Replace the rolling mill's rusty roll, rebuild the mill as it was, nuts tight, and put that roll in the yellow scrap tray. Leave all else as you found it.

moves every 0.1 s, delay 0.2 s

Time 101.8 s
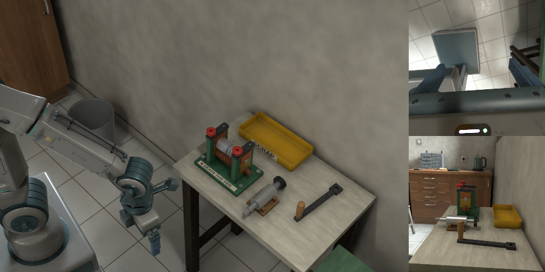C547 R464773419500600500556500417110e390668431

hold
B504500500
B516500500
B532500500
B547500500
B557500500
B562500500
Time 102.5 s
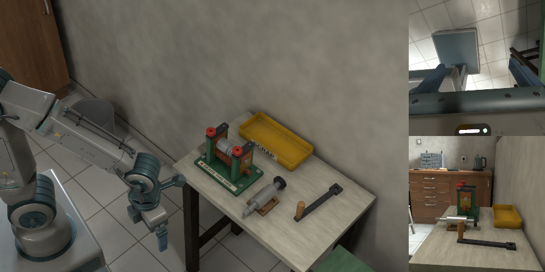C547 R472773425501600500556500417110e398668437

B561500500
B555500500
B544500500
B529500500
B513500500
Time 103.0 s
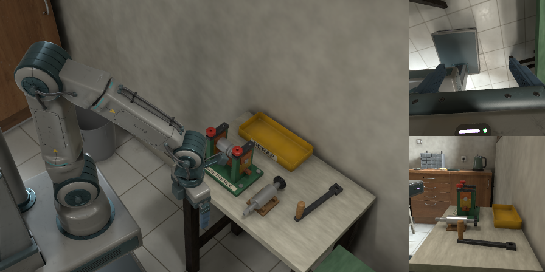C547 R496773441500600500556500417110e422668453

hold
hold
hold
hold
hold
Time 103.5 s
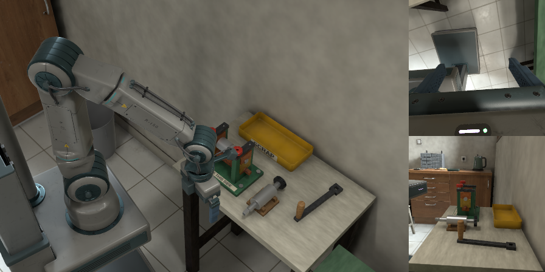C547 R498773443500600500556500417110e425668455

hold
R505502511500515500460
R510504522500532500460
R514506533500546501460
R516506537500552500470
R517506539500555500500
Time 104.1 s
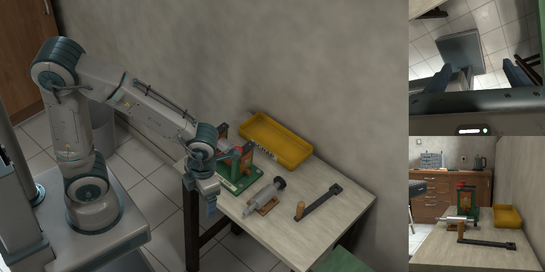C547 R500774447500600500539500408074e426669455

R518506540500556500500
R517507540500557500500
R517507540500557499500
R517506540500556499500
R517506539500556500500
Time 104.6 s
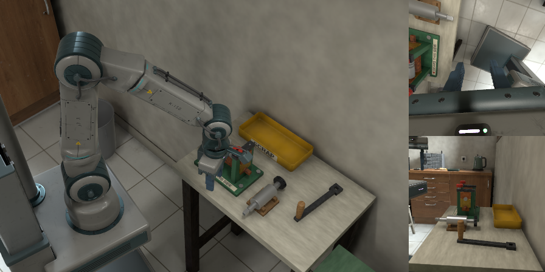C547 R510778468500600500441499419044e438670462

R517507539500557500500
R517507539500557500500
R517506540500557499500
R517507540500556499500
R517507539500556499500
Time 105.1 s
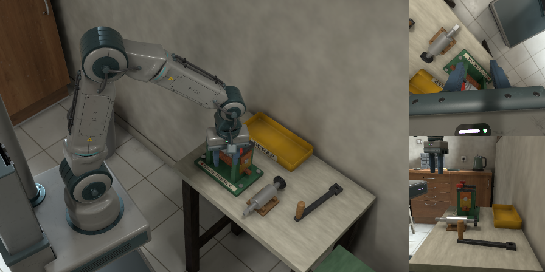C547 R517781486499600499400499494044e447672470

R517507538500555499500
R515505533500549500500
R511504527500538500500
R507502515500522499500
R502501505500509499500
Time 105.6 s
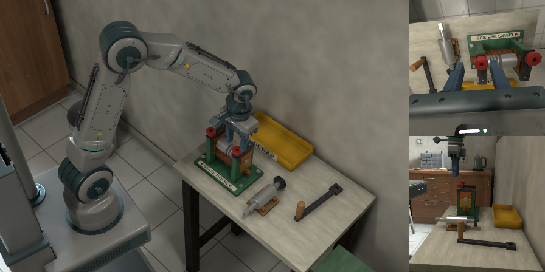C547 R525784505500600500435500576044e455678483

R500500500
hold
hold
R499507499
R498515498
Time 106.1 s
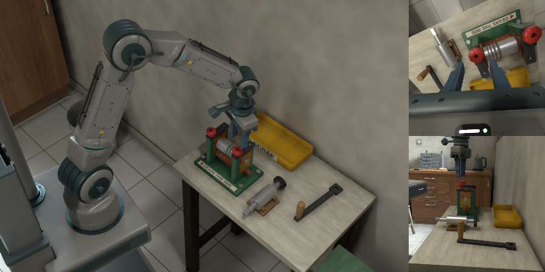C547 R527784509500600500452500588044e456679486

R498523498
R499526498
R500524499
R500519500
R500510500
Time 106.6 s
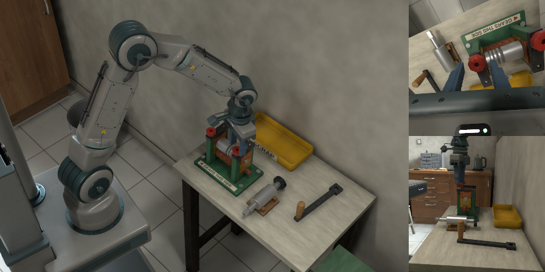C547 R527795508500600500452500588044e460682489

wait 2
R500500500
hold
R500500500500500500460
R500500500500500500460
R500500500500500500468
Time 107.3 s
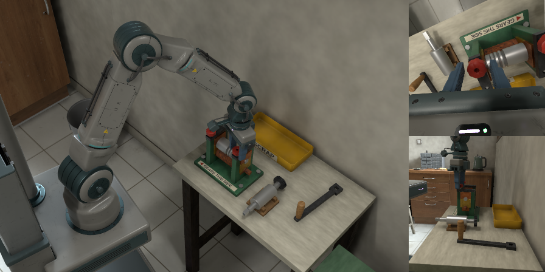C547 R527797508500600500452500588044e461683490

hold
R500500500501488501500
R500500500501466501500
R500500500501449500500
R500500500501443500500
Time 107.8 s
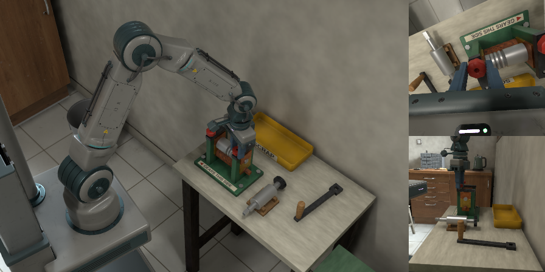C547 R527797508500600500448500585030e462683490

R500500500501442500500
R500500500501441501500
R500500500501441501500
R500500500500442501500
R500500500500442501500
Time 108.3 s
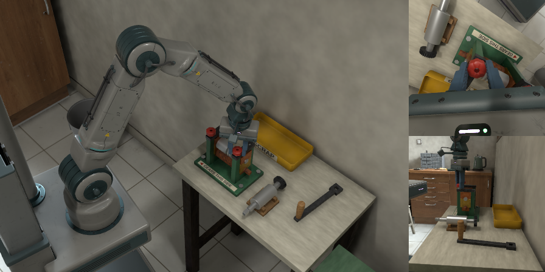C547 R527797508500600500400500497030e465682483

R500500500500441501500
R500500500501441501500
R500500500501442501500e508501484
R500500500500442500500
R500500500500441500500
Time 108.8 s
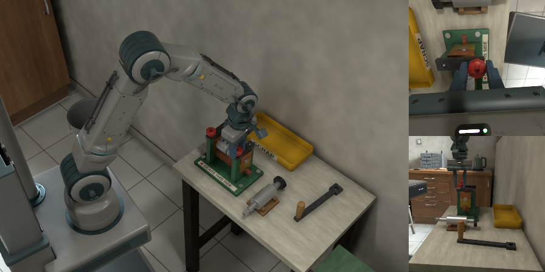C547 R526797508500600500449500414030e468682476

R500500500501441500500
R500500500501442500500
R500500501501442500500
R500500501501442500500
R500500501501441501500e510503483
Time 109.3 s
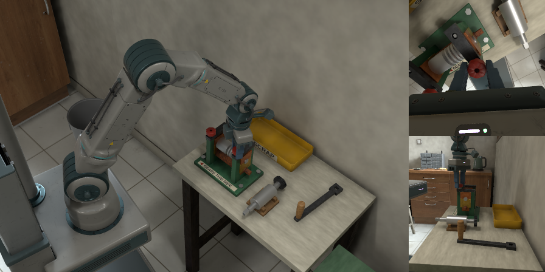C547 R526797508500600500536500407030e470682471

R500500501501441501500
R500500501501441501500
R500500501501442501500
R500500501501442501500
R500500501501442501500
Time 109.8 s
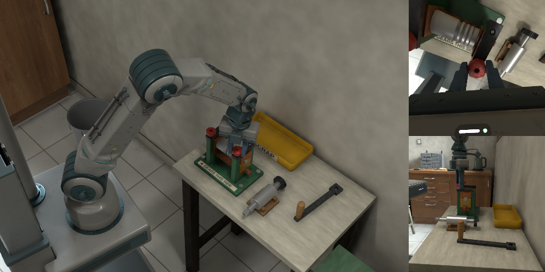C547 R527797508500600499600500491030e475684463

R500500501501442501500
R500500501501441501500e512510479
R500500501501441501500
R500500501501442501500
R500499501501442500500
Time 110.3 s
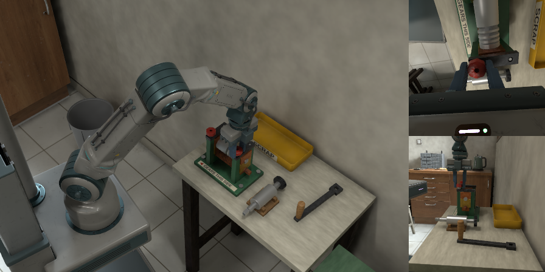C547 R527797508500600500560500580030e480688454

R499499501501441500500
R499499501501441500500
R499499501501442500500
R500499501501454500500e513514482
R500499501501475500500
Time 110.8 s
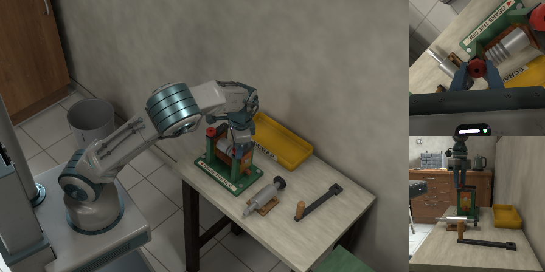C547 R527797508500600500465500594030e486694445

hold
hold
R500499501501500501510
hold
R499500500500504500500
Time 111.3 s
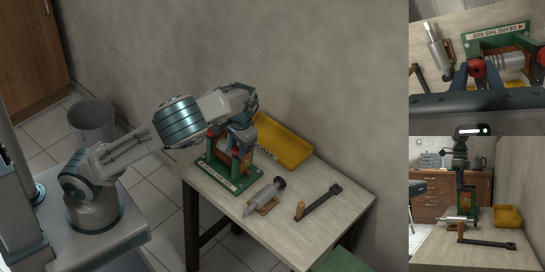C547 R527797508500600500437500578030e488696442

R499501499500523500500
R499501500500543500500
R500500500500556500500
R500500500499558500500
R500500500499559500500
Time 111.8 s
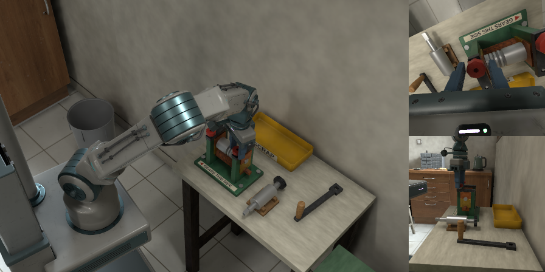C547 R527797508500600500462500592040e486693444

R500500500500559500500
R500499500500558500500
R500499499499558500500
R500500500499558500500
R500500500500558500500e492495514
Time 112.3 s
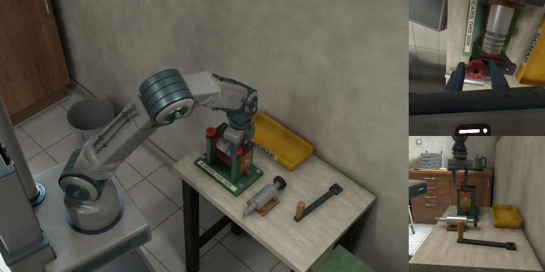C547 R527797508500600501558500582040e479687454

R500500500500558500500
R500500499500559501500
R500500500499559500500
R500500500499558500500
R500500500499558500500
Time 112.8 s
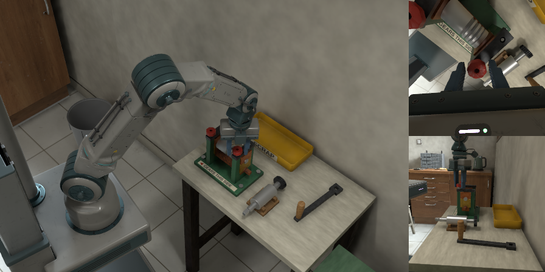C547 R527797508500600500600500495040e475684462

R500500500500558500500
R500499500500558500500
R499500500500558500500
R500500500499559500500
R500500500499559500500e495499511
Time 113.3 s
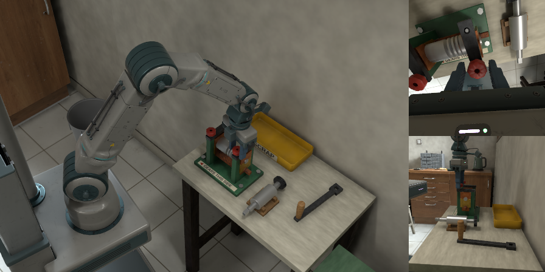C547 R527797508500600500549500413040e471682470

R500499500500558500500
R500500499500558500500
R500500500500558500500
R500500501499558500500
R500500500499558500500
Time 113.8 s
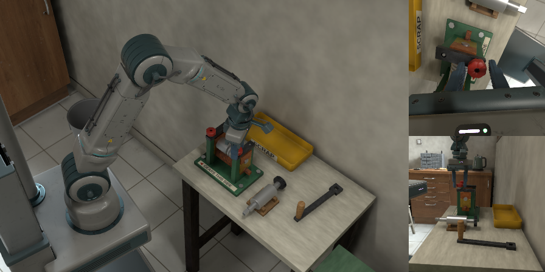C547 R527797508500600500452500412040e468681476

R500500500500559500500
R500500500500559500500
R500500499500558500500
R500500500499558500500
R500500500499558500500e495502511
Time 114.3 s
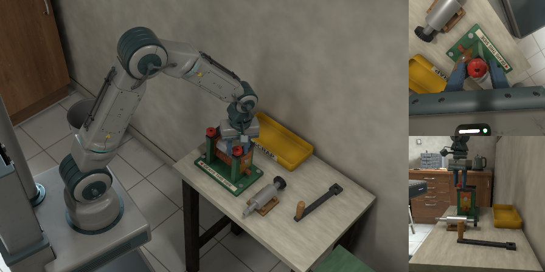C547 R527797508499600500400499504040e464682484

R500500500499558500500
R500500499500555500500
R500500500500536500500
R500500500500515500500
hold
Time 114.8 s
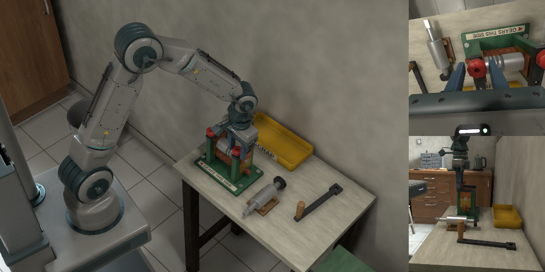C547 R527797508500600501447499585040e461682490

R500500500500500500460
hold
hold
hold
R500500500500496500500
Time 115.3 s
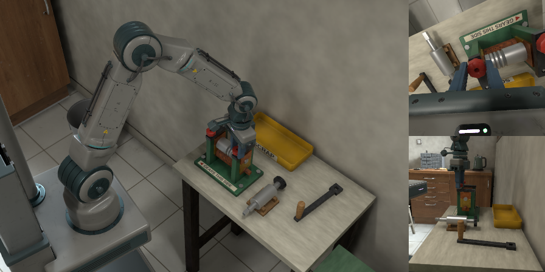C547 R527797508499600501452499588030e461683490

R500500500500477500500
R500500500500457500500
R500500500500444500500
R500500500500442500500
R500500500501442500500
R500500500501442500500
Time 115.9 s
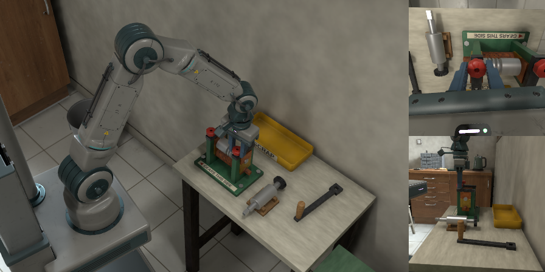C547 R527797508499600500416499555030e463682487

R500500500501441500500
R500500500501441500500e507499484
R500500500501442500500
R500500500501442500500
R500500500501442500500
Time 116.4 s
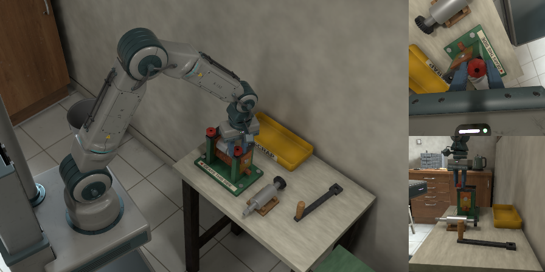C547 R526797508500600500414500449030e466681479

R500500500501441500500
R500500500501441500500
R501500500501441500500
R501500501501442500500
R500500501501442501500
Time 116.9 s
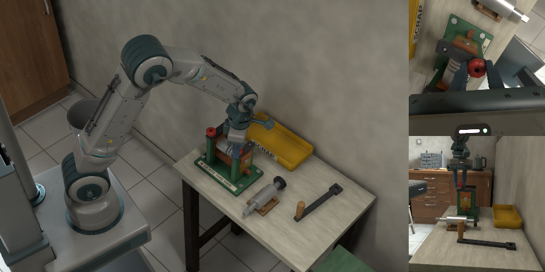C547 R526797508500600500487500401030e468682474

R500500501501442501500e509503483
R500500501501441501500
R500500501501441501500
R500500501501442501500
R500500501501442501500
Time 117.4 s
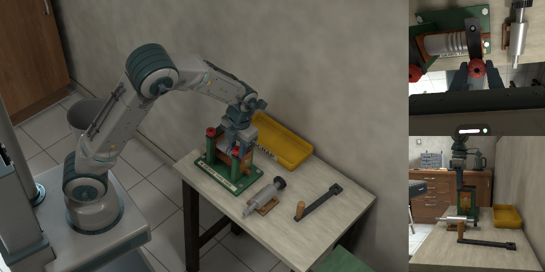C547 R527797508500600499583499444030e473683466

R500500501501442501500
R500500501501441501500
R500500501501441501500
R500500501501441501500e513509480
R500500501501442501500
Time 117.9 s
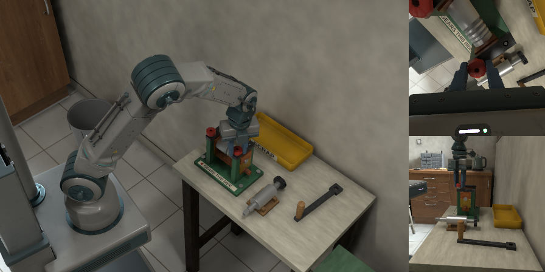C547 R527797508501600500595500531030e476684460

R500500501501442501500
R499500501500442501500
R499500501501441500500
R499500501501441500500
R499500501501442500500
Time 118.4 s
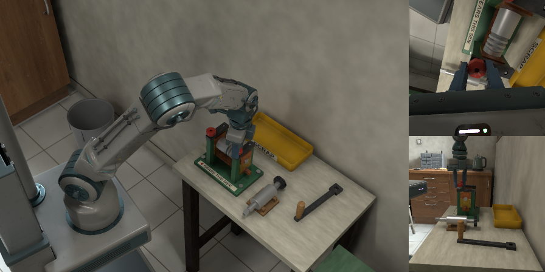C547 R527797508500600500525500597030e481689451

R499500501501445500500e514517479
R499500501500464500500
R500500501501485501500
hold
hold
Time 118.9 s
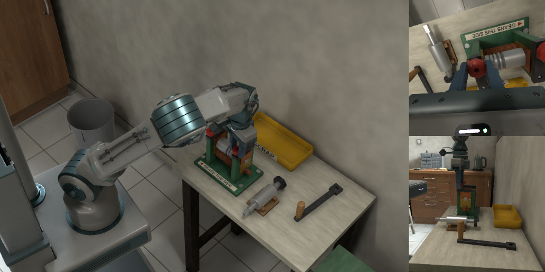C547 R527797508500600500439500579030e487695442

R500500501500500500510
hold
hold
hold
R499500499501504500500
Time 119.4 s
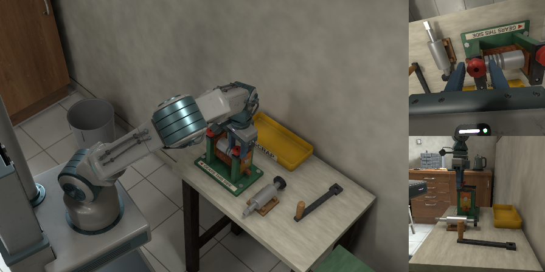C547 R527797508500600500437500578040e487696442

R499500500500523500500
R499500500500543500500
R500499501500556500500
R500500500500558500500
R500500499499558501500
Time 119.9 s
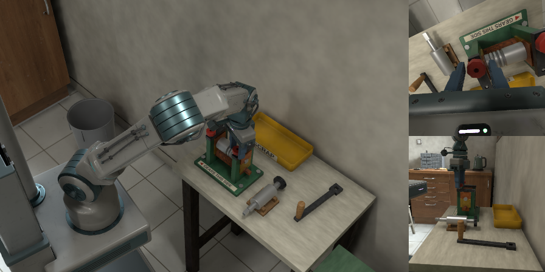C547 R527797508500600500462500592040e485693445

R500500500499558501500
R501499500499559500500
R500499500499559500500
R500500500500558500500
R500500500500558500500e492494514
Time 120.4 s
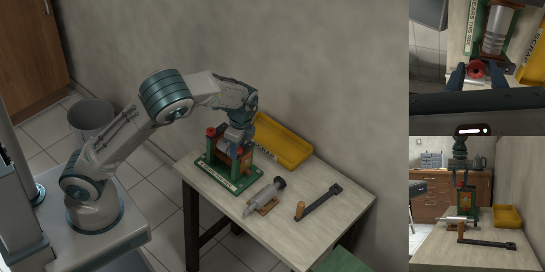C547 R527797508499600500566500575040e478686457

R500500499499558500500
R500500500499558500500
R500500500499558500500
R500500500499558500500
R500500499500559500500
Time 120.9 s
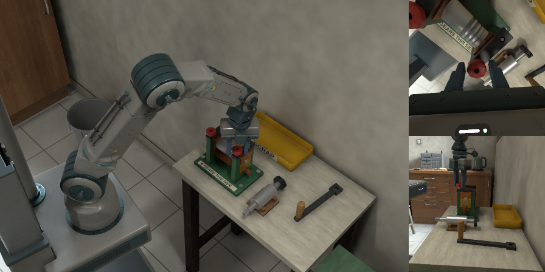C547 R527797508500600500600500495040e475684463

R500500500500559500500
R500500500500558500500
R500500500499558500500
R500500500499558500500e495499511
R500499500499558500500
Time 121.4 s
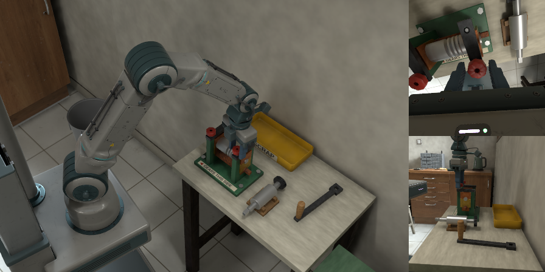C547 R527797508500600501540501408040e470682472

R500500499500558500500
R500500500500559500500
R499500500500559500500
R500500500499558500500
R500500500499558500500
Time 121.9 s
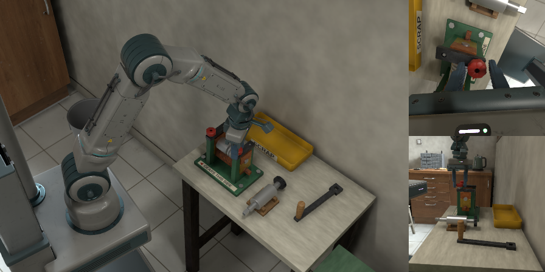C547 R527797508500600500452500412040e467681476

R500500500500558500500
R500500500500559500500
R500500500500558500500
R500500500499558500500e495501510
R500500500499558500500
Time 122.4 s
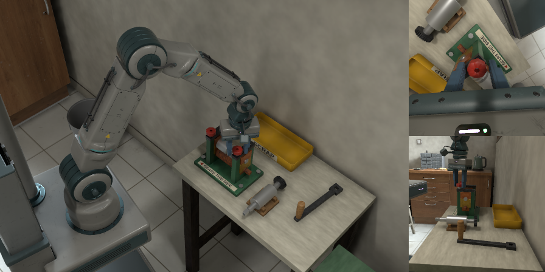C547 R527797508499600501400500494040e464681483

R500500499499559500500
R500500500500555500500
R500500500500536500500
R500500500500515500500
hold
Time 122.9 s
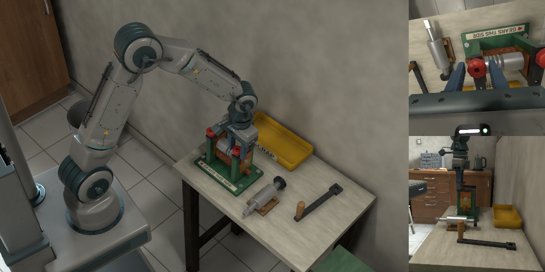C547 R527797508499600500441499581040e462682489

R500500500500500500460
hold
hold
hold
R500500500500496500500
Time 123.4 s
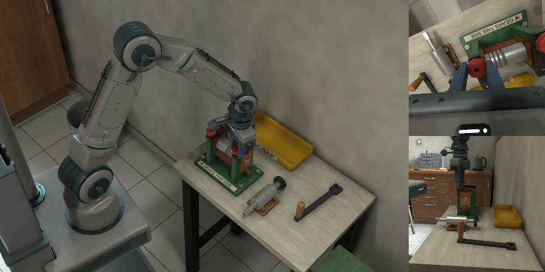C547 R527797508499600501452499588031e461682490

R500500500500477500500
R500500500500456500500
R500500500500444500500
R500500500500442500500
R500500500501442500500
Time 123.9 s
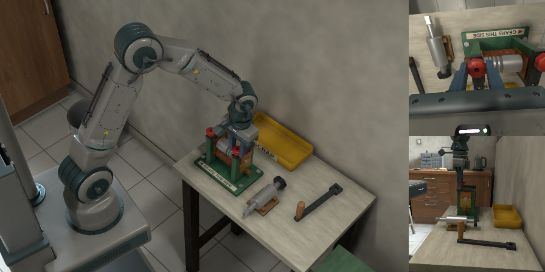C547 R527797508499600500416499555031e463682487

R500500500501442500500
R500500500501442500500
R500500500501441500500
R500500500501441500500e507499484
R500500500501441500500
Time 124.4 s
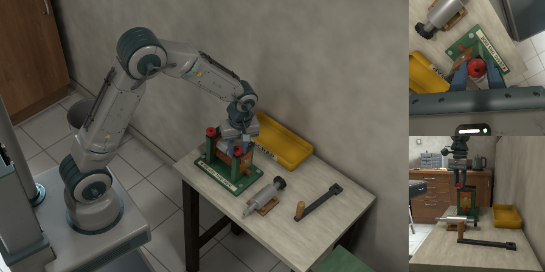C547 R526797508500600500409500459031e465681481

R500500500501442500500
R501500500501442500500
R501500500501442500500
R501500500501441500500
R501500500501441500500
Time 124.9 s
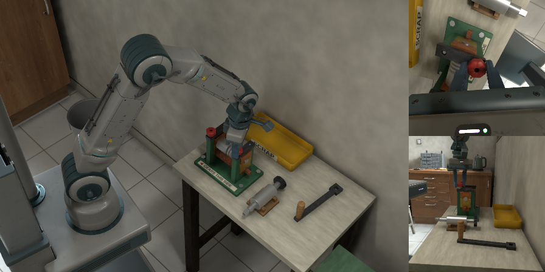C547 R526796508500600500477500403031e468681475

R501500501501442500500
R501500501501442500500
R501500501501442500500e508503483
R500500501501441500500
R500500501501441501500
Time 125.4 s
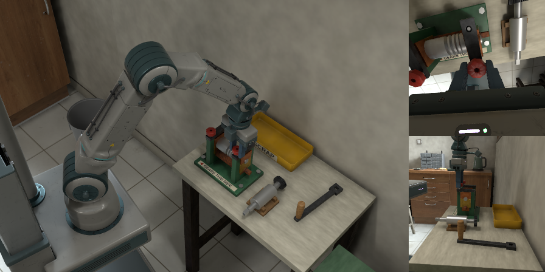C547 R526796508500600499570500428030e471682469

R500500501501441501500
R500500501501442501500
R500500501501442501500
R500500501501442501500
R500499501501441501500
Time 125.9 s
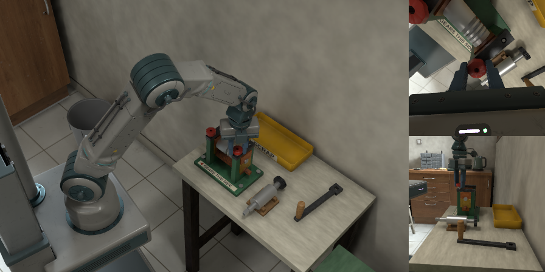C547 R527796508500600499598500521030e475684462

R500499501501441501500e513509479
R500499501501442501500
R499499501501442501500
R499499501501442500500
R499499501501441500500
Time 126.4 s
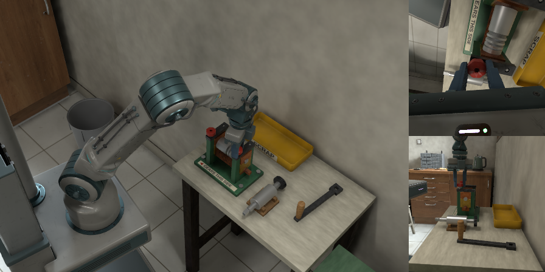C547 R527796508500600500535500594030e480688453

R499499501501441500500
R499499501501445500500
R499499501501464500500
hold
hold
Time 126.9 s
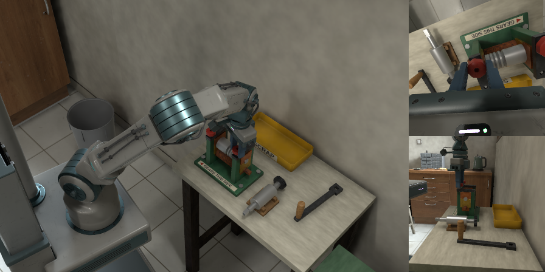C547 R527796508500600500442500581030e486694444

hold
R500500500500500500500
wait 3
R500500500500500500510
hold
hold
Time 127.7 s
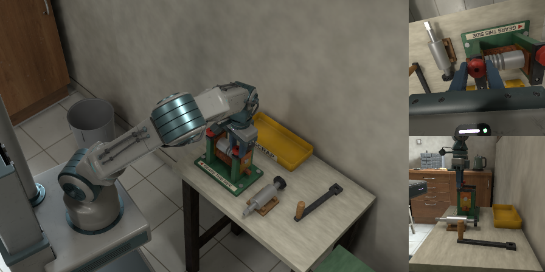C547 R527796508500600500437500578031e487695443

hold
R499500500500509500500
R499500500500530501500
R499499500500548501500
R500499501500557500500
R500499500500558499500
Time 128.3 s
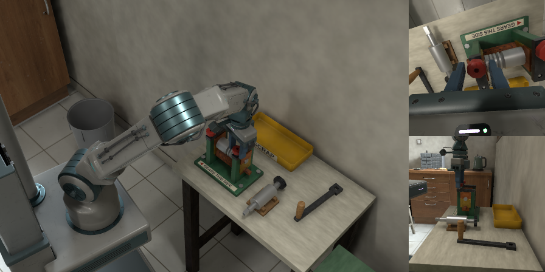C547 R527796508500600500450500587040e486693444

R500500500500558500500
R500500500499558500500
R500500500499558500500
R500500500499558500500
R500500500500559500500
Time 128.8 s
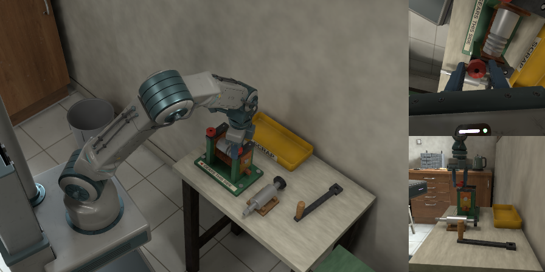C547 R527796508500600500554500584040e478686456

R500500500500559500500e492495514
R500500500500558500500
R500499499499558500500
R500499500499558500500
R500500501500558500500
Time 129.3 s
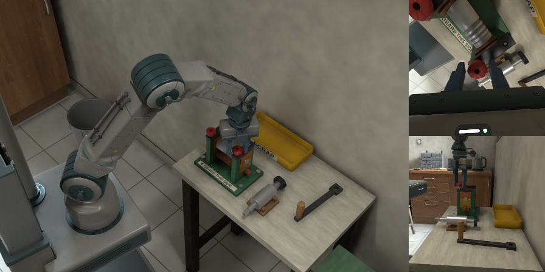C547 R526796508500600500600500509040e475684462

R500500500500558500500
R500500499500559501500
R500500500499559501500
R500500500499558500500
R500500500499558500500
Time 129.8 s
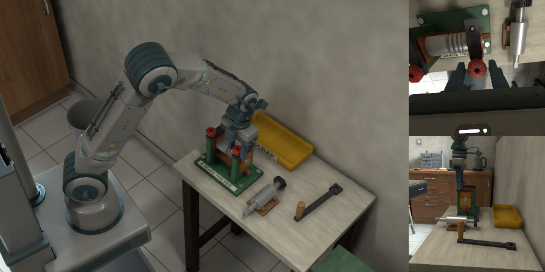C547 R527796508500600500560501420040e470682470

R500500500500558500500e495499509
R500500500500558500500
R500500499499558500500
R500500500499559500500
R500500500499559500500
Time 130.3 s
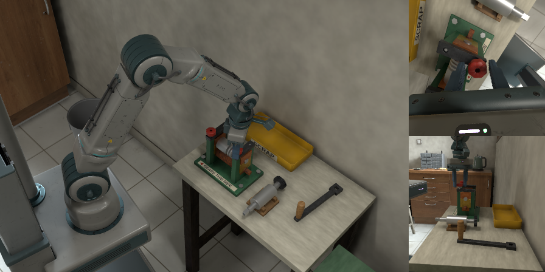C547 R527796508499600500456500410040e467681477

R500500500500558500500
R500500500500558500500
R500500500499558500500
R500500500499558500500
R500500500499558499500e494500510
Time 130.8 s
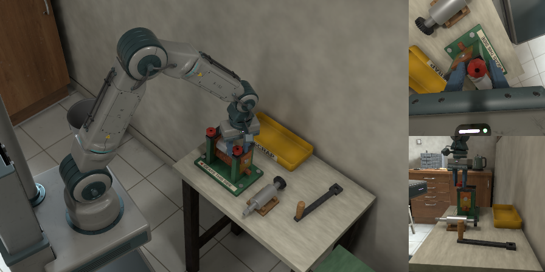C547 R527796508499600501401499490040e464681484

R500500499499559499500
R500500499500559500500
R500500500500550500460
R500500500500529500500
hold
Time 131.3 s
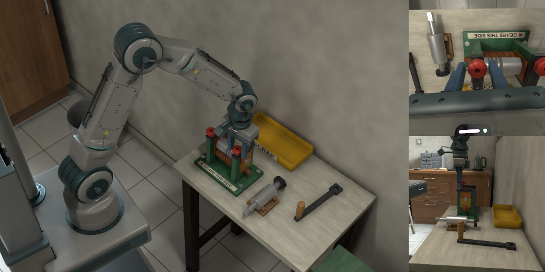C547 R527796508500600500431500572040e462682488

R500500500
hold
R500500500500500500500
R500500500500492500500
R500500500500471500500
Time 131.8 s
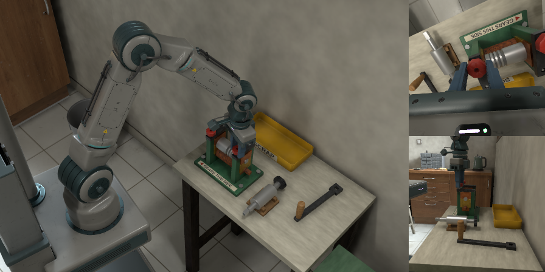C547 R527796508500600500452500588031e461682490

R500499500500452500500
R500499500500443500500
R500499500500441500500
R500499500501441500500
R500499500501442500500
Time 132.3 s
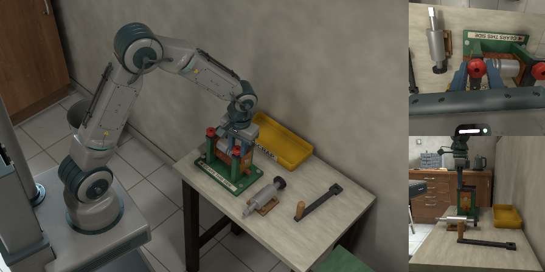C547 R527796508500600500413500550031e462682487

R500499500501442500500
R500499500500442500500
R500499500500441500500
R500499500501441501500e508500484
R500499500501441501500
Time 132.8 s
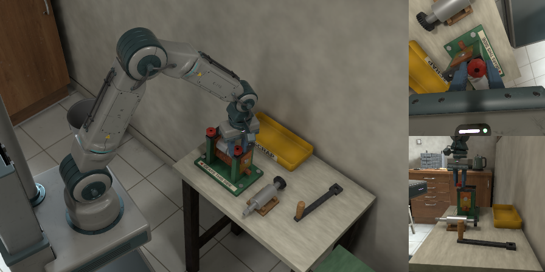C547 R527796508500600500417500445031e465681479

R500499500501442500500
R500499500500442500500
R500499500500442500500
R500499500501441500500
R500499500501441500500
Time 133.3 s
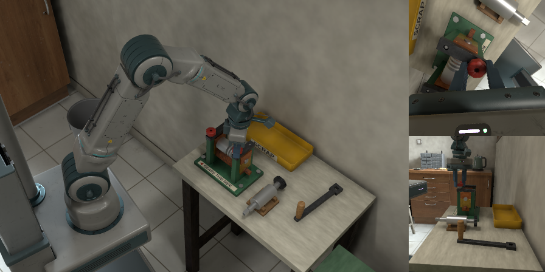C547 R526796508500600500492500400031e468681474

R500499501501442500500
R500499501501442500500
R500499501501442501500e509503483
R500498501501441501500
R500498501501441501500
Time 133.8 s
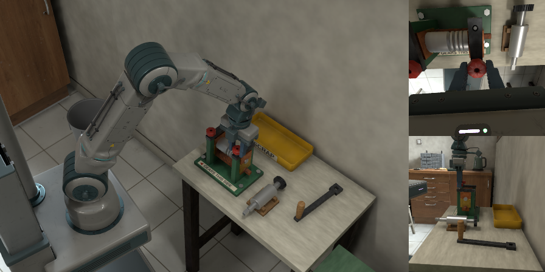C547 R527796508500600500580500440031e471682468

R500498501501441501500
R500498501501442501500
R500498501501442501500
R500498501501442501500
R499498501501441501500e511509479
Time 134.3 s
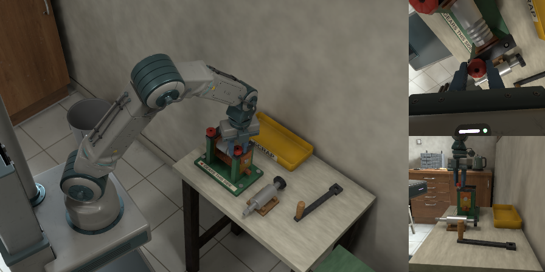C547 R527796508500600500589500546031e476685459

R499498501501441500500
R499498501501442500500
R499498501501442500500
R499498501501442501500
R499500501501441501500
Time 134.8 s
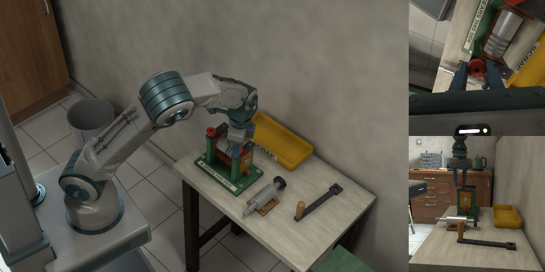C547 R527796508500600500519500598031e480688451

R500500501501450500500
R500500500501471500500
R499500500500490500500
hold
hold
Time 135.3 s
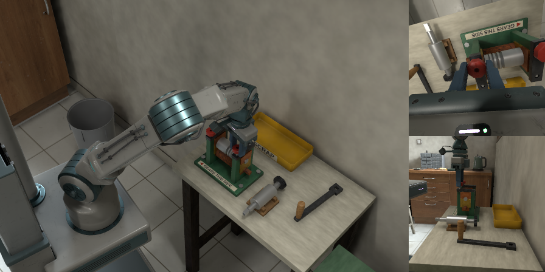C547 R527795508500600501438500579031e485694443

R500488500
R499478499500502500500
R497477495500509500500
R495486490500520500500e485488497
R496495489500536500500
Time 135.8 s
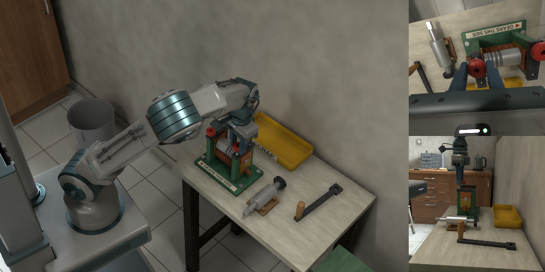C547 R526790508500600500439500579031e482691443

R496500491500549500500
R495503493499555501500
R496504493499556501500
R496505491499556500500
R495506490499557500500
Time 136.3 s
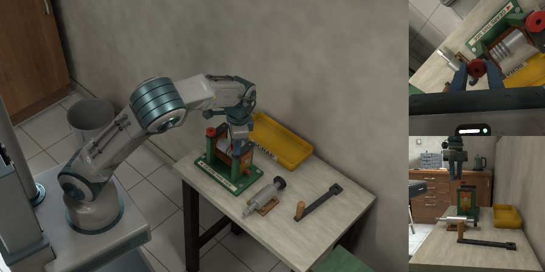C547 R524788504500600500497500600031e475685446

R494507490499557500500
R494508490500556500500
R495510490500556500500
R495511491499557500500
R496513492499557500500
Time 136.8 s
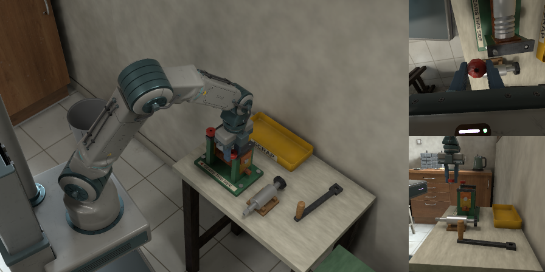C547 R522792499500600500581500559031e469680453

R496513493499556500500
R497514493500556500500
R497517494500554500500e504503509
R496528493500541500500
R495541492499526500500
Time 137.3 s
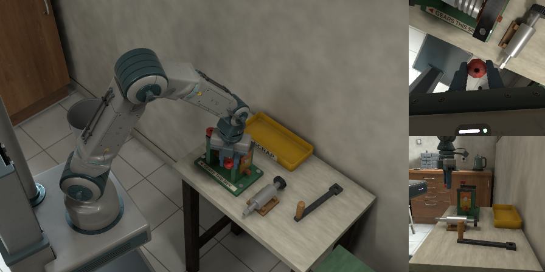C547 R520798495500600500594500466031e467679460

R496550492500512500500
R497554494500504500500
R497552496
R498547498
R499536500
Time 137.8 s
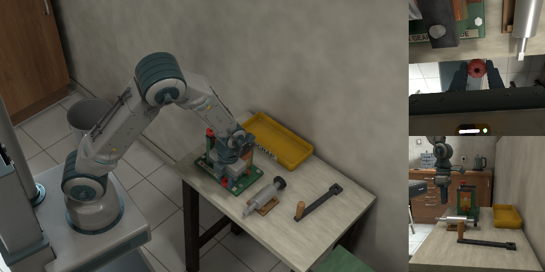C547 R518818492499600500571501430031e478686464

R500524500
R500511500
hold
hold
hold
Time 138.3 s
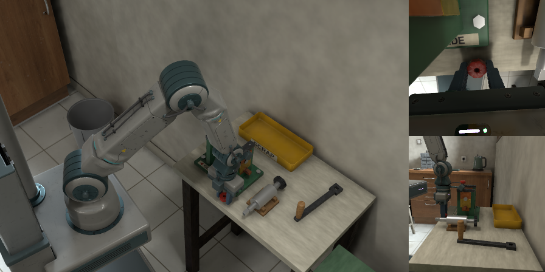C547 R518835491500600500571500430031e489696470

R500500500
R500500500500500500510
R500500500500500500509
hold
hold
hold
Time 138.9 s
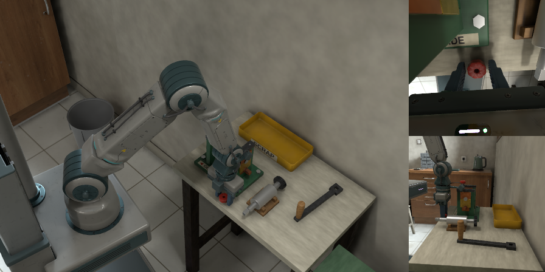C547 R518835491500600500571500430040e489696470

hold
R500487500
R500473500
R500460501
R500455502
R499452505
R498451507
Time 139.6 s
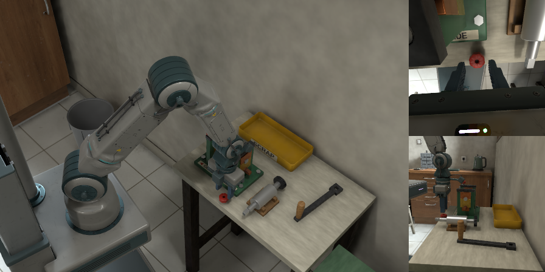C547 R518821491500600500571500430040e480687466

R496453512
R496457516500504500500
R495468516500523500500
R496478514500543501504
R496486512500556501500
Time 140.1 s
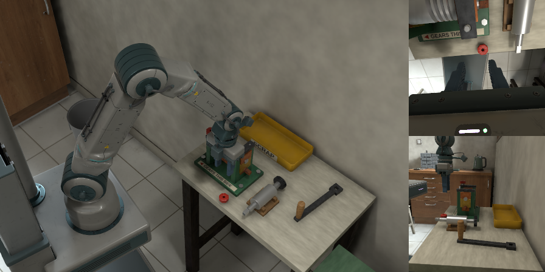C547 R516800497500600500569500427040e466679464

R496488513500558500500e490496510
R495490515499559500500e491497510
R495491517499559500500
R495493519500559500500
R494495521500559500500
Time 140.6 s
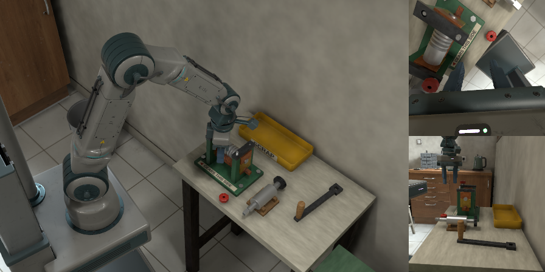C547 R513793504500600500470500405044e458676470

R493496522500559500500
R493498523499558500500
R493498523499558500500
R493498523500559500500
R493497523500559500500
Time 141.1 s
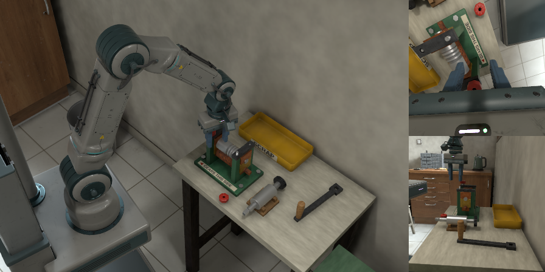C547 R510791514500600500406500465044e455676476

R493497523500558500500
R494498521500552500500
R494499518500545500500
R496498513500533499500
R498499507500517499500
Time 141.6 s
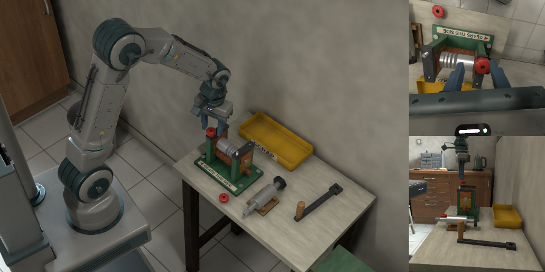C547 R507790526499600500417499556044e452677484

R500499501500505500500
hold
hold
R500509501e501503509
R500516502e502506515
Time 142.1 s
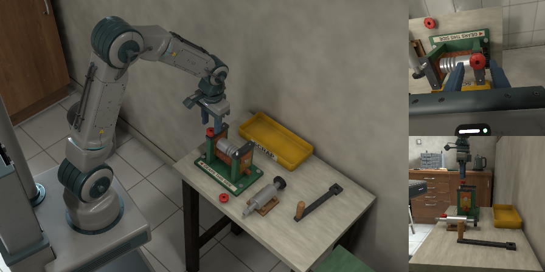C547 R506789528500600501432499573044e451677486

R500520502e502507518
R500517500e502507515
R500511499
hold
hold
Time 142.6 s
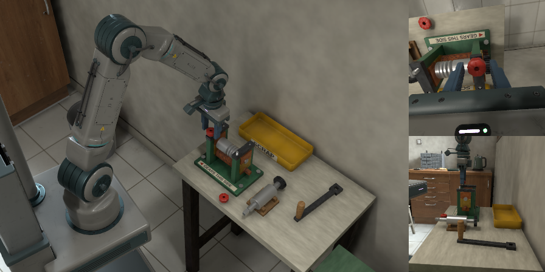C547 R506797528499600500432499573044e452680493

hold
R500500500500500500460
R500500500500500500460
R500500500500500500465
hold
R500500500500488500500
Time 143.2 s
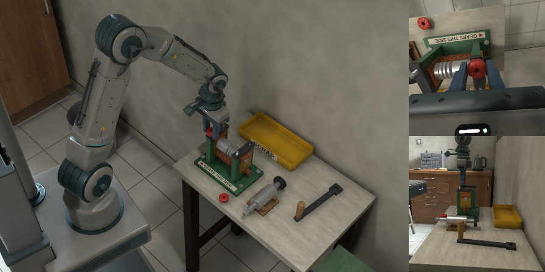C547 R506797528500600501432499573031e452680493

R500500500500467500500
R500500500500449500500
R500500500500442500500
R500500500500442500500
R500500500500442500500
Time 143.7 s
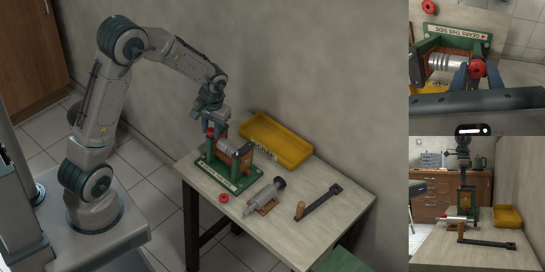C547 R506797528500600500409500542031e453679491

R500499500501442500500
R500499500501441500500
R500499500501441500500
R500499500500441500500
R500499500500442500500
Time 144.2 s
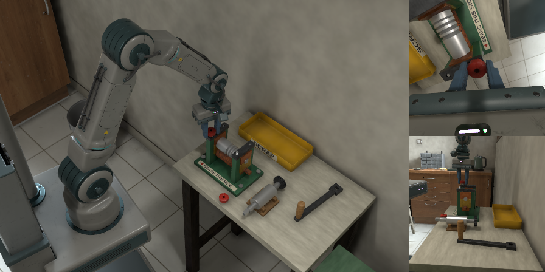C547 R506797528500600500416500446031e457679487

R500499500501442501500
R500499500501442501500e511501487
R500499501501441501500
R500499501501441500500
R500499501501442500500
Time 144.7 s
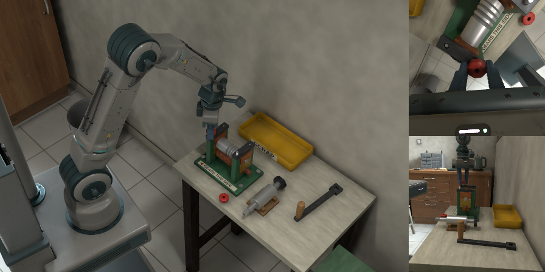C547 R506797528500600500501500400031e461679482

R500499501501442500500
R500499501501442501500
R500499501501441501500
R500499501501441501500
R500499501501441501500e514505484
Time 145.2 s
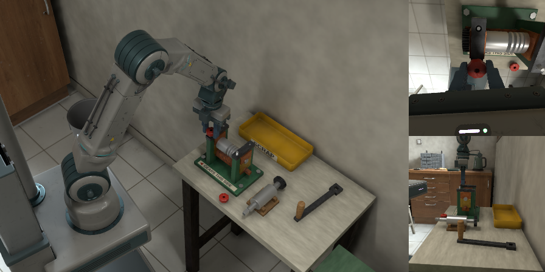C547 R506797528500600499585500447031e465680477

R500499501501442501500
R500499501501442501500
R500499501501442501500
R500499501501441501500
R500499501501441501500
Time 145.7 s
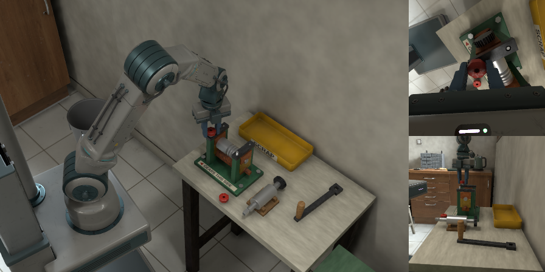C547 R506797528501600500590500544031e471682470

R500499501500442501500
R500499501500442501500
R500499501500442501500
R500499501501441501500e520515481
R500499501501441500500
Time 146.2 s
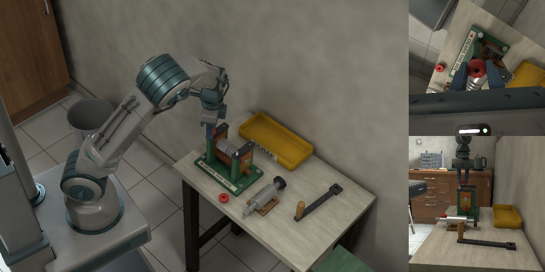C547 R506797528500600500510500599031e478686463

R500499501501441500500
R500499501501454500500
R500499501501475500500
hold
hold
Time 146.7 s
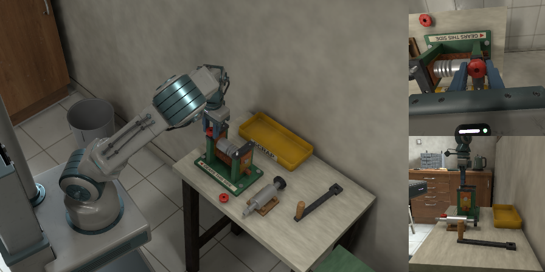C547 R506797528500600500424500565031e487694455

hold
R500499501501501501510
hold
hold
R499501500500500500500
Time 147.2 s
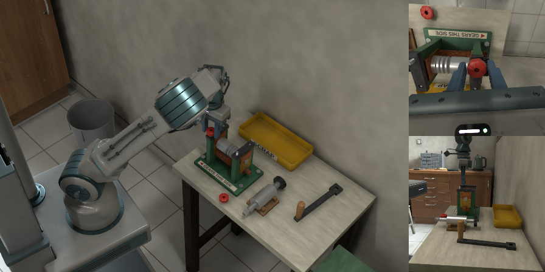C547 R507797528500600500420500560041e488694455

R499501500500512500500
R499500500499534500500
R500500500499551500500
R500500500499558500500
R500500499500558500500e483487514
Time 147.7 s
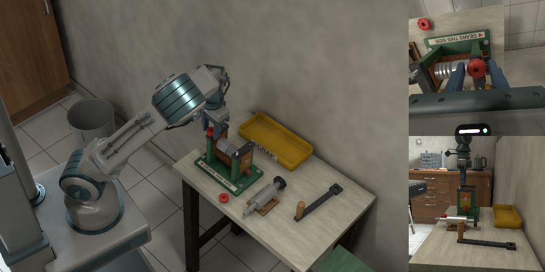C547 R506797529499600500449500586041e484691458

R500499499500558500500
R500499500500558500500
R500500501499559500500
R500500500499559500500
R500500500499558500500
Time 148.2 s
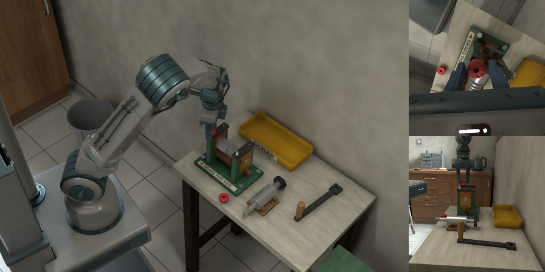C547 R506797528499600501536500593041e477686464

R500500499499558500500
R500500500499558500500
R500500500499558500500
R500499500500558500500e490496510
R500500500500558499500
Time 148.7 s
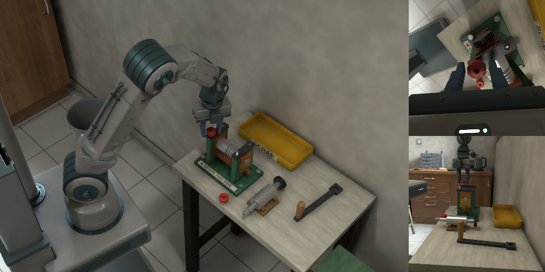C547 R506797528499600500600501509041e469682473

R500500499499559499500
R500500500499559500500
R500500500500558500500
R500500500500558500500
R500500500500558500500
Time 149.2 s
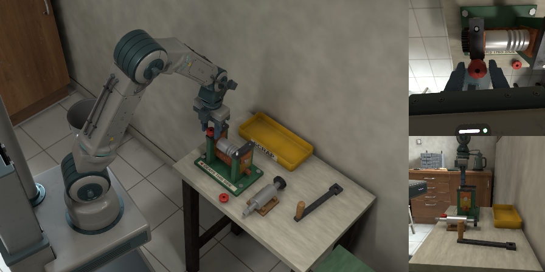C547 R506797529500600500568500427041e464680478

R500500500500558500500
R500500500499558500500
R500499500499559500500
R500500500500559500500e494499507
R500500499500558500500
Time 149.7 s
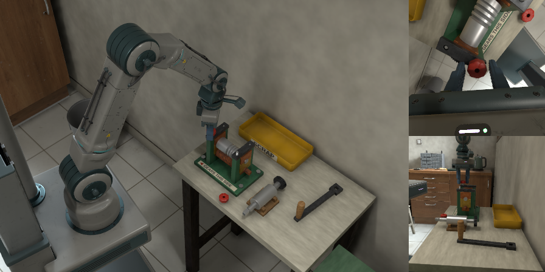C547 R506797528500600500475500403041e460679483

R500500499500558500500
R500500501499558500500
R500500501499559500500
R500500500500558500500
R500500499500558499500
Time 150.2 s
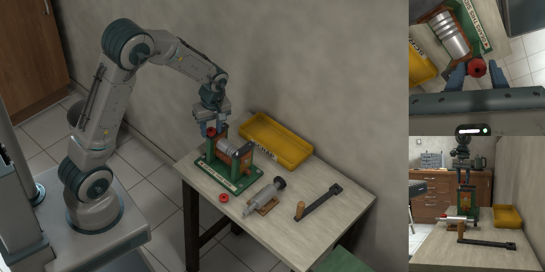C547 R506797529499600500405499470041e456679487

R500500499499558499500
R500500500499559500500
R500500500500547500500
R500500500500525500500
hold
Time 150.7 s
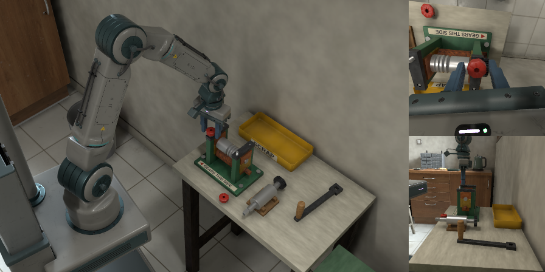C547 R506797529500600500427500569041e451680494

hold
R500499500500499500460
hold
hold
hold
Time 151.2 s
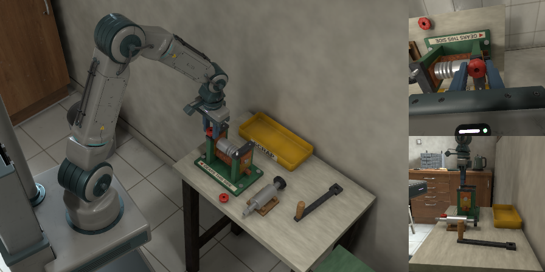C547 R506797528499600500432500573031e451680494

R500499500500488500500
R500499500500467500500
R500499500500449500500
R500499500501442500500
R500499500501442500500
R500499500501442500500
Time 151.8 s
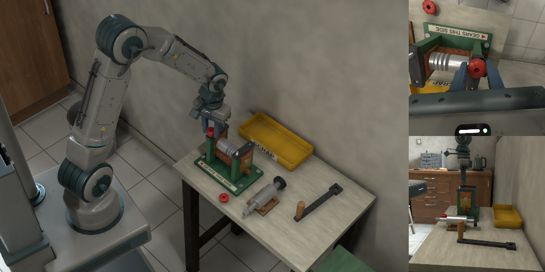C547 R506797528500600500406500533030e453679491

R500499500501442500500
R500499500501441501500
R500499500500441501500
R500499500500441501500
R500499500500442501500
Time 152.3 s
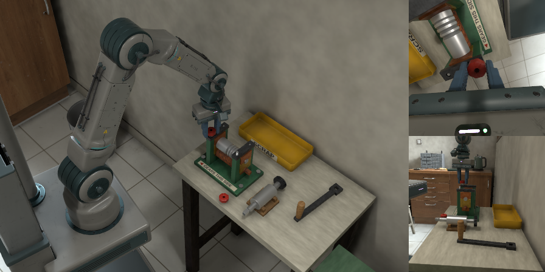C547 R506797528500600500416500446030e456679487

R500499500500442501500
R500499500500442501500
R500499500501441501500e511502487
R500499501501441501500
R500499501501442500500
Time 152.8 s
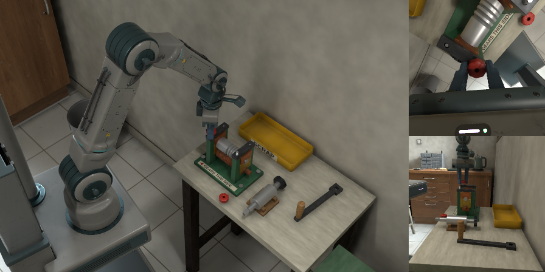C547 R506797528500600500501500400030e460679483

R500499501501442500500
R500499501501442500500
R500499501501441501500
R500499501501441501500
R500499501501442501500
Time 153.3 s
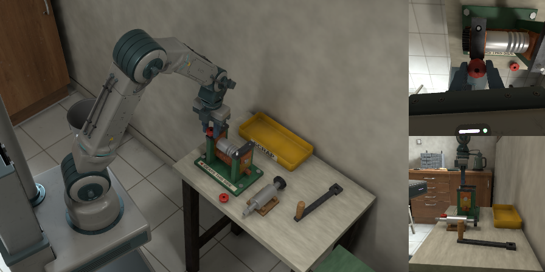C547 R506797528500600500585500448030e464680477

R500499501501442501500e514505485
R500499501501442501500
R500499501501441501500
R500499501501441501500
R500499501501441501500
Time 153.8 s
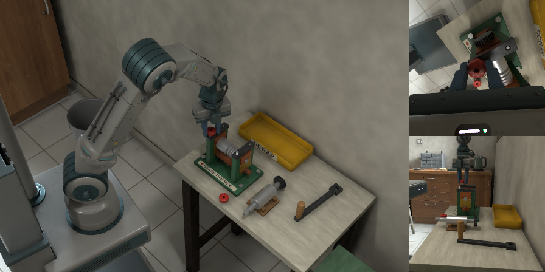C547 R506797528500600500590500544030e470682471

R500499501500442501500
R499499501500442500500
R499499501501442500500
R499499501501441501500
R499499501501441501500e521515481
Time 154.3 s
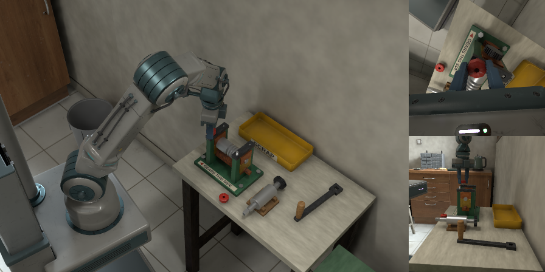C547 R507797528500600500500500600030e478686463

R499499501501441501500
R499499501501454501500
R500499501501475500500
hold
hold
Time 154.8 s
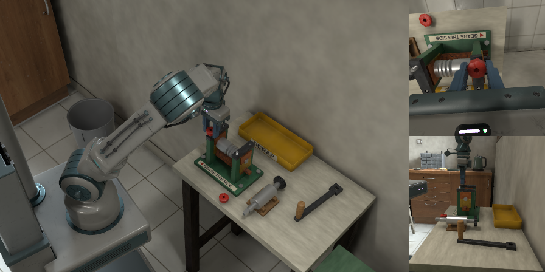C547 R507797528500600500421500562030e486692456

R500499501500501501510
hold
hold
hold
R499500499501504500500
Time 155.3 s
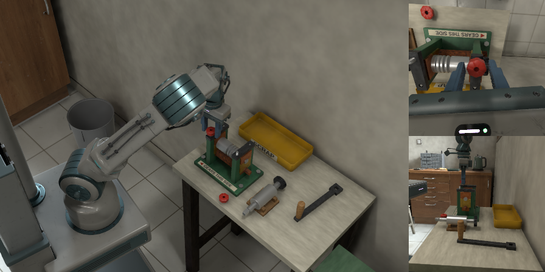C547 R507796529500600500420500560040e487693456

R499500499500523500500
R500500500500543500500
R500500501499556500500
R500500500499558500500
R500500499499558500500
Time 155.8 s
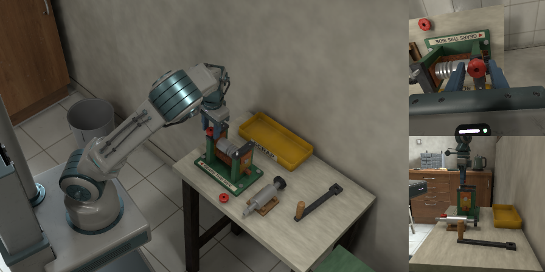C547 R506797529499600500448499586040e482689460

R500500499500558499500
R500500500500559499500
R500499500499559500500
R500500500499558501500
R500500500499558500500e489495511
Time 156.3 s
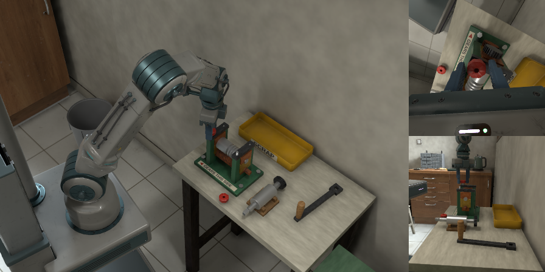C547 R506797528500600500546500589040e473683468

R500500500500558500500
R500499500500558500500
R500500500499558500500
R500500500499558500500
R500500500499559500500
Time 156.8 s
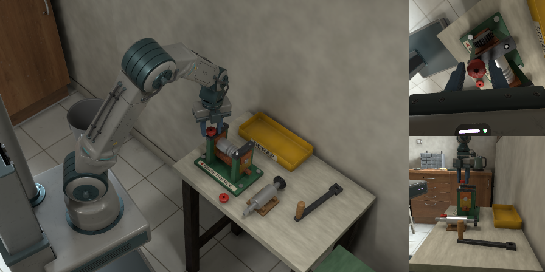C547 R506796528499600501598500519040e469681473

R500500499500559500500
R500500500499558500500
R500500500499558500500
R500500500499558500500
R500500500500558499500
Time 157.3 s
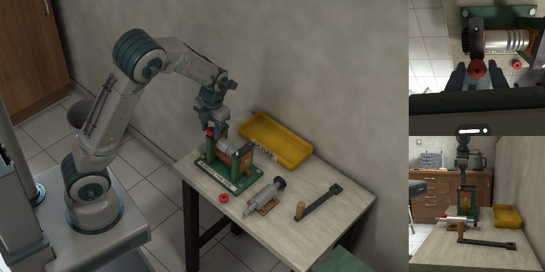C547 R506797528499600500568501427040e463680479

R500500500500558499500
R500500500500559500500
R500500500500559500500
R500499500499558500500e494500507
R500499500499558500500
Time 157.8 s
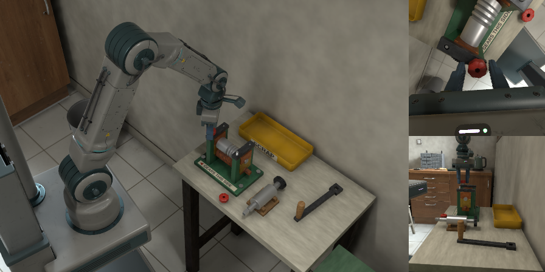C547 R506797529500600500475500403040e459679484

R500500499500558500500
R500500499500558500500
R500500500500558500500
R501500500499559500500
R500500500499559500500
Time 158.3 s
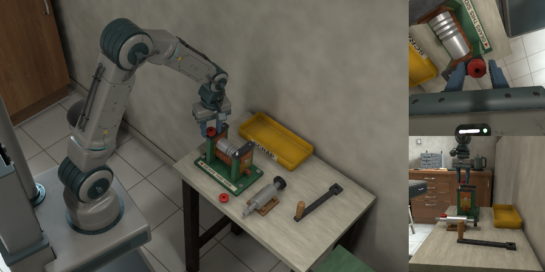C547 R506797528499600500405500470040e455679488

R500500500499558499500
R500500500500554499500
R500500500500536500500
hold
R500500500500503500500
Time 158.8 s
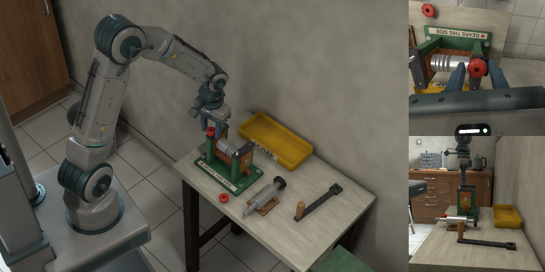C547 R506796528500600500428500569040e450680494

R500500500500500500460
hold
hold
hold
R500500500500496500500
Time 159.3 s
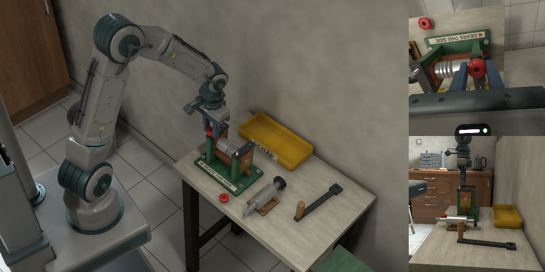C547 R506796528500600500432499573030e450680494

R500500500500477500500
R500500500500457500500
R500500500500445500500
R500500500500442500500
R500500500500441500500
R500500500501441500500
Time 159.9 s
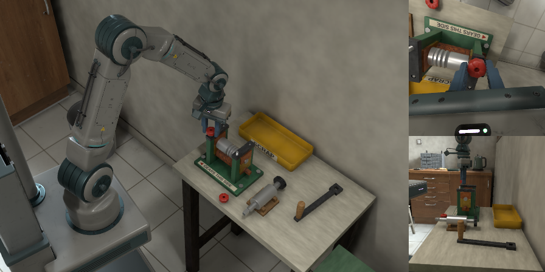C547 R506796529500600500406500533030e452679492

R500500500501442500500
R500500500501442500500
R500500500500441500500
R501500500500441500500
R501500500501442501500
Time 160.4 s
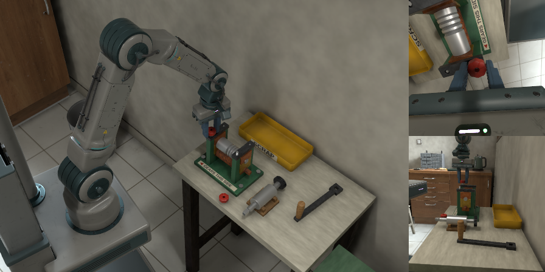C547 R506796528500600500422500438030e456679487

R501500500501442501500
R501500500501441500500
R501500500501441500500
R501500501501442500500
R501500501501442500500
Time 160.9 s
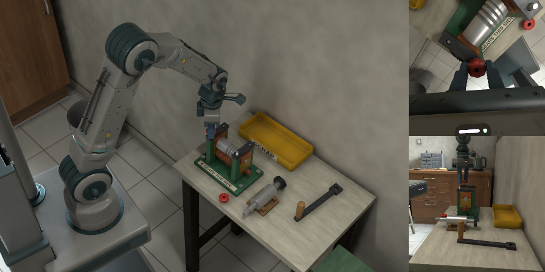C547 R506796528500600500511500401030e459679483

R501500501501441500500
R500500501501441501500e512502487
R500500501501442501500
R500500501501442501500
R500500501501441501500
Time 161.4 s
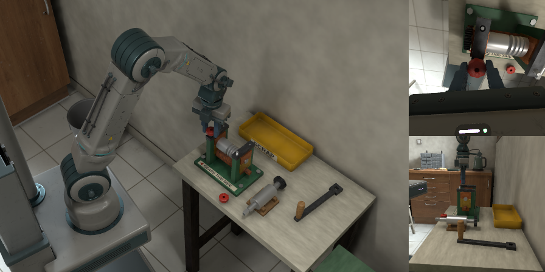C547 R506796528500600499594500466030e465680476

R500500501501441501500
R500500501501442501500
R500500501501442501500
R500500501500441501500
R500500501500441501500e517508484
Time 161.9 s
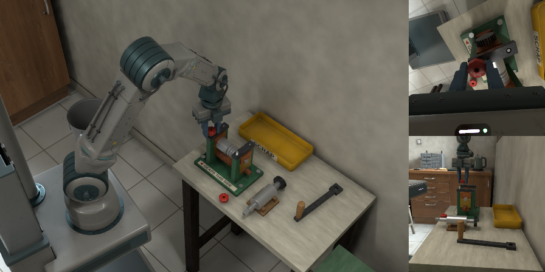C547 R507796528500600500579500561030e470682471

R499500501500442501500
R499500501500442501500
R499500501500441501500
R499500501501441501500
R499500501501442501500
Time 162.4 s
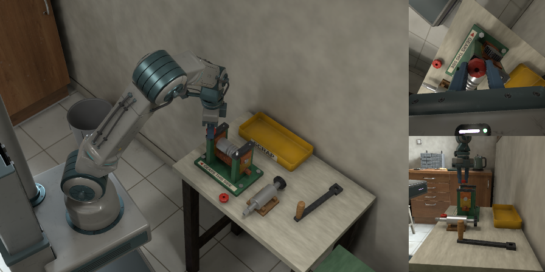C547 R507796528500600500501500600030e476685465

R499499501501445500500
R499499501501464500500
R499499501500485501500
hold
hold
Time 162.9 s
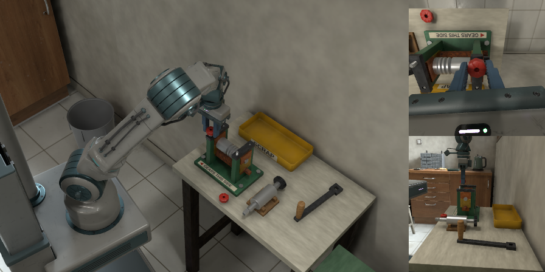C547 R507796528500600500421500562030e484690457

R500500500500500500500
hold
hold
hold
R500500500500500500510
hold
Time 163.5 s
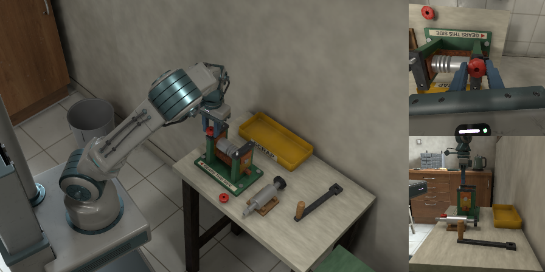C547 R507796528500600499420500560030e484691457

hold
hold
R500500500500502500500
R500500500500519500500
R499500500500540500500
R499499500500554500500
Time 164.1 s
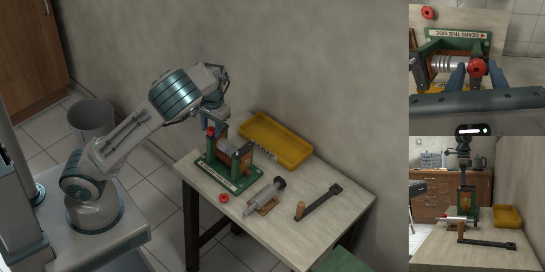C547 R507796528500600499420500560040e484691457

R499499500500558500500
R500500500500559500500
R500500500500558500500
R500500500499558500500
R500499500499558500500
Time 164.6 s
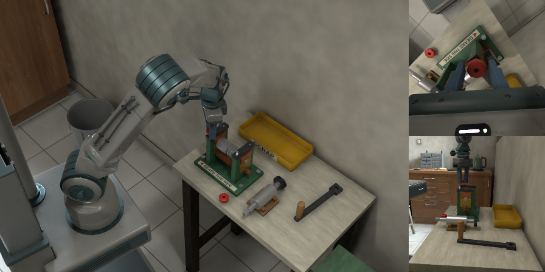C547 R506796528500600500493500600040e477685464

R500500500499559500500
R500500500500558500500
R501500500500558500500
R500500500499558500500
R500500500499559500500
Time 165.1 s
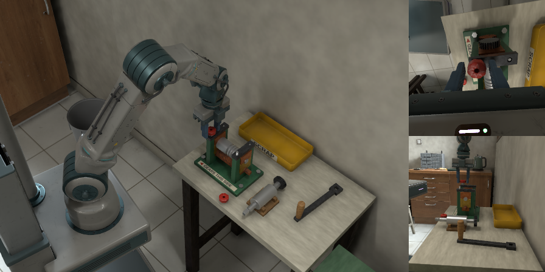C547 R506796528499600500580500559040e469681472

R500500500499558500500
R500500500500558500500
R500499500500558500500
R500499500499559500500e492498508
R500500499499559500500
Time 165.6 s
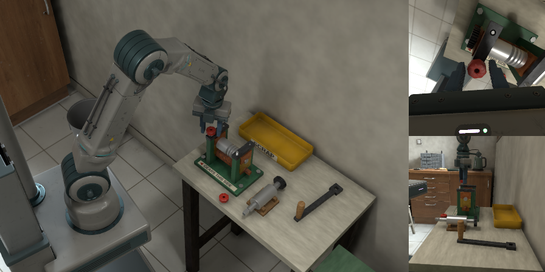C547 R507796528499600500593501464040e464680478

R500501500499558500500
R500500500500558500500
R500500500500558500500
R500500499499559500500
R500500500499558500500
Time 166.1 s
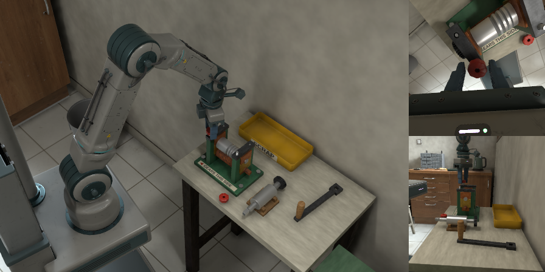C547 R506796529499600500519500402040e460679482

R500499501499558499500
R500500500500558499500
R500500500500559500500
R500500499500559500500
R500500500499558500500
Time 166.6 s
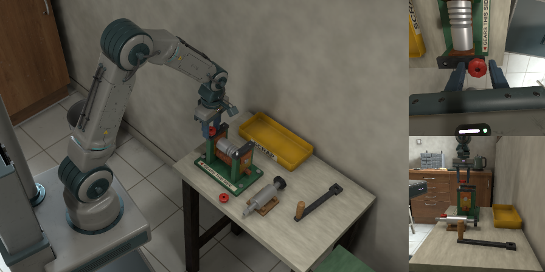C547 R506796529500600500427500432040e455679487

R500500500499558500500e494501507
R500500500500558500500
R500500499500558500500
R500500500499557499460
R500500500499540500500
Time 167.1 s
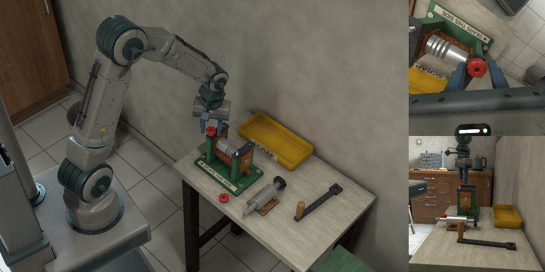C547 R506796528499600500406499535040e451679492

R500500500500519500500
hold
R500500500500499500500
R500500500500481500500
R500500500500460500500
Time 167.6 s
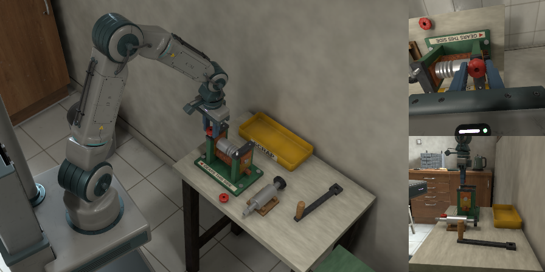C547 R506796528500600500432500573030e450680494

R500500500500446500500
R500500500501442500500
R500500500501441500500
R500500500501441500500
R500500500501442500500
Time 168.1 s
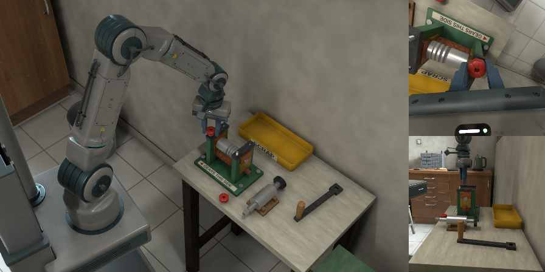C547 R506796528500600500402500518030e452679491

R500499500500442501500
R500499500500442501500
R500499500501441501500
R500499500501441501500
R500499500500441501500
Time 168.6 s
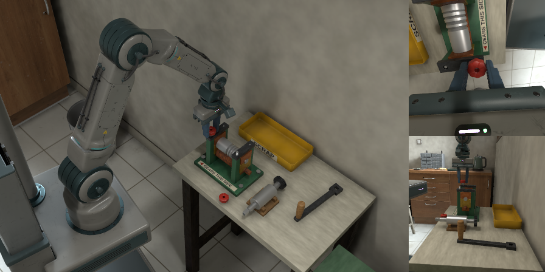C547 R506796528500600500440500420030e456679486

R500499500500442500500e510500489
R500499501501442500500
R500499501501442500500
R500499501501441500500
R500499501501441501500
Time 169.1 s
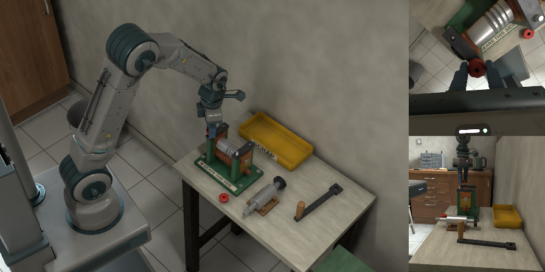C547 R506796528500600500527500404030e460679482

R500499501501442501500
R500499501501442501500
R500499501501442501500
R500499501501441501500
R500499501501441501500
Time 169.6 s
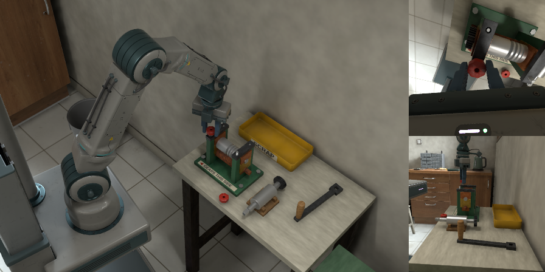C547 R506796528500600500596500471030e464680477

R500499501501441501500
R500499501501442501500
R500498501501442501500e515506484
R500498501500442501500
R500498501500441501500
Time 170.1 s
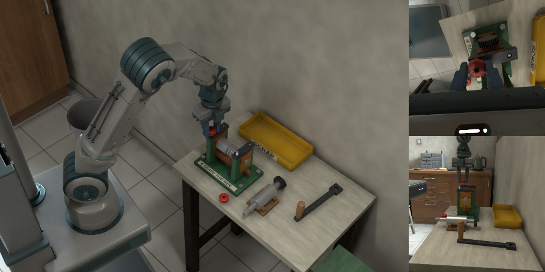C547 R506796528500600500568500573030e471682470

R500498501501441500500
R500498501501442500500
R500498501501442500500
R500498501501442501500
R500499501501443501500
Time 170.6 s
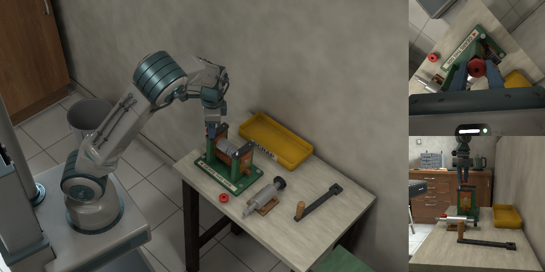C547 R506796528500600500484500599030e477685464

R500500500500460500500
R500500500500481500500
hold
hold
R499488500
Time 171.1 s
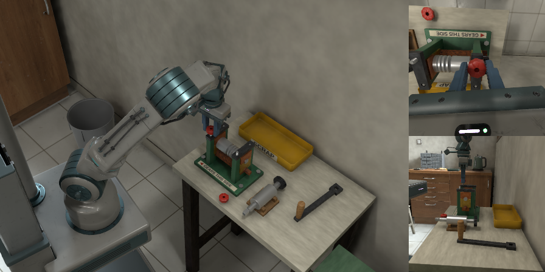C547 R506795528500600500420500560030e483690458

R498477500501502500500
R493477499501511499500
R488487497500524500500
R486496497499540500500
R489500498499552500500
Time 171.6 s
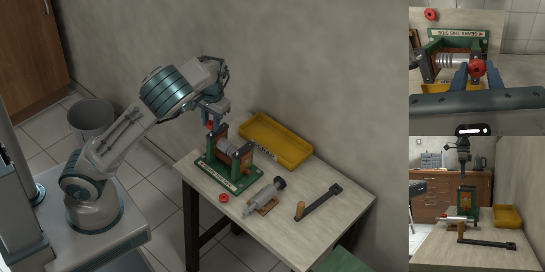C547 R506789528500600501423500564030e479686456

R490503497499558500500
R491503498500559500500
R490504497500559500500
R489505497500559500500
R488507497499559500500
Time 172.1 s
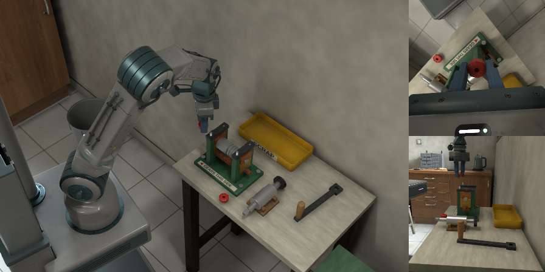C547 R500789527500600500498500600030e467679463

R487508497499559500500
R488510497499560500500
R489511497500560500500
R490512498500560500500
R491512498500559500500e495500509
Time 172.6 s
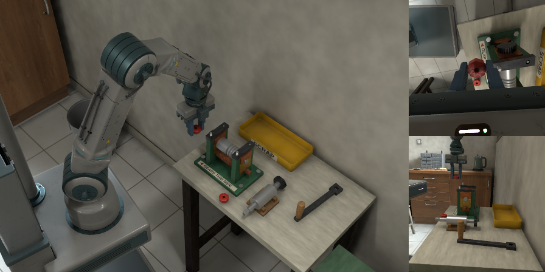C547 R494792526500600500585500553030e458676470

R492513498499559500500e498501510
R492516498499557500500
R491525498500547500500
R489537497500534500500
R490548497500518500500
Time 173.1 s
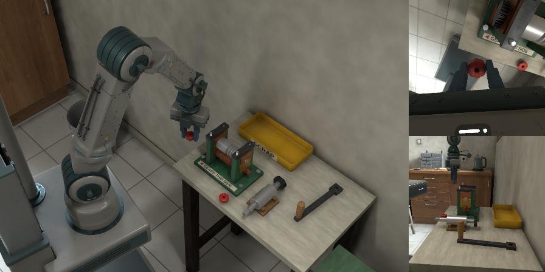C547 R489799525500600500590500456030e456676475

R491554498500507500500
R494555499
R497551499
R499539499
R499526500
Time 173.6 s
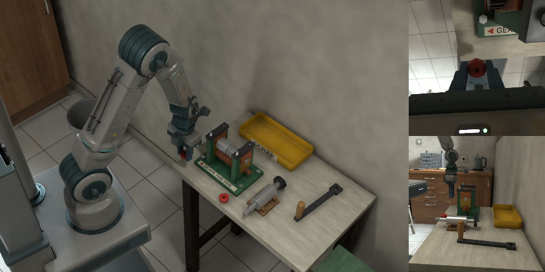C547 R485822524499600500572500430030e467685489

R499512500
hold
hold
hold
hold
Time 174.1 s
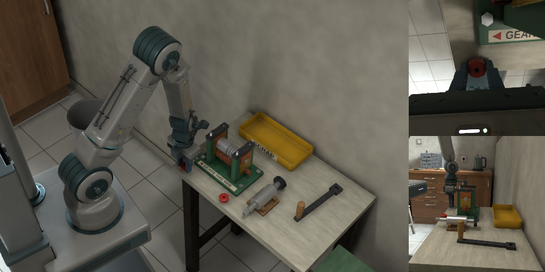C547 R484835524500600500572500430030e472692499

R501500500500501500510
hold
R500500500500500500500
hold
hold
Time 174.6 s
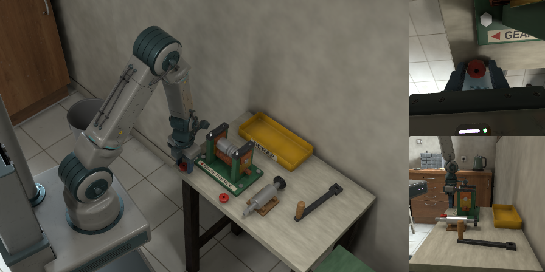C547 R485835524500600500571500430040e472692499

hold
R500487500
R501474500
R501461500
R501457500
R503454501
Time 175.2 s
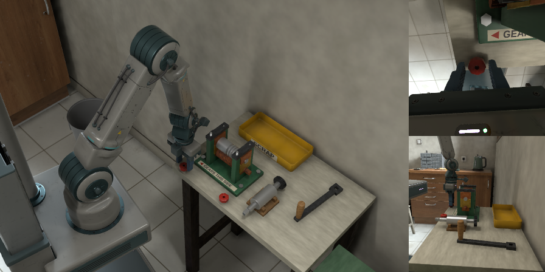C547 R485830524500600500572500430040e470689495

R505454502
R508454503
R513455505
R522456508
R532460512500500500496
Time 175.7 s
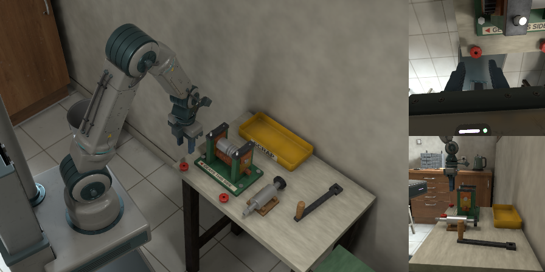C547 R487807524500600500571500430040e458678480

R543471516
R549484519
R543497516
R531503511
R514504505
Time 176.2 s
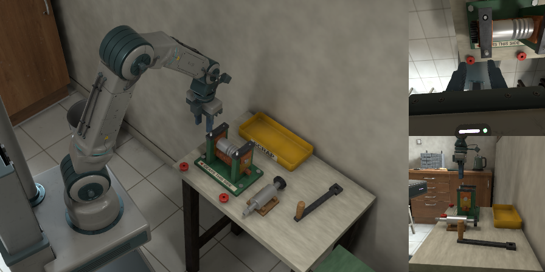C547 R506790532500600500572500430036e462679478

R505502502
hold
hold
R501510500e508504500
R502520500
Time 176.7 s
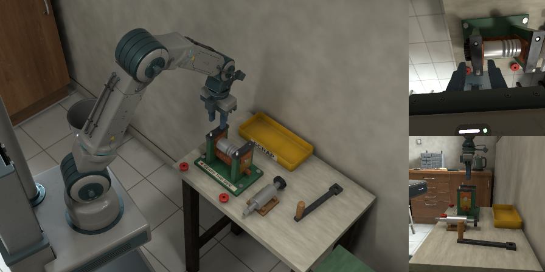C547 R511791533500600500572500430036e465681480

R502526500
R500523500
R499514500
hold
hold
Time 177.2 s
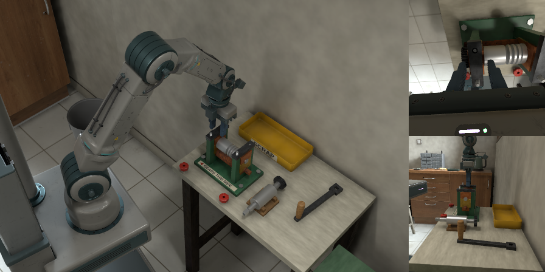C547 R512800534500600500571500430036e470684481

R500499500500500500464
hold
R500500500
hold
hold
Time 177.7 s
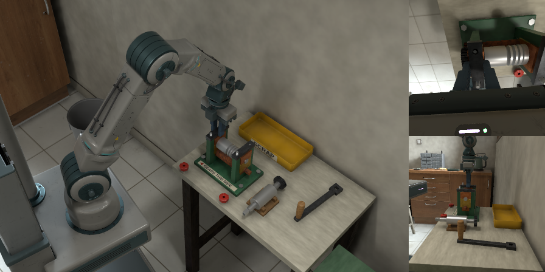C547 R512801534500600500571500430021e470684482

hold
R500488500
R500476500
R501469501
R501474502
R504486511
R508499523
R513511538
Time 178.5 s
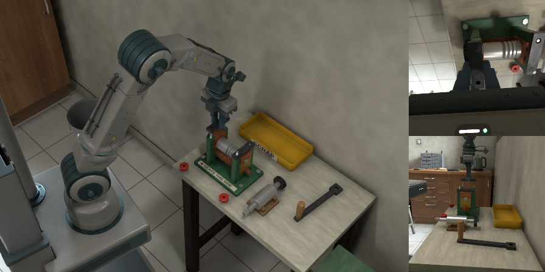C547 R512790534500600500571500430021e466681480

R517519548
R518525552
R517529550
R513538538
R508547524
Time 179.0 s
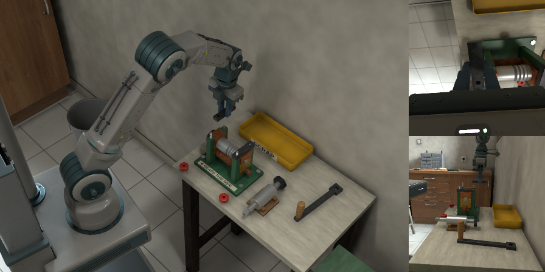C547 R518796552499600500571500430021e476691491

R503553510
R501554503
R500552500
R500547500
R500535499
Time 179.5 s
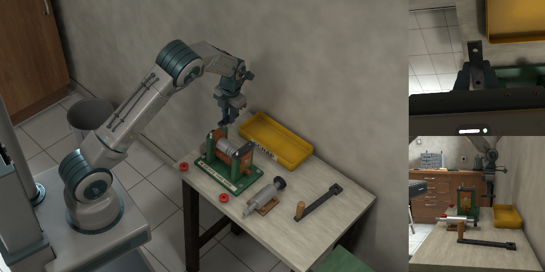C547 R522822564500600500571500430021e486711506

R499522499
R500509500
R500503500e503503498
R500500500
hold
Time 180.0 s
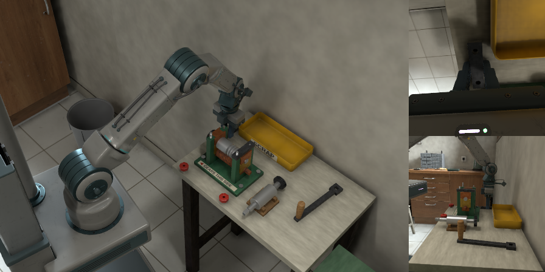C547 R522835564500600500571500430021e489717509

hold
R500500500500500500510
R500500500500500500509
hold
hold
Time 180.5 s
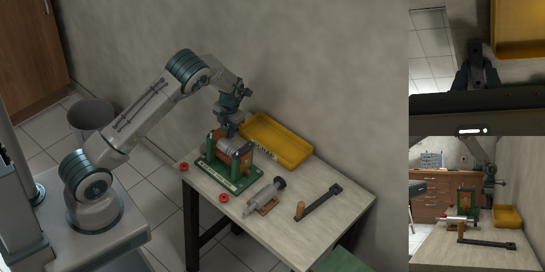C547 R522836564500600500571500430031e489717509

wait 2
R500488500
R500475499
R501462497
R502457495
R503455491
R502456486
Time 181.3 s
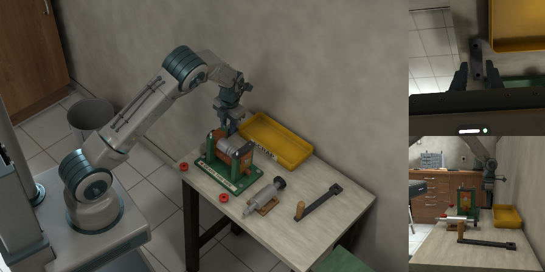C547 R522827563500600500571500430030e487712506

R504459478
R506462471500500500506
R508466460
R510469451
R512475443
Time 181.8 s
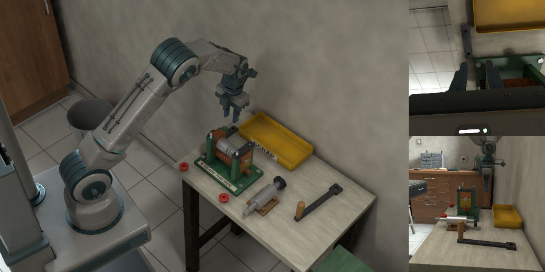C547 R524806555500600500571500430036e481698495

R512481441
R511486441
R511487445
R509489455
R506492468
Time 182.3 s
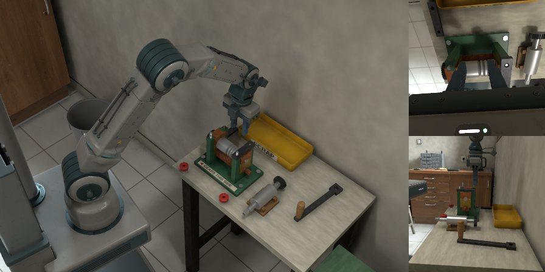C547 R530794528500600501571500430036e476687478

R503496484
R501499494
hold
hold
R500510500
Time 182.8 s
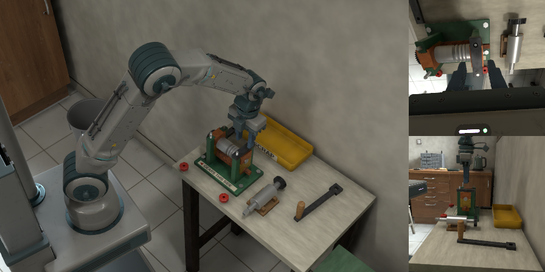C547 R532791514500600500571500430036e473683471

R499521500e512508500
R499527500
R500523499
R499514499
hold
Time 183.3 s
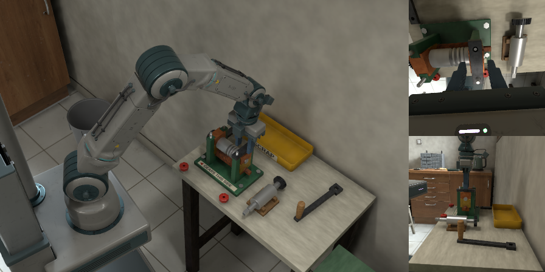C547 R532799513500600500571500430036e476686471

R500500500
R500499500500500501464
hold
hold
hold
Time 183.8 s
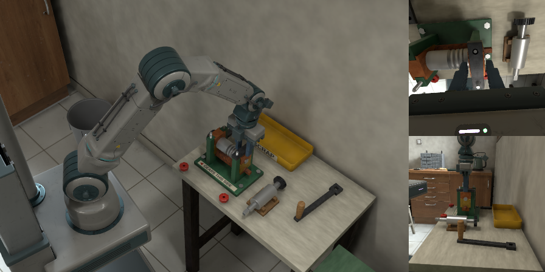C547 R532801513499600500572501430022e478687471

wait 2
R500487500
R501474500
R501466499
R502471496
R508488486
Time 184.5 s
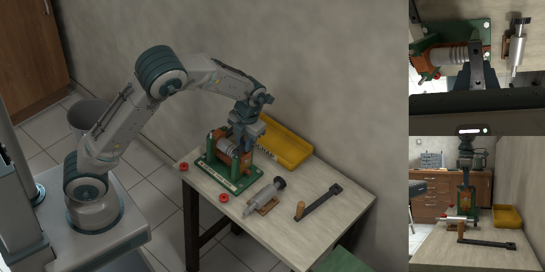C547 R532795513499600500571501430021e476685471

R513507474
R519524461
R522533455
R524537452
R524538451
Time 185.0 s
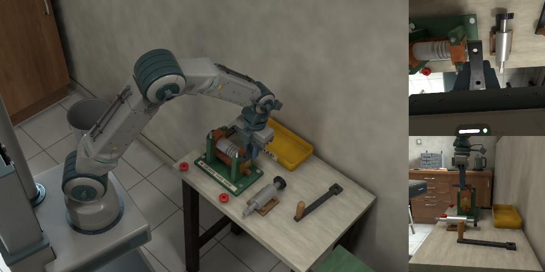C547 R539797499499600500572501430021e478686465

R524538451
R524539451
R524539454
R521540457
R515541469
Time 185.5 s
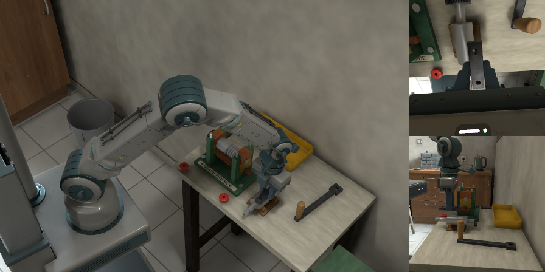C547 R550815477499600500572501430021e489695457

R509541481
R504533492
R501523498
R500511500
hold
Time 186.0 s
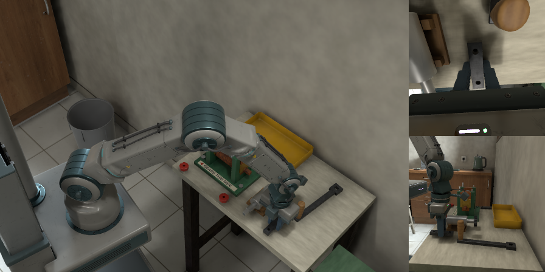C547 R556834466499600500571501430021e500708451

hold
R500501500500500499510
R500501500500500499509
hold
hold
hold
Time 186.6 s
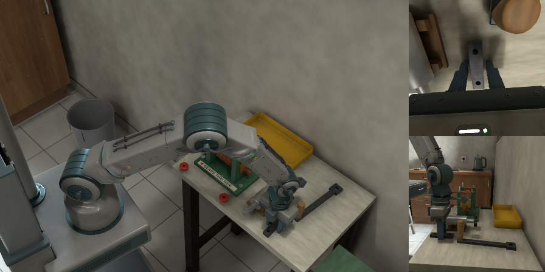C547 R556836466500600500572500430030e501710451

hold
R500486500
R500473501e488484495
R499459503
R497456505
R495453510
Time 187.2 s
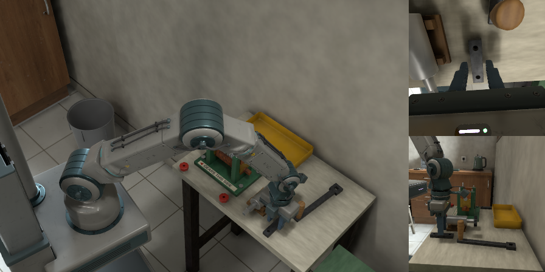C547 R556829466500600500571500430030e499707450

R492455515
R489457523
R486460529500500501510
R481464540
R476469547
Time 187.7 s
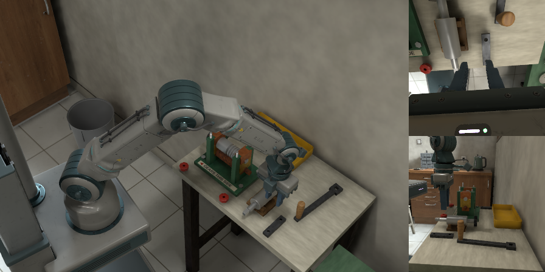C547 R552807473500600500571500430033e488694452

R473475554
R472480556
R472486556
R474491552
R479500540
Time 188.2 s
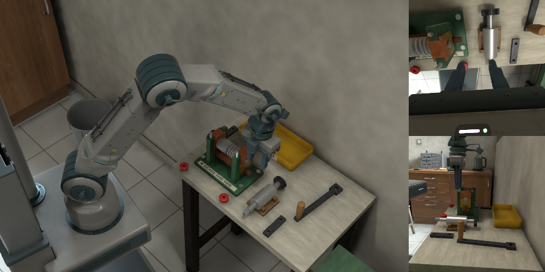C547 R538793501500600500572500430040e475684465

R486508527
R494509512
hold
R500500500
hold
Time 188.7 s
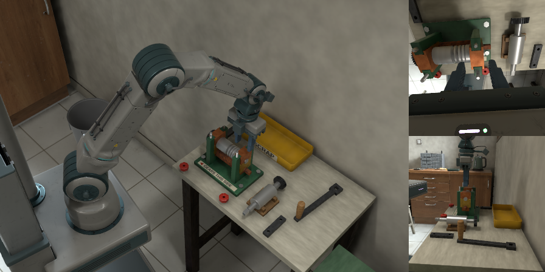C547 R532794513499600500572500430040e475685471

hold
R500510500
R500520500e511508501
R500526500e514510502
R500523500e512509503
R500514500e507505503
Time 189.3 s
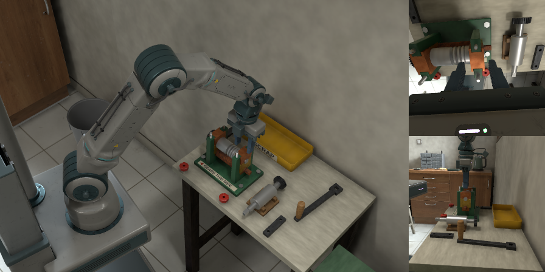C547 R532798513499600500571501430040e477686471

R500506500e503502501
hold
R500500500500500499460
R500500500
hold
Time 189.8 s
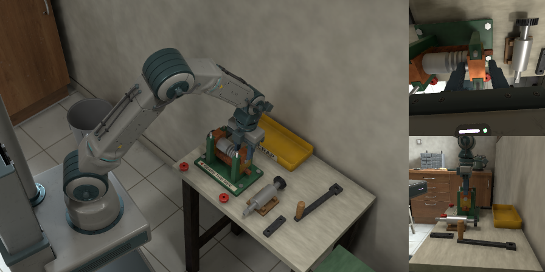C547 R532804513499600500571501430040e480688472

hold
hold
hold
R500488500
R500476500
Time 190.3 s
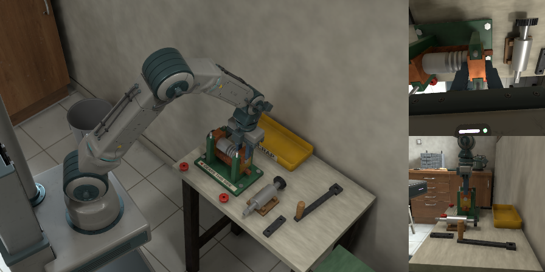C547 R532804513500600500571500430028e480688472

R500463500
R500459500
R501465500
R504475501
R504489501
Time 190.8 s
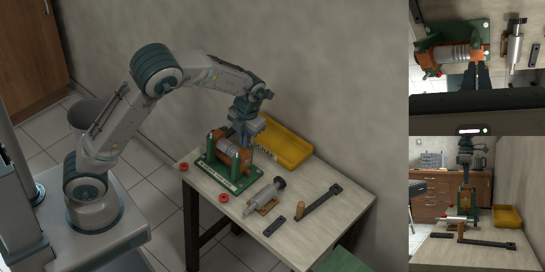C547 R532788514500600500572500430000e472683470

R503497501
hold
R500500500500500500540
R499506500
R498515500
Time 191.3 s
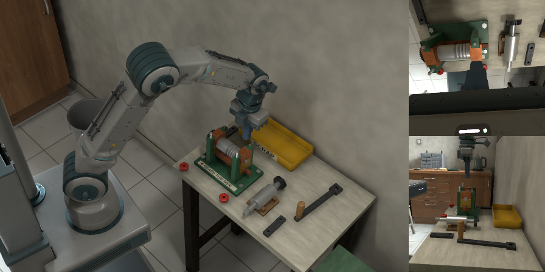C547 R533786514500600500572500430003e472682470

R497521499
R497521499
R497515499
R499508500
hold
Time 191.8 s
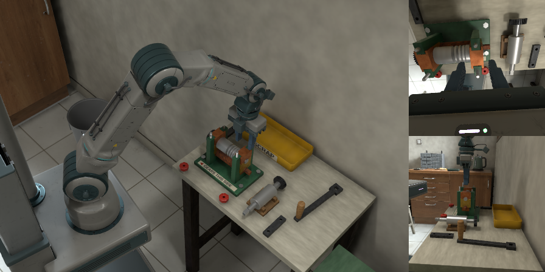C547 R532793514500600500571500430040e474684470

hold
R500501500
R500510500
R500520500
R500525500
R499523499
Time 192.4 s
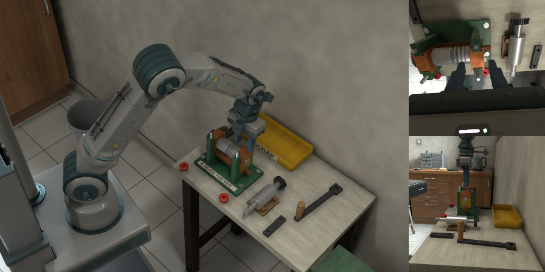C547 R532797514500600500571500430040e477686471

R499514499
hold
hold
R500499500500501500460
hold
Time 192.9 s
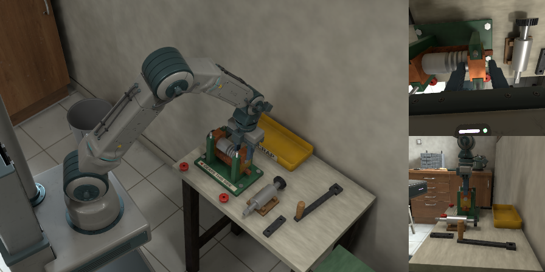C547 R532805513500600500571500430040e479688473

hold
hold
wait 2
R500488500
R500476500
R501463501
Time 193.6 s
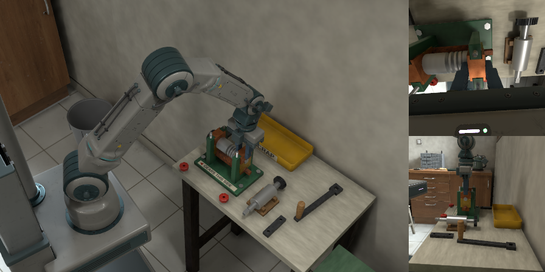C547 R532804513500600500571500429028e479688473

R500459501
R501463500
R504473500
R514489502
R527501504
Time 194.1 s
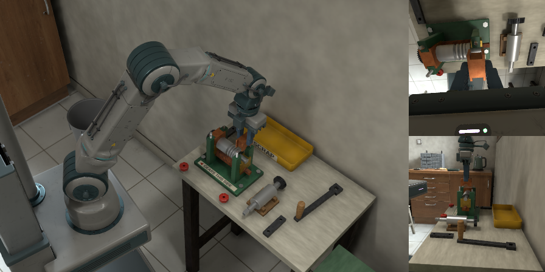C547 R532787514500600500571500429028e472683470

R541512506
R550517508
R549524508
R542531507
R527540505
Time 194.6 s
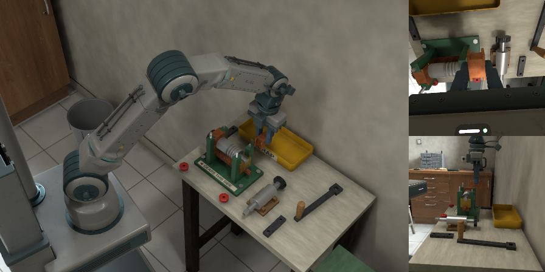C547 R550791516500600500571500429028e482690473

R516548503e525530505
R506552501
R502552500
R499549500
R499544500
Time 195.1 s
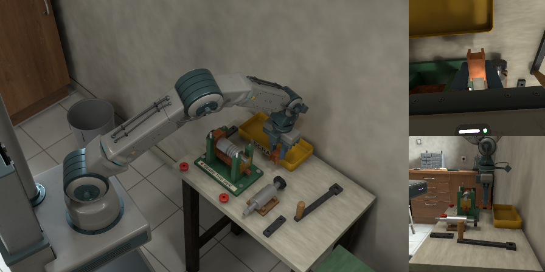C547 R560813518500600500571500429028e497707477

R499533500
R500521500
R500508500
R500502500
hold
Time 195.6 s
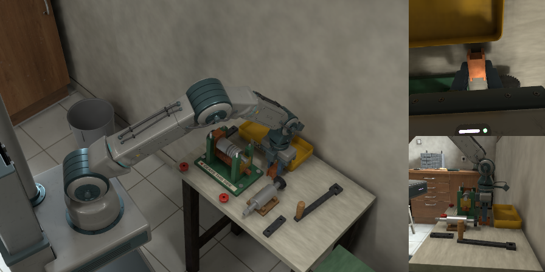C547 R560831518500600500571500429028e503717480

hold
R500499500
hold
hold
hold
R500500500500500500510
R500500500500500500509
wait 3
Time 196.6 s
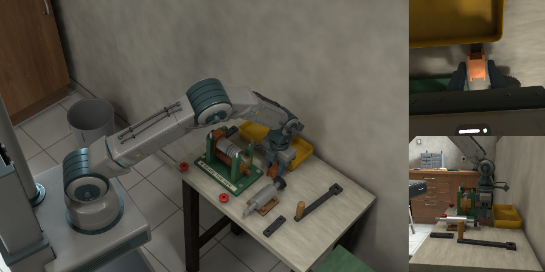C547 R560831518500600500571500429037e503717480

hold
R500489500
R499476500
R498463500
R496458500
R492456502
R487456504
R480459507
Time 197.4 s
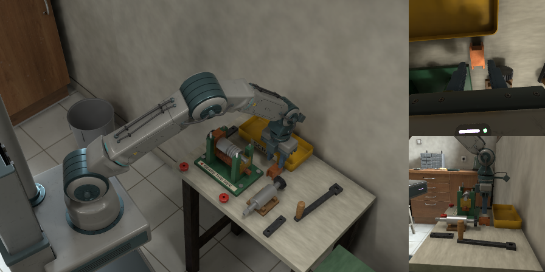C547 R559818518500600500571500429037e499710478

R472463510500500500504
R461469513
R452475516
R445483518
R442489519
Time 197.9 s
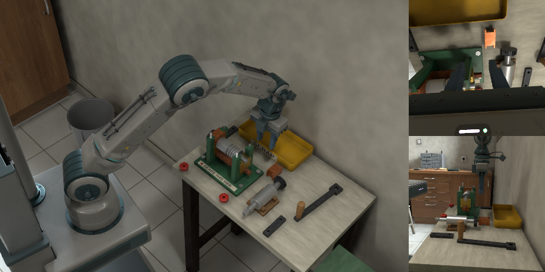C547 R548799522501600500571500429041e487695477

R442494518
R446497517
R458501514
R471503510
R486503505
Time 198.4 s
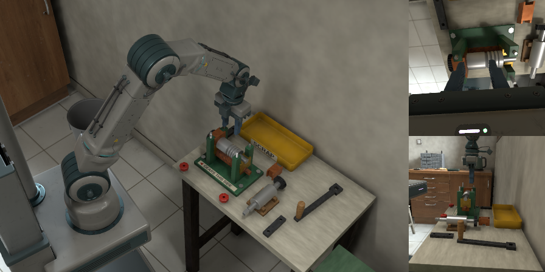C547 R520793531501600500571500429041e470684479

R495502501
hold
R500500500
hold
hold
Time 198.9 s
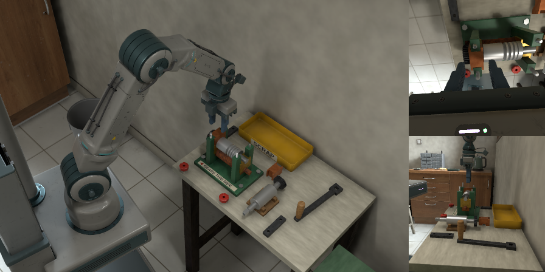C547 R512795534500600500571500429041e467682481

R500510500
R500521500
R499526500
R500523500e513509505
R499514499
hold
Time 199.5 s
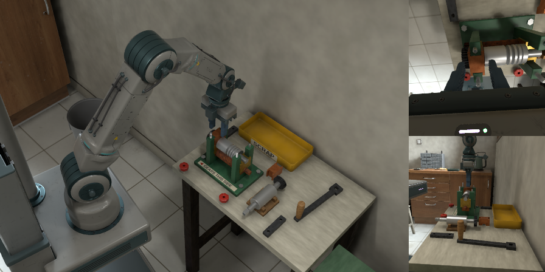C547 R512801534500600500571500429041e470684483

R500500500
R500499500500499500460
hold
R500500500
hold
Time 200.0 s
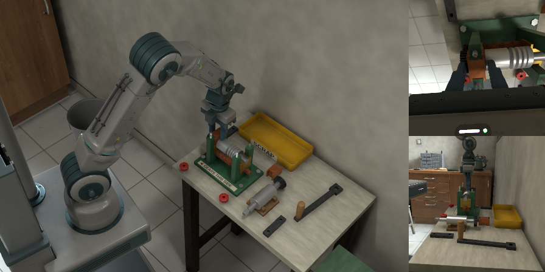C547 R512804534500600500571500430027e472686483

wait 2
R500488500
R500476500
R500462500
R500456500
R500457499
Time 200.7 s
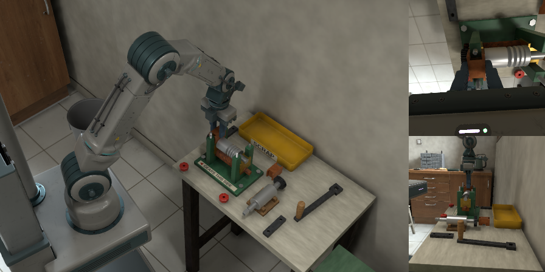C547 R512800534500600500571500430028e470684482

R497464495
R489480485
R481496473
R473509462
R472516459
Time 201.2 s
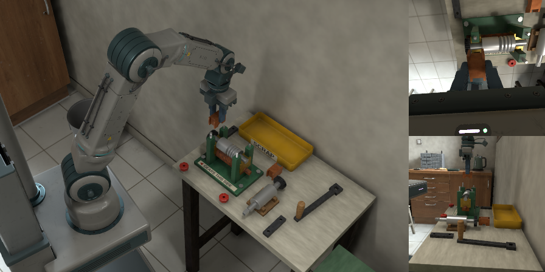C547 R509783530500600500571500430028e458676474

R476528466
R483539476
R491549488
R495552494
R498554498
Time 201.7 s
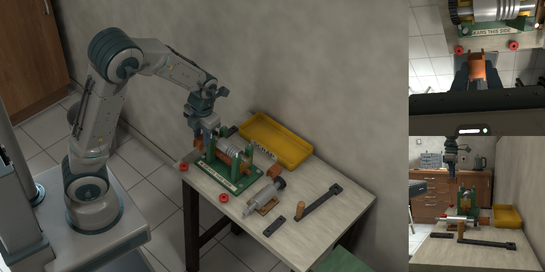C547 R499794515500600500572500430028e453674471

R499553499
R500549500
R500544500
R500533500
R500521500
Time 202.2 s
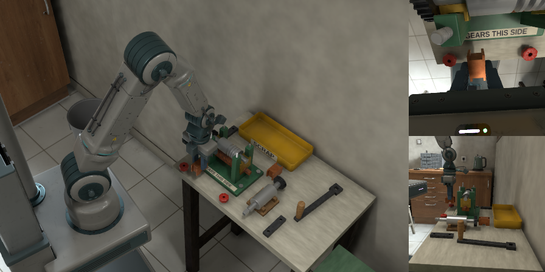C547 R498821513500600500572500430028e471684481

R500509500
hold
hold
R500499500
hold
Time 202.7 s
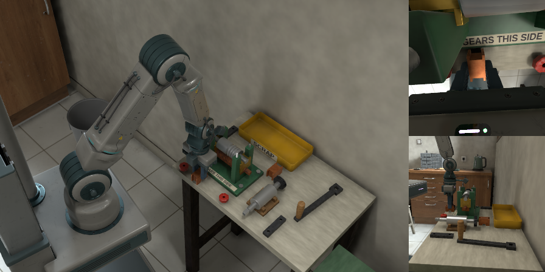C547 R498831514500600500571500430028e477691488

hold
hold
R500500500500500500510
R500500500500500500509
hold
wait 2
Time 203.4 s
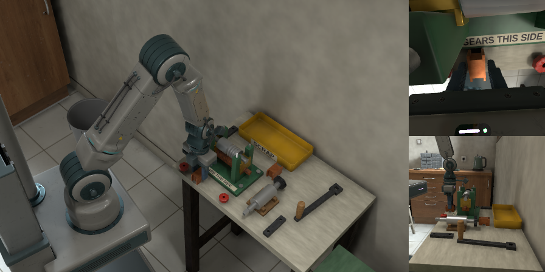C547 R498831514500600500571500430037e477691488

hold
R500487499
R500473499
R500460500
R501455500
R503452502
R504451502
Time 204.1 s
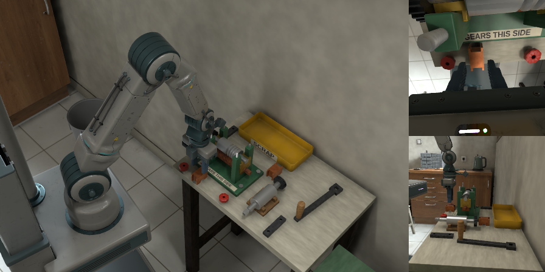C547 R498820513500600500571500430037e471685482

R507452504
R509454505500504500500
R513462507500520500500
R515472508500539501521
R519486510500552501500
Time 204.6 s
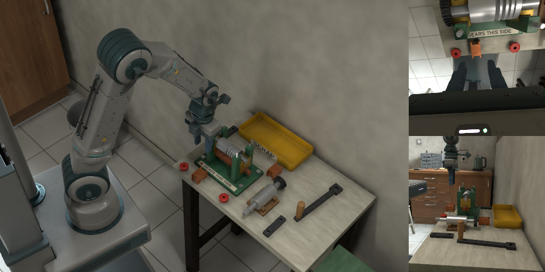C547 R501794515501600500564500423037e455675472

R522497511500557500500
R524507512499558500500
R524512512500559500500
R521514511500559500500
R518514510500554499500
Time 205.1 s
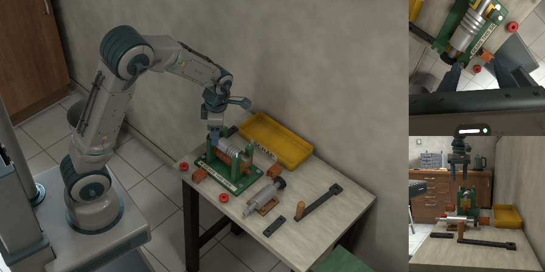C547 R511792520500600500485500401058e457676477

R517516509500535499500
R516518508500515500500
R511512505
R504505502
hold
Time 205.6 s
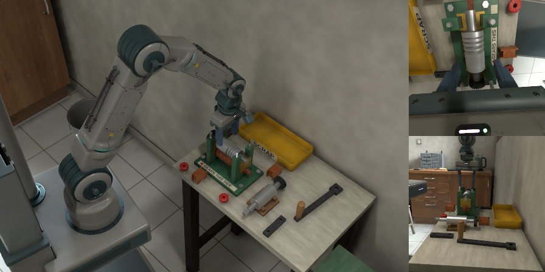C547 R520800525500600500430500429058e465683486

hold
hold
R500508500
R500516500e510506502
R500524500
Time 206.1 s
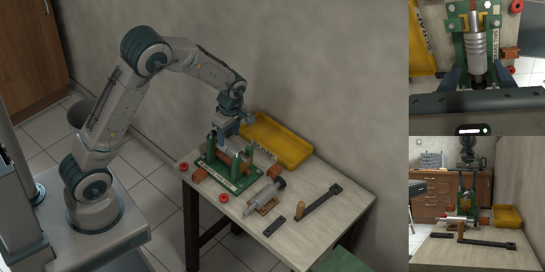C547 R520800525500600500430500429058e466684487

R501526500
R500524500
R500519500
R500511499
hold
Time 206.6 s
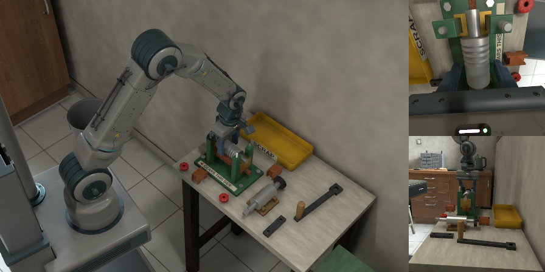C547 R520812525500600500430500429058e472688490

hold
R500500500500500500460
R500500500500500500460
R500500500500500500460
R500500500500500500490
R500500500500500500490
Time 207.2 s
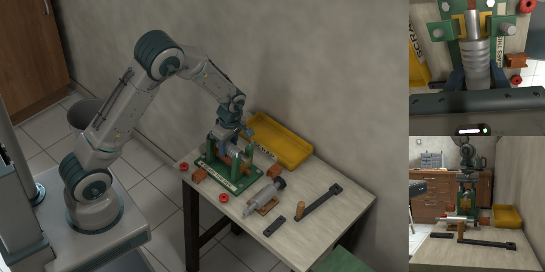C547 R520814525500600500430500429041e473689490

R500500500500500500490
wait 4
R500487500
R500473500
R500456501
R500445500
R502444500
R505448499500498499500
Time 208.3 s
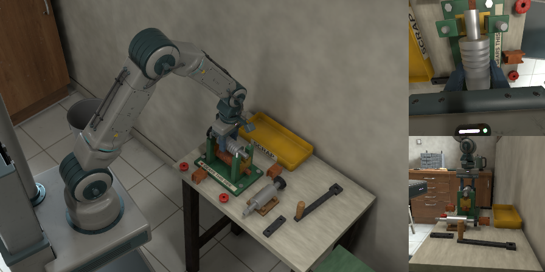C547 R520806525499600500430500429042e469686488

R518462494500488500500
R534476488500476500500
R550494481500464500500
R557504479501456500500
R560510477501452500500e547527486
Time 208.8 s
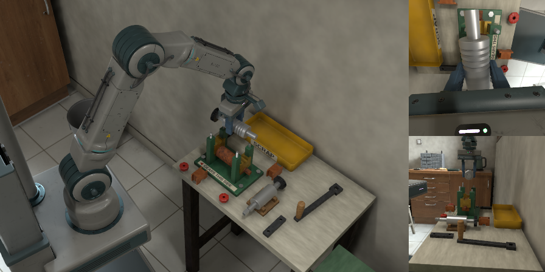C547 R526785523500600500442500418042e464681482

R561511477501452500500e547530484
R561512477500453499500e546534483
R560512478500453499500
R556516480500452499500
R551522481501453499500
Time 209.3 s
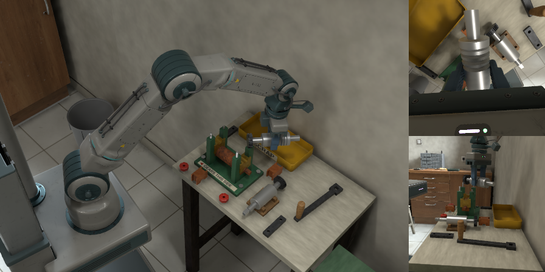C547 R559792511499600500526500403042e491698473

R537533486501468499500
R523543491
R510551498
R503554501
R498552501
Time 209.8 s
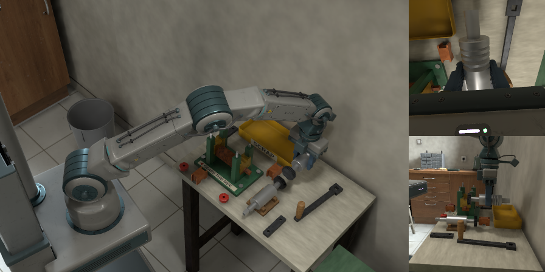C547 R579809503500600500571500430042e506718470

R497547501500500500500
R498534501
R499521501
R499506501
R499500501
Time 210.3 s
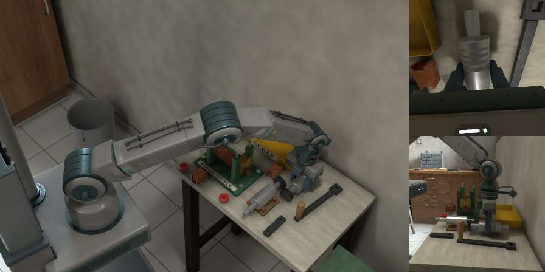C547 R579833503499600500571500430042e511729472

hold
hold
R500496500500500500500
hold
hold
hold
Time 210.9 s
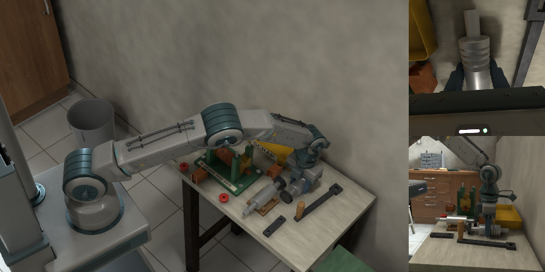C547 R579835503500600500571500430042e511730472

R500500500500500500510
R500500500500500500509
hold
hold
hold
hold
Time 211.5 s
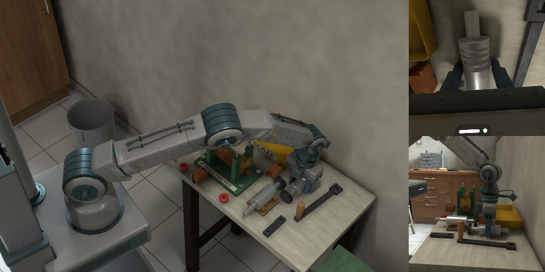C547 R580834503500600500571500430051e511730472

hold
R499489500
R499477500
R499463501
R497457501
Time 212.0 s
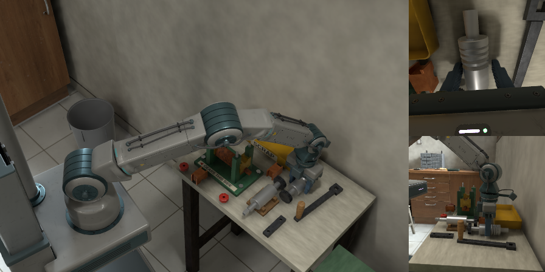C547 R579832503500600500571500430051e511730472

R493454503
R486456506
R478461510
R471466514500500500489
R461470517
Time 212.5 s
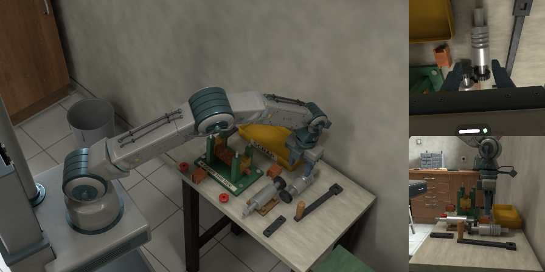C547 R575811505500600500571500430051e505716471

R453473521
R447478524
R445483526
R443487525
R442490525
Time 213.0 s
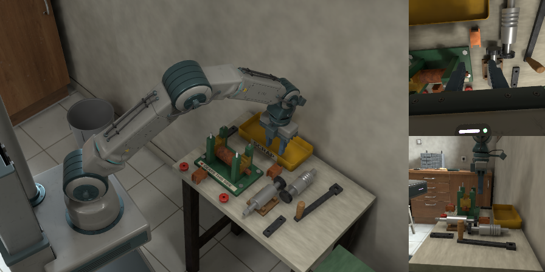C547 R554798515500600500571500430040e490698473

R442493526e471479506
R443496526
R446501525
R451507522
R464514516
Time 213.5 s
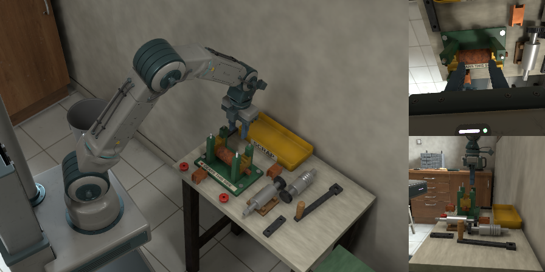C547 R525794528501600500571500430040e475686477

R479518509
R491513504
hold
R500500500
hold
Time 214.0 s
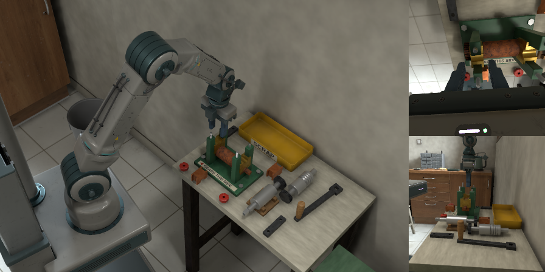C547 R512800534500600500571500430040e470684482

hold
hold
R500509500
R500518500
R500527500
R500528500
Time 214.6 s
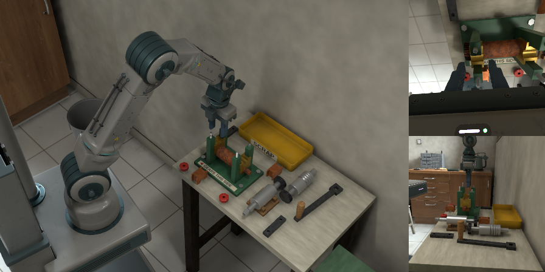C547 R512801534500600500571500430040e471685482

R500526499
R500521499
R500512499
hold
hold
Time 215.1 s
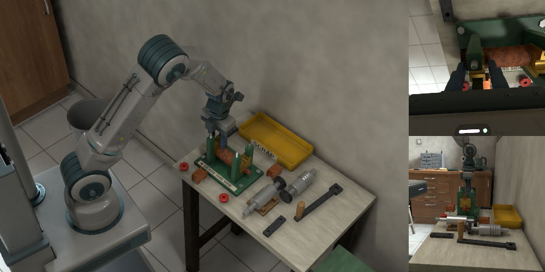C547 R512814534500600500571500430040e476690487

R500500500500500500460
hold
hold
hold
hold
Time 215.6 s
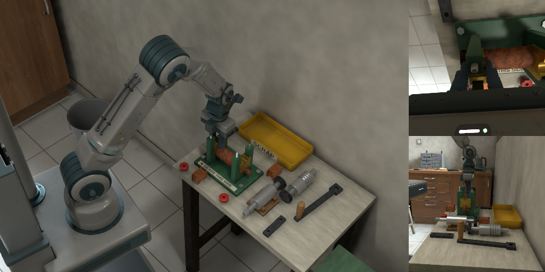C547 R512815534500600500571500430028e477691487

hold
R500487500
R500473500
R501459501
R500453500
R501450500
R500451500
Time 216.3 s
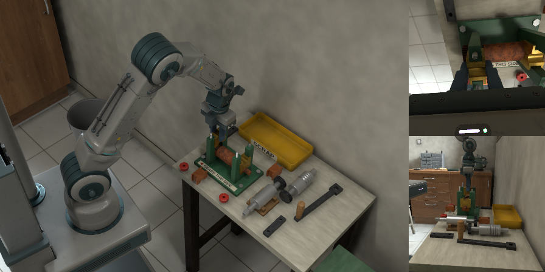C547 R512804534500600500571500430028e473687484

R500460499
R499472495
R498486482
R495496467
R492504451
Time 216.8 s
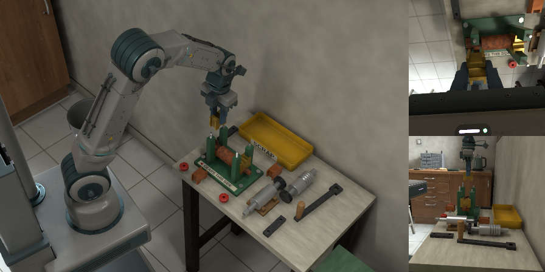C547 R512785532500600500571500430028e463679478

R491509443
R491519447
R493529458
R495542474
R498551486e534515504
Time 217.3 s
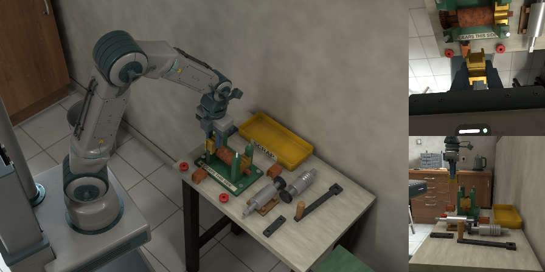C547 R508792507500600500571500430028e455674468

R499556496
R500556499
R499553500
R499548500
R499536500
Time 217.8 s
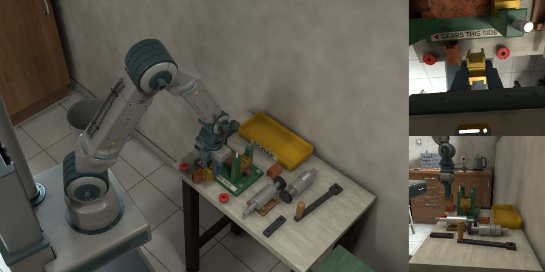C547 R507817503500600500571500430028e471682472

R500523500
R500509500
hold
hold
R500501500500500500510
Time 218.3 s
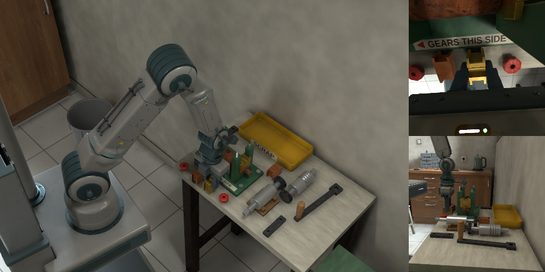C547 R507831503500600500571500430028e481691480

R500501500500500500509
hold
hold
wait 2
R500487500
R500473500
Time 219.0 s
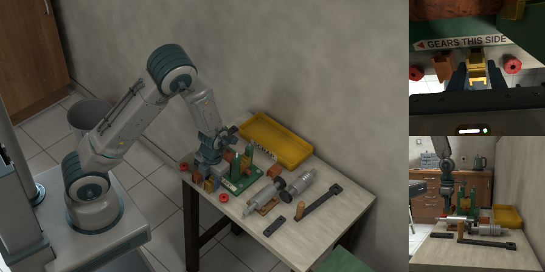C547 R507831504500600500571500430037e481692480

R500459500
R501455500
R505452502
R508452503
R514453506
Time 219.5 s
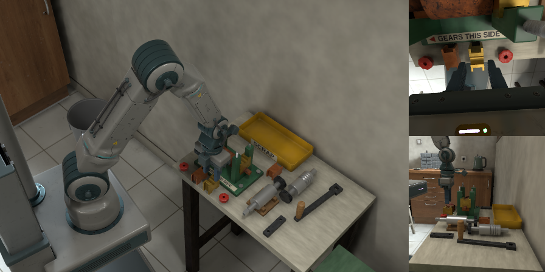C547 R507817504500600500571500430037e472683474

R520455508500500500503
R533460513
R544470517
R547492519
R540514516
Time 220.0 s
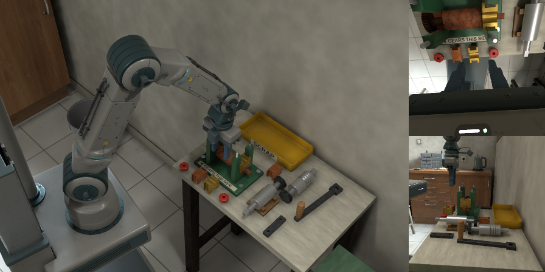C547 R516794507501600500571499430040e462677468

R525526510
R511527505
R502518501
hold
hold
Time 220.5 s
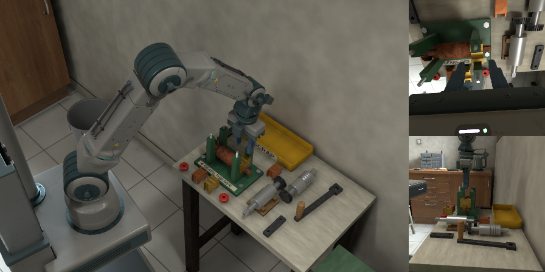C547 R532799514500600500571500430040e477686473

hold
R500508500
R500518500
R500527500
R500529500e517513502
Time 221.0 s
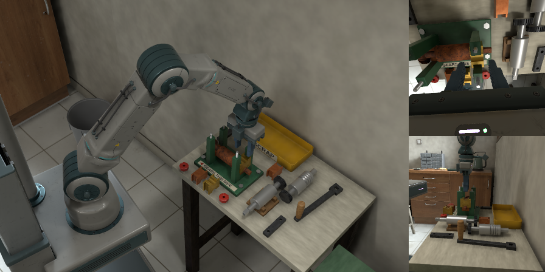C547 R532802513500600500571500430040e478688474

R500526500e515513502
R500521499e511510502
R499512500e506506503
Re502502501
R500500500
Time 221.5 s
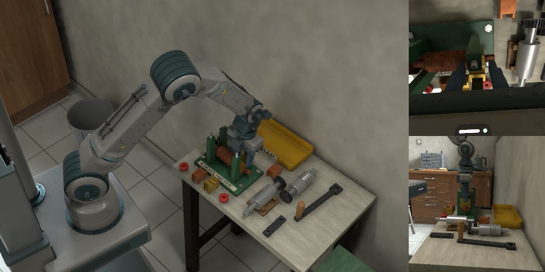C547 R532814513500600500571500430040e484692475

R500500500500500501460
hold
hold
hold
hold
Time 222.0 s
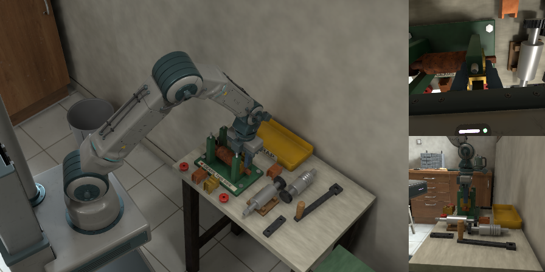C547 R532815514500600500571500430028e485693475

hold
R500488500
R500475500
R501460500
R501453500
R501451500
R500453500
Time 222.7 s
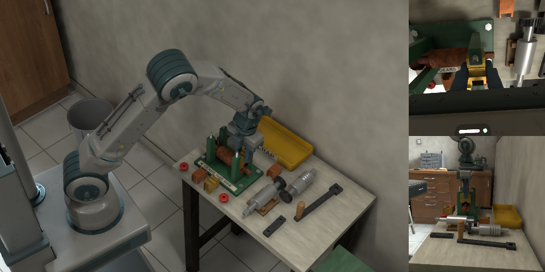C547 R532807513499600500571500430028e481689473

R500460500
R502469502
R507484513
R513496526
R520507540500500500500
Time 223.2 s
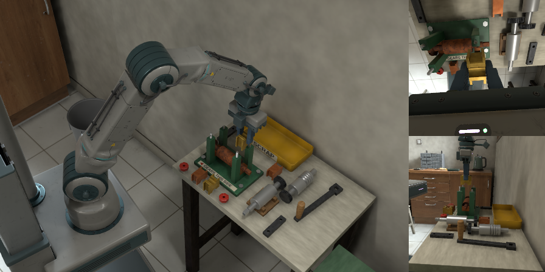C547 R533785514500600500571500430028e471682471

R523512546
R522522543
R517532533
R510543520
R505550510
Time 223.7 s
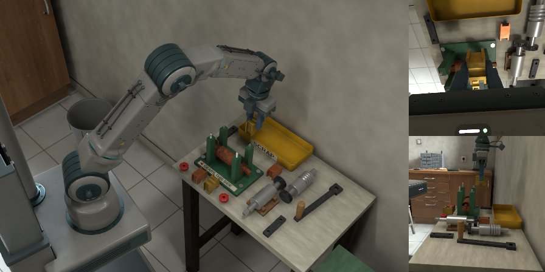C547 R542791533499600500571500430028e484695483

R501555503
R500555500
R499552499
R499546500
R500534500
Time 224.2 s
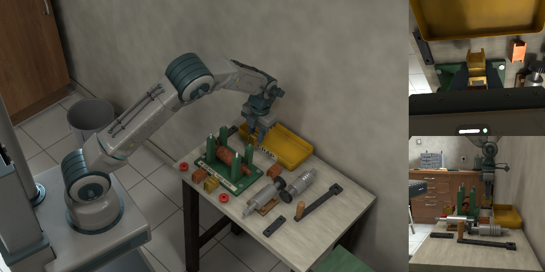C547 R544817538499600500571500430028e494708489

R500522500
R500509499
hold
hold
R500501499500500500510
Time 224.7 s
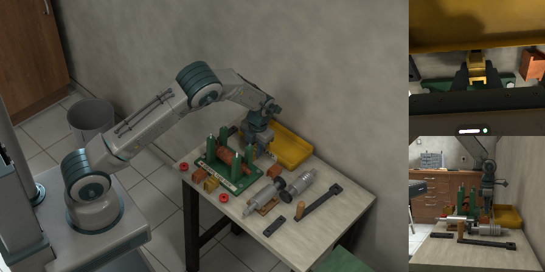C547 R544830538500600500571500430028e497714492

R500501499500500500509
hold
hold
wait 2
R500488500
R500476500
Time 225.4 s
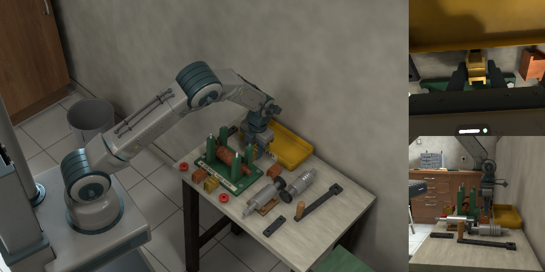C547 R544831537500600500571500430037e497714492

R499463500
R498458500e488478488
R497454499
R494455496500501500500
R490458495500507500500
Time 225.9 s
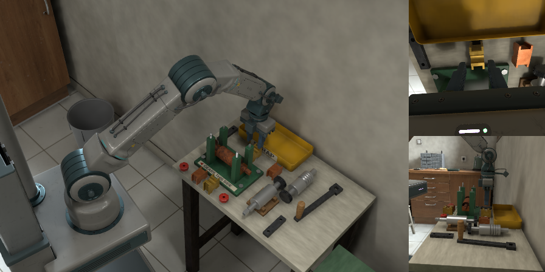C547 R544814537500600500571500430037e492704487

R487463493500516500521
R485471491500532500500
R482480490500546501500
R479487489499553501500
R477492488499554500500
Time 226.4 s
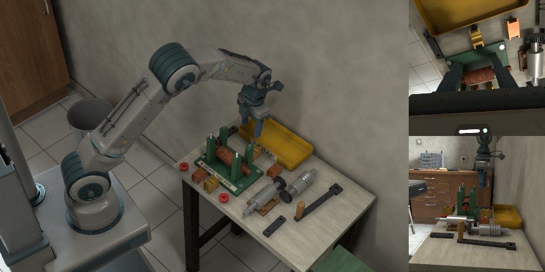C547 R538798534500600500547500411058e482694484

R477496488500554500500
R479499488500554500500
R480503489500551500500
R481506490499544500500
R483511491500528500500
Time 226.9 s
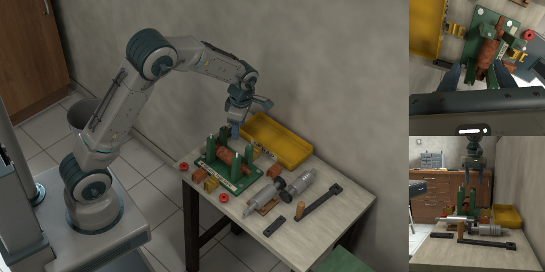C547 R526795528500600500449500414058e468685487

R487515493
R493512495
hold
hold
hold
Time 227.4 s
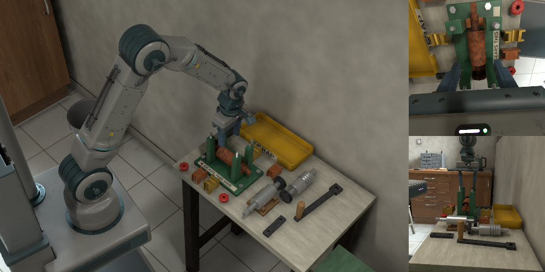C547 R521800525500600500430500429058e465684488

R500511500
R500522500e513509505
R500531500e517513508
R500533500e517514509
R499534500e517516511
R500534500
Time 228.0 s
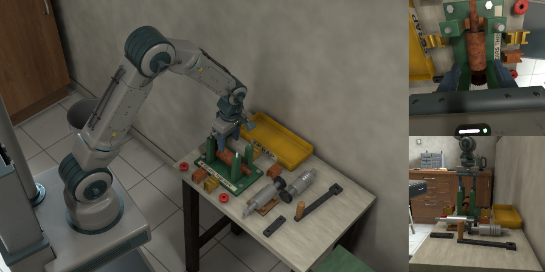C547 R521809525500600500430500429058e471688491

R500530500
R500525500
R499514500
hold
hold
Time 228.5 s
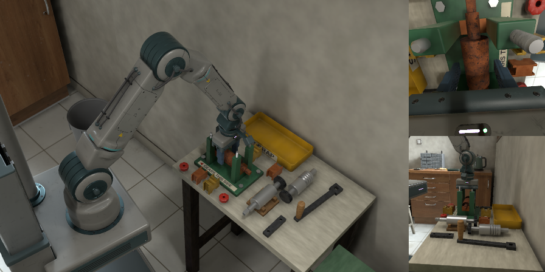C547 R521824525500600500430500429058e478695495

R500500500500500500460
R501500500500500500460
R500500500500500500460
R500500500500500500490
R500500500500500500490
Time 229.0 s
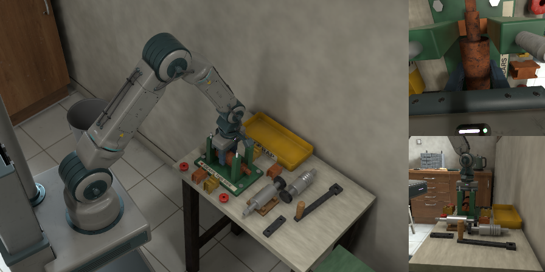C547 R521824525500600500430500429042e478695495

R500500500500500500490
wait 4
R500488500
R500476500
R501461500
R500450500
R501447500
R501449500
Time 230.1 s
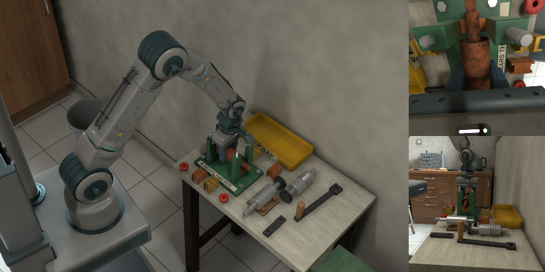C547 R520818525500600500430500429042e474691493

R503452501
R507454504
R517465512
R529480520
R540499528
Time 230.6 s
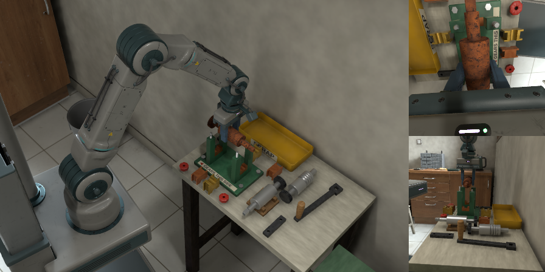C547 R522792526500600500430500429042e463682486

R544513531500501500500
R544522531
R543526531e539543524
R542529529e537547522
R540531527e534550521
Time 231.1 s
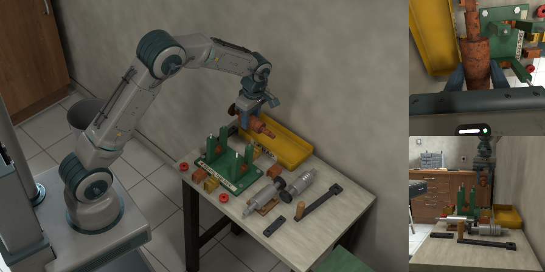C547 R540795538499600500429499429042e476694496

R535534524e529550520
R529534521e525548518
R518530513e518537512
R510522507
R503510502
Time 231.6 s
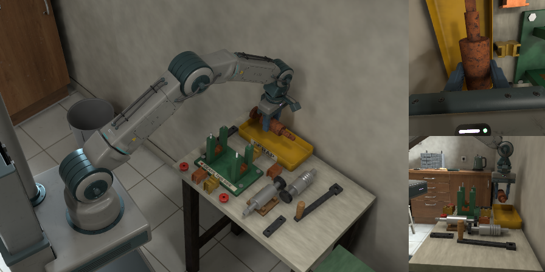C547 R560815552499600500429499429042e494722507

hold
hold
hold
hold
hold
R499495499
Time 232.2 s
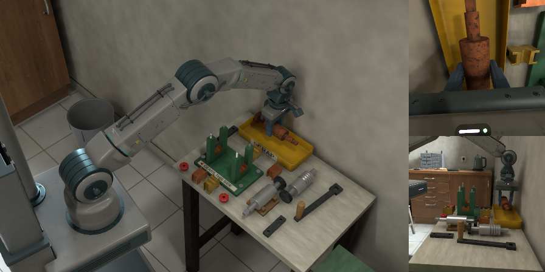C547 R561820553500600500429500429042e495725508

hold
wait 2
R500487500
R500481500
R500490500
R499511499
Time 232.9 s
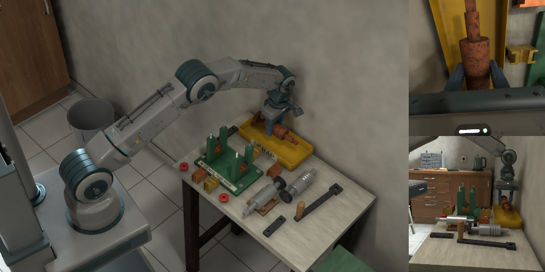C547 R561817553500600500429500429042e494724507

R499532499
R499538499
R499532499
R499520500
R500507500
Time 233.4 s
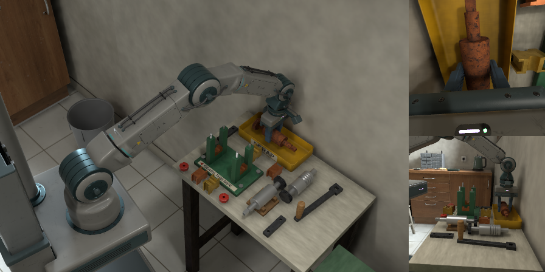C547 R561830553500600500429500429042e496729509

hold
hold
R500496500
hold
hold
hold
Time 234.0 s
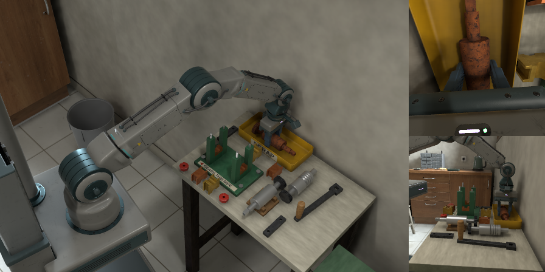C547 R561833553500600500429500429042e497733509

R499500500500500500510
R499500500500500500509
hold
R500501499
hold
R500500499
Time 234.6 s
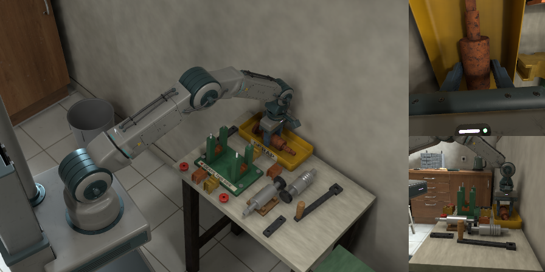C547 R561833554500600500429500429051e497733510

hold
hold
R499488500
R499475499
R500463500
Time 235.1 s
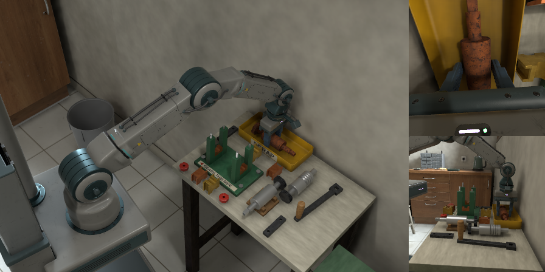C547 R561833553500600500429500429051e497733510

R500461498500501500500
R499468489500506500500
R495478475500514500507
R492488457499529500500
R490492444500542500500
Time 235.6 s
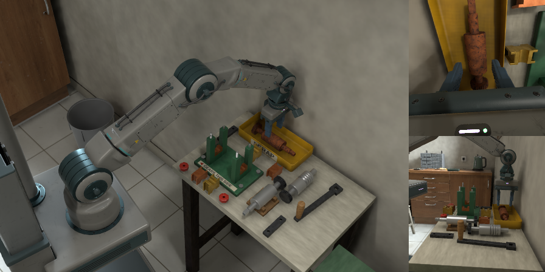C547 R561818552500600500427500431051e494723507

R489495436500548500500
R489497434500547500500
R488498435499546501500
R488498436499547501500
R489498437499549500500
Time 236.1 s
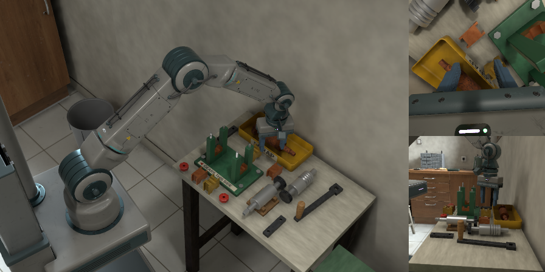C547 R555814522500600500400500499058e487704497

R490500441500549500500
R491504451500537500500
R493509462500522500500e503496488
R496515478499509500500e507503492
R498519491
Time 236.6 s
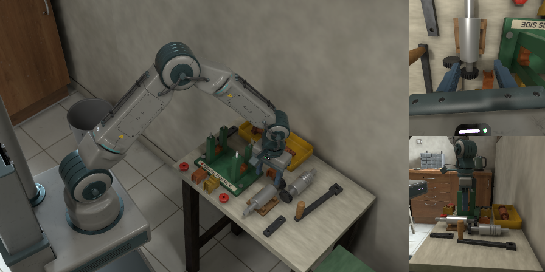C547 R551814495500600501424499565058e484699492

R499514500
R500506501500500500500
hold
hold
hold
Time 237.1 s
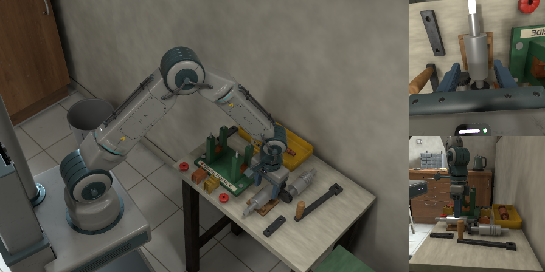C547 R550821489500600500429500571058e487700490

hold
R500500501
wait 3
R501510501
R501520502500499500500
R500526501
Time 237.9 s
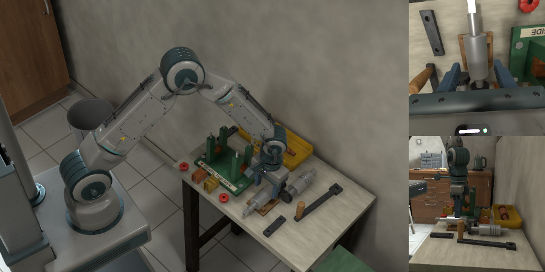C547 R550821490500600500429500571058e487701490

R500523500
R499514500
hold
R500500500
R500500500500500500460
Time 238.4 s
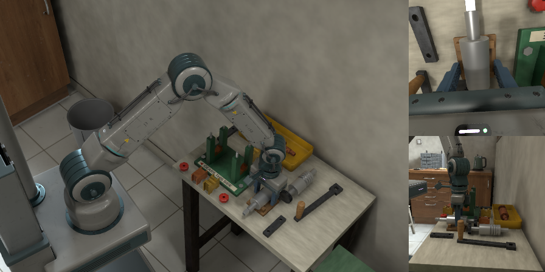C547 R550831490500600500429500570058e492706491

R500500500500500500460
R500500500500500500460
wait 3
R500488500
R500475500
R501460500
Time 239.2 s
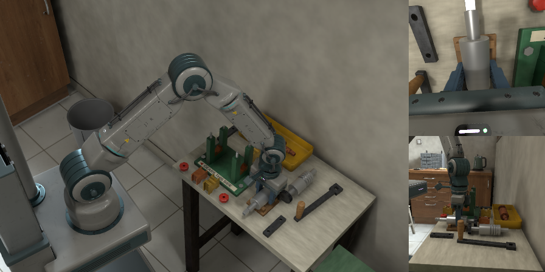C547 R550831490500600500429500570042e491706491

R500448500
R501446500
R500447501
R497451504
R493454509500497500500
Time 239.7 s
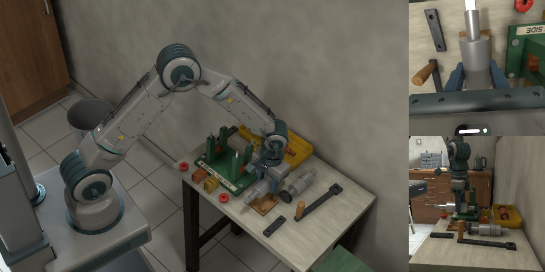C547 R550811490500600500429500570042e481695489

R486460517500482500500
R480468524500464500500
R473476532500451500500
R468482537500447500500
R464485541501446500500
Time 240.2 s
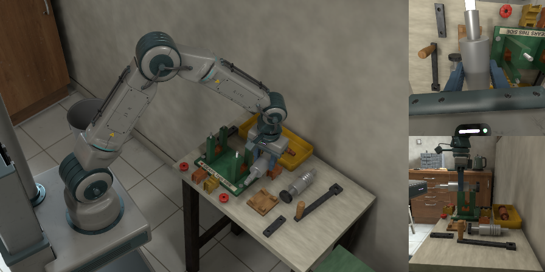C547 R545794496500600500414500551042e472687487

R464485542501446501500e482488493
R467486539500446501500e486491494
R471490534500449500500
R476499528501462500500
R481507521501477500500
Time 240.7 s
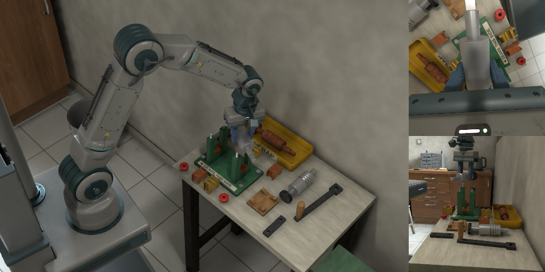C547 R528787516500600500408500461042e462681485

R489516511500490501500
R496518504
R499512499500500500500
hold
R500496499
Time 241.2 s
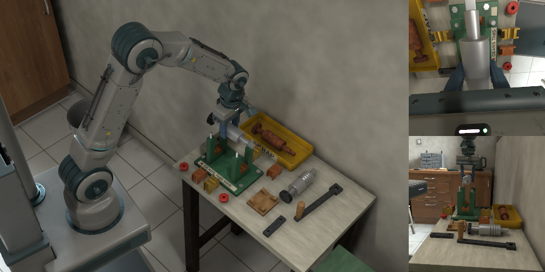C547 R520793525499600500430499429042e462682487

hold
hold
R500506500
R499517500
R499528500
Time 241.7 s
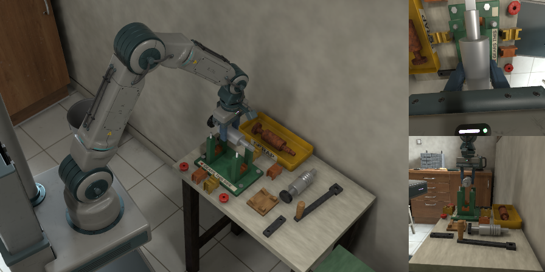C547 R521795525500600500430500429042e463682487

R499531500
R499532499
R499530499
R500525499
R499519499
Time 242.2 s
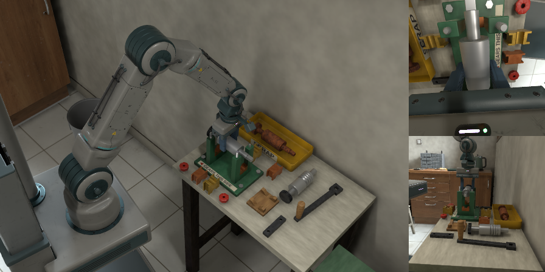C547 R521809525500600500430500429042e469687492

R499514499
R499511500
R500510500
R500508500
R499504499
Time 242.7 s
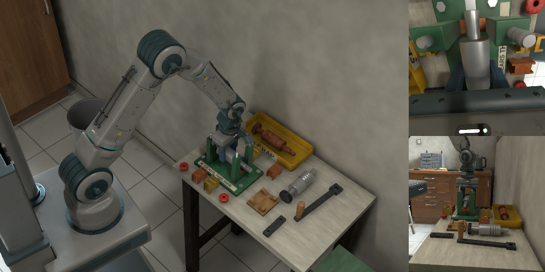C547 R520821525500600500430500429042e475693496

hold
hold
R500498500
R500503500500500500510
hold
hold
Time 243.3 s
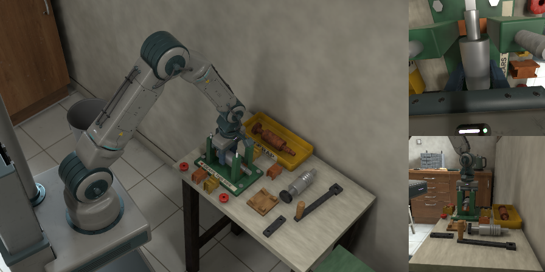C547 R520824525500600500430500429042e476695497

hold
hold
hold
R500488500
R500474500
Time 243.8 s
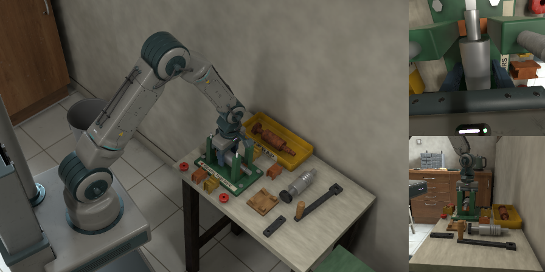C547 R521825525500600500430500429052e477695497

R501460500
R502457501500498500500
R509459505500491500500
R515465508500480500488
R521473510500465501500
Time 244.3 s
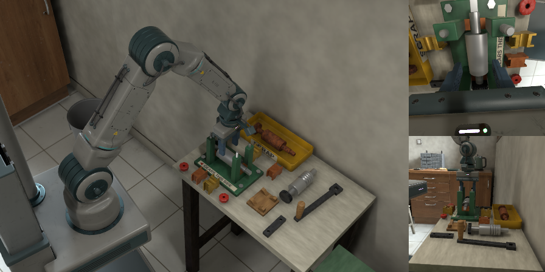C547 R521810525500600500431500428052e470689493

R522480511500452501500
R524486513500445500500
R526490514500443500500e523512490
R525496513500443500500
R522503511501445500500
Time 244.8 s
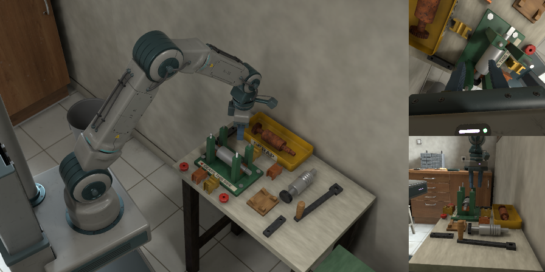C547 R532798531500600500496500400040e473688488

R519514510501452500500
R518525510500463500500
R516539508500479500500
R511547506
R505544502
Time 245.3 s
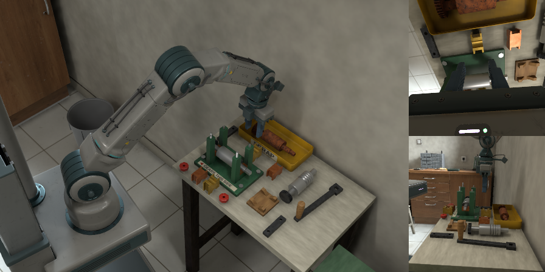C547 R543806537499600500570500429040e488700487

R502533501
R500517500
hold
R500500500
hold
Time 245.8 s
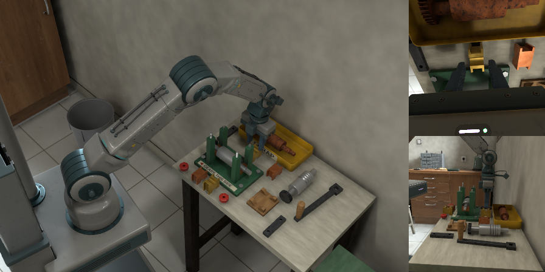C547 R544821537500600500571500430040e493708490

hold
R500510500
R499519500
R499526500
R500522500
R500514500
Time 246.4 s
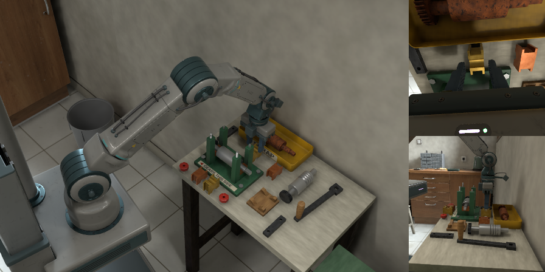C547 R544824537500600500571500429040e494710491

hold
hold
R500500500500499500460
R500500500
hold
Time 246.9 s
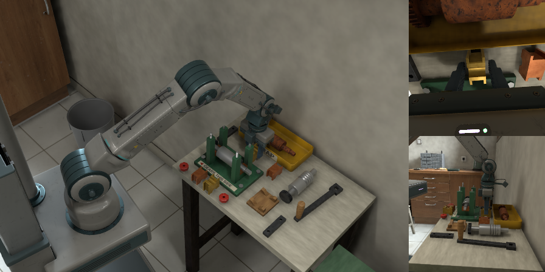C547 R544830537500600500571500429040e496713493

hold
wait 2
R500486500
R500472500
R500457500
R499451498
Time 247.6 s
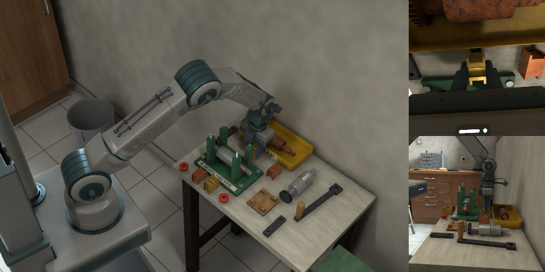C547 R544826537500600500571500430028e495711492

R499448497
R498449495
R496450492
R494451488
R489452477
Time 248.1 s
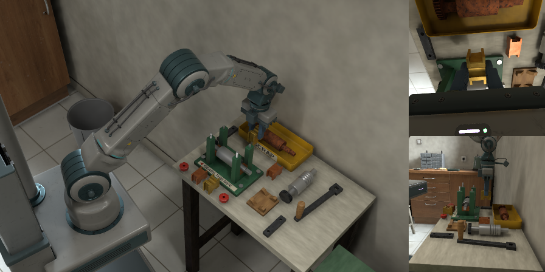C547 R544804536500600500571500430028e488700487

R484456467
R479468456
R476483453
R482502464e484486479
R490513481
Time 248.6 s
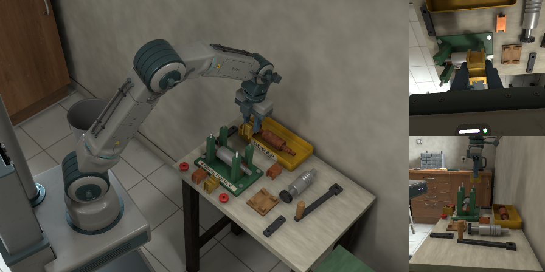C547 R536784521500600500571500430028e475686476

R497513494
R499506499
hold
hold
hold
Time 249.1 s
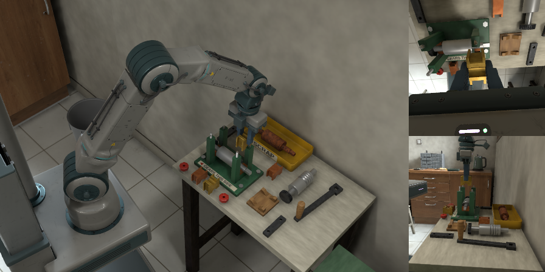C547 R532788514500600500571500430028e471683471

R500508500
R500517499
R500521499
R500518499
R499516500
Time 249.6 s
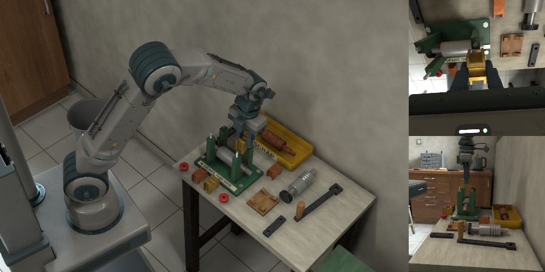C547 R532793514500600500571500430028e473684472

R499517500
R500522500
R500528500
R500530500
R500529500
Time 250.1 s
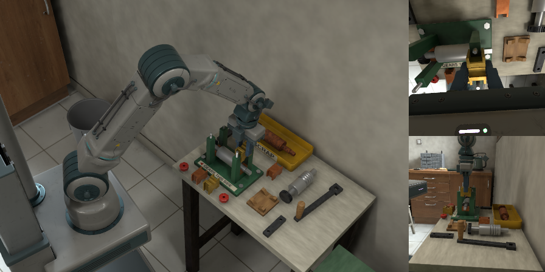C547 R532803514500600500571500430028e477687473

R500522500
R500515500
R500507500
hold
hold
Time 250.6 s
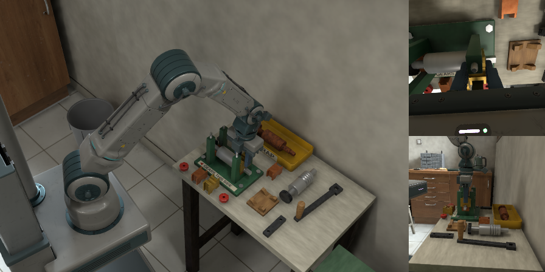C547 R532815514500600500571500430028e484693476

R500500499500500500510
hold
hold
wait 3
R500488500
R500475500
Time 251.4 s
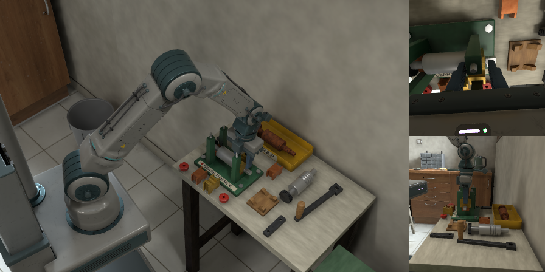C547 R532815513500600500571500430038e484693476

R499462500
R497457499
R493455497
R486456494
R471464489
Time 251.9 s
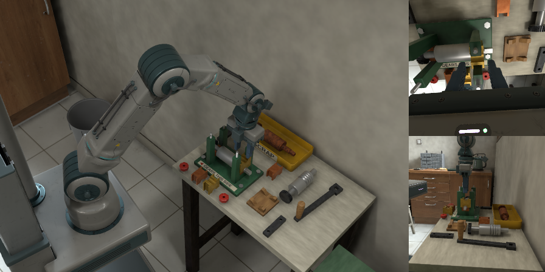C547 R531798513500600500571500430038e474685473

R460475484500500500503
R455500482
R459523484
R470543489
R481550492
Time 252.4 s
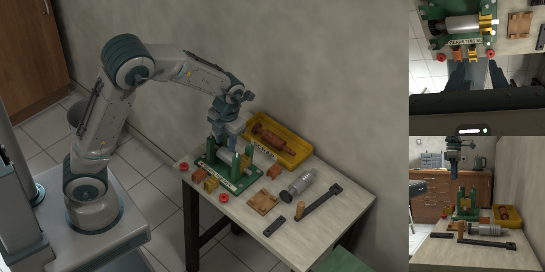C547 R515789506500600500571500430041e459676468

R490554496
R494553497
R497544499
R498532499
R500516500
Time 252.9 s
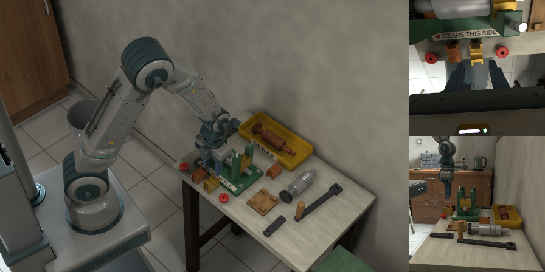C547 R507817503500600500571500430041e471683474

hold
hold
hold
R500510500
R500520500
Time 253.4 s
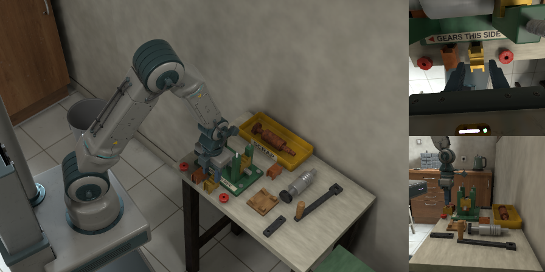C547 R507821503500600500571500430041e474685476

R500526500
R500522500500499500500
R499514500
hold
hold
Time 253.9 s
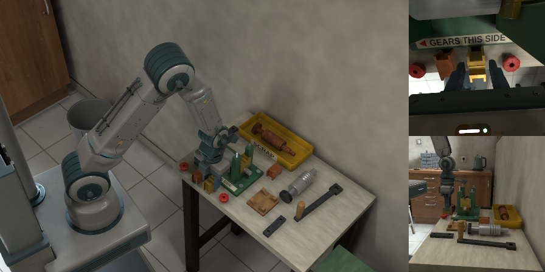C547 R507830503500600500572500430041e480690480

R500499500500500500460
hold
hold
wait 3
R500487500
R500472500
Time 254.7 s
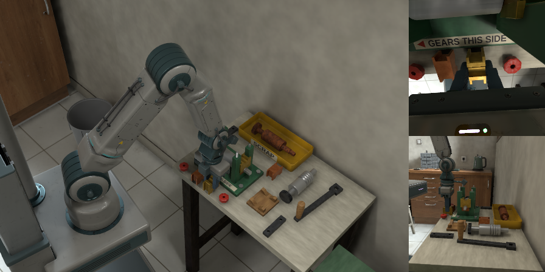C547 R507831503500600500572500430028e481691480

R501458501
R501452503
R502450508
R502451513e471482486
R503451521
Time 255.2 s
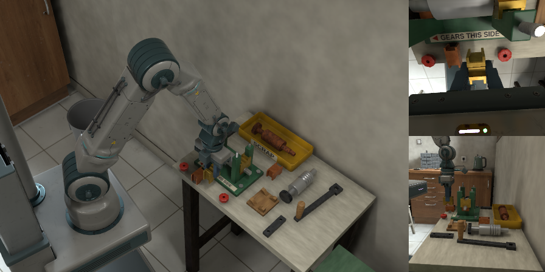C547 R508812505500600500572500431028e468681473

R506450529
R507451540
R507456546500501500500
R507468548
R507482543
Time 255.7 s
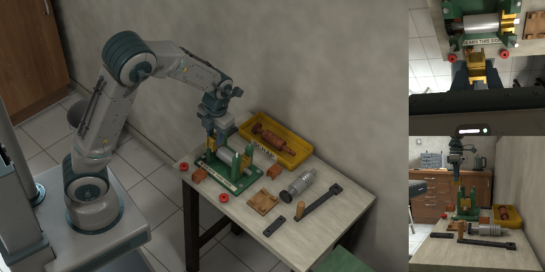C547 R510788521500600500572500430028e459676473

R505501529
R503514515
R501514504
hold
hold
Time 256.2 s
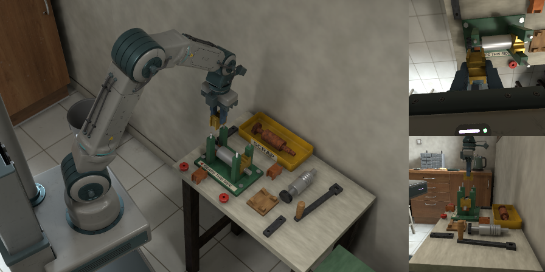C547 R512788534499600500571500430028e464680479

hold
hold
hold
R500509500
R499518499
R499521499
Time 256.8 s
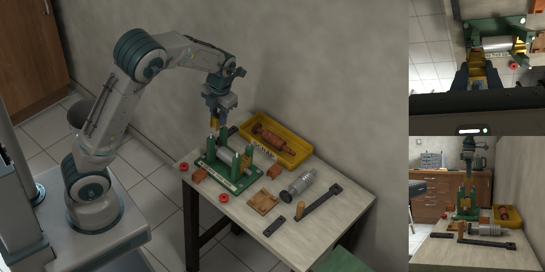C547 R512788534500600500571500430028e464680479

R500517500
R500516500
R500518500
R500522500
R500527499
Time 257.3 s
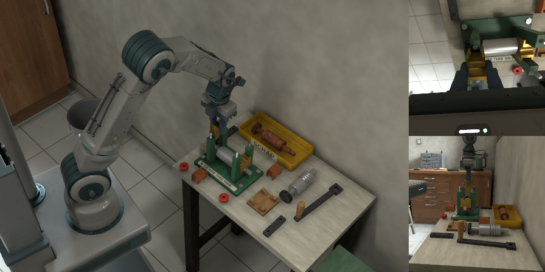C547 R512799534500600500571500430028e469684482

R500530499
R500529499
R500523500
R500515500
R500507500
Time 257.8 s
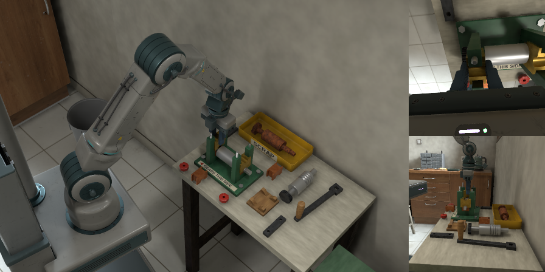C547 R512813534500600500571500430028e475689487

hold
hold
hold
R500500499500500500510
hold
hold
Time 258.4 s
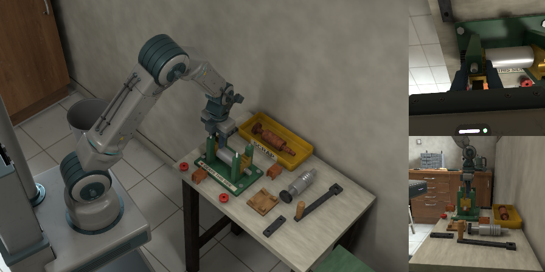C547 R512815534500600500571500430028e476690488

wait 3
R500488500
R500476500
R500463500
R500458500
R504456499
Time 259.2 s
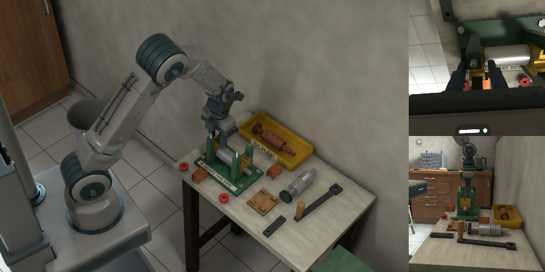C547 R512809533500600500571500430038e472687485

R511459495
R525473489
R539488483500500500520e515506488
R550504478
R554512476
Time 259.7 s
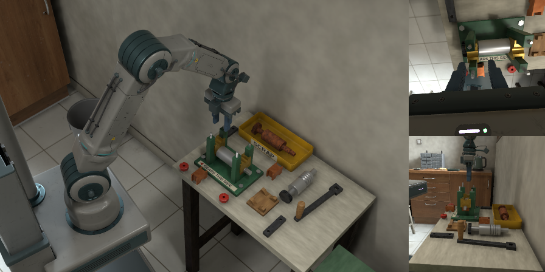C547 R516791532500600500571500430038e467682479

R554517476
R554518476
R554518475
R554518475
R554518476
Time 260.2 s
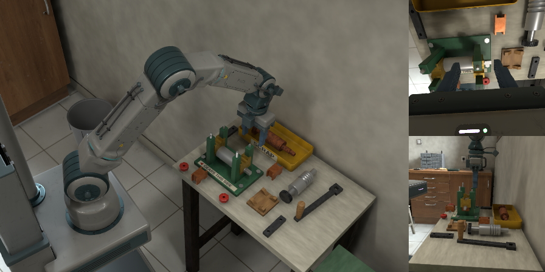C547 R542796520500600500571500430058e482691475

R554519476
R552522477
R547527479
R534535485
R521540491
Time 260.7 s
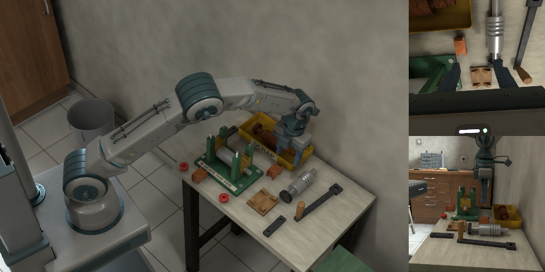C547 R569806508500600500571500430058e499708472

R509537496
R503529499
R500516500
R499506500
hold
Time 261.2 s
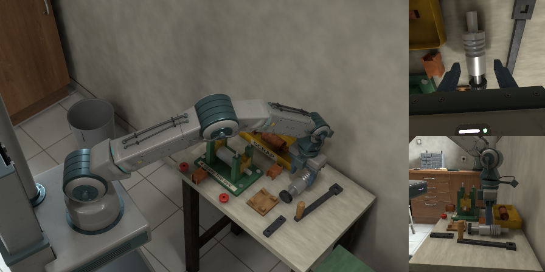C547 R579823503500600500571500430058e508723472

hold
hold
R500510501
R500520501
R499526501
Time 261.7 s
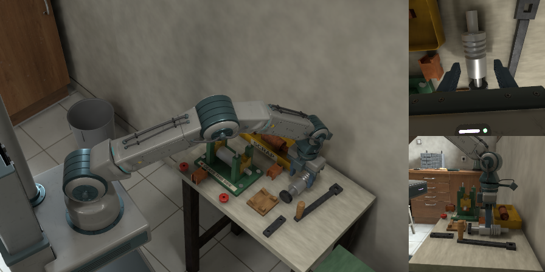C547 R579825503500600500571500430058e508724472

R500522501
R499514501
hold
hold
R500499500500500500460
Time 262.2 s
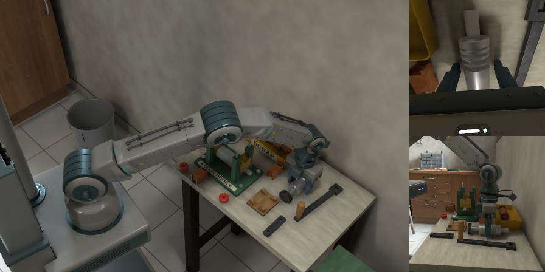C547 R579835504500600500571500430058e510730474

R500500500500500500460
R500500500500500500460
R500500500500500500490
R500500500500500500490
R500500500500500500490
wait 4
R500488500
R500475500
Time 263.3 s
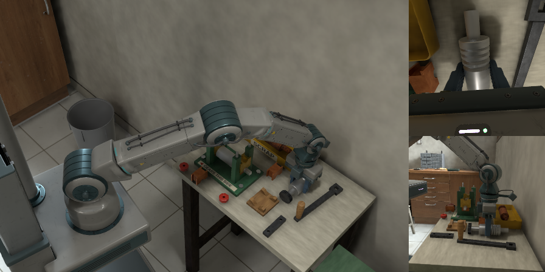C547 R579834504500600500571500430041e510730474

R501458500
R500446500
R500444500e489473493
R499446501
R494449502
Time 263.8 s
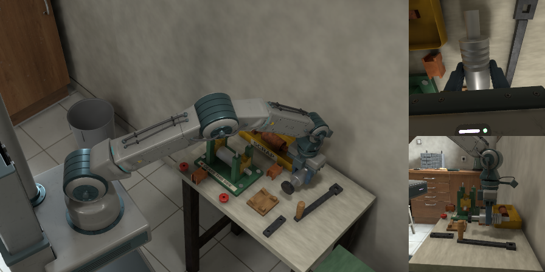C547 R579819504500600500571500430041e507722473

R487451505500502500500
R475456509500515500500
R466461512500530500500
R454469516500541500500
R447474519500545500500
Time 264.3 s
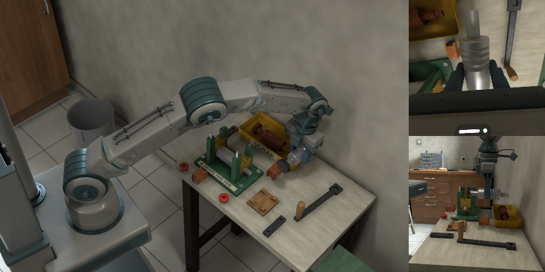C547 R572797506500600500561500421041e499708471

R442479521500545500500
R442479521500545500500
R441480521500545501500
R442481520500545501500
R446485519499546500500
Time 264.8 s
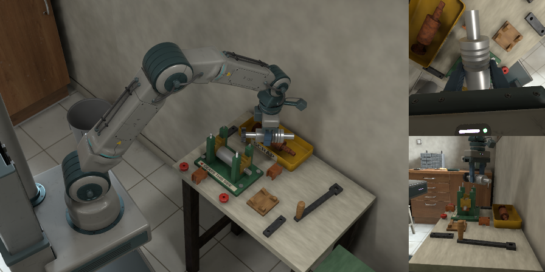C547 R546787516500600500489500401041e479689478

R452491517499545500500
R464506513500531500500
R475520508
R488527504
R495524502
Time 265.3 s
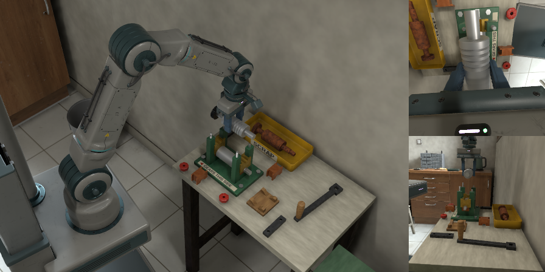C547 R522786524500600500430500429041e461680483

R499513500500500500500
hold
hold
hold
hold
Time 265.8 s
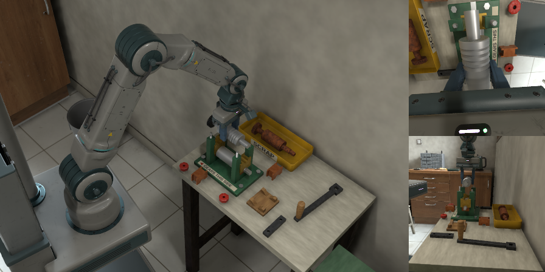C547 R520795525500600500430500429041e464682486

R500509500
R500521500
R499529499e517512507
R499526499
R499520498
R500514499
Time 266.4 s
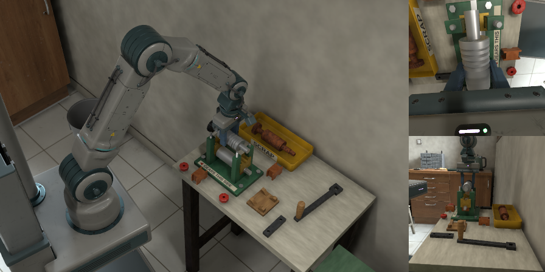C547 R521805525500600500430500429041e469686489

R500512500
R499511499
R499506499
hold
hold
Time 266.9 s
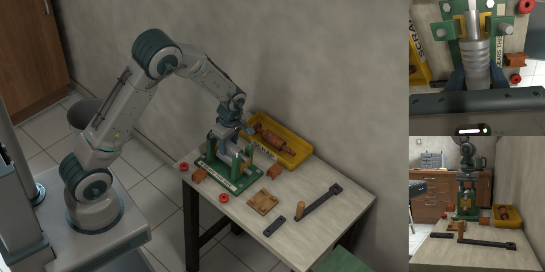C547 R520813525500600500430500429041e472689491

R499498500
R499503500500500500510
hold
hold
hold
R500500499
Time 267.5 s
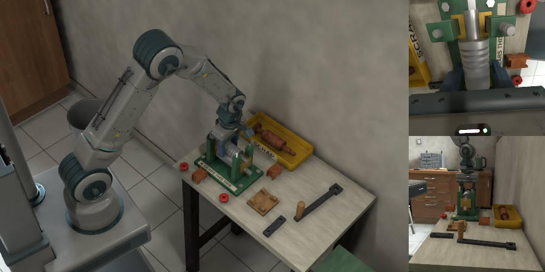C547 R520814525500600500430500429051e473689491

hold
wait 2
R500488500
R500476500
R500463500
R499459499
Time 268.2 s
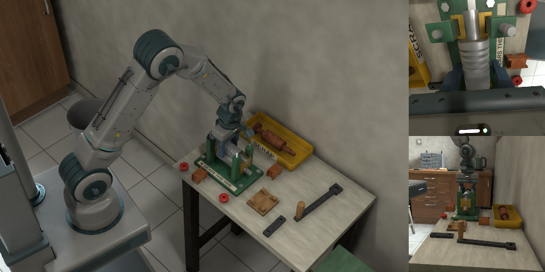C547 R520813525500600500430500429051e472689491

R495457497
R489460494500495500500
R485472493500478500500
R483485492500460501489
R481496490500449501500
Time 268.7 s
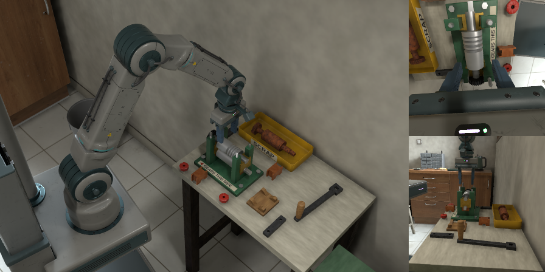C547 R518794524500600500431500427051e462680484

R478500489500446500500
R477505488500446500500
R478509489500446500500
R481514490500446500500
R483519492500449500500
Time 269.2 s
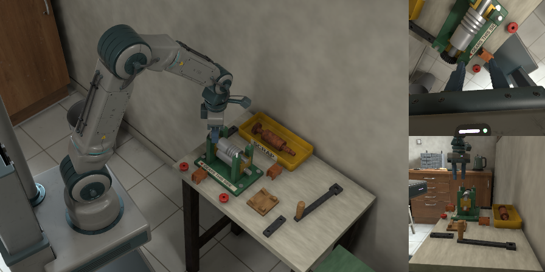C547 R507791518500600500515500401040e455675475

R484530492500463501500
R485540492500479501500
R488548493500491500500
R492548496
R495541499500500500500
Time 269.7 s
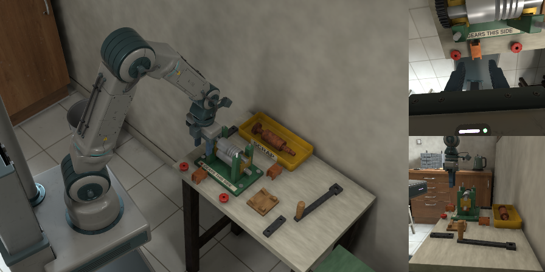C547 R499805514500600500571500430040e462679477

R498530499e521515512
R499516499
hold
hold
hold
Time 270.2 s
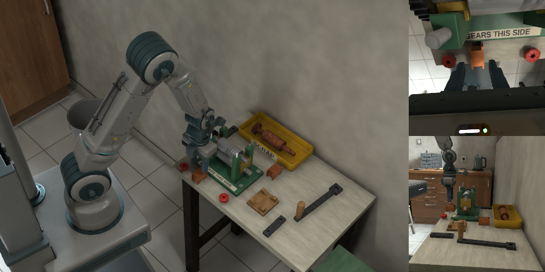C547 R497821513500600500572500430040e471685482

R500509500
R500520500
R500525500
R500522500
R500513500
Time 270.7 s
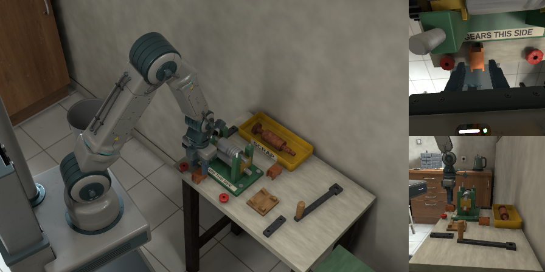C547 R497825513500600500571500430040e473687484

R500506500
hold
R500500499500500500460
R500499500
hold
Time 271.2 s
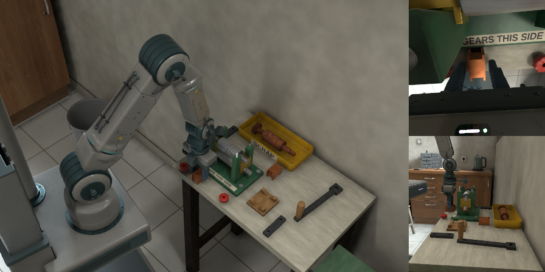C547 R497831513500600500572500430039e476691488

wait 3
R500487500
R500474500
R500461500
R500456500
R501453502
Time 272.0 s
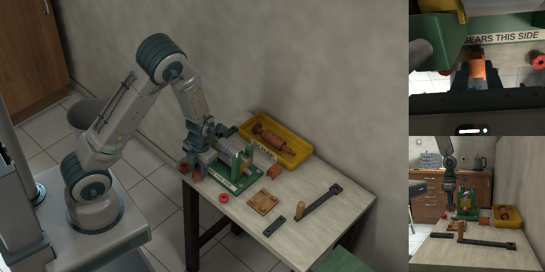C547 R497826513500600500572500430028e474688485

R502452502
R503453504
R504454505
R505454507
R508455510
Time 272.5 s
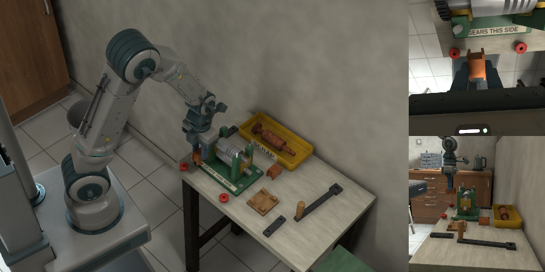C547 R498804514500600500571500430028e459677474

R514459519
R521466528
R527484537
R528502539
R521517530
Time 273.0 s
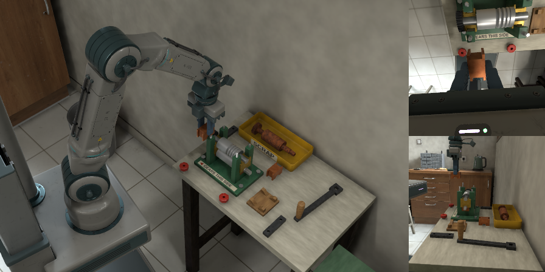C547 R505782523500600500572500430028e454675473

R511520515
R503514504
hold
hold
hold
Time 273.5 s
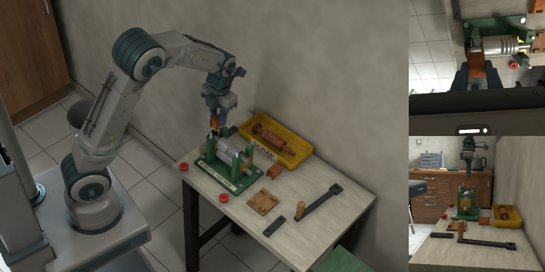C547 R512788534499600500572500430028e463680479

hold
hold
R500509500
R500519499500501500500
R500523499
R499519500
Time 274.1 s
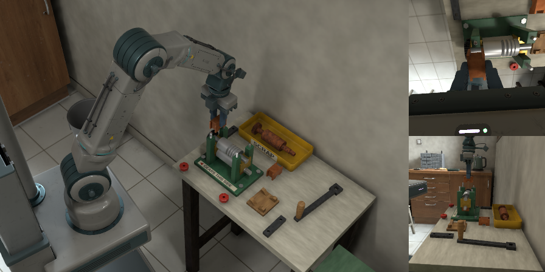C547 R512790534500600500571500430028e464680480

R499518500
R500520500
R500519499
R500515500
R500509500
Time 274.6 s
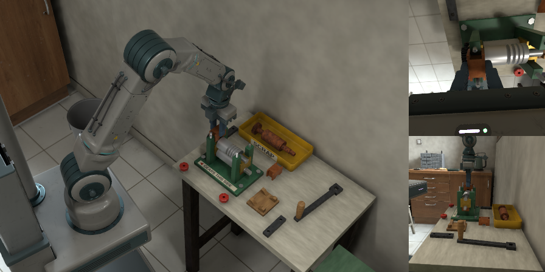C547 R512802534500600500571500429028e470685484

hold
hold
R500500500500500500510
hold
hold
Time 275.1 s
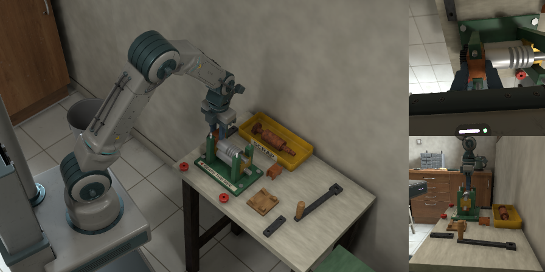C547 R512805534500600500571500429029e471686484

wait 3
R500489499
R501479499
R509474497
R519478494
R534487490
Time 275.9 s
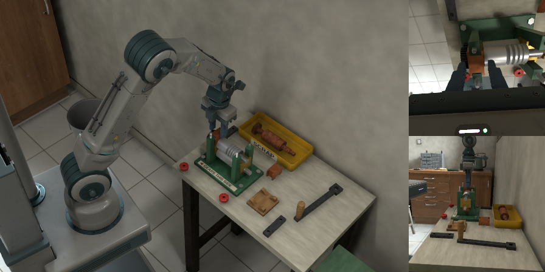C547 R513798533500600500571500430038e468683482

R544495486500500500503e522511491
R552503483
R555506482
R555511483
R553516484
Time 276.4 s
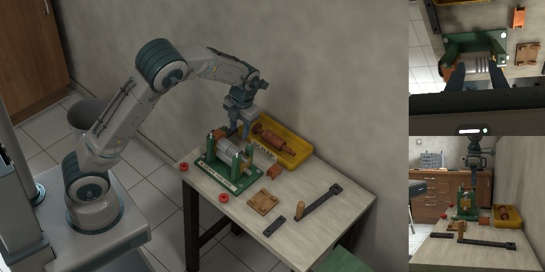C547 R532795527499600500571500429041e476687479

R548525484
R542531486
R531539490
R521543494
R511538497
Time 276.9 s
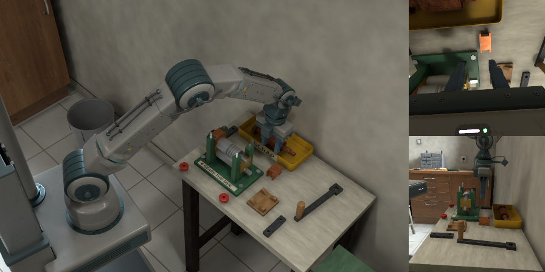C547 R556806519499600500571501430041e492701478

R505527499
R501514500
R500505500
hold
hold
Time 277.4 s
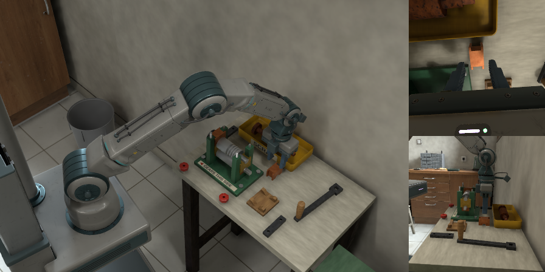C547 R560821518500600500571500429041e500711480

R500510500
R500520500
R500526500
R500522500
R500514500
R500505500
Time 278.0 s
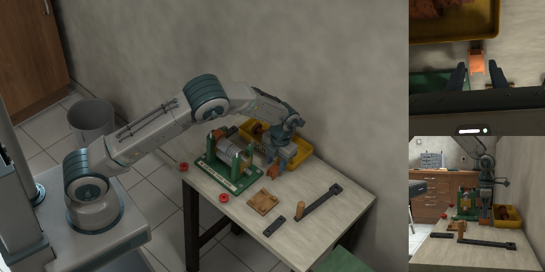C547 R560827518500600500571500429041e502715481

hold
R500499500500500500460
R500500500
hold
hold
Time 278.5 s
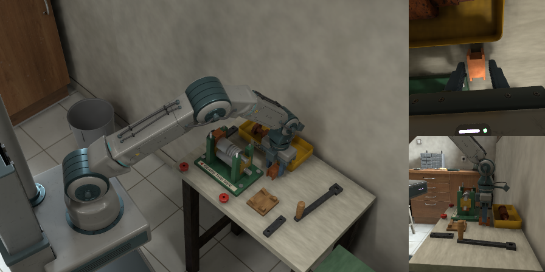C547 R560831518500600500571500429029e503717481

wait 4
R500501499
hold
hold
R500488499
R499474499
R499458500
R497451500
R496449500
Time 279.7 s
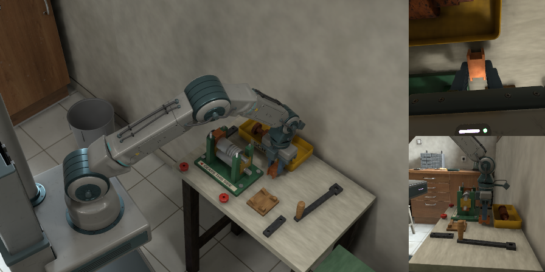C547 R560826518500600500571500429028e501714480

R493449499
R488451498
R483451497
R472453495
R460457493e462463485
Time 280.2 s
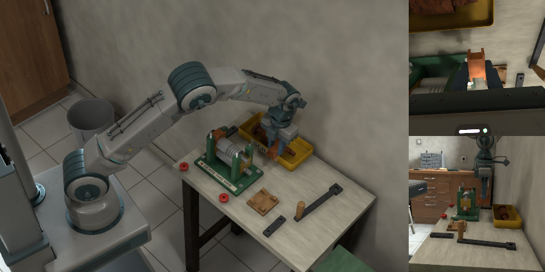C547 R556800517500600500571500429028e489698476

R450468491
R449482490
R462500493
R479512497
R493512499
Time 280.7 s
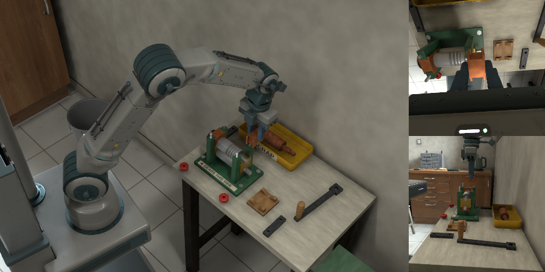C547 R535784513500600500571500429028e471682470

hold
R499499500
hold
hold
R500510500
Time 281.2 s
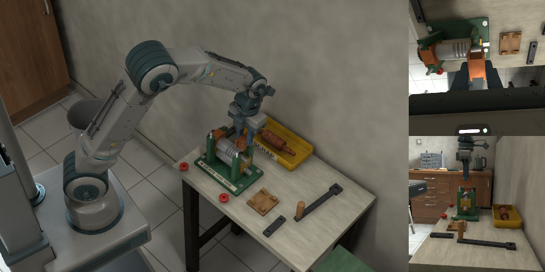C547 R532788513500600500571500429028e471682471

R500520500
R500523500
R500518500
R500517500
R500520500
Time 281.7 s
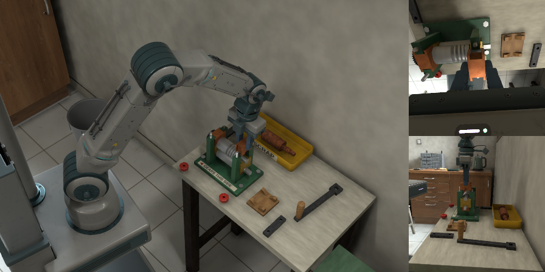C547 R532795513499600500571500430028e474684472

R500520499500500500500
R500516500
R500508500
hold
hold
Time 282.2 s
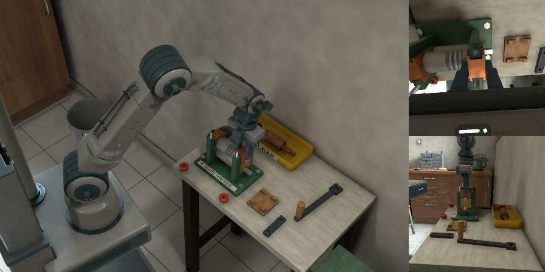C547 R532804513500600500571500430028e479688474

R500499500
hold
hold
hold
R500500500500500500510
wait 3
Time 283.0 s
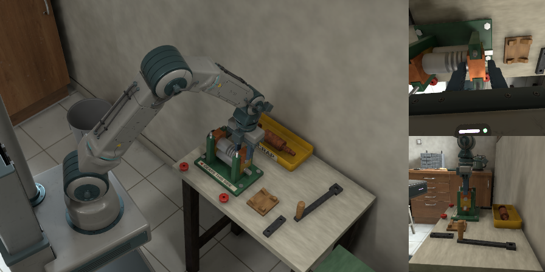C547 R532804513500600500571500430038e479688474

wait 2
R500489500
R500477498
R503467492
R507469484
R515482472
R520499461
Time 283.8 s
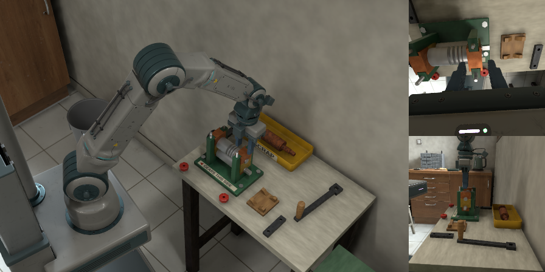C547 R533794510500600500571500430038e474684471

R524515454
R524525452
R523530452
R523533453
R522535455
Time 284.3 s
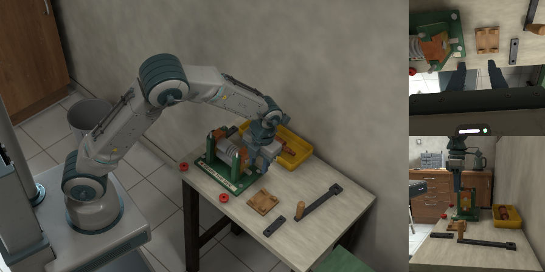C547 R544800489500600500571500430038e480688462

R521537458
R519538462
R516538468
R510534479
R506527489
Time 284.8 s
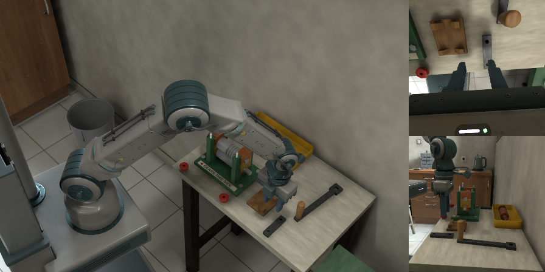C547 R554817470500600500571501430038e491697455

R502515496
hold
hold
R499499501500499500500
R500500501
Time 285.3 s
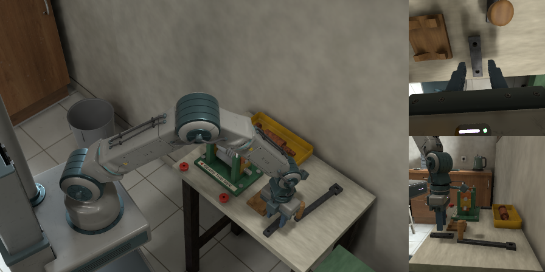C547 R556826465500600500571500430038e497704452

R500500500
hold
R500505500
R500515500
R500523500
R500524500
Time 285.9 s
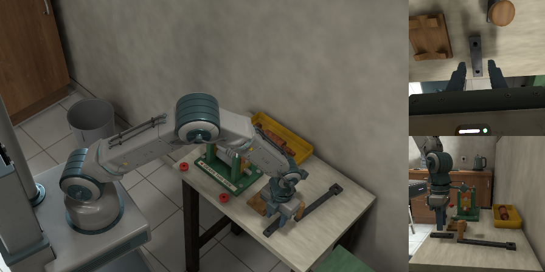C547 R556827466500600500572500430038e497704452

R500518500
R500509500
hold
hold
R500500500500501500462
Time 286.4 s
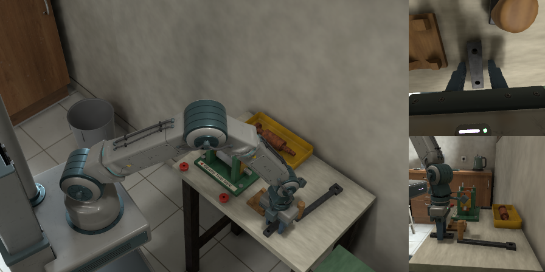C547 R556836466500600500572500430038e501710453

hold
hold
R500500500
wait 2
R500492500
R500483502
R497477508
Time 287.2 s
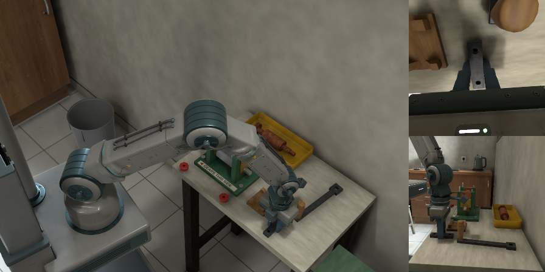C547 R556836466500600500571500430021e501709453

R492475515
R487471526
R483465534e479474514
R480462540e476473516
R479461541e474474517
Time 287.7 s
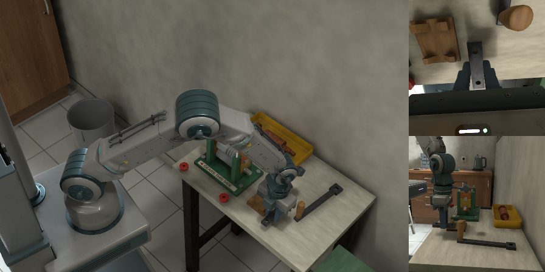C547 R552824473500600500571500430021e493699457

R479462542e473477518
R479461542
R479462541
R479462540
R480464540500500500500
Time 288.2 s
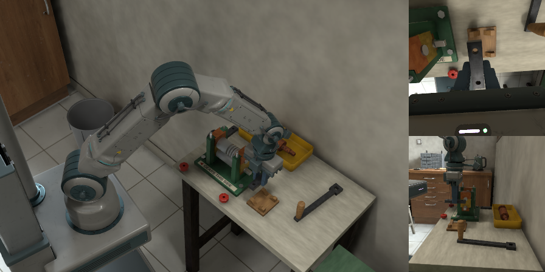C547 R543807492500600500571500430021e483690464

R481468538
R485479530
R490492520
R495506510
R498514504
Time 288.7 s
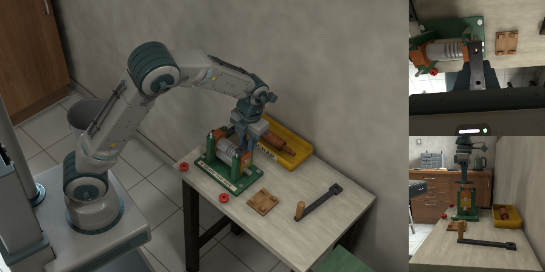C547 R533790510500600500571500430021e472683471

R500512500
hold
R500500499
hold
hold
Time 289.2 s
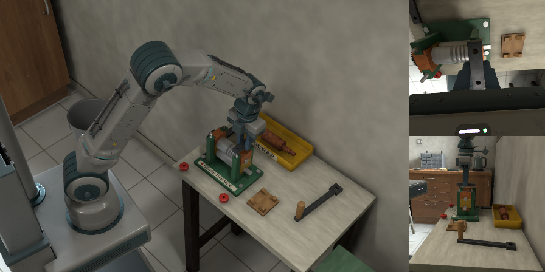C547 R532794513500600500571500430021e473684472

R500500500
R500502500
R500504500
R500504500
R500503500
R500504500
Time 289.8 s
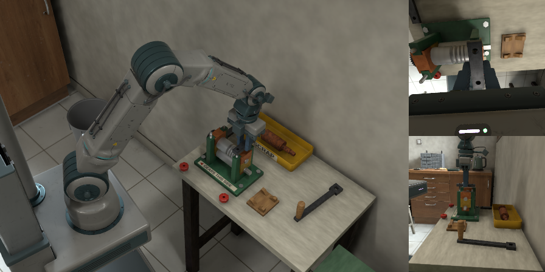C547 R532795513500600500571500430021e474684473

R500504500
R500505500
R500505500
R500505500
R500505500
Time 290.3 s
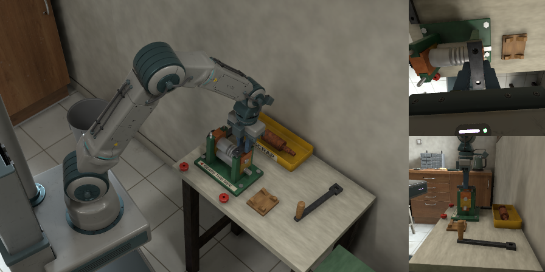C547 R532798513500600500571500430021e475685473

R500505499
R500506500
R500505500
R500504500
hold
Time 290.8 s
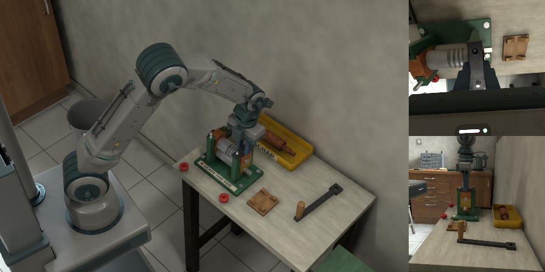C547 R532801513500600500571500430021e476686474

hold
R500501500500500500510
hold
hold
hold
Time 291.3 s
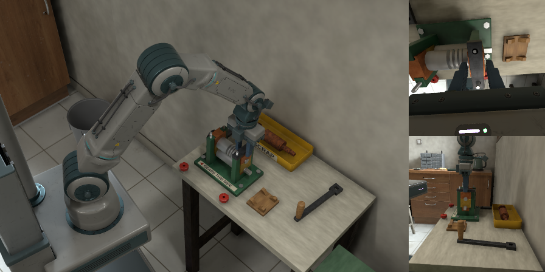C547 R532801513500600500571500430031e477687474

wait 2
R500489500
R499478501
R498475510
R496482521
R494494537
R491504548500500500505
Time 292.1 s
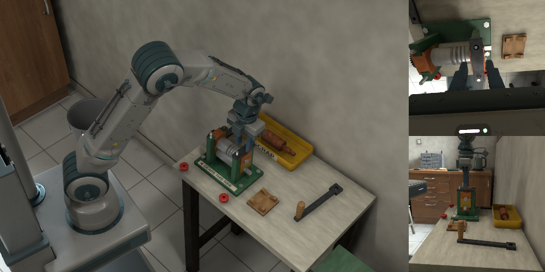C547 R531794515500600500571500430031e473684474

R489512555
R489517557
R489521556
R490526554
R491531548e514527533
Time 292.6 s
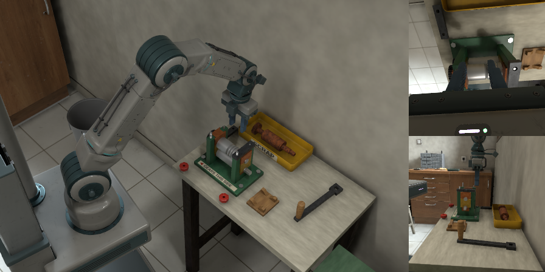C547 R527798540500600500571500430036e477692489

R492537541
R494543531
R496546523
R497539513
R499529505
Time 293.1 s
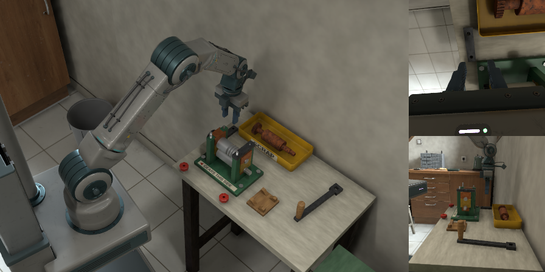C547 R523816561500600500571500430036e483706505

R500515501
hold
R500500500
hold
hold
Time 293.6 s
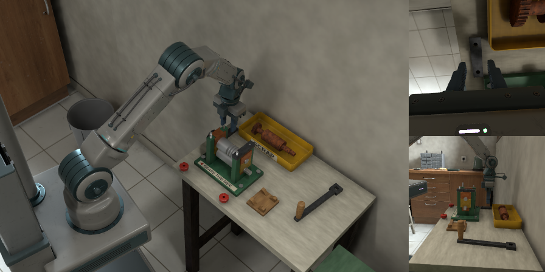C547 R522826564500600500571500430036e485711508

R500510500
R500520499
R500526499
R500522499
R500514499
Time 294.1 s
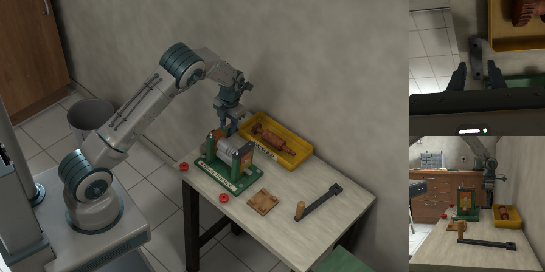C547 R522830564500600500571500430036e486713509

R500505500
hold
R500500500500499500464
R500500500
R500500500500500500500
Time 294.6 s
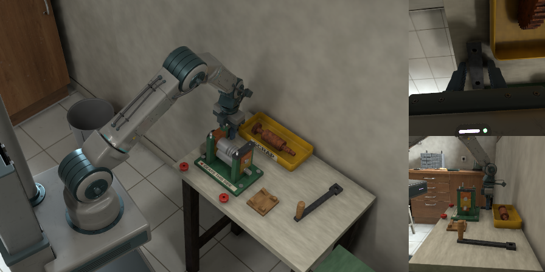C547 R522836563500600500571500430036e487716510

hold
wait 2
R500487500
R500474500
R500460500
R500455499
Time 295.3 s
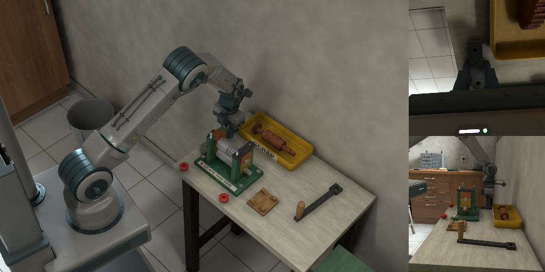C547 R522835563500600500571500430021e487716510

R500452500
R499452498
R498453493
R495455485
R490460471
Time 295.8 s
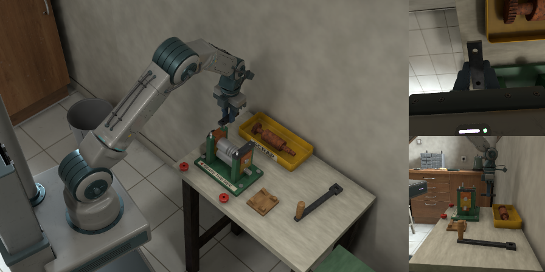C547 R522811563500600500571500430021e480701502

R486464458
R483468449
R482472448
R484483456
R488494467
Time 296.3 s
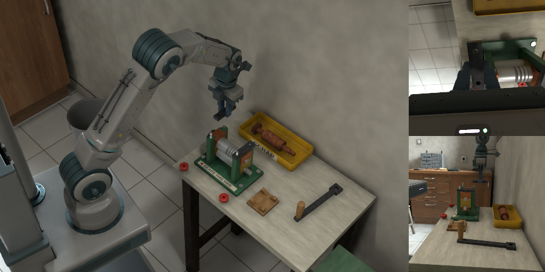C547 R517794548500600501571500430021e471687490

R494508482
R498516493e507504498
R500514499
hold
hold
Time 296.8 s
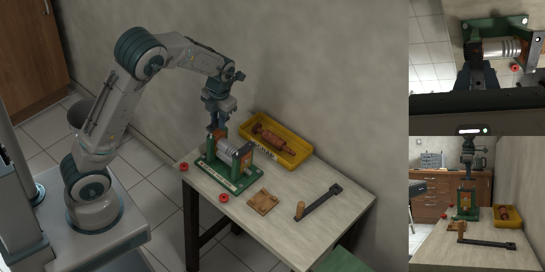C547 R512793533500600500571500430021e465681481

hold
hold
hold
hold
R500501500
R500503499
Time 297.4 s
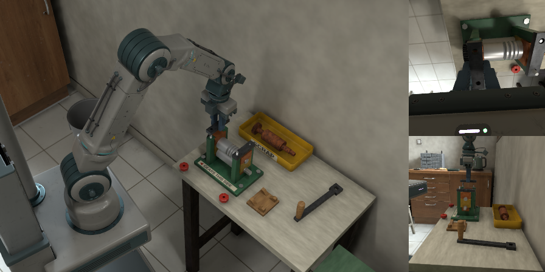C547 R512794533500600500571500430021e466682481

R500504499
R500504500
R500504500
R500505500
R500499500
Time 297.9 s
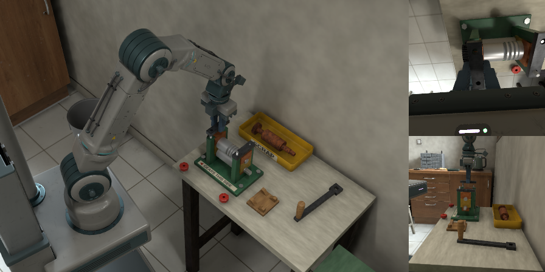C547 R512795533500600500571500430021e467682481

hold
R500499500
hold
hold
hold
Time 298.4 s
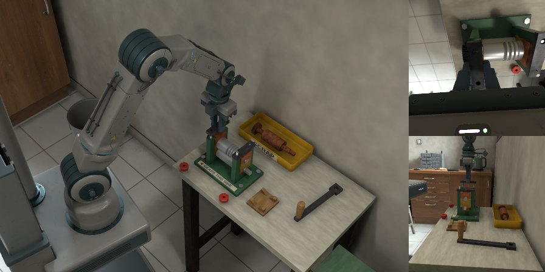C547 R512795533500600500571500430021e466682481

R500497500
R500495500
R500495500
hold
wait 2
R500500500
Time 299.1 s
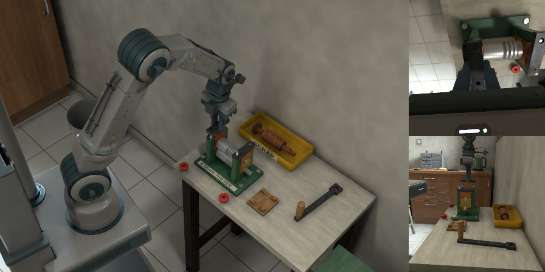C547 R512794533500600500571500430021e466682481

R500502500
R500504500
R499504500
R500503500
R500504500
R500505499
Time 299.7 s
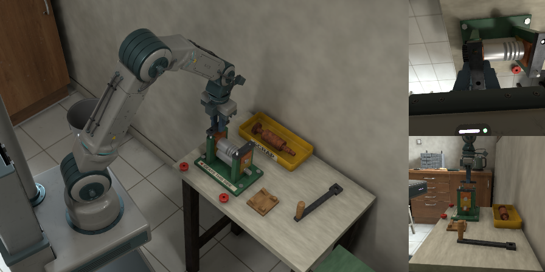C547 R512796533500600500571500430021e467682482

R500505499
R500505499
R500505500
R500506500
R500505500500500500500
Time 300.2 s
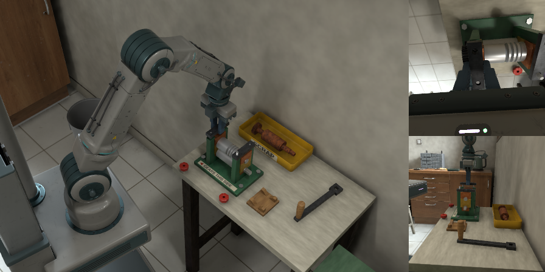C547 R512798533500600500571500430021e468683482

R500505500
R500505500
R500504499
R500502499
hold
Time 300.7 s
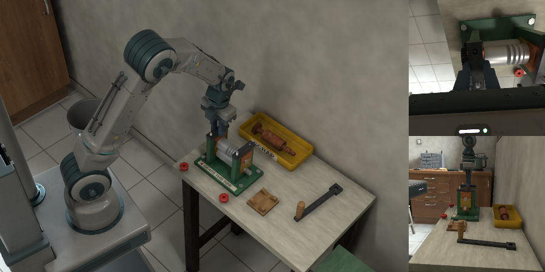C547 R512801533500600500571500430021e469684483

hold
R500500500500500500510
hold
hold
hold
R500500500
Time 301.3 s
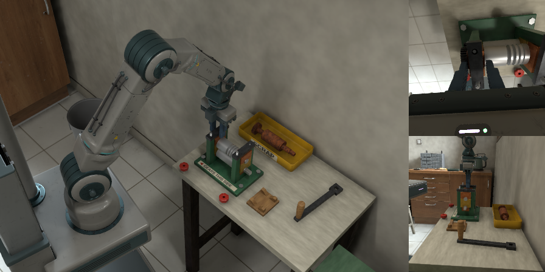C547 R512801533500600500571500430031e469684483

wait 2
R500489500
R498477499
R489470496
R478473492500500500513
R463484486
R452497482
R452517482
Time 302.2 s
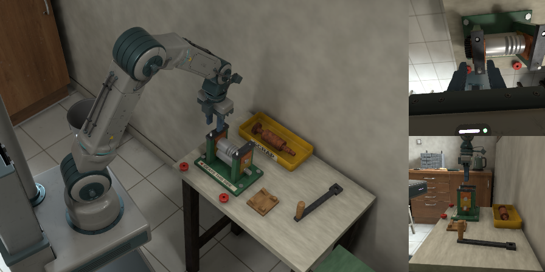C547 R508792532500600500571500430044e462679479

R461533486
R474546491
R483550494
R489552496
R494551498
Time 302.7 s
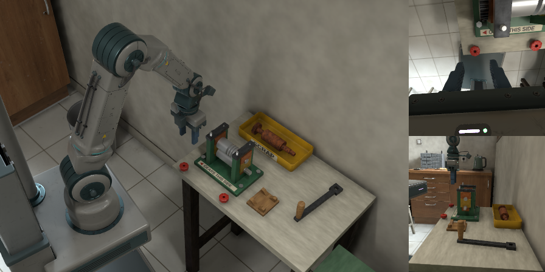C547 R487804524500600500571500430044e457677481

R497542499
R499530499
R499515499
hold
R500500500
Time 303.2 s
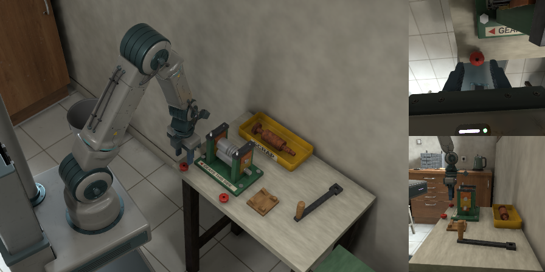C547 R485825523500600500571500430044e467686492

hold
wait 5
R500510500
R499520499
R499526499
R499522499
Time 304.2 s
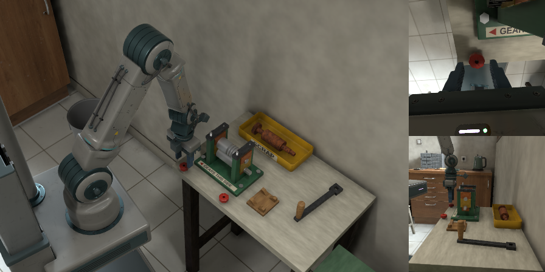C547 R484829523500600500571500430044e469689495

R499514500
hold
R500500500
R500499499500500500460
R500500500500500500460
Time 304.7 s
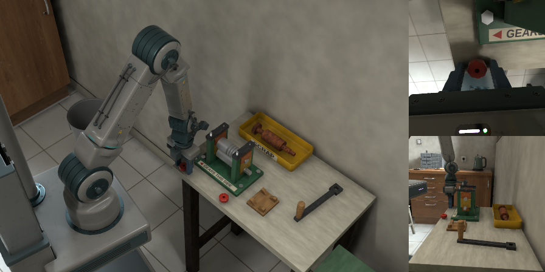C547 R484835523500600500571500430044e471693500

R500500500500500500469
hold
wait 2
R500487500
R501473500
R502460500
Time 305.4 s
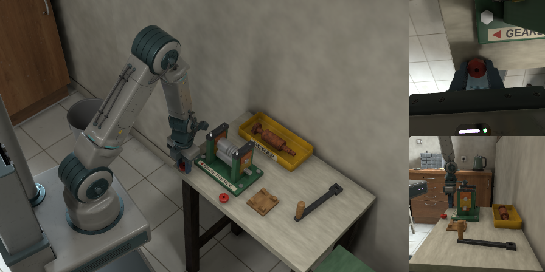C547 R484835523500600500571500430030e471693500

R503455501
R506452502
R508453502500498500500
R510461502500485500500
R510469503500469500500
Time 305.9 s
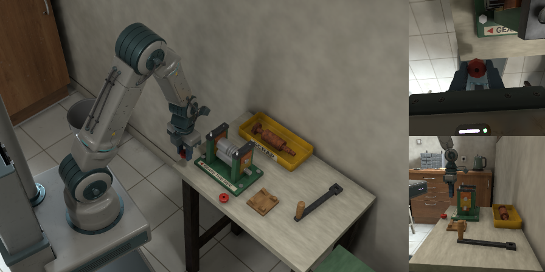C547 R485816524500600500571500430030e462681486

R509477502500454501500
R508481502500446500500
R508484502500442500500e507500483
R509485502500442500500
R511486502500442500500
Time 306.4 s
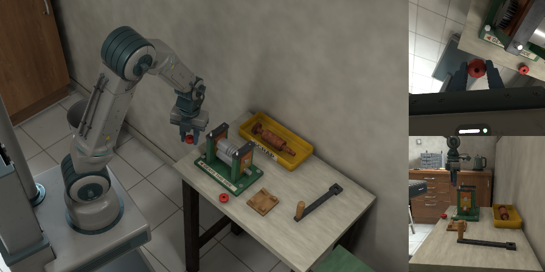C547 R490801524500600500598500479030e458677476

R511485503500441500500
R511486503500441500500
R513487503500441501500
R512489502501442501500
R512489503501442500500
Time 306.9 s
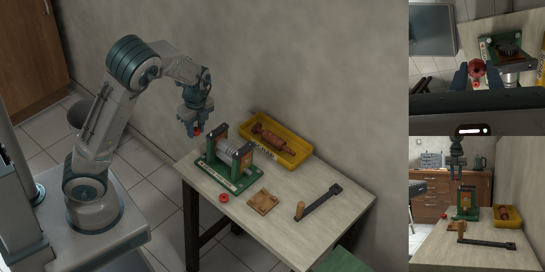C547 R495794526500600499570500572030e462677468

R510491502501441500500
R509493503500441500500
R508495502500441500500e524513482
R508495502500443500500e525515482
R511497502501452500500
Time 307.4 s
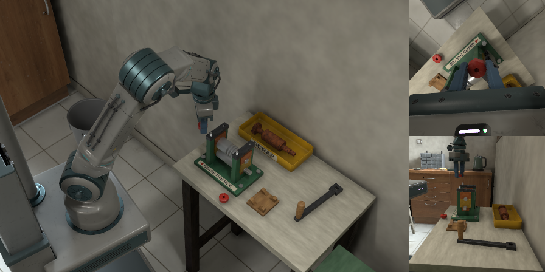C547 R501788527500600500467500594030e472682459

R514502503500465501500
R511511503500480500500
R507518502
R502515500
hold
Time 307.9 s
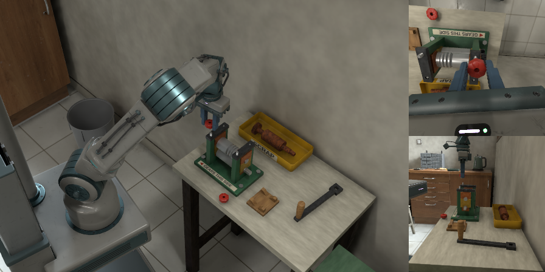C547 R506789528500600500418500557030e482689455

R500501500
hold
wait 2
R500502499
R500504499
R500505499
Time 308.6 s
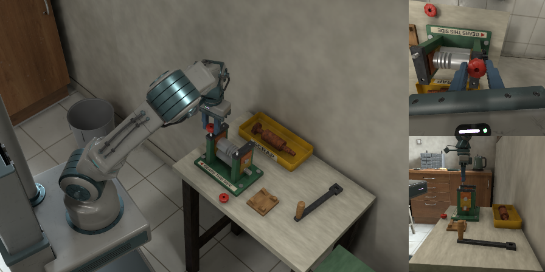C547 R507793528500600500417500556030e484690456

R500504500
R500504500
R500505500
R500505500
R500504500
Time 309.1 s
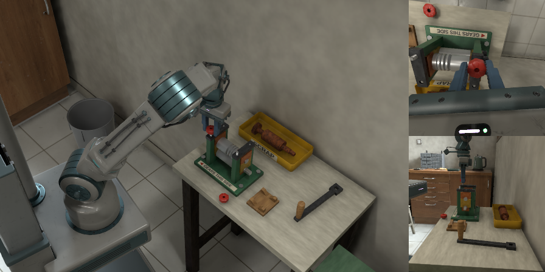C547 R507795528500600500417500556030e484691456

hold
hold
hold
R500502500500504501500
R500502500500523501500
R500502500500544500500
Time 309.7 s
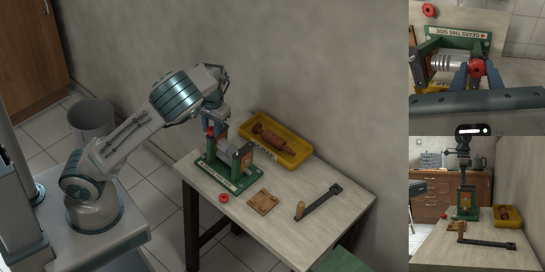C547 R507796528500600500417500556030e485691457

R500502500500557500500
R500502500499560500500
R500502500499560500500
R500502500500560500500
R500502500499560500500
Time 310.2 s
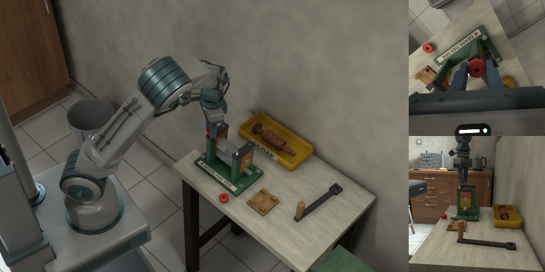C547 R507796528500600500482500598030e479686462

R500502500499560500500
R500502500499560500500
R500502500499561500500
R501502501499561500500
R501502501499560500500
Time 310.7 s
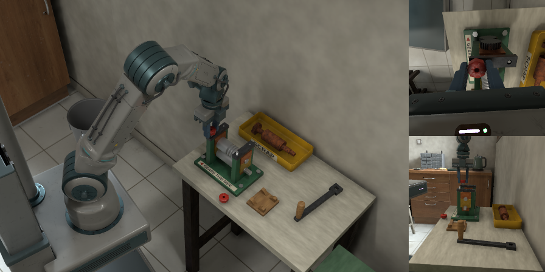C547 R506796528500600500575500566030e471682470

R501502501499560500500
R501502501500560500500
R501502501500560500500
R501502501500560500500
R501502501500561500500e494500509
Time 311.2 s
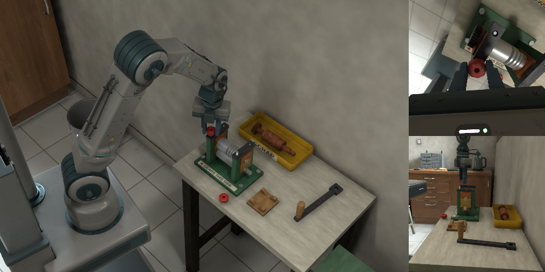C547 R506796528500600500596500471030e465680477

R501502501500561500500
R501502500500560500500
R501502500499560500500
R501502500499560500500
R501501500499560500500
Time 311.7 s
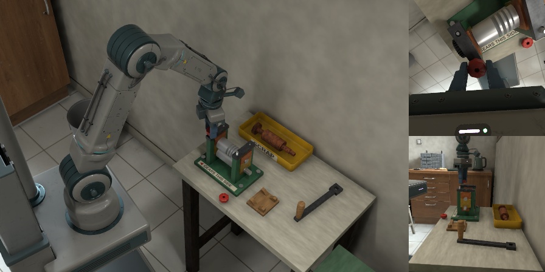C547 R506796528500600500524500403030e460679481

R501501500499561500500
R501501500499561500500
R501501500499560500500
R501501500499560500500
R501501500499560500500
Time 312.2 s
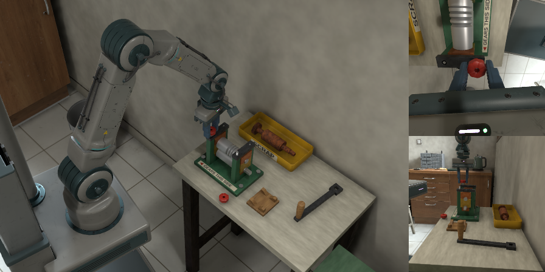C547 R506796528500600501429500429030e456679486

R501501500499561500500
R501501500499560500500
R501501500499560500500
R501501500499560500500e495502510
R501501500499557500500
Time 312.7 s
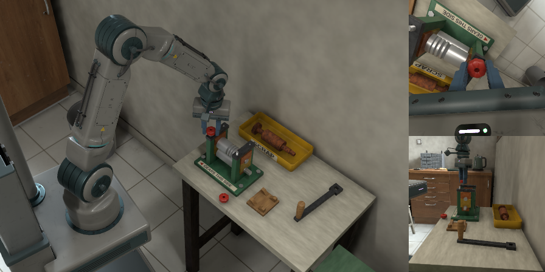C547 R506796528500600500403500523030e452679492

R501501500500537500500
R501501500500516500500e496502507
hold
hold
hold
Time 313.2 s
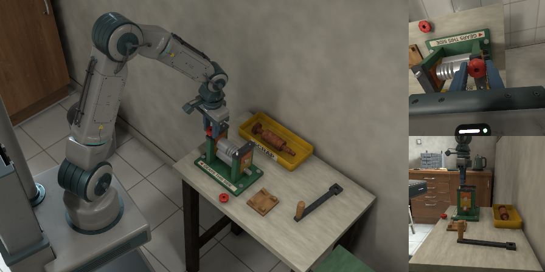C547 R506796528500600500437500577030e449680496

R500500500500500500500
hold
hold
hold
R501500500500500500510
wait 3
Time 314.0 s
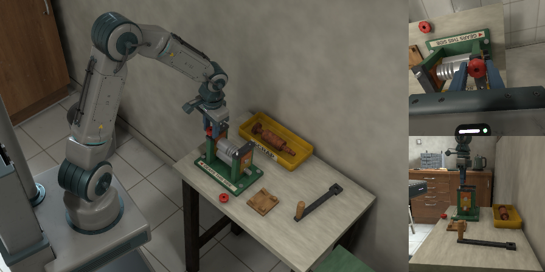C547 R506796528500600500437500578040e449680496

R499500500500491500500
R500501500500469500500
R500501499500450500500
R501500500500442500500
R500500500500441500500
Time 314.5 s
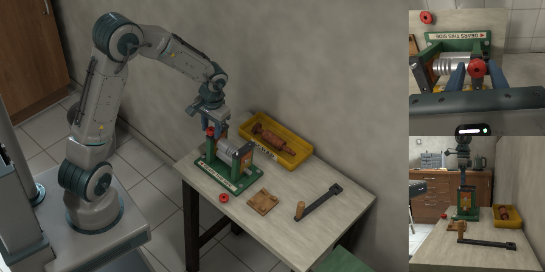C547 R507797528500600500413500550040e451680494

R500500500500441501500
R500500500500441501500
R500500500501441501500
R500500500501440500500
R500500500501440500500
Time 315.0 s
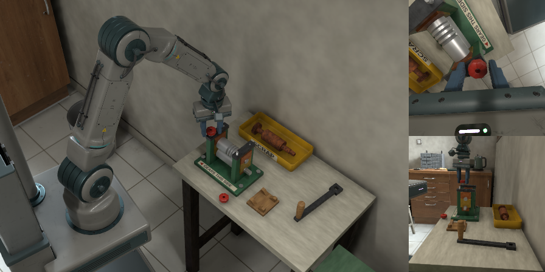C547 R507797528500600499408500462040e454679490

R500500500500441500500
R500500500500441501500
R500500500500441501500
R500500500501441500500
R500500500501441500500
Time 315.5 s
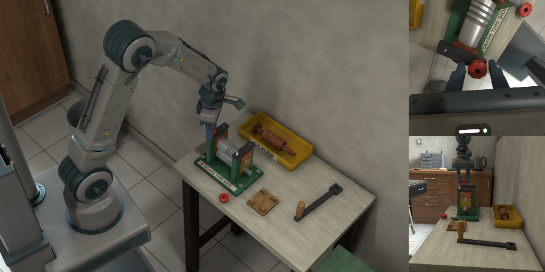C547 R507797528500600500495500400040e459679485

R500500500500440500500
R500500500500440500500
R500500500500441500500e511502487
R500500499500441501500
R500500499500441501500
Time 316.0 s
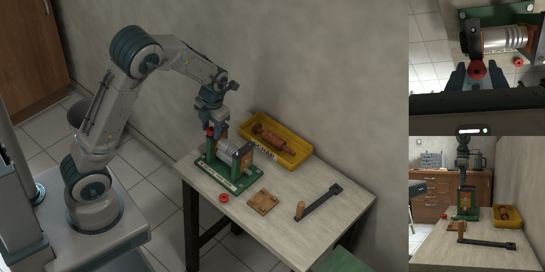C547 R507797529500600500583500444040e463680479

R500500500501441500500
R499500501501441500500
R500500500500440500500
R500500500500440500500
R500500500501441500500
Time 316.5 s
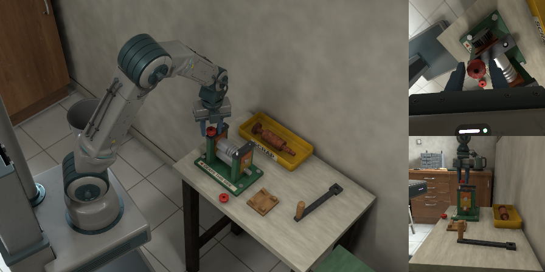C547 R507797528500600500591500542040e468681474

R500500500501441500500
R500500500500441500500
R500500500500441500500
R500500500500441500500
R500500500500441500500
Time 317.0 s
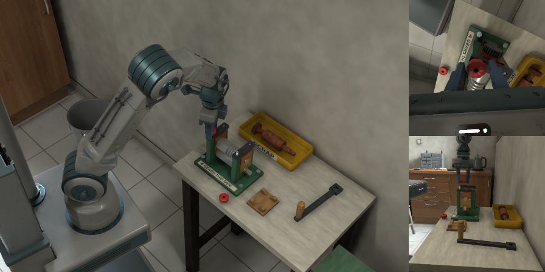C547 R507797528500600500521500598040e473683468

R500500500501441501500e520513481
R500500500501440501500
R501500499501449500500
R500500500500470500500
hold
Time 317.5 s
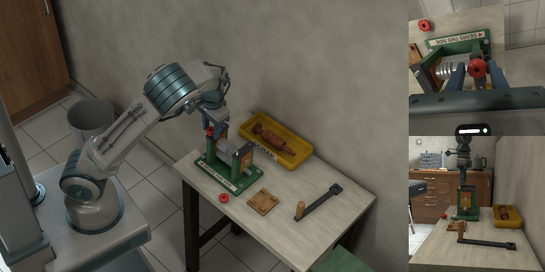C547 R507797528499600500428499569040e482689460

R500500501500499500500
R500500500500501500460
hold
R500500500500500500500
hold
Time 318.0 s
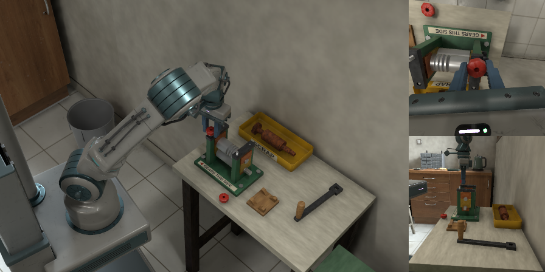C547 R507797528500600500417500556031e484690458

R500500500500509500500
R500500500500530500500
R500500500500549500500
R500500500499558500500
R499500500499559500500
R499500500499559500500
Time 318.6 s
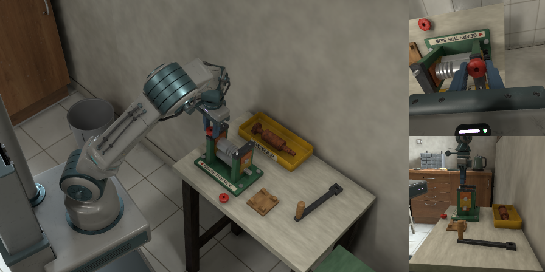C547 R507797528500600500442500582031e481688461

R499500500499559500500
R499500500499559500500
R500500500499559500500
R500500501499559500500
R500500501499560500500
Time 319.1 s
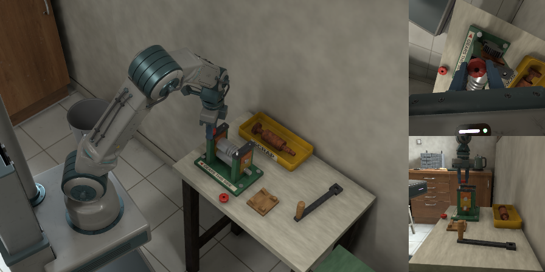C547 R507797528500600501539500592031e472683469

R500500501499560500500
R500500501499559500500
R500500502499559501500
R501500502499559501500
R501501502499559500500
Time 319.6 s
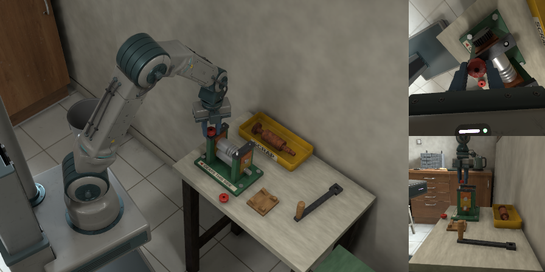C547 R506797528500600500599500514031e466680475

R501501502500559500500
R501501502500560500500e494499508
R502501501500560499500
R502501501500559499500
R502501501500559499500
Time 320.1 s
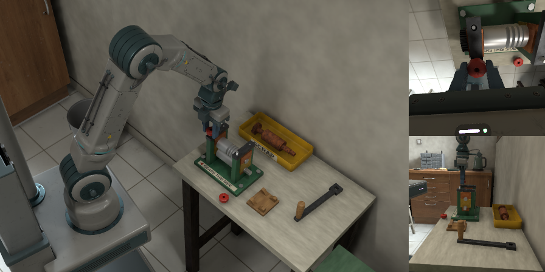C547 R506797528499600500563500423031e461679481

R502501501499559499500
R502501500499560499500
R502501500499560500500
R502501500499559500500
R502501500499559500500
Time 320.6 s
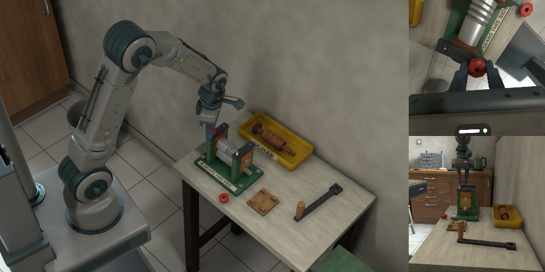C547 R506797528500600500457500410030e456679487

R502501499499559500500
R502501499499560500500
R502501499498560500500
R501501499498559500500
R501501499499559500500e494502509
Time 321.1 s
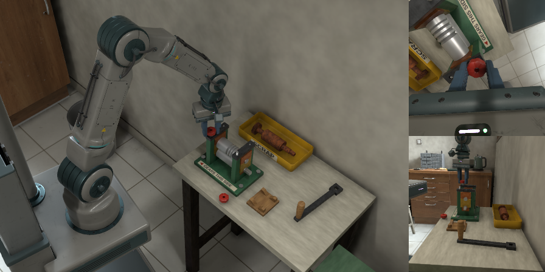C547 R506797529500600501402500479030e453679491

R501501499499559500500
R501500499499551500500
R501500499499530500500
R500500499500511500500
hold
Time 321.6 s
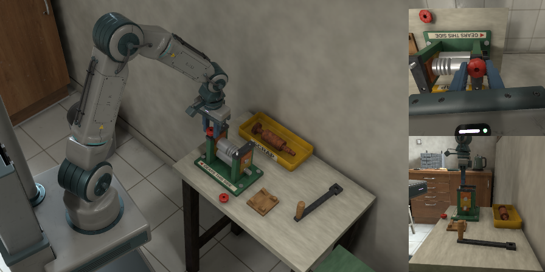C547 R507797529500600500433500575030e449680496

hold
R500500499500499500510
hold
hold
hold
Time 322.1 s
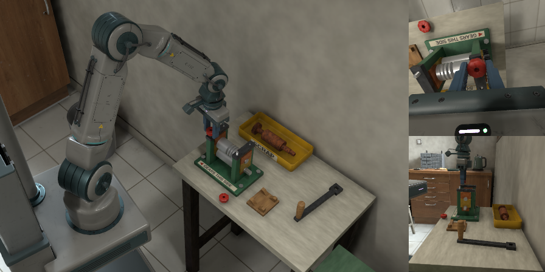C547 R507797528500600500436500577040e449680496

R500500500500492500500
R500500500500471500500
R500500500500451500500
R500500500500442500500
R500500500500441500500
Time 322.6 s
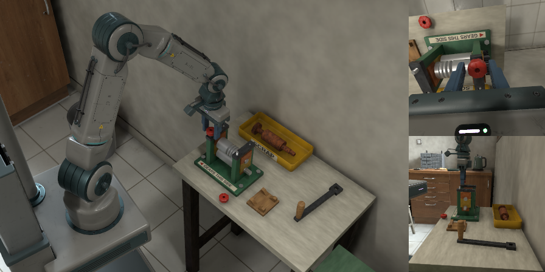C547 R507797528500600500425500566040e450680495

R500500500500441500500
R500500500500440501500
R500500500500440501500
R500500500501441501500
R500500500501441500500
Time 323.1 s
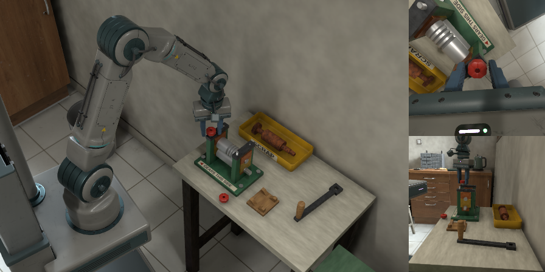C547 R506797528500600500404500471040e454679491

R500500500501441500500
R500500500500440500500
R500500500500441500500
R500500500500441500500
R500500500500441501500
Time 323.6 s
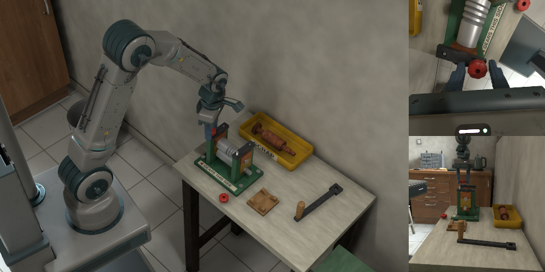C547 R507797528500600500475500403040e458679486

R500500500500440501500
R500500500500440500500
R500500500501441500500
R500500500501441500500
R500500500500441501500
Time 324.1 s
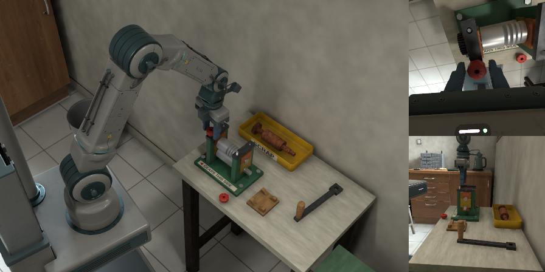C547 R507797528500600500570500429040e462680481

R500500500500441500500
R500500500500441500500
R500500499501441500500
R500500500500440500500
R500500500500440500500
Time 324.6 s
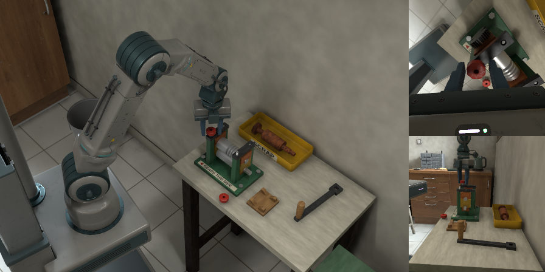C547 R507797528500600500597500522040e466681476

R500500500500441500500
R500500500501441501500
R500500500501441501500e517508483
R500500500501441500500
R500500500500441500500
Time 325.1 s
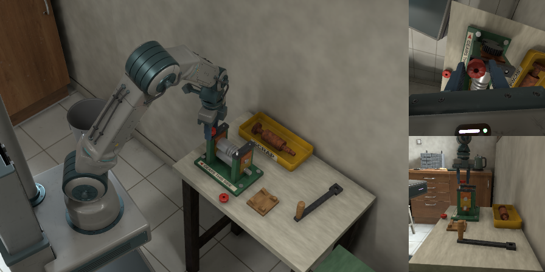C547 R507797528500600500531500595040e472683470

R499500500500441500500
R500500501500441500500
R500500500501449500500
R500500500501470500500
hold
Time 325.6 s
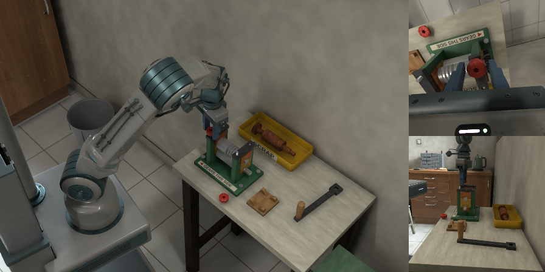C547 R507797528500600500435500576040e480688462

R500500500500499500500
R500500500500500500460
hold
hold
hold
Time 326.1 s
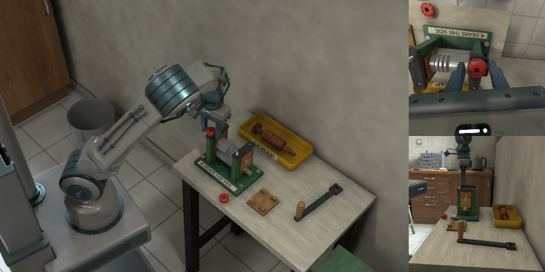C547 R507797528500600500417500556031e483689459

R500500500500509500500
R500500500500530500500
R500500500499549500500
R500500500499558500500
R500500500500559500500
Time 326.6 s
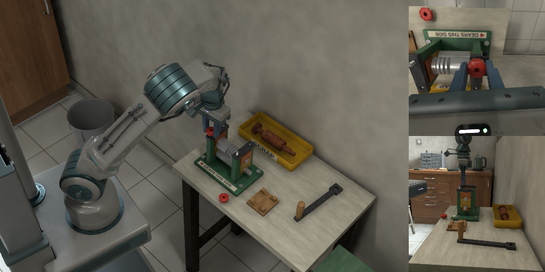C547 R507797528500600500427500569031e481688461

R500500500499559500500
R499500500499559500500
R500500500499559500500
R500500500499559500500
R500500501499560500500
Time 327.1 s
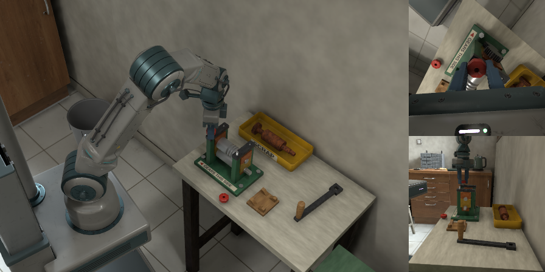C547 R507797528500600500530500596031e472682470

R500500501499560500500
R500500501499559500500
R500500501499559500500
R500500501500559500500
R501500501500560500500
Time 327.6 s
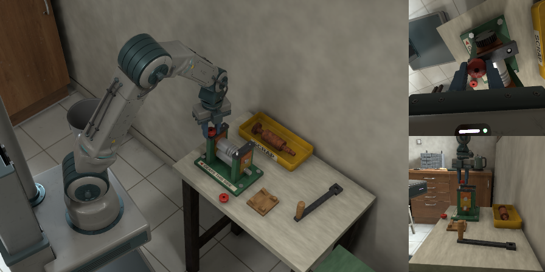C547 R506797528500600500597500524031e465680477

R501500501500559500500
R501500501500559500500
R501500501500559500500
R502500501499560500500
R502500501499560500500e495500508
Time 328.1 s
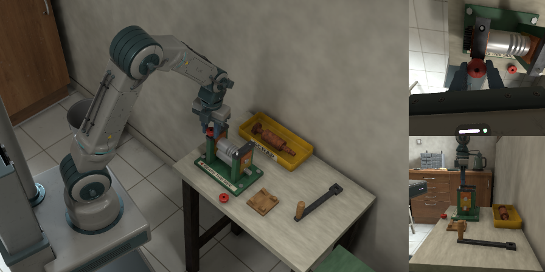C547 R506797528500600500578500438031e462679481

R502500501499560500500
R502500501499559499500
R502500500499559499500
R502500500499559499500
R502500500499560500500
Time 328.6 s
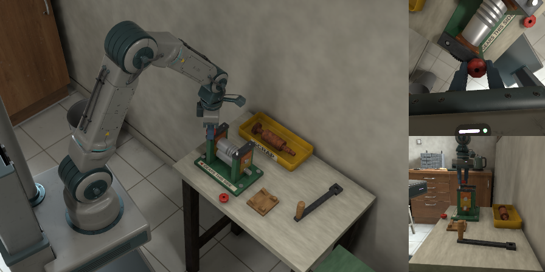C547 R506797528499600500477500403031e457679486

R502500500499560500500
R502500499499559500500
R502500499499559500500
R502500499499559500500
R501500499499560500500
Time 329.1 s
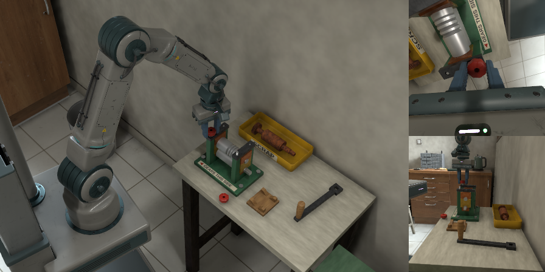C547 R506797529500600501408500460031e454679491

R501500499499560500500
R501500499499559500500
R501500499499551500500
R501500499499530500500
hold
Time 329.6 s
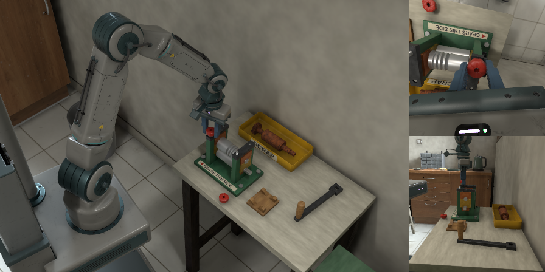C547 R506797529500600501424500565031e448680497

hold
R500500499499500500510
hold
hold
hold
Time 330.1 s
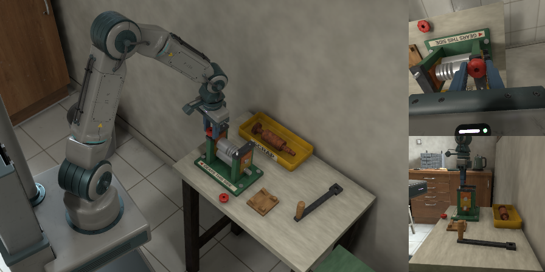C547 R507797528500600500437500577041e448680498

R500500500500498500500
R500500500500481500500
R500500500500459501500
R500500500500445501500
R500500500501441500500
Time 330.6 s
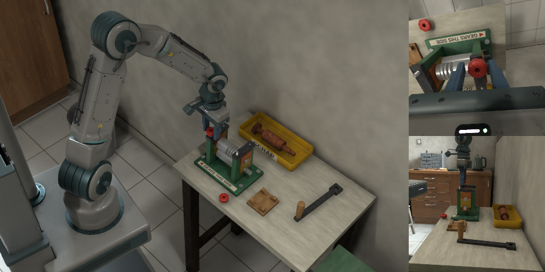C547 R507797528500600500425500566041e449680497

R500500500501441500500
R500500499501441500500
R500500500500441501500
R500500500500440500500
R500500500500440500500
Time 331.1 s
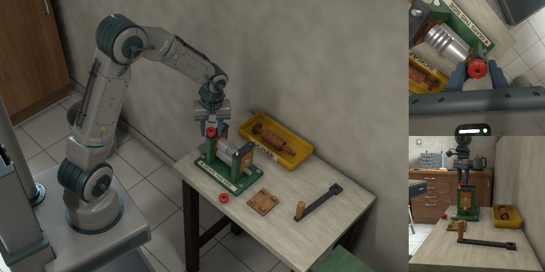C547 R507797528500600500402500481041e453679492

R500500500500441500500
R500500500500441501500
R500500500500441501500
R500500500501441501500
R500500500501441500500
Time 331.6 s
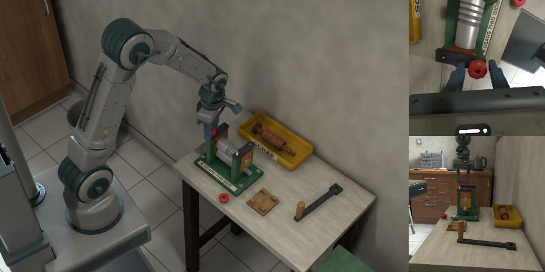C547 R507797529500600500465500406041e457679488

R500500500500441500500
R500500500500440500500
R500500500500440501500
R500500499500441500500
R500500500501441500500
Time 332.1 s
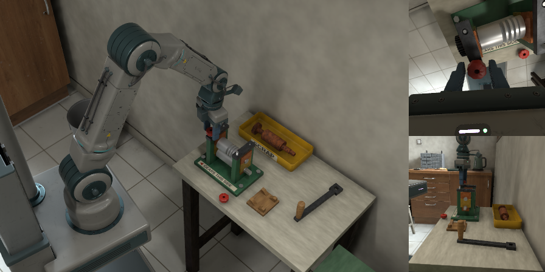C547 R507797529500600500562500422041e461679483

R500500500501441500500
R500500500500441501500
R500500500500441500500
R500500500500440500500
R500500500501440500500
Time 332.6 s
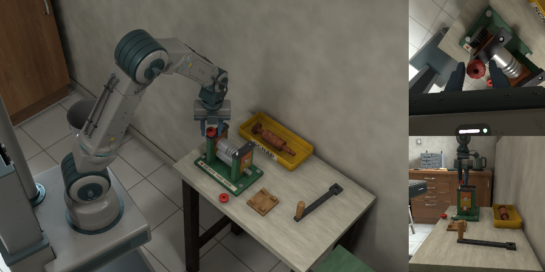C547 R507797528500600500599500512041e465680477

R500500500501441500500
R500500500500441500500e515506484
R500500500500441500500
R500500500500441501500
R500500500501441501500
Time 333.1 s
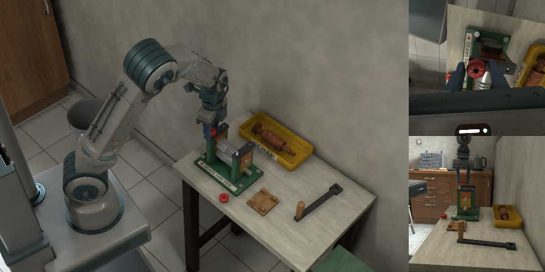C547 R507797528500600500531500595041e473683469

R500500500501441500500
R500500500501441500500
R499500500500442500500
R500500500500459500500
R500500500500481500500
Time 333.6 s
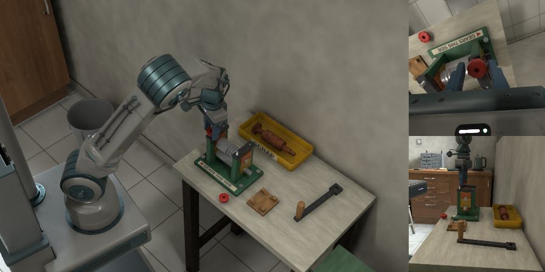C547 R507797528500600500443500582041e479687463

hold
R500500501500500500460
R500500500
hold
hold
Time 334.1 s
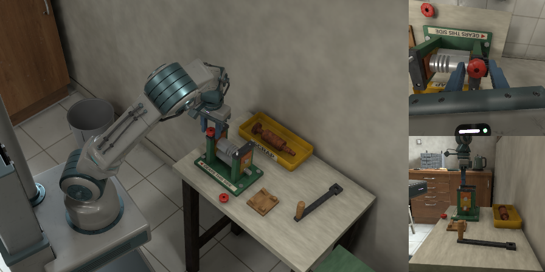C547 R507797528500600500417500556031e482689460

R500500500500502500500
R500500500500518500500
R500500500500539500500
R500500500500553500500
R500500500500556500500
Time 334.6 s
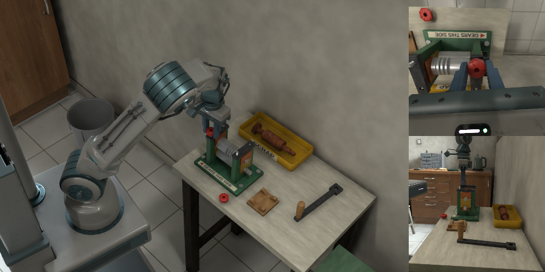C547 R507797528500600500434500575030e480687462

R500500500500556500500
R500500500499557500500
R499500500499557500500
R500500500499557500500
R500500501499557500500
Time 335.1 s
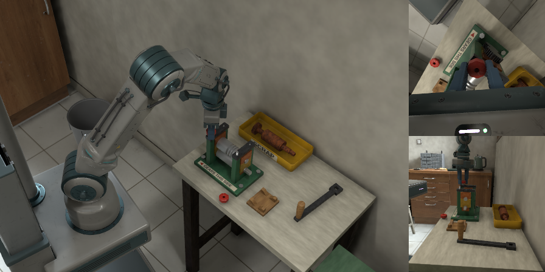C547 R507797528500600500525500597030e472683470

R500500501499557500500
R500500501499557500500
R500500501499557500500
R500500501499557500500
R500500501499557500500
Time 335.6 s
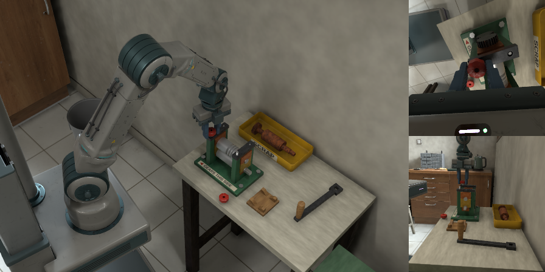C547 R507797528500600500594500533030e466680476

R501500501499557500500
R501500501500557500500
R501500502500557500500
R501500501500557500500
R502500501500557500500
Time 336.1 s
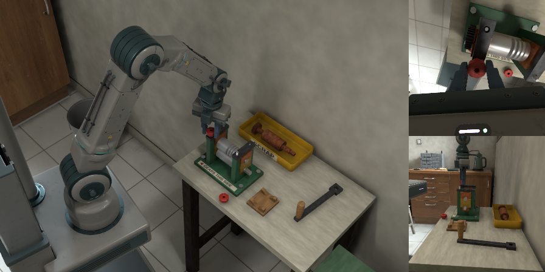C547 R506798528500600500585500448030e462680481

R502500501500557500500
R502500501499557500500
R502500501499557499500
R502500500499557499500
R502500500499557499500
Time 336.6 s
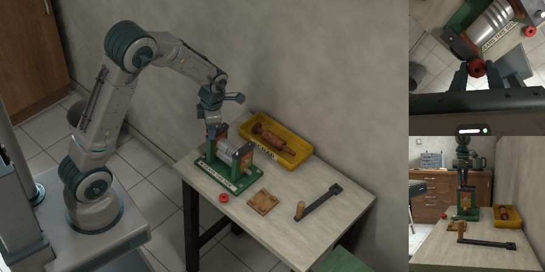C547 R506798528499600500503500400030e458679486

R502500500499557500500
R502500500499557500500
R502500499499557500500e495501508
R502500499499557500500
R502500499499551500500
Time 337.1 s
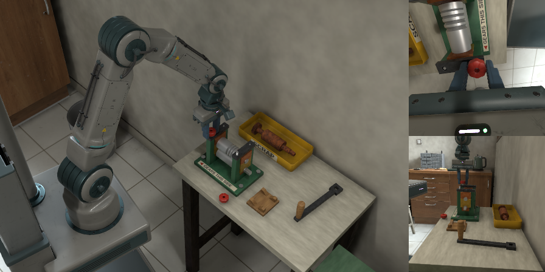C547 R506798529500600501419500442030e454679490

R501500499499544500500
R501500499499540500500
R501500499499539500500
R501500500500539500500
R501500500500540500500
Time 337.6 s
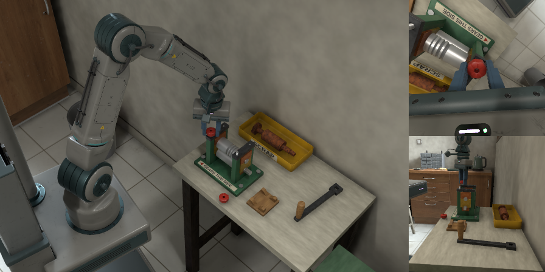C547 R506798528500600500401500517031e451680494

R501500499500540500500
R501500499499538500500
R501500499499527500500
R501501499500514500500
hold
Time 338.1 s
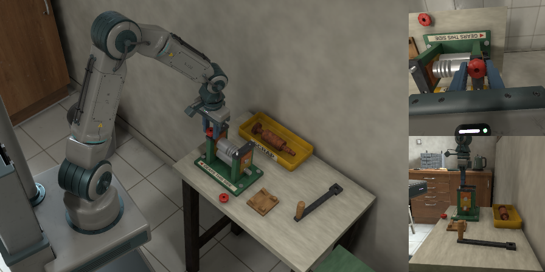C547 R506798529499600500434500575031e448681499

hold
R500500500500500500500
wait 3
R500500500500500500510
hold
hold
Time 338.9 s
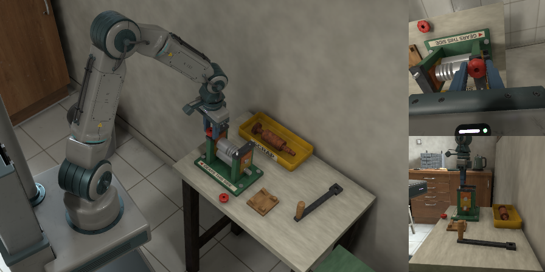C547 R506798529500600500436500577030e448681499

R500500500500488500500
R500500499500471500500
R501500499500458500500
R500500499500453500500
R500500500500452500500
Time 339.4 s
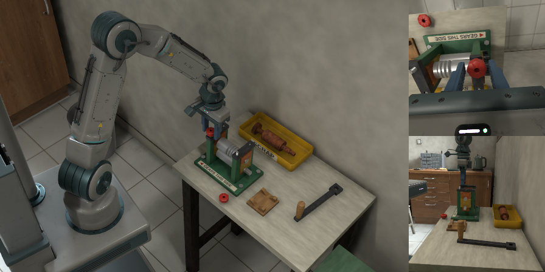C547 R507798528500600500419500559040e449680497

R500500500500453500500
R500500500500453500500
R500500500500453501500
R500500500500464501500
R500500500501482500500
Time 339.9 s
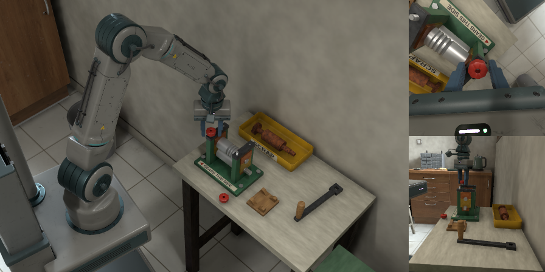C547 R507798528500600500401500489040e452680494

hold
R500500500500500500460
R500500500
hold
hold
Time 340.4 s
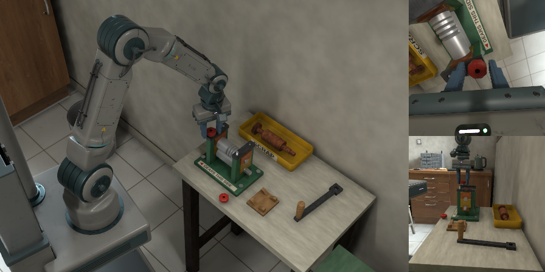C547 R506798528500600500409500458031e453679492

hold
R501500500500509500500
R501500500500523500500
R501500500500535500500
R501500501500539500500
R501500501500540500500
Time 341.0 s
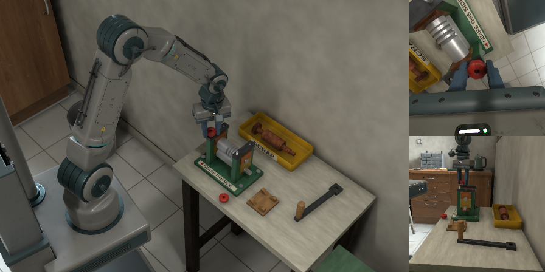C547 R506798528500600500403500475031e453680492

R501500500500541499500
R501500500499540499500
R501500500500540500500
R501500500500540500500
R501500499500540500500
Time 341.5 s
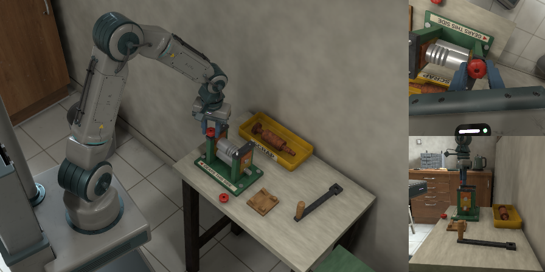C547 R506798529500600500411500545031e449680497

R501500499499530500500
R501500500500516500500
hold
hold
R501500499500501500512
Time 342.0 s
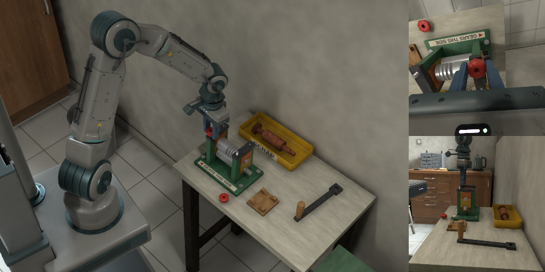C547 R506798529499600500435500576030e447681500

hold
hold
R499500500
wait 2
R500498500
R500487500
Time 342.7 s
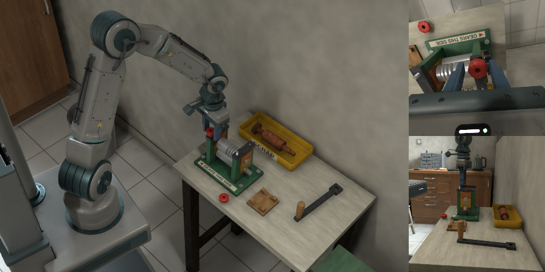C547 R507798528500600500436500577042e447681500

R500475500
R501470498
R502475495500496500500
R503489490500480500500
R505500484500462500500
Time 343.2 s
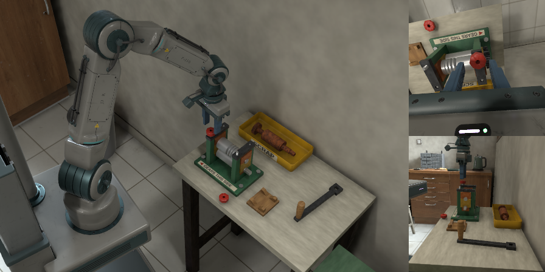C547 R507789528500600500436500577042e444678496

R505509481500449500500
R506512480500444500500
R506514479500442500500
R507516477500441500500
R507517477500441501500
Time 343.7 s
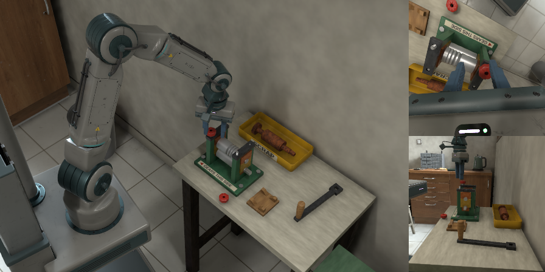C547 R509791519500600500400500504042e448677488

R507517477500441501500
R507516477501441500500
R506516476501441500500
R506516476500441500500
R507517477500441500500
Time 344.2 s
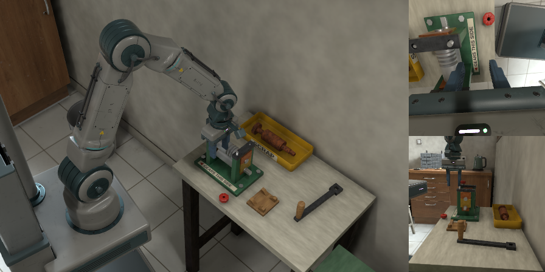C547 R513799507500600500444500417042e457678483

R506517479500440500500
R506515480500441500500
R505514483500441500500
R504516485500444501500
R504528485500461501500
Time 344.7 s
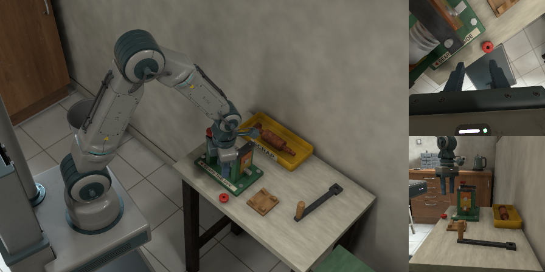C547 R516807497500600500541500409042e466680475

R504540486500481500500
R502542490
R501533496
R500518499500500500500
hold
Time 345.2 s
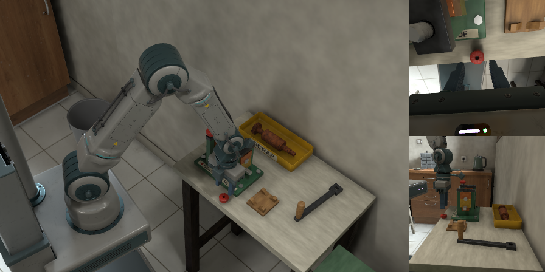C547 R518823491499600500571500429042e477686474

hold
hold
R499510499
R498520499
R498526499
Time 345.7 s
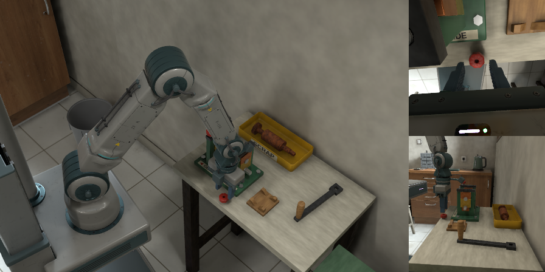C547 R518826491500600500571500430042e480689475

R500522500
R500514500
hold
hold
R500499500500500499460
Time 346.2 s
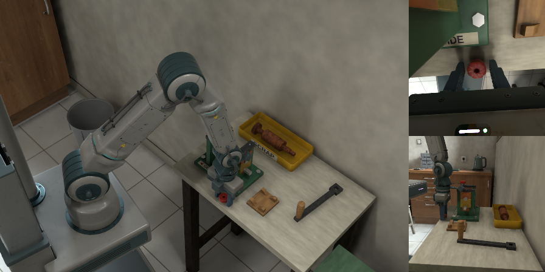C547 R517836491499600500571500430042e487695477

R500500500500500499460
R500500500500500500469
hold
hold
hold
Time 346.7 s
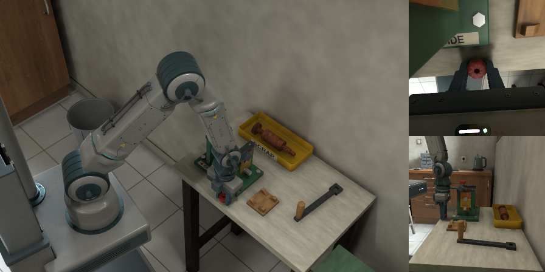C547 R517836491500600500571500430031e487695478

R500487500
R500474500
R501460501
R501455501
R502452503
R502453504500499500500
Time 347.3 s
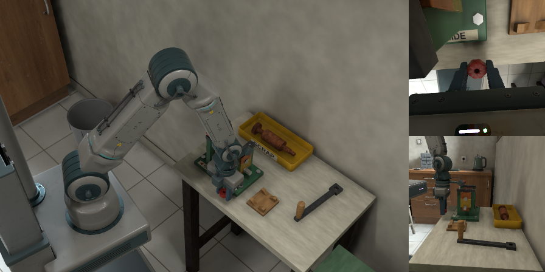C547 R517827491500600500571500429031e481690475

R503454506500496500500
R504457508500490500500
R504466507500473501500
R504476506500455501500
R504483506501445501500
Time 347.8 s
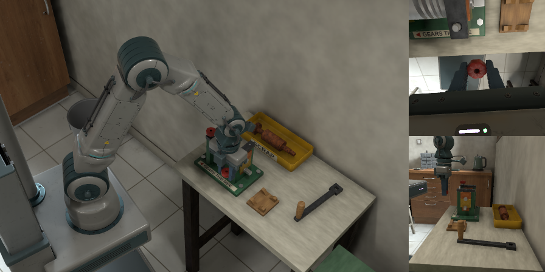C547 R519801494500600500577500437031e464678469

R504485507501443500500
R504486508501443500500
R505486508500442499500e502500488
R506487509500442500500
R506489509501442500500
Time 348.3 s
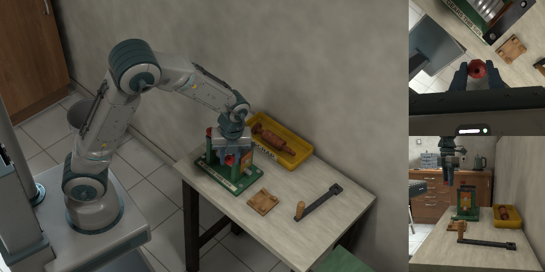C547 R520794497500600500599500516031e463677465

R506491510501443500500
R505493510501442500500
R505494509500442500500
R504496508500442500500
R504497507501443500500
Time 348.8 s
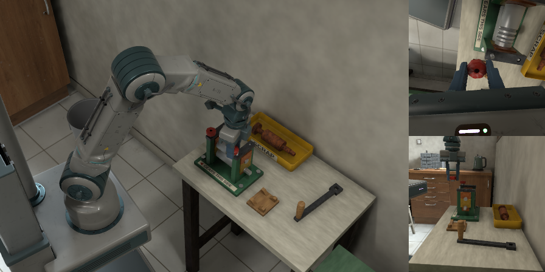C547 R523788502500600500530500595031e466679458

R503498507501444500500
R505501509500452500500e518511486
R506506511500464500500e525517483
R505515509500480500500e528520483
R503521505501492500500e524519488
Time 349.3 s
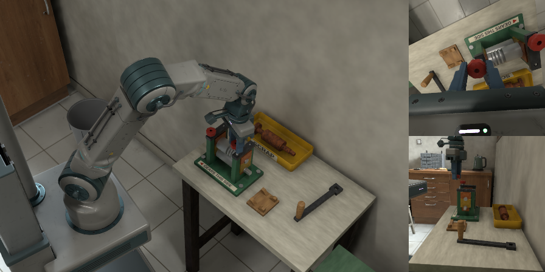C547 R525787506500600500443500582031e474683452

R501516503e515512494
hold
hold
hold
R500501500
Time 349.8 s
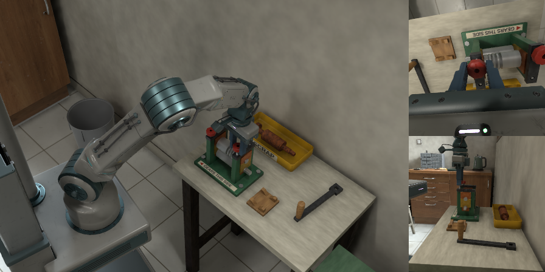C547 R527794508500600500434500575031e481689448

R500503499
R500505499
R500506500
R500507500
R500507500499500500500
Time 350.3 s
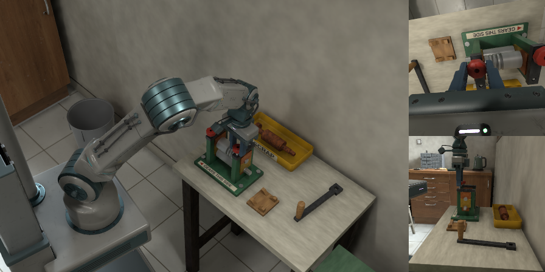C547 R527795508500600500434500575031e482689448

R500505500
hold
hold
R500503500500522500500
R500503499499545500500
R500503499499559500500
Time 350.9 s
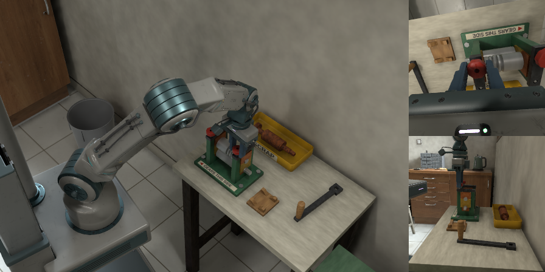C547 R527796508500600500435500576031e482689450

R500503499499560500500
R500503499499560500500
R500503499499560500500
R500503499499561500500
R500503499499561500500
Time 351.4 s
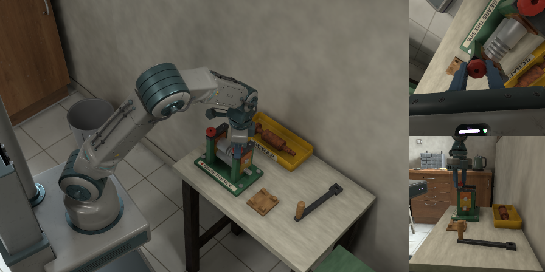C547 R527796508500600501517499599031e478685457

R500503499499560501500
R500503499499560501500
R500503499499560501500
R500503500499560501500
R501503499499560501500
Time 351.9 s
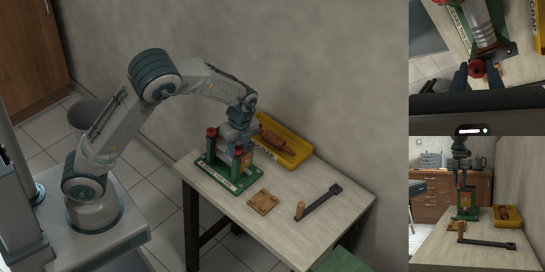C547 R527797508500600501596499527031e472682467

R501503499499561501500
R501503499499561501500
R501503499499560500500
R501502499499560500500
R501502499500560500500
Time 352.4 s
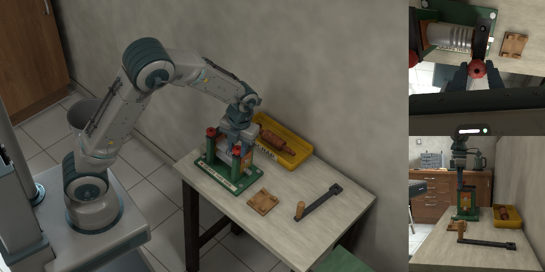C547 R527797508500600500573500432031e469681474

R501502499499561500500
R501502499499561500500
R501502499499560500500e497501511
R501502499499560500500
R501502499499560500500
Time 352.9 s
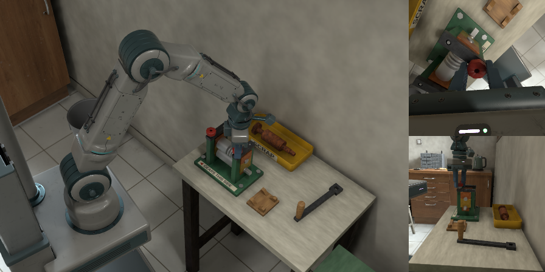C547 R526797508500600500489500401031e466681480

R501502499499561500500
R501502499499560500500
R501502499499560500500
R501502499499560500500
R501502499499561500500
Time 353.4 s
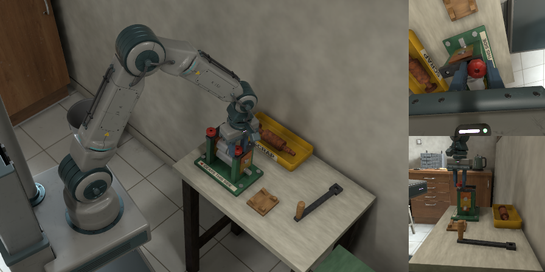C547 R527797508500600501406500467031e463682487

R501502498499561500500
R501502498499560500500
R501502498499560500500
R501502499499557500500
R501502499499538500500
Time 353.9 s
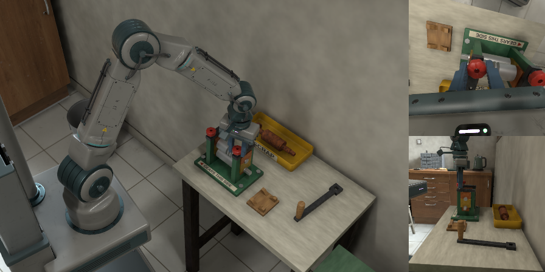C547 R527797508500600501417500555031e460683493

hold
hold
hold
R500500500500500500500
hold
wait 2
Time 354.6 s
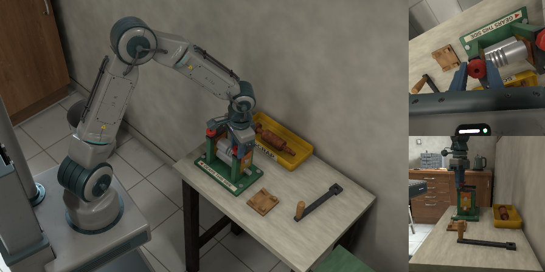C547 R527797508500600500456500590031e458684497

R501500500500500500510
hold
hold
hold
R499500499500492500500
R500501499500471501500
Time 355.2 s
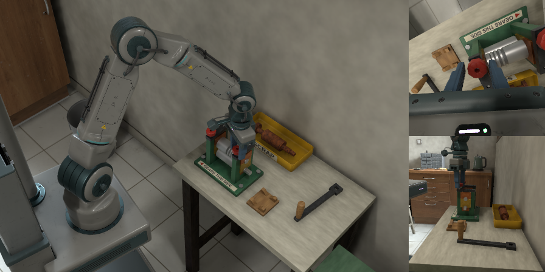C547 R527797508500600500456500590041e458684497

R500501499500452501500
R501501499500442500500
R500500500500441500500
R500500500500441500500
R500500500501441500500
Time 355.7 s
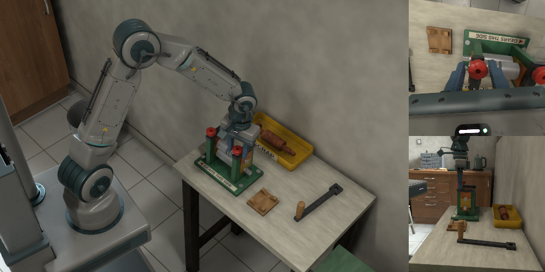C547 R527797508500600500411500545041e460683493

R499500500501441500500
R500500500500441501500
R500500500500440500500
R500500500500440500500
R499500499501441500500
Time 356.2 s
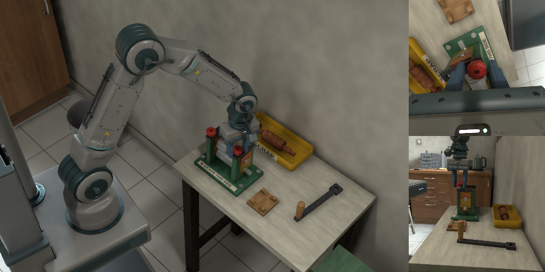C547 R527797508500600500421500439041e464682485

R500500500500441501500
R501500500500441501500
R500500500500441500500
R500500500501441500500
R500500500501440500500
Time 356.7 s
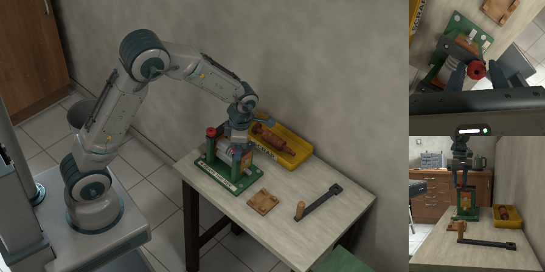C547 R527797508500600500501500400041e466681480

R500500500500440500500
R499500500500441500500
R499500500500441500500
R500500500500441501500
R501500500500441500500
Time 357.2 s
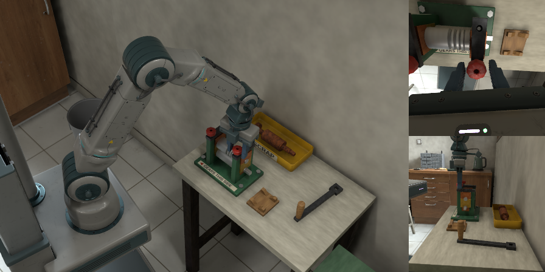C547 R527797508500600500591500458041e470682472

R501500501501441500500e509503483
R500500500501441500500
R500500499500441500500
R499500500500440500500
R499500500500440500500
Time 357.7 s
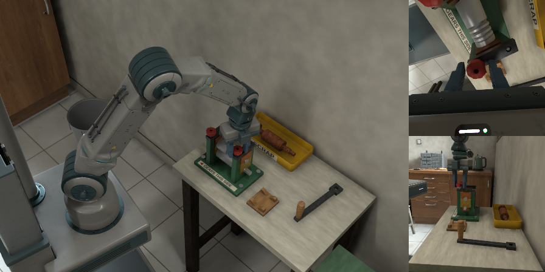C547 R527797508500600500583500556041e474683464

R500500500500441500500
R500500500500441500500
R500500501501441501500
R500500500501441501500
R500500500501441500500
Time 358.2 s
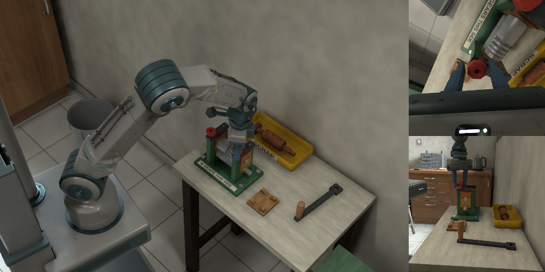C547 R527797508500600499505501600041e477685458

R500500500500449500500
R500500500500470500500
hold
hold
R500500500500500500460
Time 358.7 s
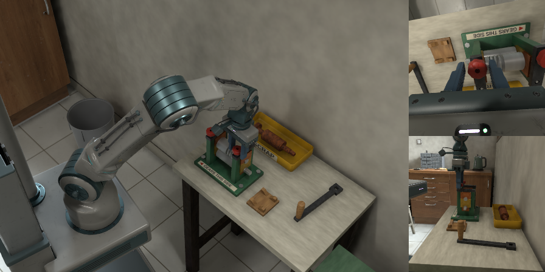C547 R527797508500600500434500575041e482689450

hold
hold
hold
R500500500500509500500
R500501500500530500500
R500501500500549500500
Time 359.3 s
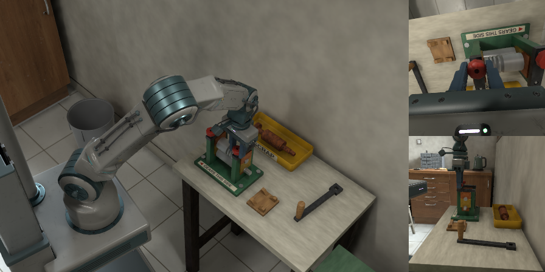C547 R527797508500600500433500575030e482689450

R500501500500558500500
R500501499499559500500
R500501499499560500500
R500501499499560500500
R500501499499560500500
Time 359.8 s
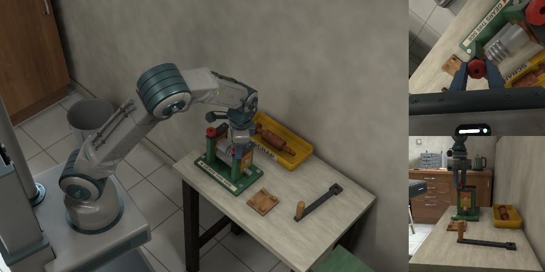C547 R527797508500600500513500599030e477685459

R500501499499559500500
R500501499499559500500
R500501499499559500500
R500501500499559501500
R501501500499559501500
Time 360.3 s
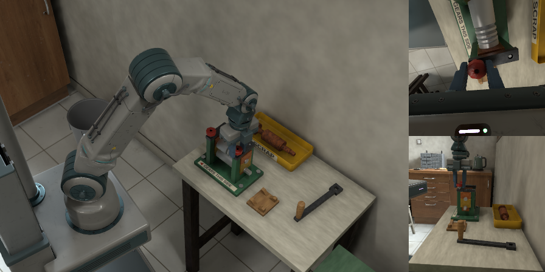C547 R527797508500600501587499549030e473683465

R501501500499560501500
R501501499499560501500e496500511
R501501499499559500500
R501501499499559500500
R501501499500560500500
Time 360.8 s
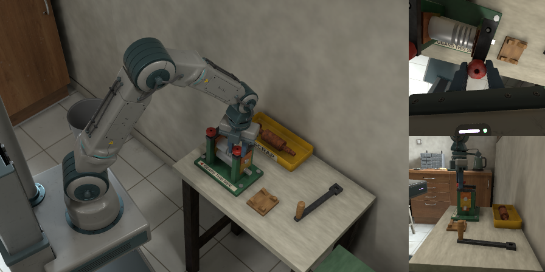C547 R527797508500600500587500451030e470682473

R501501499499560500500
R501501499499559500500
R501501499500559500500
R501501499499559500500
R501501499499560500500
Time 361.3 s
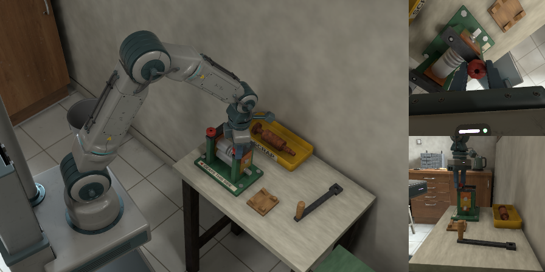C547 R526797508500600500493500400030e466681480

R501501499499560500500
R501501499499559500500
R501501499499559500500
R501501499499559500500
R501501499499560500500
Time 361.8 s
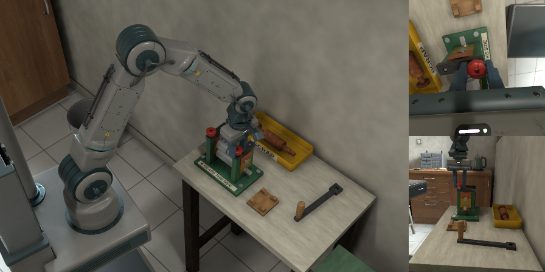C547 R526797508500600500416500446030e464682486

R501501498499560500500
R501501498499559500500
R501501498499559500500e496504514
R501501498499559500500
R501501499499551501500
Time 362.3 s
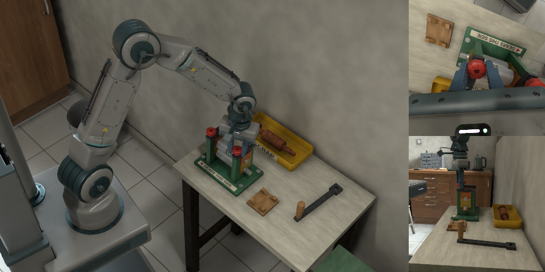C547 R527797508500600500415500552030e460683494

R501501499499530501500
R501501499500511500500
hold
hold
R500500500500500500500
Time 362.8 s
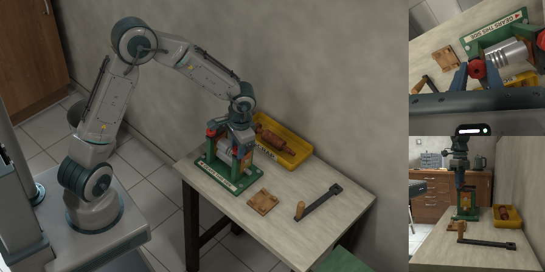C547 R527797508500600500457500590030e458684498

hold
hold
hold
R500500500500499500510
hold
hold
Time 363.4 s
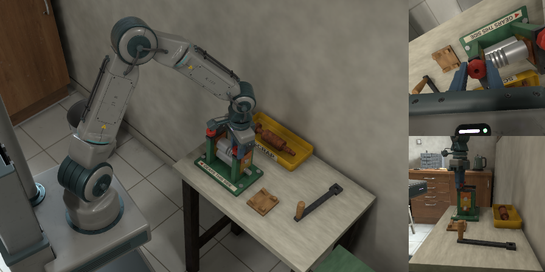C547 R527797508500600500458500591039e458684498

R500500499500486500500
R501501499500463500500
R501501499500446500500
R501500500500441500500
R499499500500441500500
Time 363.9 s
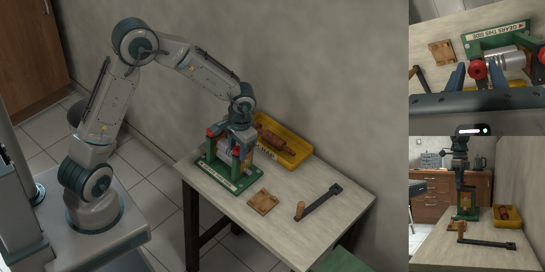C547 R527798508500600500424500565040e460684495

R499500500500441501500
R500500500500441501500
R501500500501441501500
R500500500501441500500
R500500499501441500500
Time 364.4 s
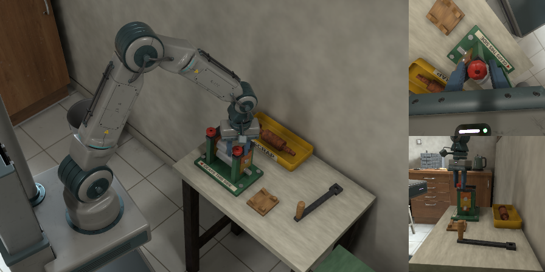C547 R527798508500600500405500469040e463682488

R499500500500440500500
R500500500500440500500
R500500500500441500500
R500500500500441501500
R500500500500441501500
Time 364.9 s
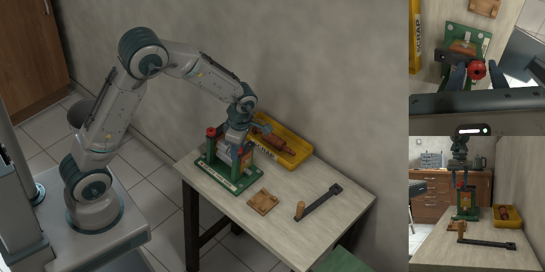C547 R527798508500600500477500403040e466681481

R500500500501441501500
R500500500501441500500
R500500500501440500500
R500500500500440500500
R500500500500441500500
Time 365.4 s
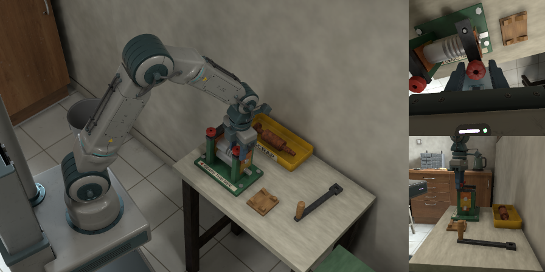C547 R527798508500600500571500430040e469682474

R500500500500441500500
R499500500500441500500
R500500500501441500500
R500500500501441500500e510504482
R500500500500441500500
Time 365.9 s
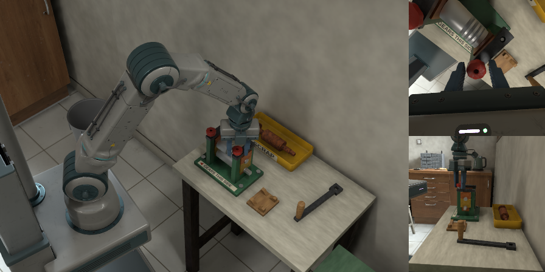C547 R527798508500600500599500514040e472682469

R500500500500441500500
R499500500500440500500
R500500500501440500500
R500500500501441500500
R500500500500441501500
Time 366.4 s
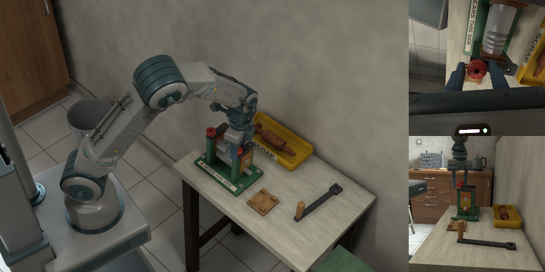C547 R527798508500600500539500592040e476684461

R500500500500441500500
R500500500500441500500
R500500500501455500500
R500500500500477500500
R500500500500494500500
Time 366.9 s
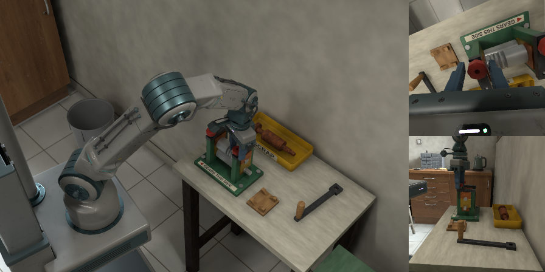C547 R527798508500600500442500582040e481688452

R500500501500500500460
hold
R500500500
hold
hold
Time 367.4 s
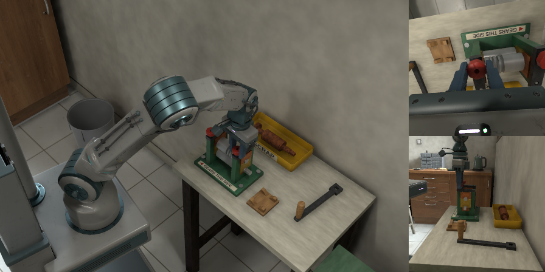C547 R527798508500600500434500575030e483689450

R500500499500514500500
R500500499500536500500
R500500499500553500500
R500500499500559500500
R500500500500560500500
R500501500499560500500
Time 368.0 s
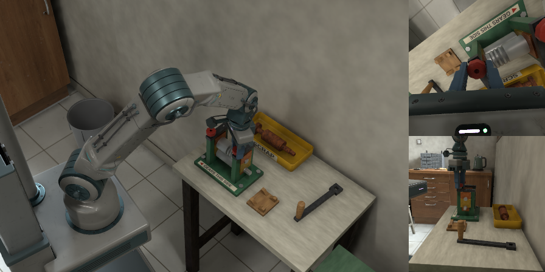C547 R527798508500600500479500598030e480687454

R500501500499560500500
R500501500499559500500
R500501500499559500500
R500501499499559500500
R500501500499560500500
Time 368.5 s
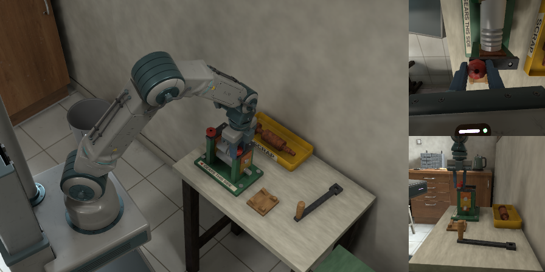C547 R527798508500600500573500569030e475684463

R500501500499560500500
R501501500499559501500
R501501500499559501500
R501501500500559500500
R501501500500559500500
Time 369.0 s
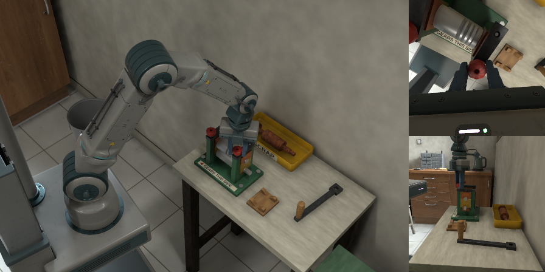C547 R527798508500600500593500464030e470682472

R501501500500559500500
R501501499499560500500
R501501499499560500500
R501501499499559500500e496501510
R501501499499559500500
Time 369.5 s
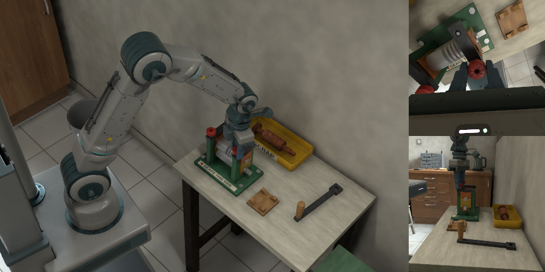C547 R526798508500600500527500404030e468681478

R501501499499559500500
R501501499499560500500
R501501499499560500500
R501501499499560500500
R501501499499559500500
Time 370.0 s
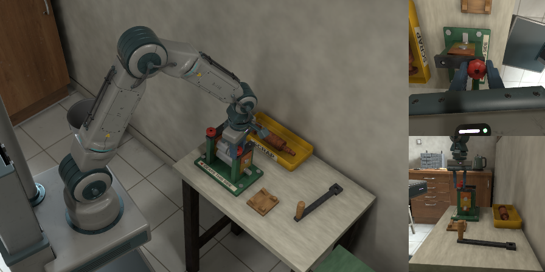C547 R526798508500600501425501434030e464682485

R501501498499559501500
R501501498499559501500
R501501498499560501500
R501501498499560501500
R501501498499559500500
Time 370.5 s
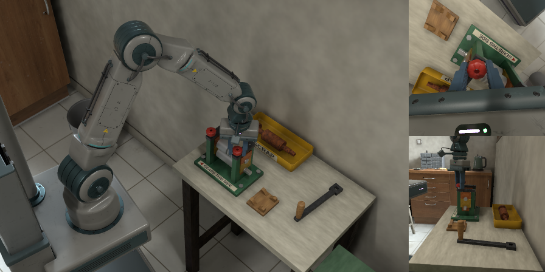C547 R527798508500600501402500520030e462682490

R501501498499559500500
R501500498499545500500
R501500499499523500500
hold
hold
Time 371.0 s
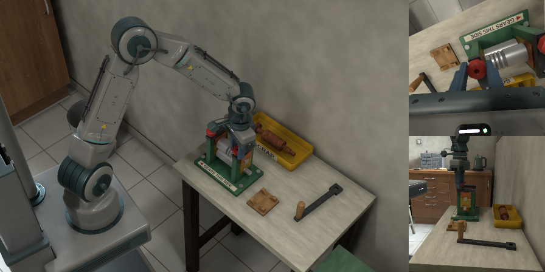C547 R527798508500600500456500590030e458685499

R501500498499500500510
hold
hold
hold
hold
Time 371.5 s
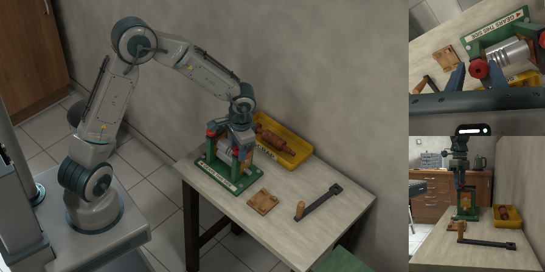C547 R527798508500600500458500591040e458685499

R499501500500485501500
R499501500500463501500
R500500500501447500500
R500499500501441500500
R500499500500441500500
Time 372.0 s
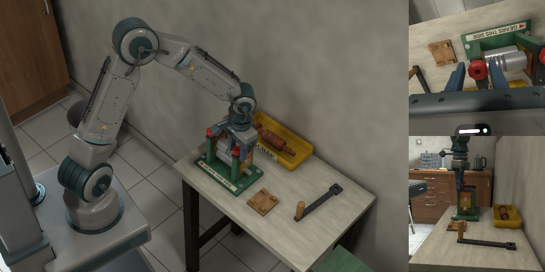C547 R527798508500600500424500565040e460684496

R500500500500441500500
R500500500500441500500
R500500500501440501500
R500500500500440501500
R500500500500441500500
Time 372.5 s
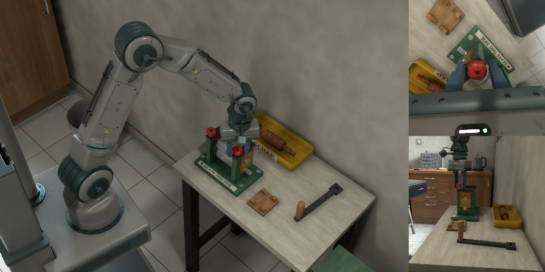C547 R527798508500600500405500469040e463682488

R500500500501441500500
R500500500501441501500
R501500500500441501500
R500500500500441500500
R499500500500441500500e507499483
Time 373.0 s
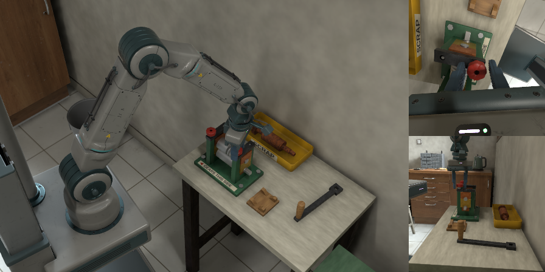C547 R527798508500600500477500403040e466682482

R499500499501440500500
R500500499501440500500
R500500500500441500500
R500500501500441500500
R500500500500441500500
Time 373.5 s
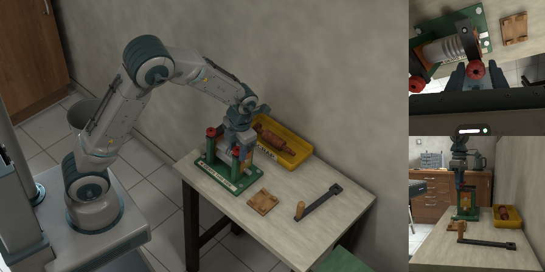C547 R527798508500600500571500430040e470682474

R500500500500441501500
R500500500500441501500
R500500501501441500500
R500500500501441500500
R500500499501440500500
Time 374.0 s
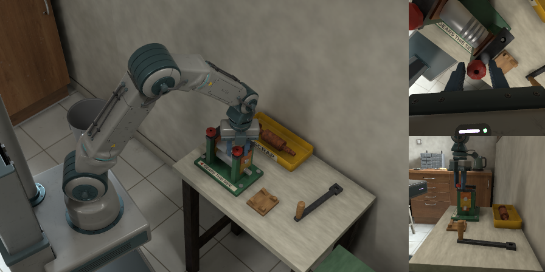C547 R527798508500600500597500524040e473683467

R500500500500440500500
R500500500500441500500
R500500500500441500500
R500500500501441500500
R500500500501441500500
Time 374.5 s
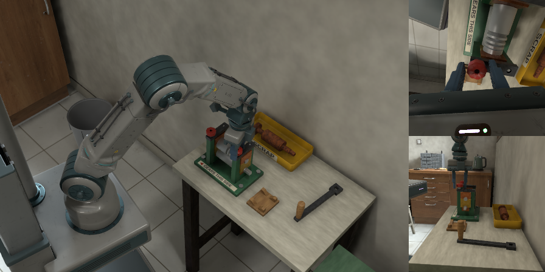C547 R527798508500600500529500596040e477685459

R500500500501441500500
R500500500500441500500
R500500500500455500500
R500500500500477500500
hold
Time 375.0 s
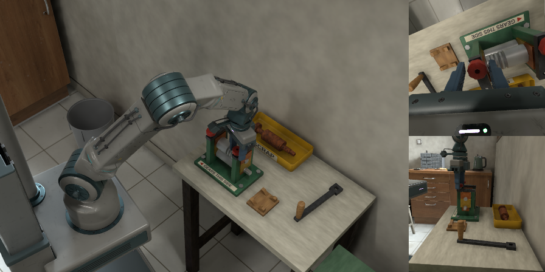C547 R527798508500600500438500578040e482689451

R500500500500500500460
hold
R500500499500500500500
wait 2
R500500500500514500500
R500500500500535500500
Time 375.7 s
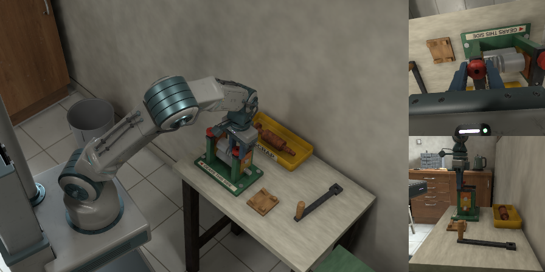C547 R527798508500600500434500575031e483690450

R500500500500551500500
R500500499500556500500
R500500499499557500500
R500500499499557500500
R500500499499557500500
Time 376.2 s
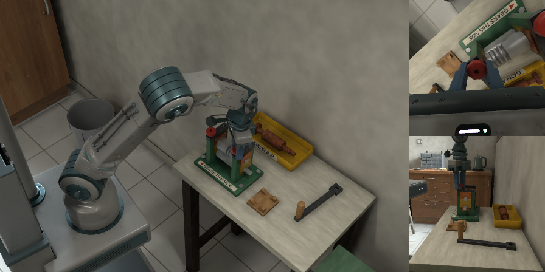C547 R527798508500600500486500599031e479687456

R500500500499557500500
R500500500499557500500
R500500500499557500500
R500500500499557501500
R500500499499557501500
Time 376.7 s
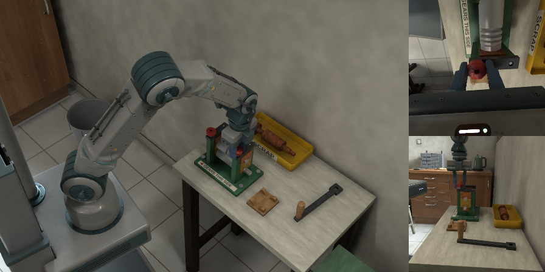C547 R527798508500600500575499566031e475684464

R501500499499557501500
R501500499499557501500
R501500500499557501500
R501500500500557500500
R501500500500557500500
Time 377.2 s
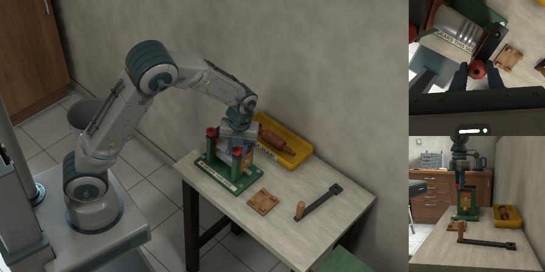C547 R527798508500600500594500465031e470682473

R501500500500557500500
R501500499499557500500e496500510
R501500499499558500500
R501500499499558500500
R501500499499557500500
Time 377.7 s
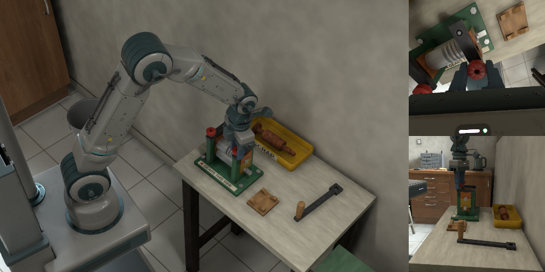C547 R526798508500600500532500405031e468682478

R501500499499557500500
R501500499499557500500
R501500499499557500500
R501500499499557500500
R501500499499557500500
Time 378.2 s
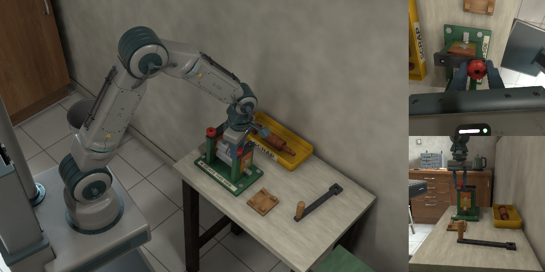C547 R526798508500600501431501428031e464682485

R501500498499557500500
R501500498499552501500
R501500498499545501500
R501500499499541500500
R501500500499539500500
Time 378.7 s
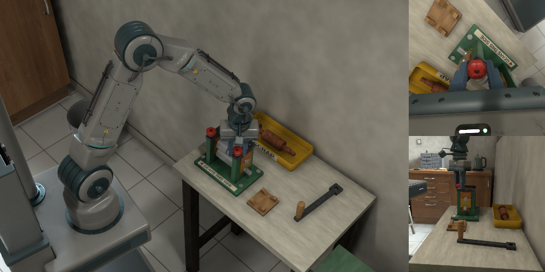C547 R527798508500600501400500505031e462683491

R502500500500539500500
R501500499500539500500
R501500499500540499500
R502500499499539500500
R502500499499531500500
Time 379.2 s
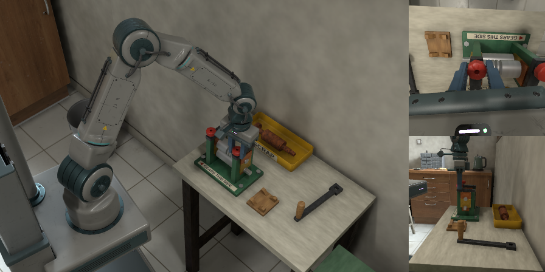C547 R526798508500600500429500570031e459684497

hold
R501500498500505499500
hold
hold
R500500500
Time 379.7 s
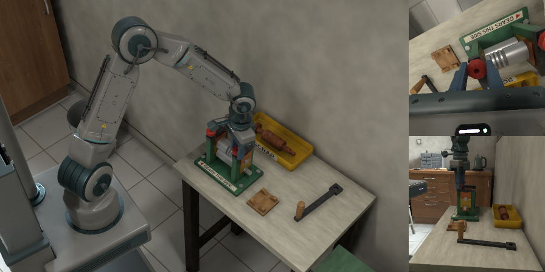C547 R527798508500600500456500590031e458685500

hold
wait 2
R500500499500500500510
hold
R500500500500498500500
R500500500500483500500
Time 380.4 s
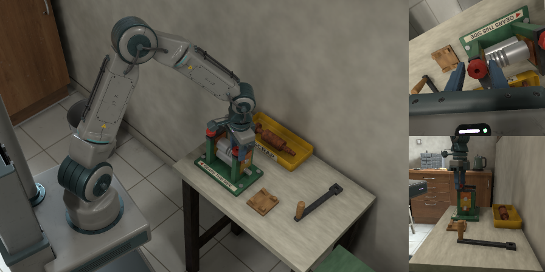C547 R527798508500600500457500590041e458685500

R500500499500466501500
R500500498500455501500
R500500499500453500500
R500500500500453500500
R499500500500453500500
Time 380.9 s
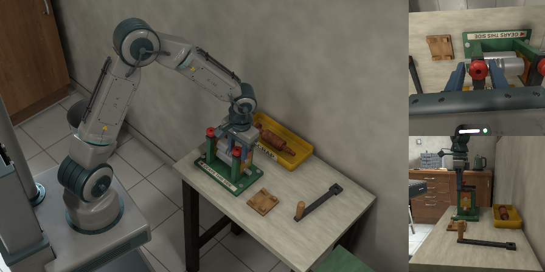C547 R527798508500600500421500561041e460684496

R500500500500453500500
R500500500501455500500
R500500500501469500500
hold
hold
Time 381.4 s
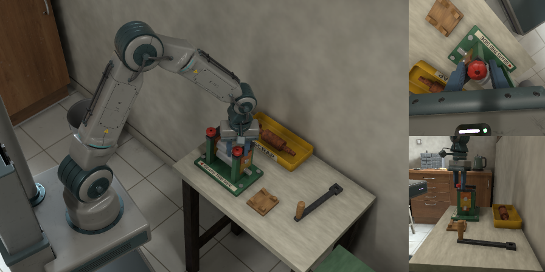C547 R527798508500600500401500487041e462683490

R500500500500500500460
hold
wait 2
R501500500500502500500
R501500500499513500500
R501500500499528500500
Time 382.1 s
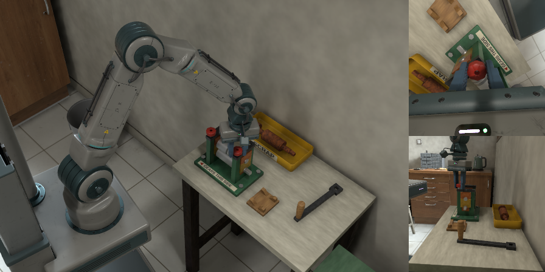C547 R527798508500600500402500482030e463682489

R501500501500537500500
R501500501500540500500
R501500500500541500500
R501500500500540499500
R501500499500540499500
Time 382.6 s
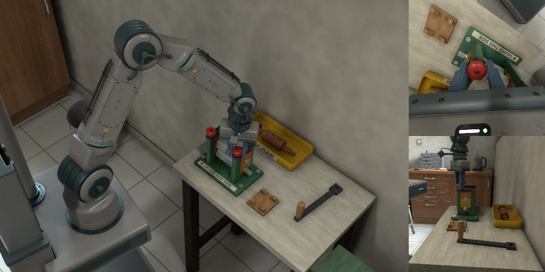C547 R526798508499600500403499523031e461683493

R501500499500540500500
R501500500500540500500
R502500500499538500500
R501500499499528500500
hold
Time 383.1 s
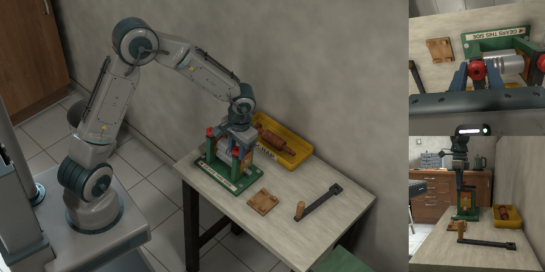C547 R526798508500600500436499577031e459684498

hold
hold
R501500499500501500512
hold
hold
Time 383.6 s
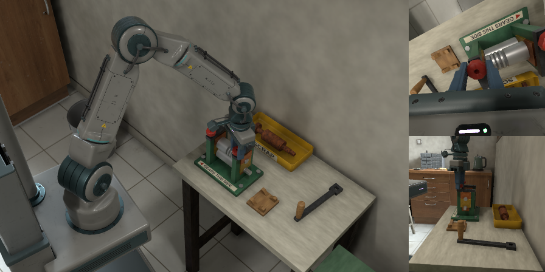C547 R527798508499600500456500590031e458685500

hold
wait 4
R499500500
hold
hold
hold
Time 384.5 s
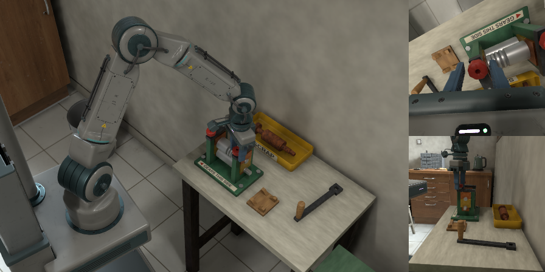C547 R527798508499600500457500590043e458685500

R500489500
R500476499
R497465498
R493462496500497500500
R484464492500482500500
R475469486500465500540
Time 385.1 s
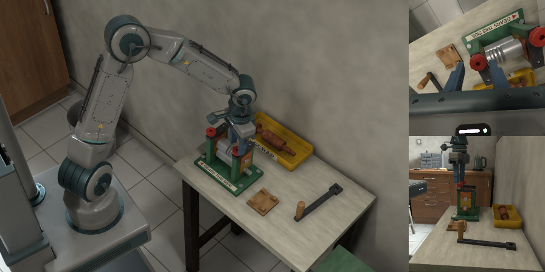C547 R526789507500600500457500590043e455682497

R468475482500456500540
R468478482500457500540
R472482485500465501529
R479487488500473501500
R488493494500485501500
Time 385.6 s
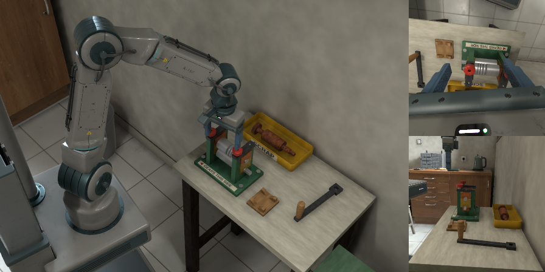C547 R513775500501600500413500550106e441672479

hold
R499500500
hold
R500500499500500500500
hold
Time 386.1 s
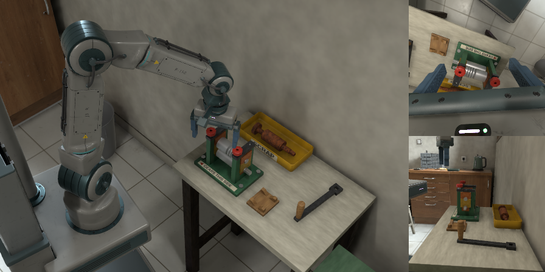C547 R508772498500600500406500533110e437670471

hold
hold
hold
hold
hold
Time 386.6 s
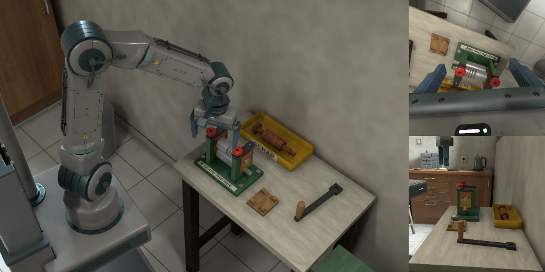C547 R508772498500600500406500533110e437670471

hold
hold
hold
hold
hold
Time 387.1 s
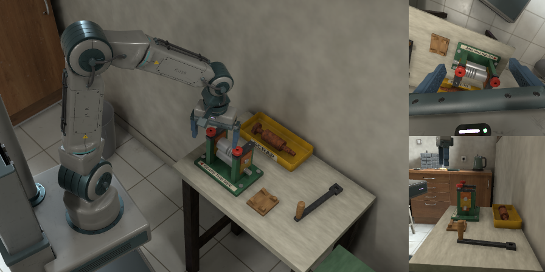C547 R508772498500600500406500533110e437670471

done
